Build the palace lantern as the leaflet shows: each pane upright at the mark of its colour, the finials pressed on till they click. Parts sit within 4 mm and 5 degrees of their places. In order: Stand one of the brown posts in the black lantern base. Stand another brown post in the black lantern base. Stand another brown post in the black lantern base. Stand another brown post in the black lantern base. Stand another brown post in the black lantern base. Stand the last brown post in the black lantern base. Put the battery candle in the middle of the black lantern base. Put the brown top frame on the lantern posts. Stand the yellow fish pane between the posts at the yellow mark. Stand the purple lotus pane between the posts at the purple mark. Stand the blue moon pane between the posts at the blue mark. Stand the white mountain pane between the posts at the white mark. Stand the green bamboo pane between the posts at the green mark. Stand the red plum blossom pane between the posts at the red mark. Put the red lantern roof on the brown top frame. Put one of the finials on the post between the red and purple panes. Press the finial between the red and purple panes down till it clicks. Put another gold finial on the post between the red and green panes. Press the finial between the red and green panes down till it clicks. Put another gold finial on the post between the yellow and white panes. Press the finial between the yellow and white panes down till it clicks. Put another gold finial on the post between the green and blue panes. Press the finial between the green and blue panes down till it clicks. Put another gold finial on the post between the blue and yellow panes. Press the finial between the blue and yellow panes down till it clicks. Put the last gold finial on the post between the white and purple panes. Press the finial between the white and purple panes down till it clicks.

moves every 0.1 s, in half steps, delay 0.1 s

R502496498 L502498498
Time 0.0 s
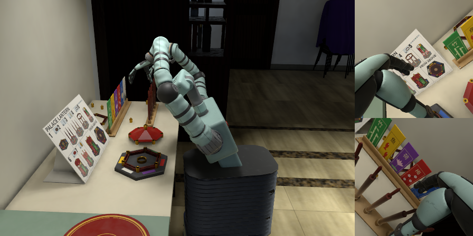C524 R468647733500600500400500492081t513490603i518589604m503590605e536655763 L455621634500600500600500507081t513510603i518411604m503410605e490614572

R504492498 L504492498
R506482498e504486500 L508482498500500502500e514480498
R508472498500500502500e510470500 L510472498e524460495
R510460498e514458502 L512460498e526450497
R508454498e510450502 L508454498e524446499
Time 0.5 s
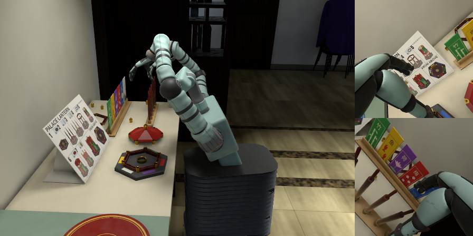C524 R470642733499600500400499492081t513490603i518589604m503590605e538649763 L456615634499600500600501507081t513510603i518411604m503410605e496606571

R504448498e504444502 L504448496e526442501
R502442496500500502500e500444500 L500442496500500502500e528440505
R500444496e500448500 L500446498e526444507
R502454498e506450500 L502458498e516452503
R502460498e508452500 L502462498e512456500
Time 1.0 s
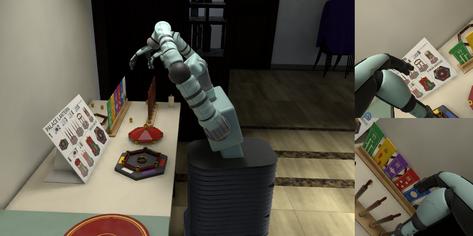C524 R470628733499600499400499492081t513490603i518589604m503590605e540634763 L457602634499600499600501507081t513510603i518411604m503410605e504590572

R502456498e506452500 L502456498e514454502
R502454498e504450500 L502454496e514452504
R502454496e506448500 L502456496e514452504
R502454498e506448500 L502456498e514454506
R502458498e506450500 L500460498e512456506
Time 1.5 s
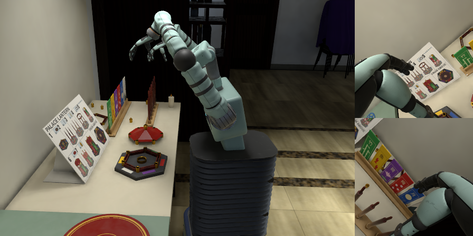C524 R470616733499600499400499492081t513490603i518589604m503590605e542620764 L457590634499600499600501507081t513510603i518411604m503410605e508576573

R502458498e506452500 L500460498e512456506
R500456496e506450498 L500458498e512456506
R500456496e506448498 L500458496e512456506
R502458498e508450498 L502460496e512458506
R502460498500500500500e506452498 L502460496502500500500e510460508
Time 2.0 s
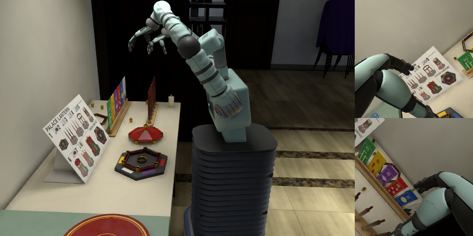C524 R470605733499600499400499492081t513490603i518589604m503590605e544607763 L456579634499600499600501507081t513510603i518411604m503410605e513563574

R502462498e504456498 L500462496e508462508
R500462498e504456498 L500462498500500500500e510462508
R500460498e504454498 L500462498e510460510
R500458498e502452498 L500460498e510460510
R500460496502500500500e504452498 L500462496500500500500e508460508
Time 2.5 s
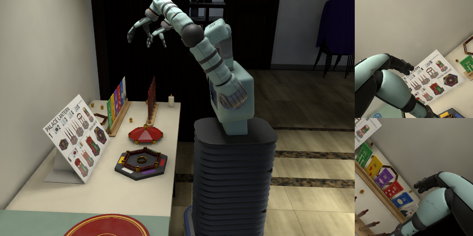C524 R469595733499600499400499492081t513490603i518589604m503590605e546594763 L456569634499600500600501508081t513510603i518411604m503410605e516552576

R502468496e508454500 L500470496e506462504
R500480496500500498500e508466500 L500480496e504472502
L498492498e502488504
R500496498 L498498498500500498500
hold
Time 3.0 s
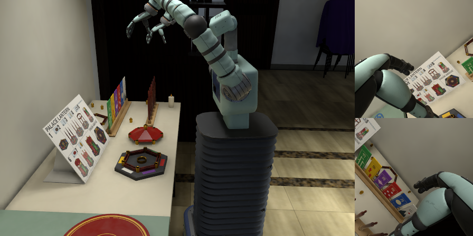C524 R469592733501600500400501492081t513490603i518589604m503590605e547587763 L455565634501600500600500508081t513510603i518411604m503410605e517546577

hold
hold
hold
B497505505
B490515516
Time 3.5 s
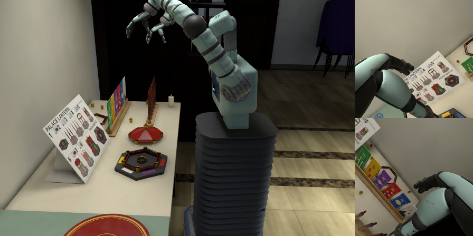C524 R468592732501600500400500492081t513490603i518589604m503590605e547587762 L455565634501600499600499508081t513510603i518411604m503410605e518546575

B481527529
B474537539
B470543546
L514494486502500502500 B469544547
B472540543
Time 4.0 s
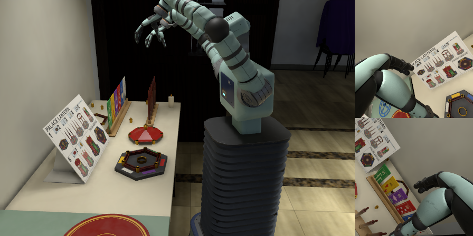C524 R472590695500600501403500477081t513490603i518589604m503590605e544587739 L474565595500600501597500523081t513510603i518411604m503410605e544546549

B478532535
B486521523
B494508509
hold
hold
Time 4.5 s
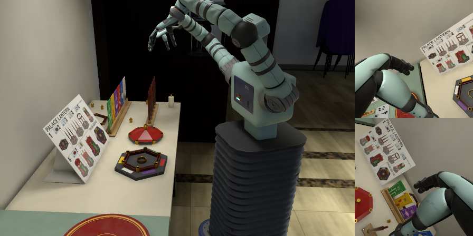C524 R475591681500600500405500470081t513490603i518589604m503590605e544587727 L484565581500600500595500530081t513510603i518411604m503410605e556546540

hold
hold
hold
hold
hold
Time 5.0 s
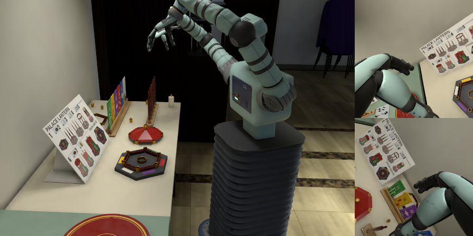C524 R475591680500600500405500470081t513490603i518589604m503590605e544587728 L484565581500600500595500530081t513510603i518411604m503410605e557546539

hold
hold
R501494522498508500500t500503501i500497501m500497500 L513498474500496500500
R503492546496516500500t500509501i500491501m500491500 L526496447500490500500
R504504570492524500500t500512501i500489501m500488500 L534494423500484500500
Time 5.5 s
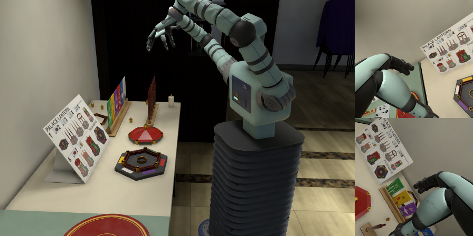C524 R474591687501600498403500476080t513493604i518585605m503586605e545589729 L485565577500600500594500533081t513510603i518411604m503410605e559545535

R501522590490532500500t500512500i500488500m500488500 L541494407500480500500
R499536598492534498500t500511500i500490500m500488500 L541496401500480500500
R497544600492532498500t500511500i500489500m500488500 L541498399500478500500
R497548596492532500500t500513500i500489500m500488500 L541498397500478500500
R499548594492532502500t500512500i500489500m500489500 L541496397500478498500
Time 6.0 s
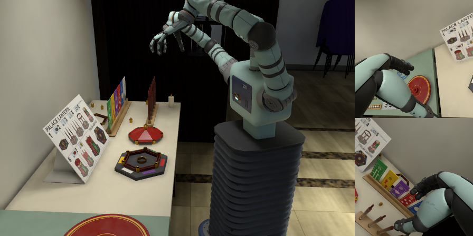C524 R473602713500599488400501506044t513511605i518567606m503567605e554600735 L495565550499600500586501551081t513510603i518411604m503410605e571545516

R499548594492532502500t500505500i500497500m500498500e534532513 L541496397498478498500
R499550594492532504500t501518496i500489497m500494498 L543496395498478498500
R499552592492532504500t500502500i500498500m500497500 L543496395500476498500
R499552592492532504500t501509498i500492499m500495499 L541496397500476500500
R499554592494532504500t500494501i500502501m500500501 L541496397498478500500
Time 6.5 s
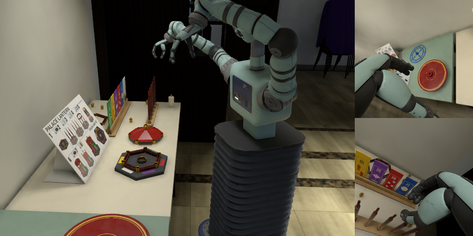C524 R472617738493598480406501535022t513524604i518558605m503559605e561609737 L506565522500600501573500568081t513510603i518411604m503410605e585548504

R499556590494532504500 L541496397498478498500
R499556590494530506500 L539496399498478498500
R499556590494530506500 L539496405498480500500
R499558586494530506500i500501500 L532496427498484500500
R499562582496530508500 L522498451498490500500
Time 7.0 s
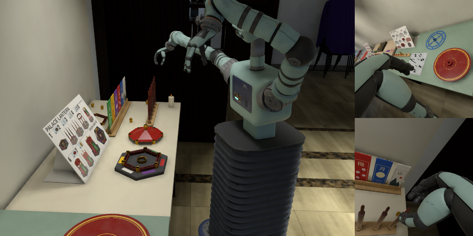C524 R471634763483596476420501560028t513519604i518559605m503560605e563616738 L515565497500600500560500580081t513510603i518411604m503410605e595552496

R498572576498528506500 L511498474
R498582564498522506500 L504496492500498500500
R501590544498514506500
R501598524500508504500
R502598510502506502500
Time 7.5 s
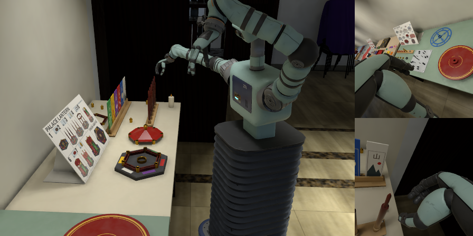C524 R470658778475594476432501573028t513519604i518560605m503560605e561627736 L516565494500600500558500581081t513510603i518411604m503410605e595553496

R502592502 L506498496
R502570498
R502546498
R502522500
R502504500
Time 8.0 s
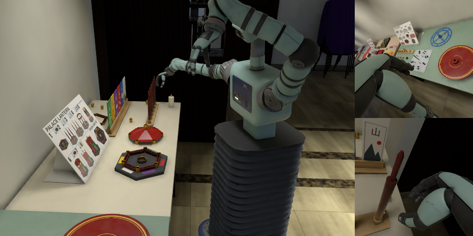C524 R470676779475594477433500574028t513519604i518560605m503560605e560636734 L516565494500600500558500581081t513510603i518411604m503410605e596553495

hold
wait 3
R504492498 L506496496
hold
R504492498 L506496496
hold
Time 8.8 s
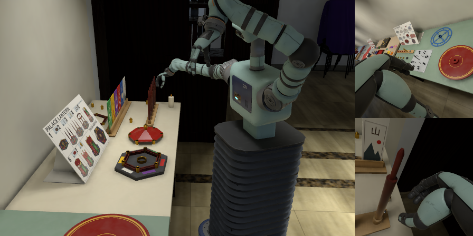C524 R470675779475594477433500574028t513519604i518560605m503560605e561636734 L517565494500600500558500581081t513510603i518411604m503410605e596553495

hold
hold
R490510488
R479522477498500500500
R477522475
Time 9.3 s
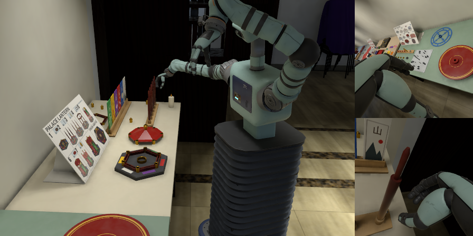C524 R467678776475594477433500574028t513519604i518560605m503560605e559638733 L517565494500600500558500581081t513510603i518411604m503410605e596553495

R479518477
R481516479
R485514481
R492508488
hold
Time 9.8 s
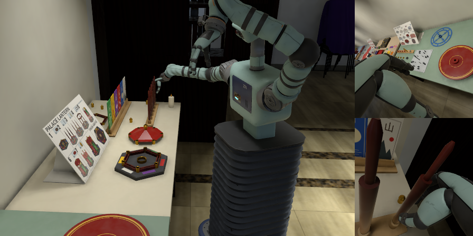C524 R462684772475594477433501574028t513519604i518560605m503560605e555640732 L517565494500600500558500581081t513510603i518411604m503410605e596553495

hold
Rt500502500i500498500m500497500
Rt500504500i500496500m500495500
Rt500504500i500496500m500495500
Rt500504500i500495500m500495500
Rt500503500i500495500m500495500
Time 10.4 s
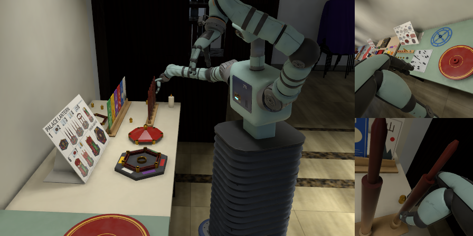C524 R462684772475594476433501574019t513523604i518555605m503555605e555640732 L517565494500600500558500581081t513510603i518411604m503410605e596553495

Rt500503500i500495500m500495500
Rt499503500i500495500m500495500
Rt499503500i500495500m500495500
Rt500499500i500499500m500494500
Ri500501500m500494500
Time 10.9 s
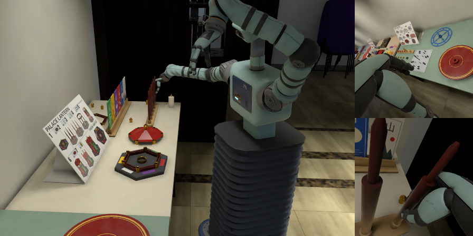C524 R462684772475594476433501574012t513525605i518550606m503548606e555640732 L517565494500600500558500581081t513510603i518411604m503410605e596553495

Rt500505499i500497499m500499499
Rt500508499i500495499
R502494498t500505499i500496499
R502480498t501504499i499495498m500500499
R502466500
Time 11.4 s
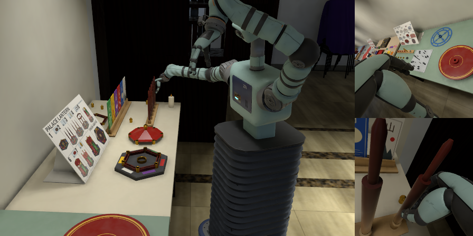C524 R462682772475594477433501574010t512526604i518550606m503546605e556640732 L517565494500600500558500581081t513510603i518411604m503410605e596553495

R502458500
R502458498t501505499i500496499
R502462498
R502466498
R502480498
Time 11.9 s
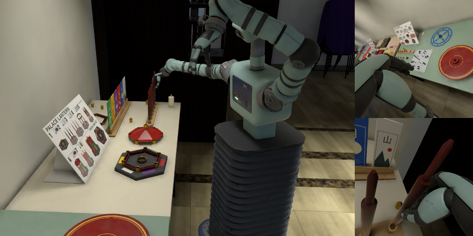C524 R462673772475594477433500574009t513526604i518550606m503546604e556635734 L517565494500600500558500581081t513510603i518411604m503410605e596553495

hold
hold
R502470498
R500440496
R498414492
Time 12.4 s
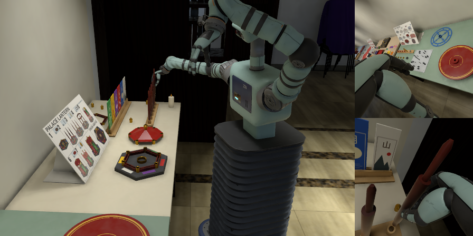C524 R462667772475594477433501574009t513526604i518550606m503546604e557632735 L517565494500600500558500581081t513510603i518411604m503410605e596553495

R494394488500498500500i500495498 L504498498
R487388484
R477394473500498500500t501506498i499494498m500499500
R463408457500498500500t501506499
R450424440500496500500
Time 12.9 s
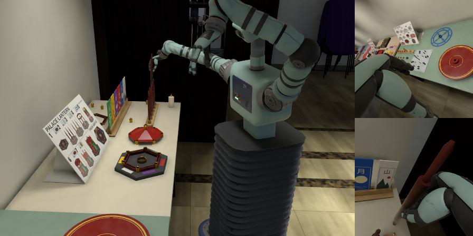C524 R456640765475594476432501573009t513526604i518550605m503545604e551617735 L517565494500600500558500581081t513510603i518411604m503410605e596553495

R440444426500494500500e458440485
R437460418500494500500t501507498
R441472420498494502500
R446476424498494502500
R448478424e453486476
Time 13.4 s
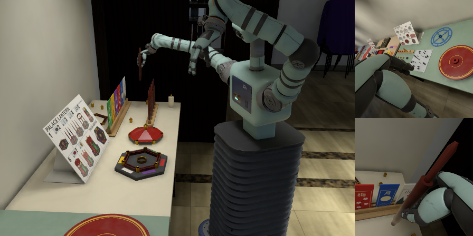C524 R439630744477594475428501569009t512526604i517550605m503545604e539601730 L517565494500600500558500581081t513510603i518411604m503410605e596553496

R447478416498496502500
R443480406498492502500
R443478400500492502500
R447476398500492502500
R453474396500492502500
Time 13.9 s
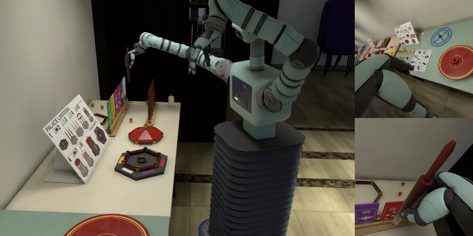C524 R423625720478594473424502565009t512526604i517550605m503545604e521609721 L517565494500600500558500581081t513510603i518411604m503410605e596553496

R461476395500494500500
R465478395500494500500
R469482393498492502500
R473486393498492502500
R479490393500494502500
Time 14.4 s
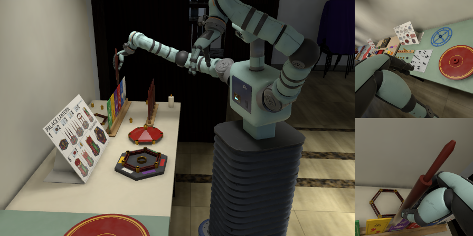C524 R413621691480594471420502560009t512526604i517550605m503545604e506611707 L517565494500600500558500581081t513510603i518411604m503410605e596553496

R485490393500494502500
R491492410498494500500
R496494436498494500500
R501496464
hold
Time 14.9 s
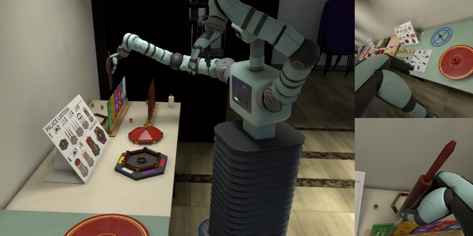C524 R410620670482593470418502557009t512526604i517550605m503545604e499611697 L517565493500600500558500581081t513510603i518411604m503410605e596553495

R504498498
hold
R502496500
hold
R502496494
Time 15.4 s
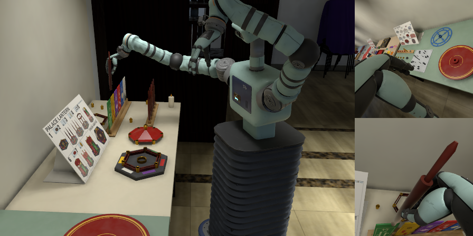C524 R410620669482593469417502556009t512526604i517550605m503545604e499611697 L517565494500600500558500581081t513510603i518411604m503410605e596553495

R503498472500498500500
R506498446
R507502420500496500500
R509506400500494500500
R515516392500492500500
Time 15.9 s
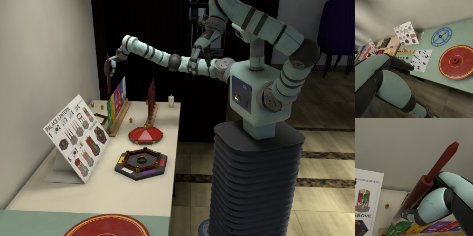C524 R410621652483593469416502554009t512526604i517550605m503545604e496612689 L517565494500600500558500581081t513510603i518411604m503410605e596553496

R521526395498492500500
R525534401498494500500
R529538405498494500500
R533542405498492500500
R535542407498494500500
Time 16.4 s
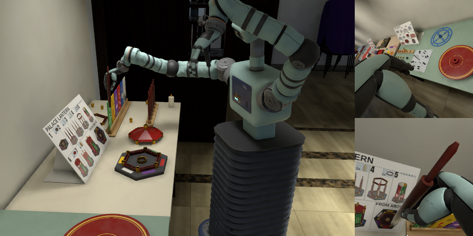C524 R417632624485593467412503548009t512526604i517550605m503545604e492618679 L517565493500600500558500581081t513510603i518411604m503410605e596553496

R539542409500494498500
R543542411500494498500
R547542411498494500500
R551544414498494500500
R553542416500494500500
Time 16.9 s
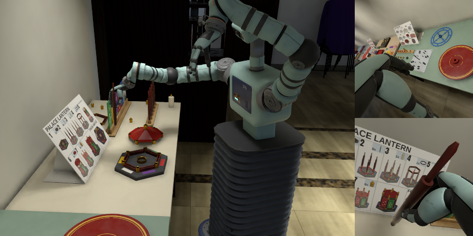C524 R428645599487593466410504543009t512526604i517550605m503545604e491626666 L517565493500600500558500581081t513510603i518411604m503410605e596553495

R555542418500494500500e502520450
R557544418498494500500e506520450
R559544420498494498500e508524448
R560546424498494498500e510526446
R560548426500494500500
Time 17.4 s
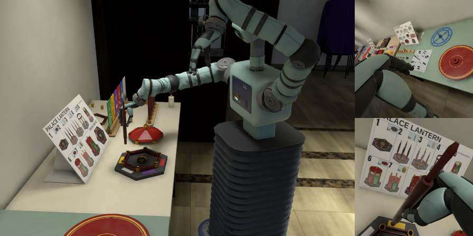C524 R443658576490593465408504538009t512526604i517550605m503545604e493632652 L517565493500600500558500581081t513510603i518411604m503410605e596553495

R558552432
R552556442498496500500
R539546459t502507498i500494498m500499499
R525530477
R512512490
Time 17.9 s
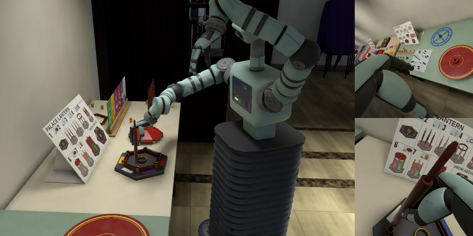C524 R455671561490593464407504536009t513526604i518550605m503545604e497639642 L517565493500600500558500581081t513510603i518411604m503410605e596553496

R506502500
hold
hold
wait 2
R500496504
R500496506
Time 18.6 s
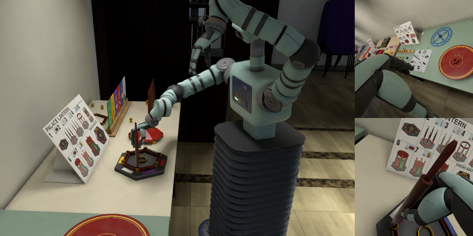C524 R456672561491593464407504536008t513526604i518550605m503545604e497640642 L517565493500600500558500581081t513510603i518411604m503410605e596553495

hold
hold
hold
R502504502504500500500
R504510502508500502500
R504510504
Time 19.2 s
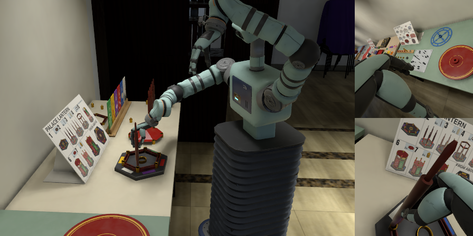C524 R455673562490594466407503536008t513526604i518550605m503545604e498640641 L517565493500600500558500581081t513510603i518411604m503410605e596553495

R502510504502500502500
R502510502
R502508502
R502504504
hold
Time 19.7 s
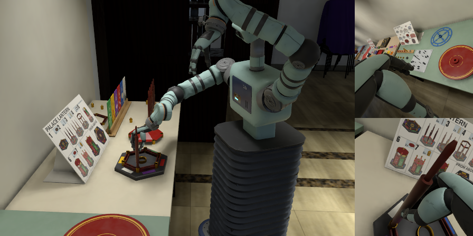C524 R456676562489594468407502536008t513526604i518550605m503545604e498641641 L517565493500600500558500581081t513510603i518411604m503410605e596553496

hold
R502496502
R502498502
R502506502
R502514502
R502516502500498498500
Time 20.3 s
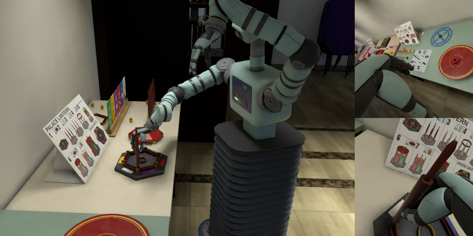C524 R456679562489594468407502536008t513526604i518550605m503545604e499642641 L517565493500600500558500581081t513510603i518411604m503410605e596553495

R500516502t501505499i500495499m500500501
R500508502500500500500t500502500i500498500m500500501
Rt500499500i500501500m500501500
Rt500499500
Rt500498499i500502499m500503499
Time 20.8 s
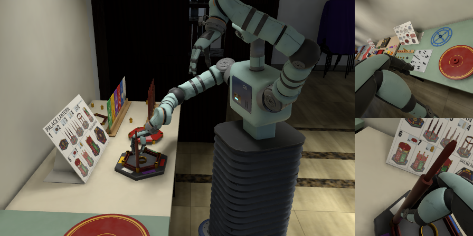C524 R456681562490594468407502535011t513525605i518551606m503545604e499643640 L517565493500600500558500581081t513510603i518411604m503410605e596553495

Rt500497500i500503500m500503500
Rt500494500i500507500m500508501
Rt500493500i500509500m500512501
Rt500496500m500511501
Rt500498500i500503500
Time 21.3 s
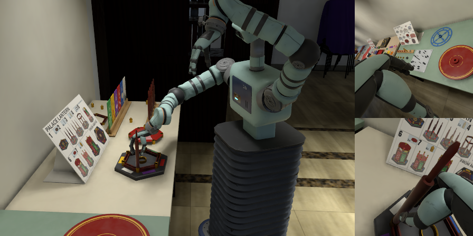C524 R456681562490594468407502535027t513518604i518560605m503557605e499643640 L517565493500600500558500581081t513510603i518411604m503410605e596553496

hold
hold
Rm500501500
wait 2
R507482520e491494518
R513468540e487494538
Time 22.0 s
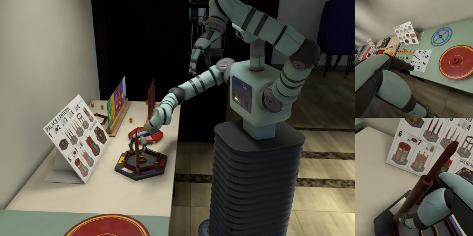C524 R456680563490594468407502536030t513518604i518560606m503560605e498643642 L517565493500600500558500581081t513510603i518411604m503410605e596553496

R512460550e489496546
R508454558i500499500e488492550
R496448570500504498500t500504500i500496500m500499500
R481444579500506500500t500501500i500499500
R471452589502506500500
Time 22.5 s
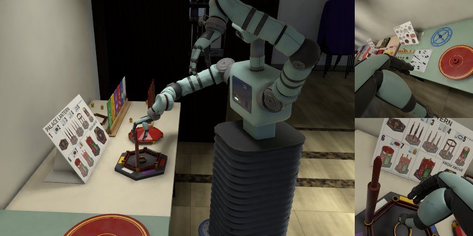C524 R456667580489594468407502538026t513520604i518558606m503560605e495640658 L517565493500600500558500581081t513510603i518411604m503410605e596553495

R469462599502506500500
R469466603500506500500i500501500
R473470605500508500500
R475472605500508500500
R477472603502508500500
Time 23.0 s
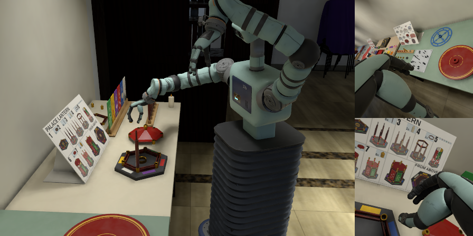C524 R447659607487594468410502543028t513519604i518559606m503560605e496636681 L517565493500600500558500581081t513510603i518411604m503410605e596553495

R481472605502508500500
R483472606500508500500
R485474606500508500500
R489474606502508500500
R493474606502506500500
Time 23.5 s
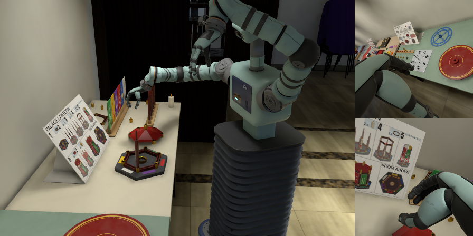C524 R442652637484594470413501550028t513519604i518560606m503560605e505629702 L517565493500600500558500581081t513510603i518411604m503410605e596553495

R495476606500506500500
R497476606500508500500
R499476606502508500500
R503476604502508500500
R507476606500508500500
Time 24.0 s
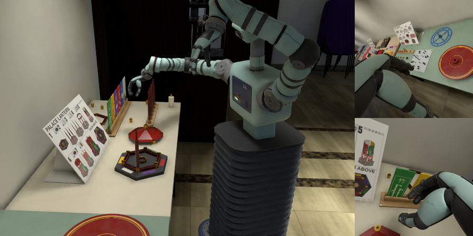C524 R441646666482594471417501555028t513519604i518560606m503560605e519619720 L517565494500600500558500581081t513510603i518411604m503410605e596553495

R511478606500508500500
R513478606500508500500
R517478607500508500500
R521480605502508500500e568352498
R523482597502508500500e555316458
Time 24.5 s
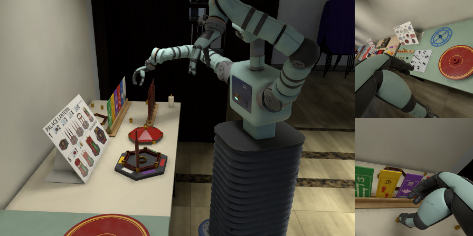C524 R445642696480594472421501561028t513519604i518560606m503560605e539593728 L517565494500600500558500581081t513510603i518411604m503410605e596553496

R525478595502508500500e540360449
R527476601500508502500e535420467
R529482605500508502500
R533490607500508500500
R537496605500508498500
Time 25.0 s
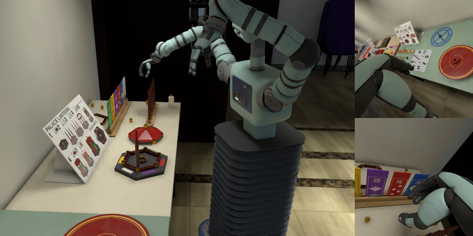C524 R452638723477594474425501567028t513519604i518560606m503560605e549570720 L517565493500600500558500581081t513510603i518411604m503410605e596553495

R539498603502508500500
R541500599502508500500
R545504597502508500500
R545512595502506500500
R543532585502506500500
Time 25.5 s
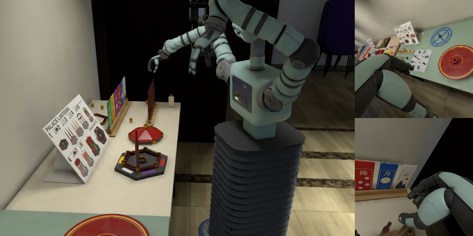C524 R463640751475594476430500572028t513519604i518560606m503560605e555573723 L517565494500600500558500581081t513510603i518411604m503410605e596553495

R538558573502506498500
R526580551
R515596526500502500500
R510600512
R506596504502502500500
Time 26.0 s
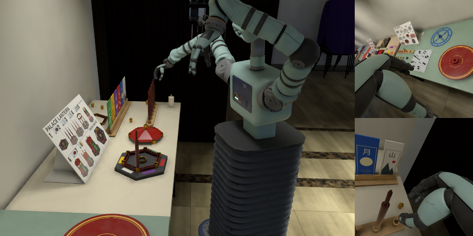C524 R468663764475594476432501574028t513519604i518560606m503560605e551584728 L517565494500600500558500581081t513510603i518411604m503410605e596553495

R506576502
R506550502
R504522500
R504504500
R504498500
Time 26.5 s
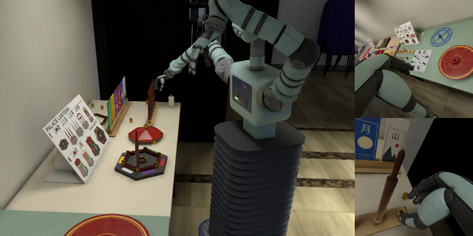C524 R469676764475594477433500574028t513519604i518560606m503560605e547589730 L517565494500600500558500581081t513510603i518411604m503410605e596553495

hold
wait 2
R502496498
R502496496
hold
R504496498
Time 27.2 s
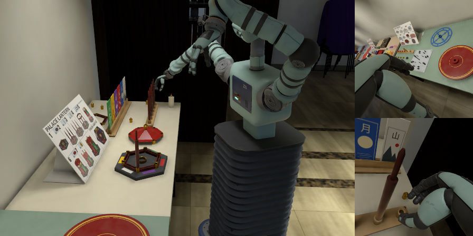C524 R469676764475594477433500574028t513519604i518560606m503560605e547589730 L517565494500600500558500581081t513510603i518411604m503410605e596553495

hold
hold
R490506490
R481518479
R479522477
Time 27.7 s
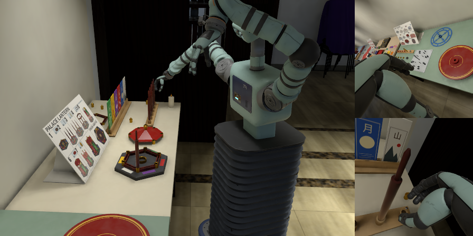C524 R467678761475594477433500574028t513519604i518560606m503560605e544591729 L517565494500600500558500581081t513510603i518411604m503410605e596553495

R481520477
R483518479 Le498502500
R485514481
R490502490
R500504496
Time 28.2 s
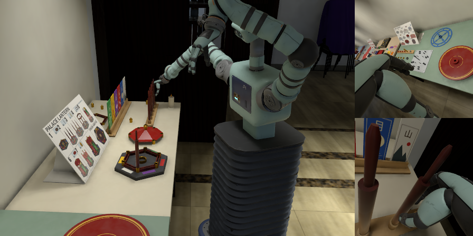C524 R462683757475594477433500574028t513519604i518560606m503560605e541595729 L517565494500600500558500581081t513510603i518411604m503410605e596553495

R502496498500500502500
Rt500502500i500496500m500498500
Rt500505500i500494500m500495500
Ri500494500
Rt500504500i500494500m500495500
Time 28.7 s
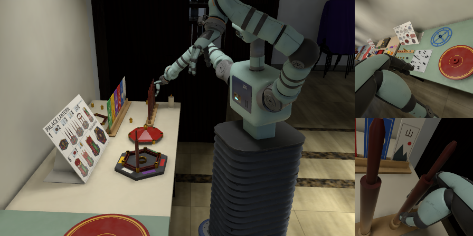C524 R462683757475594477433500574020t513522604i518555606m503556605e541595729 L517565494500600500558500581081t513510603i518411604m503410605e596553495

Rt500504500i500494500m500495500
Ri500494500m500495500
Rt500504500i500493499m500495500
Rt500499500i500499499m500495500
Rm500495500
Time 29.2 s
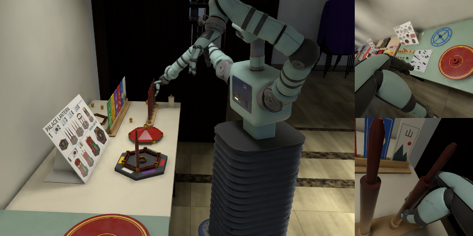C524 R462683757474594477433500574012t513524605i518549606m503549605e541595729 L517565494500600500558500581081t513510603i518411604m503410605e596553495

Rm500495500
Rm500495500
Rt500505499i499498499m500500499
Rt500507498i499497499
Rt500506499
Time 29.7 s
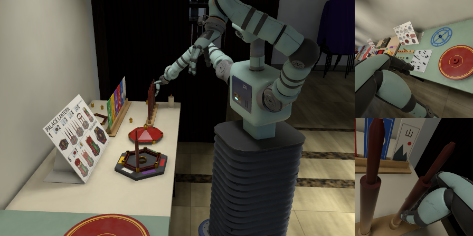C524 R462683757475594477433500574010t512525604i517549605m503545605e541595729 L517565494500600500558500581081t513510603i518411604m503410605e596553495

R502494498m500499500
R502482498
R502468498
R502458498
R504456498
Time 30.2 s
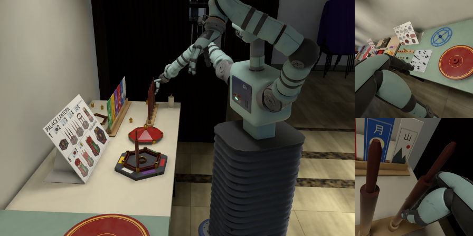C524 R461678757474594477433500574010t512525604i517550605m503545605e543592729 L517565494500600500558500581081t513510603i518411604m503410605e596553495

R504462498t501505499i500496499
R502468498
R502480498
R502492498
hold
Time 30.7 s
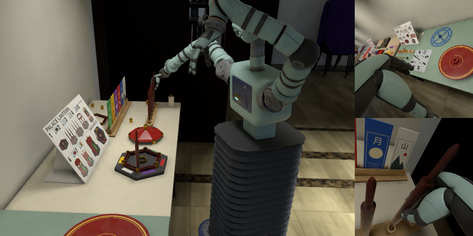C524 R462672757474594477433500574009t512525604i518550605m503545605e545588729 L517565494500600500558500581081t513510603i518411604m503410605e596553495

hold
R502470498
R502442496
R500414492
R500396492500498500500
R498388492
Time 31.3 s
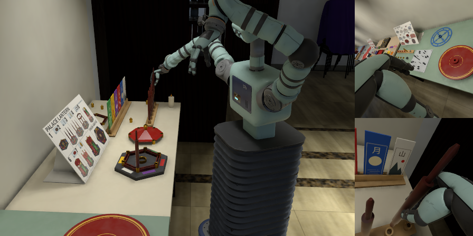C524 R461658756474594477433500574009t512525604i518550605m503545605e551582727 L517565494500600500558500581081t513510603i518411604m503410605e596553495

R496386490i500495499
R494386488t501506498i500494498m500498499
R491390482500498500500t501507498
R481402465500494500500
R470418443500492500500t501506499i500495499m501500500
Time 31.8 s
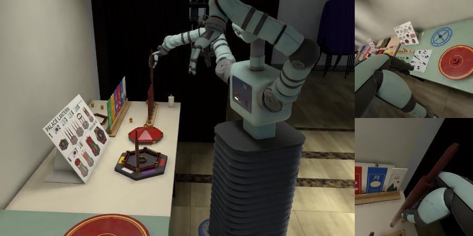C524 R459629752475594477431500573009t512525604i518549605m503544605e556576725 L517565494500600500558500581081t513510603i518411604m503410605e596553495

R458450423500492500500
R451482408500490500500t501507499i499494498m500499500
R451502404500488500500
R453514402500486500500
R457518401498488502500
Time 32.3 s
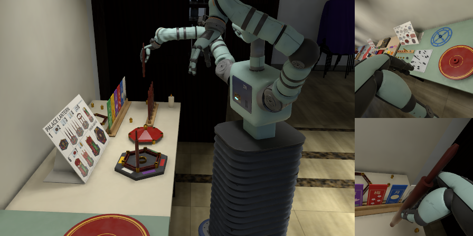C524 R446622730478594475425500566009t512525605i518549605m503544605e547581726 L517565494500600500558500581081t513510603i518411604m503410605e596553495

R461520399498488502500
R465520399500488500500
R465520399500488500500
R467522397500486500500
R471522395500486502500e441546480
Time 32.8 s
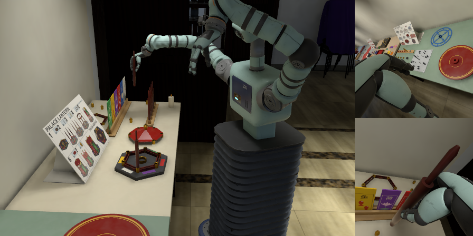C524 R435628702482594472418501557009t512525605i518549605m503544605e531596725 L517565494500600500558500581081t513510603i518411604m503410605e596553495

R475522393500488502500
R479522393500488500500
R483524395500488500500
R485524395500488500500
R489524394500488500500
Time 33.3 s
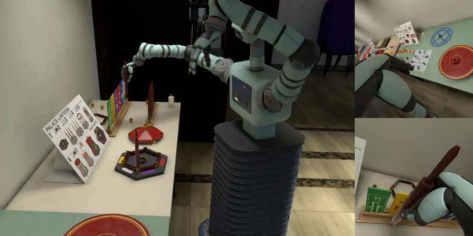C524 R428636673485595471412501547009t512525605i518549605m503544605e515607716 L517565494500600500558500581081t513510603i518411604m503410605e596553496

R493524394500488502500
R495524394498486502500
R499526394498486500500
R501526394500488500500
R505528394500488500500
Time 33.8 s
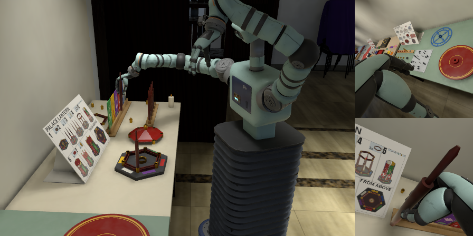C524 R426644643489595470407501536009t512525605i518549605m503544605e502615701 L517565494500600500558500581081t513510603i518411604m503410605e596553495

R507528394500488500500
R511528396500488500500
R515528396500488500500
R517528396500488502500
R519530399500488502500
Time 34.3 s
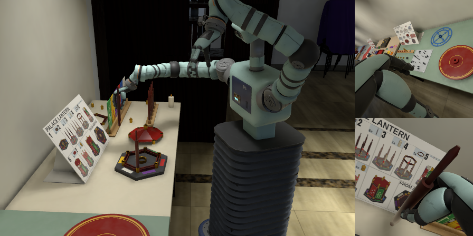C524 R428652614493595469403501525009t512525605i518549605m503544605e494622682 L517565493500600500558500581081t513510603i518411604m503410605e596553495

R521530399498488500500t501508498i500494498m500501500
R525532399498490500500
R527534401500490500500
R527542409500490502500e498518428
R527548421500490502500
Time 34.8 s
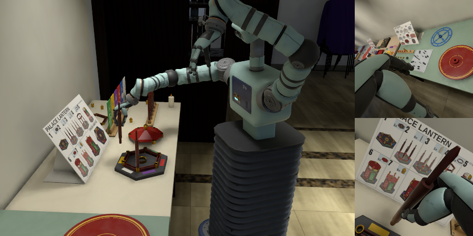C524 R434662586497595469401501515009t512526605i518549605m503545605e491628662 L517565493500600500558500581081t513510603i518411604m503410605e596553495

R520542445
R513532466498496500500
R506516486t501506498
Rt501505499i499495499
R502498504
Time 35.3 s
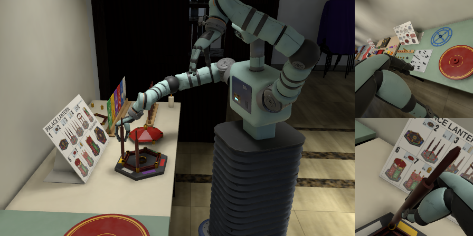C524 R437672574498595469400501510009t512526605i518549605m503545605e492632654 L517565493500600500558500581081t513510603i518411604m503410605e596553495

Rt502505499
Ri500495498
hold
R502496504t501505499m500499500
R502496506
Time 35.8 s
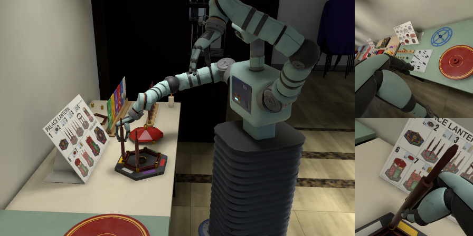C524 R437672574498595468401501510009t512525605i518549606m503545605e492632655 L517565493500600500558500581081t513510603i518411604m503410605e596553495

hold
hold
hold
R500506502502500498500
R498516504502500496500
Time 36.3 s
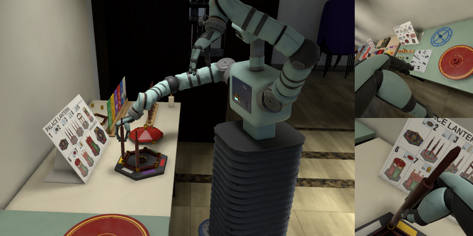C524 R437673574499595469401502510009t512525605i518549605m503545605e492632655 L517565493500600500558500581081t513510603i518411604m503410605e596553495

R500518502
R502514502
hold
R502498502
hold
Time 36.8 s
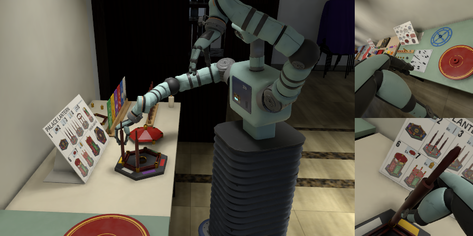C524 R437676575500595469401503510009t512525605i518549605m503545605e493634654 L517565493500600500558500581081t513510603i518411604m503410605e596553495

hold
R502506502
R502516502
R502518502
R502514502502500498500t501504499i500497499
R502506502t500501500i500499500
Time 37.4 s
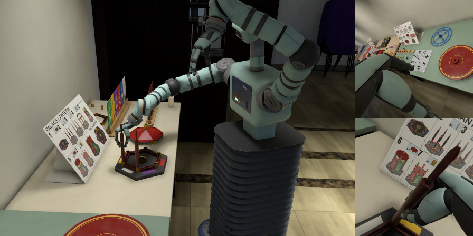C524 R437680575500595470401503510009t512525605i518549605m503545605e493635653 L517565493500600500558500581081t513510603i518411604m503410605e596553495

R502500502t500499500i500501500m500501500
Rt500499500i500501500m500502500
Rt500498500i500502500m500503500
Rt500497500i500503500m500503500
Rt500495500i500506500m500507500
Rt501492500i500509500m500513500
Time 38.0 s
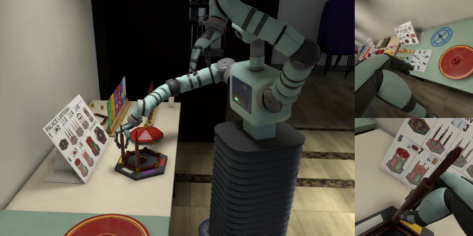C524 R437681575501595470401504510015t512522605i518552606m503548605e494636653 L517565493500600500558500581081t513510603i518411604m503410605e596553495

Rt501496499m500512500
hold
hold
Rt500501500
hold
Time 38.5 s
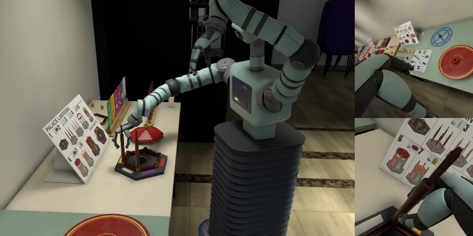C524 R437681575501595470401504510030t513518604i518560606m503561605e494636653 L517565493500600500558500581081t513510603i518411604m503410605e596553495

hold
R501482520
R501468540
R500460552
R498454558498502500500t500501500i499499499
R490448568498508500500i499499500m500499500e496470556
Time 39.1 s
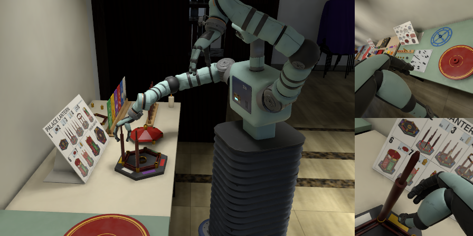C524 R436673585500595470401503511030t513518604i518560605m503561605e492633664 L517565493500600500558500581081t513510603i518411604m503410605e596553495

R483444580500512500500
R481450591500514500500
R479460599500514500500
R481468603500516500500
R485470604500518500500
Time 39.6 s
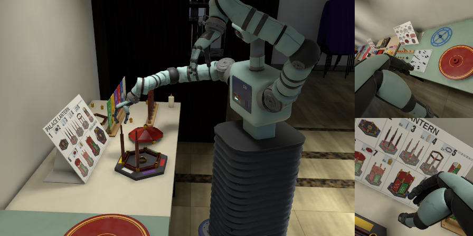C524 R431661610495595469403503524028t513519604i517559606m503560605e494626682 L517565493500600500558500581081t513510603i518411604m503410605e596553495

R489472604500518500500
R491472606500516500500
R495472604500516500500
R499472604500518500500
R503474604500518500500
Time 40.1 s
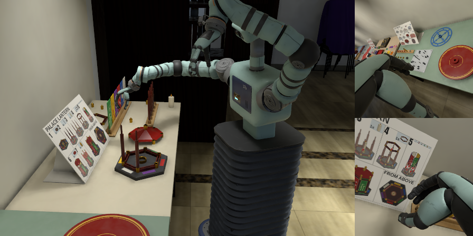C524 R428654638490595470408502539028t513519604i517559606m503560605e502619701 L517565493500600500558500581081t513510603i518411604m503410605e596553495

R507476604500518500500
R509474604500518500500
R515476605502518500500
R519476605502518502500
R523476603500518502500
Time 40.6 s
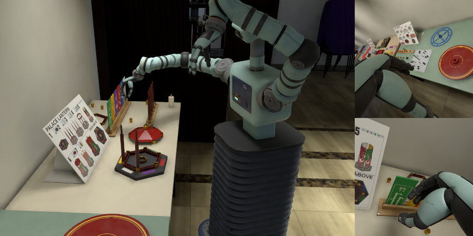C524 R431648668484595472416501554028t513519604i517559606m503560605e515611716 L517565494500600500558500581081t513510603i518411604m503410605e596553495

R525476601500520500500
R529478601500520500500
R535478599500518500500
R539480597500518500500
R541480597502518500500
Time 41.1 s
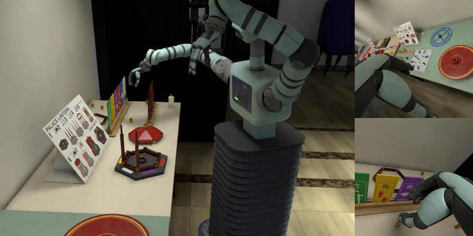C524 R439643696478594475427501568028t513519604i517559606m503560605e532596726 L517565494500600500558500581081t513510603i518411604m503410605e596553495

R545480595502518500500
R549482594500518500500
R553482594500518500500e558440494
R555484592500518500500
R557490590502518500500
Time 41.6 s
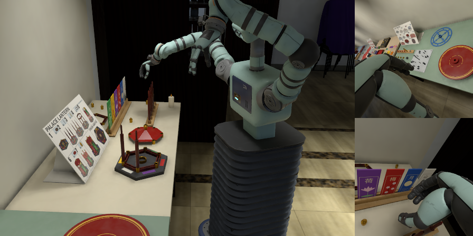C524 R452639722473594479440501580028t513519604i517559606m503560605e549579725 L517565494500600500558500581081t513510603i518411604m503410605e596553495

R561500588502518500500
R563510584500516500500
R558534574500514500500
R548560562502514500500
R533582541
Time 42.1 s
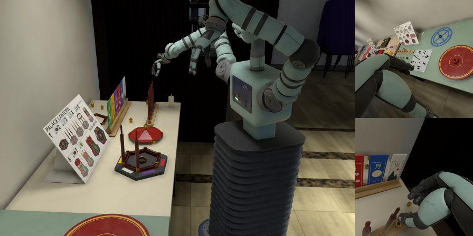C524 R467647743470594484452500588028t513519604i517559606m503560605e557572723 L517565494500600500558500581081t513510603i518411604m503410605e596553495

R517596521500504500500
R510600508
R506594502
R504572500
R504546500
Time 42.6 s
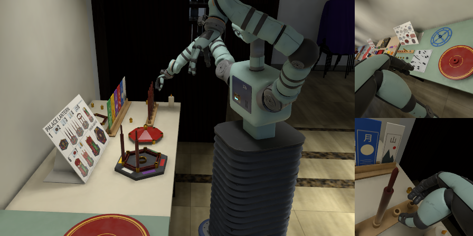C524 R470673747470594484454501589028t513519604i517559606m503560605e549582727 L517565494500600500558500581081t513510603i518411604m503410605e596553495

R504520498
hold
hold
R502496500
R500498500
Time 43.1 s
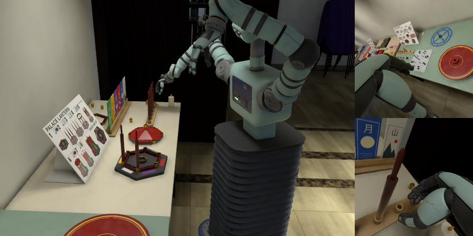C524 R470676747470594484454500589028t513519604i517559606m503560605e548584728 L517565494500600500558500581081t513510603i518411604m503410605e596553495

R488508492500502500500
R476518485
R473520483
R474518485
R478518485
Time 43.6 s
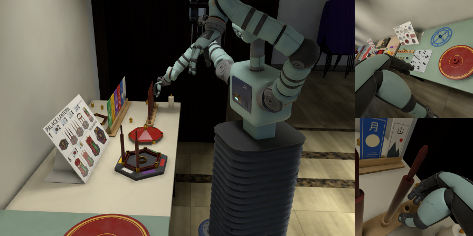C524 R464681743470594484454500589028t513519604i517559606m503560605e543590729 L517565494500600500558500581081t513510603i518411604m503410605e596553495

R480514487
R490506492
hold
hold
Rt500502500i500496500m500498500
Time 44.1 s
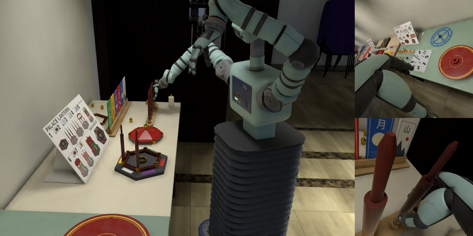C524 R461683742470594484454500589028t513519604i517559606m503560605e541593729 L517565494500600500558500581081t513510603i518411604m503410605e596553495

Rt500505500i500494500m500495500
Ri500493499
Rt500504500i500493499m500495500
Rt500504500i500494500m500495500
Rt500504500m500495500
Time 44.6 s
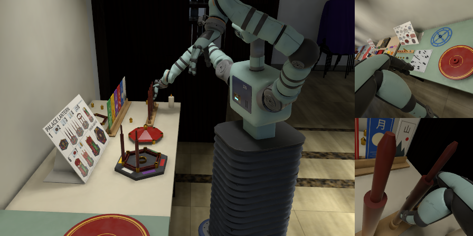C524 R461683742470594484454500589015t513524604i517551605m503553605e541593729 L517565494500600500558500581081t513510603i518411604m503410605e596553495

Rt499500500i500501500m500495500
Rt500499500m500495500
Rm500495500
Rm500495500
Rm500495500
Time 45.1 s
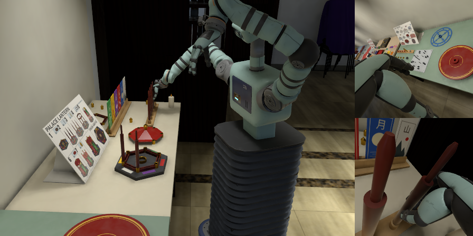C524 R461683742470594484454500589012t513524605i517552605m503546605e541593729 L517565494500600500558500581081t513510603i518411604m503410605e596553495

Rt500504499i500498499m500499499
Rt500509498i500495499m501499499
Rt500506500i500496500m500498500
Rt500502500i500499500m500499500
Rt501505498i500496498m500497499
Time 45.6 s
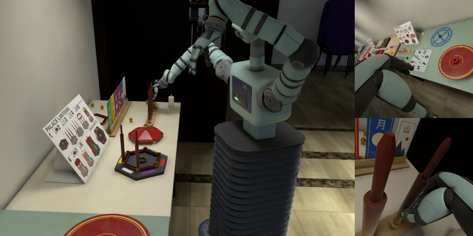C524 R461683742470594484454500589008t513526605i518551606m503543605e541593729 L517565494500600500558500581081t513510603i518411604m503410605e596553495

R502494498t501505498i500497498m500498499
R502482500t501506499i500495499m500497500
R502468500
R502460498
R502458498t500504499
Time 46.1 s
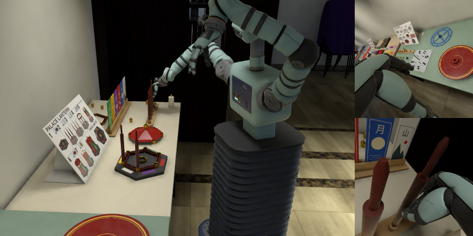C524 R461678742470594484455500589006t513527605i518551606m503540605e543590729 L517565494500600500558500581081t513510603i518411604m503410605e596553496

R502460498
R502466498
R502480498t501504499i500496499
hold
hold
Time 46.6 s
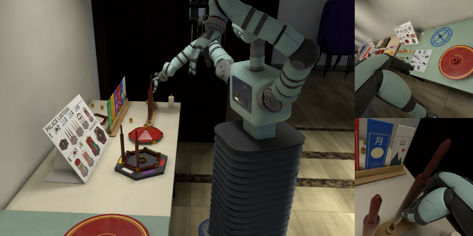C524 R461672742470594484454500589006t512527605i518551606m503540605e545587728 L517565494500600500558500581081t513510603i518411604m503410605e596553495

hold
hold
R504496498
hold
hold
R502496498
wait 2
R502472496t502504499i499496498
R502442496
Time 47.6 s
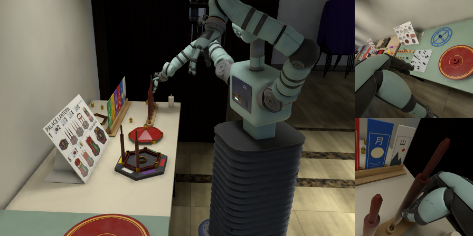C524 R461670742470594484454500589006t513527605i518551606m503540605e546586728 L517565494500600500558500581081t513510603i518411604m503410605e596553495

R504414494
R504396492e538466493
R502388490500498500500e538470493
R500386490e534472493
R498384486500498500500t501505499i500495499e530476493
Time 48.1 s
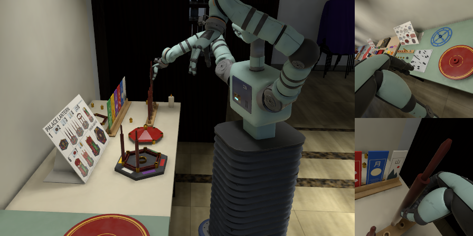C524 R461643740470594484454500589006t514527605i518551605m503540605e555577726 L517565494500600500558500581081t513510603i518411604m503410605e596553495

R501388480500496500500t501506499e524482493
R499396466500494500500t501507498i500494498m500499499e518488495
R498406446500490500500t501508498i499493498
R496432422500486500500m500498499
R495458402500484500500
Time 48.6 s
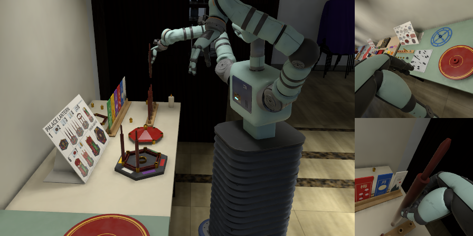C524 R460618727471594482447500585005t513527605i517551606m503539604e560573724 L517565494500600500558500581081t513510603i518411604m503410605e596553495

R495476394498482500500
R496488390498482502500
R498494390498482502500
R500496390498480500500e454530509
R502504388498480500500
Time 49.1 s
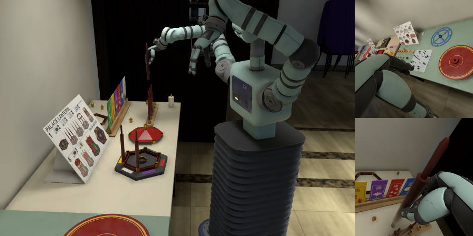C524 R458615697474594478434500575004t513527605i517551606m503538604e552577725 L517565494500600500558500581081t513510603i518411604m503410605e596553495

R502512390498482500500
R503522392498482500500
R505530394498482500500
R507536396498482500500
R509538398498482500500
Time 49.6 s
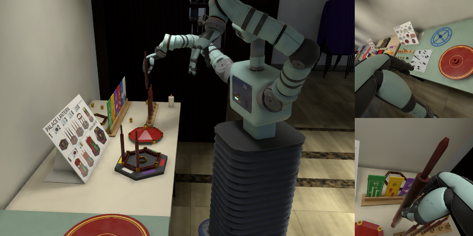C524 R459622667478594473422500563004t513527605i517551606m503538604e530594724 L517565494500600500558500581081t513510603i518411604m503410605e596553495

R511540398498482500500
R511540398498482500500
R513540398498482500500
R515540398498482500500
R515540398498482500500
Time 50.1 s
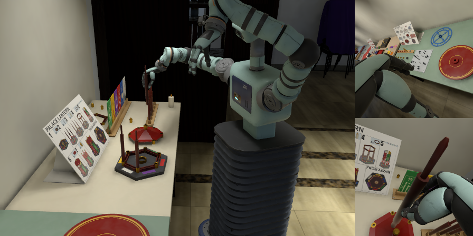C524 R462634639484594469413501549004t513527605i517551606m503538604e510609712 L517565494500600500558500581081t513510603i518411604m503410605e596553495

R517540400498482502500
R519542403498482502500
R519542403498484500500
R521544403500484500500
R521544403500482500500e471552419
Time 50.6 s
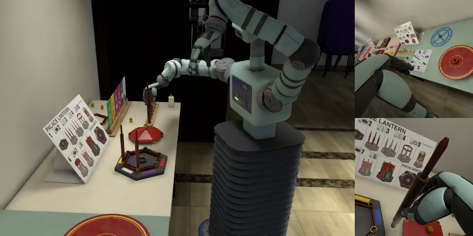C524 R466647611489594467406501534004t513527605i517551606m503538604e497620691 L517565493500600500558500581081t513510603i518411604m503410605e596553495

R523544405498482500500e478556421
R525546407498484500500
R525548407498484500500t500507498
R525548409498484500500
R525554417498484500500
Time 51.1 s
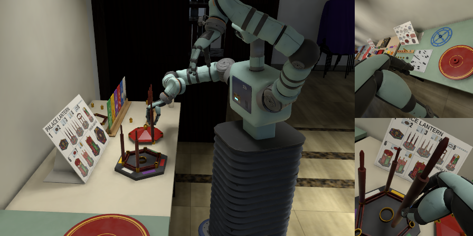C524 R472660584495593465402501518004t513527605i517551606m503538604e493633669 L517565493500600500558500581081t513510603i518411604m503410605e596553495

R522560427498486500500
R516552446498490500500
R511534468498494500500
R504516488
R502504500
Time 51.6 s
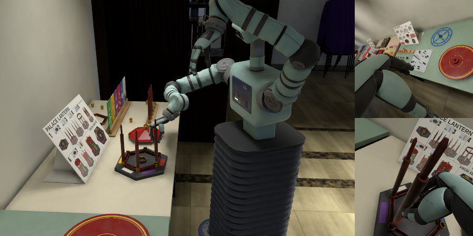C524 R476672571498593464401501510004t512527605i517551606m503538604e495641658 L517565493500600500558500581081t513510603i518411604m503410605e596553495

R500498504498500500500
hold
hold
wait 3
R502498504
hold
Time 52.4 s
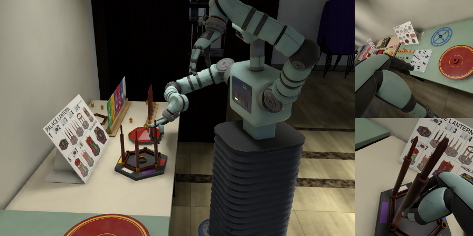C524 R476672571498593464401502510004t512527605i517551606m503538604e495641659 L517565493500600500558500581081t513510603i518411604m503410605e596553495

R500496504
hold
hold
R504506502498500502500
R506516504496500502500
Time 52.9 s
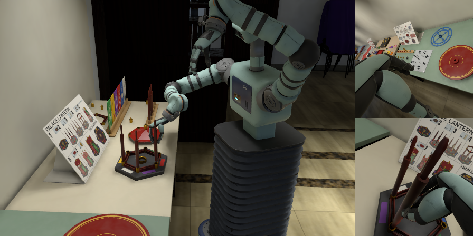C524 R476672571497593463401501510004t512527605i517551606m503538604e495641659 L517565493500600500558500581081t513510603i518411604m503410605e596553495

R504516504
R502512502
R502506502
hold
hold
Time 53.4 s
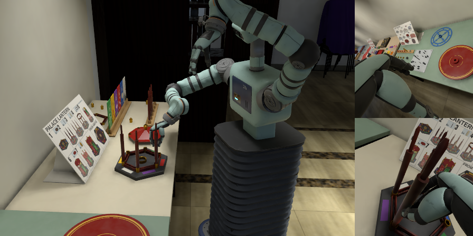C524 R476676571497592462401501510004t512527605i517551606m503538604e496644660 L517565493500600500558500581081t513510603i518411604m503410605e596553495

hold
R500506502
R500516500500500498500
R500518500
R500516502t501505499i500494498
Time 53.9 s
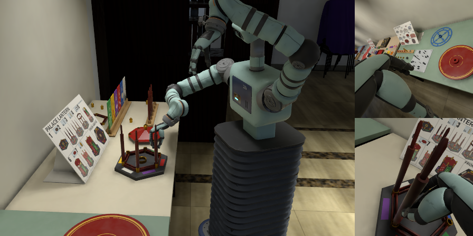C524 R476679571498593462401502510004t512527605i517551606m503538604e497645660 L517565493500600500558500581081t513510603i518411604m503410605e596553495

Rt500502500i500498500
R502500502t500499500i500501500m500501500
Rt500499500i500502500m500502500
Rt500498500i500502500m500503500
Rt500498500i500502500m500503500
Rt500495500i500505500m499508501
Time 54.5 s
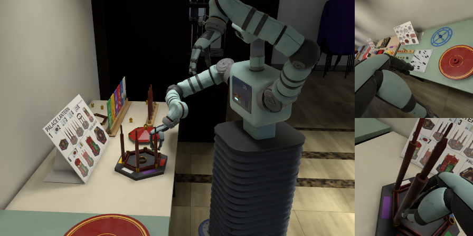C524 R476681571498593462401502510009t512525605i517553606m503540604e497646660 L517565493500600500558500581081t513510603i518411604m503410605e596553495

Rt500490500i500510500m500517501
Rt501493500i500507500m500515501
Rt501497500m501513501
Ri500500499
hold
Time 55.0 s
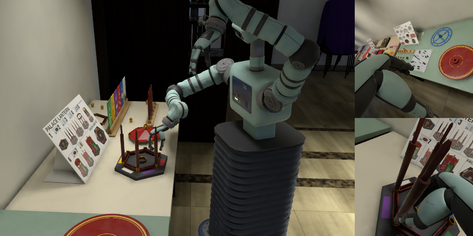C524 R476681571498593462401502510029t513518605i517561606m503558605e497646660 L517565493500600500558500581081t513510603i518411604m503410605e596553495

hold
hold
hold
hold
R503482522
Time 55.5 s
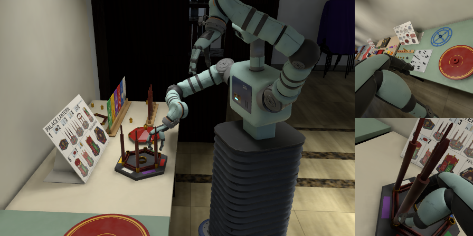C524 R476681571498593462401502510030t513518605i517561605m504560605e497646660 L517565493500600500558500581081t513510603i518411604m503410605e596553495

R503468540
R500456550
R498444552t500501500i500499501e489464544
R490424550m500499500
R480410547502498500500
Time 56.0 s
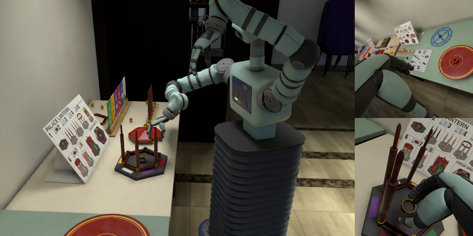C524 R476670582498592462401502510029t513518605i517560605m504560605e495638672 L517565493500600500558500581081t513510603i518411604m503410605e596553495

R472412559502496500500
R466422573502494500500
R461432583
R461440589500496500500
R463446593500494500500
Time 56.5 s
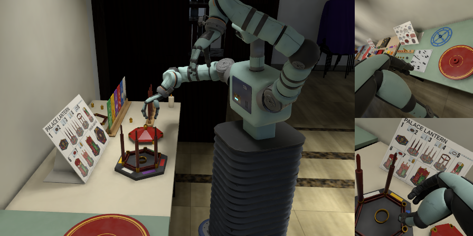C524 R467649601499593463400502507028t513519605i517560606m504559605e497624691 L517565493500600500558500581081t513510603i518411604m503410605e596553495

R465450595502494500500
R465452597502494500500
R467456597502494500500
R473460599500494500500
R475460601500494500500e552474556
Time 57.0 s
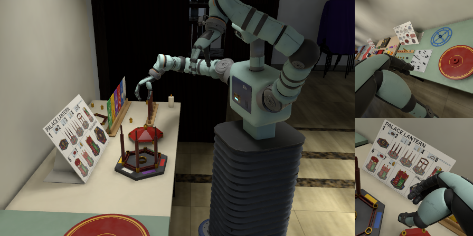C524 R457637627501593463400502500028t513519605i517560606m504559605e510615712 L517565493500600500558500581081t513510603i518411604m503410605e596553495

R477462603502494500500
R481466605502494500500
R483470606502494502500
R487470606502494502500
R491474608502494500500
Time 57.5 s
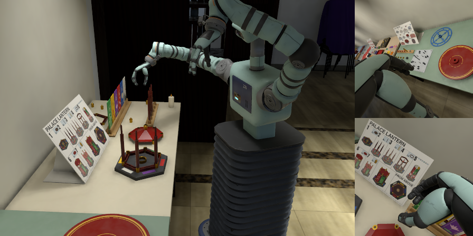C524 R451628656503593464400501494028t513519605i517560606m504559605e527605725 L517565494500600500558500581081t513510603i518411604m503410605e596553495

R494476610502494500500e551462522
R496478610502494500500e548464516
R501482608502494500500e538482513
R505490608502494500500e522522515
R510500610502494500500
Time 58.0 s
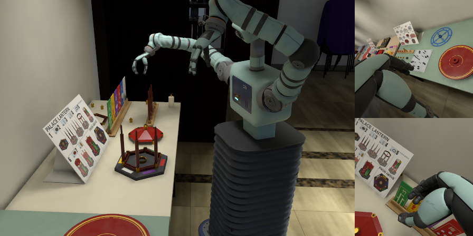C524 R449622686504593465401500488028t513519605i517560606m504559605e538600730 L517565494500600500558500581081t513510603i518411604m503410605e596553495

R512510610502494500500
R514518611502494500500
R519526607504494500500
R521534603504494498500
R523544595502496498500
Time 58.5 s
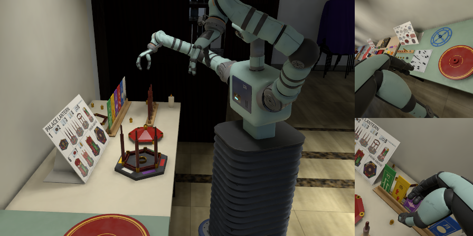C524 R453627717505594465402499482028t513519605i517560606m504559605e541612732 L517565494500600500558500581081t513510603i518411604m503410605e596553495

R521558587502496498500
R518580569504496498500
R515596546
R511606524502498500500
R508608510
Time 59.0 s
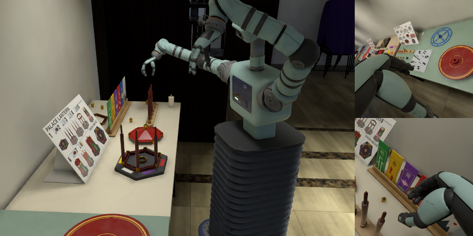C524 R457648736507594466402500479028t513519605i517560606m504559605e543625732 L517565494500600500558500581081t513510603i518411604m503410605e596553495

R504606504
R502598502
R504576500
R504550498
R502524498
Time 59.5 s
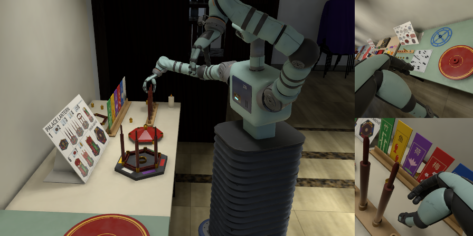C524 R457674737507594466402500479028t513519605i517560606m504559605e543638729 L517565494500600500558500581081t513510603i518411604m503410605e596553495

hold
hold
hold
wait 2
R504494496
hold
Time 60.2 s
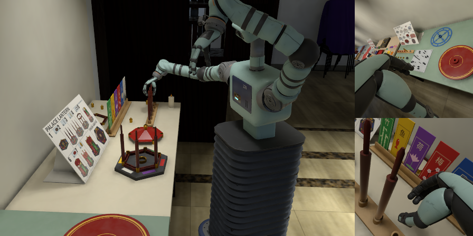C524 R457676737507594467402500479028t513519605i517560606m504559605e543639729 L517565494500600500558500581081t513510603i518411604m503410605e596553495

hold
hold
R507508484
R509520470
R509520466500498500500
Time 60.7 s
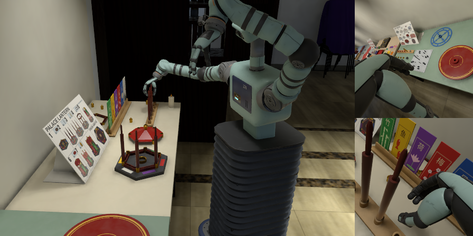C524 R458678735507594467402500479028t513519605i517560606m504559605e545641729 L517565494500600500558500581081t513510603i518411604m503410605e596553495

R509518468
R509516472
R509516476
R505508484
hold
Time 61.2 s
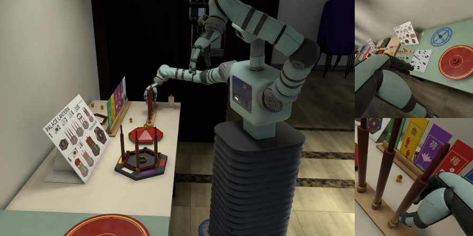C524 R460683727507594467402500478028t513519605i517560606m504559605e548644729 L517565494500600500558500581081t513510603i518411604m503410605e596553495

hold
Rt500504500i500495500m500497500
Rt500506500i500492500m500495500
Rt500506500m500495500
Rt500506500i500492500m500495500
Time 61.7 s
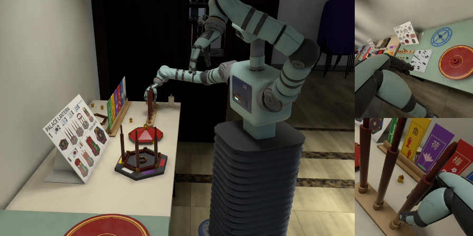C524 R459683727507594467402500478018t513524605i517553606m504555605e548644728 L517565494500600500558500581081t513510603i518411604m503410605e596553495

Rt500506500i500492500m500495500
Rt500506499i500492499m500495500
Rt500501499i500498499m500495500
Rm500495500
Rm500495500
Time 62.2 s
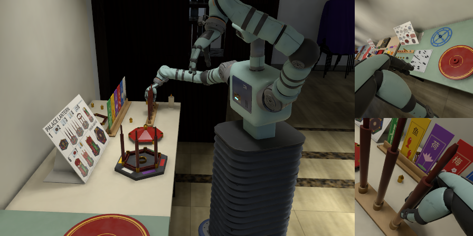C524 R460683727507594467402500478011t513525605i518550606m504548606e548644728 L517565494500600500558500581081t513510603i518411604m503410605e596553495

Rt500503500i500496499m500499500
Rt500508498i500493498m500499499
Rm500500499
R504494498i500495498
R504480498t501507498m500499499
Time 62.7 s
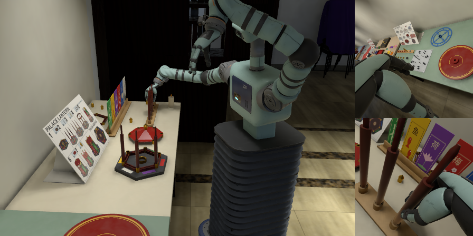C524 R460683727507594467402500478010t512526605i518549606m504548606e548644729 L517565494500600500558500581081t513510603i518411604m503410605e596553495

R502466500m500498499
R502460500500500500500
R502458498
R502462498
R502468498
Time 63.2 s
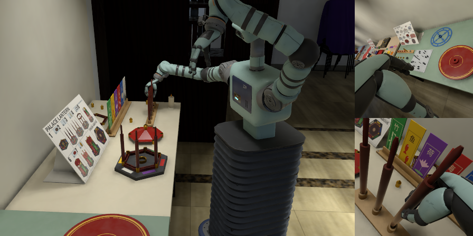C524 R460674727507594467402500479010t512526605i518549606m503548605e549639731 L517565494500600500558500581081t513510603i518411604m503410605e596553495

R502480498t502507498i499494498
hold
hold
R504470498
R506442496
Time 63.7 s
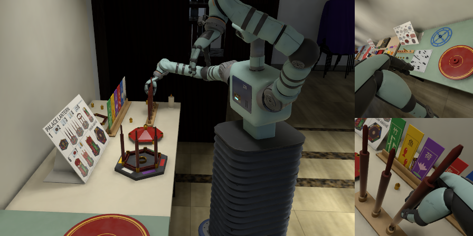C524 R460670727508594467402500478010t513526604i518549606m503547605e549637731 L517565494500600500558500581081t513510603i518411604m503410605e596553495

R508416492500498500500
R510396488
R510388488500496500500t501508498i500493498
R510388488m500498499
R513388484498496500500
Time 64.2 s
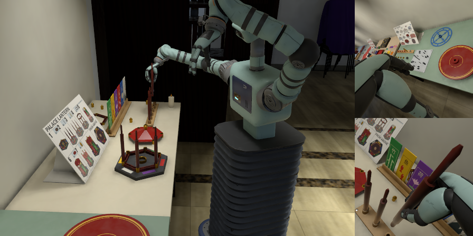C524 R462643725508594467403500476009t513526604i518549606m503547605e549622735 L517565494500600500558500581081t513510603i518411604m503410605e596553495

R519392477498492500500i499493498
R531410457500488500500
R544432435500482498500
R555468418500476498500
R557498408500474500500
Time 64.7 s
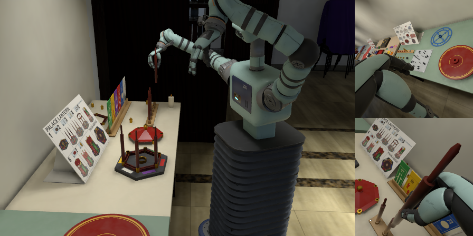C524 R471623711513594469407500463009t512526604i518549606m503547605e551614736 L517565494500600500558500581081t513510603i518411604m503410605e596553495

R555518404500472500500
R551526404500472498500
R545528401498472498500
R541530399498472500500
R535530395498472500500
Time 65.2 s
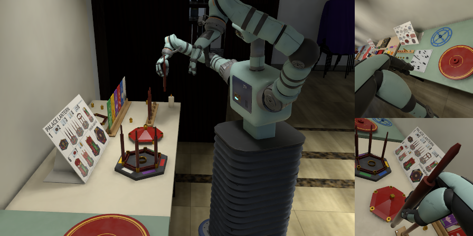C524 R483631684520595474419501441009t512526604i518549606m503547605e554619736 L517565494500600500558500581081t513510603i518411604m503410605e596553495

R531532395500472500500
R527532395500472500500
R521532393498470500500
R515534392498470500500e439466480
R509534394498472502500e431462472
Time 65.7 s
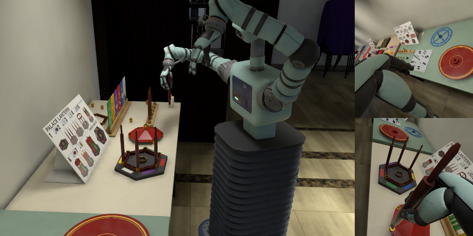C524 R489640656527595482438503421009t512526604i518549606m503547605e542612733 L517565494500600500558500581081t513510603i518411604m503410605e596553495

R503534400498476502500e423490466 Le498502500
R499534404498476502500e413544457
R495534400496474502500e402578437
R491534394498474502500e404582425
R487536392498474502500e411574411
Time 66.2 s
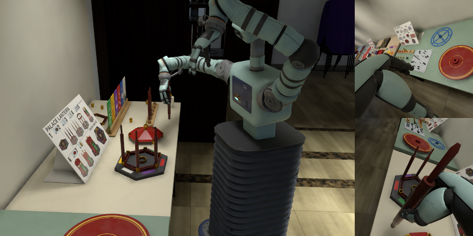C524 R488650629531595489459503409009t512526604i518549606m503547605e518622718 L517565494500600500558500581081t513510603i518411604m503410605e596553495

R483538393500474502500e421566401
R481540393500474504500
R477542397500476504500
R475548403498478504500
R477554413498480502500
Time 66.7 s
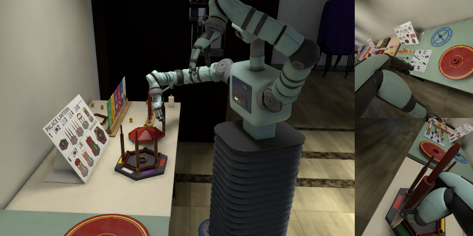C524 R481663602532595497481503402009t512526604i518549606m503547605e501637691 L517565493500600500558500581081t513510603i518411604m503410605e596553495

R482550433500484502500
R489538456500490504500
R497522478498494504500
hold
R502498500
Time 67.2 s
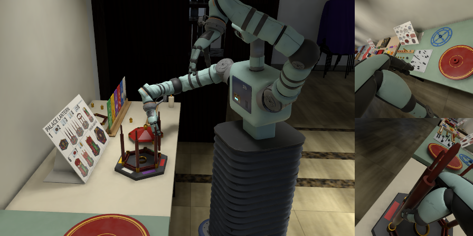C524 R478672591532595499490502401009t512526604i518549606m503547605e498642679 L517565493500600500558500581081t513510603i518411604m503410605e596553495

hold
Rt502508498
hold
hold
R500500502
hold
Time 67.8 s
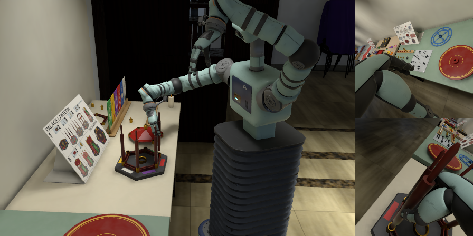C524 R478672591531595499490502401009t513526604i518549606m503547605e498642679 L517565493500600500558500581081t513510603i518411604m503410605e596553495

hold
R502506504498500500500
R502514506494500498500
R502516504
R502516502
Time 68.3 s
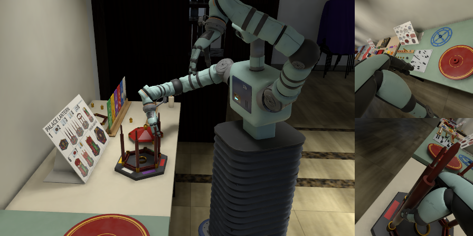C524 R478674592532595497490500401009t513526604i518549606m503547605e500645679 L517565493500600500558500581081t513510603i518411604m503410605e596553495

hold
hold
R502498502
hold
hold
hold
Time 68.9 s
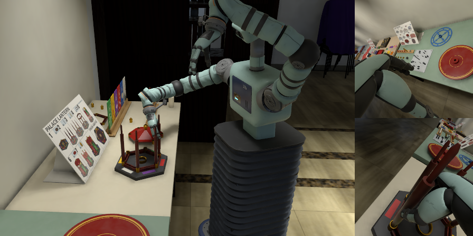C524 R478676592532595497490500400009t513526604i518549606m503547605e500645679 L517565493500600500558500581081t513510603i518411604m503410605e596553495

R502506500502500500500
R502516498
R502518498502500498500
R500516500t501506499i499494498m500499500
R500508500t500502500i500498500m500499500
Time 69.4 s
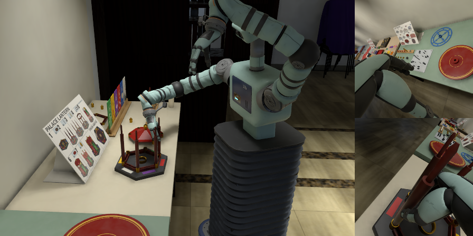C524 R478681592533594498490501400009t513526605i518549606m503547605e501647678 L517565493500600500558500581081t513510603i518411604m503410605e596553495

Rt500499500i500501500m500501500
Rt500499500i500501500m500502500
Rt500498500i500502500m500503500
Rt500498500i500503500m500503500
Rt500495499i500507499m500507500
Rt500492500i500511499m500511500
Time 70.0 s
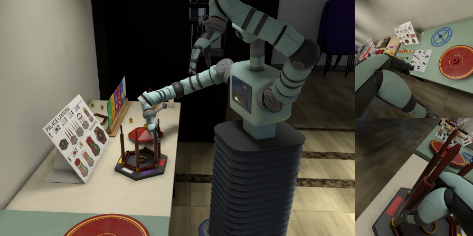C524 R478681591533594498490501400015t512523605i518552606m503550605e501647678 L517565493500600500558500581081t513510603i518411604m503410605e596553495

Rt500495500i500509499
Rt500498500i500505500
hold
hold
hold
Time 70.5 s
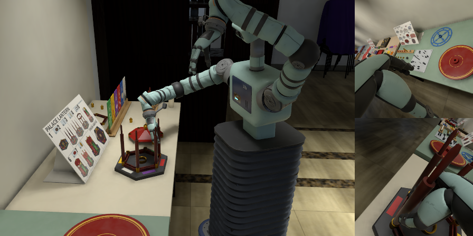C524 R478681591533594498490501400030t512518604i518561606m503560605e501647678 L517565493500600500558500581081t513510603i518411604m503410605e596553495

hold
hold
R484484501
R466468503
R458456505
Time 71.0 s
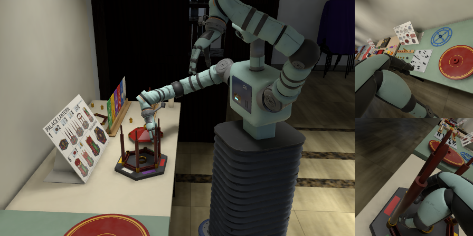C524 R474678592533594498490501400030t512518604i518561606m503560605e499645676 L517565493500600500558500581081t513510603i518411604m503410605e596553495

R460446507500502500500t500501500i500498500
R471426517500506500500m500499500
R485410532500510502500
R488418558500518502500
R483436582500526500500
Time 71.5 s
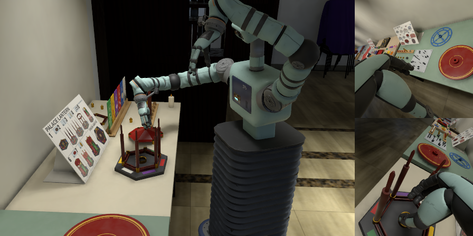C524 R466659599532595495482501402028t512519604i518559606m503560605e496633682 L517565493500600500558500581081t513510603i518411604m503410605e596553495

R481454597500532498500
R481464603500534498500
R483470606500534498500
R485472604500534500500e546480575
R487474604500534500500
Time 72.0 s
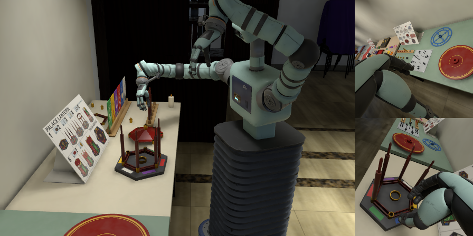C524 R461649627529594485451501413028t512519604i518559606m503560605e507626706 L517565494500600500558500581081t513510603i518411604m503410605e596553495

R489474606500534498500
R491476606500534498500
R491476606500534500500
R493478606500536500500
R497480606500536500500
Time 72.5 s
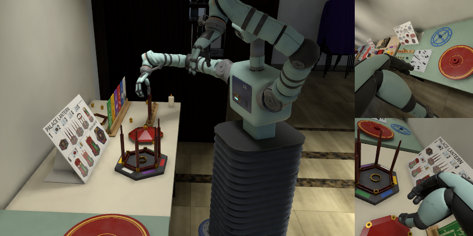C524 R457643656523594475425500434028t512519604i518559606m503560605e524614723 L517565494500600500558500581081t513510603i518411604m503410605e596553495

R501480608500534500500
R501480604502534500500
R501486580502528500500e548418508
R504490556500520500500e534438499
R505492544500514498500e522486505
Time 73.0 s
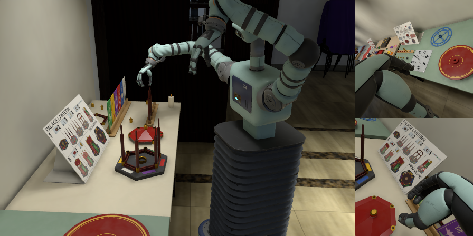C524 R457639680514594469410500457028t512519604i518559606m503560605e539595729 L517565494500600500558500581081t513510603i518411604m503410605e596553495

R505494542502514498500e520526515
R504494556502518500500e525544521
R507498582500526500500e535552523
R511500602500534500500e539548521
R515508609502536500500e539542517
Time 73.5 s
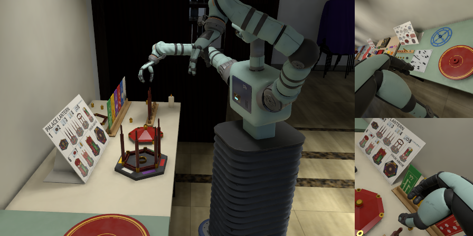C524 R457639699508594466402500478028t512519604i518559606m503560605e548607734 L517565494500600500558500581081t513510603i518411604m503410605e596553495

R515522601502534500500
R511544590500530500500
R510564572500524500500
R509586544502516500500
R505600522502508500500
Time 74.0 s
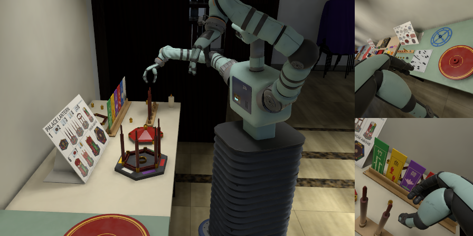C524 R460654721499594465400500503028t512519604i518559606m503559605e556618737 L517565494500600500558500581081t513510603i518411604m503410605e596554496

R504600508502504500500
R504590502
R504564500
R502538498
R502516498
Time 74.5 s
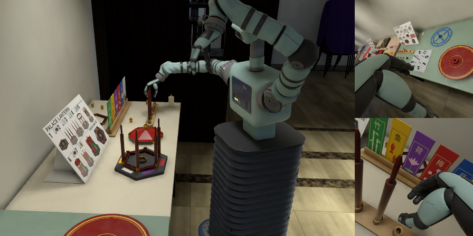C524 R460675722498594466400500504028t512519604i518559606m503559605e557629736 L517565494500600500558500581081t513510603i518411604m503410605e596554496

hold
hold
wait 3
R504494498
hold
hold
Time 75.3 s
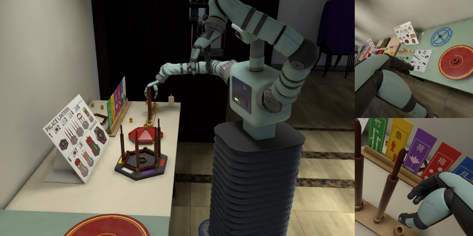C524 R460676722498594466400500505028t512519604i518559606m503559605e557629736 L517565494500600500558500581081t513510603i518411604m503410605e596554496

hold
R501508484498500500500
R499520468
R499520466
R501518468
R501518470
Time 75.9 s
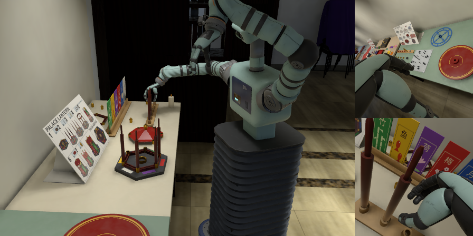C524 R459680716499594466400500505028t512519604i518559606m503559605e556631735 L517565494500600500558500581081t513510603i518411604m503410605e596554496

R501514474
R502506486
hold
R502496498
R502496498t500502500i500496500m500498500
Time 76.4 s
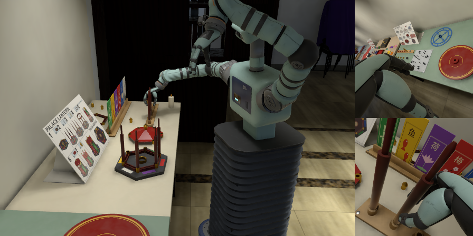C524 R459683712498594465400500505028t512519604i518559606m503559605e555632735 L517565494500600500558500581081t513510603i518411604m503410605e596554496

Rt500505500i500494500m500495500
Ri500494500
Rt500504500i500494500m500495500
Rt500504500i500494500m500495500
Rt500504500i500494500m500495500
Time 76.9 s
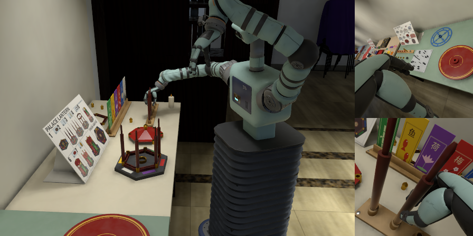C524 R459683712498594465400500505015t513524604i518551606m503553605e555632735 L517565494500600500558500581081t513510603i518411604m503410605e596554496

Rt500504500i500493499m500495500
Rt500499500i500498499m500495500
Rm500495500
Rm500495500
Rm500495500
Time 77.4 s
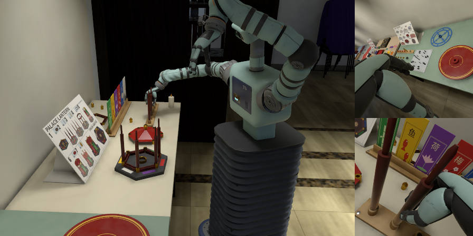C524 R459683712498594465400500505012t512523605i518549605m503546606e555632735 L517565494500600500558500581081t513510603i518411604m503410605e596554496

Rt500507498i499497499m500500499
Rt501511498i499495499m500500499
hold
R502494498t500507499
R502482500t500504499i500495498
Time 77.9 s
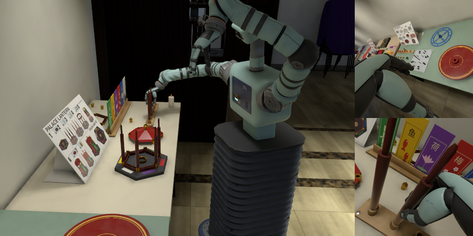C524 R459683712498594465400500505010t513525605i518549606m503547605e555632735 L517565494500600500558500581081t513510603i518411604m503410605e596554496

R502468500m501498499
R504460498t500505499
R502456498i500497499
R502462498
R502468498
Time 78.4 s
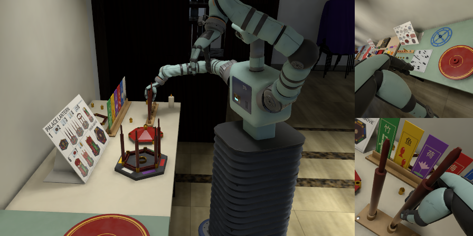C524 R459674712498594465400500505010t512524605i518548605m504546605e556626736 L517565494500600500558500581081t513510603i518411604m503410605e596554496

R502480500
hold
hold
hold
R492476492500502500500
R477452483
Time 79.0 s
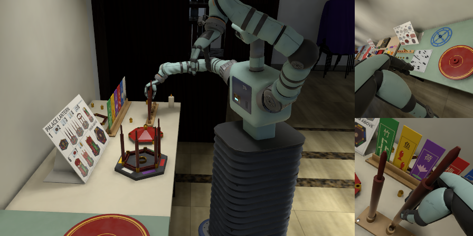C524 R459672712498594465400500505010t512524605i518548605m504547605e555624736 L517565494500600500558500581081t513510603i518411604m503410605e596554496

R459436473500502500500
R443428464500504498500
R435426458
R433426454502504500500t501506498i499496499e431468474
R434428450502506502500t501507498
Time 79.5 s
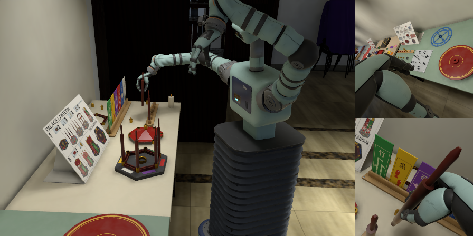C524 R444654703499594466400502507010t512524605i518548605m504547605e538612731 L517565494500600500558500581081t513510603i518411604m503410605e596554495

R434430446500506502500t501508498i499495498
R436434442500506500500
R436432436500506500500t501507498
R440434430500506502500
R446436424502506502500
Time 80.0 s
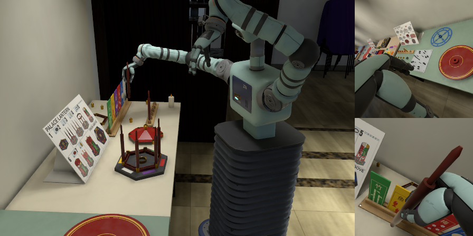C524 R425636688498594466401503513010t513525604i518548605m504547605e517614718 L517565494500600500558500581081t513510603i518411604m503410605e596553495

R453438418502506500500
R457442413500506500500
R465458403500508500500
R473476395502508502500
R485496391502508502500
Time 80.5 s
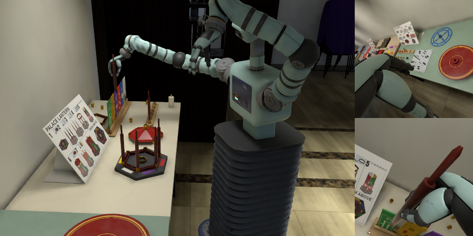C524 R413623665497594466402504520010t513525604i518548605m504547605e500610698 L517565494500600500558500581081t513510603i518411604m503410605e596553495

R497516394500508500500
R509534400500508500500
R519546407500506500500
R527554411500506500500
R533558415498506500500
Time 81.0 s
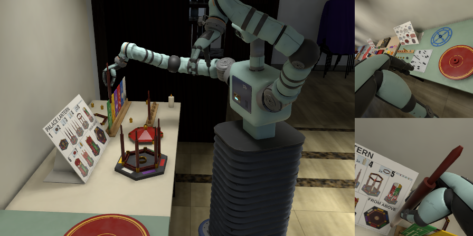C524 R413632637494594468404503527010t513525604i518548605m504547605e495615687 L517565493500600500558500581081t513510603i518411604m503410605e596553495

R539558419498506498500
R545558421500504498500
R548560424500504498500t500506499
R550560428500504498500t500504499i500496499
R552562430500504500500
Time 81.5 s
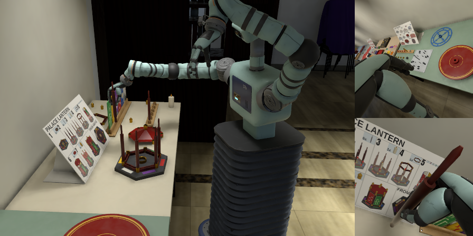C524 R424649615494594468405505532010t513525604i518548605m504546605e493624680 L517565493500600500558500581081t513510603i518411604m503410605e596553495

R554562434500504500500t500505499
R552566442498504498500
R546568451500504498500
R535554463
R523538479
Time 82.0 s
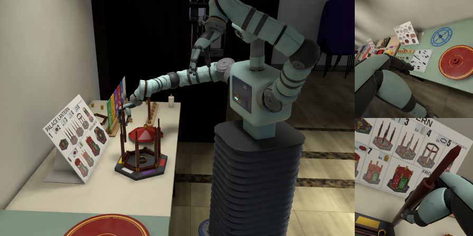C524 R437668599493595468407505535010t513524605i518548605m504546605e494634672 L517565493500600500558500581081t513510603i518411604m503410605e596553495

R512518490
hold
hold
hold
hold
hold
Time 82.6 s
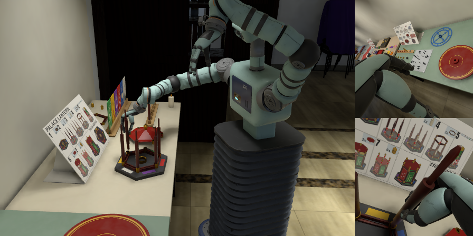C524 R439672596493595468407505535010t513524605i518548605m504546605e494636671 L517565493500600500558500581081t513510603i518411604m503410605e596553495

R500498504
hold
R502496504
hold
hold
R504508500500502504500
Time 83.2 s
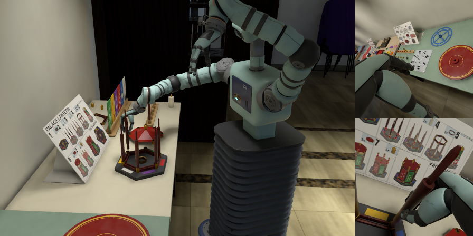C524 R439672597493595468407505535010t513524605i518548605m504546605e494636671 L517565493500600500558500581081t513510603i518411604m503410605e596553495

R504518500502502506500
R504518500
R502512500
R502506502
hold
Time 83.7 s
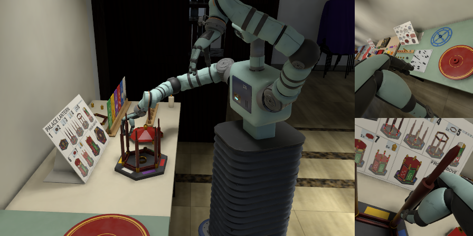C524 R439676597491595469407502536010t513524605i518548605m504546605e495639671 L517565493500600500558500581081t513510603i518411604m503410605e596553495

hold
hold
R500506502
R500516502
R502518500500500498500
R502516500t500504499i500497499m500499499
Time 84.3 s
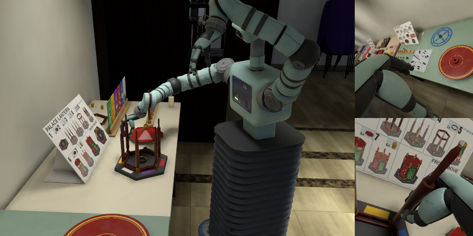C524 R439679597491595469407503536010t513524605i518548605m504546605e496640670 L517565493500600500558500581081t513510603i518411604m503410605e596553495

R500508502t500501500i500499500m500499500
R502500502498500500500t500499500i500501500m500501500
Rt500499500i500502500m500502500
Rt500498500i500502500m500503500
Rt500497500i500503500m500503500
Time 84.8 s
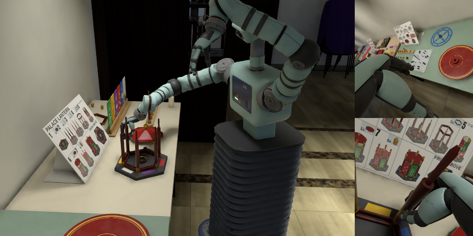C524 R439681597492595469407504536013t513523605i518550606m504548605e496641670 L517565493500600500558500581081t513510603i518411604m503410605e596553495

Rt500495500i500507500m500507500
Rt500493500i500510500m500511500
Rt500496500m500510500
Rt500499500
hold
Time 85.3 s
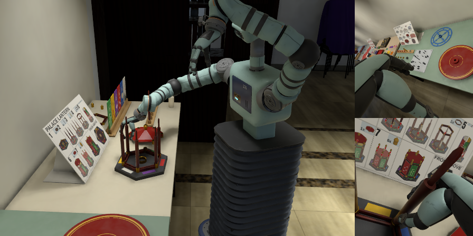C524 R439681597492595469407504536030t512517605i518560606m504559605e496641670 L517565493500600500558500581081t513510603i518411604m503410605e596553495

hold
hold
hold
R505482520
R511468538
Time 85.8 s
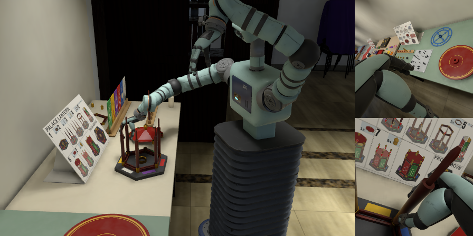C524 R439680598492595469407504536031t512517605i518561606m504561605e496640672 L517565493500600500558500581081t513510603i518411604m503410605e596553495

R510458550500498500500e500474548
R506450556500496500500t500502500i500499500m500499500
R494442566500492500500
R480436575500486500500
R473442585500480500500
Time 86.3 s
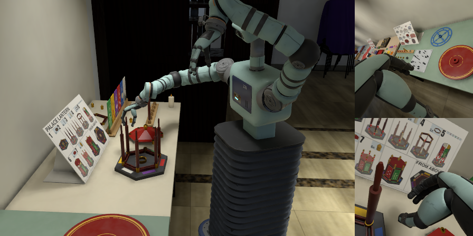C524 R438666615493595468405503530028t513519605i518560606m504560605e498632688 L517565493500600500558500581081t513510603i518411604m503410605e596553495

R473450595500478500500
R477456601500478500500
R483460604500476502500
R489462606500476502500
R493462606500476500500
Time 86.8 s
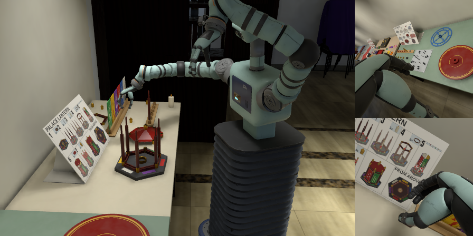C524 R433655642499594467400502508028t513519605i518560606m504560605e508622708 L517565494500600500558500581081t513510603i518411604m503410605e596553495

R501464604500474500500
R509468604500474502500
R517468605500474502500
R523470605500474500500
R531472601500474500500
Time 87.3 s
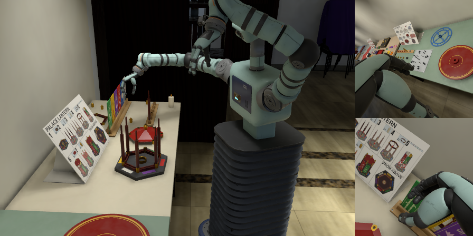C524 R435646671506594467401501484028t513519605i518560606m504560605e522613722 L517565494500600500558500581081t513510603i518411604m503410605e596553495

R537476599500474500500
R545482599500474498500
R551490598500476498500
R551514588500478500500
R550542574500478500500e531518517
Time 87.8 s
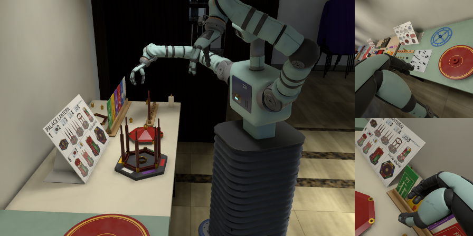C524 R447644697512594469407499462028t513519605i518560606m504560605e535606729 L517565494500600500558500581081t513510603i518411604m503410605e596553495

R540574553500484498500e522556515
R527598533500492498500
R515604517500496498500
R510598506
R506576500
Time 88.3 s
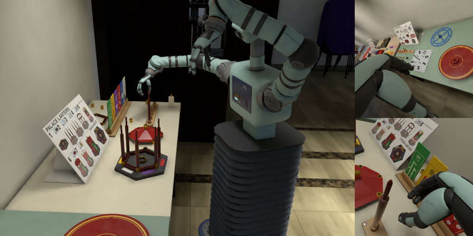C524 R453669706515594469411500455028t513519605i518560606m504560605e539622731 L517565494500600500558500581081t513510603i518411604m503410605e596553495

R504550498
R506524498
hold
hold
hold
hold
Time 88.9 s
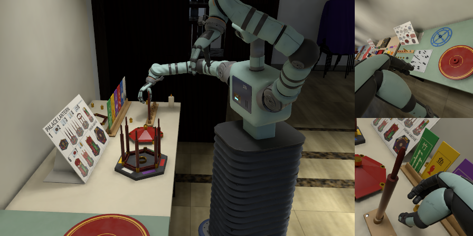C524 R453676706515594469411500455028t513519605i518560606m504560605e539627730 L517565494500600500558500581081t513510603i518411604m503410605e596553495

hold
hold
R502494496
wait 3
R510508486500498500500
R517520473
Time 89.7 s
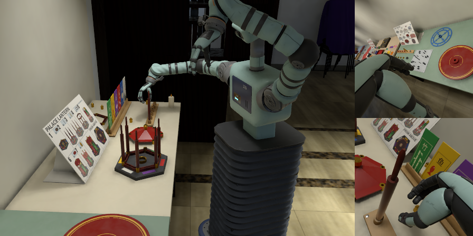C524 R454676706515594469411500455028t513519605i518560606m504560605e539627730 L517565494500600500558500581081t513510603i518411604m503410605e596553495

R519522471
R517520473
R515518474
R515514478
R510506486
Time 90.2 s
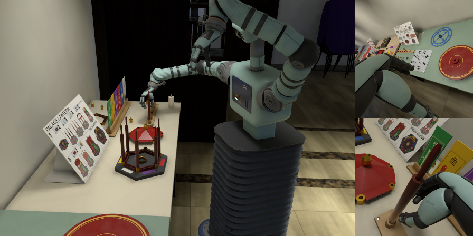C524 R457683698516594470411500454028t513519605i518560606m504560605e542629731 L517565494500600500558500581081t513510603i518411604m503410605e596553495

R504500494
hold
Rt500504500i500496500m500497500
Rt500506500i500494500m500495500
Ri500494500
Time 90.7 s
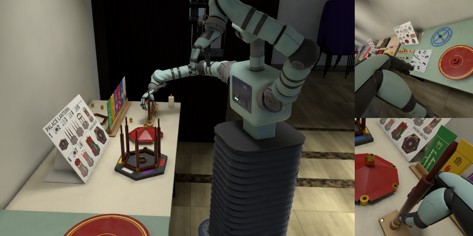C524 R458683697516594469411500454025t513521605i518558606m504558605e542629731 L517565494500600500558500581081t513510603i518411604m503410605e596553495

Rt500505500i500493500m500495500
Rt500505500i500493500m500495500
Rt500505500i500493500m500495500
Rt500501499i500498499m500495500
Rm500495500
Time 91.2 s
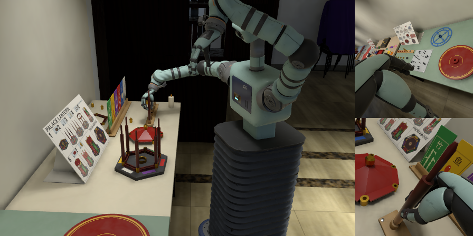C524 R458683697516594469411500454012t513526605i518550607m504551605e542629731 L517565494500600500558500581081t513510603i518411604m503410605e596553495

Rm500495500
Rt500503499i499497499m500500499
Rt501508498i499495499m500500499
Rt501509498
R504494500
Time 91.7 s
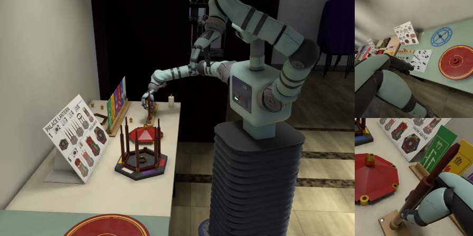C524 R458683697516594469411500454010t513526604i518550606m504549605e542629731 L517565494500600500558500581081t513510603i518411604m503410605e596553495

R504482500t500506499
R502468498t500505499m500498499
R502460498
R502458498
R502460498
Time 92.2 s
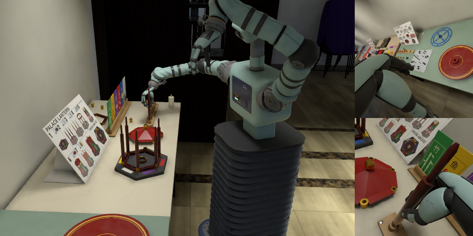C524 R458677697516594470411500454010t512526605i518550606m504549605e542624732 L517565494500600500558500581081t513510603i518411604m503410605e596553495

R502468498
R502480500
hold
hold
hold
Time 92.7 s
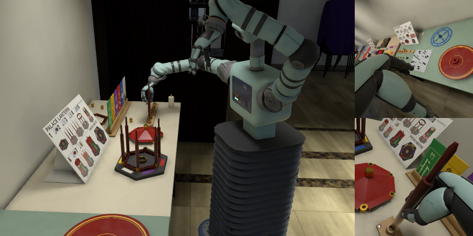C524 R458672697516594469411500454010t512526605i518550606m504549605e542622732 L517565494500600500558500581081t513510603i518411604m503410605e596553495

R513488482e502482502
R525478461
R536472439
R543472421500502500500t501507498i500495498
R541474411i500494498
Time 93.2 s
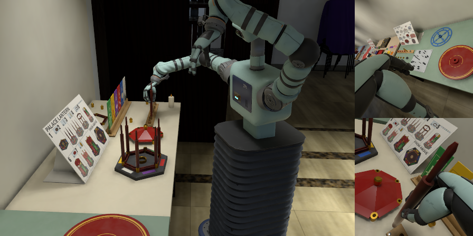C524 R464667685515594470411500455010t512527605i518550606m504549605e545612734 L517565494500600500558500581081t513510603i518411604m503410605e596553495

R537478405t501508498
R531484403e473440481
R527486401498502498500e463464479
R521490401e460524487
R513490400498502500500e456570491
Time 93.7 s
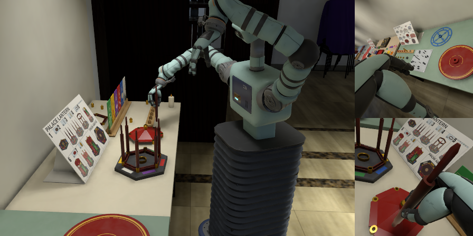C524 R472664658516594470410501456010t512527604i518550606m504549605e538604730 L517565493500600500558500581081t513510603i518411604m503410605e596553495

R505496398
R497500398500502500500
R489502398
R483506397500502502500
R477508401
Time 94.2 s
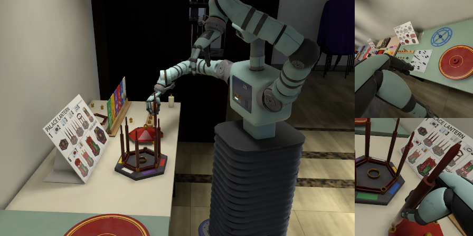C524 R470666630516594470410502457010t512527604i518550606m504549605e520627719 L517565494500600500558500581081t513510603i518411604m503410605e596553495

R473510405498502500500
R471516411498502500500
R469522421
R474520443500502502500
R483514463
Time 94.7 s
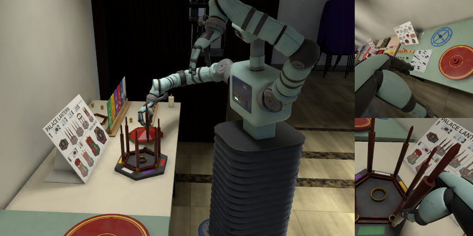C524 R461671607516594469409502458010t512527604i518550606m504549605e506638699 L517565493500600500558500581081t513510603i518411604m503410605e596553495

R493506484
Rt501506499
Rt501505499i499495499m500499500
hold
hold
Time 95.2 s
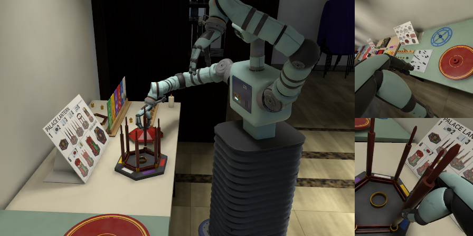C524 R460672605515594469409501458010t512526605i518550606m504549605e505640696 L517565493500600500558500581081t513510603i518411604m503410605e596553495

hold
R500498502
R500498504
hold
hold
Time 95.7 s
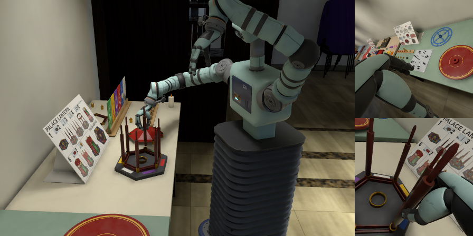C524 R460672606515594469409501459010t512526605i518550606m504549605e505640697 L517565493500600500558500581081t513510603i518411604m503410605e596553495

hold
R502508500
R502518500
R502518502
R502512500500502502500
R502504500
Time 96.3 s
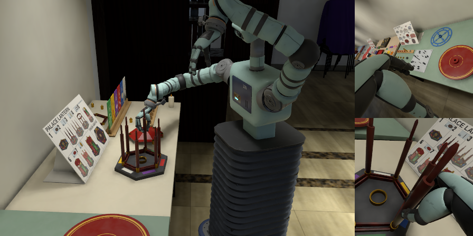C524 R460676606515594469409501459010t512526605i518550606m504549605e506642696 L517565493500600500558500581081t513510603i518411604m503410605e596553495

R502500500500500500500
hold
hold
R502512502
R500528502500500498500t501504499i500496499
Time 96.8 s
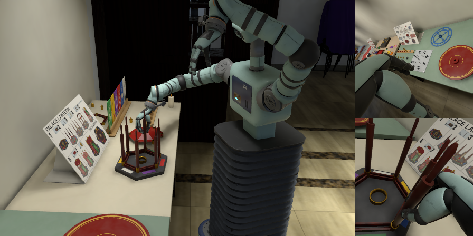C524 R460677605515594469409501459010t512526605i518550606m504549605e506643696 L517565493500600500558500581081t513510603i518411604m503410605e596553495

R500520502t500502500i500499500m500499500
R502504500t500499500i500501500m500501500
Rt500499500i500501500m500502500
Rt500498500i500502500m500503500
Rt500497500i500503500m500503500
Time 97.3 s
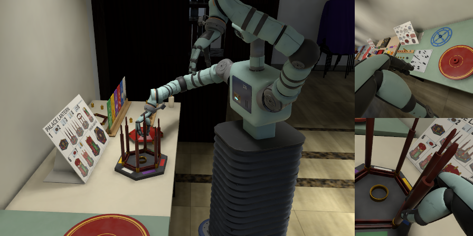C524 R460681606516594469409502459014t512525605i518551606m504550605e507644696 L517565493500600500558500581081t513510603i518411604m503410605e596553495

Rt500495500i500507500m500506500
Rt501492499i500510499m500509500
Rt501495499i500507499m500508500
hold
hold
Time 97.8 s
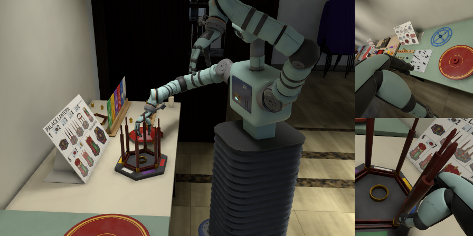C524 R460681606516594469409502459030t513518604i518561605m503560605e507644696 L517565493500600500558500581081t513510603i518411604m503410605e596553495

hold
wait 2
R493484518
R485468536
R480462547502502500500
R484462558502504500500t500497501i500503500m500503500
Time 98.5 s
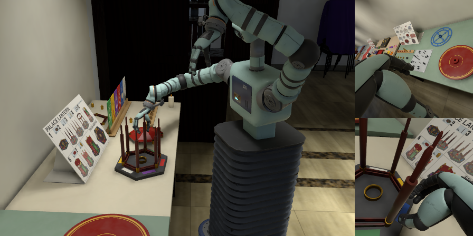C524 R457676612515594470409502460030t513518604i518561605m503561605e507640700 L517565493500600500558500581081t513510603i518411604m503410605e596553495

R492470578504510498500t500491501i500509500m500509500
R501480594506518498500t500488500i500512500m500512500
R507484604508522498500t500491500
R509488608508524496500
R511492608508524496500
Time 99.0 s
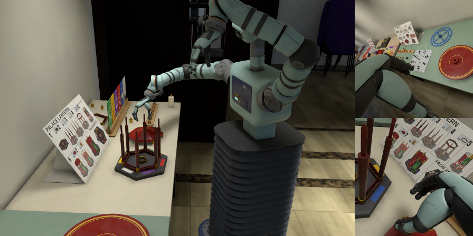C524 R456671638512595472403505476054t512506605i518573605m503573605e517628716 L517565494500600500558500581081t513510603i518411604m503410605e596553495

R513494606508524496500
R513494606508524496500
R515494607508524496500
R517494607508524494500
R519496607508524494500
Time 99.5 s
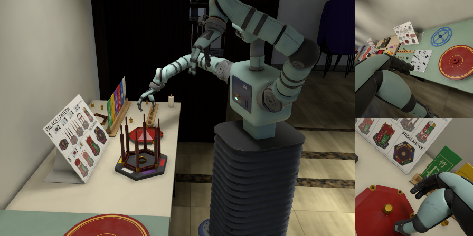C524 R460670667510597476400510499055t512506605i518573605m503573605e532609728 L517565494500600500558500581081t513510603i518411604m503410605e596553495

R521496607508524494500
R523496605508524494500
R523498605506524494500
R525500605506524492500
R527500603506524492500
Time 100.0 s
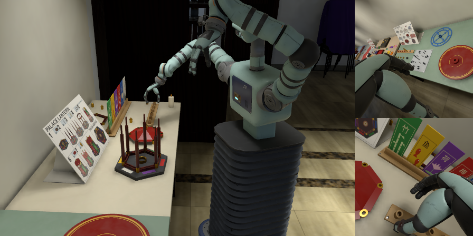C524 R466670697510597480404515522055t512506605i518573605m503573605e541584725 L517565494500600500558500581081t513510603i518411604m503410605e596553495

R529498603506524494500
R531500605506524494500
R531502605506524492500
R533502603506522492500
R535502601506522492500
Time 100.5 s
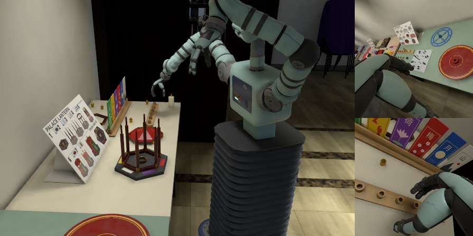C524 R473671725512598482412519544055t512506605i518573605m503573605e545575722 L517565494500600500558500581081t513510603i518411604m503410605e596553495

R537504601504524492500
R539506601504524492500
R539508599504524490500
R541508599504524490500
R541510597504522492500
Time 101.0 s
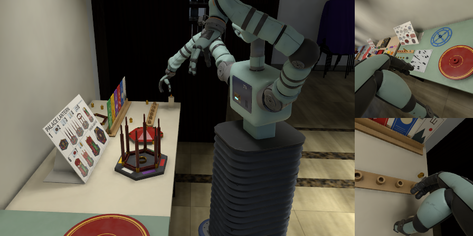C524 R484674753515597481426524563055t512506605i518573605m503573605e546578724 L517565494500600500558500581081t513510603i518411604m503410605e596553495

R539512589502520492500
R532510567502516494500
R523506545502512496500
R513502522
hold
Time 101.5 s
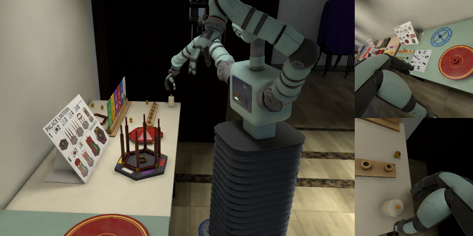C524 R491677770517596480436526572055t512506605i518573605m503573605e546584727 L517565494500600500558500581081t513510603i518411604m503410605e596553495

R504496498502500500500
hold
hold
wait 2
R502496498
R502494496
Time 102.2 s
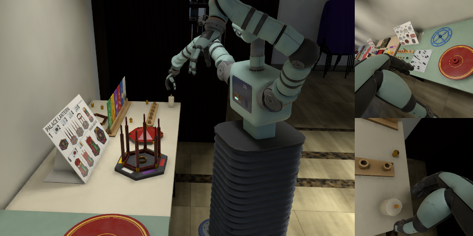C524 R491677770517597481436526572055t512506605i518573605m503573605e546584727 L517565494500600500558500581081t513510603i518411604m503410605e596553495

hold
hold
hold
R502518500
R500538500
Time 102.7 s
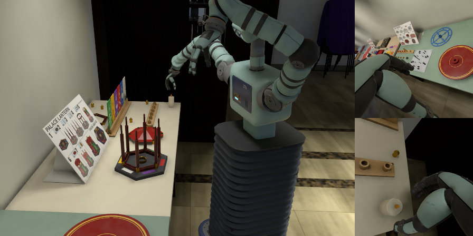C524 R491678770517597481436526572055t512506605i518573605m503573605e545585727 L517565494500600500558500581081t513510603i518411604m503410605e596553495

R500544500
R500540498
R502538498
R504536498
R504532498
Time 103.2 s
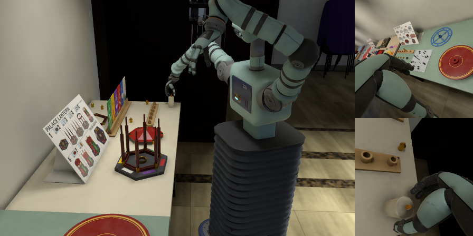C524 R490690769517597480436526572055t512506605i518573605m503573605e543593730 L517565494500600500558500581081t513510603i518411604m503410605e596553495

R502526500
R502514500
hold
hold
Rt500502500i500497500m500497500
Rt500504500i500495500m500495500
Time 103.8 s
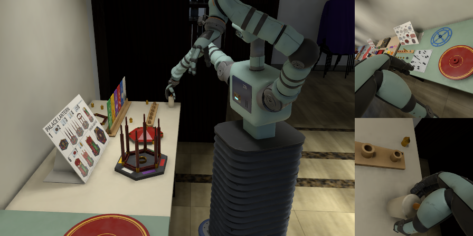C524 R490695770517597481436526572054t512506605i518573605m503573605e542596730 L517565494500600500558500581081t513510603i518411604m503410605e596553495

Ri500495500m500495500
Rt500504500i500495500m500495500
Rt500504500i500495500m500495500
Rt500504500i500495500m500495500
Rt500504500i500495500m500495500
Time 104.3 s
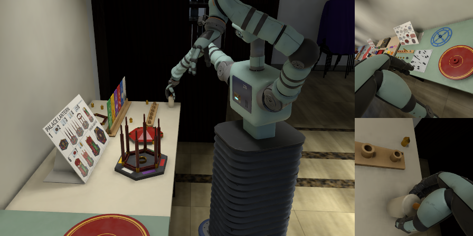C524 R490695770517597481436526572041t513511605i518565605m504565605e542596730 L517565494500600500558500581081t513510603i518411604m503410605e596553495

Rt500504500i500495500m500495500
Rt500504500i500495500m500495500
Rt500499500i499500500m500495500
Rt500503499i500498499m500499499
Rt501508499i500496499m500499499
R502492498t501511498i500494499m500499499
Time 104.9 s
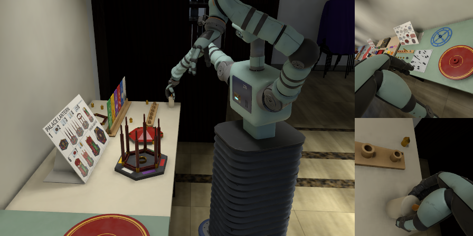C524 R490695770517597481436526572036t513513605i518561605m503560605e542596730 L517565494500600500558500581081t513510603i518411604m503410605e596553495

R502476498m500497499
R502458498i500494499
R502450500i500493499m500496499
R502454500t500507499
R504470498
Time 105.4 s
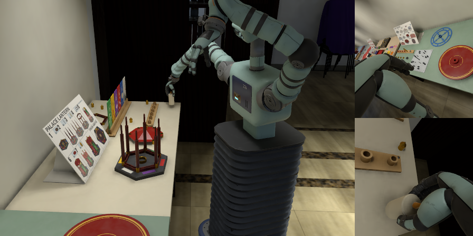C524 R490687770517597481436526573034t513515604i518561605m503560605e544589729 L517565494500600500558500581081t513510603i518411604m503410605e596553495

hold
hold
hold
R492480486500496500500
R483460469500492500500
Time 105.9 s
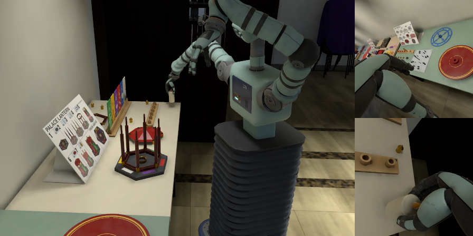C524 R490684769517597481436526572034t513514604i518561605m503560605e544588728 L517565494500600500558500581081t513510603i518411604m503410605e596553495

R472448449500488500500
R460444431500484502500
R455446421498482502500
R453452414498480500500
R455456413500480500500
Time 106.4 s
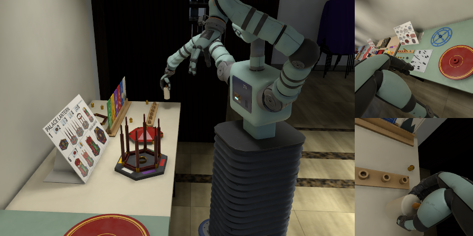C524 R480671753519597483426525563034t513514604i518561605m503560605e546580725 L517565494500600500558500581081t513510603i518411604m503410605e596553495

R457456413500480500500
R459458411498478500500
R461458409498478500500
R463458409498478502500
R465458407498478502500
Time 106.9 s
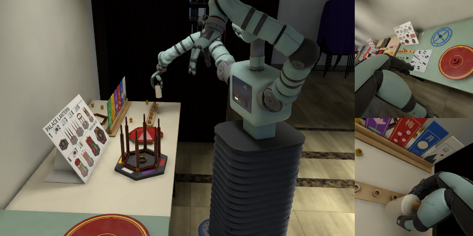C524 R468661728523597488415526546034t513514604i518561605m503560605e544580724 L517565494500600500558500581081t513510603i518411604m503410605e596553495

R465460405500480500500
R467460405500478500500
R471460405498478502500
R475462405498478502500
R477462403500478500500
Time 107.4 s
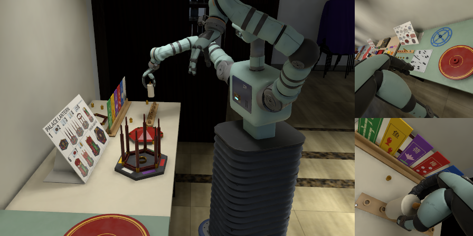C524 R458650703524597492407525528034t513514604i518561605m503560605e537594727 L517565494500600500558500581081t513510603i518411604m503410605e596553495

R479462401500478500500
R481462401500478500500
R485464399500478500500
R487462398500476500500
R489462400498476500500
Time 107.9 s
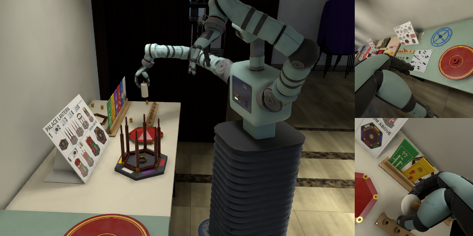C524 R452641676525597498404525508033t513514604i518561605m503560605e519608719 L517565494500600500558500581081t513510603i518411604m503410605e596553495

R493464404498478502500
R497468410500480502500
R498474430500484500500
R500480448498490500500
R501484454498490502500
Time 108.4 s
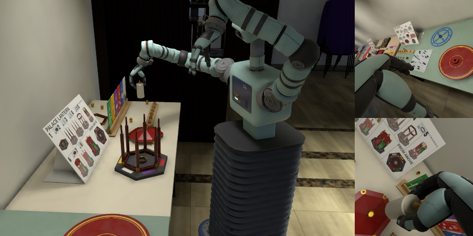C524 R450633652525597503404525490033t513514604i518561605m503560605e506609707 L517565493500600500558500581081t513510603i518411604m503410605e596553495

R502480448498488502500
R502474428500484500500
R505468408500480500500
R507466398500478500500e460496425
R509468396498478502500e463496419
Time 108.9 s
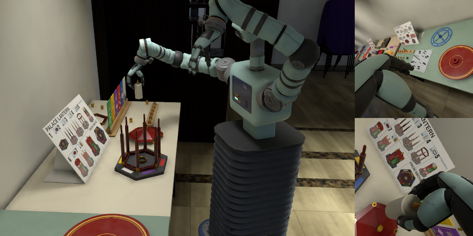C524 R450627633524597506406525476033t513514604i518561605m503560605e497607691 L517565494500600500558500581081t513510603i518411604m503410605e596553495

R513472396498478502500e469494417
R517476396500478502500
R519488397500478502500
R519506399498478500500
R519534411498480500500
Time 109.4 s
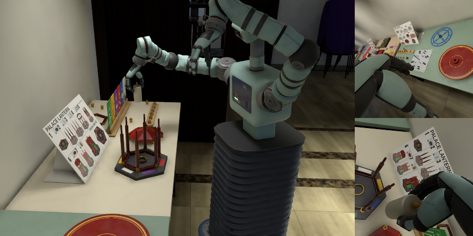C524 R453622604522597511413525457033t513514604i518561605m503560605e490606669 L517565493500600500558500581081t513510603i518411604m503410605e596553495

R516562426498484502500e494552444
R512584450498488502500e499570466
R509596470498492500500
R509602480498496500500
R509602484498496500500
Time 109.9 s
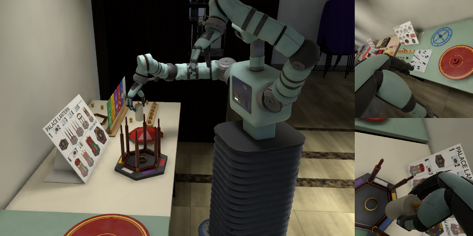C524 R456643588521597513419525446033t513514604i518561605m503560605e490622660 L517565493500600500558500581081t513510603i518411604m503410605e596553495

R507602484
R507602482498496502500
R507600484500496502500
R506592488
R504572492500498500500
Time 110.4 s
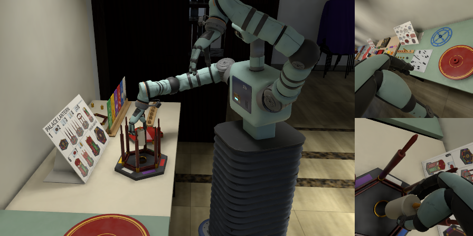C524 R457672583520597514421524443033t513514604i518561605m503560605e494638658 L517565493500600500558500581081t513510603i518411604m503410605e596553495

R502548498
R502522500
R502502502498500502500
hold
hold
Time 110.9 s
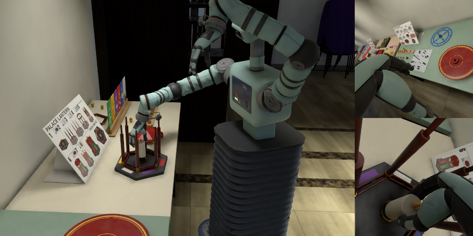C524 R457681581520597513422524443033t513514604i518561605m503560605e496642657 L517565493500600500558500581081t513510603i518411604m503410605e596553495

hold
hold
R502498504
hold
R502496504
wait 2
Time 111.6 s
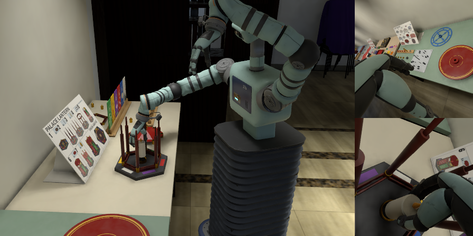C524 R457682582520597513422524443033t513514604i518561605m503560605e496642658 L517565493500600500558500581081t513510603i518411604m503410605e596553495

hold
R500510502
R500524502
R502524502
R502518502
R502516502
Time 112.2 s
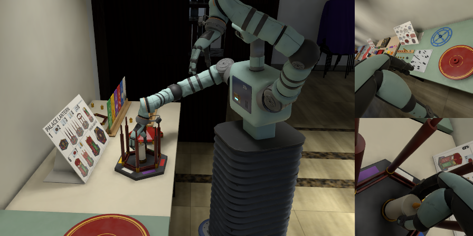C524 R457686582520597513422524443033t513514604i518561605m503560605e497645658 L517565493500600500558500581081t513510603i518411604m503410605e596553495

R502516502
R502508502
R502500502
hold
hold
Rt500506499i499495499m501498499
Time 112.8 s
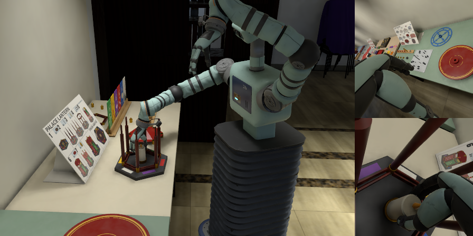C524 R457690582520597513422524443035t513513604i518561605m504560605e497646657 L517565493500600500558500581081t513510603i518411604m503410605e596553495

Rt500502500i500498500m500499500
Rt500499500i500501500m500501500
Rt500499500i500502500m500502500
Rt500499500i500502500m500502500
Rt500498500i500503500m500503500
Rt500495500i500507500m500507500
Rt500491500i500511500m500512500
hold
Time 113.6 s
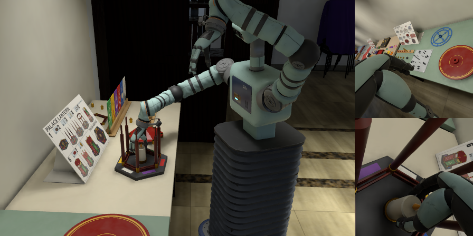C524 R457690582520597513422524443044t512509604i518567605m504566605e497646657 L517565493500600500558500581081t513510603i518411604m503410605e596553495

Rt500496500
hold
Rt500501500
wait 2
R502474502
R502448502
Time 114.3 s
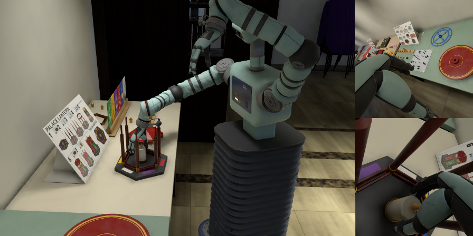C524 R457688582519597513422524443057t512505604i518574605m504574605e497645658 L517565493500600500558500581081t513510603i518411604m503410605e596553495

R502434502
R502426500
R502418502
R502410502
R502400502e484450487
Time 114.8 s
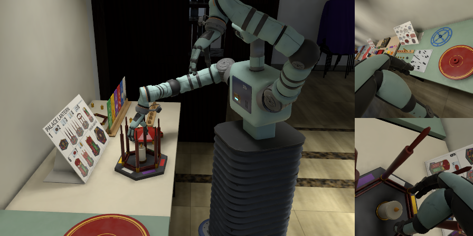C524 R457667582519597513422523443057t512505604i518574605m504574605e493635658 L517565493500600500558500581081t513510603i518411604m503410605e596553495

R502388502e486444488
R502388500
R502394500
R502416502502500500500
R502442504
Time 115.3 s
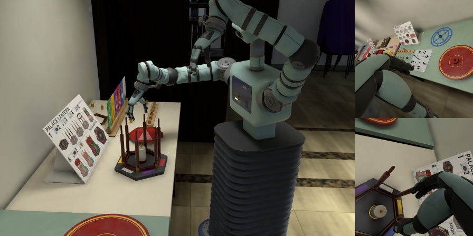C524 R457640582519597514422524443057t512505604i518574605m504574605e490618655 L517565493500600500558500581081t513510603i518411604m503410605e596553495

R502470502
R502490502
hold
hold
hold
B499497505
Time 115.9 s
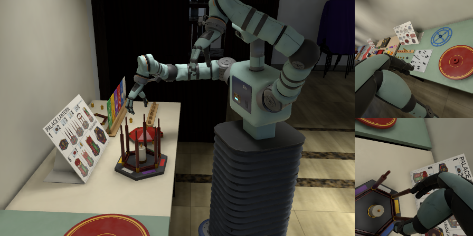C524 R457636582519597514422524443057t512505604i518574605m504574605e490616654 L517565493500600500558500581081t513510603i518411604m503410605e596553495

B496492513
B494486522
B492480531
B489474540
B487469548
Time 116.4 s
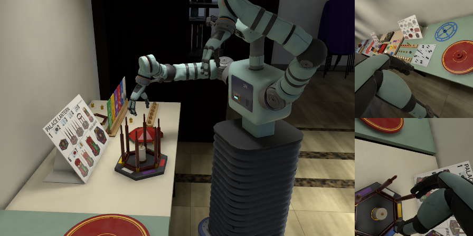C524 R461637578518597516428524435057t512505604i518574605m504574605e486616654 L529565495500600500550500587081t513510603i518411604m503410605e608553506

B486464556
B485460562
B484456568
B483453572
B482450576
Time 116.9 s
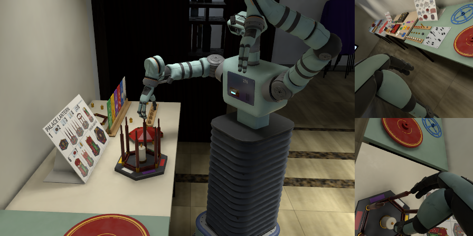C524 R472636570513597520445524420057t512505604i518574605m504574605e478616650 L559565506500600500527500596081t513510603i518411604m503410605e632553535

B481449578
B481448580
B481448580
B482448579
B482449578
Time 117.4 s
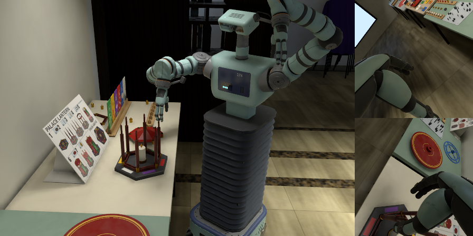C524 R488636565507597523472524407057t512505604i518574605m504574605e470616642 L590565530499600500497500600081t513510603i518411604m503410605e651553579

B482451575
B483454570
B484457566
B486462559
B487466552
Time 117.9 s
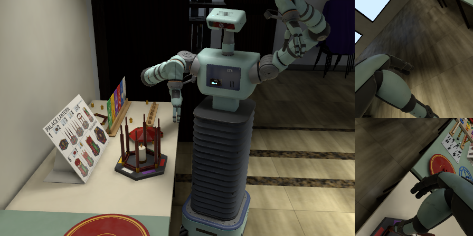C524 R502636564501597524497524403057t512505604i518574605m504574605e465616634 L609565557500600500471500596081t513510603i518411604m503410605e656553621

B488471545
B490476537
R502496502 B493482528
B495488519
B498495509
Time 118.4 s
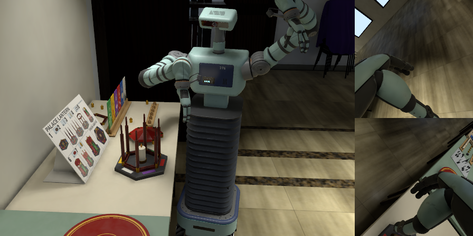C524 R509636565498597524510524403057t512505604i518574605m504574605e464616630 L616565572500600500459500591081t513510603i518411604m503410605e655553641

hold
hold
hold
hold
hold
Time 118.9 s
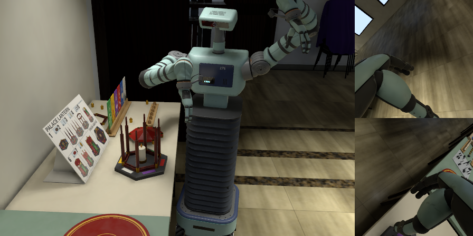C524 R510637564497597524510524403057t512505604i518574605m504574605e464616629 L617565572500600500459500591081t513510603i518411604m503410605e655553642

hold
hold
hold
hold
R496494504
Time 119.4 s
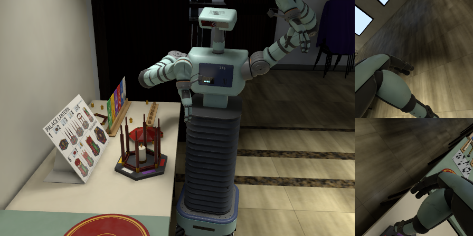C524 R510636565498597524510524403057t512505604i518574605m504574605e464616629 L617565572500600500459500591081t513510603i518411604m503410605e655553642

R480484511498508500500t500494500i500506500m500506500
R457476521498516500500t500489500i500511500m500511500
R435474532498526500500t501486499i500514499m500515500
R417478539498532500500
R409486543498536500500
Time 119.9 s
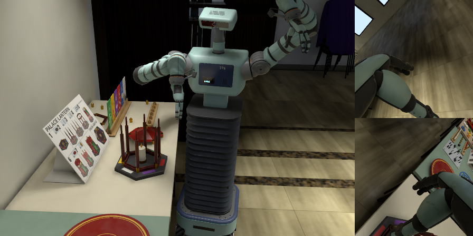C524 R497632570502598522492522403081t513491604i518588605m503588605e452612636 L617565572500600500459500591081t513510603i518411604m503410605e655553642

R409494545498538500500
R411498545498538500500e440494558
R412498547498536502500e448494556
R414498549498536502500e452490559
R416500551500538502500
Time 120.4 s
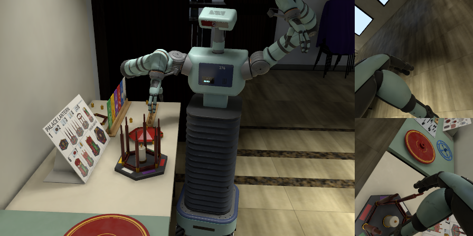C524 R473631583508598517459519411081t513490603i518589604m503590605e436609653 L617565572500600500459500591081t513510603i518411604m503410605e655553641

R418500553500538502500
R420500553498536502500
R420500555498538502500
R422500558500538502500
R426500558500536502500
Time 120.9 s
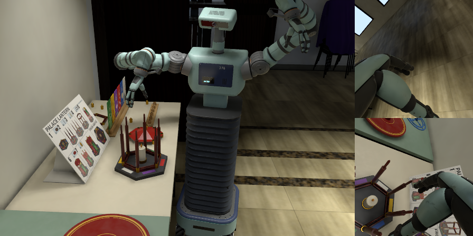C524 R451632597512599511430516430081t513490603i518589604m503590605e426603673 L616565572500600500459500591081t513510603i518411604m503410605e655553641

R428502558500536504500
R430502560500536504500
R430504562498538504500
R432506564500538504500
R436506566500536502500
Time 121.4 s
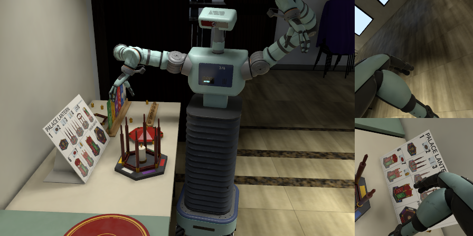C524 R431634613512599505410513459081t513490603i518589604m503590605e423596692 L616565572500600500459500591081t513510603i518411604m503410605e655553641

R436506566500536504500
R438508568500536504500
R440510570500536504500
R442510570500536504500
R442508572500538504500
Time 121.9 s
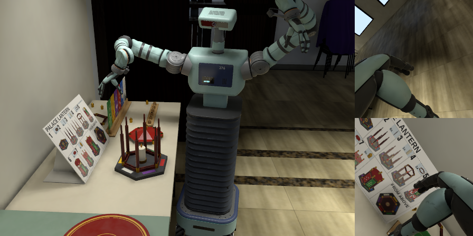C524 R414637632510599500401510492081t513490603i518589604m503590605e427587709 L616565572500600500459500591081t513510603i518411604m503410605e655553641

R444508574502538504500
R446510574502536504500
R448510574502536504500
R449510578502538504500
R451510580502536504500
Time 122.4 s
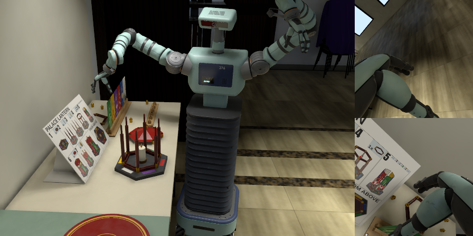C524 R398641652507600498404507528081t513490603i518589604m503590605e432579719 L616565572500600500459500591081t513510603i518411604m503410605e654553641

R451512580502536504500
R453516581502538502500
R455524583502536502500
R457532583502536504500
R461546581502534504500
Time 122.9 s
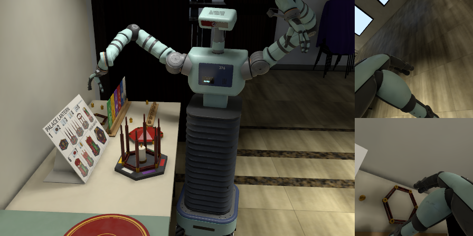C524 R385648675504600497420505559081t513490603i518589604m503590605e437575723 L616565572500600500459500591081t513510603i518411604m503410605e654553641

R464560577504532502500
R468568571504530502500
R472574567502528504500
R474576567502526504500
R476576565502526502500
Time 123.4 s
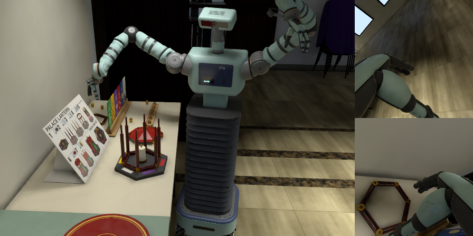C524 R376668694501600498439502580081t513490603i518589604m503590605e433579720 L616565572500600500459500591081t513510603i518411604m503410605e654553641

R478578559502524502500
R482576551502520502500
R489562538502514502500
R493542524500510502500
R500518512
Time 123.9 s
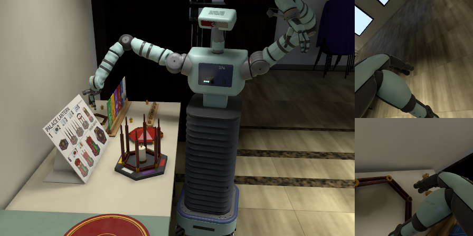C524 R371686707500600499454501589081t513490603i518589604m503590605e427590714 L616565572500600500459500591081t513510603i518411604m503410605e654553641

R504502504
hold
R502496500
R500500500
R494510500
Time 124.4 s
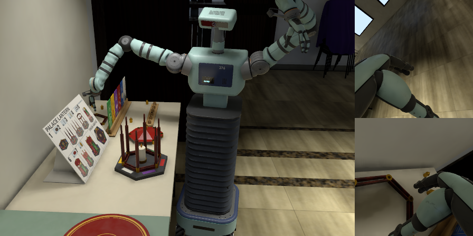C524 R371687707500600499454500589081t513490603i518589604m503590605e426590714 L616565572500600500459500591081t513510603i518411604m503410605e654553641

R490518502502500500500
R488520502
R490516502
R496508502
hold
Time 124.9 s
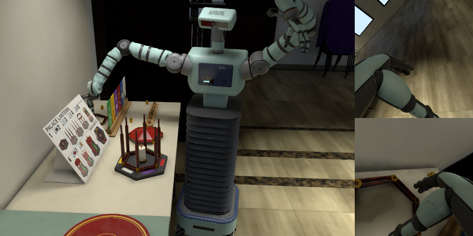C524 R368692707500600500454500589081t513490603i518589604m503590605e424596712 L616565572500600500459500591081t513510603i518411604m503410605e654553641

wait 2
R502496500
Rt500499500i500501500
Rt500494498i500507497m500504498
Rt499487493i500514492m500511494
Rt498483489i500518488m500513491
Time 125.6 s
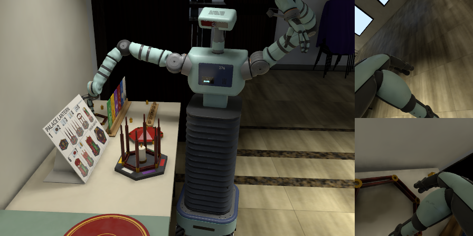C524 R368692707500600500454500589081t513487602i518592603m503592604e424596712 L616565572500600500459500591081t513510603i518411604m503410605e654553641

Rt499485488i500515488m500514490
Ri500509492m500512491
Ri500505494m500508494
Rt501498498
hold
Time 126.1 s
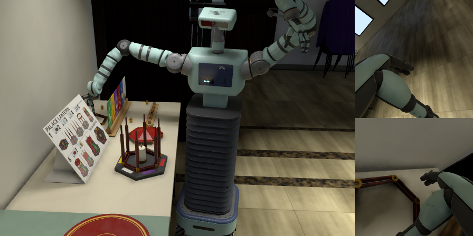C524 R368692707500600500454500589081t512470590i518609591m503610592e424596712 L616565572500600500459500591081t513510603i518411604m503410605e654553641

Rt501505504i500492506m500493505
Rt500510508i500487509m500488509
Rt500511509m500488509
Rt500508506i500495504m500495504
Rt500502502i500501500m500500499
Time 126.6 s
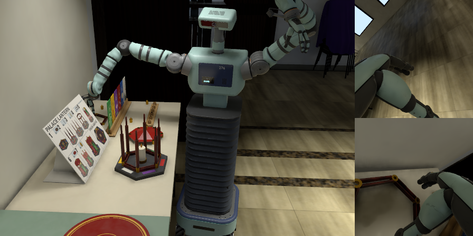C524 R368692707500600500454500589081t513479598i518598599m503599600e424596712 L616565572500600500459500591081t513510603i518411604m503410605e654553641

Rt500498498i500497501m500499500
Ri500498501m500498501
Rt500501501
Rt500502501m500501500
Rt500506503i500496502m500499501
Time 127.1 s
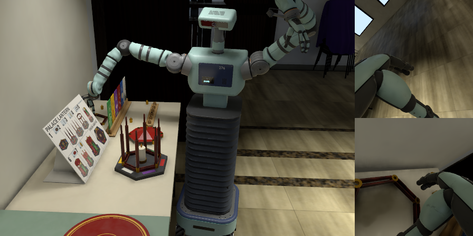C524 R368692707500600500454500589081t513480598i518597600m503598600e424596712 L616565572500600500459500591081t513510603i518411604m503410605e654553641

Rt500502500i499500500m500500501
Rt500502501i500498501m500498501
Rt500499500i500502499m500499500
Rm500500499
hold
Rm500501500
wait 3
R504496500
hold
hold
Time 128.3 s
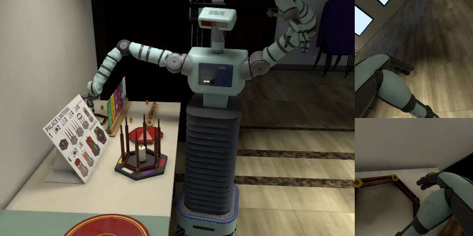C524 R368692707500600500454500589081t513482599i518597600m503598601e424595712 L616565572500600500459500591081t513510603i518411604m503410605e654553641

R504510502
R504522502
R502528502
R502528502
R502528502
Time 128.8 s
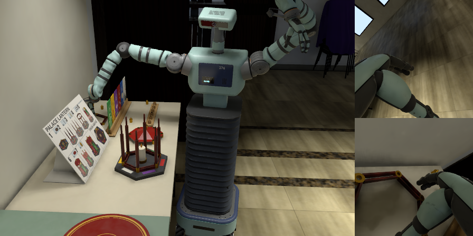C524 R368699707500600500454500589081t513482599i518597600m503598601e423600710 L616565572500600500459500591081t513510603i518411604m503410605e654553641

R502528500
R502528500
R502528502
R502526502498500500500
R502522502t500498498i500503498m500502498
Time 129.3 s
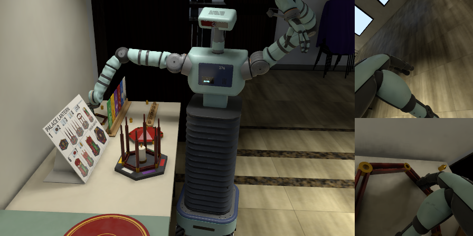C524 R368708707500600500454500589081t513482599i518597600m503598601e422607708 L616565572500600500459500591081t513510603i518411604m503410605e654553641

R504512502t500492495i500508494m500508494
R502502502t498488490i500513490m500512490
Rt500490491i500510492
Rt501491492i500507495m500509494
Rt502489490i500507495m500510495
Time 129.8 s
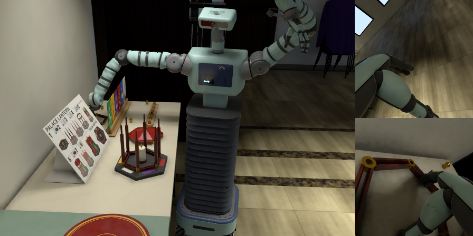C524 R368710707500600500454500589081t512478596i518605593m503604594e422609708 L616565572500600500459500591081t513510603i518411604m503410605e655553641

Rt501487489i500508494m500510494
Rt501486487i500509493m500512493
R502492500t501484486i500510493m500513493
R502480500t501482484i500510492m500514492
R502466502t502481483i500511492m500515492
R502460502t502479481i500512491m500516491
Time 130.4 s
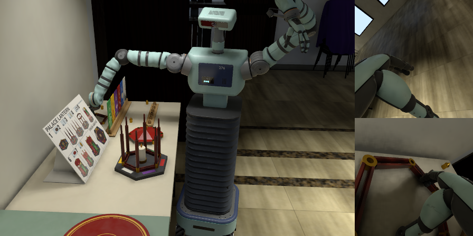C524 R368708707500600500454500589081t512479595i518605593m504605593e422606709 L616565572500600500459500591081t513510603i518411604m503410605e654553641

R502458502t503478479i499513490m500517490
R502458500t503476477i499513489m500518489
R502458500t503475475i499514489
R506452502t503473473i499515488m500519488
R510444500t504472470i499515487m500520487
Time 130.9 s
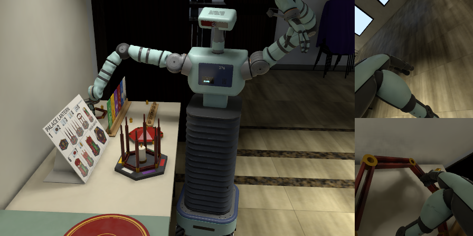C524 R368697707500600500454500589081t512479596i518606593m504605593e424597711 L616565572500600500459500591081t513510603i518411604m503410605e654553641

R516446501t504471468i499516486m500521486
R520456501t505470467i499516485m500522485
R514472500t506470466i500517484m500523484
Ri500518483m500524483
Rt507470465i500519482m500524482
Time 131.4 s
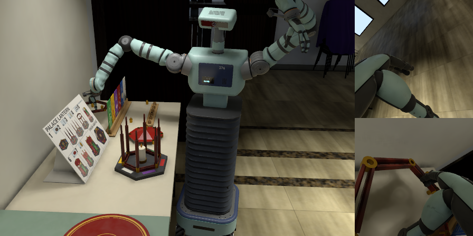C524 R372687707500600500454500589081t509479596i518606592m503605593e427590714 L616565572500600500459500591081t513510603i518411604m503410605e654553641

Rt510470465m500525481
Ri500519481
Rt511469465i500519481m501525480
Ri500520481m501526480
Rt511468465i500520481m501526480
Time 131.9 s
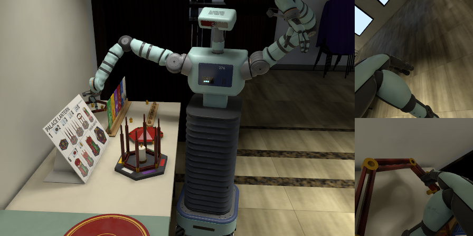C524 R372687707500600500454500589081t504481596i517607591m503608592e427590714 L616565572500600500459500591081t513510603i518411604m503410605e654553641

Ri501519480m501525479
Ri501519479
Rt510466464i501518478
Ri501518476m502523479
Rt511465463i502518476
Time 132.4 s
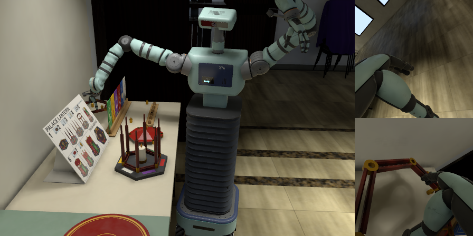C524 R372687707500600500454501589081t503484598i517610592m503611591e427590714 L616565572500600500459500591081t513510603i518411604m503410605e654553641

Rt511464464i502517478
Rt512464463i502515479
Rt512464463i502513481
Ri501512482m502522480
Rt511465463
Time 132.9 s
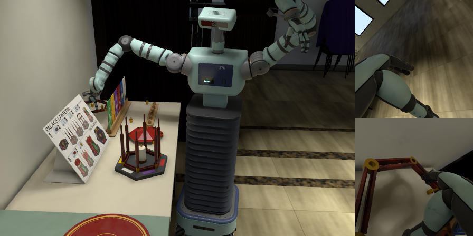C524 R372687707500600500454501589081t503484598i518610587m504611591e427590714 L616565572500600500459500591081t513510603i518411604m503410605e654553641

Rt511465463i500512488
Rt512465464i500512490m500522481
hold
R504480498500498500500t512465464i500513491
R504456494500496500500t512465463i501513491
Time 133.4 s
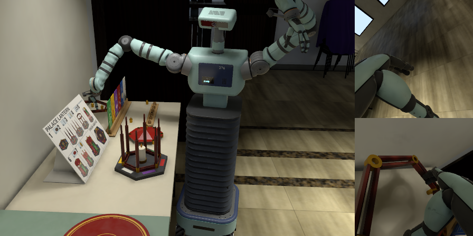C524 R372687707500600500454501589081t502484598i518610586m504611591e427589715 L616565572500600500459500591081t513510603i518411604m503410605e654553641

R504430486500494500500t512465463i501512491e519466523
R507408478500492500500t512465464i501512490
R509396474500490500500
R511394468500488500500t512465464
R511396460500486500500t512465463
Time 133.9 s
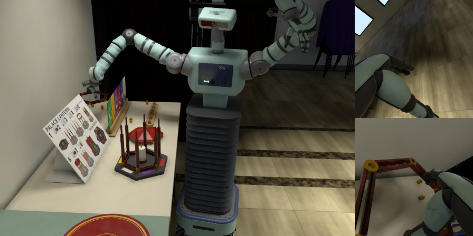C524 R373665701500600500448500585081t502484598i517610589m503611591e434578721 L616565572500600500459500591081t513510603i518411604m503410605e654553641

R514400452500484498500t512465463
R518406443500480498500t512465463
R520412437500476500500t512465464i502513489e510492510
R524418431500472500500t512465464
R528426423500470498500t512465464
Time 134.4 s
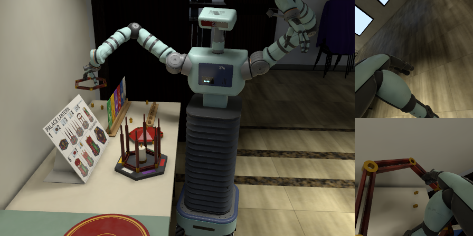C524 R377639686500600500432500574081t502484598i518610590m504610591e438573724 L616565572500600500459500591081t513510603i518411604m503410605e654553641

R533440417500468498500t511465464m500523480
R537456409498466500500t511465464
R541472407498464500500
R545482409498462498500t510465464i501513487
R549488412500462498500t510465463i501514486
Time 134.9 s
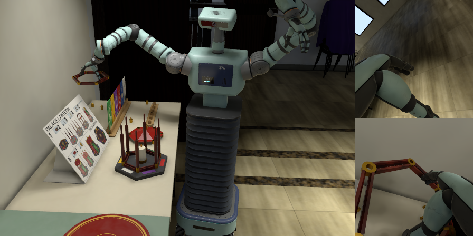C524 R386627661501600500412501548081t504484598i518609591m504610591e434577719 L616565572500600500459500591081t513510603i518411604m503410605e654553641

R551492414500462500500t510466463
R553496414498462500500t510466463m499523479
R555500416498464498500t511465464
R559502418498462498500i502514485
R563504422498462500500t513465464
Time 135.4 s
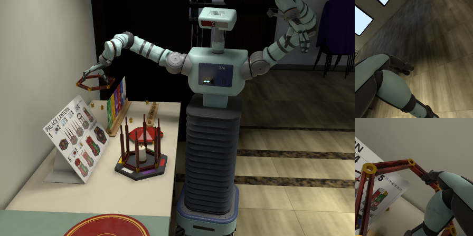C524 R400627637502600501401501514081t502484597i517609591m503610591e426589707 L616565572500600500459500591081t513510603i518411604m503410605e654553641

R564506424500462500500e484540439
R568508424500462500500m499524479e488540438
R570508426498462500500t511466464
R572510430498464498500
R574510432500464498500
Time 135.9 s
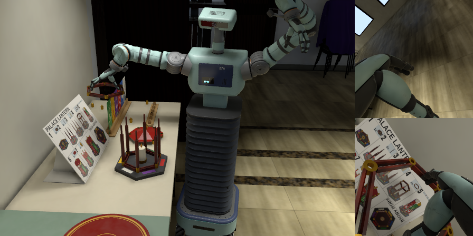C524 R418630615501600502403501477081t503484597i518610589m504610591e423600690 L616565572500600500459500591081t513510603i518411604m503410605e654554641

R578512432500462500500t511466464
R580512435500462500500t512465464
R582512439500462498500i502515486
R586516441498462498500e520546433
R588518441498464500500t511466464e526548431
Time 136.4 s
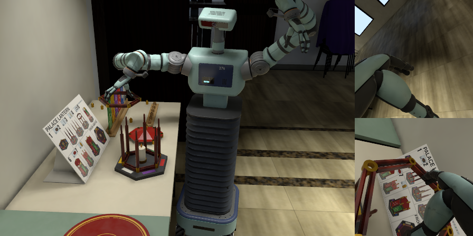C524 R440634596501600503417502444081t503484598i518610590m504610591e426610671 L616565572500600500459500591081t513510603i518411604m503410605e655553641

R582530447500466500500e528548439
R575546454500468500500t511465463m499524478e528554451
R557550468498476498500t512465464e523554467
R535544483498488498500i503515485
R514528494500494500500
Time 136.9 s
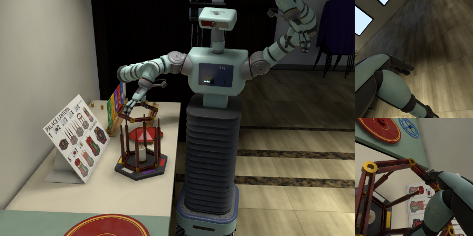C524 R459645583500600503435502424081t503484598i517610590m503610591e433622659 L617565572500600500459500591081t513510603i518411604m503410605e655553641

R504510502t511465464
hold
Rt511465464
hold
Rt511465464
hold
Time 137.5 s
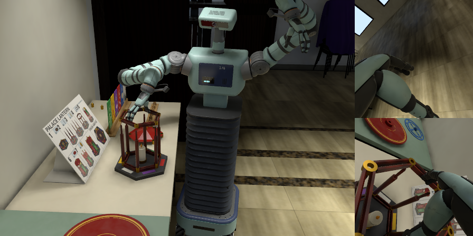C524 R460648583500600503437503423081t504484598i518610590m504610591e433624659 L617565572500600500459500591081t513510603i518411604m503410605e655553641

R500496502i503515484
hold
R500496502t510466463
Rt510466464i503516485
Rt512465464
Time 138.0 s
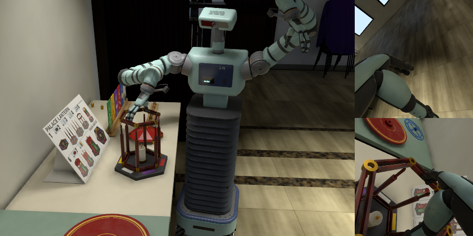C524 R460648583500600503436502423081t502484597i518610589m504610591e433624659 L616565572500600500459500591081t513510603i518411604m503410605e655553641

hold
hold
Ri503516483
R500498504t511465464
R500502504500502496500
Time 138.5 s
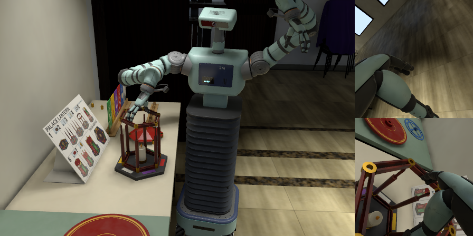C524 R460648583500600503436503423081t503484598i518610591m504610591e433624659 L617565572500600500459500591081t513510603i518411604m503410605e655553641

R502508506500504494500i503516483
R502510506500502496500t510465463m498524477
R500510504t510465463i503516482
R500510502t511465463
R502510502t511465464
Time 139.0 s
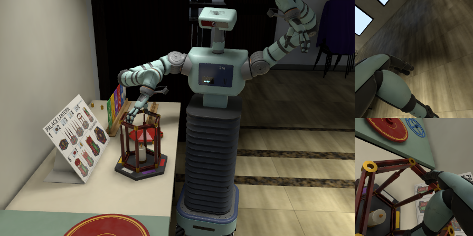C524 R460651583503600503435505424081t502484598i518610589m504610591e432626660 L616565572500600500459500591081t513510603i518411604m503410605e655553641

R502510502t512465464
R500510502i503516484m498524478
R500512502
R502514502t511465463
R502516502t511465463
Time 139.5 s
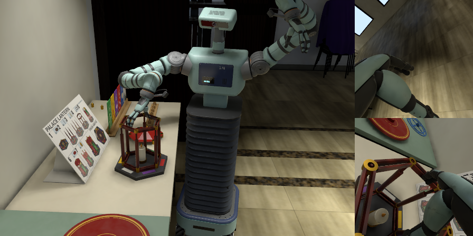C524 R460656583503600503435505424081t503484598i518610589m504610591e433628661 L616565572500600500459500591081t513510603i518411604m503410605e655553641

R500520502t511465463
R500522502t511465463
R500520502t511465464m498524479
R500518504
R502516504t511465464
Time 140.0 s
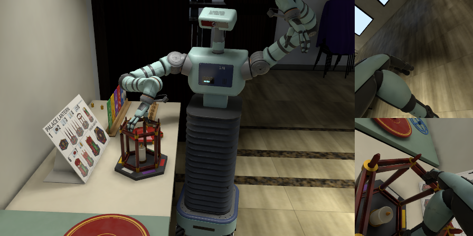C524 R460662583503600504435505424081t503484598i518610589m504610591e433632662 L616565572500600500459500591081t513510603i518411604m503410605e655553641

R502508502t511465464i503516485
hold
Rt511465463i503515485
Rt510465463i503515485
Rt510485491i501500500m500501500
Rt510487493i500497503m500499501
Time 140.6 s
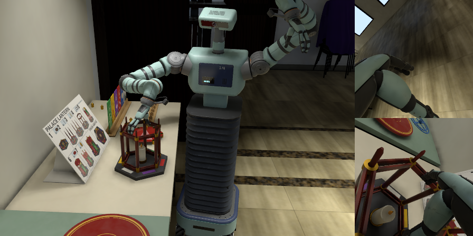C524 R460664583503600503435505424081t503484598i518610590m503610591e433633662 L617565572500600500459500591081t513510603i518411604m503410605e655553641

Rt509492498i500491508m500494505
Rt504502503i500488509m500492507
Rt503508506i500487509m500485511
Rt501510505i500487507m500486509
Rt502507503
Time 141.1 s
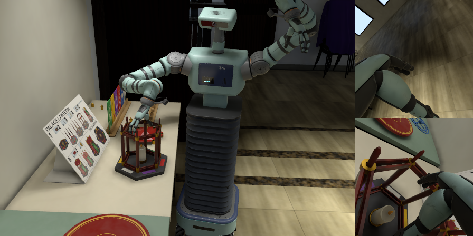C524 R460664583503600503436504424081t513484601i518596601m504597601e433633662 L616565572500600500459500591081t513510603i518411604m503410605e655553641

Rt500503501m500495502
hold
hold
hold
hold
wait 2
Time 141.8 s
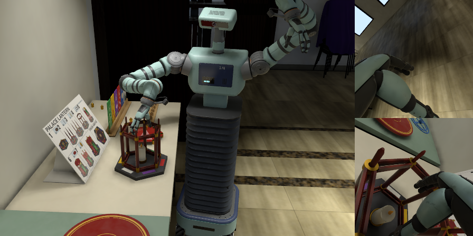C524 R460664583503600503435505424081t513489603i518589604m504590605e433632662 L617565572500600500459500591081t513510603i518411604m503410605e655553641

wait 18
R500476502
R500454502
R500440502
R500432502
R502428502e503466484
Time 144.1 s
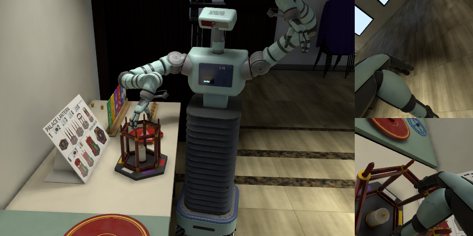C524 R460652583503600503435504424081t513489603i518589604m504590605e432626660 L616565572500600500459500591081t513510603i518411604m503410605e655553641

R502430502
R500442502
R500456502
R500474502
hold
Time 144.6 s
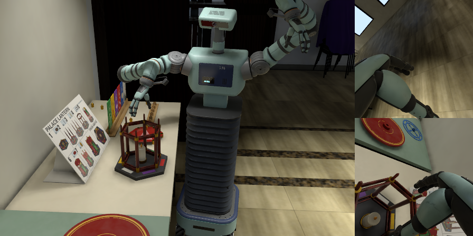C524 R460639583503600503435505424081t513489603i518589604m504590605e433618658 L617565572500600500459500591081t513510603i518411604m503410605e655553641

hold
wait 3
B500500499
B502503493
B504508481
B507513468
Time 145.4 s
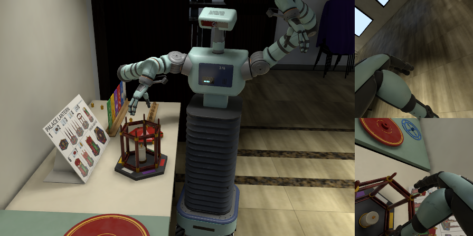C524 R457639585503600503433505426081t513489603i518589604m504590605e433618660 L614564570500600500461500592081t513510603i518411604m503410605e654553638

B510518457
B513522447
B516525439
B517528432
B518529427
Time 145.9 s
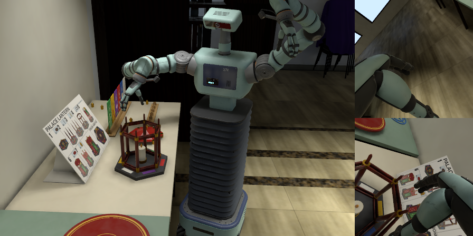C524 R446639598504600503419505441081t513489603i518589604m504590605e438618677 L596565550500600500481500598081t513510603i518411604m503410605e649553608

B519530425
B519530425
B518530427
B517528432
B516525438
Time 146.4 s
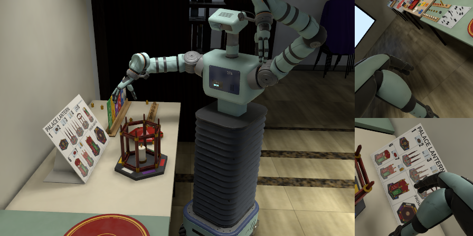C524 R435639618504600501406505466081t513489603i518589604m504590605e449618697 L566565530500600500509500600081t513510603i518411604m503410605e633553572

B513521448
B510518457
B508513468
B505508480
hold
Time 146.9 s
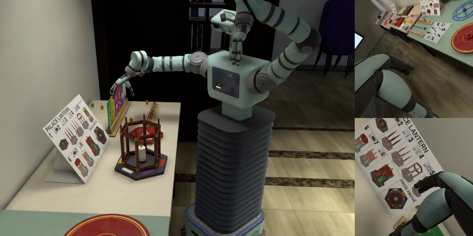C524 R432639630505600501402505480081t513489603i518589604m504590605e457618706 L548565524500600500524500597081t513510603i518411604m503410605e621553555

hold
B500500500
hold
Rt500502501i500498501m500499500
R496496512500502502500t500512501i500489501m500493500
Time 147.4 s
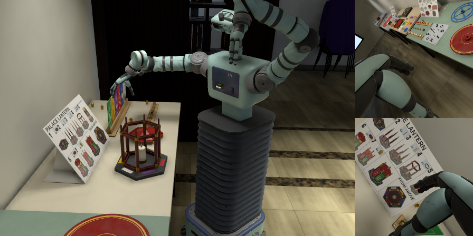C524 R432639631505600501402505480081t513489603i518589604m504590605e457618706 L547565524500600500524500597081t513510603i518411604m503410605e620553555

R487494534500504504500t500517501i500484501m500488500
R478492559498506506500m500487500
R469492583498510508500t500511500i500489500m500488500
R463498595500510510500t500512500i500488500m500488500
R461504595500510510500t500513500i500487500m500488500e527502579
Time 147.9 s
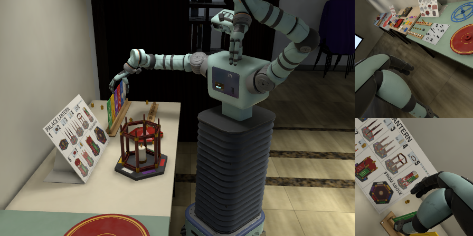C524 R424638648498600499401498487048t513509604i518569605m504572605e460616722 L548565524500600500524500597081t513510603i518411604m503410605e621553555

R461510593500512510500t500511500i500488500m500488500e532502575
R461514593500512510500t500508500i500495500m500488500
R461518593500512510500t500502500i500496500m500495500
R463522593500512510500t500503500m500496500
R465526589500512510500t500504499i500495499
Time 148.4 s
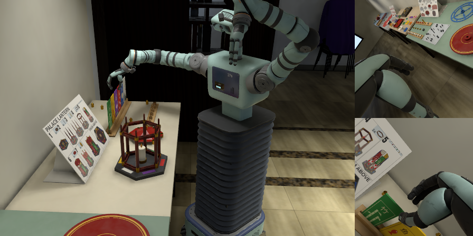C524 R413643673489599499401489498025t513520604i518557605m504559605e471613742 L547565524500600500524500597081t513510603i518411604m503410605e620553555

R465530583502510510500t501517495i500488497m500494498
R472528567502508508500t500504499i500497499m500499499
R482520549500506506500t500497501i500504501m500500501
R491508528500504504500i500507502
R498500510m500501501
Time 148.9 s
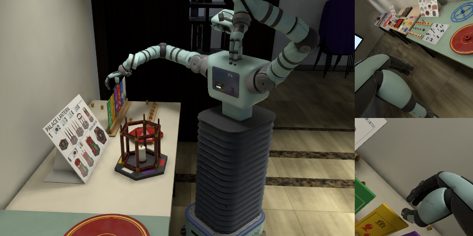C524 R406650689483598500402483504019t513524604i518555605m504556605e478607750 L547565524500600500524500597081t513510603i518411604m503410605e620553555

hold
hold
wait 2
R504496502
hold
R504498500
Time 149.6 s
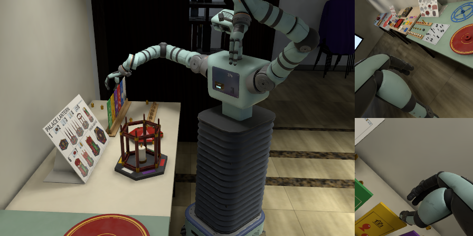C524 R405650689482598500402482505021t513522604i518556605m504557605e479606751 L547565524500600500524500597081t513510603i518411604m503410605e620553555

hold
R504496500
hold
R504508500
R504530498502500500500
R502540498
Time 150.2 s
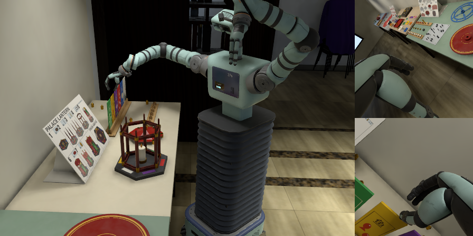C524 R406652689482598501402482505021t513522604i518556605m504557605e478609750 L547565524500600500524500597081t513510603i518411604m503410605e620553555

R502540498
R502526500
R504510500
hold
Ri500499500m500499500
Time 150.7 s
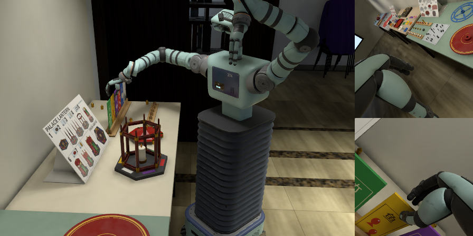C524 R406660689483598501402483505021t513522604i518556605m504557605e478614750 L547565524500600500524500597081t513510603i518411604m503410605e620553555

Rt500505500i500495500m500495500
hold
R502496502i500494500m500495500
Rt500504500i500494500m500494500
Rt500504500i500494500m500495500
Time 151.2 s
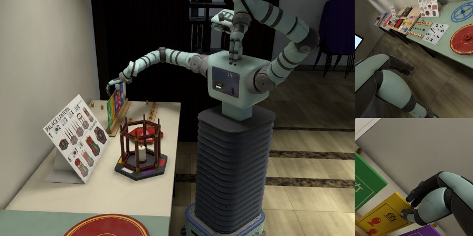C524 R406660689483598501402482505011t513527604i518551606m504551606e478614750 L547565524500600500524500597081t513510603i518411604m503410605e620553555

Rt500504500i500494500m500494500
Rt500504500i500494500m500494500
Rt500504500m500495499
Rt500501499i500497499m500499499
Rt500506498i500495498m500499499
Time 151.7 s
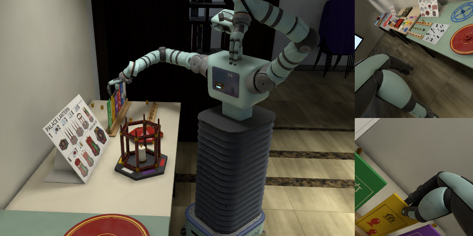C524 R406660689482598501402482504001t513530605i518544606m504544606e478613750 L547565524500600500524500597081t513510603i518411604m503410605e620553555

Rt501511496i499493497m500498498
Rt501513495i499492496m500497498
Ri499492497m500496498
R502484500t501512496
R502466500
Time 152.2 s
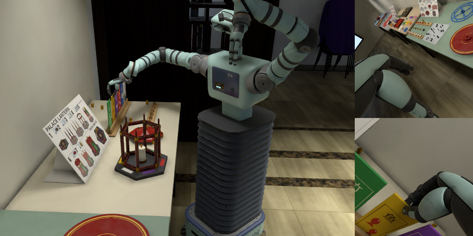C524 R406659689483598501402483505000t513532604i518544606m504545605e478613750 L547565524500600500524500597081t513510603i518411604m503410605e620553555

R502456500i499491496
R504450500
R504452500
R502456500
R502468500
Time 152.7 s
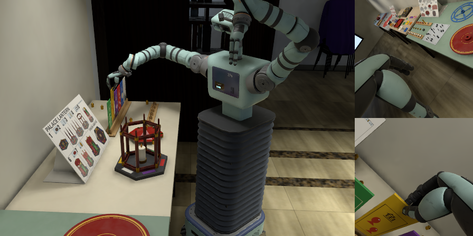C524 R406648689483598501402483505000t513532604i518543605m504544605e478606750 L547565524500600500524500597081t513510603i518411604m503410605e620553555

hold
hold
R502492500
R502470500
R504444500
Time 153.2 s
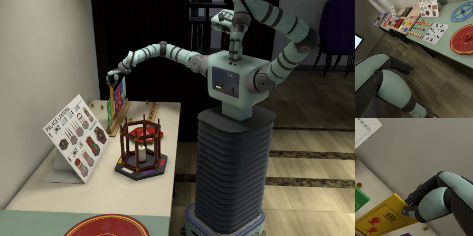C524 R406644689483598501402483504000t513532604i518543605m504544605e478604750 L547565524500600500524500597081t513510603i518411604m503410605e620553555

R504416500
R504394500
R504386498
R502386496
R498388486
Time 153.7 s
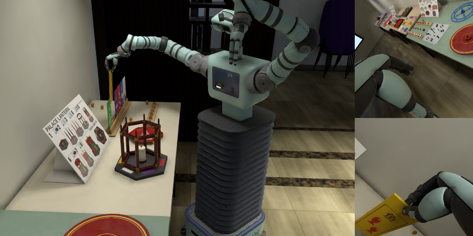C524 R406617688482598501402482505000t513532604i518543605m504544605e477597747 L548565524500600500524500597081t513510603i518411604m503410605e620553555

R495396470
R492416442500502498500
R491438414
R493456396
R498468390500502502500
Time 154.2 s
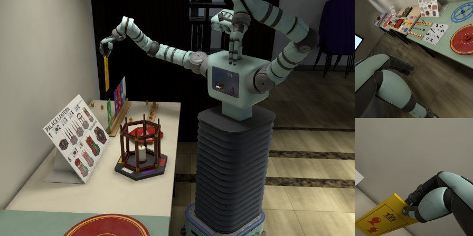C524 R403597670485599501401485505000t513532604i518543605m504544605e462600723 L547565524500600500524500597081t513510603i518411604m503410605e620553555

R504478388500502502500
R510482388500502502500
R515486390500502502500
R521488393500502500500
R529490393498502500500e505488396
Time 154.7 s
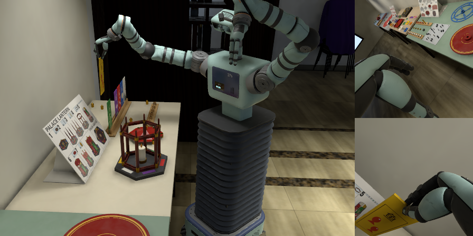C524 R405593639485599503401485507000t513532604i518543605m504544605e458595694 L547565524500600500524500597081t513510603i518411604m503410605e621553555

R537490395498502500500
R543492397500502500500
R549494402500502500500
R557494406498502500500
R563496410498502500500
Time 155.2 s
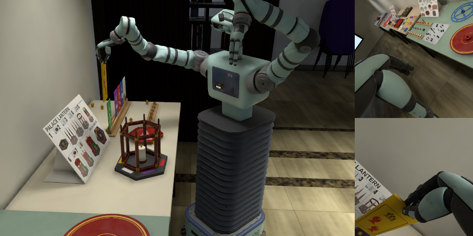C524 R416592611487599503401487510000t513532604i518543605m504544605e464590669 L547565524500600500524500597081t513510603i518411604m503410605e621553555

R569500414
R571506418500502500500
R570522426
R564536436498502500500
R547538457
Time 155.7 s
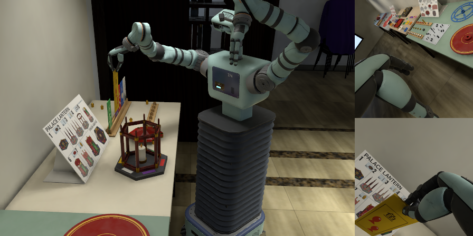C524 R435597588487599503402486512000t513532604i518543605m504544605e474589651 L548565524500600500524500597081t513510603i518411604m503410605e621553555

R531530477t502513495i499492497e508504488
R516516495
hold
R502494506
hold
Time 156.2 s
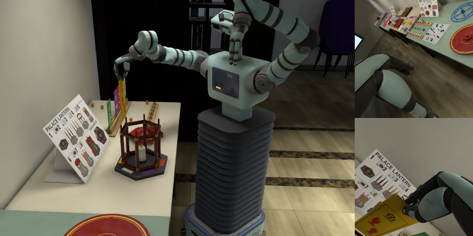C524 R438602584487599503402487512000t513532604i517544606m504544605e475589650 L547565524500600500524500597081t513510603i518411604m503410605e620554555

hold
hold
R500498506
hold
hold
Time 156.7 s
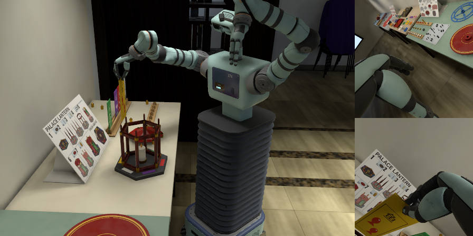C524 R438602584487599503402487512000t513532604i517544606m504544605e475589650 L548565524500600500524500597081t513510603i518411604m503410605e620554555

hold
R502510504502500498500
R500524500502498498500
R500528498502498500500
R500530498504498498500
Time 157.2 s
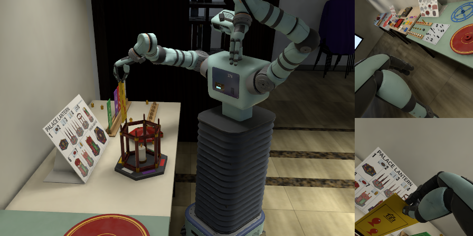C524 R438606584488599504401487511000t513532604i517544606m504544605e474592650 L548565524500600500524500597081t513510603i518411604m503410605e620554555

R500528498504498498500
R502522500
R502512502
hold
hold
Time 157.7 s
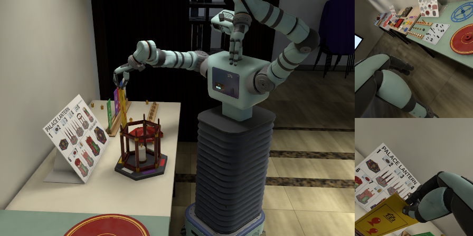C524 R438612583488599506401488510000t513532604i517544606m504544605e474595649 L548565524500600500524500597081t513510603i518411604m503410605e620554555

hold
hold
hold
hold
R502498504502498500500
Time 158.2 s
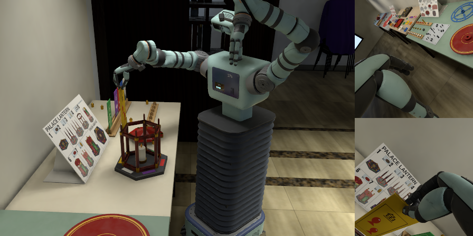C524 R438612583489599506401488510000t513532604i517544606m504544605e474595649 L548565524500600500524500597081t513510603i518411604m503410605e620554555

R502500504
R502504504502500502500
R502504504
R502504502
R502504500
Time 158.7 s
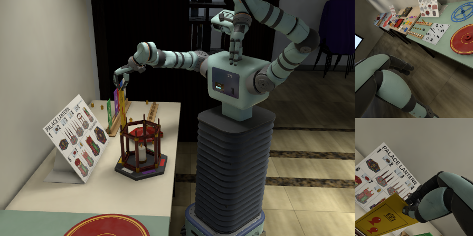C524 R438613582488599507401487509000t513532604i517544606m504544605e474596648 L548565524500600500524500597081t513510603i518411604m503410605e620554555

R502506502
R502506502
hold
hold
R502498506
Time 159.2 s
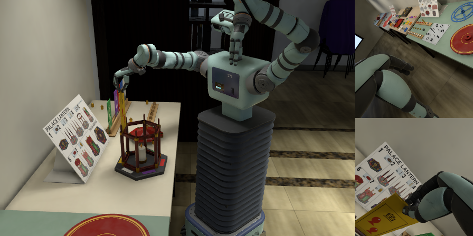C524 R438615582488599508401487509000t513532604i517544606m504544605e474596648 L548565524500600500524500597081t513510603i518411604m503410605e620554555

hold
hold
R502500510496498500500
R502504514494498500500
R501506516492500500500
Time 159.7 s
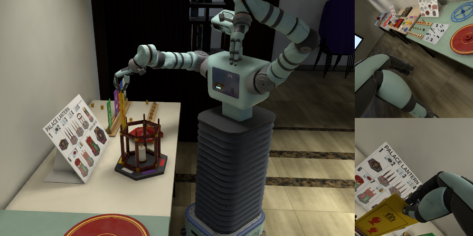C524 R438616583487599505401487508000t513532604i517544606m504544605e472597651 L548565524500600500524500597081t513510603i518411604m503410605e620554555

R501508516492500500500
R502516512496500500500m500497499
R502530508
R502548506
R502560504
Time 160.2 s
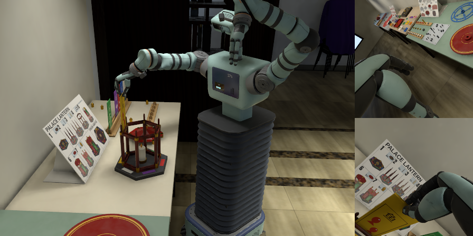C524 R438624585487599502401487509000t513532604i517544606m503545605e468602655 L548565524500600500524500597081t513510603i518411604m503410605e620554555

R502570504
R502574504498500500500
R502574504
R502570504
R502554502
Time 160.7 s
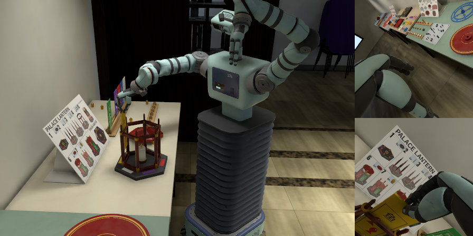C524 R438644585487599501401487509000t513532604i517544606m503545606e467614657 L548565524500600500524500597081t513510603i518411604m503410605e620554555

R502536502
R502520504
R502508504
hold
hold
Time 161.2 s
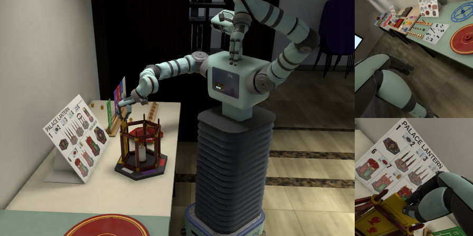C524 R438650584487599501401487509000t513532604i517544606m503545606e467617657 L548565524500600500524500597081t513510603i518411604m503410605e620554555

hold
R500498504502500500500
hold
R502496502504502502500
R502496502t501512496
hold
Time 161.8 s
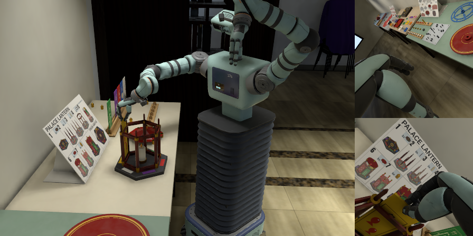C524 R438651584486599504401486510000t513532604i517544606m503545606e468617656 L548565524500600500524500597081t513510603i518411604m503410605e620554555

hold
R502500504
R504502504498500502500
R504508504
R502510504
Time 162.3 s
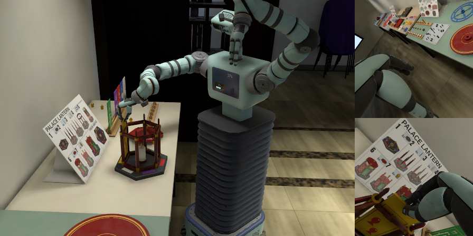C524 R438652585485599503402485510000t513532604i517544606m503545606e467618656 L548565524500600500524500597081t513510603i518411604m503410605e620554555

R502506502
hold
hold
hold
R500502504498502500500
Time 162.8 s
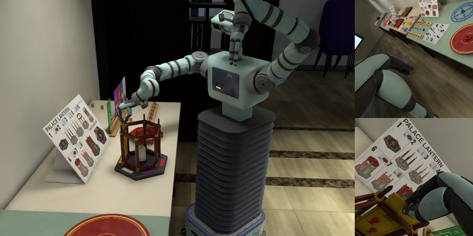C524 R438653584485599503402485510000t513532604i517544606m503545606e467619656 L548565524500600500524500597081t513510603i518411604m503410605e620554555

R498510504
R500512504496500500500
R502510504492500500500
R502508504
R500508504t501509497i500493498
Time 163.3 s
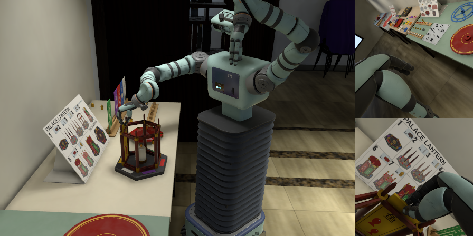C524 R438657584486599499402486511000t513532604i517544606m503545606e467621658 L548565524500600500524500597081t513510603i518411604m503410605e620554555

Rt500503499i500498499m500499499
Rt500499500i500501500m500501500
Rt500499500i499502500m500502500
Rt500499499i500504500m500503500
Rt500499500i500504500m500503500
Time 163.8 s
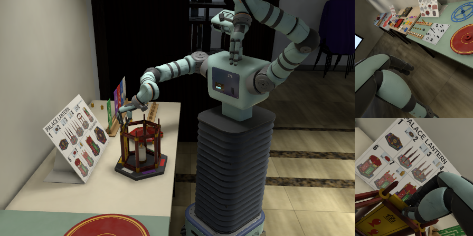C524 R438658584486599499402486511003t513529605i517543606m503546605e467622658 L548565524500600500524500597081t513510603i518411604m503410605e620554555

Rt500495500i500510500m500507500
Rt500491500i500516498m500509500
Rt500493500i500513499m500507500
Rt500498500i501506499
hold
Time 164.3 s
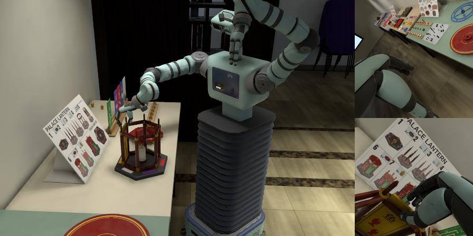C524 R438658584486599499402486511021t512522604i518557605m503556605e467622658 L548565524500600500524500597081t513510603i518411604m503410605e620554555

Ri500498500
hold
R502494504
R502492504
R502490502
R502490502
hold
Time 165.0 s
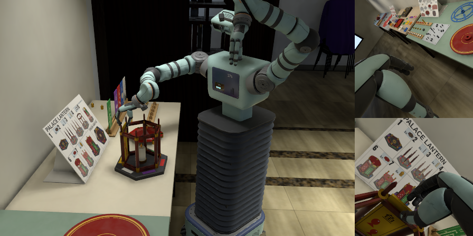C524 R438656584486599499402486511020t513523604i517556605m503556605e467621658 L548565524500600500524500597081t513510603i518411604m503410605e620554555

hold
R500496504
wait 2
R502474502
R500448506
R497436522
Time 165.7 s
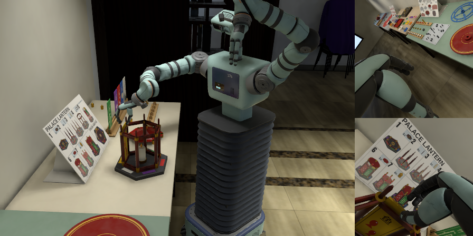C524 R438651585486599499402486511020t513523604i517556605m503556605e466618658 L548565524500600500524500597081t513510603i518411604m503410605e620554555

R493436542t500499500i500501500m500501500
R484444570500498500500
R477458595
R473474607
R472486611502500500500
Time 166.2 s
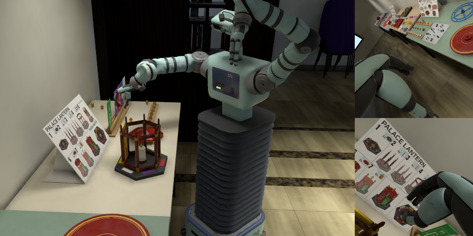C524 R433639604485599498402485510022t512522605i517556605m503557605e458612677 L548565524500600500524500597081t513510603i518411604m503410605e620554555

R472494611e483506604
R472498611502498500500
R472502611
R474504611
R474504611504500500500
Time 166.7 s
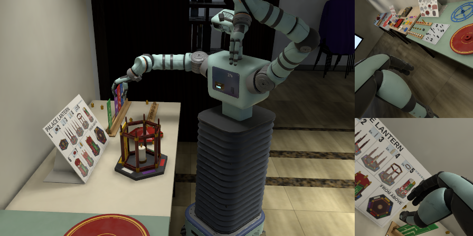C524 R426639634484599498402484509022t512522605i517556605m503557605e457613707 L548565524500600500524500597081t513510603i518411604m503410605e621553555

R473504609
R473504609502498500500
R475506609
R475508609
R475508609502500500500
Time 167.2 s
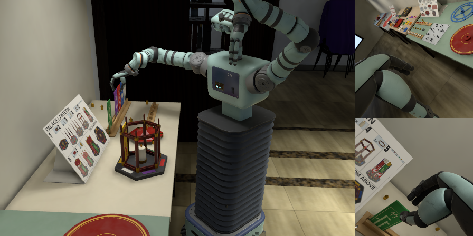C524 R418641664484599499402484507022t512522605i517556605m503557605e467607736 L547565524500600500524500597081t513510603i518411604m503410605e620553555

R475508607
R475510605
R475512605500498502500
R477514605
R477516601500498500500
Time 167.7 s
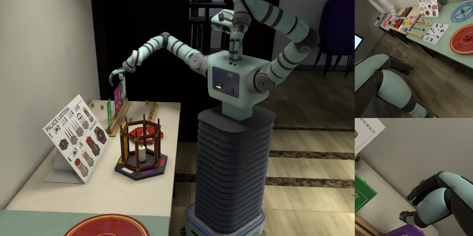C524 R411646694483599500402483506022t512522605i517556605m503557605e485586750 L547565524500600500524500597081t513510603i518411604m503410605e620553555

R479520593500498500500
R484520574
R490514550
R495506524
hold
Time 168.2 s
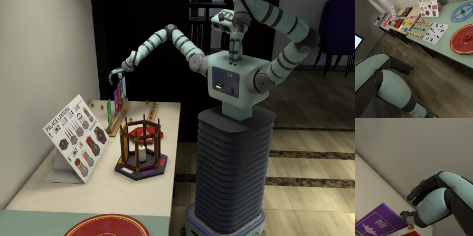C524 R406650711483599500402483505022t512522605i517556605m503557605e491578750 L547565524500600500524500597081t513510603i518411604m503410605e620553555

R504496500
hold
hold
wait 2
R502498496
R502496494
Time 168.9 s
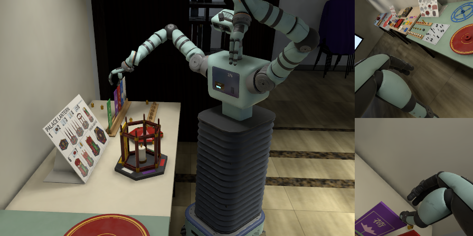C524 R406650711483599500402483505022t512522605i517556605m503557605e491579750 L547565524500600500524500597081t513510603i518411604m503410605e620553555

hold
hold
hold
R504512502502500502500
R504526502
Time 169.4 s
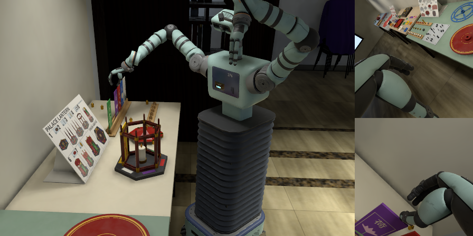C524 R407652710483598501402483505022t512522605i517556605m503557605e490579750 L547565524500600500524500597081t513510603i518411604m503410605e620553555

R504530502
R504528500
R502526500
R502520500
R504510502
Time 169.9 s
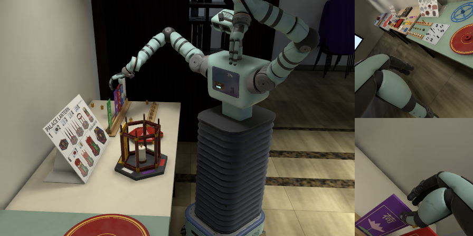C524 R407660710483598501402482505022t512522605i517556605m503557605e487584750 L547565524500600500524500597081t513510603i518411604m503410605e620553555

hold
hold
Rt500503500i500498500m500497500
Rt500505500i500496500m500495500
Rt500505500m500495500
Rt500505500i500496500m500494500
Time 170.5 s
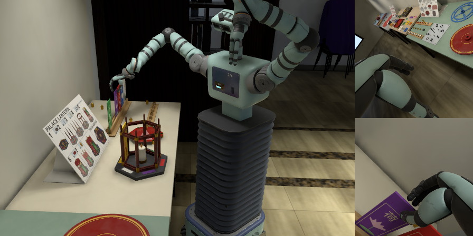C524 R407660711482598501402482505016t513525605i517554605m503553605e487584751 L547565524500600500524500597081t513510603i518411604m503410605e620553555

Rt500505500i500496500m500494500
Rt500504500i500496500m500494500
Rt500505500i500495500m500494500
R502496500t500505500i500495500m500494500
Rt500502500i500495500m500499499
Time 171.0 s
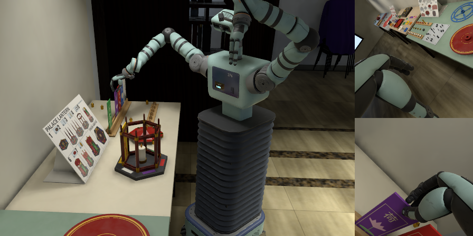C524 R407660711482598501402482505003t513531605i517548605m503546606e487584751 L547565524500600500524500597081t513510603i518411604m503410605e620553555

Rt500500499i500495500
Rt500505498i500498499m501496498
Rt501510497i500497498m501494499
Rt502515495i500495497m500494498
Ri500494497
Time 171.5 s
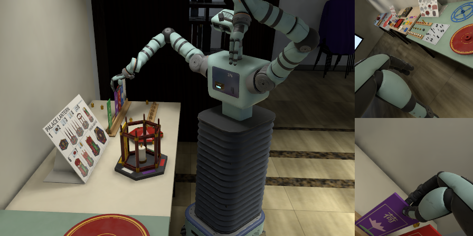C524 R407660711482598501402482505000t513532605i518545605m504544606e487584751 L547565524500600500524500597081t513510603i518411604m503410605e620553555

Rm500494497
hold
hold
R502478500
R502460500
R504450500
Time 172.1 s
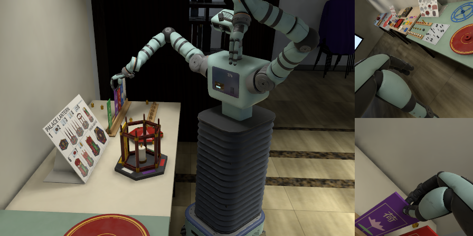C524 R407657711482598501402482505000t513533604i518545605m503545606e488582750 L547565524500600500524500597081t513510603i518411604m503410605e620553555

R504450500
R504454500
R502460500
R502476500
hold
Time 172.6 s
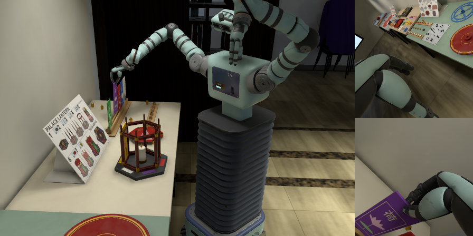C524 R407647710482598501402482505000t513533604i518545605m503544606e492576750 L547565524500600500524500597081t513510603i518411604m503410605e620553555

hold
hold
R509476484500492500500
R517454467502486500500
R528440447500478500500
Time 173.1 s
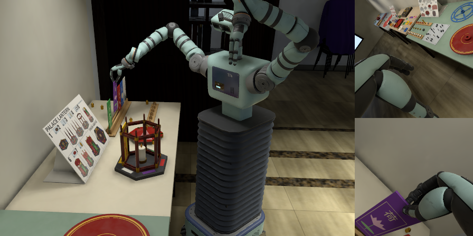C524 R408642707482598501402482499000t513533604i518545605m503544606e493575749 L547565524500600500524500597081t513510603i518411604m503410605e620553555

R534434429500470500500
R537434417500464500500
R539440413500462498500
R539444413500462498500
R539444411500460498500
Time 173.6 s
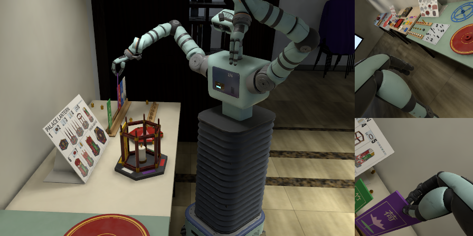C524 R417626685483599496407483468000t513533604i518545605m503544606e495573749 L547565524500600500524500597081t513510603i518411604m503410605e620553555

R539446409500460498500
R541446409500460498500
R539446411500462500500e407620481
R537448413498462500500
R539448409500462498500
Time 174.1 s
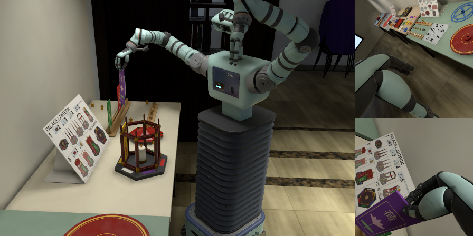C524 R427612660487599491425484436000t513533604i518545605m503544606e476596745 L547565524500600500524500597081t513510603i518411604m503410605e620553555

R541448407502462500500
R543448407500460500500
R543450409500460500500
R541450411500462500500
R541452411500462500500
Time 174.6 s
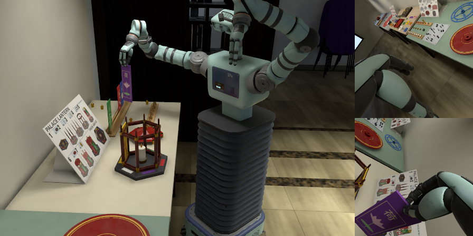C524 R438599634492599489453486413000t513533604i518545605m503544606e460601719 L547565524500600500524500597081t513510603i518411604m503410605e620553555

R539454411500462502500t500513495i499493497
R539458411498462502500
R539468413498462500500e493494402
R539478413500462500500e499500398
R541490413500464500500
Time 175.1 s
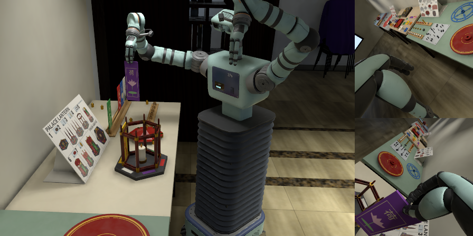C524 R448590609496599487488487402000t513533604i518545605m503544606e457598692 L547565524500600500524500597081t513510603i518411604m503410605e620553555

R539500411500464502500
R539506413498462502500
R539514413498462502500
R539516413498462502500
R539520413500464500500
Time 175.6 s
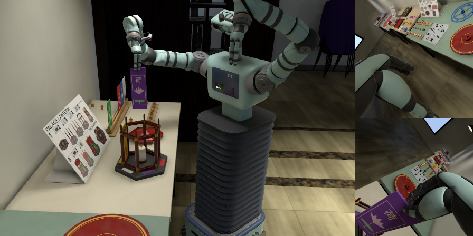C524 R459593584500599487524488404000t513533604i518545605m503544606e463598666 L547565524500600500524500597081t513510603i518411604m503410605e620554555

R537530417500464500500
R532538423498466502500
R526534441498476502500
R517526465498484502500
R508512486
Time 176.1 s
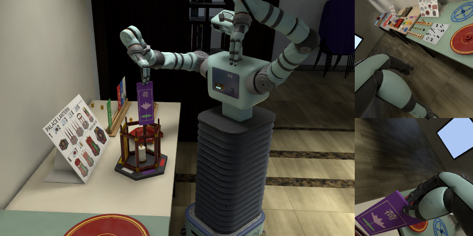C524 R467602565503599489549488414000t513533604i518545605m503544606e475597648 L548565523500600500524500597081t513510603i518411604m503410605e620554555

hold
R498498506
hold
R500500504500500500500
R504510504500498502500
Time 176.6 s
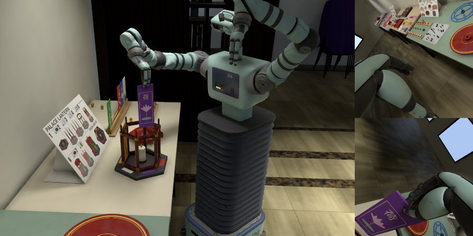C524 R467603565503599488550488414000t513533604i518545605m503544606e475597647 L548565524500600500524500597081t513510603i518411604m503410605e620554555

R506520508498498504500
R504524510498498506500
R504528510498498506500
R504526510500498506500
R504522508500496504500
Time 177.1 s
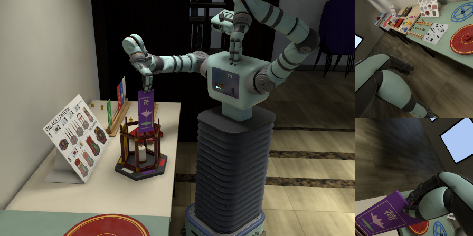C524 R467610566498599487552490415000t513533604i518545605m503544606e471605650 L548565524500600500524500597081t513510603i518411604m503410605e620554555

R504512506
Rt499513495m501494497
hold
hold
hold
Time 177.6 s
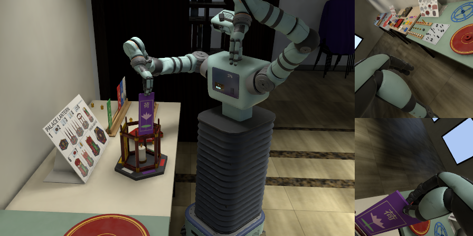C524 R468612566497599487553490416000t513533604i518545605m504544606e471607651 L548565524500600500524500597081t513510603i518411604m503410605e620554555

hold
hold
hold
hold
R500496506
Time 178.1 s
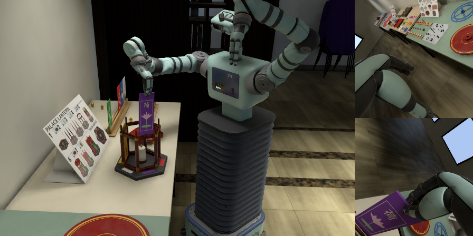C524 R468612566497599487553490416000t513533604i518545605m504544606e471607651 L548565524500600500524500597081t513510603i518411604m503410605e620554555

hold
R500496506
hold
hold
R502498502500502502500
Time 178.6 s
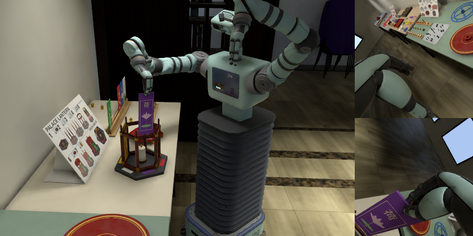C524 R467612567497599487553490416000t513533604i518545605m504544606e470607651 L548565524500600500524500597081t513510603i518411604m503410605e620554555

hold
R504500502500502502500
R504500502498502502500
R502502502
R502504504
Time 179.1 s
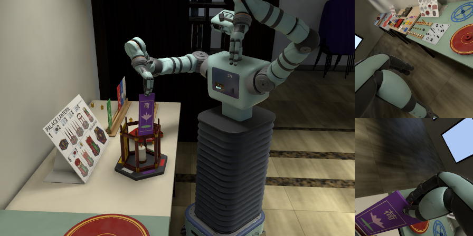C524 R468613566495599486552491415000t513533604i518545605m504544606e470608652 L548565524500600500524500597081t513510603i518411604m503410605e620554555

R504504504
R504504506
R504504506
R504504504
R502502504
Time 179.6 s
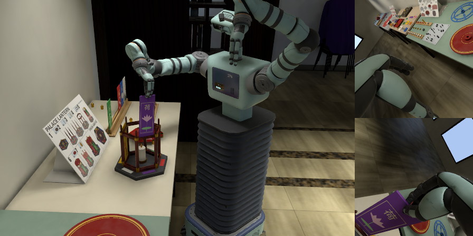C524 R469615566495599486552491415000t513533604i518545605m504544606e470610652 L548565524500600500524500597081t513510603i518411604m503410605e620554555

hold
hold
R496500502502500498500
R492504500504500494500
R490504498502500494500
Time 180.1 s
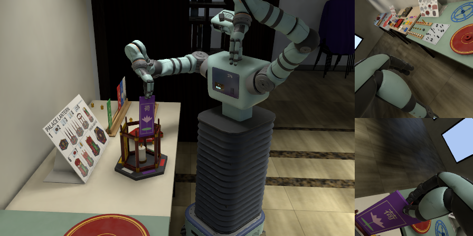C524 R468616566498599488552491415000t513533604i518545605m504544606e470609651 L548565524500600500524500597081t513510603i518411604m503410605e620554555

R490506498502500494500
R494516500
R496530502
R498546504500502500500
R500560506
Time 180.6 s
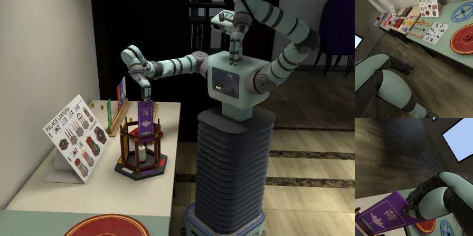C524 R466624565500599489551490414000t513533604i518545605m504544606e470613651 L548565524500600500524500597081t513510603i518411604m503410605e620554555

R502568506t500513495
R502574504
R500576502
R500572504
R502556504
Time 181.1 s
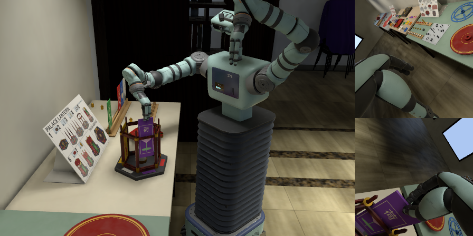C524 R466644565501599489551490414000t513533604i518545605m504544606e470627655 L548565524500600500524500597081t513510603i518411604m503410605e620554555

R502536504
R500520504
R502508504
hold
hold
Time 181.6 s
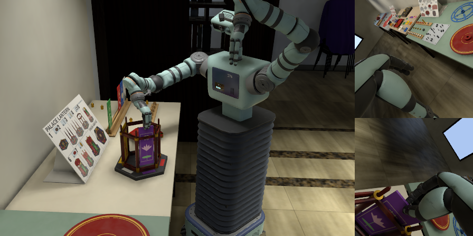C524 R466651565501599489551490414000t513533604i518545605m504544606e471631655 L548565524500600500524500597081t513510603i518411604m503410605e620554555

hold
R500502502500498500500
R500506502502498498500
R500508502
R500508502
R502504504
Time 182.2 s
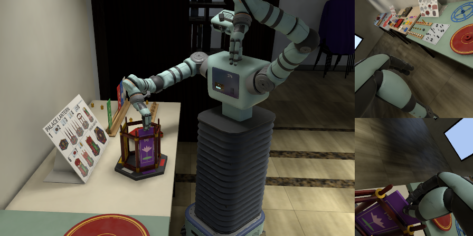C524 R466653565502600490551491415000t513533604i518545605m504544606e471632655 L548565524500600500524500597081t513510603i518411604m503410605e620554555

hold
hold
hold
R500506502
R500518502
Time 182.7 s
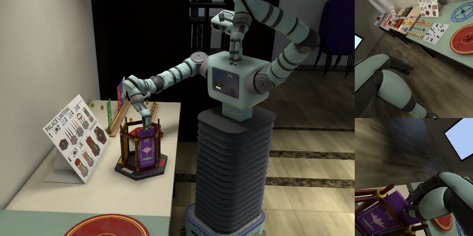C524 R466654565502600490551491415000t513533604i518545605m504544606e471632655 L548565524500600500524500597081t513510603i518411604m503410605e620554555

R502520504500500498500
R502514504500500496500t501510497i499495498m500496498
R500506504t500503499i500498499m500499499
Rt500499500i500501500m500501500
Rt500499500i500501500m500501500
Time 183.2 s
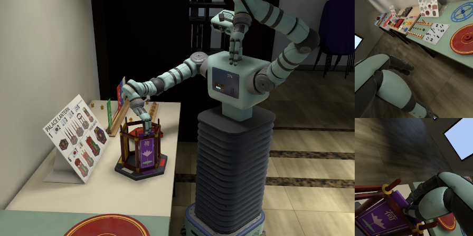C524 R466658565503599490551490415001t513532605i518546605m504545606e472634655 L548565524500600500524500597081t513510603i518411604m503410605e620554555

Rt500498500i500502500m500502500
Rt500498500i500502500m500503500
Rt500494500i500506500m500507500
Rt500493500i500508501m500510500
hold
Ri500503500
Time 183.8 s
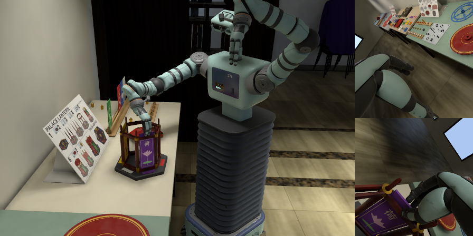C524 R466658565503599490551490415015t513525605i518553605m504553606e472634655 L548565524500600500524500597081t513510603i518411604m503410605e620554555

hold
hold
Rm500500499
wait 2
R502494502
R502492502
R502490504
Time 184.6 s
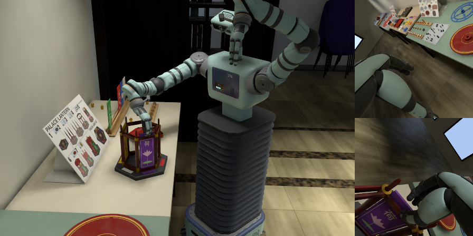C524 R466658565503599490551490415019t513523605i518555605m504556605e472634655 L548565524500600500524500597081t513510603i518411604m503410605e620554555

R500490504
hold
hold
hold
R502472504
R500450508500502500500
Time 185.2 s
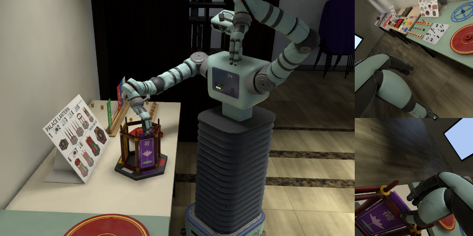C524 R466656565503599491551490415020t513523605i518555605m504556605e472633655 L548565524500600500524500597081t513510603i518411604m503410605e620554555

R491446528500508500500
R478454553498516500500t499499500i500502500
R465468579498526498500
R459480599500532498500
R457488607500534498500t500499500
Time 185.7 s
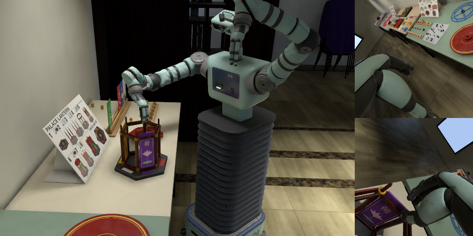C524 R460645578502599489537489408021t513523605i518557605m504556605e463633672 L548565524500600500524500597081t513510603i518411604m503410605e620554555

R457492609500536498500
R459494607500536498500e487512606
R459496607500534498500e497510604
R459496607500534498500e501502604
R461496607500534500500
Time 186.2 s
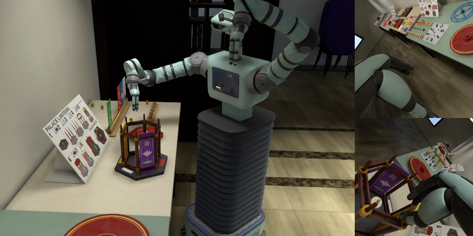C524 R448643607499599488505488401022t513522605i518557605m504556605e460635702 L548565524500600500524500597081t513510603i518411604m503410605e621553555

R463496607500536500500
R463496607500536498500
R463498609500534498500e529486599
R465498609500536500500e535486595
R465498609500536500500e541480593
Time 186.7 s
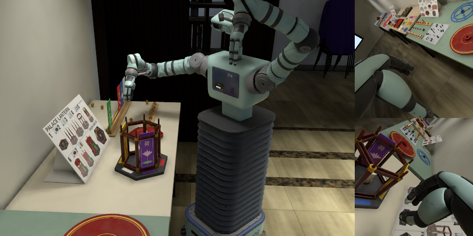C524 R438643636495599487472486405022t513522605i518557605m504556605e467632731 L547565524500600500524500597081t513510603i518411604m503410605e620553555

R467498607500536500500e545478585
R467498607500536500500e548480576
R469500609500536500500e554486574
R468502611500536500500e554494564
R468502611502536500500e552508552
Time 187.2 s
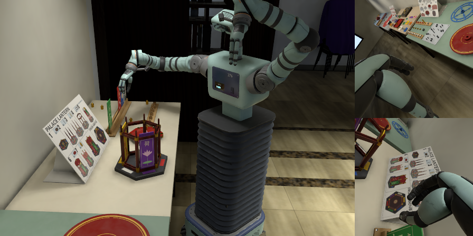C524 R429644666491599488442485420022t513522605i518557605m504556605e481628752 L547565524500600500524500597081t513510603i518411604m503410605e620553555

R471502609502536500500e549518542
R472502611500536502500
R472502611500538502500
R472502611502538500500
R474504611502536500500
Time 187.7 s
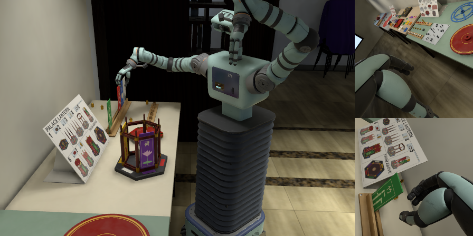C524 R420645696487599491419484444022t513522605i518557605m504556605e494634761 L547565524500600500524500597081t513510603i518411604m503410605e620554555

R476506613502536502500
R478506611502538502500e534520513
R478506613500538500500e528518509
R478508613500536500500e522514507
R480508611502536502500
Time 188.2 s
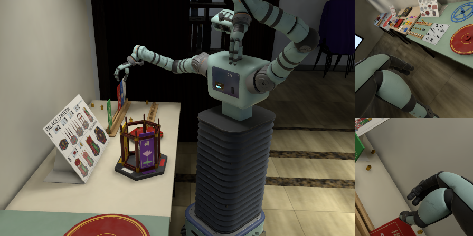C524 R414647726484599495405484474022t513522605i518557605m504556605e503638765 L547565524500600500524500597081t513510603i518411604m503410605e620553555

R483510609502536502500
R483512606502534502500
R487510584502528502500
R494508556502520500500
R499504530
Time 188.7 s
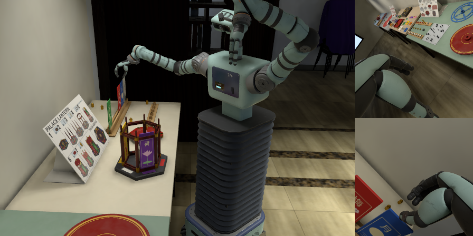C524 R409650751483598500402483502022t513522605i518557605m504556605e505640766 L547565524500600500524500597081t513510603i518411604m503410605e620553555

R502498510
hold
hold
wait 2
R504496498
hold
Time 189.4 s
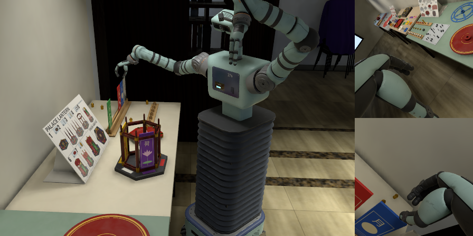C524 R409650754483599501402483504022t513522605i518557605m504556605e505640766 L547565524500600500524500597081t513510603i518411604m503410605e620553555

R504496498
hold
hold
R504518498
R504538498
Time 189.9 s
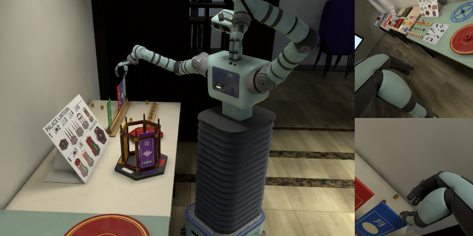C524 R409651753483599501402483504022t513522605i518557605m504556605e506641766 L547565524500600500524500597081t513510603i518411604m503410605e620553555

R502540498500500502500
R502534498
R502520498
hold
hold
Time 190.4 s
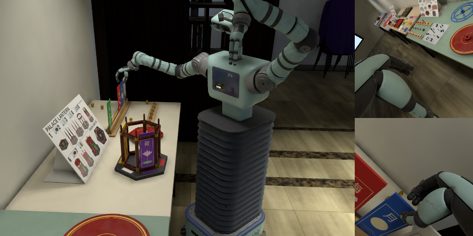C524 R409660753482598501402482504022t513522605i518557605m504556605e508645764 L547565524500600500524500597081t513510603i518411604m503410605e620553555

Rt500504500i500498500m500498500
Rt500506500i500496500m500496500
Ri500496500
Rt500505500i500496500m500496500
Rt500505500i500495500m500496500
Rt500505500m499496500
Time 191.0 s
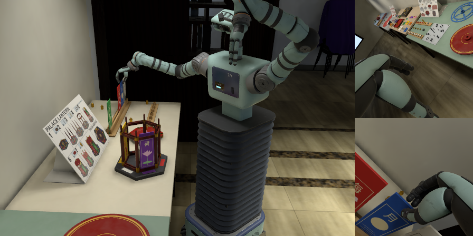C524 R409660753482598501402482504011t513528605i518552605m504552605e508645764 L547565524500600500524500597081t513510603i518411604m503410605e620553555

Rt500505500i500495500m499496500
Rt500505500i500495500m500495500
Rt500505500i500495500m500495500
Rt500502499m500499500
Rt500507498i500497499m500499499
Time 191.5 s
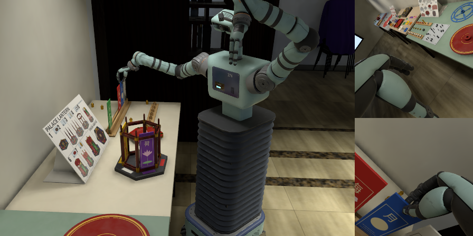C524 R409660753482598501402482504001t513533606i518547606m503547606e508645764 L547565524500600500524500597081t513510603i518411604m503410605e620553555

Rt501511495i499495497m500498498
Rt501514494i499493496m501496497
hold
Ri500492497
Rt501512496
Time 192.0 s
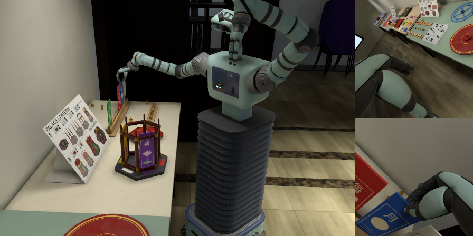C524 R409660753482598501402482504000t513535604i518547605m504547605e508645764 L547565524500600500524500597081t513510603i518411604m503410605e620553555

hold
R504492500
R504478500
R502462500
R502452500
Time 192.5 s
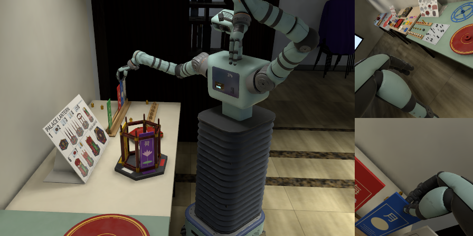C524 R409657753482598501402482505000t513535604i518547605m504547605e507643765 L547565524500600500524500597081t513510603i518411604m503410605e620553555

R504448500
R504452500e488482502
R504460500
R502476500
hold
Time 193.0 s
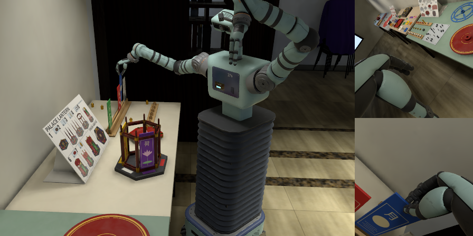C524 R409646753482598501402482504000t513535605i518546605m504547605e505638766 L547565524500600500524500597081t513510603i518411604m503410605e620553555

Rt502513495
R504496500
hold
Re490524486
Re477550467
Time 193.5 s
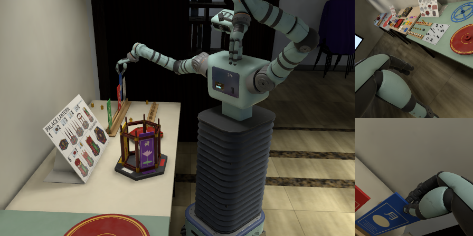C524 R409646753482598501402482504000t513535604i518546605m504547605e504640765 L547565524500600500524500597081t513510603i518411604m503410605e620553555

Re469558455
Re468554451
Re466546449
Re475530463
hold
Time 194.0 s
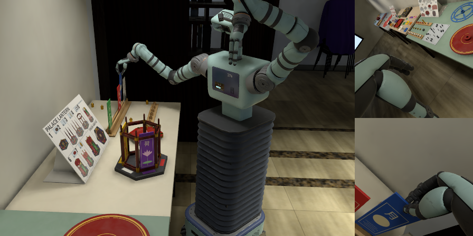C524 R409647753482598500402482504000t513535604i518546605m504547605e496654753 L547565524500600500524500597081t513510603i518411604m503410605e620554555

hold
hold
hold
hold
Re490508486
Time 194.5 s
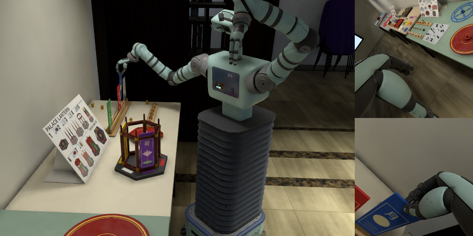C524 R409646753482598501402482504000t513535604i518546605m504547605e496654753 L547565524500600500524500597081t513510603i518411604m503410605e620554555

Re481518469
R502492498e477518465
R502472498e477496481
R502448498e476472501
R504418498e472448515
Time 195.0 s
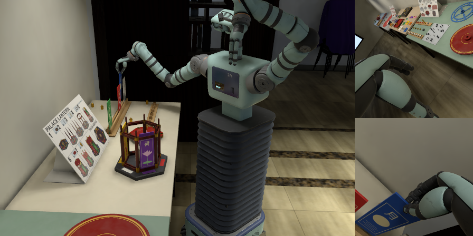C524 R408641753482598501402482504000t513535604i518546605m504547605e490654748 L547565524500600500524500597081t513510603i518411604m503410605e620553555

R504396498e467430519
R504386496t503513495i499492497m499495499
R504384494500498500500
R505386484500494500500
R507392470500490500500
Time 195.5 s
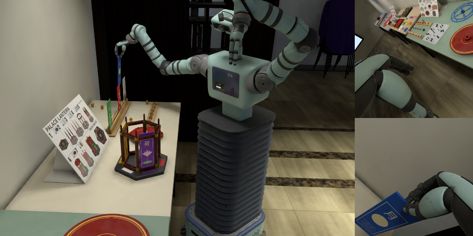C524 R409612751483599500402483502000t514535605i518547605m503546605e483631753 L547565524500600500524500597081t513510603i518411604m503410605e620553555

R512414444500480500500
R517438418500470500500
R519462403500464500500e488470492
R521478399498462500500
R521486397498460500500
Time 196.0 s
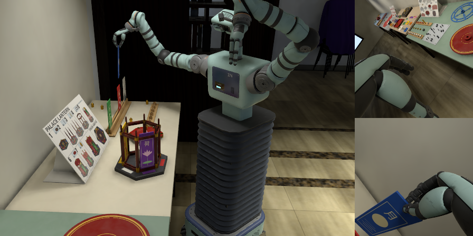C524 R412597729484599497404484476000t514535605i518547605m503546605e480617752 L547565524500600500524500597081t513510603i518411604m503410605e620553555

R523488397498460498500
R525488397498460498500
R525490397498460500500e483480481
R525492397498460500500t501513495i499491497m501497498e481484479
R525492395498458500500e481480477
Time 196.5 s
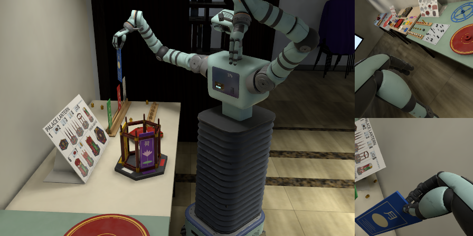C524 R418595701488599492419485443000t514535605i518547605m503546605e477611749 L547565524500600500524500597081t513510603i518411604m503410605e620554555

R527494397498458500500e481476475 Le502496500
R529494399498460500500e479480471
R529496397498460500500e467490455 Le498500502
R529494395498460500500e458500443
R531496395498460500500e454504433
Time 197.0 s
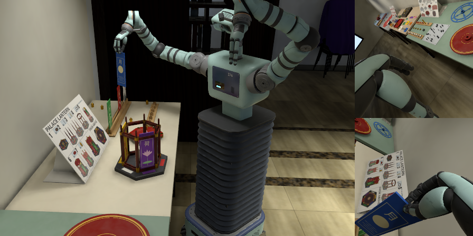C524 R425594673492599489445487417000t514535605i518546606m504547605e469605739 L547565524500600500524500597081t513510603i518411604m503410605e621553555

R533496395498460500500e454508423
R533498395498458500500
R535494395498458500500
R537498397500460500500
R539498397500460500500
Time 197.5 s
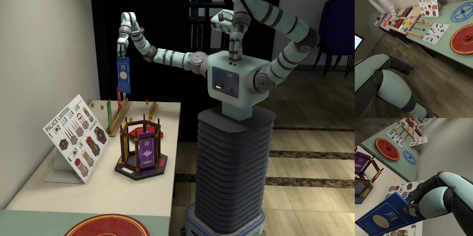C524 R433594645498599489479488403000t514535605i518546606m504547605e459606718 L547565524500600500524500597081t513510603i518411604m503410605e621553555

R539500397498460500500
R539502399498462502500e485508397
R539502401500462502500e493506396
R541504401500460500500
R541514405500462500500
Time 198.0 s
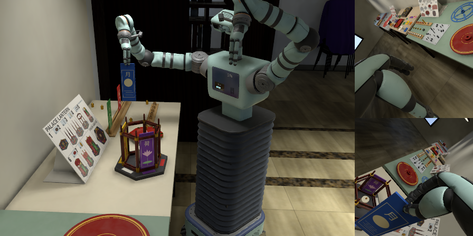C524 R443595617502599489516489402000t514535605i518546606m504547605e456606691 L547565524500600500524500597081t513510603i518411604m503410605e621553555

R539524411500466502500
R532524431498474502500
R521520455498482502500
R511510478498490500500
R504502496
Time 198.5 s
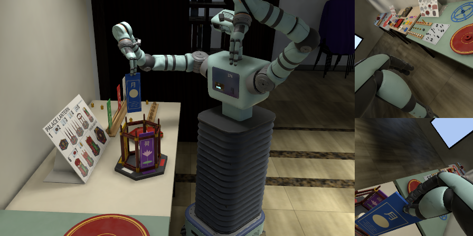C524 R450602600504599490538489408000t514535605i518546606m504547605e459608675 L548565524500600500524500597081t513510603i518411604m503410605e621553555

hold
hold
hold
Rt501512495m500496498
hold
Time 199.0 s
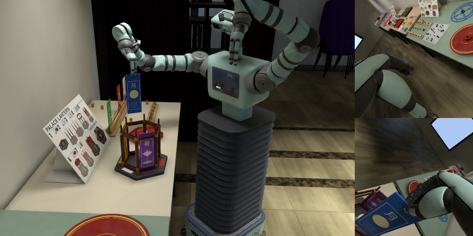C524 R450602600504599490538489408000t514535605i518546606m503547605e459608675 L548565524500600500524500597081t513510603i518411604m503410605e621553555

R500496504
hold
hold
hold
R506510504500498502500
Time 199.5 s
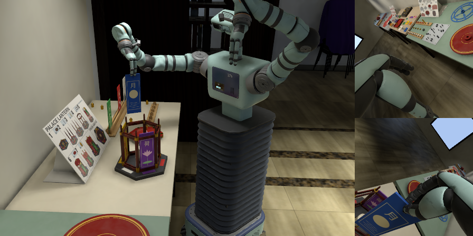C524 R449602601504599490538489408000t513534604i518546605m503546605e459608675 L547565524500600500524500597081t513510603i518411604m503410605e621553555

R510524506498494504500
R510530508498494504500
R510530508498494504500
R510526506498494504500e502534502
R510522506498494504500
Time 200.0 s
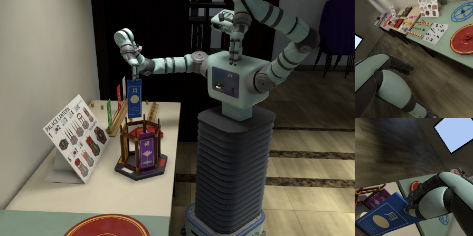C524 R451610602501599488543489410000t513534604i518546605m503546605e458616678 L547565524500600500524500597081t513510603i518411604m503410605e621553555

R508512504
R504502502
hold
hold
hold
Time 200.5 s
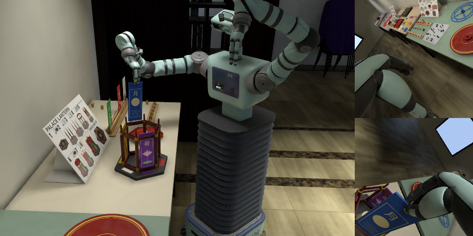C524 R452612602500599488544489411000t513534604i518546605m503546605e458618678 L548565524500600500524500597081t513510603i518411604m503410605e621553555

hold
hold
R502500502
R500504502
R500504502
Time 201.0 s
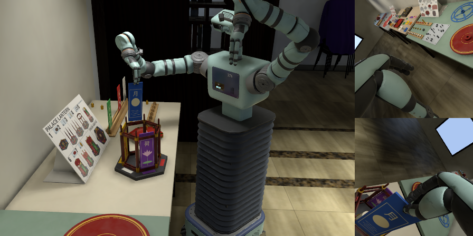C524 R452613602500599488544489411000t513534604i518546605m503546605e458619678 L548565524500600500524500597081t513510603i518411604m503410605e621553555

R502504502
R506504504
R506502504
R504504504
R504504504
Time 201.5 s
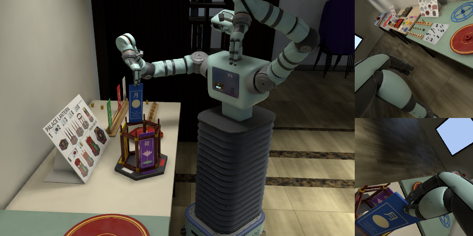C524 R453614602500599488544489411000t513534604i518546605m503546605e458620679 L548565524500600500524500597081t513510603i518411604m503410605e621553555

R502502502
hold
hold
hold
R498500500500502498500
R492504498502502496500
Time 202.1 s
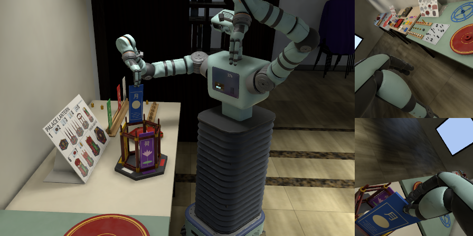C524 R452615602501599488543489411000t513534604i518546605m503546605e458621679 L548565524500600500524500597081t513510603i518411604m503410605e621553555

R490506498502500494500
R492508498502500494500
R494518498
R498532500
R502548502500500500500t500512496i499491496
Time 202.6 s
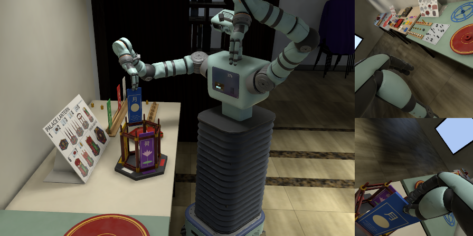C524 R450621601505599490543489410000t513534604i518546605m503546605e459623678 L547565524500600500524500597081t513510603i518411604m503410605e621553555

R502562504
R500570504
R500572502e516558503
R502572500
R502570500
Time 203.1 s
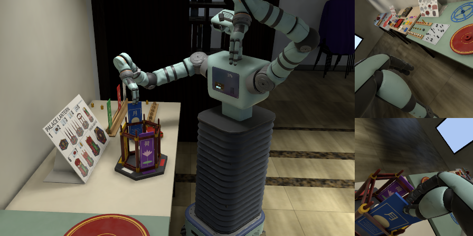C524 R450641601505599490543488410000t513534605i518545605m503546605e462638681 L547565524500600500524500597081t513510603i518411604m503410605e621553555

R502554502
R502534504
R502518502500500500500
R502508502
R502502502
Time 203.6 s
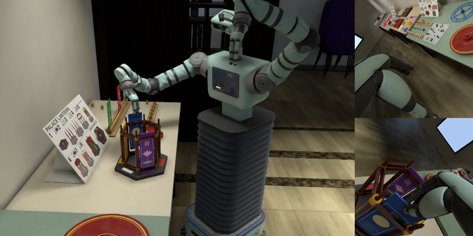C524 R450650601505599490543488410000t513534605i518545605m503546605e464644682 L547565524500600500524500597081t513510603i518411604m503410605e621553555

hold
hold
hold
R502498502500502502500
R504502502502504502500
R504504502
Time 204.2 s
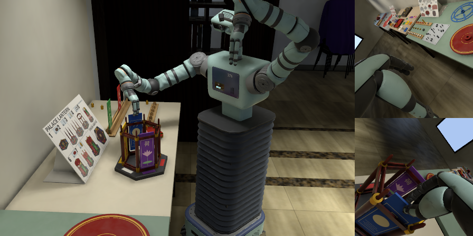C524 R450651601504599490542490410000t513534605i518545605m503546605e465644682 L547565524500600500524500597081t513510603i518411604m503410605e621553555

R502506502
R500508502t502513495m500497499
R500506502
hold
hold
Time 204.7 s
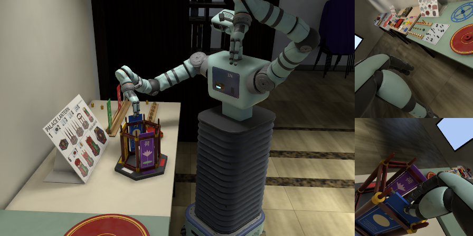C524 R450652601504599490541489410000t513534604i518546605m503546605e465645682 L548565524500600500524500597081t513510603i518411604m503410605e621553555

R502496502
R502488502
R500488502
hold
hold
hold
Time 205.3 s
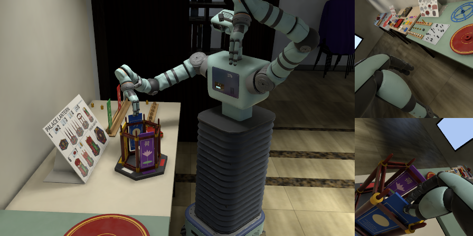C524 R450651601504599491541490409000t513534605i518546605m503547605e464644682 L547565524500600500524500597081t513510603i518411604m503410605e621553555

R504496502498502502500
hold
R502496502500502502500
R502494502500502504500
hold
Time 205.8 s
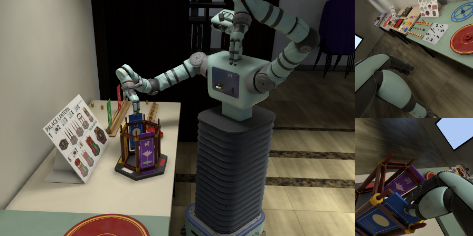C524 R450651601502599490540490409000t513534605i518546605m503547605e464645683 L547565524500600500524500597081t513510603i518411604m503410605e621553555

hold
hold
R500500502500502498500m501496498
R500506502
R500510502
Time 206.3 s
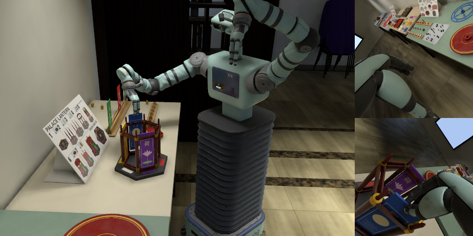C524 R450651601502599490539490408000t513534605i518546605m503547605e465645683 L548565524500600500524500597081t513510603i518411604m503410605e621553555

R502510502
hold
R502500502
hold
hold
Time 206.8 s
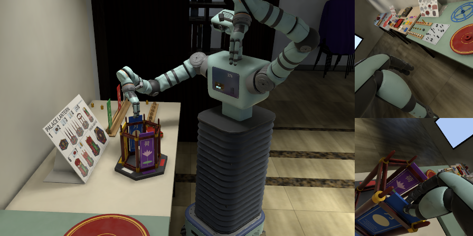C524 R450653601502599490539490408000t513534605i518546605m504547605e465646683 L548565524500600500524500597081t513510603i518411604m503410605e621553555

R500504502
R500510502500502502500
R502512502500502506500
R502510502498500508500e510518498
R502510502496500506500
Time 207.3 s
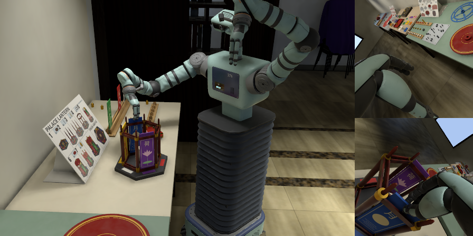C524 R450657601499599489539491408000t513534605i518546605m504547605e467649684 L547565524500600500524500597081t513510603i518411604m503410605e621553555

R502508502t502509497i499494498m500497499
R500504502t501503499i499498499m500499499
R500500502t500499500i500501500m500501500
Rt500499500i500501500
R502498502t500498500i501502500m500502500
Rt500498500i500502500m500503500
Rt500493500i500506500m500506500
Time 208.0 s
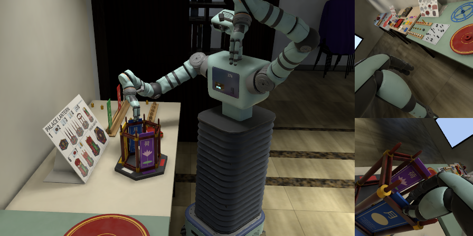C524 R450658601498599488539490408004t513532605i519548605m504549605e467651684 L547565524500600500524500597081t513510603i518411604m503410605e621553555

Rt500491500i500508500m500507500
Rt500493500i500506500m500505500
hold
Ri499501500
hold
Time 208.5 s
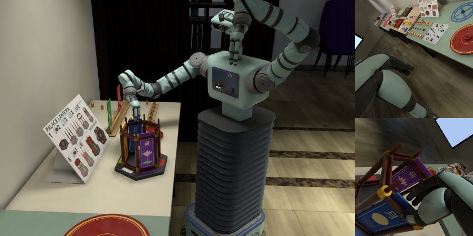C524 R450658601498599488539490408020t513523605i518555605m504556605e467651684 L547565524500600500524500597081t513510603i518411604m503410605e621553555

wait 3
R502494502
R502492502
R502490502
R500490502
hold
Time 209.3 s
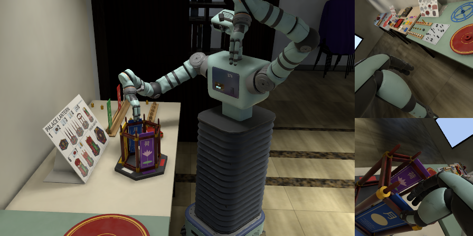C524 R450657601497599488539490408020t513523605i518555605m504556605e467650684 L548565524500600500524500597081t513510603i518411604m503410605e621553555

hold
hold
R502474502
R500450502
R486442512500504500500
R467444523500510500500t500499500i500501500m500501500
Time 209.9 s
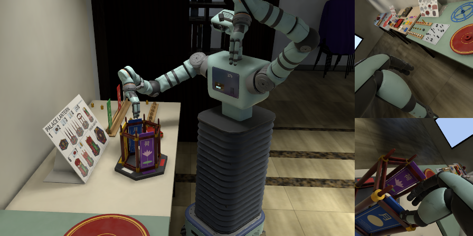C524 R449650601497599488538490408020t513523605i518555605m504556605e464644684 L547565524500600500524500597081t513510603i518411604m503410605e621553555

R443454538500516500500
R422468552500520500500e487476522
R414480559498524498500
R414488561498526498500
R416492565500526500500
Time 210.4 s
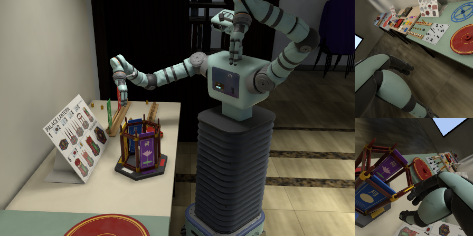C524 R430641614497599488521489403021t513523605i518556605m504557605e460638691 L547565524500600500524500597081t513510603i518411604m503410605e621553555

R418494567500528502500
R420496569500528502500
R424496574500528500500
R425498578500530500500e497490526
R429498580500532500500e499492524
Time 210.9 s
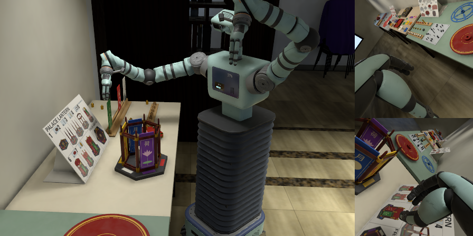C524 R408640633495599489495489401021t513522605i518556605m504557605e459634701 L547565524500600500524500597081t513510603i518411604m503410605e621553555

R435498582500532500500
R439498586500532502500
R445498592500534502500
R451498594498534500500
R457500597498534500500
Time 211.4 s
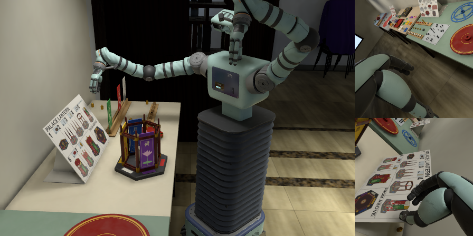C524 R390641656492599490465487407021t513522605i518556605m504557605e460631711 L547565524500600500524500597081t513510603i518411604m503410605e621553555

R463500599500534502500
R471500601500534502500
R477500603500536500500
R487500606500536500500
R495500606500534502500
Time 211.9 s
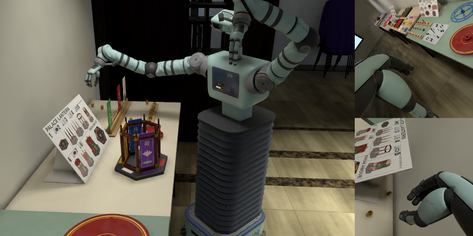C524 R381642685489599491437486424021t513522605i518556605m504557605e464630726 L547565524500600500524500597081t513510603i518411604m503410605e621553555

R501500606498534502500
R507500606498534500500e530508553
R515502605500532500500
R521504603500532500500
R527502601500532500500
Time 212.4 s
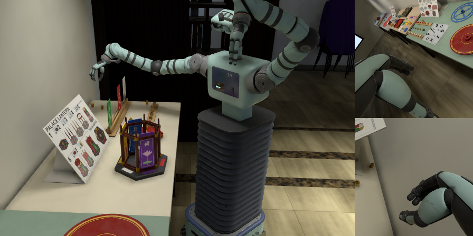C524 R382643714486599493416485448021t513522605i518556605m504557605e474632742 L547565524500600500524500597081t513510603i518411604m503410605e620553555

R531502601500530500500
R537504599500528500500
R541506599500528500500
R545506597500528500500e549522538
R549508596500528500500
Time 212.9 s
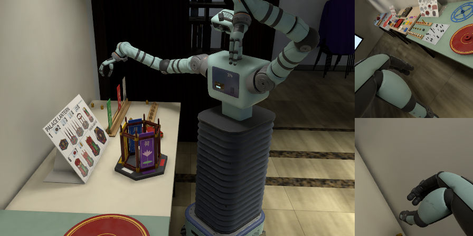C524 R391645742484599496405483473021t513522605i518556605m504557605e487636755 L547565524500600500524500597081t513510603i518411604m503410605e620553555

R551508594500528500500
R555510592500526500500
R557514588500524500500
R553516582500522500500
R542514561500518498500
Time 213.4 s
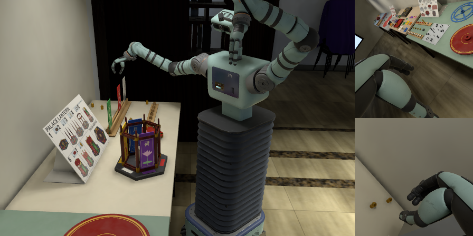C524 R405648767482598499402482497021t513522605i518556605m504557605e502641763 L547565524500600500524500597081t513510603i518411604m503410605e620553555

R529510539502512498500
R515504519
R508498506500502500500
R504498500
hold
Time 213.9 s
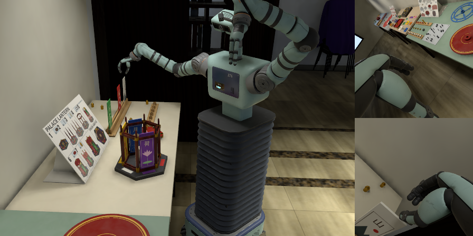C524 R410650775482598501402482505021t513522605i518556605m504557605e505643764 L547565524500600500524500597081t513510603i518411604m503410605e620553555

hold
hold
R504496498
R506494496
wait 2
R502496500
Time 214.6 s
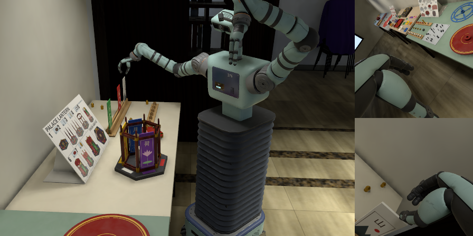C524 R410650775483598501402483505021t513522605i518556605m504557605e505643764 L547565524500600500524500597081t513510603i518411604m503410605e620553555

hold
R502504500
R502518500
R500528500500498500500
R502528500
R502526500e502520490
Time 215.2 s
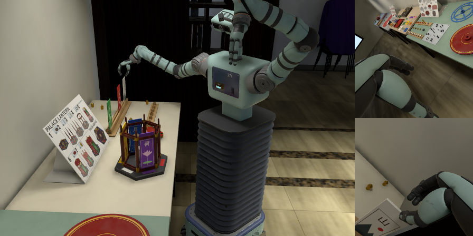C524 R409656775483599500402483504021t513522605i518556605m504557605e506646763 L547565524500600500524500597081t513510603i518411604m503410605e620553555

R502522500e500518490
R504516498
hold
hold
hold
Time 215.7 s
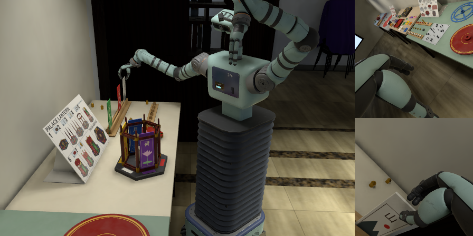C524 R410660775483599501402483504021t513522605i518556605m504557605e506649762 L547565524500600500524500597081t513510603i518411604m503410605e620553555

Rt500506500i500496500m500495500
hold
Rt500506500i500495500m500495500
Rt500506500i500495500m500495500
Rt500505500i500495500m500495500
Rt500506500i500495500m500495500
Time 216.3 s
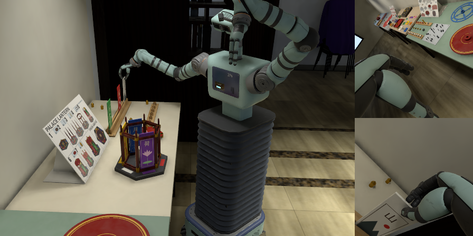C524 R410660775483599501402483504006t513531605i518550605m504549605e506649762 L547565524500600500524500597081t513510603i518411604m503410605e620553555

Rt500506500i500495500m500495500
Ri500495500m500495500
Rt500503499i500498500m500499499
Rt500508497i500496498m500498498
Rt501513495i499494497m500497498
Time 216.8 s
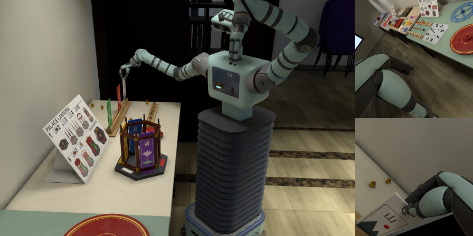C524 R410660775483599501402483504001t513533605i518546606m504547606e506649762 L547565524500600500524500597081t513510603i518411604m503410605e620553555

Rt501515494i499492496m500495497
Rt501513495
hold
Rm500495498
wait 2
R502476500
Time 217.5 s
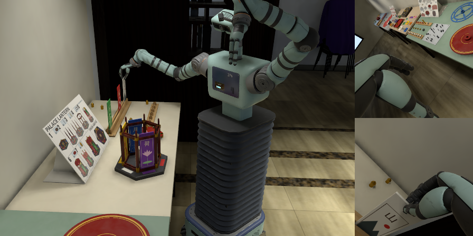C524 R410660775483599501402483504000t513534605i517546605m503547605e506649762 L547565524500600500524500597081t513510603i518411604m503410605e620553555

R502458500
R504450500
R504450500
R504452500
R502460500
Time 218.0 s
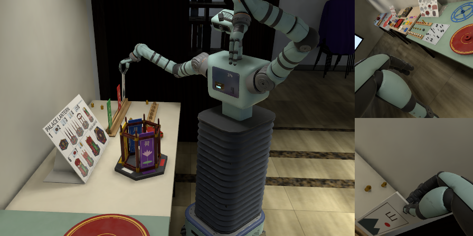C524 R409649775483598500402483504000t513534605i517546605m503546605e504642764 L547565524500600500524500597081t513510603i518411604m503410605e620553555

R502476500
hold
hold
hold
R496478486
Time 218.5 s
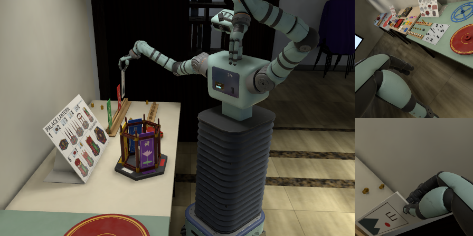C524 R409647775483599501402483504000t513534605i517546605m503546605e504640765 L547565524500600500524500597081t513510603i518411604m503410605e620553555

R487458470500496500500
R476444451500494500500
R466438435500492500500
R460438425500490500500
R459442419500490500500
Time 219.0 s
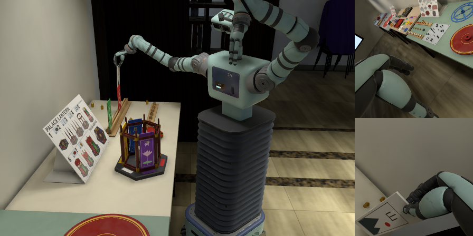C524 R401633760483599500401483498000t513534605i517546605m503546605e495630763 L547565524500600500524500597081t513510603i518411604m503410605e620553555

R461446419500490500500
R463446415500488502500
R465446413500488502500
R467446411498488500500e459442467
R469448411498488500500
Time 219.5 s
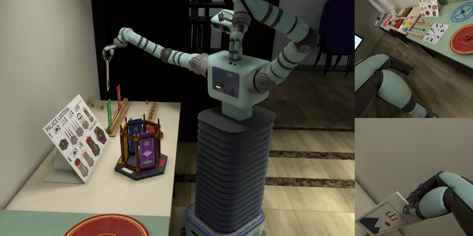C524 R390620737485599499402485488000t513534605i517546605m503546605e483614755 L547565524500600500524500597081t513510603i518411604m503410605e620553555

R471448409500488502500
R475448411498488502500e465446455
R477448413498488502500e450478440
R479448409498488502500
R481450403498488502500
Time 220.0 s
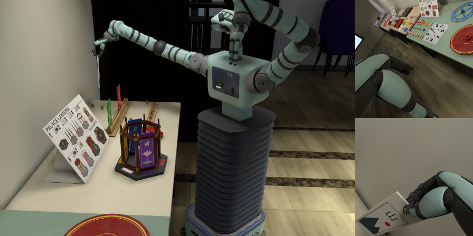C524 R382607713485599497404485478000t513534605i517546605m503546605e471603741 L547565524500600500524500597081t513510603i518411604m503410605e620553555

R485448401500486502500
R491448402500486500500
R495448402500486500500
R499448402500486502500
R503450404500488502500
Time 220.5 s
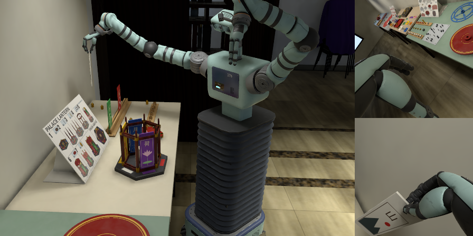C524 R378594686486599495407486465000t513534605i517546605m503546605e460598717 L547565524500600500524500597081t513510603i518411604m503410605e621553555

R507452404500488502500
R511456406500486502500
R515460412500488500500
R514470432500490500500
R512480452500492502500
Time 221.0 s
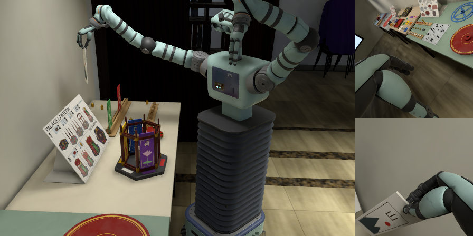C524 R380584662487599494412486455000t513534605i517546605m503546605e459588697 L547565524500600500524500597081t513510603i518411604m503410605e621553555

R513486456500494502500
R518488447500492500500
R526490425500490500500
R535494407500486500500
R543496397500484500500
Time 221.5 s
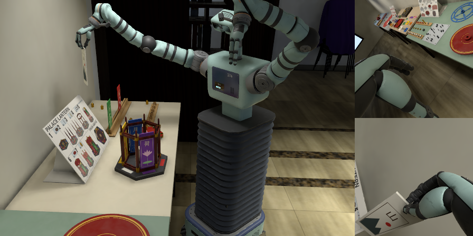C524 R385582643488599494416486447000t513534605i517546605m503546605e461585687 L547565524500600500524500597081t513510603i518411604m503410605e621553555

R549500400500486500500
R553504404500486500500
R557506408500484500500
R561508410500484498500
R565510412500486498500
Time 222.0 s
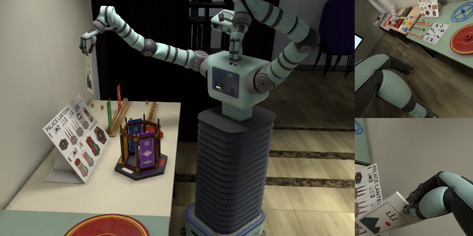C524 R399584616489599493425487436000t513534605i517546605m503546605e462588675 L547565524500600500524500597081t513510603i518411604m503410605e621553555

R569508414500486500500
R571508416500486500500e511504462
R575508418500486498500
R579510422500486498500
R580510427500488500500
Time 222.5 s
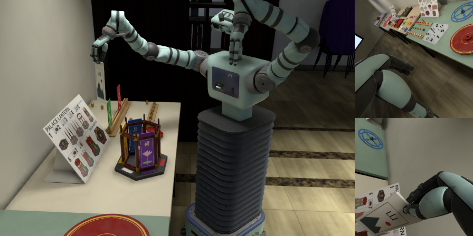C524 R419587592491599493434488426000t513534605i517546605m503546605e466591664 L548565524500600500524500597081t513510603i518411604m503410605e621553555

R580510429498488500500
R582512431498488498500
R582518435500488498500
R576536442500488500500
R566550452500490500500
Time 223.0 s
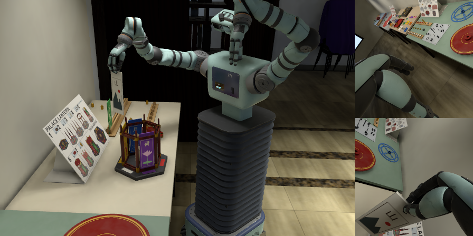C524 R440594572492599492442488419000t513534605i517546605m503546605e470595654 L548565524500600500524500597081t513510603i518411604m503410605e621553555

R545548467
R529536483500496498500
R514516496
hold
hold
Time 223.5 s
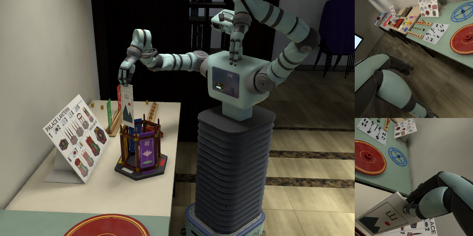C524 R447602566492599492445489417000t513534605i517546605m503546605e471600652 L548565524500600500524500597081t513510603i518411604m503410605e621553555

R502496504
Rt500512495
hold
R498498506
R498498508
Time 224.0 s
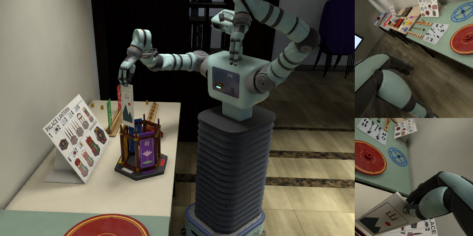C524 R447602566493599492445489417000t512534605i517546605m503546605e471601652 L548565524500600500524500597081t513510603i518411604m503410605e621553555

hold
hold
hold
R504508502500500502500
R506522500502500504500
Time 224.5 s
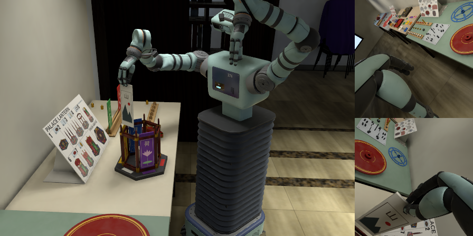C524 R447603567492599492445489417000t512534604i517546605m503546605e470601652 L548565524500600500524500597081t513510603i518411604m503410605e621553555

R506528500504500504500
R506528500504500502500
R508524500502500502500
R506520500502500502500
R504510502
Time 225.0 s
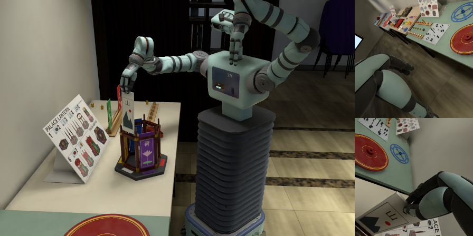C524 R449611566489599495445490417000t512534604i517546605m503546605e470606652 L548565524500600500524500597081t513510603i518411604m503410605e621553555

hold
hold
hold
hold
hold
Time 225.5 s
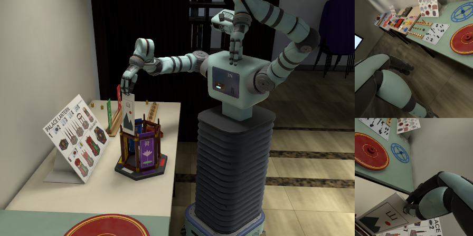C524 R449612566489599495445490417000t512534604i517546605m503546605e470606652 L548565524500600500524500597081t513510603i518411604m503410605e621553555

hold
R502500504502500502500
R502502504
R500502502
R500504502502502502500
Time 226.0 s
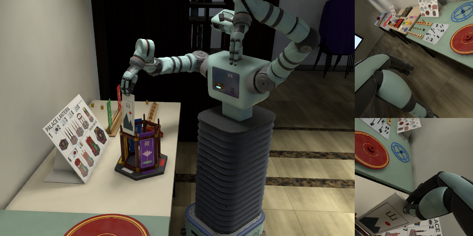C524 R449613565488599496445490417000t512534604i517546605m503546605e470607652 L548565524500600500524500597081t513510603i518411604m503410605e621553555

R502504502
R506504502500500500500
R506506502
R504506502
hold
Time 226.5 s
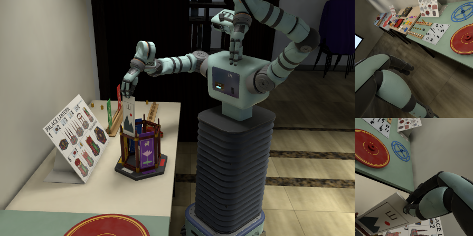C524 R449615565488599497445490417000t512534604i517546605m503546605e470608652 L548565524500600500524500597081t513510603i518411604m503410605e621553555

hold
hold
R496502508498500498500
R492504512496500496500
R490504512494500494500
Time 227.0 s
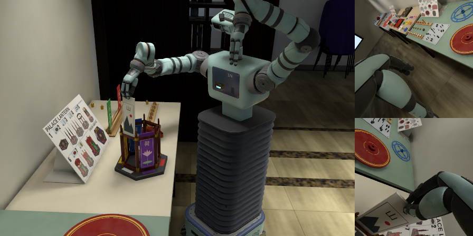C524 R449616566489599496445490417000t512534604i517546605m503546605e469609653 L548565524500600500524500597081t513510603i518411604m503410605e621553555

R490506512494500494500
R494518510
R498530506498500498500
R500546504
R500560504
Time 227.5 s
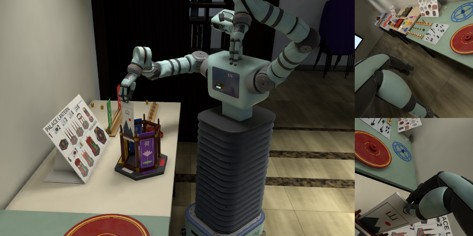C524 R447624567492599493444490418000t512534604i517546605m503546605e467615656 L548565524500600500524500597081t513510603i518411604m503410605e621553555

R502570504
R502574504
R500576502
R500572502
R502554504
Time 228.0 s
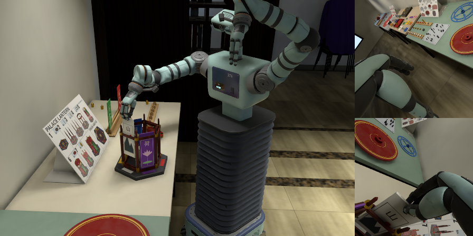C524 R447645567492599493444490418000t512534604i517546605m503546605e467628660 L548565524500600500524500597081t513510603i518411604m503410605e621553555

R502536504
R502520502m501495497
R502508502
hold
hold
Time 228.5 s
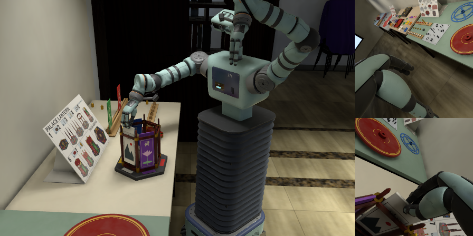C524 R447651567492599493444490418000t512534604i517546605m504546605e468631660 L548565524500600500524500597081t513510603i518411604m503410605e621553555

hold
R500496504500500498500
R500496504498500496500
R500496504498500496500
R500498504500500496500
hold
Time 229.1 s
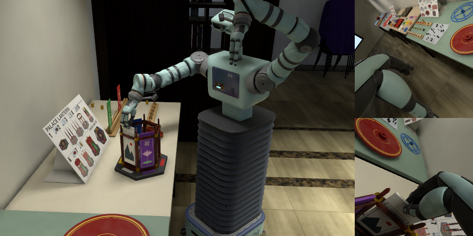C524 R447651567496600492444491418000t512534605i517546605m504546605e468631661 L548565524500600500524500597081t513510603i518411604m503410605e621553555

R500496502
hold
hold
R502500502
R504506502
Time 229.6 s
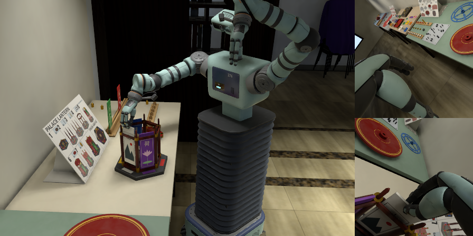C524 R447651567496600492444491418000t512534605i517546605m504546605e468631660 L548565524500600500524500597081t513510603i518411604m503410605e621553555

R504508502500502500500
R502508502
Rt502513495
R500498504
hold
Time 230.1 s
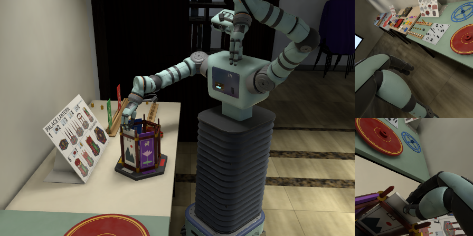C524 R447654567496600493443492418000t513534605i517546605m504546605e468632660 L548565524500600500524500597081t513510603i518411604m503410605e621553555

hold
R502502504500498500500
R502510504
R500512502498498498500
R500512502496500496500
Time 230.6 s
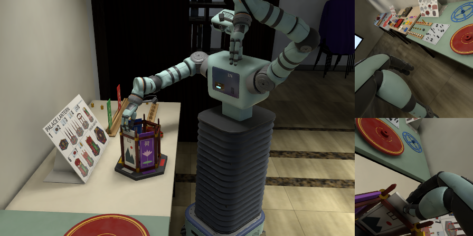C524 R447656567496600492444492417000t513534605i517546605m504546605e468634661 L548565524500600500524500597081t513510603i518411604m503410605e621553555

R500510504496500496500
R502508504t501510497i500495498m500497499
R502504502t500503499i500498499m500499499
Rt500499500i500501500m500501500
Rt500499500i500501500m500501500
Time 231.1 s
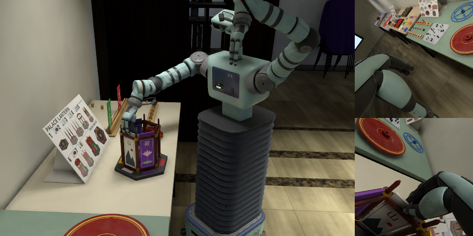C524 R447658567498600491444491418002t513533605i517547605m504547605e469635662 L548565524500600500524500597081t513510603i518411604m503410605e621553555

Rt500498500i500502500m500502500
Rt500498500i500502500m500503500
R500496504t500493500i500506500m500506500
Rt500491499i500507500m500507500
hold
hold
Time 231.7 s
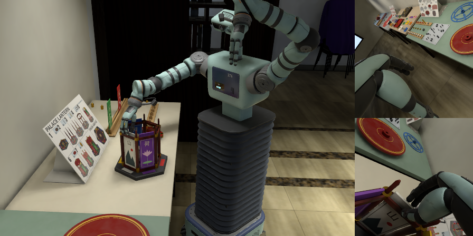C524 R447658567498600491444491418017t513524604i517554605m504554605e469635662 L548565524500600500524500597081t513510603i518411604m503410605e621553555

Rt500499500m499501500
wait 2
R502494502
R502492502
R500490502
R500490504
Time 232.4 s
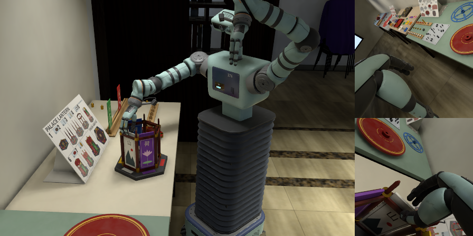C524 R447658567498600491444491418019t513523604i517555605m503555605e469635662 L548565524500600500524500597081t513510603i518411604m503410605e621553555

hold
hold
R502496502
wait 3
R500476504
R500452504
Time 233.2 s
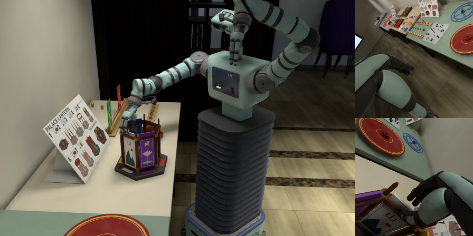C524 R447656567498600491444491418019t513523604i517555605m503555605e468634661 L548565524500600500524500597081t513510603i518411604m503410605e621553555

R502436504
R502430502
R502438502
R502454502
R500474504
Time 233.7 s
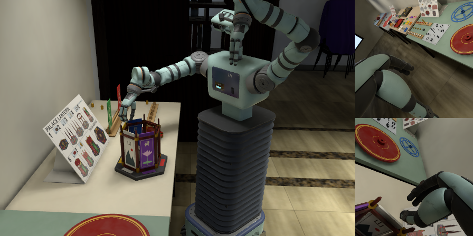C524 R447640567498600491444491418019t513523604i517555605m503555605e467625659 L548565524500600500524500597081t513510603i518411604m503410605e621553555

R500490504
hold
hold
B499501500
B493506500
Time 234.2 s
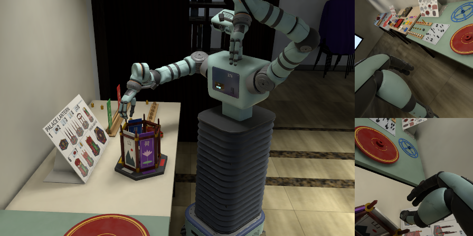C524 R447639567498600491444491418019t513523604i517555605m503555605e467625659 L548565524500600500524500597081t513510603i518411604m503410605e621553555

B483515501
B472524502
B464530502
B460534503
B460534503
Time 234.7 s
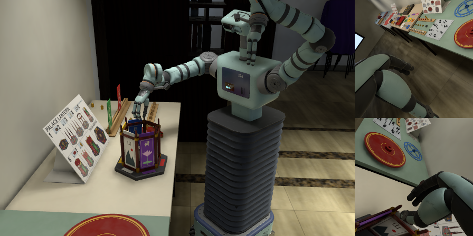C524 R469638566498600490445491417019t513523604i517555605m503555605e488625658 L570564524499600500523500597081t513510603i518411604m503410605e643553555

B466529502
B475521501
B486511501
hold
hold
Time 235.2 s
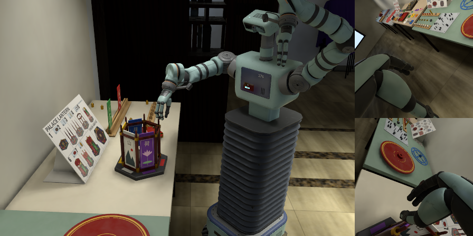C524 R485638565498600491445491417019t513523604i517555605m503555605e503625657 L586565523500600500523500597081t513510603i518411604m503410605e657553555

hold
hold
hold
hold
hold
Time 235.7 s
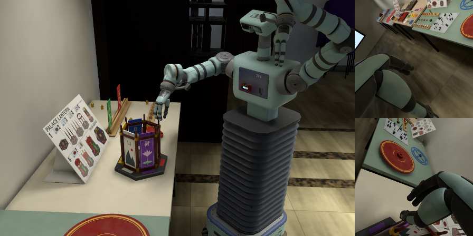C524 R484638564498600491445491417019t513523604i517555605m503555605e503625657 L586565523499600500523500597081t513510603i518411604m503410605e658553555

hold
hold
R498496506t500499500i500501500m500501500
R489492522500506500500
R473490543500512502500
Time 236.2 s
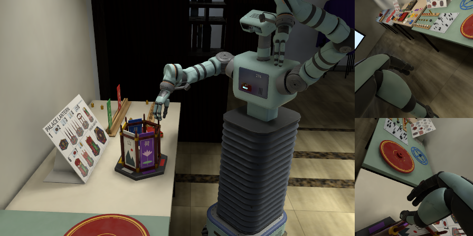C524 R482638566498600491444491418020t513523604i517556605m503556605e502625658 L585565523500600500523500597081t513510603i518411604m503410605e657553555

R454488567498518502500
R439490582498522502500
R433492588500524502500
R433496590500526502500
R433498588500526502500
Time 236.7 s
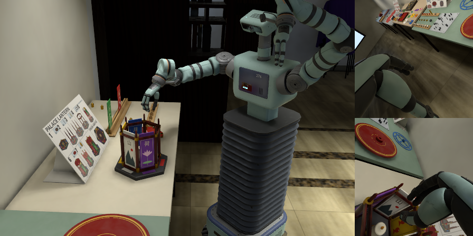C524 R466637587494599490428489431021t513523604i517556605m503556605e495627675 L585565523500600500523500597081t513510603i518411604m503410605e657553555

R435498588500524502500
R435502588502524502500
R435502588500526502500
R435504586500526502500
R435506588500526502500
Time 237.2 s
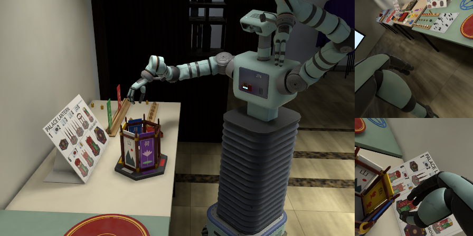C524 R448638611490599491414487450021t513523604i517556605m503556605e493627692 L585565523500600500523500597081t513510603i518411604m503410605e657553555

R435508588502526502500
R435508586502524504500
R435510586500524504500
R435512586500526502500
R437514586502526502500
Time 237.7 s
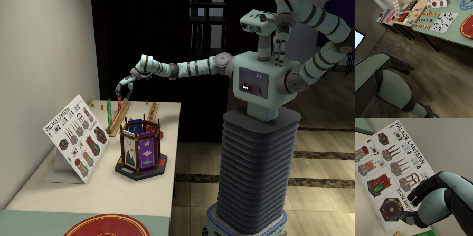C524 R429642635487599494405486472021t513523604i517556605m503556605e493627704 L585565523500600500523500597081t513510603i518411604m503410605e657553555

R437514586502526504500
R437514584500524504500
R437516584500524504500
R439520582502524502500
R444522576502522502500
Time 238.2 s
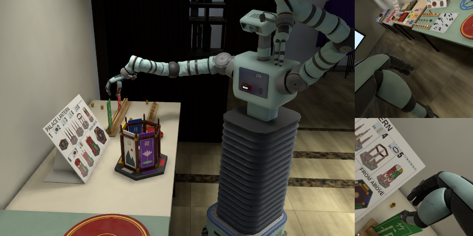C524 R411647658484599498401484495021t513523604i517556605m503556605e494627710 L585565523500600500523500597081t513510603i518411604m503410605e657553555

R456518559502518504500
R473512537502512504500
R489504518
R500498504500502502500
hold
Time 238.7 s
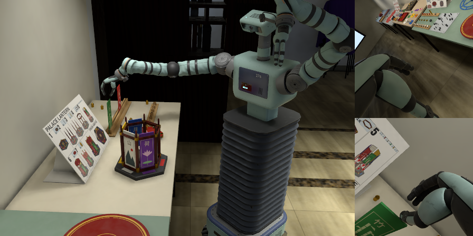C524 R404651668483598501402483504021t513523604i517556605m503556605e494627710 L584565523500600500523500597081t513510603i518411604m503410605e657553555

hold
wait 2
R504496498
hold
R504496498
hold
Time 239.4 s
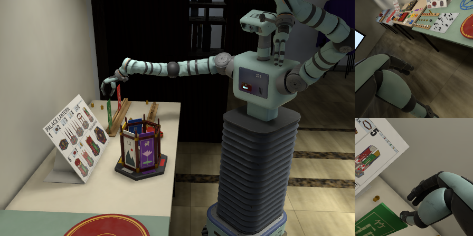C524 R404650667482598501402482504021t513523604i517556605m503556605e494627710 L584565523500600500523500597081t513510603i518411604m503410605e657553555

hold
R504510500
R506524502500500498500
R504528502
R504528502
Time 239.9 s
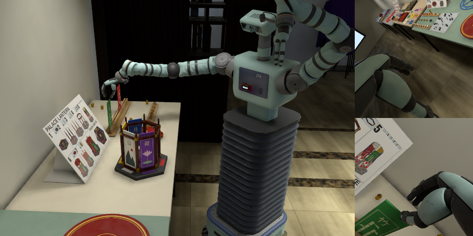C524 R405655667483599501402483504021t513523604i517556605m503556605e494629710 L585565523500600500523500597081t513510603i518411604m503410605e657553555

R504526502
R502520500
R502510500
hold
hold
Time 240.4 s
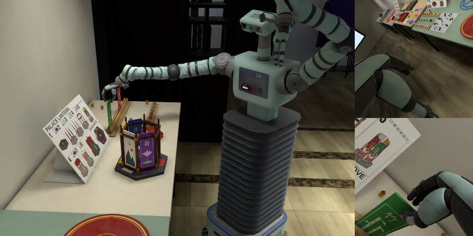C524 R405660667483599501402483504021t513523604i517556605m503556605e495631710 L584565523500600500523500597081t513510603i518411604m503410605e657553555

Rt500502500i500498500m500498500
Rt500504500i500496500m500496500
Rt500504500
Rt500504500i500496500m500496500
Rt500503500i500496500m500496500
Rt500503500i500496500m500496500
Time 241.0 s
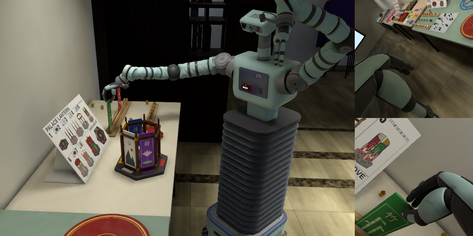C524 R405660667483599501402483504011t513527604i517551605m503551605e495631710 L584565523500600500523500597081t513510603i518411604m503410605e657553555

Rt500503500i500496500m500496500
Rt500504500i500496500m500496500
Ri500495500m500495500
Rt500504500i500495500m500495500
Rt500501500m500497500
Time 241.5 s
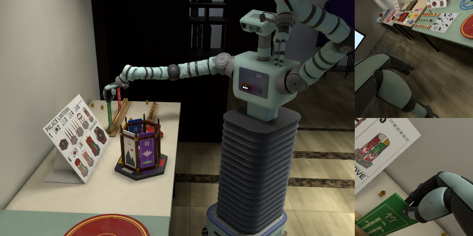C524 R405660667483599501402483504002t513531605i517545606m503545605e495631710 L585565523500600500523500597081t513510603i518411604m503410605e657553555

Rt500505498i500498498m501500499
Rt501510496i500496497m501499498
Rt501513495i500494497m501498498
Rt501511496m500497498
hold
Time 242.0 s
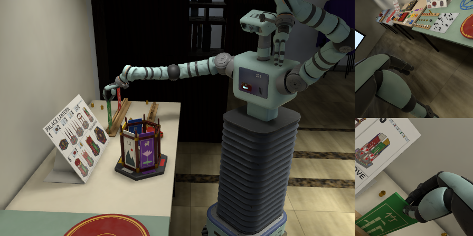C524 R405660667483599501402483504000t513533604i518545605m504546605e495631710 L584565523500600500523500597081t513510603i518411604m503410605e657553555

Rt501509497m500496498
hold
hold
R504478500
R504460500
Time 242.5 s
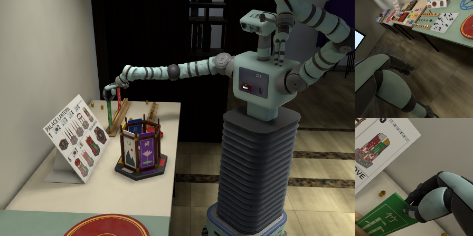C524 R405659667483599501402483504000t513533604i518545605m504545605e495630710 L584565523500600500523500597081t513510603i518411604m503410605e657553555

R504450502
R502448502
R502452500
R504460500
R504476500
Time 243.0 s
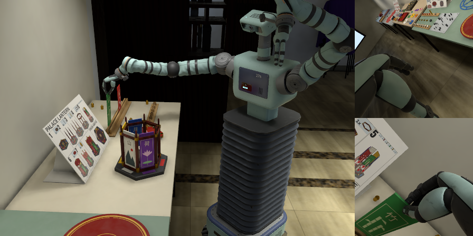C524 R405647667483599501402483504000t513533604i518545605m504545605e494626710 L585565523500600500523500597081t513510603i518411604m503410605e657553555

hold
hold
hold
R518478497500496500500e500490510
R536458491500492500500
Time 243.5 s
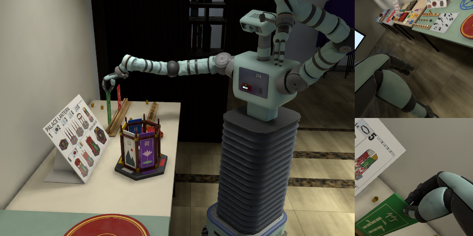C524 R406645667483599501401483503000t513533604i518545605m504545605e494625711 L584565523500600500523500597081t513510603i518411604m503410605e657553555

R555440484500486500500
R571430476500480500500
R581430469500476498500
R583434463500474498500
R583438459500474498500
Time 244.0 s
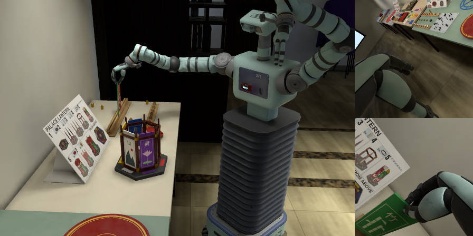C524 R424629659483598498403483485000t513533604i518545605m504545605e495620719 L585565523500600500523500597081t513510603i518411604m503410605e657553555

R581438455500474496500
R580438449500472496500
R578440444500472498500
R574442438500472498500
R570442432500470498500
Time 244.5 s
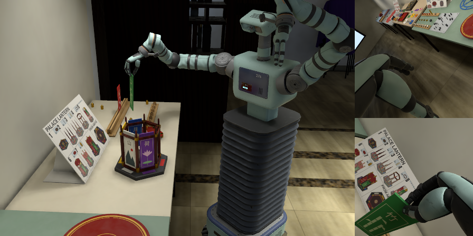C524 R445613645485599494409484461000t513533604i518545605m504545605e494613716 L585565523500600500523500597081t513510603i518411604m503410605e657553555

R566444428500470498500t502510496m500497499
R560446426500470498500
R557448422500470498500
R553450418500472498500
R547456411498472498500
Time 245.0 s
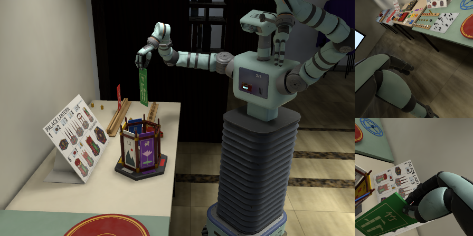C524 R461600623489599492424486437000t514533604i518545605m504545605e491605699 L585565523500600500523500597081t513510603i518411604m503410605e657553555

R543466409498472498500e503490410
R537490411500472500500
R531516417500474500500
R520528441498482500500
R511528466498490500500
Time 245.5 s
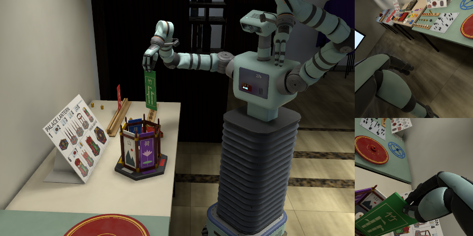C524 R469600600492599490440487421000t514533604i518545605m504545605e493606679 L585565523500600500523500597081t513510603i518411604m503410605e657553555

R504516488
hold
hold
hold
hold
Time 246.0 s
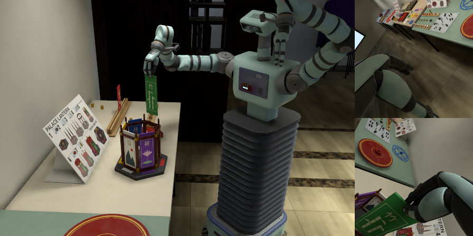C524 R470602598493599489442487420000t514533604i518545605m504545605e493608678 L585565523500600500523500597081t513510603i518411604m503410605e657553555

hold
R502498504
R500498506
hold
hold
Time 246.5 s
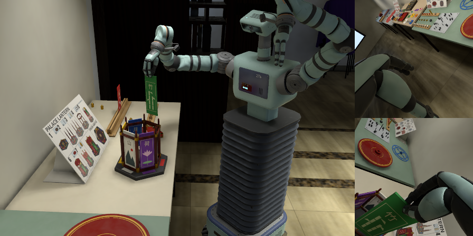C524 R469602598493599489442487420000t514533604i518545605m504545605e493608679 L585565523500600500523500597081t513510603i518411604m503410605e657553555

hold
R506508500500498504500
R508522498502498506500
R508528498502498504500
R508526498502498504500
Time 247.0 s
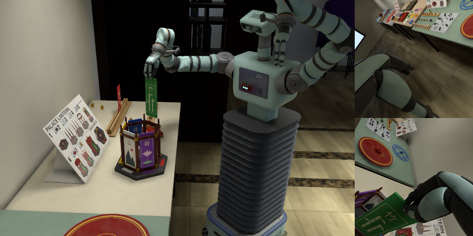C524 R470607598490599490443486419000t514533604i518545605m504545605e492611680 L585565523500600500523500597081t513510603i518411604m503410605e657553555

R508524500504498504500
R508522500502498504500
hold
R502500502500498500500
hold
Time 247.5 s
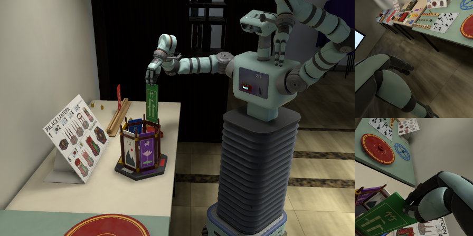C524 R471612597487599491445486418000t514533604i518545605m504545605e492614680 L585565523500600500523500597081t513510603i518411604m503410605e657553555

hold
hold
hold
hold
R502498502502500502500
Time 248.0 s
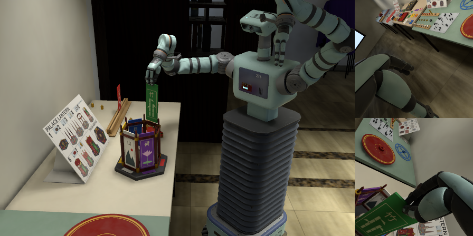C524 R471612597488599491445486418000t514533604i518545605m504545605e492614680 L585565523500600500523500597081t513510603i518411604m503410605e657553555

R502500502
R502500502502502502500
R502502502502502502500
R502502502
R502504502
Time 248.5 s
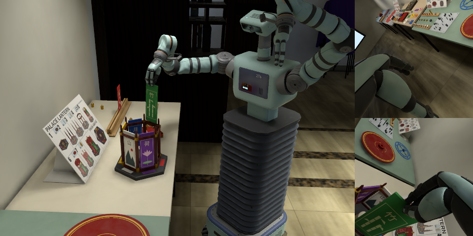C524 R471613597486599493444486418000t514533604i518545605m504545605e492614680 L585565523500600500523500597081t513510603i518411604m503410605e657553555

R504504502
R504504500
R504504500
R504506500
hold
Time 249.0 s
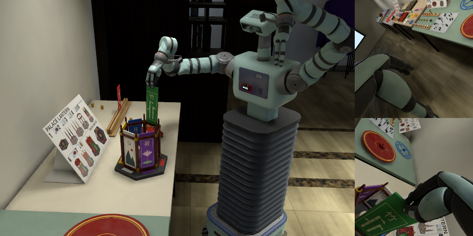C524 R472615597486599493444486418000t514533604i518545605m504545605e492616680 L585565523500600500523500597081t513510603i518411604m503410605e657553555

hold
hold
R498500508498500498500
R492504510496500496500
R490506512496498496500
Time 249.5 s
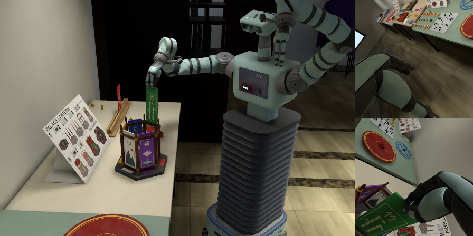C524 R471616597487599492444486418000t514533604i518545605m504545605e492617682 L585565523500600500523500597081t513510603i518411604m503410605e657553555

R492506512496498496500
R496518508496500496500
R500532504
R500548502t501509497m500496498e506540504
R502560502
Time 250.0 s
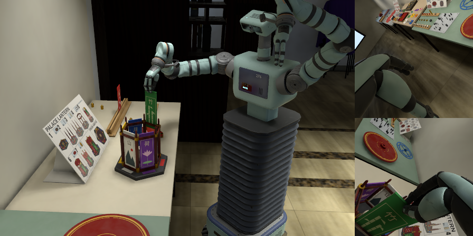C524 R469624599490599490444486418000t514533604i518545605m504545605e493623685 L585565523500600500523500597081t513510603i518411604m503410605e657553555

R502568502
R502574502
R502574502
R502570502
R502554502
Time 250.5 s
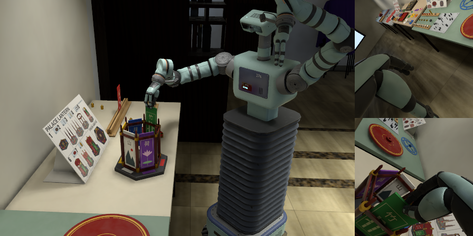C524 R469645599490599490444486418000t514532604i518545605m504545605e495636689 L585565523500600500523500597081t513510603i518411604m503410605e657553555

R502536502
R502518502
R502508502
hold
hold
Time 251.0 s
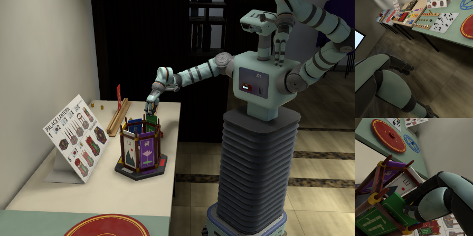C524 R469651599490599490444486418000t514532604i518545605m504545605e496640690 L585565523500600500523500597081t513510603i518411604m503410605e657553555

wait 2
R500496502500500498500
R500498502500500496500
R500498500500498496500
R502496500500498496500
hold
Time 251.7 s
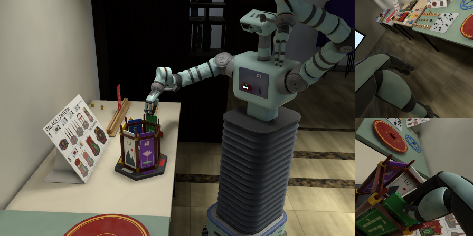C524 R469651598493599490445488418000t514532604i518545605m504545605e496639689 L585565523500600500523500597081t513510603i518411604m503410605e657553555

hold
R500502502
R500508502
R502510502
R502508502
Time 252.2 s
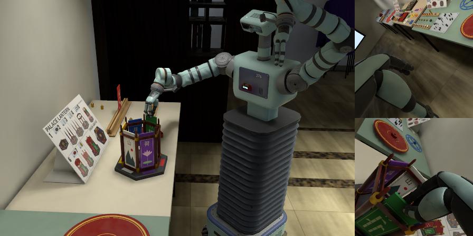C524 R469653598493599490445488418000t514532604i518545605m504545605e497640690 L585565523500600500523500597081t513510603i518411604m503410605e657553555

hold
hold
R502498502
hold
hold
R502502500500498500500
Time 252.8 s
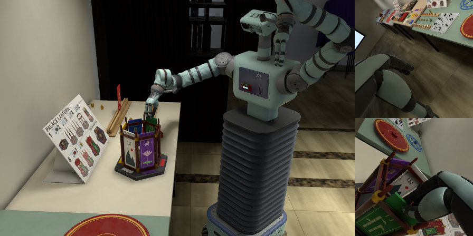C524 R469654598493599490445488418000t514532604i518545605m504545605e497641690 L585565523500600500523500597081t513510603i518411604m503410605e657553555

R502510500
R502512502502498504500
R502512502504500506500
R502510502504500504500
R502508502t500507498i499495498m500498499
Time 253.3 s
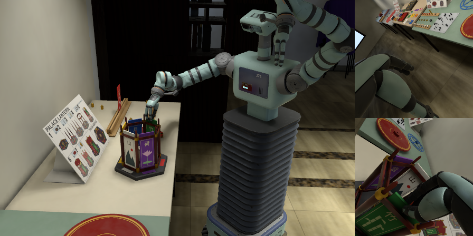C524 R469657598491599492446488417000t514532604i518545605m504545605e498642690 L585565523500600500523500597081t513510603i518411604m503410605e657553555

Rt500502499i500498499m500499499
Rt500499500i500501500m500501500
Rt500499500i500502500m500501500
Rt500498500i500502500m500502500
Rt500498500i500503500m500503500
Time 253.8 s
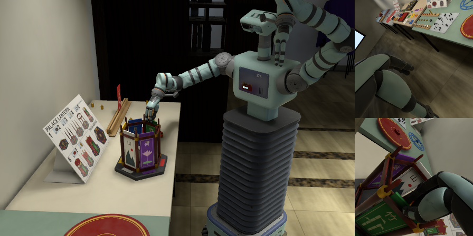C524 R469658598491599492446488417003t513531604i518546605m503546605e498643690 L585565523500600500523500597081t513510603i518411604m503410605e657553555

Rt500494500i500507500m500507500
Rt500494500i500508500m500508500
hold
Rm500504501
hold
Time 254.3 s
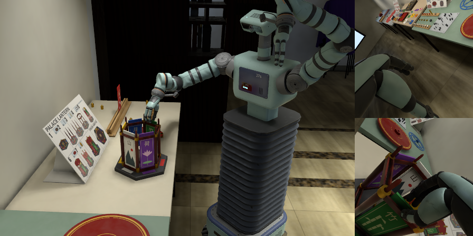C524 R469658598491599492446488417017t513524604i518554605m503554605e498643690 L585565523500600500523500597081t513510603i518411604m503410605e657553555

hold
Rt500499500
R502494502
R502492502
R502490502
R502490502
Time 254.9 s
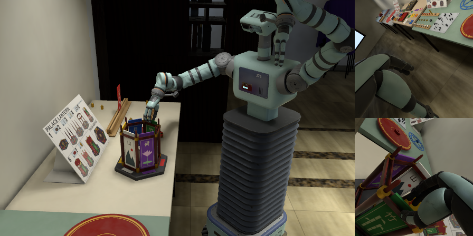C524 R469657598491599492446488417019t513523604i518555605m503556605e497642690 L585565523500600500523500597081t513510603i518411604m503410605e657553555

hold
hold
hold
R500474502
R500452504
R495442516500504500500
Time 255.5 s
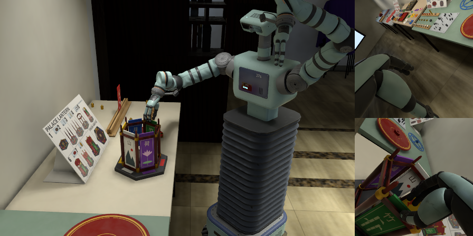C524 R469653598491599492446488417019t513523604i518555605m503556605e496639689 L585565523500600500523500597081t513510603i518411604m503410605e657553555

R487438534500508500500t500499501i500502501m500501500
R474446561498512500500e491478536
R465460583498518500500i500501500e494486556
R459474595500520500500
R457486597500522500500
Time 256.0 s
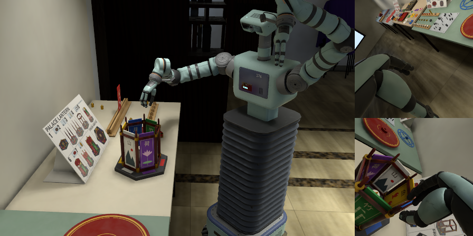C524 R463641613490599492437487423022t513522605i518557605m503556605e494633702 L585565523500600500523500597081t513510603i518411604m503410605e657553555

R457494597500522500500
R457496597500522500500
R457496597500522502500
R457496597500522502500e518496563
R457498597500522500500
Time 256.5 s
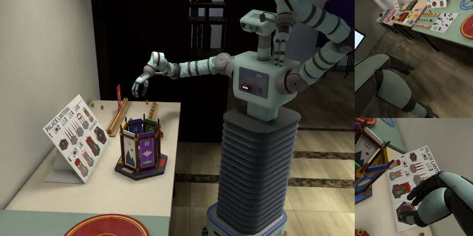C524 R450639640487599494423486438022t513522605i518556605m503557605e498630722 L585565523500600500523500597081t513510603i518411604m503410605e657553555

R457500597500522500500
R457502597500522502500
R457502597500522502500
R459502595500522500500e523496541
R459502595500522500500e521502533
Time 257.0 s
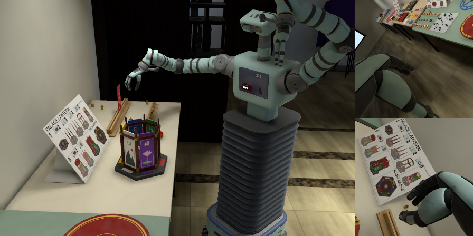C524 R438640667486599495412485455022t513522605i518556605m503557605e505628737 L585565523500600500523500597081t513510603i518411604m503410605e657553555

R457504595500522502500e521500531
R457506595500522502500e519500527
R459506595500522502500
R459508595500522502500
R459508597500522502500
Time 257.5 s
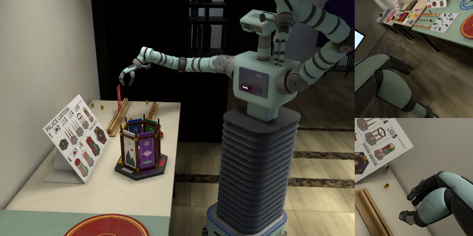C524 R426642693484599496405484474022t513522605i518556605m503557605e510627744 L584565523500600500523500597081t513510603i518411604m503410605e657553555

R459508595500522502500
R459510593500522502500
R457512595502522502500
R459516591502522502500
R463518583500520502500
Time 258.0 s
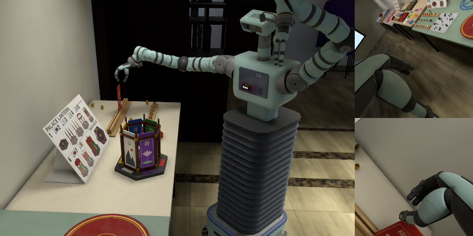C524 R413646719483599499402483494022t513522605i518556605m503557605e510627745 L584565523500600500523500597081t513510603i518411604m503410605e657553555

R474518561500516502500
R483512539502510502500
R493506520
hold
R504496500500502500500
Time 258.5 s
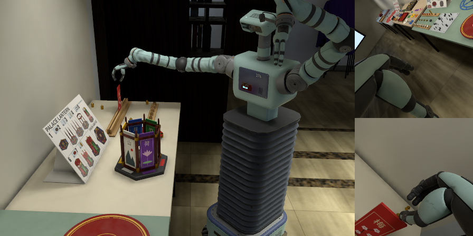C524 R407650732483598501402483504022t513522605i518556605m503557605e509628743 L584565523500600500523500597081t513510603i518411604m503410605e657553555

hold
hold
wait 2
R504496498
R504494496
hold
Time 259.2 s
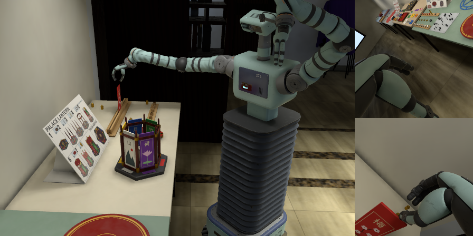C524 R408650732483599501402483505022t513522605i518556605m503557605e509628743 L584565523500600500523500597081t513510603i518411604m503410605e657553555

hold
hold
R504512500
R504526500
R502530500500498502500
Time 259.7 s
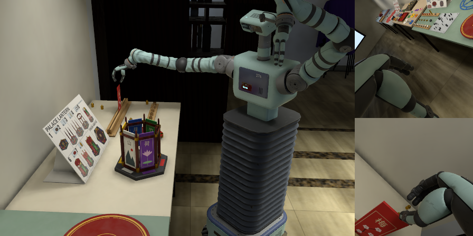C524 R408653732483599501402483505022t513522605i518556605m503557605e509629743 L584565523500600500523500597081t513510603i518411604m503410605e657553555

R502528500
R504526500
R504520500
R504510500
hold
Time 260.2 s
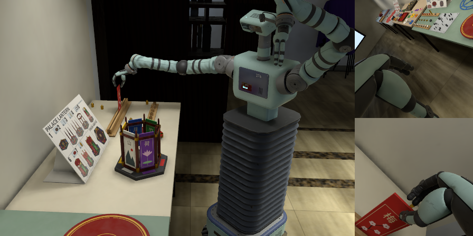C524 R408660732482598501402482504022t513522605i518556605m503557605e510633743 L584565523500600500523500597081t513510603i518411604m503410605e657553555

hold
Rt500504500i500498500m500497500
Rt500506500i500496500m500495500
Rt500506500i500496500m500494500
Rt500506500i500496500m500494500
Rt500506500i500495500m500494500
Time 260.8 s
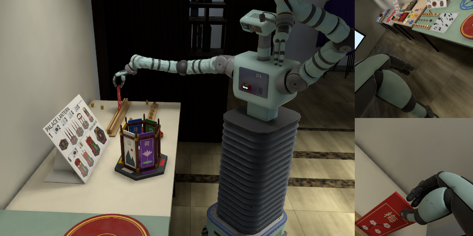C524 R408660732482598501402482504012t513528605i518553605m503551606e510633743 L584565523500600500523500597081t513510603i518411604m503410605e657553555

Rt500506500m500494500
Rt500506500i500495500m500494500
Ri500495500m500496499
Rt500501499i500495500m500499499
Rt500503499m500498499
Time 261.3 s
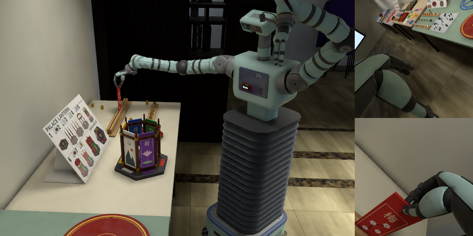C524 R408660732482598501402482504001t513533606i518547606m503546606e510633743 L584565523500600500523500597081t513510603i518411604m503410605e657553555

Rt500510497i499497498m500496498
Rt501515495i499495497m500494498
Rt501517494i499493497m501494497
Rm501493497
Ri499492497
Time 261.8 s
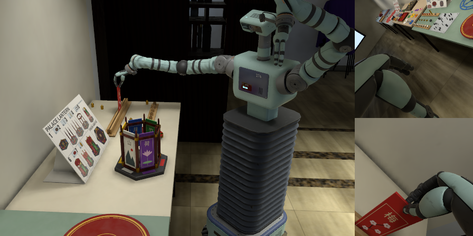C524 R408660732482598501402482504000t513534605i517546605m503546606e510633743 L584565523500600500523500597081t513510603i518411604m503410605e657553555

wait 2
R502478500
R502460500
R504450498
R504448498500500500500
R502452500
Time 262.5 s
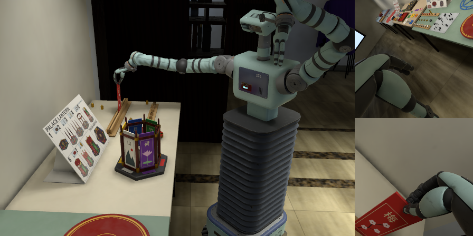C524 R408653732482598501402482504000t513534605i517546605m503546606e509628743 L584565523500600500523500597081t513510603i518411604m503410605e657553555

R502460500
R504474500
hold
hold
hold
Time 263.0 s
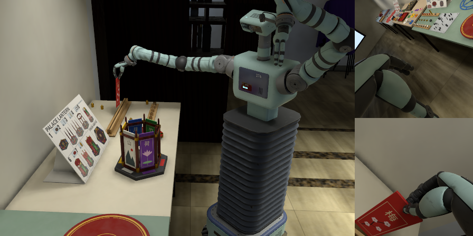C524 R408647732482598501402482504000t513534605i517546605m503545606e509626743 L584565523500600500523500597081t513510603i518411604m503410605e657553555

R510478486
R517458469
R528444449
R536440431500500498500
R541442421
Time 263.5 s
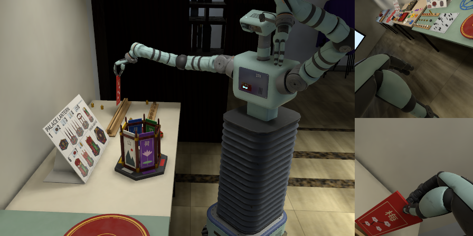C524 R411638723482598501402482504000t513534605i517546605m503545606e509622744 L584565523500600500523500597081t513510603i518411604m503410605e657553555

R543446415500498498500
R543448413
R543450413
R545450411
R545450411498498498500
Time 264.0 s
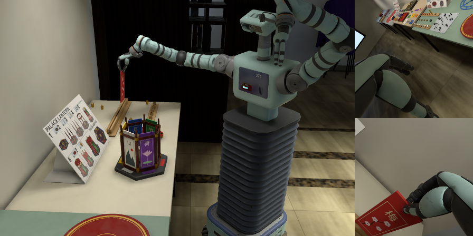C524 R422625700483599502402483503000t513534605i517546605m503545606e506615740 L584565523500600500523500597081t513510603i518411604m503410605e657553555

R545450411e469486453
R545452411500498498500
R545454411
R543454411
R543454411
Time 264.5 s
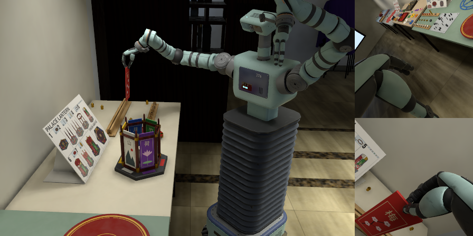C524 R434613676484599502401484503000t513534605i517546605m503545606e498610727 L584565523500600500523500597081t513510603i518411604m503410605e657553555

R545454411
R545456413500498498500
R545456413
R545456411
R545458411498498500500t500514495m500495498
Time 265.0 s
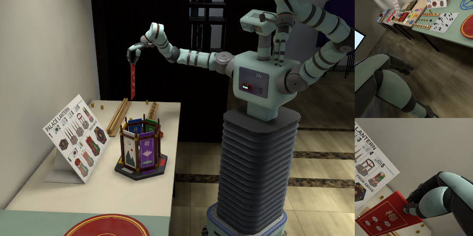C524 R445601651485599502401485502000t513534605i517546605m503545606e493601707 L584565523500600500523500597081t513510603i518411604m503410605e657553555

R545458411e500450432
R545460413e508440432 Le498502500
R547462413500498498500e514442430
R547466411e520444427
R547476409e521464421
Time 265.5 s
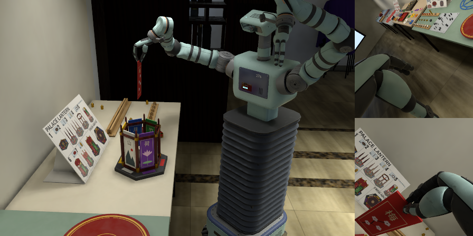C524 R457591626486599502401486501000t513534605i517546605m503545606e495586688 L585565523500600500523500597081t513510603i518411604m503410605e657553555

R547486407
R547496405
R547504407498498500500
R547508409
R545516411
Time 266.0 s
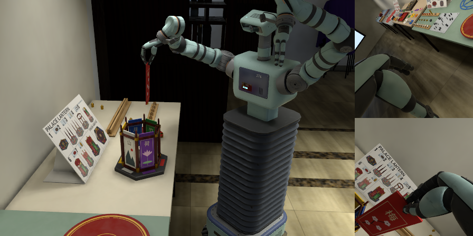C524 R469590599487599502401487500000t513534605i517546605m503545606e503581664 L585565523500600500523500597081t513510603i518411604m503410605e657553555

R541532419500498500500
R536544431
R525544455
R513536478498500500500e503532478
R504520494e500522488
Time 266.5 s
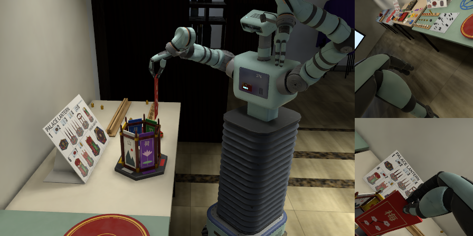C524 R478600580487599502401487499000t513534605i517546605m503545606e510586650 L585565522500600500523500597081t513510603i518411604m503410605e657553555

hold
hold
hold
hold
Rt499514494i500491496
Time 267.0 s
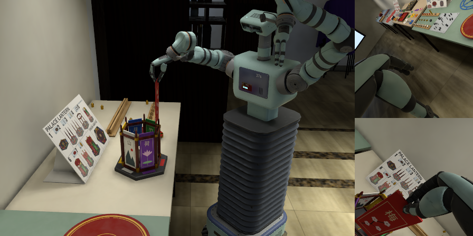C524 R478602580487599502401487499000t513534605i517546605m503545606e510587650 L585565523500600500523500597081t513510603i518411604m503410605e658553555

R500498506
R500498510
hold
hold
hold
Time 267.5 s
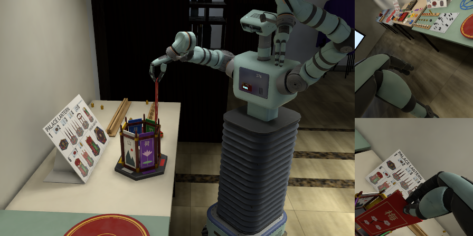C524 R478602580487599502401487500000t512534605i517546605m503545606e509587651 L585565523500600500523500597081t513510603i518411604m503410605e658553555

R502510500502500498500
R500524498506502498500
R498528498506502498500
R498526498506502496500t500514495i500493497
R500524498506504498500
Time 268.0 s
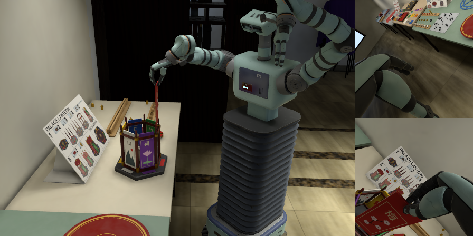C524 R477608579489599506401489500000t512534605i517546605m503545606e511590648 L585565523500600500523500597081t513510603i518411604m503410605e658553555

R500522498506504498500
R502512502
R502502504
hold
hold
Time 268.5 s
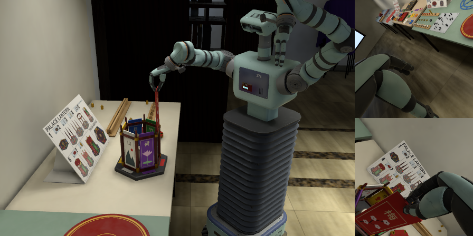C524 R477612578491599510400490502000t512534605i518546605m503545606e512591646 L585565523500600500523500597081t513510603i518411604m503410605e658553555

hold
hold
hold
hold
R502498506502500498500
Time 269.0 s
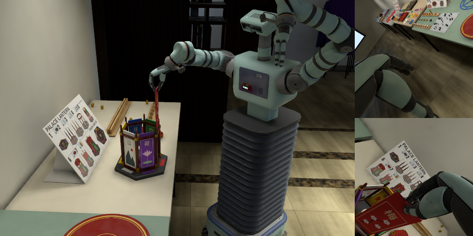C524 R477612578491599509400490502000t512534605i518546605m503545606e512591646 L585565523500600500523500597081t513510603i518411604m503410605e658553555

R502500506502502498500
R500500506
R500502504
R502504504
R502502502
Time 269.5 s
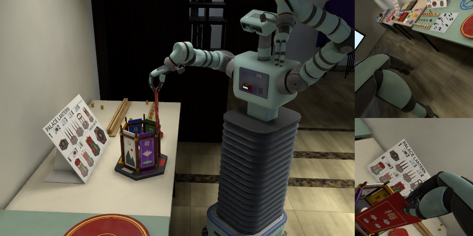C524 R477613578492599511400491503000t512534605i518546605m503545606e512592646 L585565523500600500523500597081t513510603i518411604m503410605e658553555

R500502500m501494497
R502504500
R502506502
hold
hold
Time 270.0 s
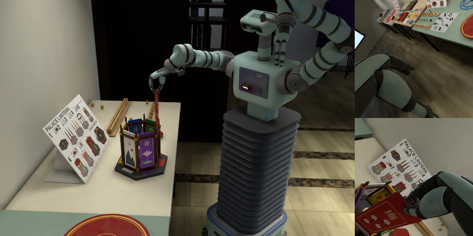C524 R477615578492599511400491503000t512534605i518546605m503545606e512593645 L585565523500600500523500597081t513510603i518411604m503410605e658553555

hold
hold
hold
R504496506
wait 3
R502502510498500500500
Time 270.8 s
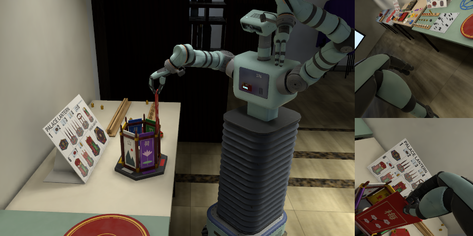C524 R477615578492599511400491503000t512534605i518546605m503545606e512593645 L585565523500600500523500597081t513510603i518411604m503410605e658553555

R501506516494500500500
R499506518492502500500
R499510518494502498500
R502520512496500498500t501514495m500493496
R502534506498500500500
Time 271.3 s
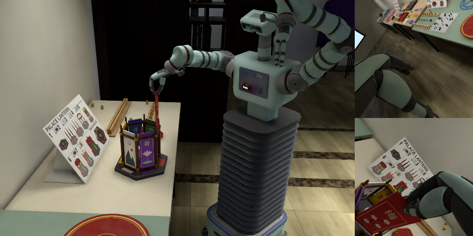C524 R477618581492600506400492504000t513534605i518546605m503545606e507595651 L585565523500600500523500597081t513510603i518411604m503410605e658553555

R502550506
R502562504i499493498m501494497
R502570504
R502572504
R502574504
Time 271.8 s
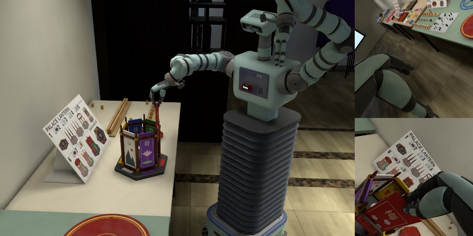C524 R477635581492600506400492504000t513534605i518546605m503545606e504605653 L585565523500600500523500597081t513510603i518411604m503410605e658553555

R502570504
R502552504
R500532504
R500516504
R502508504
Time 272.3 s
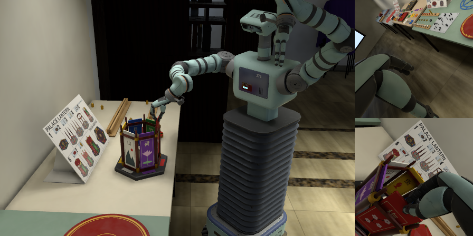C524 R477650581492600505400492504000t513534605i518546605m503545606e503612653 L585565523500600500523500597081t513510603i518411604m503410605e658553555

hold
hold
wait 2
R500496504498500500500
R500496504496498498500
R500496504
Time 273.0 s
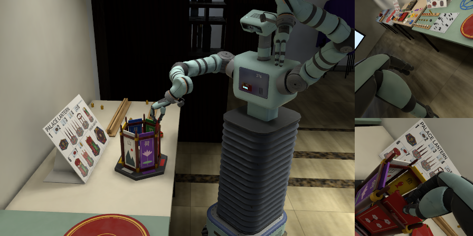C524 R477651581492600505400492503000t513534605i518546605m503545606e503613654 L585565523500600500523500597081t513510603i518411604m503410605e658553555

hold
R500496502498500500500
R500496502
hold
hold
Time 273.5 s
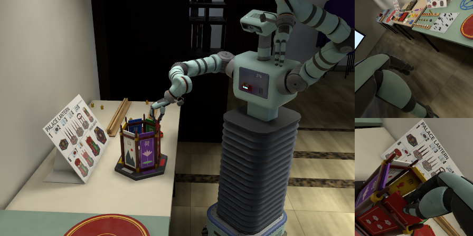C524 R477651581493600503400493503000t513534605i518546605m503545606e503613654 L585565523500600500523500597081t513510603i518411604m503410605e658553555

R502498504498498500500
hold
R502500504496498502500
R502502504
R502506504
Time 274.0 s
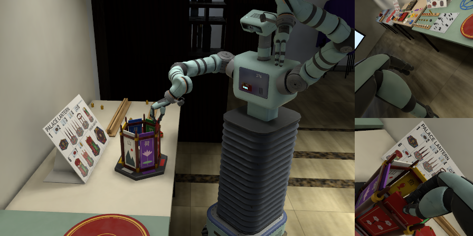C524 R477651581492600501400492501000t513534605i518546605m503545606e502614656 L585565523500600500523500597081t513510603i518411604m503410605e658553555

R500510504
hold
hold
hold
hold
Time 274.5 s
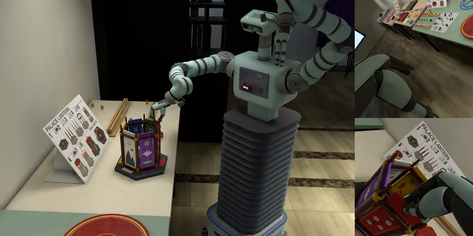C524 R477652581492600500400492502000t513534605i518546605m503545606e502614656 L585565523500600500523500597081t513510603i518411604m503410605e657553555

R500496504
R502488504
R502488504
hold
R502494504
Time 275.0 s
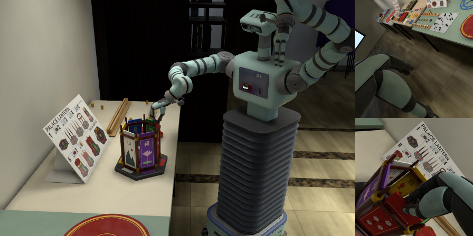C524 R477651581492600501400492502000t513534605i518546605m503545606e502613656 L585565523500600500523500597081t513510603i518411604m503410605e658553555

hold
Ri500492497m500495498
hold
R500496502
R500496502
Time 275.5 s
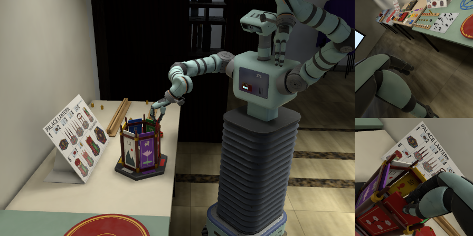C524 R477651581492600501400492502000t513534605i518546605m503545606e502613656 L585565523500600500523500597081t513510603i518411604m503410605e658553555

hold
hold
R502500502500502502500
R502502502
R502506504498502502500
R502510504
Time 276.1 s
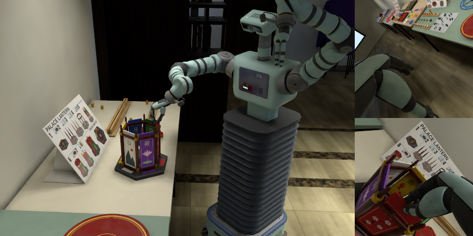C524 R477652581491600501400491503000t513534605i518546605m503545606e502614655 L585565523500600500523500597081t513510603i518411604m503410605e658553555

R500506504
hold
hold
R502506504502500500500
R502512504504500498500
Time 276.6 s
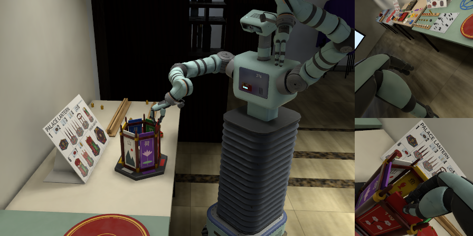C524 R477653581491600500400491503000t513534605i518546605m503545606e502615655 L585565523500600500523500597081t513510603i518411604m503410605e658553555

R502512502508500498500
R502510502510500500500
R502508504506500500500
R502508502504500500500t500511497i499494498m500496498
Rt500504499i500498499m500499499
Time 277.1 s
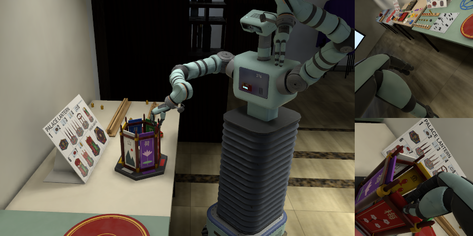C524 R477658581491599507400491503000t513534605i518546605m503545606e504616653 L585565523500600500523500597081t513510603i518411604m503410605e658553555

R502498504t500499500i500501500m500501500
Ri500502500m500501500
Rt500498500i500502500m500502500
Rt500498500i500502500m500503500
Rt500494500i500505500m500506500
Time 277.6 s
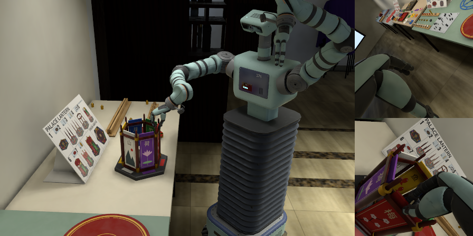C524 R477658581491599508400491503004t513531605i518548605m503547606e504616653 L585565523500600500523500597081t513510603i518411604m503410605e658553555

Rt500491499i500509500m500509499
Ri499506500m501507499
Rm501504499
Rt500498500
hold
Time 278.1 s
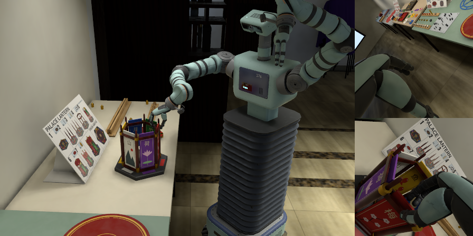C524 R477658581491599508400491503021t513523605i518555605m504556605e504616653 L585565523500600500523500597081t513510603i518411604m503410605e658553555

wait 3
R500494504
R500492504
R502490504
R502490502
hold
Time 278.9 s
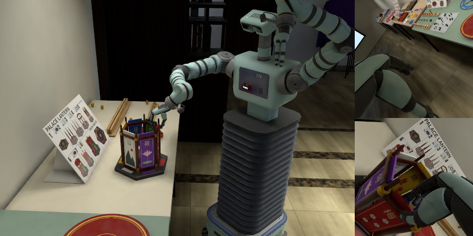C524 R478657581491599508400491503021t513522605i518555605m504556605e504616653 L585565523500600500523500597081t513510603i518411604m503410605e658553555

R500496504
hold
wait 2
R502472504
R502448506
R505436520498500498500
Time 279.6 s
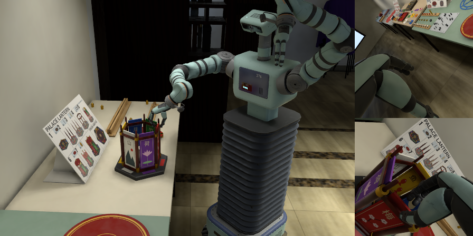C524 R477653581491599508400491503021t513522605i518555605m504556605e504613653 L585565523500600500523500597081t513510603i518411604m503410605e658553555

R509432540t500498500i500503500m500502500
R510444570498498498500t500492500i500508500m500508500
R511462596498498496500t500492500i500509500m500508500
R507492608498498496500
R500518610500498496500
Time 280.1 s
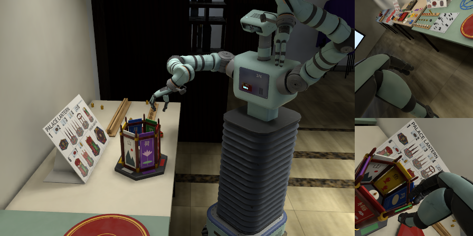C524 R480640598492600505400492501034t513516605i518563606m504563605e495605673 L585565523500600500523500597081t513510603i518411604m503410605e658553555

R493538606500498494500e477526601
R485548602498498494500e485540602
R477554597498498494500
R471558595500498496500
R465558589500498496500
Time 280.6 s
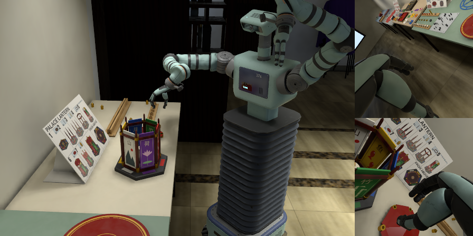C524 R476652625496600502400496498037t513515605i518565605m504564605e491614702 L585565523500600500523500597081t513510603i518411604m503410605e657553555

R459558585498498496500
R453560581498498496500
R452562574498498498500
R450566566498498498500
R454566559
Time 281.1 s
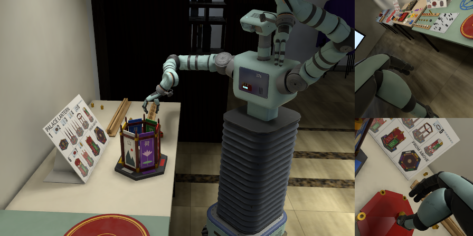C524 R464670647499600501400499496038t513514605i518565605m504564605e497619723 L585565523500600500523500597081t513510603i518411604m503410605e657553555

R465554543498498500500
R479538525
R492518512
hold
R502496500
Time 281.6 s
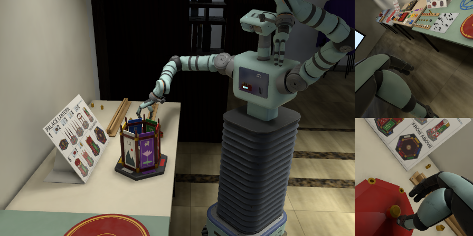C524 R456681655500600500400500495038t513514605i518565605m504564605e499622728 L584565523500600500523500597081t513510603i518411604m503410605e657553555

hold
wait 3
R502496498
hold
hold
hold
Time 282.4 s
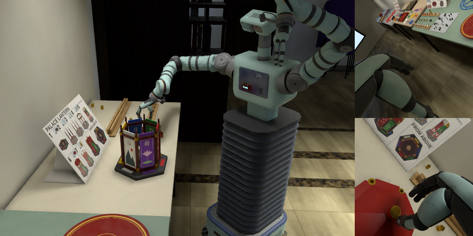C524 R456681654500600500400500495038t513514605i518565605m504564605e499622727 L585565523500600500523500597081t513510603i518411604m503410605e657553555

R504516500
R502534502
R502538502502500500500
R502536500
R502534500
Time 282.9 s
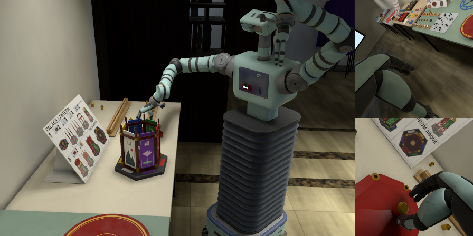C524 R456690654500600501400500495038t513514605i518565605m504564605e499627726 L585565523500600500523500597081t513510603i518411604m503410605e657553555

R502528502
R502514502
hold
hold
Rt500504500i500497500m500498500
Rt500506500i500495500m500495500
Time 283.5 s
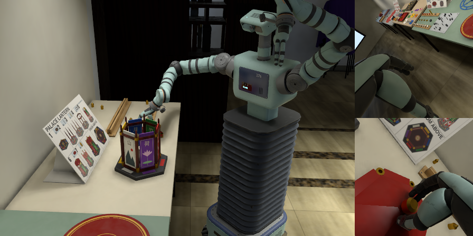C524 R456694655500600501400500495037t513515605i518564605m504564605e499629726 L585565523500600500523500597081t513510603i518411604m503410605e657553555

Rt500506500i500495500
Rt500505500i500494500m500495500
Rt500505500i500494500m500495500
Rt500505500i500494500m500495500
Rt500505500i500494500m500495500
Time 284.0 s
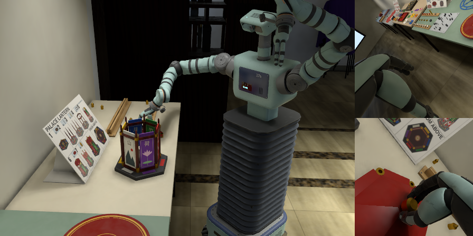C524 R456694655500600501400500495021t513523605i518556606m504556605e499629726 L585565523500600500523500597081t513510603i518411604m503410605e657553555

Rt500500499i500499500m500495500
Rm500495500
Rt500506498i500495498m500500499
Rt500512498i500492498m500500499
Rm500500499
R502494500m500498499
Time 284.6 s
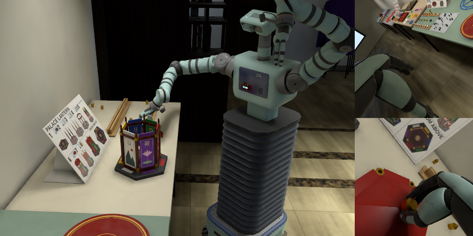C524 R457694655500600501400500495018t513524605i518555606m504554605e499629726 L585565523500600500523500597081t513510603i518411604m503410605e657553555

R502476500
R502456500i499492498
R502450500t502511497i499491498m500497499
R502454502t502512496i499490497
R502470500t502513496m500496499
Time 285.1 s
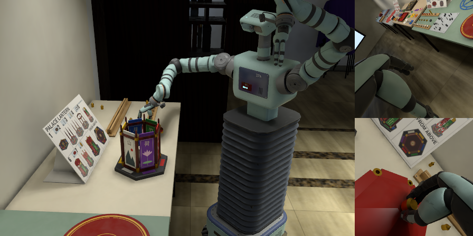C524 R456685655500600500400500495018t512524605i518555606m503554605e499625727 L584565523500600500523500597081t513510603i518411604m503410605e657553555

R502486500
R502494500
hold
R502492500
R502470496
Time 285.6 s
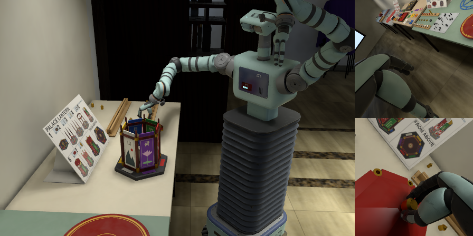C524 R456684654500600501400500495017t512524605i518555606m503554605e499624727 L584565523500600500523500597081t513510603i518411604m503410605e657553555

R502444490
R505418482500498500500
R505398474500496500500
R503390470500496500500
R503390468500496500500
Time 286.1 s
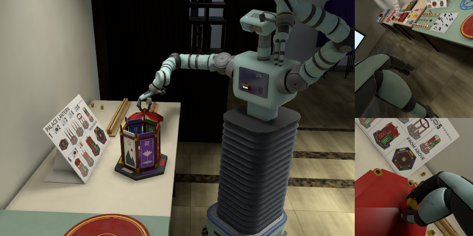C524 R457662649500600500400500493017t512524605i518555606m503554605e497615724 L584565523500600500523500597081t513510603i518411604m503410605e657553555

R503388466500496500500
R503390466500494500500
R503390464
R503392460502496500500
R504402446502492500500
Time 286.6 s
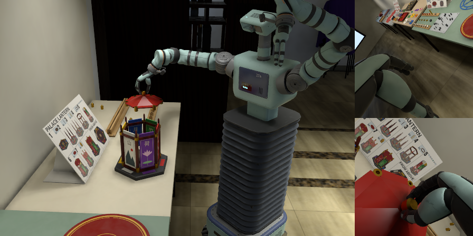C524 R457632639500600501401500489017t512524605i518555606m503554605e494605713 L584565523500600500523500597081t513510603i518411604m503410605e657553555

R506414432500490500500
R507438414500490502500t503513496
R505464400500488502500
R505482392500486502500
R508496390500486504500
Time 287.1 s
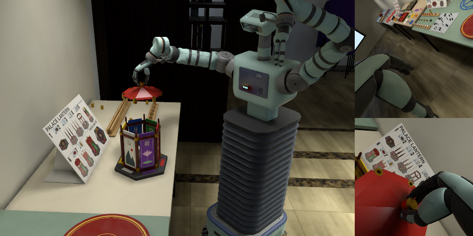C524 R457619614501600502402501478017t513524605i518555606m503554605e492600688 L584565523500600500523500597081t513510603i518411604m503410605e657553555

R508506390500486504500
R507516394498486504500
R505538408498486504500
R504556424498488502500
R504556448498492502500
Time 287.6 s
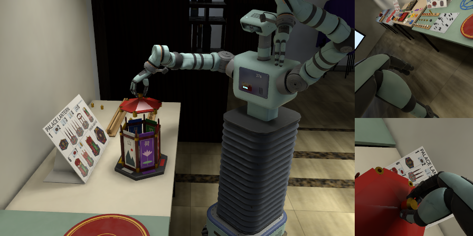C524 R458627587499600503406500466017t514524605i518555606m503554605e498604664 L585565523500600500523500597081t513510603i518411604m503410605e658553555

R501542470
R500522488498498502500
Rt501512497
hold
R502496504
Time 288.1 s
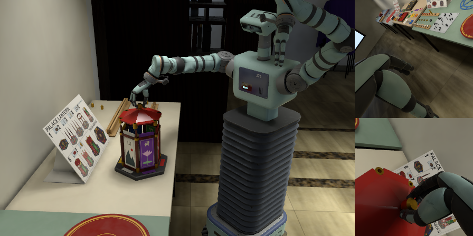C524 R458633582498600502407499464017t514524605i518555606m503554605e499607661 L585565523500600500523500597081t513510603i518411604m503410605e658553555

hold
hold
hold
R502496504
R502496506
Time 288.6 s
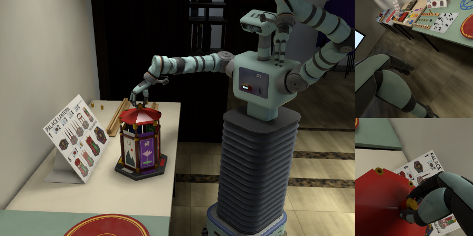C524 R458633582498600502407499464017t514524605i518555606m503553605e499607661 L585565523500600500523500597081t513510603i518411604m503410605e658553555

hold
hold
hold
R502498502498498500500
R502502504498494500500
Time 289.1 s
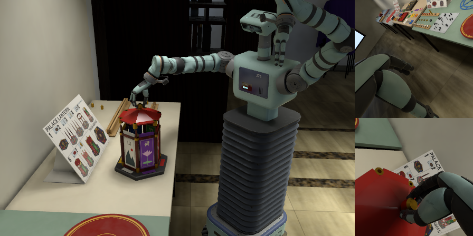C524 R458633582498600502407499464017t514524605i518555606m503553605e499608661 L585565523500600500523500597081t513510603i518411604m503410605e658553555

R502504504500494500500t500513496
R502506504500496500500
R502508504
R502508504
R502504504
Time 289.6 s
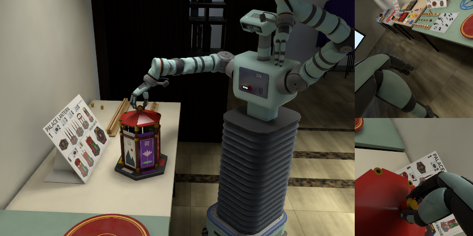C524 R458636583498600501408499460017t513524605i518555606m503554605e498610663 L585565523500600500523500597081t513510603i518411604m503410605e658553555

hold
hold
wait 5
R504504502
R504514502
R502516502
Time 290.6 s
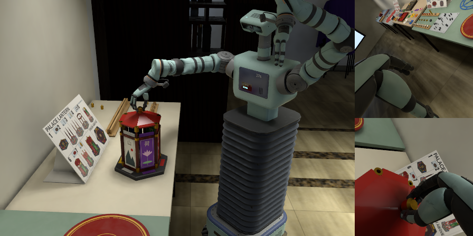C524 R458638583498600502408499460017t513524605i518555606m503554605e498611663 L585565523500600500523500597081t513510603i518411604m503410605e658553555

R502514502
R502508504
hold
hold
hold
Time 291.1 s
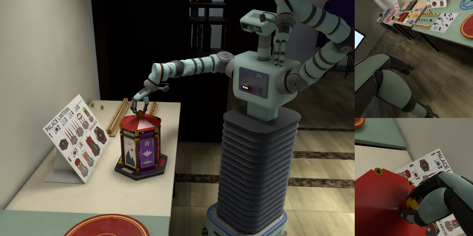C524 R458642583498600502408499460017t513524605i518555606m503554605e498613663 L585565523500600500523500597081t513510603i518411604m503410605e658553555

R500506504500502500500
R500514504
R500510502500502500500
R502500502
hold
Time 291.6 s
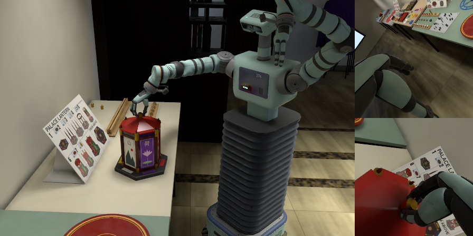C524 R458644583498600502408499462017t513524605i518555606m503554605e498614663 L585565523500600500523500597081t513510603i518411604m503410605e658553555

hold
R502496504t501509498i499492498
Rt500503499i500497499m500499499
Rt500499500i500501500m500501500
Rt500499500m500502500
Rt500499500i500502500m500502500
Rt500498500i500502500m500503500
Rt500495500i500506500m500505500
Rt500493500i500507500m500507500
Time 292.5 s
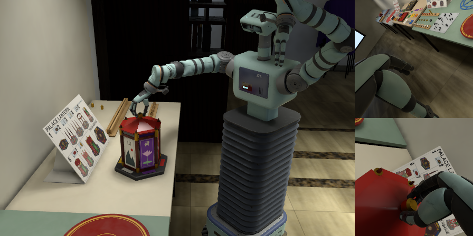C524 R458644583498600502408499462023t512521605i518558606m503557605e498614663 L585565523500600500523500597081t513510603i518411604m503410605e658553555

Rm500506500
hold
hold
Ri500500499
hold
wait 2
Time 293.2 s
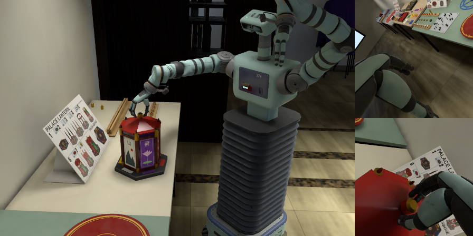C524 R458644583498600502408499462036t512515605i518564605m503564605e498614663 L585565523500600500523500597081t513510603i518411604m503410605e658553555

R502474502
R502450504
R497440516
R495444532t500501500i500499500m500499500
R488470564500498500500
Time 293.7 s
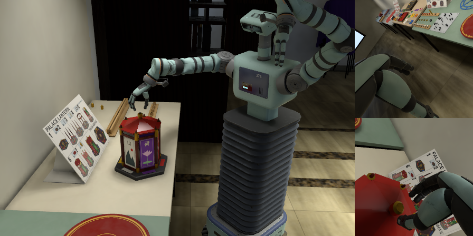C524 R458633586498600502408499462036t512515605i518564605m503564605e497609665 L585565523500600500523500597081t513510603i518411604m503410605e658553555

R477500593500496500500
R475522605500494498500
R475534605500496498500
R475540603500496498500
R477544599500496498500
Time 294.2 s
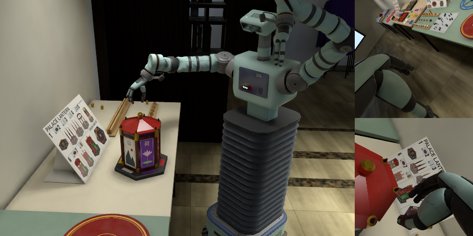C524 R451639612498600501409499458034t512516605i518563605m503563605e491614692 L584565523500600500523500597081t513510603i518411604m503410605e658553555

R479544599500496498500
R479544597500496498500
R479546597500496498500e515506589
R479546597500496500500
R477546597500496500500
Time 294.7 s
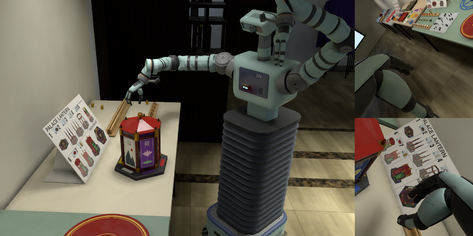C524 R445653639498600500411499454034t512516605i518563605m503563605e495618718 L585565523500600500523500597081t513510603i518411604m503410605e657553555

R477546595500496498500
R479548595
R479548595502496500500
R479550593500496500500
R479550593500496500500
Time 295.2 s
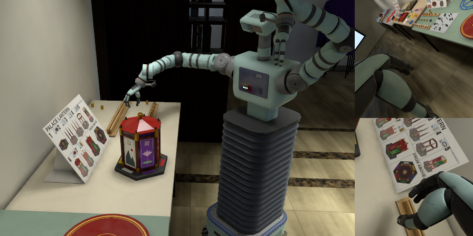C524 R438667665499600500413499451034t512516605i518563605m503563605e503616736 L585565523500600500523500597081t513510603i518411604m503410605e657553555

R479550593500496500500
R481552591
R481552591500498498500
R479554591500496498500
R481556587500496500500
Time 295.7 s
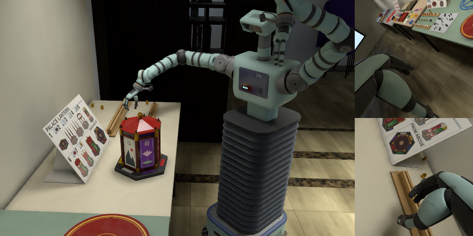C524 R432682690500600500415500448034t512516605i518563605m503563605e509617744 L585565523500600500523500597081t513510603i518411604m503410605e657553555

R483554580
R488542562502498502500
R493530540
R497514520500498500500
hold
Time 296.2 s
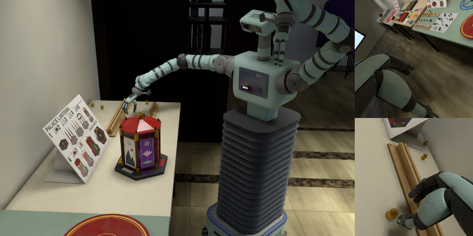C524 R429693705500600499416500446034t512516605i518563605m503563605e511624746 L584565523500600500523500597081t513510603i518411604m503410605e657553555

hold
hold
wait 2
R502494496
hold
hold
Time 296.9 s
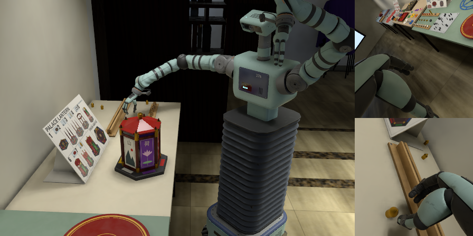C524 R429693705500600500416500446034t512516605i518563605m503563605e510624745 L584565523500600500523500597081t513510603i518411604m503410605e657553555

hold
R504518500
R504538500502502500500
R504542500
R504538500
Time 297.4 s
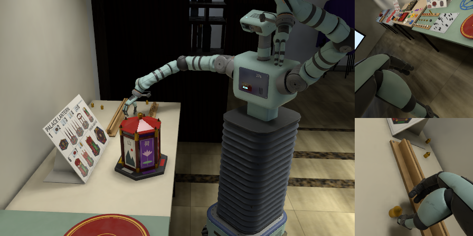C524 R429699704500600500415501447034t512516605i518563605m503563605e510628744 L584565523500600500523500597081t513510603i518411604m503410605e657553555

R502534500
R502528500
R504516500
hold
hold
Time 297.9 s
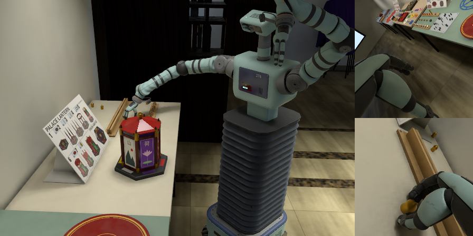C524 R429707705500600501415501447034t512516605i518563605m503563605e510633742 L584565523500600500523500597081t513510603i518411604m503410605e657553555

Rt500503500i500498500m500497500
Rt500506500i500496500m500495500
hold
Rt500505499i500496500m500495500
Rt500505499i500496500m500495500
Rt500505500i500496500m500495500
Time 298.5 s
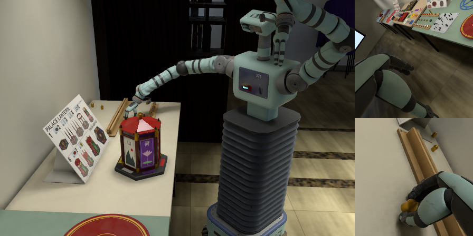C524 R429707705500600501415501447023t513522604i518558605m503557605e510633742 L584565523500600500523500597081t513510603i518411604m503410605e657553555

Ri500496500m500495500
Rt500503500i500496500m500495500
Rt500504500i500496500m500495500
Rt500503500i500496500m501500500
Rt500499500i500496500
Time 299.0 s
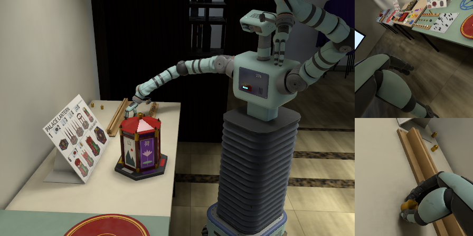C524 R429707705500600501415501447013t513526605i518553605m503551606e510633742 L584565523500600500523500597081t513510603i518411604m503410605e657553555

Rt500503499i500499500m500497499
R502492500t501507498i500498499m500495499
R502476500t501506498i500500499m500497499
R502458500i500498499
R504450500t500505499
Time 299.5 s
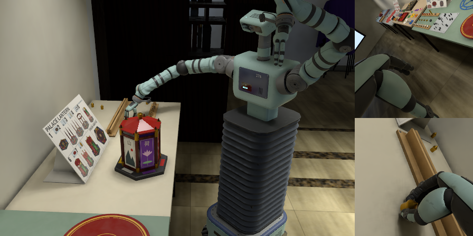C524 R429704705500600501415500447012t513527604i518552605m503551606e510630744 L584565523500600500523500597081t513510603i518411604m503410605e657553555

R504454500t499504499m500497499
R502472500
R502488500
hold
hold
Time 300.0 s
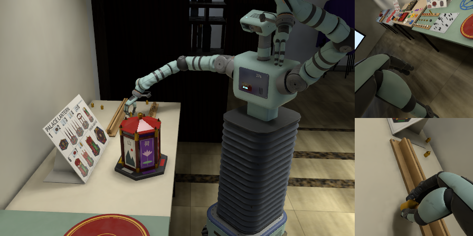C524 R429697705500600501415501447012t513527604i518552605m503551606e510626745 L584565523500600500523500597081t513510603i518411604m503410605e657553555

R508474486500496500500t500505499
R513452468500494502500
R522436449498490502500t500506499
R528428431498486500500
R531426421500484500500
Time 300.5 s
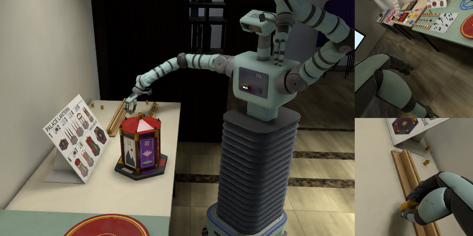C524 R432687696499600500419499442012t513527605i518552605m503551606e510618746 L584565523500600500523500597081t513510603i518411604m503410605e657553555

R533430415500484500500
R533434413498484500500
R533434411498482500500
R535436411498482500500
R535436413498484500500
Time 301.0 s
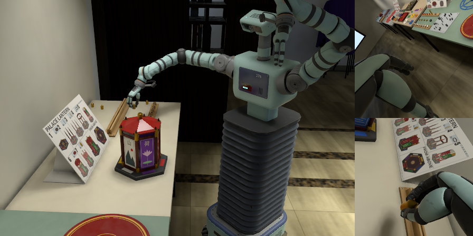C524 R440669672499600500429499430012t513527605i518552605m503551606e506614741 L584565523500600500523500597081t513510603i518411604m503410605e657553555

R535436413500484500500
R535438411500482500500
R535440411498482500500
R535440411498482500500
R535440411498482500500
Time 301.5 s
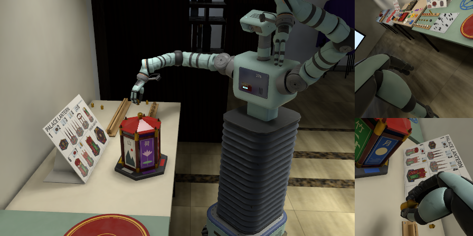C524 R449653648499600499441499419012t513527605i518552605m503551606e499615729 L584565523500600500523500597081t513510603i518411604m503410605e657553555

R535440411498482500500
R535440409498482500500
R535442409498482500500
R535446409498482500500
R537452407498482502500
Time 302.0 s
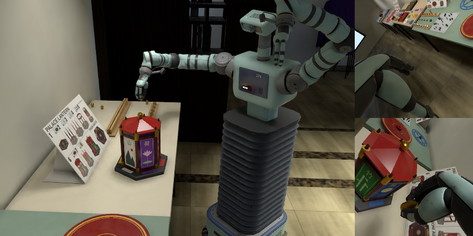C524 R458638623499600498456498410012t513527605i518552605m503551606e492614708 L584565523500600500523500597081t513510603i518411604m503410605e657553555

R537460405500482502500
R537466401498482500500
R539476399498480500500
R539488399498480502500
R539506401498480502500
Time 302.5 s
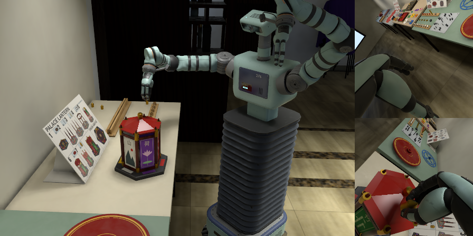C524 R467629595500600498473498404012t513527605i518552605m503551606e492611682 L585565523500600500523500597081t513510603i518411604m503410605e657553555

R537526405498482502500
R531548419498484502500
R524564435496488502500
R517560457496492500500
R511544476498494500500
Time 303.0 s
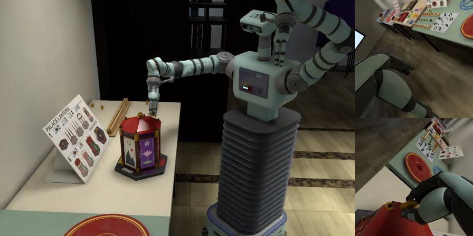C524 R476641572500600497488497401012t513527605i518552605m503551606e498617663 L585565523500600500523500597081t513510603i518411604m503410605e657553555

R504522492
Rt499506498i499497499m500496498
hold
hold
R500498502
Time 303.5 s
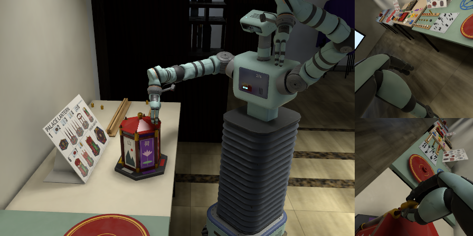C524 R477645569500600497490497401012t513527605i517552605m503550605e499619662 L585565523500600500523500597081t513510603i518411604m503410605e658553555

hold
R500502504
R500512506
R500516508
R500516506
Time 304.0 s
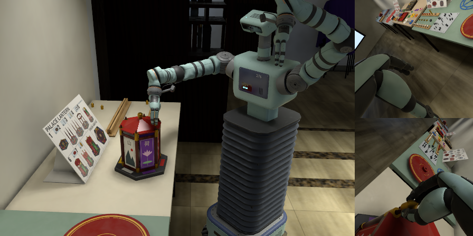C524 R476648570500600497490497401012t512527604i517552605m503550605e499621663 L585565523500600500523500597081t513510603i518411604m503410605e657553555

R502514504
R502512502
R502508502
hold
hold
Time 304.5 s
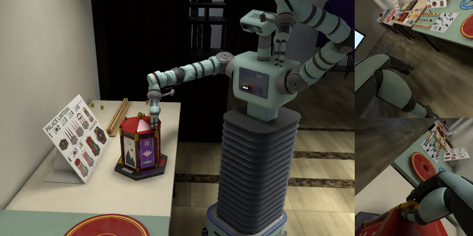C524 R476652570500600497490497401012t512527604i517552605m503550605e499623663 L585565523500600500523500597081t513510603i518411604m503410605e657553555

hold
hold
hold
R500498506
hold
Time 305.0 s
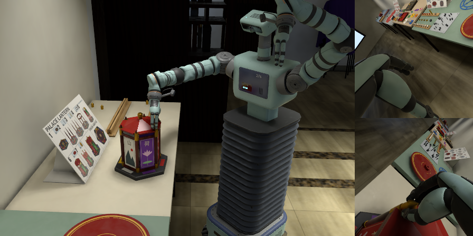C524 R476652570500600497490497401012t513527604i517552605m503550605e499623663 L585565523500600500523500597081t513510603i518411604m503410605e657553555

hold
hold
Rt499503500i500499500m500498500
Rt500499500i500499500m500499500
Ri500501500m500501500
Rt500498500i500502500m500502500
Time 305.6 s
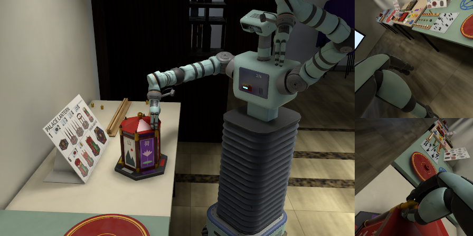C524 R476652570500600497490497401013t512526605i517552605m503551606e499623663 L585565523500600500523500597081t513510603i518411604m503410605e657553555

Rt500498500i500503500m500503500
Rt500497500i500503500m500503500
Ri500503500m500503500
Rm500504500
Ri501500500
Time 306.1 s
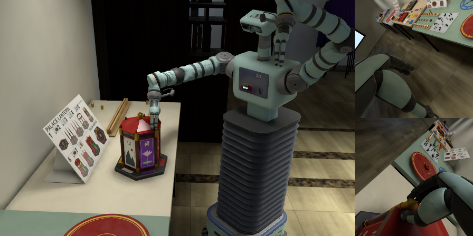C524 R476652570500600497490497401020t512523605i517556605m503555606e499623663 L585565523500600500523500597081t513510603i518411604m503410605e657553555

hold
R502490502502500500500
R502478502504500500500
R504470502504500500500
R504468502504500500500
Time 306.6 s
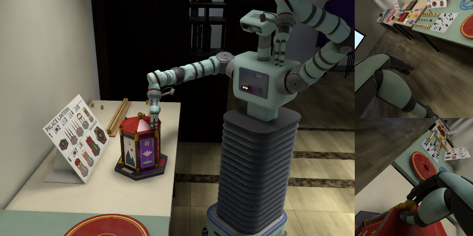C524 R476649570500600499490499401021t512522605i518556605m503557606e499620662 L585565523500600500523500597081t513510603i518411604m503410605e657553555

R502476502
R502488502
hold
hold
Rt500506500i499496501m501494500
hold
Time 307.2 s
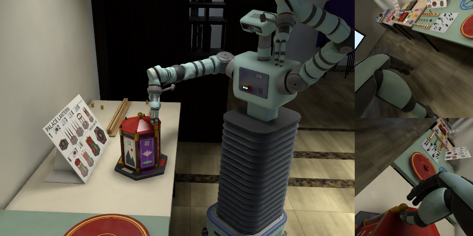C524 R476646570500600500490500400021t512523605i518556605m503557606e499618661 L585565523500600500523500597081t513510603i518411604m503410605e657553555

Rt500506500i500495500m500494500
Rt500502499i500497499m500499499
Rt501511496i500491497m500496498
Rt500502500i500497500m500497500
Rt501509497i500494498m500496499
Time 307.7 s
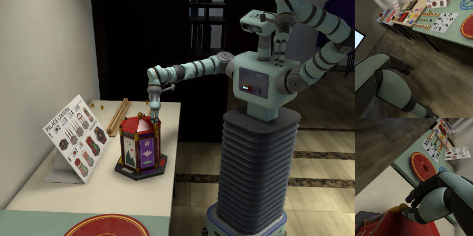C524 R476646570500600500490500400003t513533603i518547604m504550605e499618661 L585565523500600500523500597081t513510603i518411604m503410605e657553555

Rt503520491i499488494m500493497
Rt500498501i500501501m500499500
Rt500496502i500502501
R502500504
R502508504t500496502i500501501
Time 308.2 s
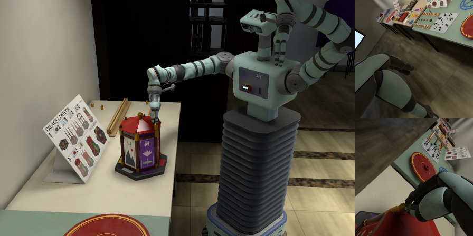C524 R476646570500600500490500400000t513535603i517546605m504547605e499618661 L585565523500600500523500597081t513510603i518411604m503410605e657553555

R500514502i500501501
R500516502
R500518504t499499500m500501501
R500524504t499499500
R498524502
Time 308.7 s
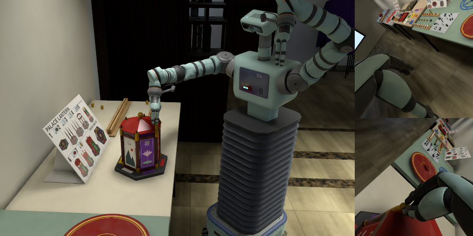C524 R477648570499600499490499401004t513531605i518547606m503548605e499620661 L585565523500600500523500597081t513510603i518411604m503410605e657553555

hold
R496520502
Rm500498500
Rt499501499
R498516504t499502499m500498499
R498508504m501497499
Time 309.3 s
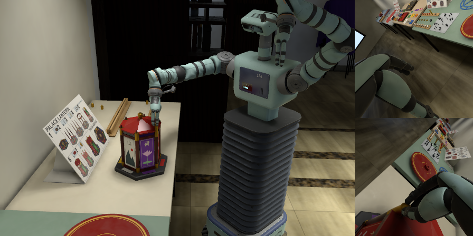C524 R477648570499600499490499400007t513529604i518548605m503549606e500620661 L585565523500600500523500597081t513510603i518411604m503410605e657553555

R496500504t499503500
R498494504t499501500i500499500
R500494504t500501500m500498499
R502494504t500500499i500499500m499500500
Rt500499500i500501500m499501500
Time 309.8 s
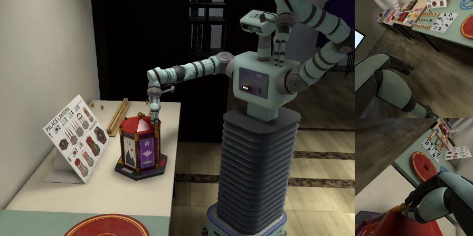C524 R476648570500600500490500400007t513529605i518547606m504549606e499619661 L585565523500600500523500597081t513510603i518411604m503410605e657553555

Rt500498500i500502500m500503500
Rt500497500i500503500m500504500
Rt500496500i500504500m500504500
Rt500493500i500509500m500508500
Rt500495500m500506499
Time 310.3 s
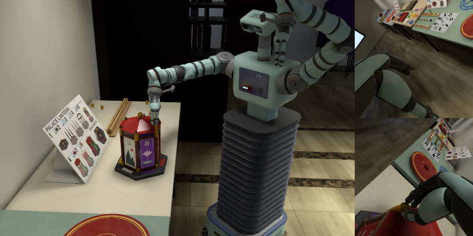C524 R476647570500600500490500400014t512526604i518551606m503553606e499619661 L585565523500600500523500597081t513510603i518411604m503410605e657553555

Ri500505500
hold
hold
hold
R500504502m500499500
R500514502
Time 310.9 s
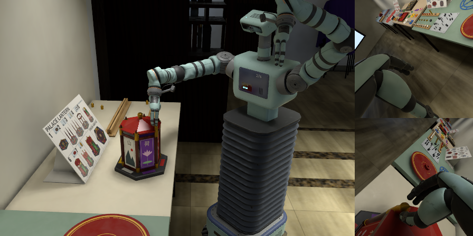C524 R476648570500600500490500400024t512521604i518557606m503558605e499620661 L585565523500600500523500597081t513510603i518411604m503410605e657553555

R500518504
R502518504
R502512502
R502504502
hold
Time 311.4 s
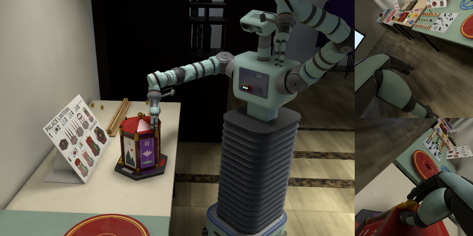C524 R476652570500600500490500400023t512521604i518557606m503557605e500622662 L585565523500600500523500597081t513510603i518411604m503410605e657553555

hold
Rt500505500i500493500m500495500
hold
Ri500493499m500495500
Rt500504500i500493499m500495500
Rt500499500i500498499m500495500
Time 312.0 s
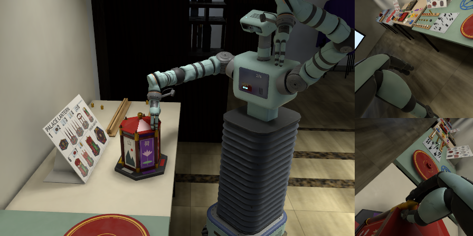C524 R476652570500600500490500400014t512525605i518551606m503552605e500622662 L585565523500600500523500597081t513510603i518411604m503410605e657553555

Rm500495500
Rm500495500
Rt501506499i500497500m500500499
Rt501511498i500494499m500500499
Rt501509498i500495499
R500496504m501498499
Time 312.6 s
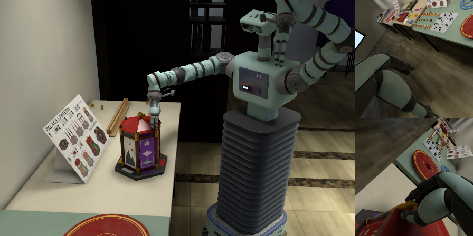C524 R476652570500600500490500400012t513526605i518550606m503549605e500622662 L585565523500600500523500597081t513510603i518411604m503410605e657553555

R500492502
R502490502
Ri499494498m500497499
Rt500508498
Ri499493498
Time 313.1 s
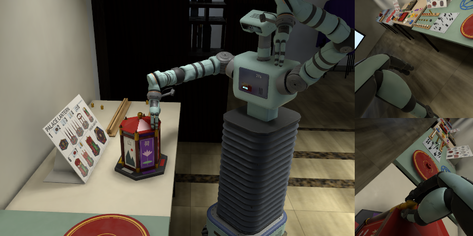C524 R476652570500600500490500400011t512526605i518550606m504549605e499622662 L585565523500600500523500597081t513510603i518411604m503410605e658553555

Rt501509498
R502496504
R502500504
R502500502t500505499i500497499m500499499
R502498502t499500500i500499500m500499500
Rt500499500i500501500m500501500
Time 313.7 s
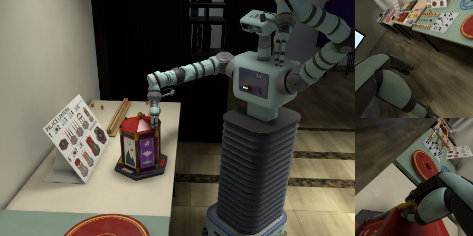C524 R476652570500600500490500400014t512524605i518551606m503550606e500622662 L585565523500600500523500597081t513510603i518411604m503410605e658553555

Rt500498500i500502500m500502500
R500498504t500498500i500502500m500503500
Rt500497500i500503500m500503500
Rt500495500i500507500m500507500
Rt500498500
hold
Ri500501500
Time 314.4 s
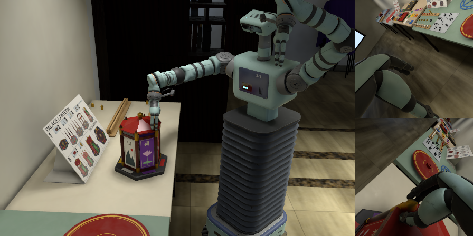C524 R476652570500600500490500400025t512520605i518559606m503558606e500622662 L585565523500600500523500597081t513510603i518411604m503410605e657553555

hold
Ri500499499
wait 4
R502474502
R502450504500502500500
R499436518500506500500e492462508
R497434536500512500500t501498499i500502500m500502499
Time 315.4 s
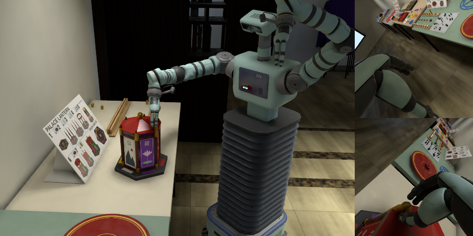C524 R476646571500600500489500401025t512520605i518558605m503558606e498617663 L585565523500600500523500597081t513510603i518411604m503410605e658553555

R494442566500522498500t501496499i500505500m500505499
R489456592500530498500m500504500
R485474606500534500500t500497500
R484488612500536500500
R484502612502536498500
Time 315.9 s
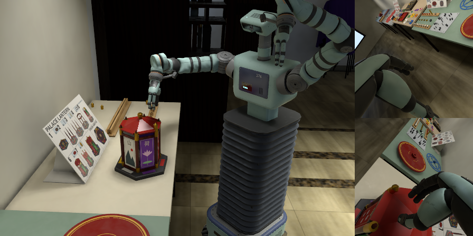C524 R473634592499600500464499407033t513517604i518562605m503562605e491612687 L585565523500600500523500597081t513510603i518411604m503410605e658553555

R487510610502538498500
R487516608502538498500
R487520608502536498500
R487522608502536498500
R487524608502536498500
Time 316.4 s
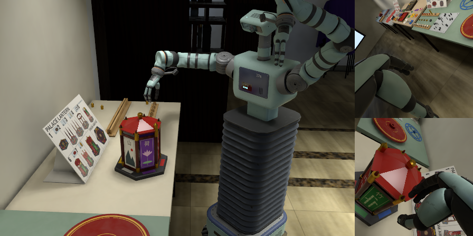C524 R469638621499600500434499425034t513516604i518563605m503562605e494609714 L585565523500600500523500597081t513510603i518411604m503410605e657553555

R487526608500536498500
R485526606500536500500
R487526606502536500500
R487526604502536498500
R487526604502538498500
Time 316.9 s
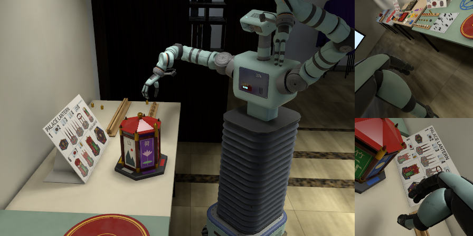C524 R465646650500600499413499451034t513516604i518563605m503562605e504601737 L585565523500600500523500597081t513510603i518411604m503410605e657553555

R489526604502536500500
R489526604502536500500
R487528604502536500500
R487528604500536500500
R487528604500536500500
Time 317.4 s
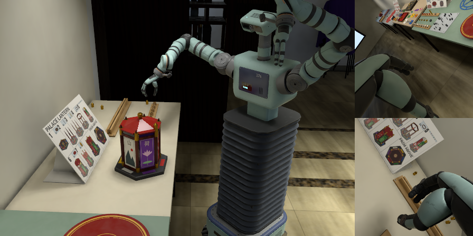C524 R461655679500600500401500484034t513516604i518563605m503562605e518588748 L585565523500600500523500597081t513510603i518411604m503410605e657553555

R489528604502536500500
R489528604502536500500
R487528604502536500500
R487528604500536500500
R489528602500536500500
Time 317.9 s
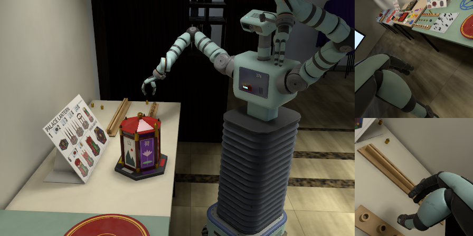C524 R458663708500600500402500519034t513516604i518563605m503562605e525580750 L585565523500600500523500597081t513510603i518411604m503410605e657553555

R489530602502536500500
R489530602502534500500
R489530602502534500500
R489530602502536500500
R487532602502536502500
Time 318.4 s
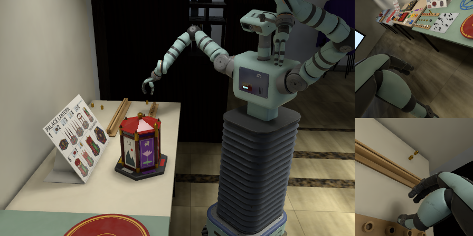C524 R454673736501600499413501550034t513516604i518563605m503562605e525581750 L584565523500600500523500597081t513510603i518411604m503410605e657553555

R487532602502536502500
R489534600502536500500
R489534600500536500500
R489536600500534500500
R489540594502532502500
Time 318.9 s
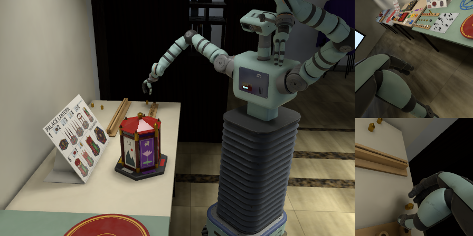C524 R450683764501600499436501576034t513516604i518563605m503562605e520590751 L584565523500600500523500597081t513510603i518411604m503410605e657553555

R489542586502530502500
R492536562502522500500
R497528540502514500500
R499514518502508502500
hold
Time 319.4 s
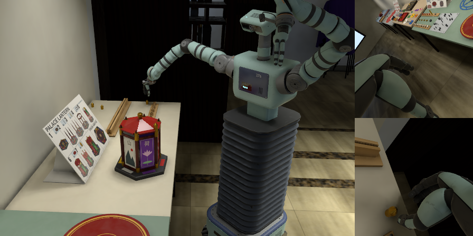C524 R448693782500600500453501588034t513516604i518563605m503562605e516602751 L584565523500600500523500597081t513510603i518411604m503410605e657553555

hold
hold
hold
hold
R502496498
R502496496
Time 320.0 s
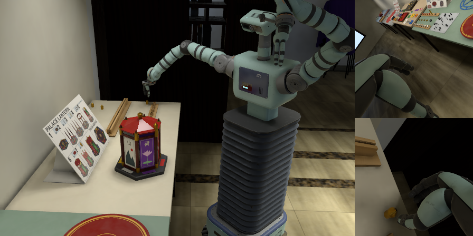C524 R448693782500600500454500589034t513516604i518563605m503562605e516602751 L584565523500600500523500597081t513510603i518411604m503410605e657553555

hold
hold
hold
R502518498
R500538498
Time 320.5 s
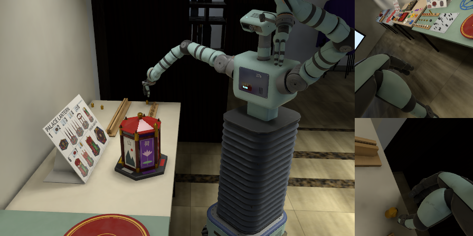C524 R448695781500600500453500588034t513516604i518563605m503562605e515604751 L585565523500600500523500597081t513510603i518411604m503410605e657553555

R500542500500500500500
R502538500e490530492
R504534500e488526490
R502528500500500500500
R502514500
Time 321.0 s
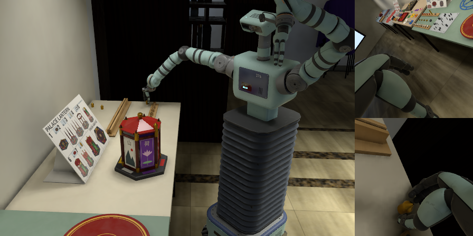C524 R447706781500600500453500588034t513516604i518563605m503562605e513612749 L584565523500600500523500597081t513510603i518411604m503410605e657553555

hold
hold
Rt500503500i500498500m500497500
Rt500505500i500496500m500495500
Rt500505500i500496500m500495500
Rt500504500i500496500m500495500
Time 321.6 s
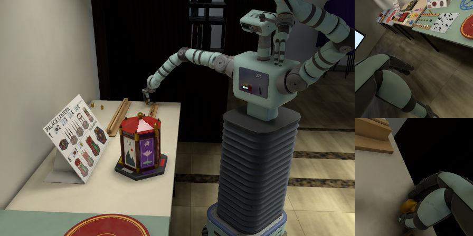C524 R447707781500600500453500588028t513519604i518560605m503559605e512613749 L584565523500600500523500597081t513510603i518411604m503410605e657553555

Rt500504500i500496500m500495500
Rt500504500i500496500m500495500
Rt500504500i500496500m500495500
Rt500504500i500496500m500495500
Rt500504500i500496500m500495500
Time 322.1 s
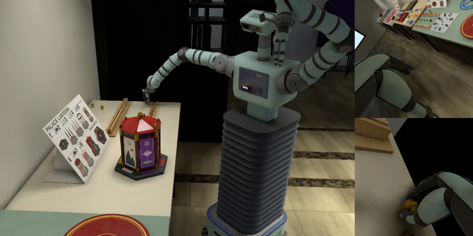C524 R447707781500600500453500588016t513525604i518554605m503552605e512613749 L584565523500600500523500597081t513510603i518411604m503410605e657553555

Rt500504500i500495500m500494500
Rt500501500i500499500m500499500
Rt500505498i500498499m500499498
R502494498t500506498m500499498
R502476498t500507498i499496499m500496499
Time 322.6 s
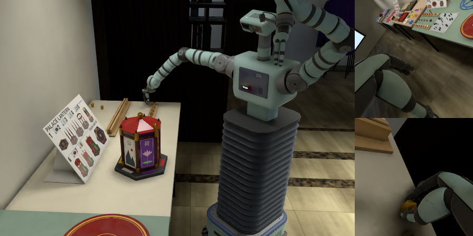C524 R447707781500600500453500588012t513526604i518552605m503550605e512613749 L584565523500600500523500597081t513510603i518411604m503410605e657553555

R504456500
R504450500
R502454500i500496499
R502470500
hold
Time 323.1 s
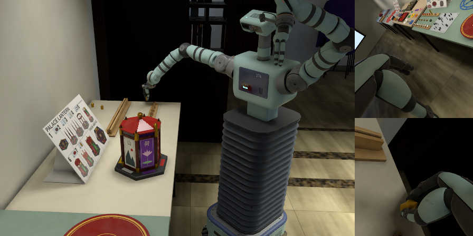C524 R447697781500600500453500588011t513527604i518552605m503549606e514605750 L585565523500600500523500597081t513510603i518411604m503410605e657553555

hold
hold
R507484480500496500500
R511468456500490500500
R514458430500486500500
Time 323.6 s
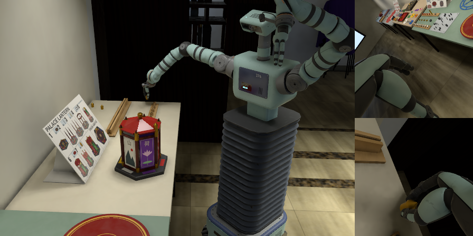C524 R448695778500600500451500587011t513527604i518552605m503549606e516601750 L584565523500600500523500597081t513510603i518411604m503410605e657553555

R517454412500484500500
R519454403500482500500
R519458401500482500500
R519460399498482500500
R519462399498480500500
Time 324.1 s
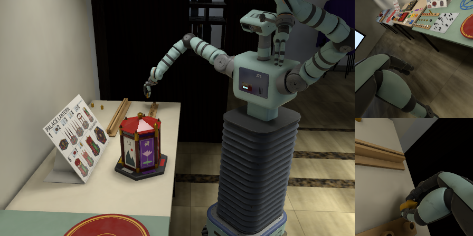C524 R452684754500600501438499579011t513527604i518552605m503549606e520589751 L584565523500600500523500597081t513510603i518411604m503410605e657553555

R519462399500480500500
R519462399500482498500
R521462397498482498500
R521462397498480500500
R519464397500480500500
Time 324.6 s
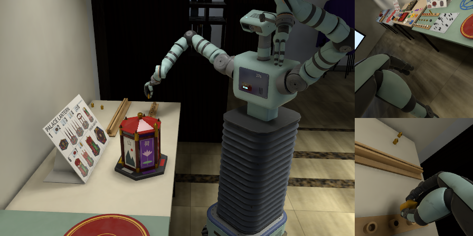C524 R457674726499600501425499566011t513527604i518552605m503549606e521587750 L584565523500600500523500597081t513510603i518411604m503410605e657553555

R519464397500480500500
R519466399498480500500
R519466399498480500500
R519466399500482500500
R519466399500482500500
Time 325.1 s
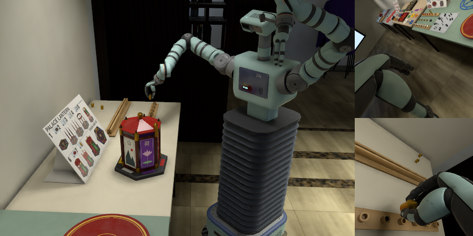C524 R461665698499600501414499551011t513527604i518552605m503549606e514595746 L584565523500600500523500597081t513510603i518411604m503410605e657553555

R519466399500480500500t499505499m501496498
R519468399500480500500e454538450
R521468397500480500500e454532444
R521468397498480500500
R519468399498480500500
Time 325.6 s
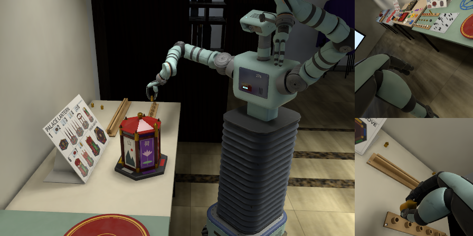C524 R466657669499600501406498534011t513526605i518551605m504548606e501605732 L584565523500600500523500597081t513510603i518411604m503410605e657553555

R519468399500480502500
R519470399500482502500
R521470399498482500500
R521470399498480500500
R521470399500480502500
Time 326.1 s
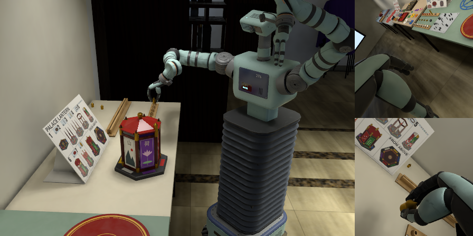C524 R471649641499600501401499516011t513526605i518551605m504548606e492608709 L584565523500600500523500597081t513510603i518411604m503410605e657553555

R519472399498480502500
R519474399498480502500
R519476399498480502500e503516406
R519480399498480500500e509520408
R519496403498480500500e515524412
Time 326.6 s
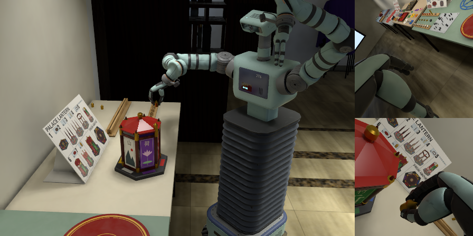C524 R475643612498600501400498497011t513526605i518551605m504548606e492610684 L585565523500600500523500597081t513510603i518411604m503410605e657553555

R519508409498482502500e519530421
R514512430498486502500e516524442
R509512456498490502500e511516464
R503506480e507514482
hold
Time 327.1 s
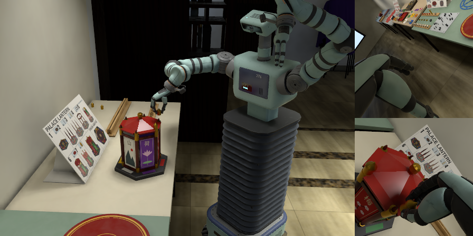C524 R479645592497600501401497484011t513526605i518551605m504548606e495615669 L585565523500600500523500597081t513510603i518411604m503410605e657553555

hold
R502496504498500500500
R502498504
R498508506
R496516506498500500500
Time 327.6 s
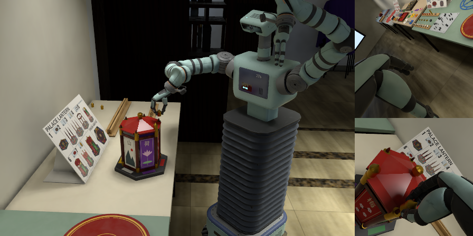C524 R479646592497600500401497484011t513526605i518551605m504548606e495616670 L585565523500600500523500597081t513510603i518411604m503410605e657553555

R498516506
R500514504
R502514502
R502512502
hold
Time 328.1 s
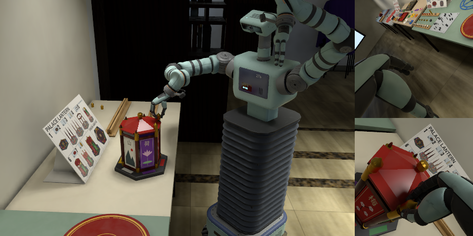C524 R478651592497600499401497484011t513526605i518551605m504548606e495619671 L585565523500600500523500597081t513510603i518411604m503410605e657553555

hold
hold
Rt501506498m500497498
R502498504
R502498506
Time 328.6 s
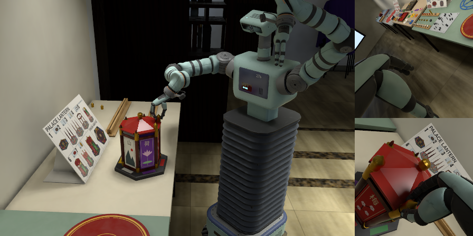C524 R478652592497600499401497484011t514526604i518551605m504548605e495619671 L585565523500600500523500597081t513510603i518411604m503410605e657553555

R500496506
hold
hold
hold
Rt500503500i500498500m500499500
Rt500501500i500499500m500499500
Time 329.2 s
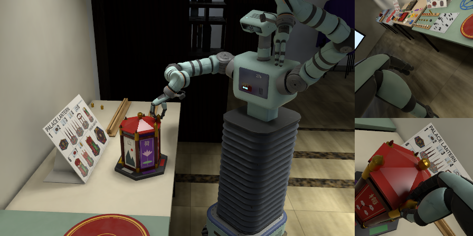C524 R478652593497600499401497484011t514526604i518551605m504548605e495619671 L585565523500600500523500597081t513510603i518411604m503410605e657553555

Rt500499500i500501500m500501500
Rt500498500i500502500m500502500
Rt500498500i500503500m500503500
Rt500497500i500503500m500503500
Ri500503500m500503500
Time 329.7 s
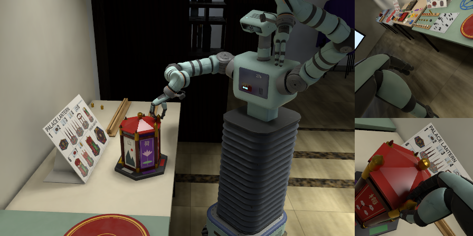C524 R478651593497600499401497484017t514523605i518554606m503552606e495619671 L585565523500600500523500597081t513510603i518411604m503410605e657553555

Rm500505500
Rt499500500
hold
R502490502
R504478500502500498500
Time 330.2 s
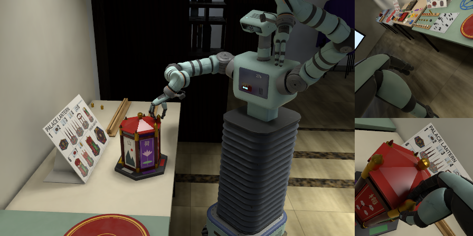C524 R478651593497600499401497484021t513522605i518556606m503556606e495619671 L585565523500600500523500597081t513510603i518411604m503410605e657553555

R504470500502500496500
R504470500
R502476502500500498500
hold
hold
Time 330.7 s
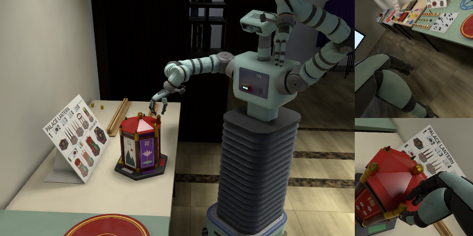C524 R479645592500600500401500484021t513522605i518556606m503556606e495615670 L585565523500600500523500597081t513510603i518411604m503410605e657553555

hold
Rt500506500i500494500m500494500
hold
Rt500506500i500493500m500494500
Rt500505500m500495500
Rt501510497i499492497m500496498
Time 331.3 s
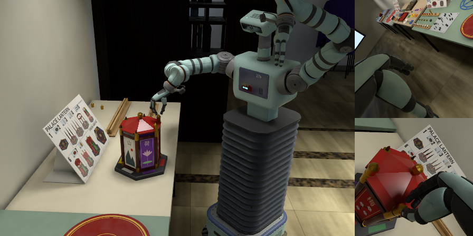C524 R479645592500600500401500484008t513529605i518549606m503550606e495615670 L585565523500600500523500597081t513510603i518411604m503410605e657553555

Rt500502500i500498500m500498500
R502500502
R502510502i500502501
R502514502i500501500
R500514502
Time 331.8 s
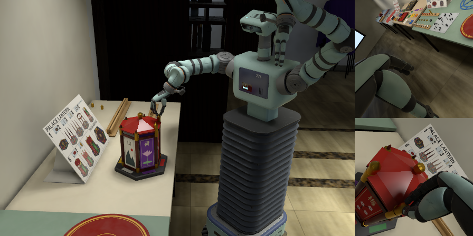C524 R479647592500600500401500484004t513531605i518547605m503548606e495616670 L585565523500600500523500597081t513510603i518411604m503410605e657553555

R500516504
R500520502m500499499
R500520502t500501500
R500518502
Rm500498499
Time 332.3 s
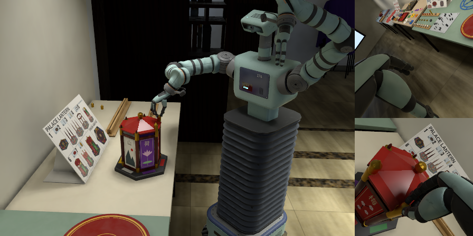C524 R479648592499600499401499484006t513530605i518548605m503549606e495617670 L585565523500600500523500597081t513510603i518411604m503410605e657553555

Rm500497499
Rt500502500
R500514502m501497499
R500506502i499499500
R500500502t500503499m501496498
R500494504
R500492504t500497499i500505499m500501498
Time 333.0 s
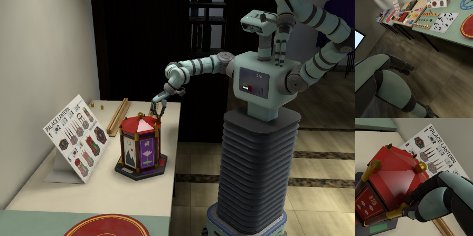C524 R479648592500600500401500484006t513530605i517548606m504549606e495616670 L585565523500600500523500597081t513510603i518411604m503410605e657553555

Rt500491499i500511499m500507499
Rt500490499i500513499m500510499
Rt500493500i500507500m500508501
Ri500501501m500503501
hold
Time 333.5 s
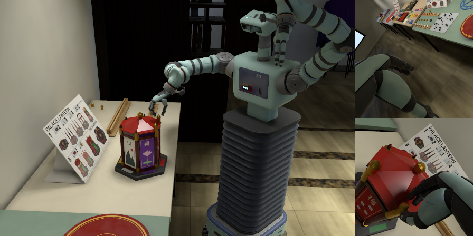C524 R479647592500600500401500484025t512521604i517559605m504558604e495616670 L585565523500600500523500597081t513510603i518411604m503410605e657553555

R500502502
R502512502
R502518504
R500520504
R500514504
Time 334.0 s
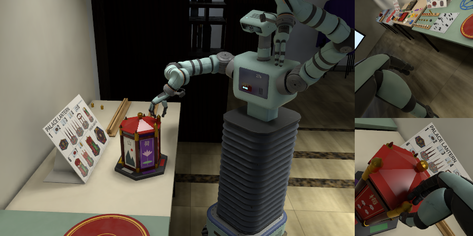C524 R478650592500600500401500484024t512520604i517558606m504557605e495618671 L585565523500600500523500597081t513510603i518411604m503410605e657553555

hold
R502498502
Rt500502500i500496499m500498500
R502498502t500504500i500494499m500495500
Ri500494500
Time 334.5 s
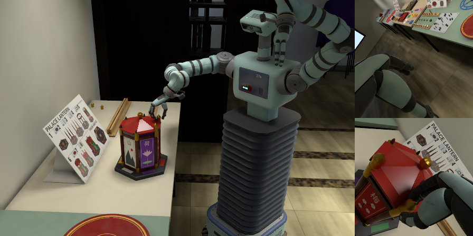C524 R478652593500600500401500484020t513522604i517555605m504556605e495619671 L585565523500600500523500597081t513510603i518411604m503410605e657553555

Rt500504500m500495500
Rt500503500i500496500m500495500
Rt500503500i501500500m500495500
Rt500498500m500495500
Rm500495500
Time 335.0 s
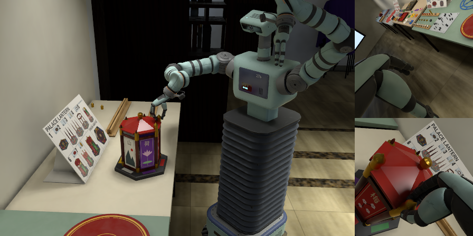C524 R478652593500600500401500484013t513525604i518553606m504548605e495619671 L585565523500600500523500597081t513510603i518411604m503410605e657553555

Rt500501500i500498500m500500499
Rt501507499i499495499m500499499
R502496502t500506499i499496499m500500499
R502492502
R502490502
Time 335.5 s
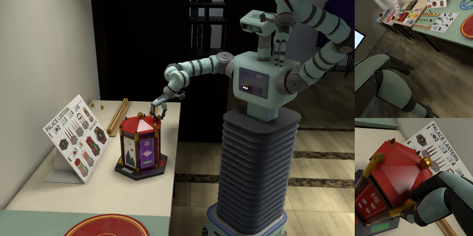C524 R478652592500600500401500484012t513525604i517552606m504548605e495619671 L585565523500600500523500597081t513510603i518411604m503410605e657553555

Ri500496498m500498499
R502492504t501505499i500495498
Rt501506498
Rt501507498i500494498
Rt500508498m500498499
R502498502
R502502502t500505499i500495499
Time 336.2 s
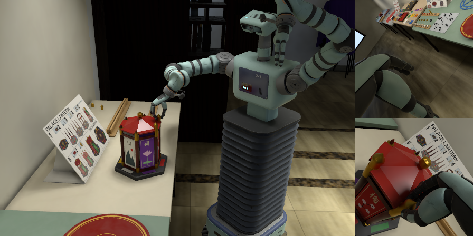C524 R478651593500600500401500484011t513526604i518551605m504547605e495619671 L585565523500600500523500597081t513510603i518411604m503410605e657553555

Rt500502500i500498500m500499500
Rt500499500i500501500m500501500
Rt500499500i500501500m500502500
Rt500498500i500502500m500503500
Rt500497500i500502500m500503500
Rt500495500i500505500m500506500
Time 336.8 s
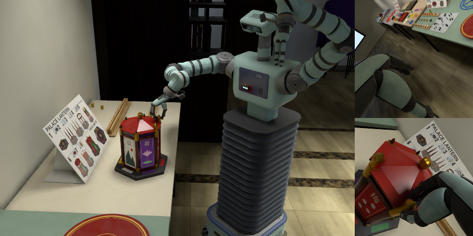C524 R478652592500600500401500484015t512524604i518554606m503549605e495619671 L585565523500600500523500597081t513510603i518411604m503410605e657553555

Rt500497500m500508500
hold
Ri499501500
hold
hold
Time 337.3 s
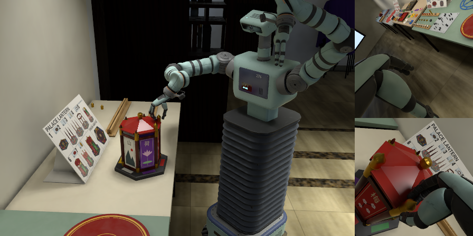C524 R478652592500600500401500484025t512520604i518558606m503558605e495619671 L585565523500600500523500597081t513510603i518411604m503410605e657553555

hold
R500472502
R500444502
R500426502
R502418502
R502426504
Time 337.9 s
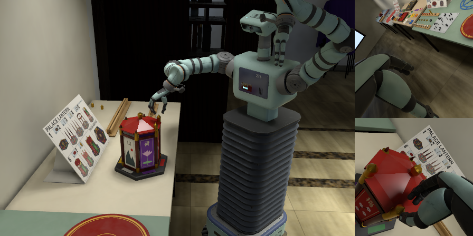C524 R478640592500600500401500484025t512520604i517558606m503558605e495610670 L585565523500600500523500597081t513510603i518411604m503410605e657553555

R502442504
R500468502
R500488502
hold
hold
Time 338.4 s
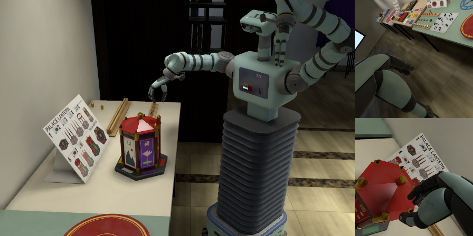C524 R478630592500600500401500484025t512520604i517558606m503558605e496605669 L585565523500600500523500597081t513510603i518411604m503410605e657553555

hold
B499494505
B498484514
B496472523
B495461532
B495452540
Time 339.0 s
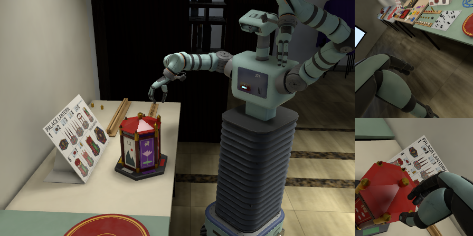C524 R478630592499600500402499479025t512520604i517558606m503558605e489606671 L588565527499600501518499598081t513510603i518411604m503410605e658553568

B495445545
B494440550
B494437553
B494436554
B494437552
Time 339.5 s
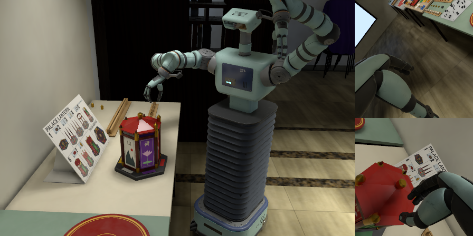C524 R473630594500600500408500461025t512520604i517558606m503558605e469606673 L593565552500600500499500600081t513510603i518411604m503410605e655553604

B494440549
B494446545
B495454538
B496463530
B497474522
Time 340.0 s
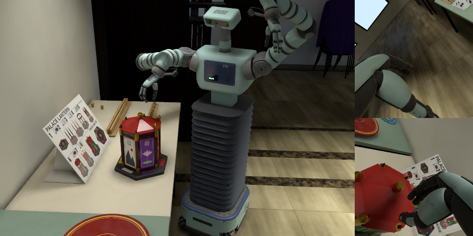C524 R467630596500600500416500446025t512520604i517558606m503558605e453606672 L592564574500600500483500598081t513510603i518411604m503410605e647553633

B498486512
hold
hold
hold
hold
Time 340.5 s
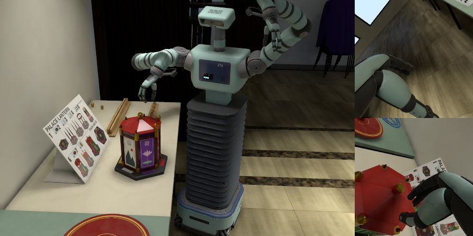C524 R468630595500600500417500444025t512520604i517558606m503558605e451605671 L594565577500600500479500598081t513510603i518411604m503410605e645553637

hold
hold
hold
hold
hold
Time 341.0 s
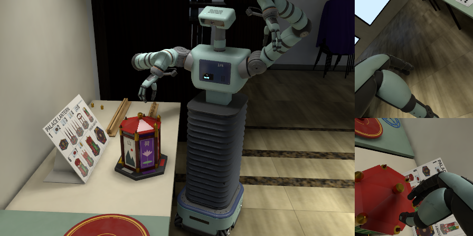C524 R467630595500600500417500444025t512520604i517558606m503558605e451605672 L593565577500600500480500598081t513510603i518411604m503410605e645553637

R486484514t500496500i500504500m500505500
R463470529500502500500
R439468544500504500500
R420474555500504500500
R414482561500504500500
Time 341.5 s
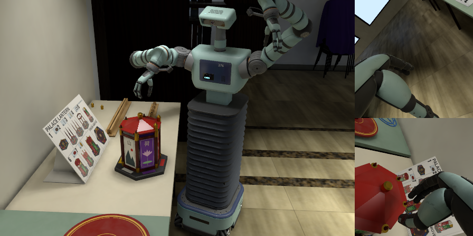C524 R458625601500600500416499445033t512517604i517562606m503562605e443603681 L594565577500600500480500598081t513510603i518411604m503410605e646553637

R412488563500506500500e458508565
R412492563500506500500e462514567
R412496561502506500500
R412498561502506500500
R412498563500506500500
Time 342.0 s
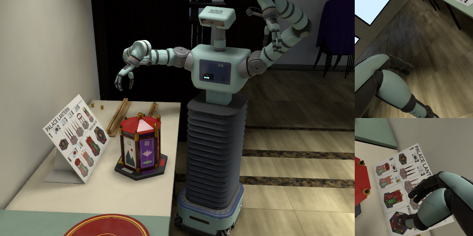C524 R433624618500600500414500449033t512517604i517562606m503563605e433605701 L593565577500600500480500598081t513510603i518411604m503410605e645553637

R412498563500504500500
R412500563500504500500
R414504561500506500500
R414504561502506502500
R414504561502506502500
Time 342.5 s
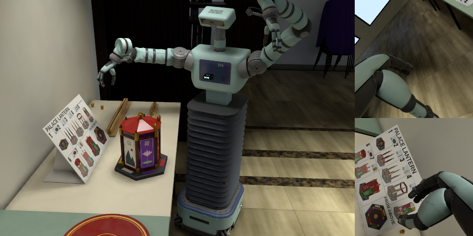C524 R409625635500600500411500453033t512517604i517562606m503563605e429605719 L593565577500600500480500598081t513510603i518411604m503410605e645553637

R414506561500506500500
R414508561
R414512561500504502500
R416520561500506502500
R420532557500506500500
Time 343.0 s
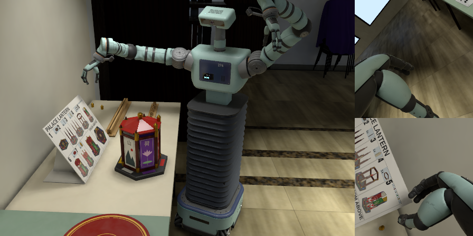C524 R384628652500600500410500457033t512517604i517562606m503563605e429605731 L593565577500600500480500598081t513510603i518411604m503410605e645553637

R437554546e501524520
R453576535500504502500
R471592521
R488600512
R498604506
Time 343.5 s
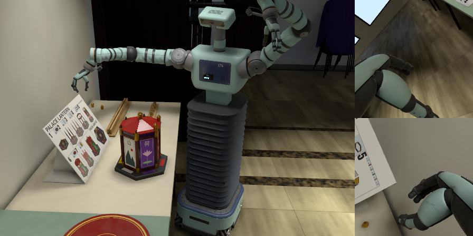C524 R370649662500600500408500460033t512517604i517562606m503563605e429613736 L593565577500600500480500598081t513510603i518411604m503410605e645553637

R500602504
R502602502
R502604502
R502602502
R502594502
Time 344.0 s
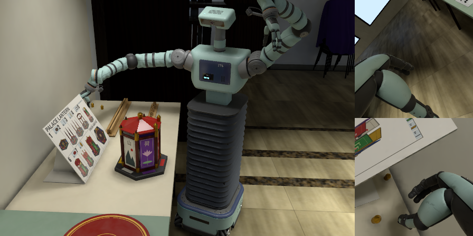C524 R369678662500600500408500460033t512517604i517562606m503563605e429626734 L593565577500600500480500598081t513510603i518411604m503410605e645553637

R502570502
R502544502
R502522502
hold
hold
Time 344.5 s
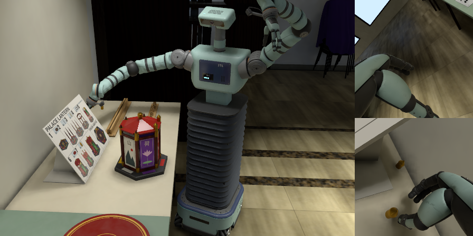C524 R369693662500600500408500460033t512517604i517562606m503563605e431632732 L593565577500600500480500598081t513510603i518411604m503410605e645553637

hold
hold
hold
R504494500
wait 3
R502518500
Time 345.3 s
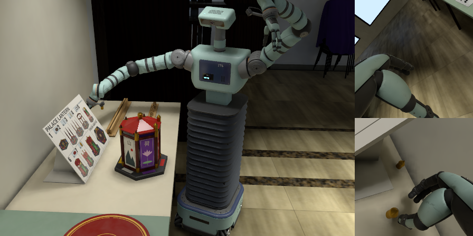C524 R369693662500600500408500460033t512517604i517562606m503563605e431632733 L593565577500600500480500598081t513510603i518411604m503410605e645553637

R502538502
R502542502
R500538502
R502534500
R502530500
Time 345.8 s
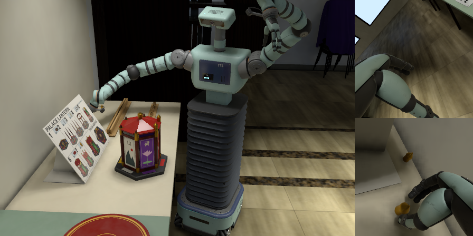C524 R369704662500600500408500460033t512517604i517562606m503563605e432638730 L593565577500600500480500598081t513510603i518411604m503410605e645553637

R502516502
hold
hold
Rt501504500i500496500m500498500
Rt501506500i500494500m500496500
Ri500494500m500496500
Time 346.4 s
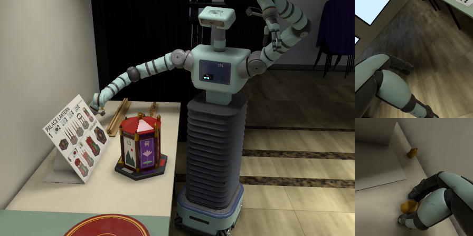C524 R369707662500600500408500460030t512518604i517560606m503562605e433640729 L593565577500600500480500598081t513510603i518411604m503410605e645553637

Rt500505500i500493500m500496500
Rt500504500i500494500m500496500
Rt500504500i500493499m500496500
Rt500504500i500493499m500496500
Rt499500500i500499500m500496500
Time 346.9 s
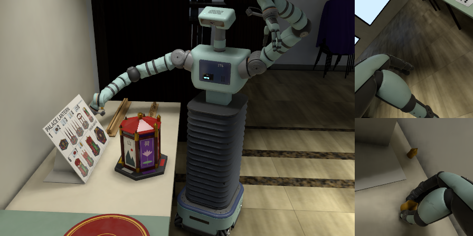C524 R369707662500600500408500460016t513525605i517551606m503556605e433640729 L593565577500600500480500598081t513510603i518411604m503410605e645553637

Rt500499500m500496501
Rm500496500
Rm500495500
Rm500494500
Rm500495500
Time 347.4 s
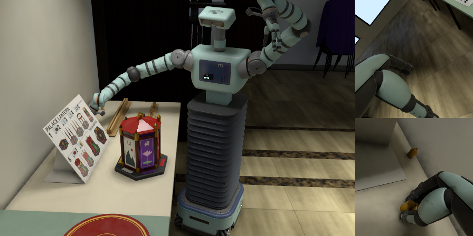C524 R369707662500600500408500460014t513524605i517551606m503549605e433640729 L593565577500600500480500598081t513510603i518411604m503410605e645553637

Rt500503499i500497499m500500499
R502492500t500507499i500495499m500500499
R502476500i500496499
R502456500
R504450502m500498499
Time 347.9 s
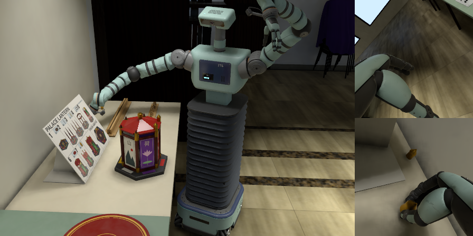C524 R369704662500600500408500460012t513525605i518550606m503549605e432638730 L593565577500600500480500598081t513510603i518411604m503410605e645553637

R504454502
R502472502
R502488500
hold
hold
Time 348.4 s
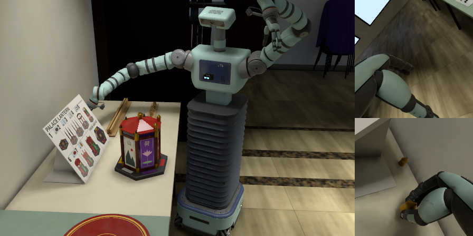C524 R369697662500600500408500460012t513525605i518550606m503548605e431635732 L593565577500600500480500598081t513510603i518411604m503410605e645553637

R502472502
R502444502
R504418500
R504398500
R504390500
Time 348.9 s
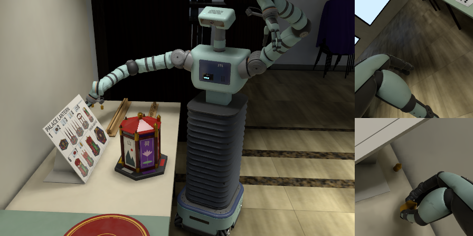C524 R369684662500600500408500460012t513525605i518550606m503548605e430626735 L593565577500600500480500598081t513510603i518411604m503410605e645553637

R502388500i500495498
R502388500t501506498
R504386500
R506388498
R508388494500498500500
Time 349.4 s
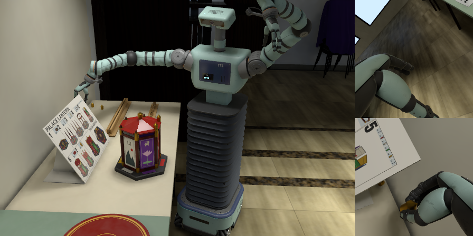C524 R369654662500600500408500460011t513525605i518550605m503548605e429614736 L593565577500600500480500598081t513510603i518411604m503410605e645553637

R517392483500496500500t501505499i499496499
R527402469500494500500i499497499m500499500
R544424449500490500500
R556446432500488500500i500496499
R563468422500488502500
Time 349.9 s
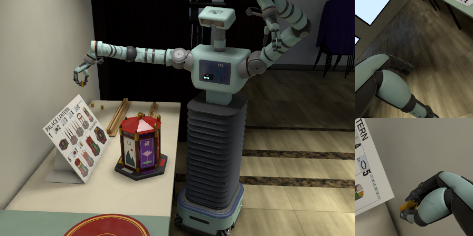C524 R377630652500600500411500455012t513525604i517550605m503548605e428609726 L593565577500600500480500598081t513510603i518411604m503410605e645553637

R567486418500486502500
R569496416498484500500
R569502418498484500500t500505499
R569504418498486500500t500506499i500495499m500498499
R569506416498486502500
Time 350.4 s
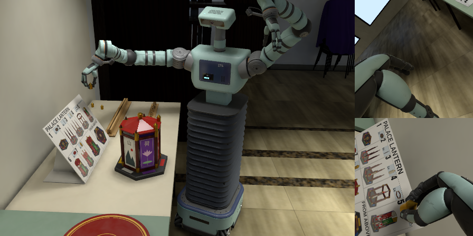C524 R394628629499600500418499443012t513525605i518550606m503548605e430611709 L593565577500600500480500598081t513510603i518411604m503410605e645553637

R569508416498484502500
R569508418500484500500i499495498
R569510418500486500500
R567512420498486500500i499496498
R567514420498486500500
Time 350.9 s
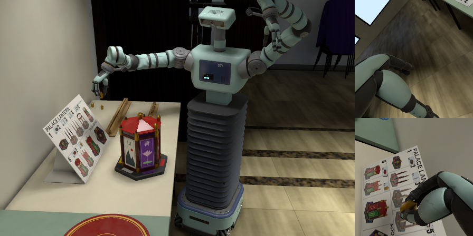C524 R413632605499600500427499432011t512525605i517550606m503548605e437614690 L593565577500600500480500598081t513510603i518411604m503410605e645553637

R567516420498486502500
R567516420498484502500
R565522422498484502500
R560530426496486502500
R554538434496488500500
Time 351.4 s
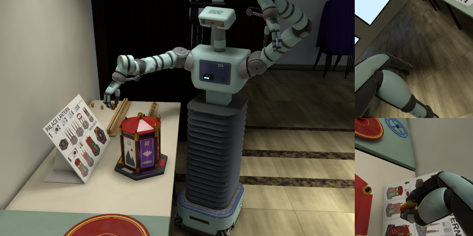C524 R430638583498600499437498422011t512525605i517550605m503548605e450615672 L593565577500600500480500598081t513510603i518411604m503410605e645553637

R540536453498492500500
R523528475498496500500
R510514490
Rt501505498i500496499
R500498504
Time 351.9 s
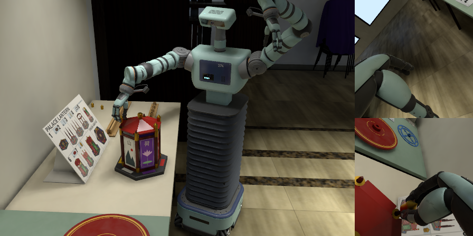C524 R438645572499600498441497419011t512525605i517550605m503548605e457617666 L593565577500600500480500598081t513510603i518411604m503410605e645553637

Rt501505499
hold
hold
R500498506
hold
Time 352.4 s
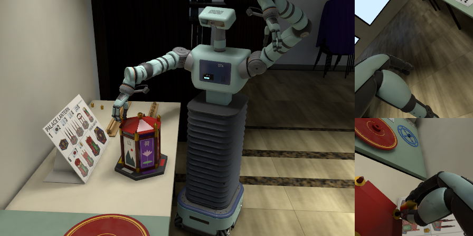C524 R438646573499600498441497419012t513525605i517550605m503548605e457617666 L593565577500600500480500598081t513510603i518411604m503410605e645553637

hold
hold
R498506504500498502500
R496516506
R498518506500500500500e500502500
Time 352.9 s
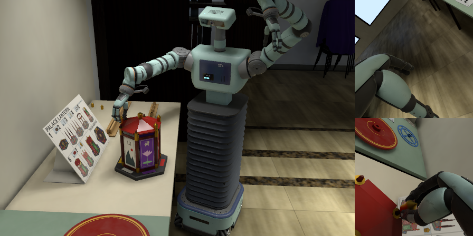C524 R438647573498600497442497419012t513525605i517550605m503548605e456618667 L593565577500600500480500598081t513510603i518411604m503410605e645553637

R500514504
R500510504
R500510504
R500504502
hold
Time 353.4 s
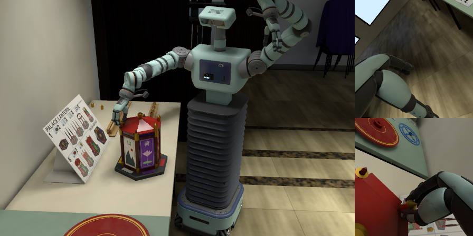C524 R437652573498600498442497419012t513525605i517550605m503548605e456619667 L593565577500600500480500598081t513510603i518411604m503410605e646553637

hold
hold
Rt500502500i500498500m500499500
Rt501500500i500499500m500499500
R502498504t500499500i500501500m500501500
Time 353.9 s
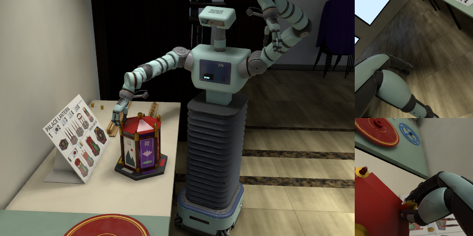C524 R437652573498600498442497419012t513524605i518550606m503548605e456619667 L593565577500600500480500598081t513510603i518411604m503410605e646553637

Rt500498500i500502500m500502500
Rt500498500i500503500m500503500
R500496504t500497500i500503500m500504500
Ri500505500m500507500
Rt500500499
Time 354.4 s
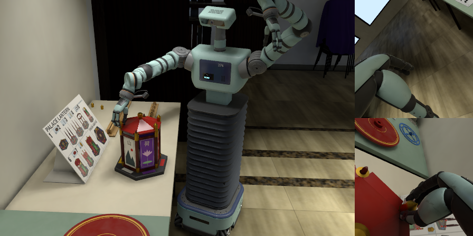C524 R437652573498600498442497419019t513521605i518554606m503552605e456619667 L593565577500600500480500598081t513510603i518411604m503410605e646553637

hold
hold
R502490504
R502478504502500498500
R502470506
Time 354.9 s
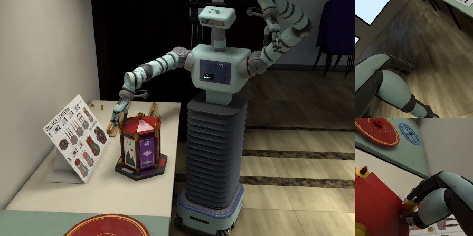C524 R437651573498600498442497419022t513522604i518557606m503557605e456618667 L593565577500600500480500598081t513510603i518411604m503410605e646553637

R504468506504500498500
R504476506
hold
hold
Rt500502501i500495500m501497500
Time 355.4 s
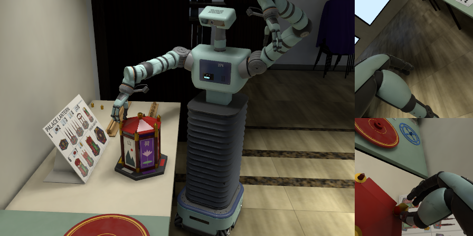C524 R438646574500600500442500419022t513522604i518557606m503557605e457616666 L593565577500600500480500598081t513510603i518411604m503410605e646553637

Rt500504501i500493500m501494500
Rt500505500i500493499
Rt500506500i500494500m500494500
Rt500506500i500496500m500496500
Rt501510497i500493498m500497498
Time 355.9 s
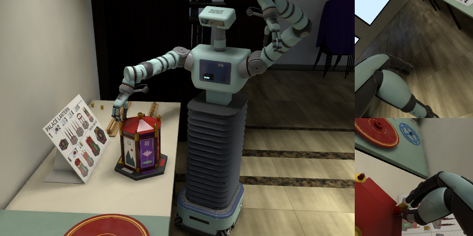C524 R438646574499600500442500419010t513527605i518549606m504550606e457616666 L593565577500600500480500598081t513510603i518411604m503410605e646553637

Rt500502500i500499500m500498500
R500504504t499500500i500501500
R500512504t499498501
R502514502
R502516502
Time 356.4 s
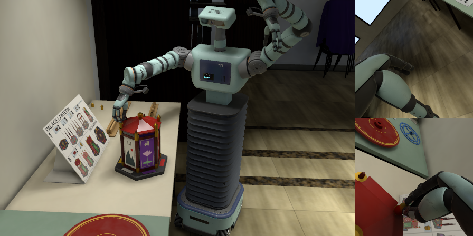C524 R438647574499600500442500419004t513531604i518547605m504547605e457617666 L593565577500600500480500598081t513510603i518411604m503410605e646553637

R500520504
R498524504
hold
Rm500499499
hold
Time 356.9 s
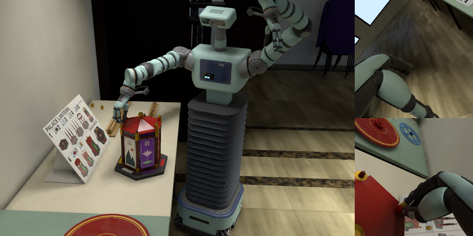C524 R438648574499600499442499419005t513530605i518548605m503549606e457617666 L594565578499600500480500598081t513510603i518411604m503410605e645553637

Rt499501500
Rm500498499
R496518502
R496512502t500502500m500497499
R496504502
R498498502
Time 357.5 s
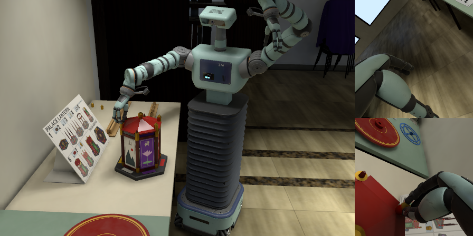C524 R438648574499600500442499419006t512530605i518548605m503549605e457617666 L594565577500600500480500598081t513510603i518411604m503410605e645553637

R498494504t500498500i500503500m501501499
R498494506t500491499i500510499m501507499
Rt500489499i500512499m501510499
Ri500508500
R502496504t500496500i500502500m500504500
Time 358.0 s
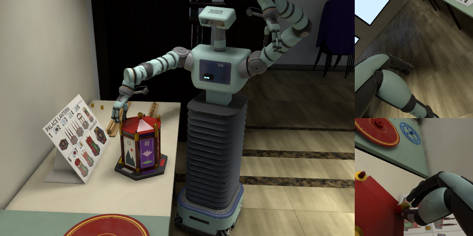C524 R438647574499600500442500419022t512522604i518558605m504556604e457617666 L593565577500600500480500598081t513510603i518411604m503410605e646553637

Rt500500501m500501501
Ri500499500
R500508504
R500518504
R500520504
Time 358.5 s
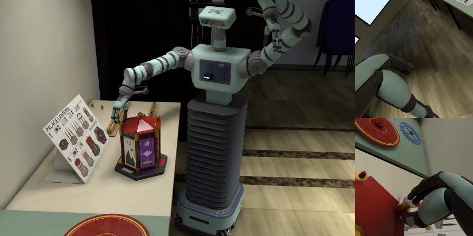C524 R438649574499600500442500419025t512521605i518558605m504558605e457618666 L593565577500600500480500598081t513510603i518411604m503410605e646553637

R500516504
R500508504
hold
hold
Rt500505499i500498500m500497500
Rt500507499i500496500m500495500
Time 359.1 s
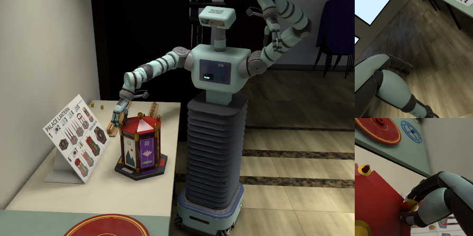C524 R438652574499600500442500419023t512522605i518558605m504558605e457619667 L593565577500600500480500598081t513510603i518411604m503410605e646553637

hold
Rt500504500i500496500m500495500
Rt500503500i500496500m500495500
Rt500498500i500500501m500495500
Ri500501500
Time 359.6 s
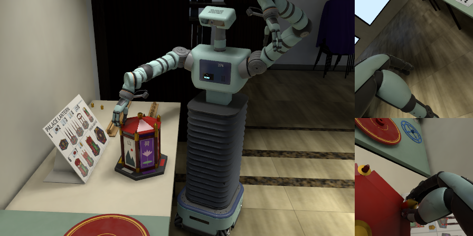C524 R438652574499600500442500419014t512526605i518554606m504550606e457619667 L593565577500600500480500598081t513510603i518411604m503410605e646553637

Rt501505499i500498499m500500499
Rt501510498i500495499m500500499
Rt501507498i500497499
Rt500503499
R500492504t500503499m500498499
R500490504t500505499i500496499
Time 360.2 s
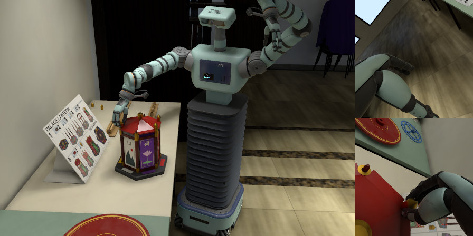C524 R438652574499600500442500419012t513528604i518553605m504551605e457619667 L593565577500600500480500598081t513510603i518411604m503410605e646553637

hold
R502492504t500506498
Rt500507498i499496499m500498499
Ri499495499
hold
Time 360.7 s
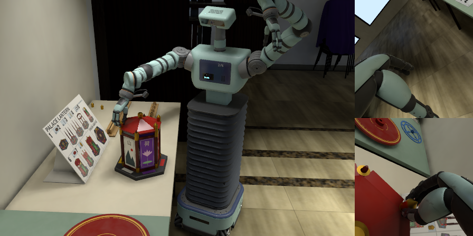C524 R438651574499600500442500419011t513528604i518553605m504551605e456619667 L593565577500600500480500598081t513510603i518411604m503410605e646553637

hold
R502498502
R502502502t500505499i500496499
Rt500501500i500499500m500499500
Rt500499500i500501500m500501500
Rt500499500i500502500m500502500
Rt500498500i500502500m500503500
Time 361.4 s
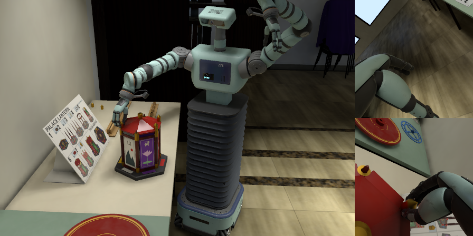C524 R438652574499600500442500419014t512526604i518554606m504552605e457619666 L593565577500600500480500598081t513510603i518411604m503410605e646553637

Rt500498500i500503500m500503500
Rt500495500i500504500m500505500
Ri500503500
Rm500503500
hold
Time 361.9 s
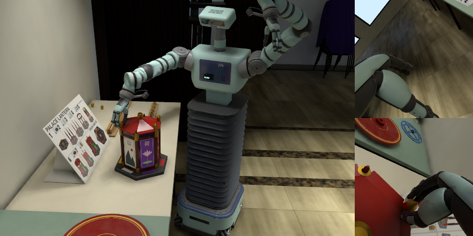C524 R438652574499600500442500419024t513521604i518558606m504558605e457619666 L593565577500600500480500598081t513510603i518411604m503410605e646553637

hold
Rt501499500
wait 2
R500494504
R500474504
R500452508
R495440524500506498500
R487440544500512498500t500497500i500502500m500503500
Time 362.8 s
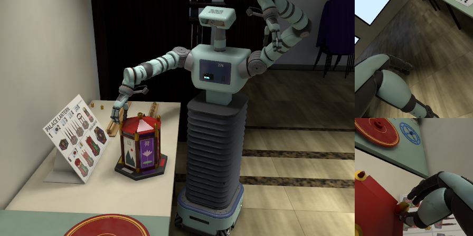C524 R437644575500600500440500420025t513521604i518558606m504558605e455616667 L593565577500600500480500598081t513510603i518411604m503410605e646553637

R474458571500520500500t500495500i500504500m500505500
R465480593500526500500e436506568
R463498603500528500500
R463512607502530498500
R463520605502530498500
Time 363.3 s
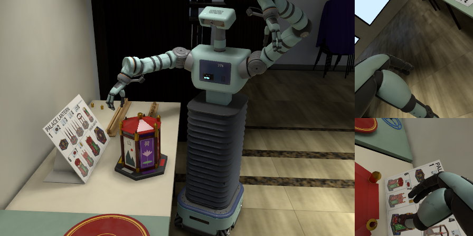C524 R429640599499600499423499436034t513516604i518562606m504563605e439618686 L593565577500600500480500598081t513510603i518411604m503410605e645553637

R465522603502528498500
R465524603502528498500
R465526605502530498500
R465526605502530498500
R463526603502530498500
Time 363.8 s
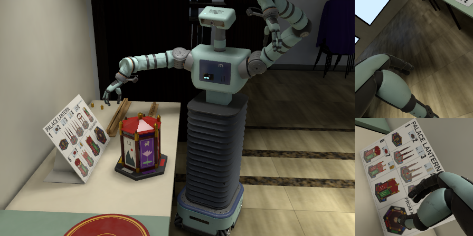C524 R419647627500600499409499459034t513516604i518562606m504563605e430618710 L593565577500600500480500598081t513510603i518411604m503410605e645553637

R463526603502530500500
R465526601502530500500
R465526601502530498500
R465528603502528498500
R467528603502528500500
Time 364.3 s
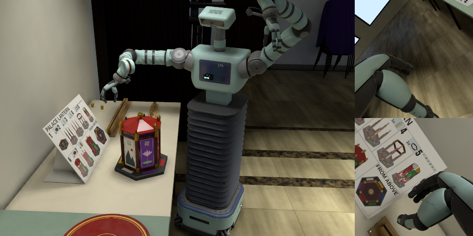C524 R409655654500600499401500485034t513516604i518562606m504563605e429611734 L593565577500600500480500598081t513510603i518411604m503410605e645553637

R465528603502530500500
R465528601502530498500
R467528601502528498500
R467528601502528500500
R467528599502528500500
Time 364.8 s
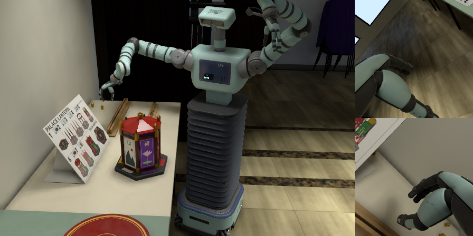C524 R399664682500600500401500512034t513516604i518562606m504563605e434596750 L593565577500600500480500598081t513510603i518411604m503410605e645553637

R467528599500528500500
R465528599500528500500
R467528599500530500500
R467530599502530500500
R467530599502528500500
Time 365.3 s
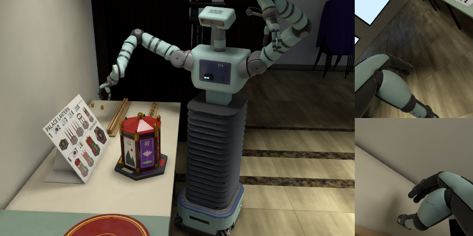C524 R389673709501600499408501539034t513516604i518562606m504563605e440585754 L593565577500600500480500598081t513510603i518411604m503410605e645553637

R467530599502528502500
R467532599500528502500
R467532597500528500500
R467532597502528500500
R467534597502526500500
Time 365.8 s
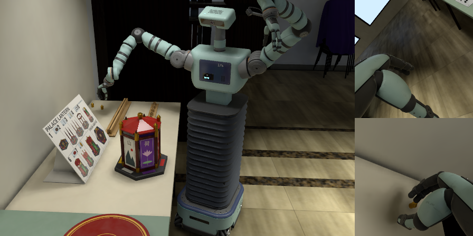C524 R380683736501600500422501562034t513516604i518562606m504563605e440586755 L593565577500600500480500598081t513510603i518411604m503410605e645553637

R469540593500526502500
R473540583500524502500
R480532565502518500500
R487522544502512500500
R495510520500506502500
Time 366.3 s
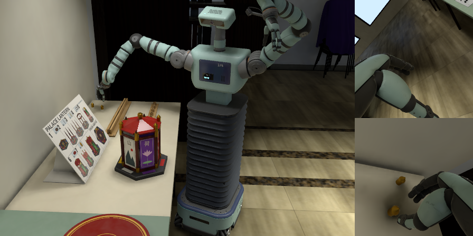C524 R373693756501600500435501576034t513516604i518562606m504563605e437595756 L593565577500600500480500598081t513510603i518411604m503410605e645553637

R502500506
hold
hold
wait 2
R502496498
hold
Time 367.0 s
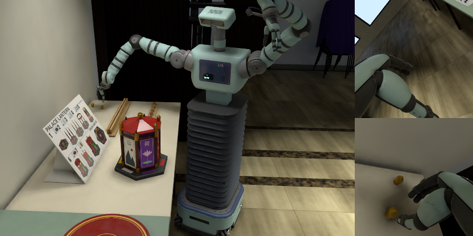C524 R372694757500600500435500576034t513516604i518562606m504563605e437596756 L593565577500600500480500598081t513510603i518411604m503410605e645553637

R504496498
hold
hold
hold
R502518502
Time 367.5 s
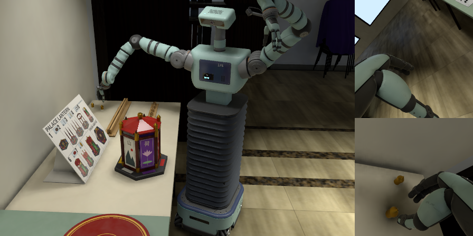C524 R373693756500600500435500576034t513516604i518562606m504563605e437596756 L593565577500600500480500598081t513510603i518411604m503410605e645553637

R500538502500502500500
R500542500
R502538500
R502534500
R504528500
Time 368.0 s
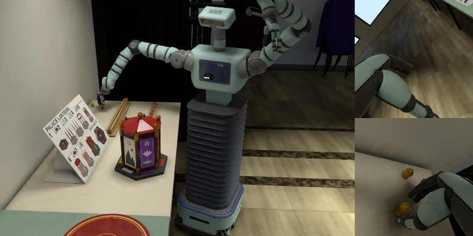C524 R372705756500600500436500577034t513516604i518562606m504563605e434606756 L593565577500600500480500598081t513510603i518411604m503410605e645553637

R504514500
R502502502
hold
Rt500503500i500496500m500497500
Rt500506500i500494500m500495500
Ri500494500
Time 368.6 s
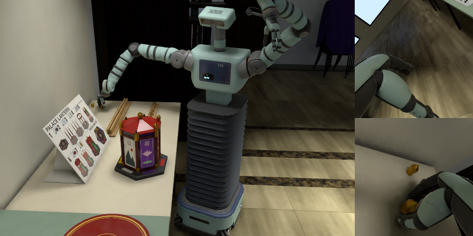C524 R372707757500600500436500577031t513517604i518561606m504561605e434608756 L593565577500600500480500598081t513510603i518411604m503410605e645553637

Rt500505500i500494500m500495500
Rt500504500i500494500m500495500
Rt500504500i500494500m500495500
Rt500504500i500493500m500495500
Rt500504500i500493499m500495500
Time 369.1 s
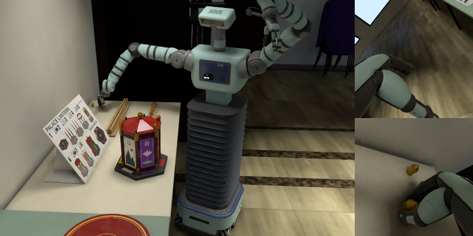C524 R372707757500600500436500577016t513524604i518552606m504554605e434608756 L593565577500600500480500598081t513510603i518411604m503410605e645553637

Rt500499500i500498499m500495500
Rm500495500
Rm500495500
Rt500505499i500497499m500500499
Rt500508498i500496499m500500499
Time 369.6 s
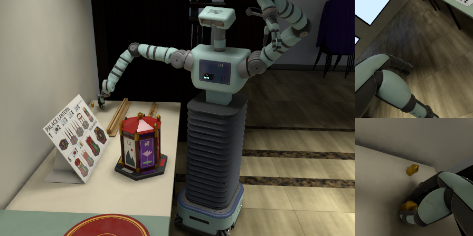C524 R372707757500600500436500577013t513523605i518549605m504548606e434608756 L593565577500600500480500598081t513510603i518411604m503410605e645553637

Rm500501499
R502492500t500506499m500499500
R502476500m500498499
R502458500t501504499
R504450502
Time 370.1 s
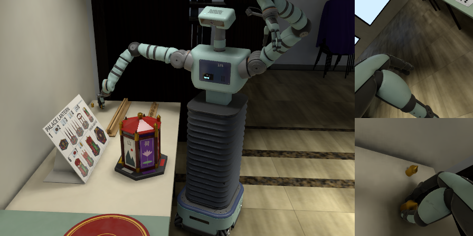C524 R372704756500600500436500577012t512525605i518549605m504549605e435604756 L593565577500600500480500598081t513510603i518411604m503410605e645553637

R504454502
R502470500
hold
hold
hold
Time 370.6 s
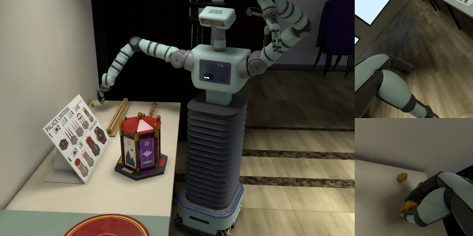C524 R373697756500600500436500577012t513525604i518549605m504549605e436599756 L593565577500600500480500598081t513510603i518411604m503410605e645553637

R513484482500494500500t501505499i499496499
R527468461500488500500
R540456439500482500500t501506499
R551452422500476500500
R555452412500474500500
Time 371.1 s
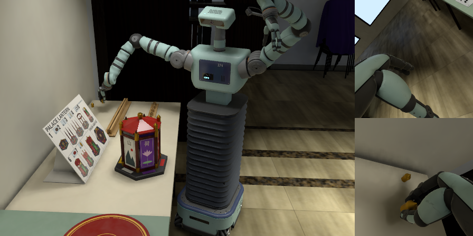C524 R378691746500600500428500570012t513525604i518549605m504549605e438590755 L593565577500600500480500598081t513510603i518411604m503410605e645553637

R555454412500474500500
R555456412500474500500
R555458410500472498500
R555460408500472498500
R557460410500474500500
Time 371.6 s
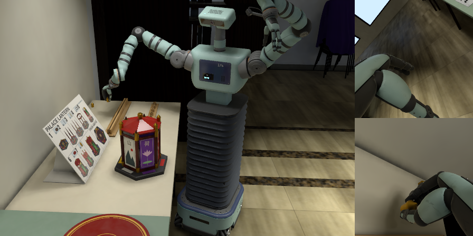C524 R393679721499600501413499549012t513525605i518549606m504549605e441582754 L593565577500600500480500598081t513510603i518411604m503410605e645553637

R557460410500474500500
R557460408500472498500
R555462410498472498500
R555462410498472500500
R555462410500472500500
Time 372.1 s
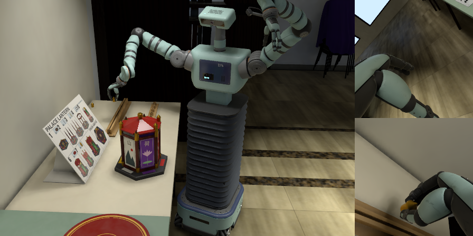C524 R408669696499600500403499525012t513525605i518549606m504549605e438588753 L593565577500600500480500598081t513510603i518411604m503410605e645553637

R555464408500472500500
R557466408498472500500e467576461
R557464410498474500500e472570443
R557464408500474500500e474566429 Le496504498
R557466408500472500500
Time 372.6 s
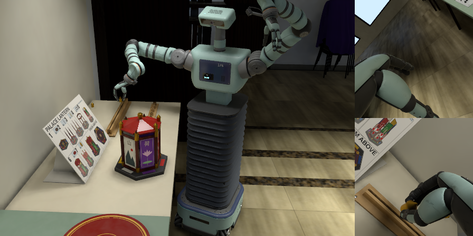C524 R423660670499600500400499499011t513525605i518549606m504549605e430607740 L593565577500600500479500598081t513510603i518411604m503410605e645554637

R557466408498472500500
R557468410498472500500
R557466410498472502500
R557468410498472502500t500506499i500495498m500499500
R555470410498472500500
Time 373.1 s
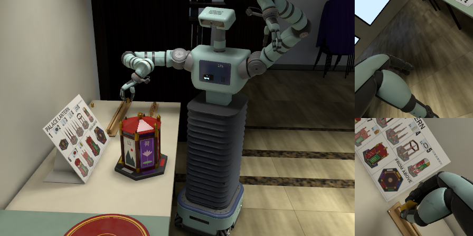C524 R437651644498600500404498473012t513525605i518549606m504549605e429616715 L593565577500600500480500598081t513510603i518411604m503410605e645554637

R555470410498472500500e523524411
R557472410498472500500e531526409
R557474410498472500500e537526411
R555488410498472500500
R553500416498474500500
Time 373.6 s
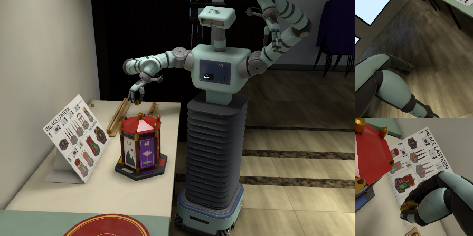C524 R453644618498600500415498448011t512525605i518548605m503549605e437622690 L593565577500600500480500598081t513510603i518411604m503410605e645553637

R540506435498480500500
R527506457496486500500
R513502480
R502500498498498500500
R498498504
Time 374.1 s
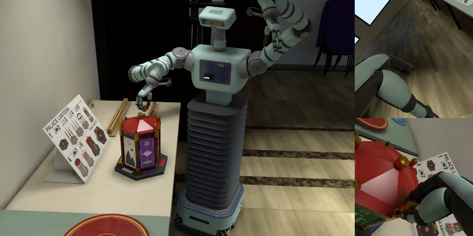C524 R461646604498600498422497437011t512525605i518548605m503549605e443625682 L593565577500600500480500598081t513510603i518411604m503410605e645553637

hold
hold
hold
hold
R498498504
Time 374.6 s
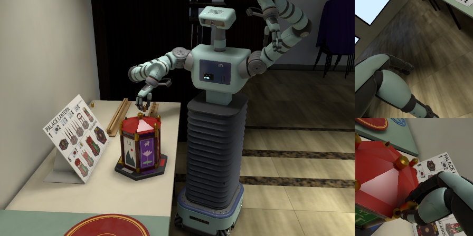C524 R461646604498600498423497437011t512525605i518548605m503549605e443626682 L593565577500600500480500598081t513510603i518411604m503410605e645553637

hold
R500496504
hold
hold
R500506504
R498516504t502506499m500498499
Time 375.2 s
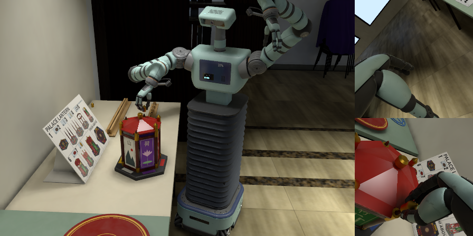C524 R460646605498600498423497437011t512525605i518548605m503549605e443626682 L593565577500600500480500598081t513510603i518411604m503410605e645553637

R500516504
R500514504
R500512502
R502510502
Rt501505499i499496499
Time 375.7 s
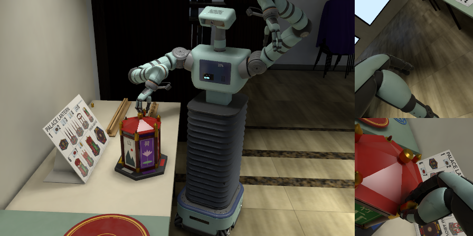C524 R460651605498600498423497437011t513525605i518548605m503549605e443629683 L593565577500600500480500598081t513510603i518411604m503410605e645553637

R500500504m500499500
hold
hold
Rt500503499i500497499
Rt500501500i500499500m500499500
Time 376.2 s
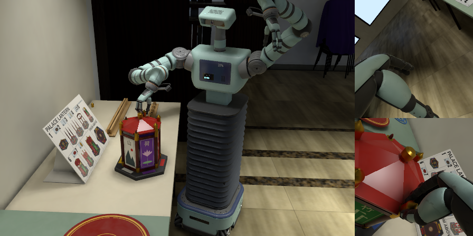C524 R460652605498600498423497437012t513525605i517549605m503549606e443629683 L593565577500600500480500598081t513510603i518411604m503410605e645553637

Rt500499500i500501500m500501500
Rt500499500m500502500
Rt500498500i500502500m500503500
Rt500498500i500503500m500503500
Rt500496500i500507500m500506500
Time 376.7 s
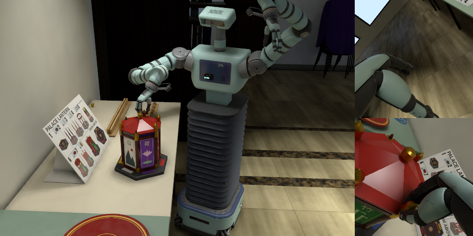C524 R460652605498600498423497437016t513523605i518551606m503552606e443629683 L593565577500600500480500598081t513510603i518411604m503410605e645553637

Rt500499500i500506500
Ri500504500
hold
R500494502
R502484502
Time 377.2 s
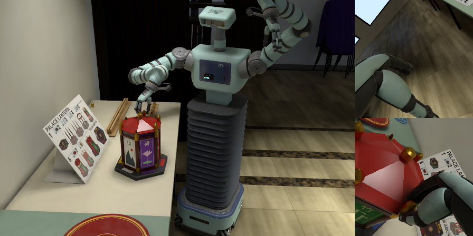C524 R460652605498600498423497437023t513521605i518557606m503557606e443629683 L593565577500600500480500598081t513510603i518411604m503410605e645553637

R502472504500500498500
R502468504502500496500
R502470502e504490492
R502482502
Rt500501500
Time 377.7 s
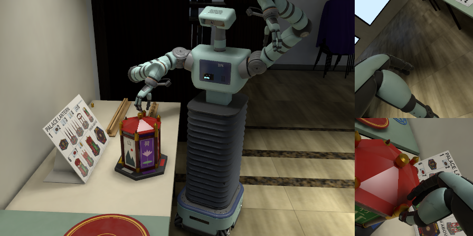C524 R460645605500600499423499437023t513521605i518557606m503557606e443626682 L593565577500600500480500598081t513510603i518411604m503410605e646553637

hold
Rt500506500i500496500m500496500
Rt500508500i500494500m500494500
R500496504t500508499i500494499m500494499
Ri500494499m500494499
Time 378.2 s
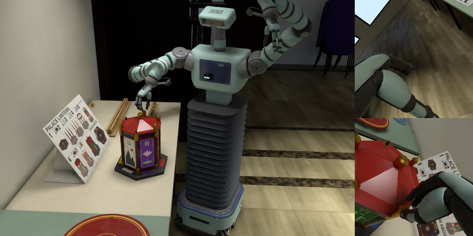C524 R460645605500600499423499437011t513528605i518552606m503552606e443626682 L593565577500600500480500598081t513510603i518411604m503410605e646553637

Rt501510497i500493498m500496499
Rt500501500i500499500m500498500
Rt500506498i500497499m500498499
Rt501515493i499490496m500494497
R500498502t500501500i500501500m500499500
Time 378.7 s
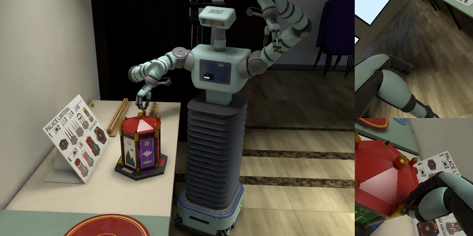C524 R460645605500600499423499437000t513537602i517545604m503547604e443626682 L593565577500600500480500598081t513510603i518411604m503410605e646553637

R500506502t501507497i500496498m500498499
R500514502t501500500i500499500m500501501
R500516502t500493502i500501501m500502501
R500518502t500492503i500503501
R500522502t500499501i500500499m500501501
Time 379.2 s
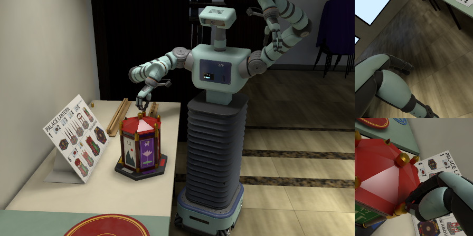C524 R460647605499600499422499437000t514534603i518548605m503546603e444627682 L594565577500600500480500598081t513510603i518411604m503410605e645553637

R500522502t500504499m500502502
R500520502502500498500m500501501
Rt499504499
R498520500
hold
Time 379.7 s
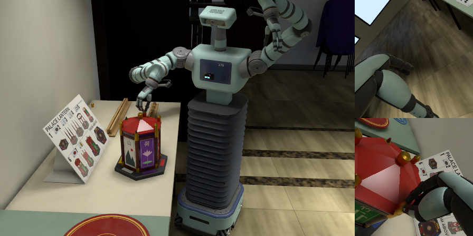C524 R461648605499600499422499437001t514534604i518549604m503546603e444628682 L594565577500600500480500598081t513510603i518411604m503410605e645553637

hold
R498512502
R498504502
R498498502
R500494504t499503499i500498500
R502494504t500501500i500499500
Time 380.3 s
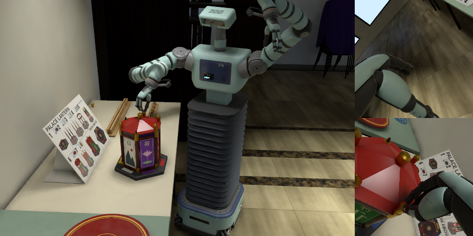C524 R460647605500600500422500437001t514534603i518549604m503546604e443627682 L593565577500600500480500598081t513510603i518411604m503410605e645553637

Rt500499500i500501500m500500499
Rt500498500i500502500m500501499
Rt500497500i500503500m500502499
Rt500494500i500504500m500504500
Rt500490501i500508501m500508502
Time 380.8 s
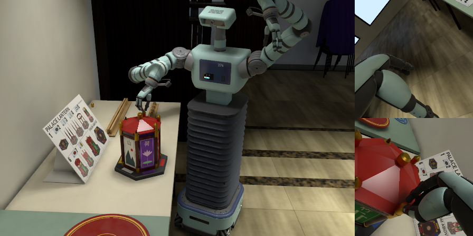C524 R461647605500600500422500437005t514532604i518551604m503548603e443627682 L593565577500600500480500598081t513510603i518411604m503410605e646553637

Rt499491501i500506501m500508502
Rt499493501i500503501
Rm500504500
Rm500502500
Rt500499500
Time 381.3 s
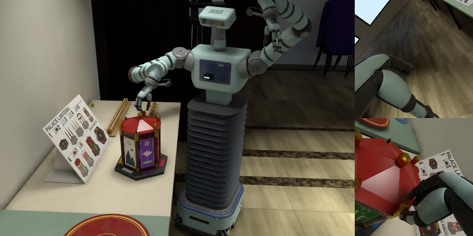C524 R460647605500600500422500437023t513522605i518557606m503557605e443627682 L593565577500600500480500598081t513510603i518411604m503410605e646553637

hold
R500508502
R500518504
R498518504
R498516502i500501500
R500510502
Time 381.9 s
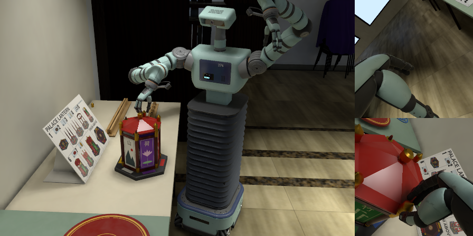C524 R460651605500600500422500437023t513522605i518557606m503557605e443629683 L593565577500600500480500598081t513510603i518411604m503410605e646553637

hold
hold
Rt500503500i500496500m500498501
Rt500506500i500494500m500496501
Ri500494500m500495500
Rt500505500i500494500m500494500
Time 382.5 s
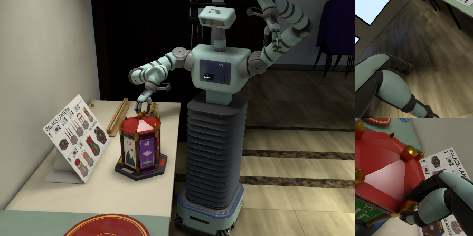C524 R460652605500600500422500437017t513525605i518554606m503555606e444630683 L593565577500600500480500598081t513510603i518411604m503410605e646553637

Rm500494500
Rt500500499i500499500m500495500
Rt500502499i500498499m500498499
Rt500507498i499494498
Rt501509498
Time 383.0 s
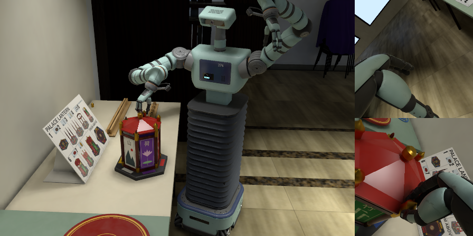C524 R460652605500600500422500437012t513526605i518551606m503550605e444630683 L593565577500600500480500598081t513510603i518411604m503410605e646553637

R500492504
R500490504m501498499
R500490502i500494498
Rt500509498i500493498
Rm500497499
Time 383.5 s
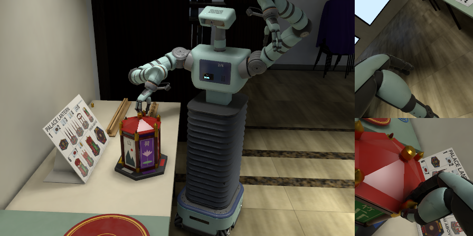C524 R460651605500600500422500437011t513527605i518551606m504550605e443629683 L593565577500600500480500598081t513510603i518411604m503410605e646553637

R502494504t500510497
Ri499493498
R502498504
R502502504t501507498i499494498
Rt500502500i500498500m500499500
Rt500499500i500501500m500501500
Rt500499500m500502500
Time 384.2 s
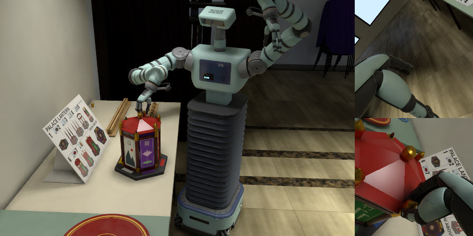C524 R460652605500600500422500437013t513526605i518552606m503551606e443629683 L593565577500600500480500598081t513510603i518411604m503410605e646553637

Rt500498500i500502500m500502500
Rt500498500i500503500m500503500
Rt500495500i500507500m500506500
Ri500506499
Ri500503499
hold
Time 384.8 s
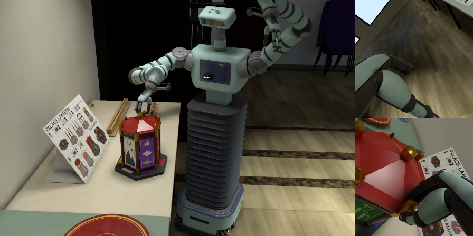C524 R460652605500600500422500437025t512520605i518558605m503558606e443629683 L593565577500600500480500598081t513510603i518411604m503410605e646553637

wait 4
R500474502
R498452504
R489446520500504500500
R477450539500510500500t500499499i500501500m500502499
R458468565500516500500t500496499i500504500m500505499e466476547
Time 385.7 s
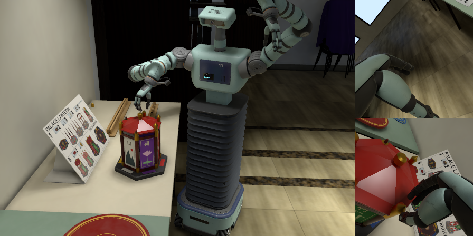C524 R458643608500600500421500439025t512520605i518558605m503558606e440622685 L593565577500600500480500598081t513510603i518411604m503410605e646553637

R445490584500522500500t500496500m500504500
R441506592500524500500
R439516592502524500500
R441520590502524498500e473494585
R441522590502524498500
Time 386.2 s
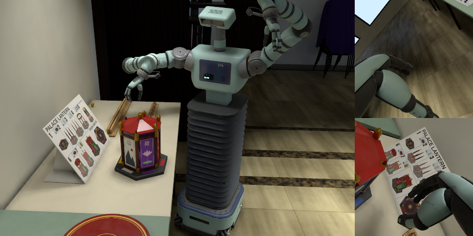C524 R444643630500600499410499456033t512516605i518562605m503562605e430618708 L593565577500600500480500598081t513510603i518411604m503410605e645553637

R441522590502524500500
R441522590502524500500
R441524590502522500500
R443524590502522500500e505474588
R443524588502524500500
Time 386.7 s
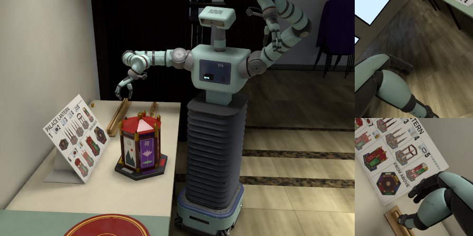C524 R427650655500600499403500476033t512516605i518562605m503562605e429612735 L593565577500600500480500598081t513510603i518411604m503410605e645553637

R443526588500524500500
R443526588500524500500
R443524588502524500500
R445524588502522500500
R445524586500522502500
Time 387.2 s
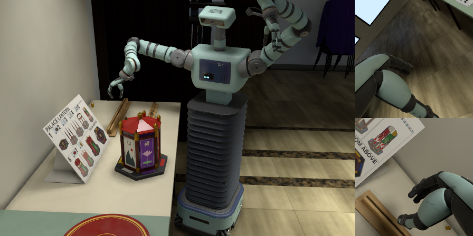C524 R411658679500600500400500499033t512516605i518562605m503562605e437590752 L593565577500600500480500598081t513510603i518411604m503410605e645553637

R445524586500522500500
R443524588500524500500
R443526588500524500500
R445528588500524500500
R445528586502522500500
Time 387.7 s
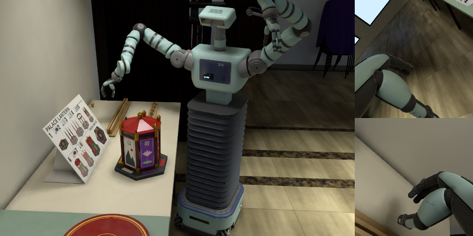C524 R396666703500600499402501520033t512516605i518562605m503562605e443577752 L593565577500600500480500598081t513510603i518411604m503410605e645553637

R445526586502522502500
R445528586500522502500
R445530586500524500500
R445530586500524500500
R445530586502522502500
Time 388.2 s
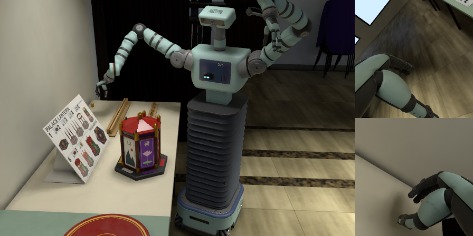C524 R380675727501600499409501541033t512516605i518562605m503562605e441581753 L593565577500600500480500598081t513510603i518411604m503410605e645553637

R447532586502522502500
R447532584500522502500
R447534584500522500500
R447534584500522500500
R447536580500522502500
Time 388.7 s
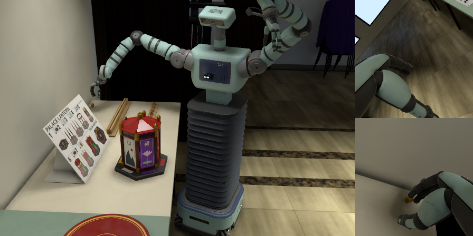C524 R364685750501600499419501559033t512516605i518562605m503562605e437595756 L593565577500600500480500598081t513510603i518411604m503410605e645553637

R452538574502520502500
R466532557502516502500
R479522535500512502500
R491510518
hold
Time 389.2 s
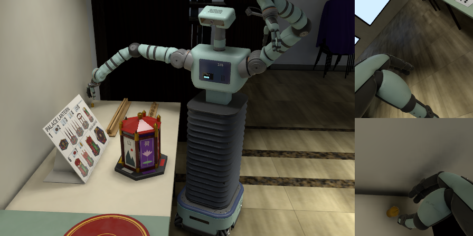C524 R354693766500600499429501571033t512516605i518562605m503562605e434611757 L593565577500600500480500598081t513510603i518411604m503410605e645553637

hold
hold
hold
R502498500
R504498498
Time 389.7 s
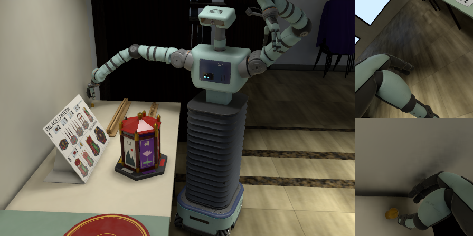C524 R354693766500600499429500571033t512516605i518562605m503562605e434611757 L593565577500600500480500598081t513510603i518411604m503410605e645553637

hold
hold
hold
R504516500
R504536500502500500500
R502540500
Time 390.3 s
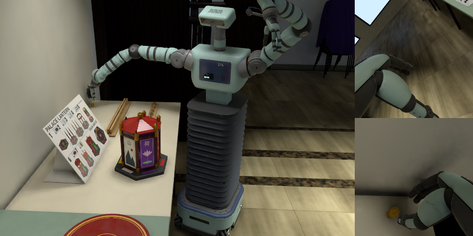C524 R354697766500600500429500571033t512516605i518562605m503562605e434614756 L593565577500600500480500598081t513510603i518411604m503410605e645553637

R502538502500500500500
R502534502
R504528500
R504514500
hold
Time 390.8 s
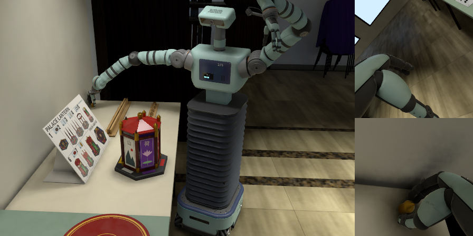C524 R354707766500600500429500571033t512516605i518562605m503562605e434623755 L593565577500600500480500598081t513510603i518411604m503410605e645553637

R502498500
Rt500505500i500497500m500497500
Rt500507500i500495500m500495500
Rm500495500
Rt500506500i500495500m500494500
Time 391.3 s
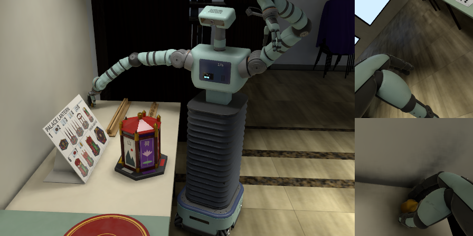C524 R354707766500600500429500571025t512521605i518559605m503559605e434623755 L593565577500600500480500598081t513510603i518411604m503410605e645553637

Rt500505500i500495500m500495500
Rt500504500i500495500m500494500
Rt500505500i500495500m500494500
Rt500505500i500495500m500494500
Rt500502500i500499500m500499500
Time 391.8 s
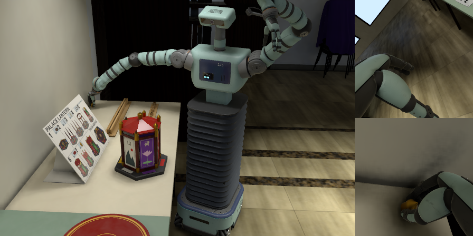C524 R354707766500600500429500571012t512527605i518552606m503551606e434623755 L593565577500600500480500598081t513510603i518411604m503410605e645553637

Rt501506498i499497499m500498499
R504492500t501507497
R504476502t501509497i499495498m501496498
R502458502t500508498
R502450500t500506499i500495499
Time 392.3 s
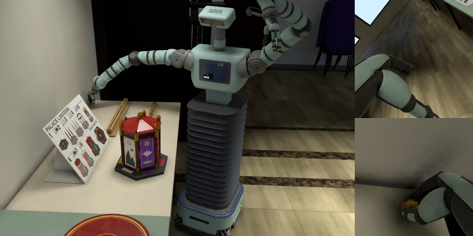C524 R354703766500600500429500570011t513528605i517552605m504551606e434619756 L593565577500600500480500598081t513510603i518411604m503410605e645553637

R502452500
R502468500i500496499
Ri500497499m500497499
hold
hold
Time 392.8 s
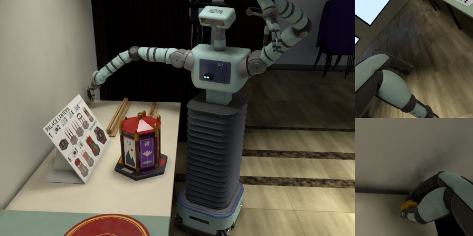C524 R354697766500600500429500571012t513527605i518551605m504551606e434614757 L593565577500600500480500598081t513510603i518411604m503410605e645553637

R513486482500496500500
R523472461500492500500
R534460439500488500500
R544456423500484500500t500507498i500496499m500496499
R549456416500482500500t500508498
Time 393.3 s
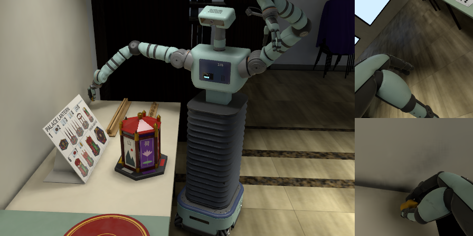C524 R360690753500600501423499564011t513527605i518551605m504551606e435601756 L593565577500600500480500598081t513510603i518411604m503410605e645553637

R549458412500482500500
R547460409500482500500
R549462410498482498500m500496498
R549462410498480498500
R549462410500480500500
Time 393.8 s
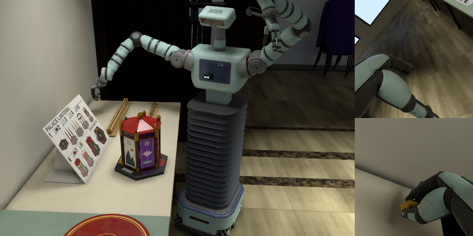C524 R373680728499600501413499550011t513527605i518551605m503551606e438589754 L593565577500600500480500598081t513510603i518411604m503410605e645553637

R549462410500482500500
R549462410500482498500
R549464408498480498500
R549466410498480500500
R549466410500482500500
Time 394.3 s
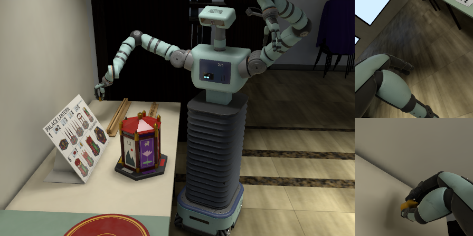C524 R386671703499600500406499533011t513527605i518551605m503551606e437590753 L593565577500600500480500598081t513510603i518411604m503410605e645553637

R549466410500482500500
R549466410500482500500
R549468412498482500500e479550469
R549468410498480500500
R549468410500480500500
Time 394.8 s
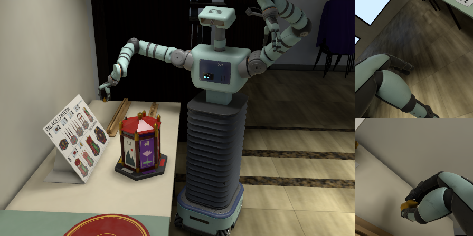C524 R399663678499600500401499516011t513527605i518551605m503551606e432603747 L593565577500600500480500598081t513510603i518411604m503410605e645553637

R549468410500482500500
R549470410500482502500
R551470410498480502500
R551470412498480500500
R549472412500482500500
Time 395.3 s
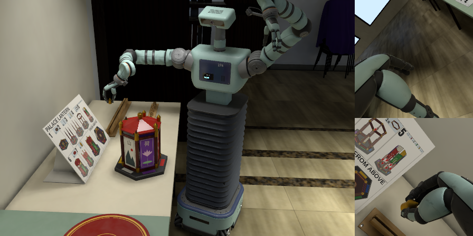C524 R412655652498600500400498498011t513527605i518551605m503551606e428615728 L593565577500600500480500598081t513510603i518411604m503410605e645553637

R549472410500482500500
R549472410498480500500
R549472412498480502500
R549472412498482502500
R549474412498482500500
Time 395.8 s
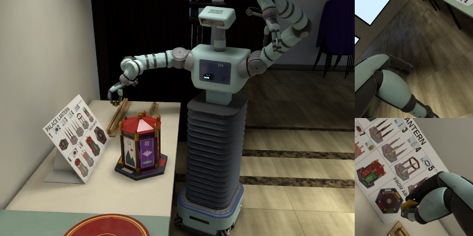C524 R424648626498600500402498480011t513527605i518551605m503551606e432619703 L593565577500600500480500598081t513510603i518411604m503410605e645553637

R551476412498480500500
R549478410498480502500
R547486411498480502500
R545496417498482500500
R534504439496486500500
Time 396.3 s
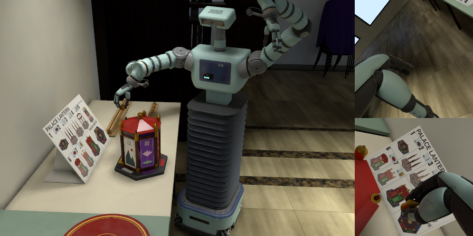C524 R437645601497600500407498463011t513527605i518551605m503551606e443619681 L593565577500600500480500598081t513510603i518411604m503410605e646553637

R523506461496492500500
R511502482498496500500
hold
hold
hold
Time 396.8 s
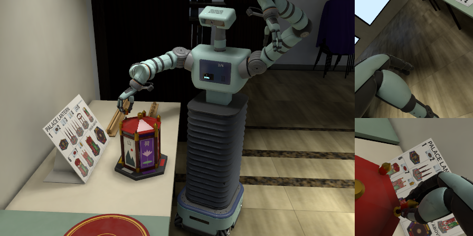C524 R440646596497600499409497459011t513527605i518551605m503551606e446620677 L593565577500600500480500598081t513510603i518411604m503410605e646553637

hold
hold
R500498504
R498496506
hold
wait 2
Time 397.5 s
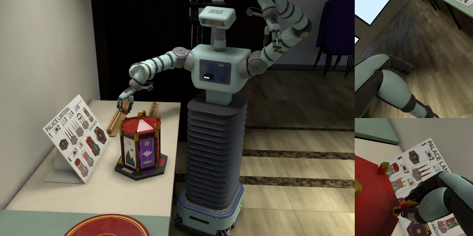C524 R440646596497600499409497459011t513527605i518551605m503551606e446620677 L593565577500600500480500598081t513510603i518411604m503410605e646553637

R500508500
R500518500
R500518502
R500514502498500500500
R500512504
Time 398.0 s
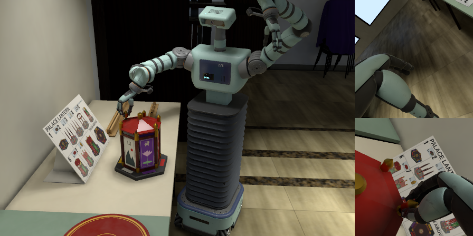C524 R440650595497600499409497459011t513527605i518551605m503551606e446622678 L593565577500600500480500598081t513510603i518411604m503410605e646553637

R502510504
R502504502
R500500502
hold
hold
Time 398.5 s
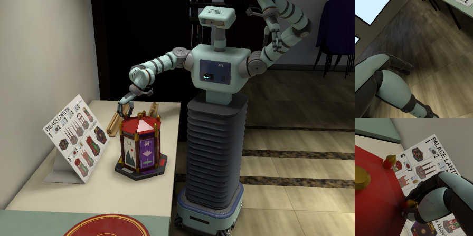C524 R440652596497600498409497459011t513527605i518551605m503551606e446623678 L593565577500600500480500598081t513510603i518411604m503410605e646553637

Rt501506498i499497499m500497499
Rt500502500i500499500m500499500
Rt500499500i500501500m500501500
Rt500499500i500501500m500501500
Rt500498500i500502500m500502500
Rt500498500i500503500m500503500
Rt500495500i500505500m500506500
Ri500503500m500504500
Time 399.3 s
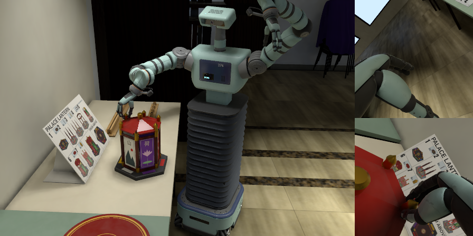C524 R440652595497600498409497459017t512525605i518554606m503554606e446623678 L593565577500600500480500598081t513510603i518411604m503410605e646553637

Rt500498499m500502499
hold
hold
hold
R502494502
R502484502
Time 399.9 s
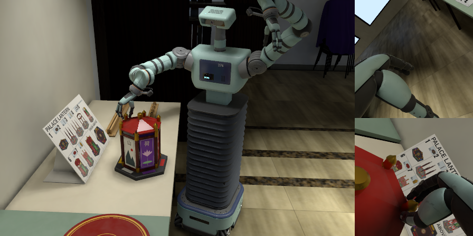C524 R440652595497600498409497459022t513522604i518556606m503557605e446623678 L593565577500600500480500598081t513510603i518411604m503410605e646553637

R500472502502500498500
R500468504502500496500
R500472504502500496500
R500482502
hold
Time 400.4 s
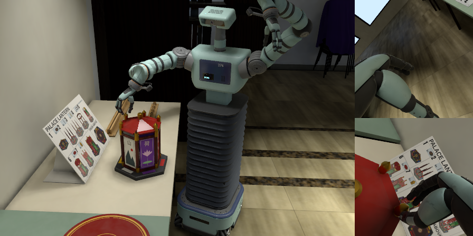C524 R440646596500600500409500459022t512522604i518556606m503557605e446620677 L593565577500600500480500598081t513510603i518411604m503410605e646553637

hold
Rt500503500i500496500m500498500
Rt500505500i500494500m500495500
Ri500494499
Rt500504500i499494499m500495500
Rt500504500m500495500
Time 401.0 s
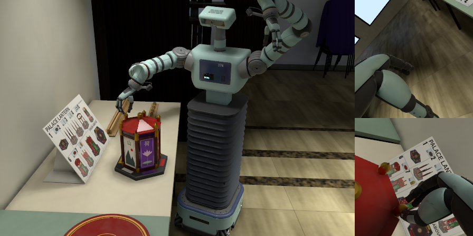C524 R440646595500600500409500459013t513526604i518551605m503552605e446620677 L593565577500600500480500598081t513510603i518411604m503410605e646553637

Ri500498500
Rt500501500i500501500m501500500
Rt501509497i500494498m501497499
Rt500501500i500499500m500499500
Rt501506498i500497499m500497499
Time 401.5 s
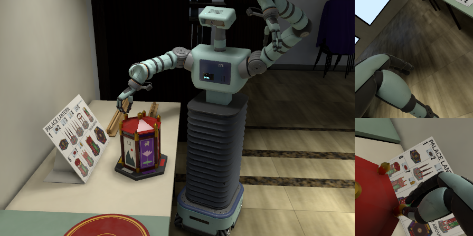C524 R440646595500600500409500459001t513533603i518545604m504547605e446620677 L593565577500600500480500598081t513510603i518411604m503410605e646553637

Rt502515493i499491496m500494497
Rt500498501i500502501m500501500
R502498504t500502500i500499500m500499500
R502506504t500496502i500501501m500502502
R500512502t500496502i500502501m500502501
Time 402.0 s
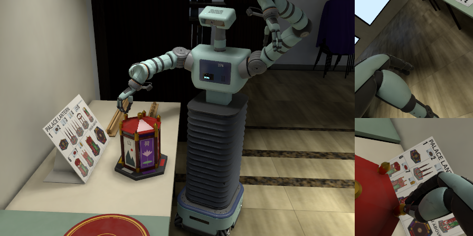C524 R440646596500600500409500459000t513535603i517545604m504546604e446620677 L593565577500600500480500598081t513510603i518411604m503410605e646553637

R500514502
R500518502
R500520502t499498500m500502501
R498524502t499499500i501501500
Rm500502502
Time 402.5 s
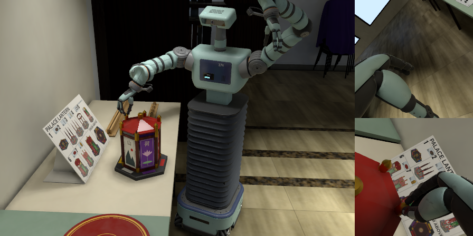C524 R440648596499600499409499459005t513530605i518547605m504547604e446622677 L594565577500600500480500598081t513510603i518411604m503410605e645553637

hold
R498520500t500505499i499498500m500501501
Rt500508498i499495499m500498499
hold
R498516502t501507498m500497498
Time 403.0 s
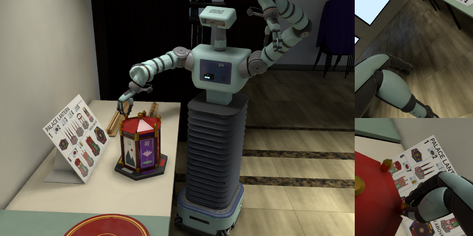C524 R440648595499600499409499459006t512530604i518548606m503550606e446622677 L594565577500600500480500598081t513510603i518411604m503410605e645553637

R498508502
R498502502
R498496502
R500492504t501504499i500497499m500499500
Rt500501500i500499500m500500501
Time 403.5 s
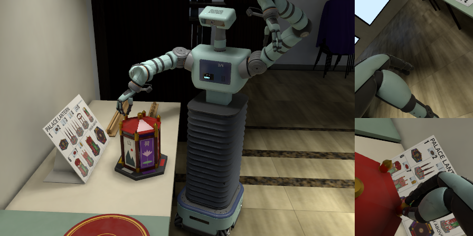C524 R440648595500600500409500459005t512530604i518548605m503549605e446621677 L593565577500600500480500598081t513510603i518411604m503410605e645553637

Rt500499500i500501500m500501500
Rt500498500i500502500m500502500
Rt500497500i500503500m500503500
Rt500497500i500504500m500504500
Rt500492500i500508500m500507500
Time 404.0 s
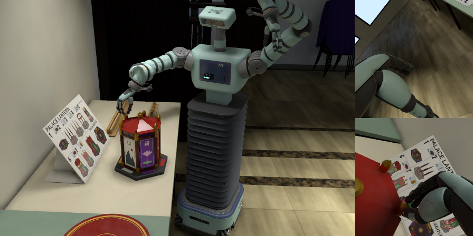C524 R440647596500600500409500459011t512528604i518551606m503552605e446621677 L593565577500600500480500598081t513510603i518411604m503410605e646553637

Ri500507500
hold
hold
Rt501499500
hold
R500500502
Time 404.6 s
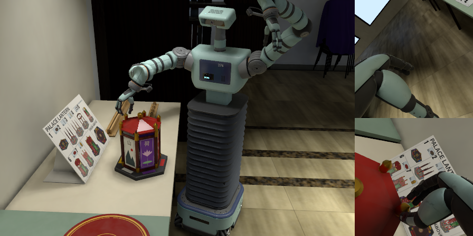C524 R440647596500600500409500459024t513521604i518558606m503558605e446621677 L593565577500600500480500598081t513510603i518411604m503410605e646553637

R500508502
R500518504
R500520504
R500516504
hold
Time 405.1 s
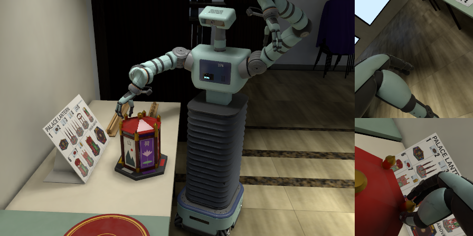C524 R439652596500600500409500459024t513521604i518558606m503558605e446623678 L593565577500600500480500598081t513510603i518411604m503410605e646553637

hold
Rt500501500i500498500m501498500
Rt500505500i500494500m501494500
hold
Rt500505500i500494500m500494500
Rt500504500i500494500m500494500
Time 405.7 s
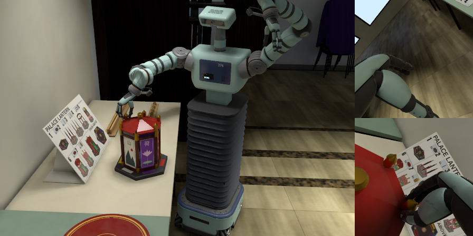C524 R440652596500600500409500459015t513525604i518553606m504553606e446623678 L593565577500600500480500598081t513510603i518411604m503410605e646553637

Rt500499500m500494500
Rt500501499i500497499m500499499
Rt500507498i499496498m500499499
Rt501512497i499495498
R502494502m500499499
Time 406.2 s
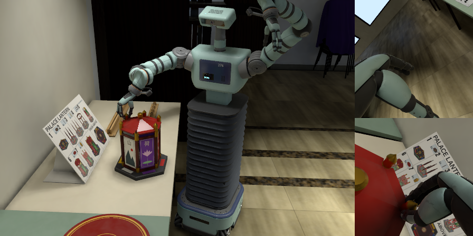C524 R439652596500600500409500459011t513526604i518549606m504550606e446623678 L593565577500600500480500598081t513510603i518411604m503410605e646553637

R502490502t501509498m500498499
Ri500494498
R500492504m500497499
Rt500508498
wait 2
R502496504
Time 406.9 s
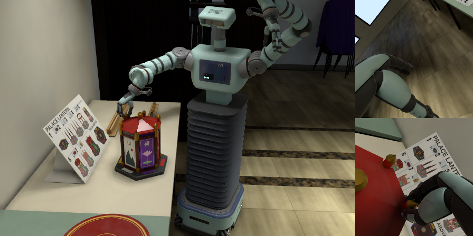C524 R440652596500600500409500459011t513526605i518550606m503550606e446623678 L593565577500600500480500598081t513510603i518411604m503410605e646553637

R502500502t500507498
Rt500503499i500498499m500499499
Rt500499500i500501500m500501500
hold
R500498504t500498500i500502500m500502500
Rt500498500i500502500m500503500
Rt500496500i500504500m500504500
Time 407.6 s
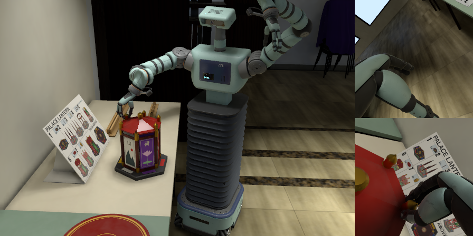C524 R440652596500600500409500459015t513524605i518552606m503552605e446623678 L593565577500600500480500598081t513510603i518411604m503410605e646553637

Rt500495500i500507500m500506500
Rt500497500
Rt500499500i500503500
hold
hold
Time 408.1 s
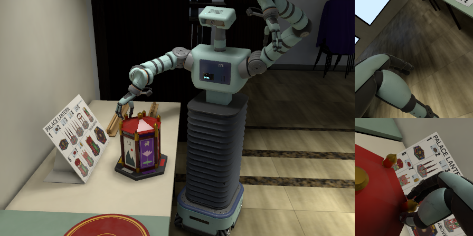C524 R440652596500600500409500459026t512520605i518558606m503558605e446624678 L593565577500600500480500598081t513510603i518411604m503410605e646553637

R502476502
R502452502
R500438504
R500430504
R500418502i499500500
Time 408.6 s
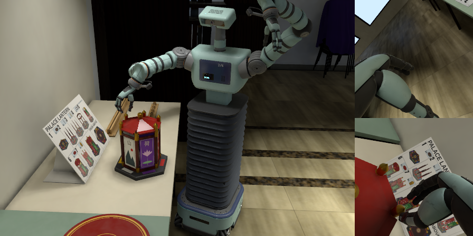C524 R439640596500600500409500459025t512520605i518558606m503558605e446617676 L593565577500600500480500598081t513510603i518411604m503410605e646553637

R502414502
R502430502
R502452502
R502474504
R500490504
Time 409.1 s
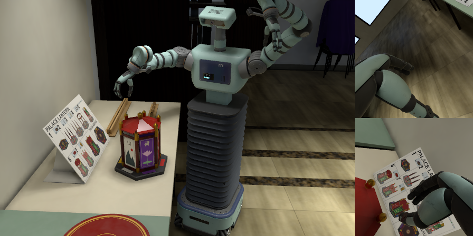C524 R440625596500600500409500459025t512520605i517558606m503558605e448609674 L593565577500600500480500598081t513510603i518411604m503410605e646553637

hold
hold
B501500501
B508500510
B521500525
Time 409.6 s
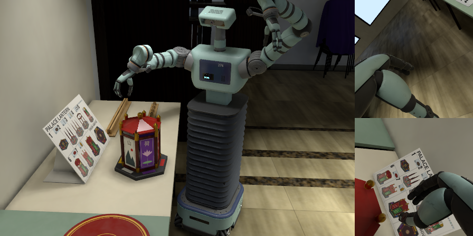C524 R441624594500600500409500458025t512520605i517558606m503558605e448609671 L595564577500600500478500598081t513510603i518411604m503410605e646553637

B534501541
B543503552
B548503557
B547502556
B542502550
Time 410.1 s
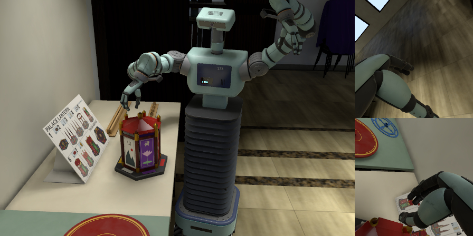C524 R457626549500600501419500442025t512520605i517558606m503558605e451609629 L611566561500600501460499592081t513510603i518411604m503410605e651553632

B530502537
B516501520
hold
hold
hold
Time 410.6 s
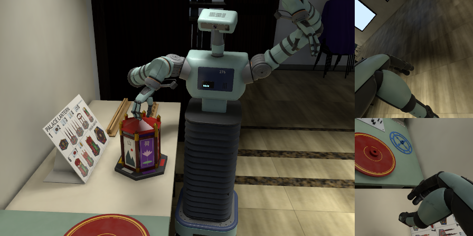C524 R467624536499600500423499436025t512520605i517558606m503558605e453609614 L620564560499600500454500589081t513510603i518411604m503410605e654553632

hold
hold
hold
hold
hold
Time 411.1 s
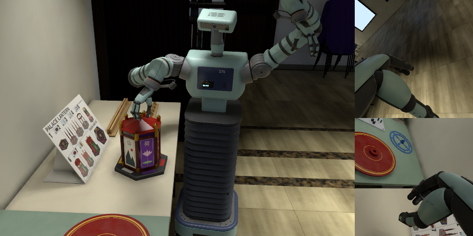C524 R466625535500600500423500436025t512520605i517558606m503558605e453609613 L619565558500600500454500589081t513510603i518411604m503410605e654553631

hold
hold
R500506500 L498506498
R500522498e496516496 L498522496e498522490
R498540498e490528494 L500538496502500500500e498542486
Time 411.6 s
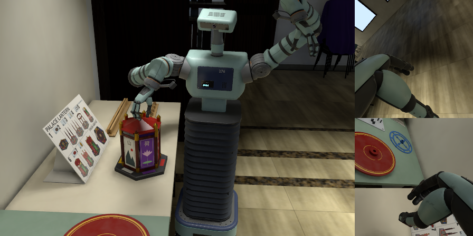C524 R466627536500600500423500436025t512520605i517558606m503558605e453610613 L619567559500600500454500589081t513510603i518411604m503410605e654555630

R498550500502500500500e486538494 L500548498e503554484
R498548502e484532495 L498546500e506552486
R500538504e484524495 L500540506e504548488
R500526506e484516495 L502530510e500544490
R500512508498500500500e486508498 L502516510e496540492
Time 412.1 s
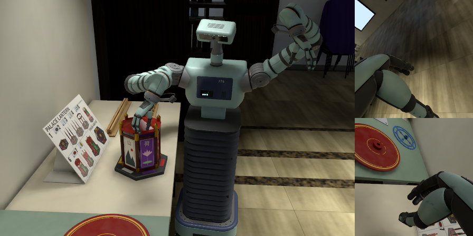C524 R466641535500600501423500436025t512520605i517558606m503558606e448618612 L619580558500600501454499589081t513510603i518411604m503410605e656569627

R500498508e494494498 L500500510498500500500
Re500490500
hold
hold
R500498502
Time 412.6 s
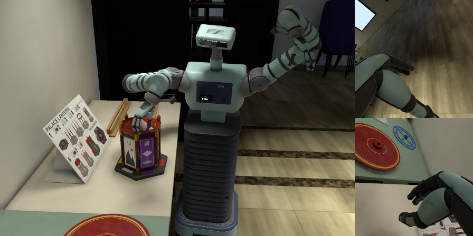C524 R466640536499600500423500436025t512520605i517558606m503558606e446616613 L619580560500600500454500589081t513510603i518411604m503410605e655572627

hold
Re500478506
Re500460510
R500496504e504452510
Re506454510
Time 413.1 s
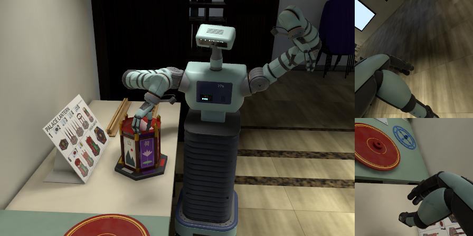C524 R466641536499600500423500436025t512520605i517558606m503558605e447609615 L619581559500600500454500589081t513510603i518411604m503410605e655572627

Re508456508
Re510470506
hold
hold
hold
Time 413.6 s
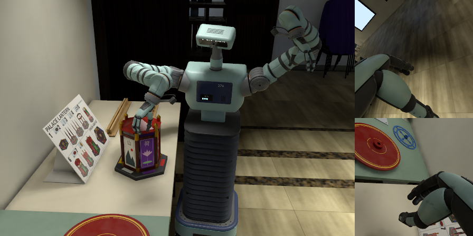C524 R466641536499600500423500436025t512520605i517558606m503558606e448602617 L619581559500600500454500589081t513510603i518411604m503410605e655572627

hold
R493482522t500499500i500501500m500501500
R487464542500496500500t500496500i500504500m500504500
R478456565500494500500m500504500
R469454585500492502500
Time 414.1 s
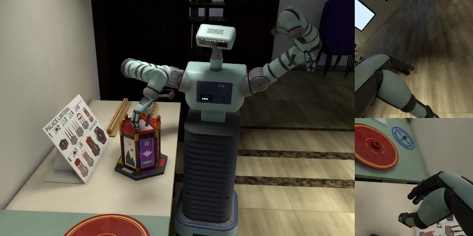C524 R464635544499600500425499434031t512518605i517561606m503561606e442599624 L619581559499600500454500589081t513510603i518411604m503410605e655572627

R463458593502490502500
R459466597504490500500
R455472599504490500500
R453476597504490502500
R449482596504490502500
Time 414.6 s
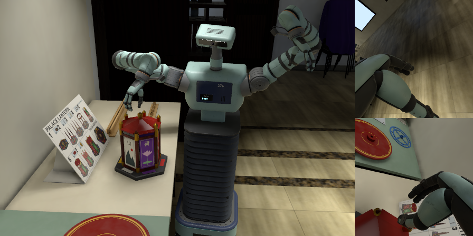C524 R452626569497600500431498427033t512516605i517562606m503562606e428596648 L619581559500600500454500589081t513510603i518411604m503410605e655572627

R447486596504490502500
R443492594504490502500
R439494592504490502500
R435496590504490502500
R433498586502488502500
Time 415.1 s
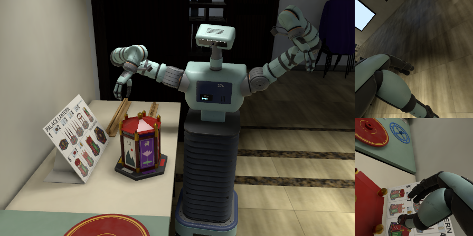C524 R436625595495600501439498421033t512516605i517562606m503562606e422602678 L619581559500600500454500589081t513510603i518411604m503410605e655572627

R429498584502488502500
R427498582504490502500e513536590
R425500578504490502500e516540579
R422500574502490502500e518538569
R418500571502490502500e518538559
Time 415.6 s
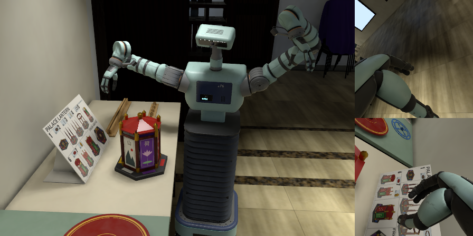C524 R415625616494600501448498415033t512516605i517562606m503562606e426612703 L619581559500600500454500589081t513510603i518411604m503410605e655572627

R418502569502490504500
R416502565502490504500
R414500561502490504500e507526518
R410502559502490504500e502526508
R408504555500490504500e498518500
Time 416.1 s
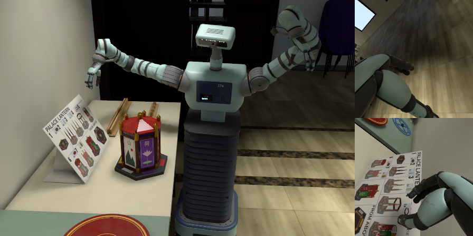C524 R391627634491600502457498410033t512516605i517562606m503562606e429620712 L619581559500600500454500589081t513510603i518411604m503410605e655572627

R406504551500490504500e494510492
R406506549502490504500e489506482
R409514543502490504500e487502476
R411526539502490504500e485498472
R423550532502492504500e491512478
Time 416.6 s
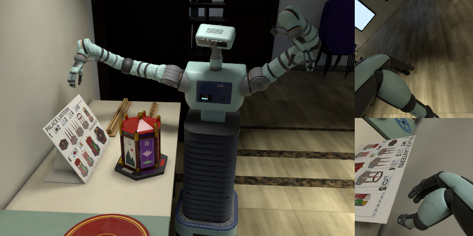C524 R365632647490599501467497406033t512516605i517562606m503562606e427622707 L619581559500600500454500589081t513510603i518411604m503410605e655572627

R439572524500496504500
R457588517500498504500
R472596511500498504500
R480600507
R482600505500498502500
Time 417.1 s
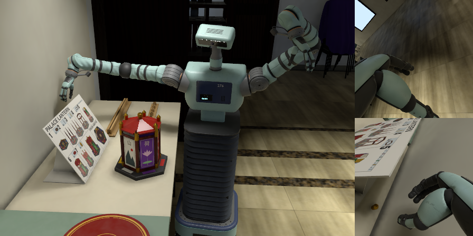C524 R353657651488599500470497405033t512516605i517562606m503562606e426629705 L619580559500600500454500589081t513510603i518411604m503410605e655572627

R482602503e496522490
R484600505500498502500e496520488
R486596506
R488590504500498502500
R492570504
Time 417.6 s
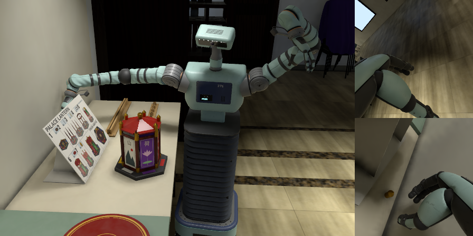C524 R348686652488599500472497404033t512516605i517562606m503562606e425638701 L619581559500600500454500589081t513510603i518411604m503410605e655572627

R496546502
R500520500
hold
hold
hold
R502496502
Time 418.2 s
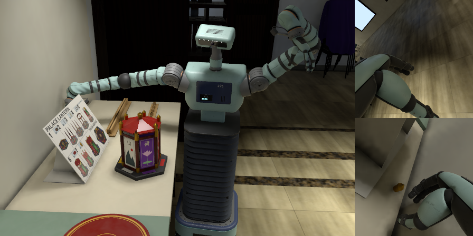C524 R347692652488599500472497404033t512516605i517562606m503562606e425641698 L619581559500600500454500589081t513510603i518411604m503410605e655572627

hold
hold
R504494502
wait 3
L504500502
R502494500 L504506500
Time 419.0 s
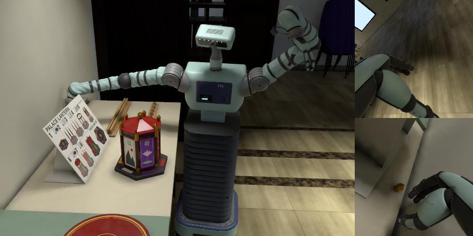C524 R347692652488599500472497404033t512516605i517562606m503562606e425641699 L619581559500600500454500589081t513510603i518411604m503410605e655572627

Re500506502 L502512500e498514494
Re500512504 L502520500e498526490
R502494502e500516504 L502526498502500500500e501538484
Re500516504 L502528498e503542480
Re500520502 L504534500e503550478
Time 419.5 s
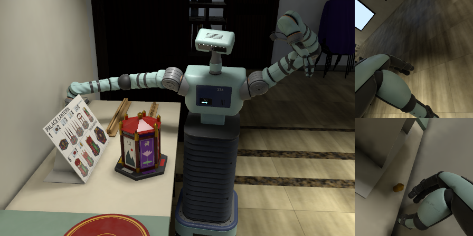C524 R348692652488599501472497404033t512516605i517562606m503562606e425644700 L619587558500600501454499589081t513510603i518411604m503410605e656580624

Re500524500 L504536502e503556476
Re500526498 L502536502e503558474
Re500524496 L502538502e503558472
Re500524494 L502546494502500500500e501556472
Re500526492 L499556482506500500500e495554470
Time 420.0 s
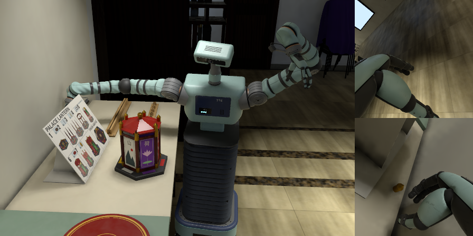C524 R348692652487599500472497404033t512516605i517562606m503562606e425651699 L619600557500600501454499589081t513510603i518411604m503410605e657596617

R502496500e500526490 L497560474508500498500e491550468
R502498500e500524490 L499556474506500498500e493546470
Re500520492 L499548480504500498500e495538476
R502498504e500514492 L500538486504500500500e497530480
Re498510494 L502526492e497522484
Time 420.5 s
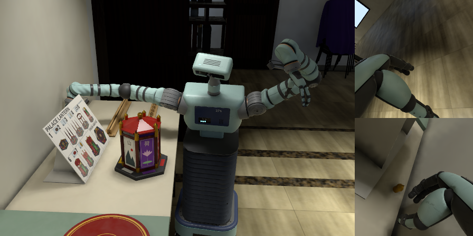C524 R347692652488599500472497404033t512516605i517562606m503562606e426657697 L617614551501600507454494589081t513510603i518411604m503410605e656608610

R502498502 L502514496502500500500e496512490
L502504500
hold
hold
hold
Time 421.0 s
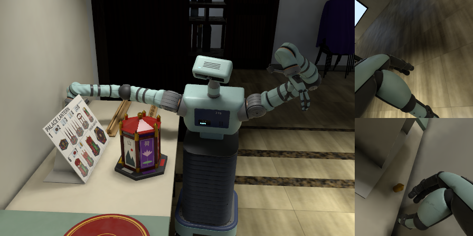C524 R347692652488599500472497404033t512516605i517562606m503562606e426658697 L617616550501600508454494589081t513510603i518411604m503410605e655609609

hold
R501500476500500502500
R497504454
R498506448500502502500
R499504456
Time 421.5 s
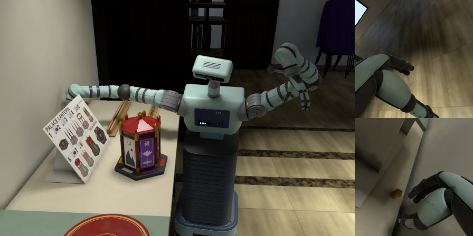C524 R347694644487599501471497404033t512516605i517562606m503562606e424657693 L617616550501600508454494589081t513510603i518411604m503410605e655609609

R501500474500500502500
hold
hold
hold
R502510490
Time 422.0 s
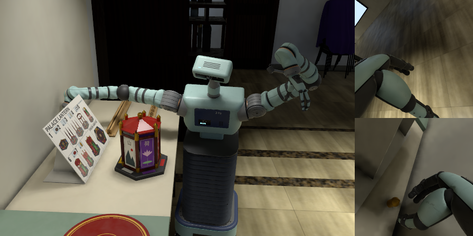C524 R346694641486599501471497404033t512516605i517562606m503562606e423657692 L617616550501600508454494589081t513510603i518411604m503410605e655609609

R501522480
R501526478
R501528484
R502528492
R502526498
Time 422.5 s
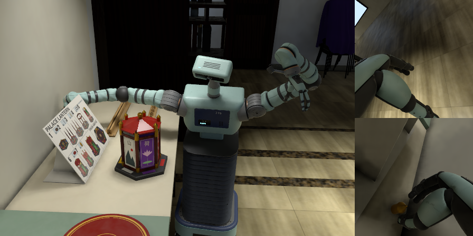C524 R346702636486599501471497404033t512516605i517562606m503562606e422659690 L617616550501600508454494589081t513510603i518411604m503410605e655609609

R502522500
R502520502
R504510502
hold
hold
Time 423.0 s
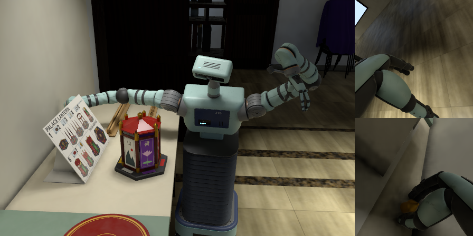C524 R346707636486599501471497404033t512516605i517562606m503562606e422661690 L617616550501600508454494589081t513510603i518411604m503410605e655609609

R502496502t500504500i500496500m500497500
Rt500507500i500494500m500494500
Ri500494500
Rt500505500i500493500m500494500
Rt500505500i500493500m500494500
Rt500504500i500493500m500494500
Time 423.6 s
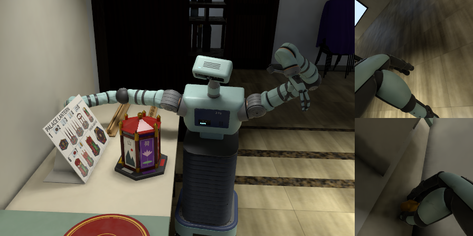C524 R346707636486599501471497404019t513523605i517554606m503555606e422661689 L617616550501600508454494589081t513510603i518411604m503410605e655609609

Rt500505500i500493500m500494500
Rt500501500i500498500m500494500
Ri500499499m500494500
Rt501506498i500494498m500499499
R502494502t501507498
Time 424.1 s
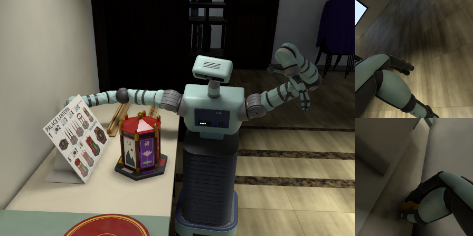C524 R346707636486599501471497404012t512524605i518550606m503548607e422661689 L617616550501600508454494589081t513510603i518411604m503410605e655609609

R502478504
R504460510m500499499
R505452522t500506499
R505454536
R504460548
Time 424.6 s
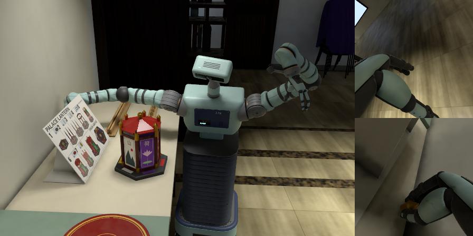C524 R347699639486599501471496404011t512526605i518549606m503550605e423658692 L617616550501600508454494589081t513510603i518411604m503410605e655609609

R506468556t501507498i499494498
R506472554m500498499
R505476544
R503484524i500494498
hold
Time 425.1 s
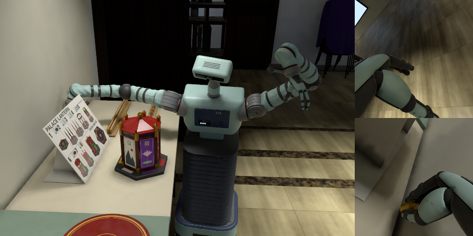C524 R347692652486599501472496404011t512526605i517549606m503549605e426657698 L617616550501600508454494589081t513510603i518411604m503410605e655609609

R502496502
hold
R504492502
R504470498
R506444494
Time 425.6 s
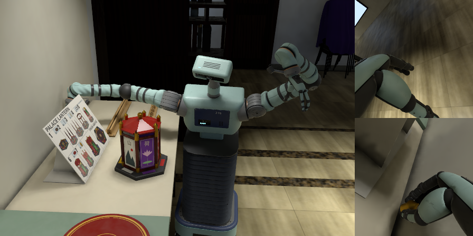C524 R348691652486599501471497404011t512526605i518549606m503549605e426656698 L617616550501600508454494589081t513510603i518411604m503410605e655609609

R512416488
R515396482500498500500
R517390479
R519390477500498500500
R519388475500496500500
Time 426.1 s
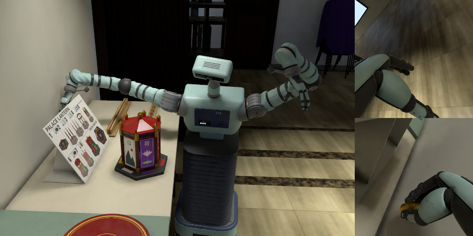C524 R351667648486599501472497404011t512526605i518549606m503549605e425645694 L617616550501600508454494589081t513510603i518411604m503410605e655609609

R521388475e486464452
R525390471500498498500e486464446
R529394465500496498500e488462438
R535400455500494500500e490466434
R544414445500494500500e492476432
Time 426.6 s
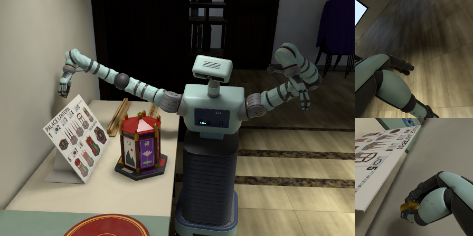C524 R357637639487599500476496403011t512526605i518549606m503549605e422635679 L617616550501600508454494589081t513510603i518411604m503410605e656609609

R556434434500492500500
R564456424500492498500
R573470420500490498500
R577484420498490498500
R581492421498490498500
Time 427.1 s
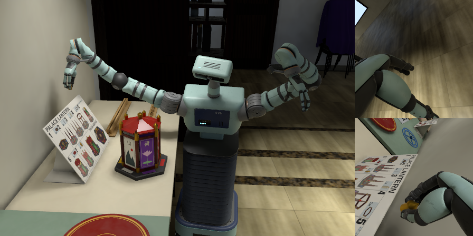C524 R373624619487599499484497401011t512526605i518549606m503549605e421633672 L617616550501600508454494589081t513510603i518411604m503410605e655609609

R583496421498488498500
R585500423498488498500
R586500425498488498500
R590500429498488496500
R590502431498490496500
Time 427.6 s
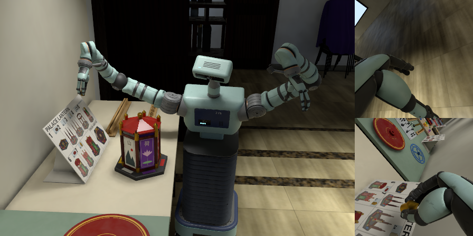C524 R395625597488599498493497400011t512526605i518549606m503549605e421633668 L617616550501600508454494589081t513510603i518411604m503410605e655609609

R592502435498490498500t502507498
R594502435498488498500
R596504437500488498500
R598506441500490498500e502500448
R598508445498490498500
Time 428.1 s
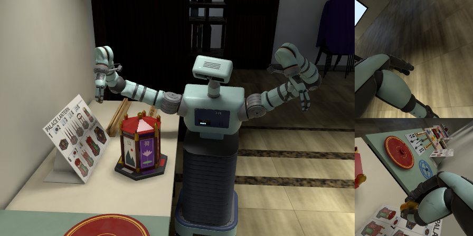C524 R421627579490599497503497400011t513526604i518549606m503549605e420633655 L617616550501600508454494589081t513510603i518411604m503410605e656609609

R598512449498488498500
R598522451498490496500
R594534453500490496500
R583550461500490498500
R571562468498492498500
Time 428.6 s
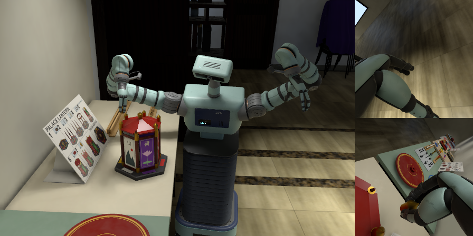C524 R447634564492600496513497401011t513526604i518549606m503549605e421635642 L618617550501600508454494589081t513510603i518411604m503410605e656609609

R551556482
R530540491500496500500
R514520496
hold
hold
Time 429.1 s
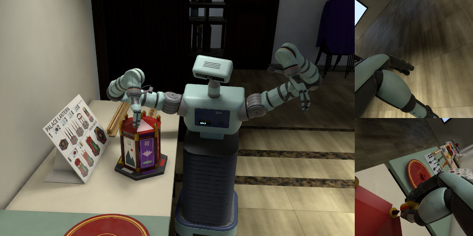C524 R456646560492600495516497401011t513526604i518549606m503549605e421638640 L618616550501600508454494589081t513510603i518411604m503410605e656609609

hold
R498506506498500498500
R498516508
R498516506
R500514502
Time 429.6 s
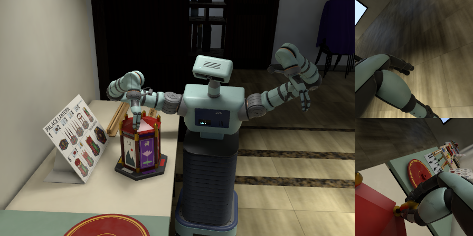C524 R456649560493600494516495401011t513526604i518549606m503549605e420638643 L618616550501600508454494589081t513510603i518411604m503410605e656609609

R502512502
R502510502
hold
R500500502
hold
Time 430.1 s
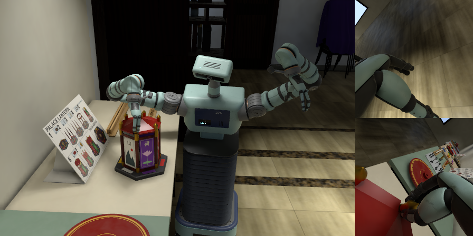C524 R456652560493600494516496401011t513526604i518549606m503549605e420639644 L618616550501600508454494589081t513510603i518411604m503410605e656609609

hold
Rt501505499i499495499
Rt500502500i500498500m500499500
Rt500499500i500501500m500501500
Rt500499500m500502500
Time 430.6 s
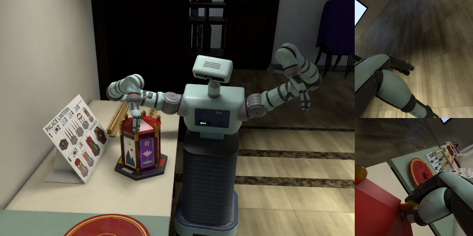C524 R456652560493600494516496401012t513525605i518550607m503549605e420639644 L618617550501600508454494589081t513510603i518411604m503410605e656609609

Rt500498500i500502500m500503500
Rt500498500i500503500m500503500
Rt500496500i500506500m500506500
Rt500498500i500506499
hold
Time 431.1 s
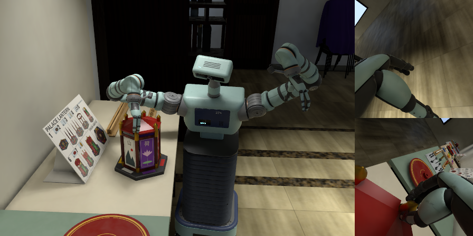C524 R456652560493600494516496401022t512521605i518555606m503556605e420639643 L618617550501600508454494589081t513510603i518411604m503410605e656609609

Rt500501500i500502499
R502494502
R502484504504500496500
R500472504506500492500i500499500
R500468504506500492500
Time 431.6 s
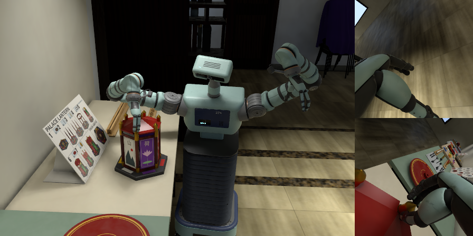C524 R456649561496600497516498401022t512522605i518557605m503557605e420638642 L618617550501600508454494589081t513510603i518411604m503410605e656609609

R500472504506500492500
R502482504
hold
R500496502500500500500
Rt500504500i500498500m501497500
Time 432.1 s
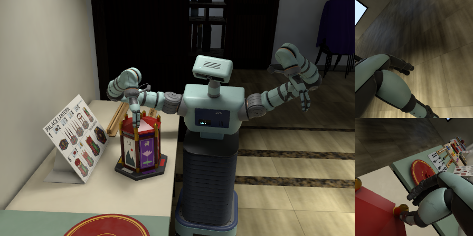C524 R456645561500600500516500401022t512522605i518556605m503557605e421638640 L618617550501600508454494589081t513510603i518411604m503410605e656609609

Rt500506500i500496500m501495500
Rt500506500i500496500m500495500
Rt500506500i500496500m500495500
Ri500495500m500495500
hold
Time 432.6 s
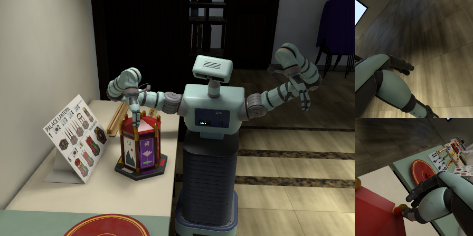C524 R456645561500600500516500401008t513530605i518551605m504550605e421638640 L618617550501600508454494589081t513510603i518411604m503410605e656609609

Rt501510497i499494499m500497499
Rt500501500i500498500m500499500
R502498502t500499500
R502506502
R500514502
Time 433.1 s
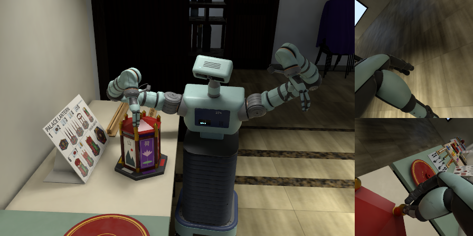C524 R456646561500600500516500401003t513532604i518547605m504548605e421638640 L618617550501600508454494589081t513510603i518411604m503410605e656609609

R500514502
R500514502
R500518502
R500518500m500497499
R498518500t499501500i499500500
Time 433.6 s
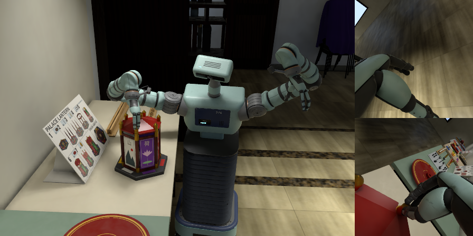C524 R456648561500600499516499401006t513530605i518547605m503550606e420638642 L618616550501600508454494589081t513510603i518411604m503410605e656609609

Rm500496499
Rt499502500m500495499
hold
Rm501495498
R498512500t499503499i500501500m501494498
R498500500t499504499
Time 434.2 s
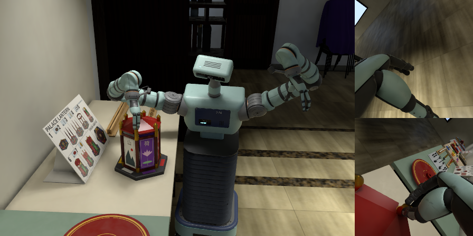C524 R456648561500600499516499401007t513529605i517547605m503550606e420639641 L618617550501600508454493589081t513510603i518411604m503410605e656609609

R498490500t499499499i500505500m501498497
R498490500t499492499i500512500m501504497
R500492504t499491500m501507498
Ri500506500m500508500
Rt501497500m499505501
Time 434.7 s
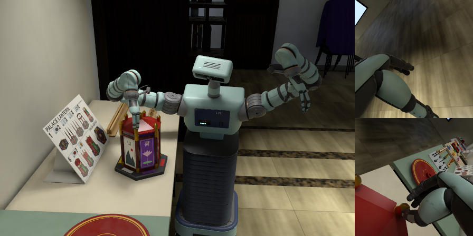C524 R456647561500600500516500401021t512523604i517558605m504554604e421638641 L618616550501600508454494589081t513510603i518411604m503410605e656609609

Rt501499500m499502501
R502502500
R500510500
R500518502
R500518502
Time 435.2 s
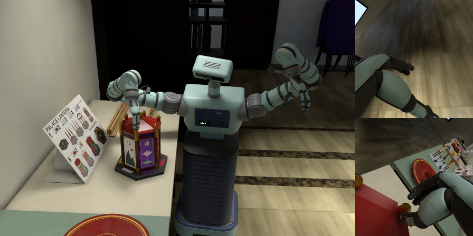C524 R456649561500600500516500401024t513521604i517558605m503557605e420639642 L618616550501600508454494589081t513510603i518411604m503410605e656609609

R500516502
hold
hold
Rt500501500
Rt500505500i500496500m500496500
hold
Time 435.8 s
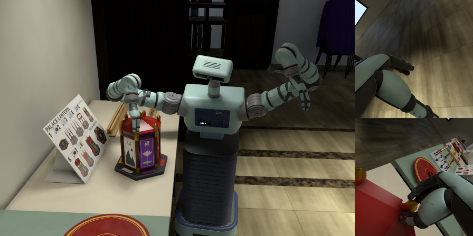C524 R456652561500600500516500401024t513521604i517558605m503557605e420639643 L618616550501600508454494589081t513510603i518411604m503410605e656609609

Rt500505500i500496500m500496500
Rt500504500i500495500m500496500
Rt500504500m500496500
Rt500501500i500495500m500496500
Rt500502499i500499499m501500500
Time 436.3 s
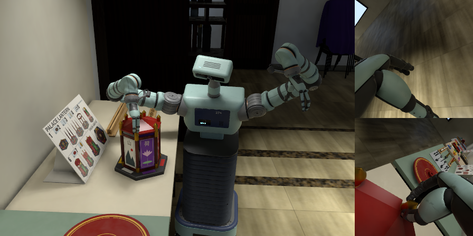C524 R456652561500600500516500401013t513526605i517552606m503551605e420639643 L618616550501600508454494589081t513510603i518411604m503410605e656609609

Rt501507498i500497499m500500499
Rt501510497i500497498m500499499
Ri500496499
R500494502t500507498i500495499m500497499
R500490502
R502490502
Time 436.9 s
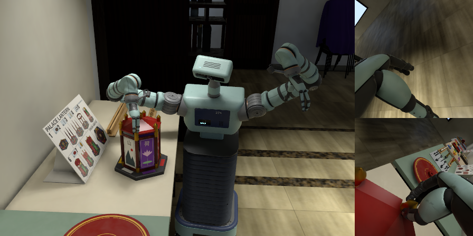C524 R456652561500600500516500401011t513528604i518552605m503552605e420639642 L618617550501600508454494589081t513510603i518411604m503410605e656609609

hold
hold
R502498504
R502500504t500505499i500496499m500499500
Rt500502500i500499500
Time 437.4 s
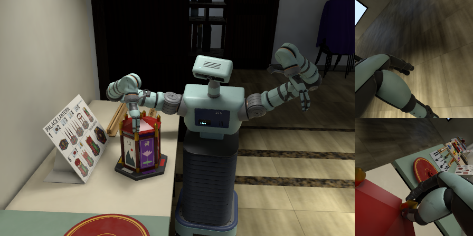C524 R456652561500600500516500401011t513528604i518552605m503551605e420639643 L618616550501600508454494589081t513510603i518411604m503410605e656609609

Rt500499500i500501500m500501500
R500498502t500499500i500502500m500501500
Rt500498500i500502500m500502500
Rt500498500i500503500m500503500
Rt500495500i500505500m500505500
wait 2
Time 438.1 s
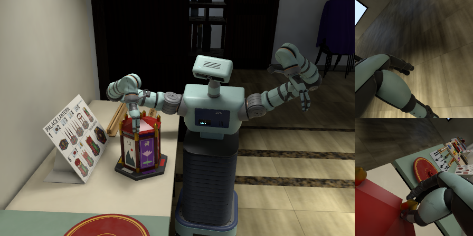C524 R456652561500600500516500401021t513523605i518557606m503556605e420639643 L618616550501600508454494589081t513510603i518411604m503410605e656609609

hold
hold
hold
R502476502
R502452502
R502438502
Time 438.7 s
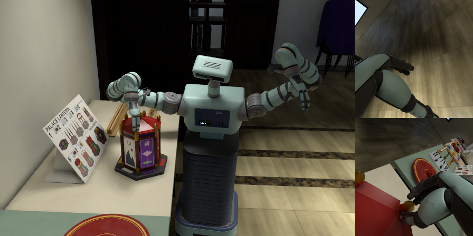C524 R456647561500600500516500401024t513521605i518558606m503558605e421638641 L618616550501600508454494589081t513510603i518411604m503410605e656609609

R502430506t500498500i500501500m500502500
R507426524t500492500i500507500m500508500
R517428547t500487500i500512500m500513500
R524444567
R526466579
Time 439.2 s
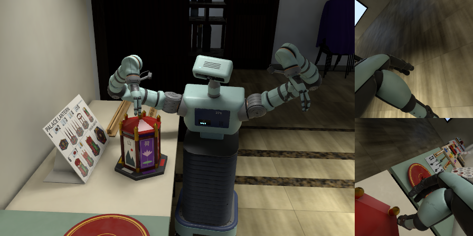C524 R459630570500600500516500401045t513511605i518568606m503569605e423632640 L618617550501600508454494589081t513510603i518411604m503410605e656609609

R522480567
R515486544
R509492520
hold
R500498502
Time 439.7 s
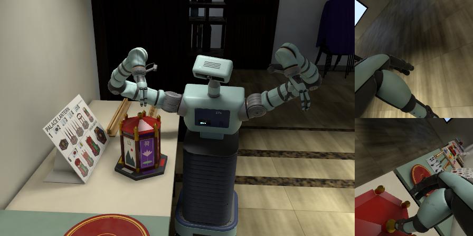C524 R462627579500600500516500401050t513508605i518570606m503571605e422630646 L618617550501600508454493589081t513510603i518411604m503410605e656609609

hold
hold
hold
hold
hold
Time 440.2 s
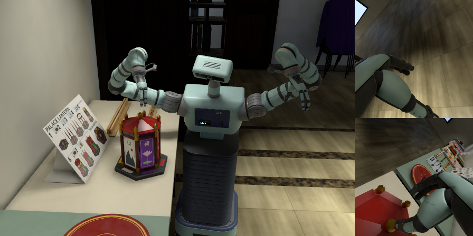C524 R462627580500600500516500401050t513508605i518570606m503571605e422630646 L618616550501600508454494589081t513510603i518411604m503410605e656609609

hold
hold
hold
hold
hold
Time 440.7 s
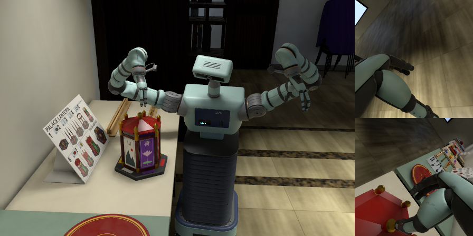C524 R462627580500600500516500401050t513508605i518570606m503571605e422630646 L618616550501600508454494589081t513510603i518411604m503410605e656609609

done
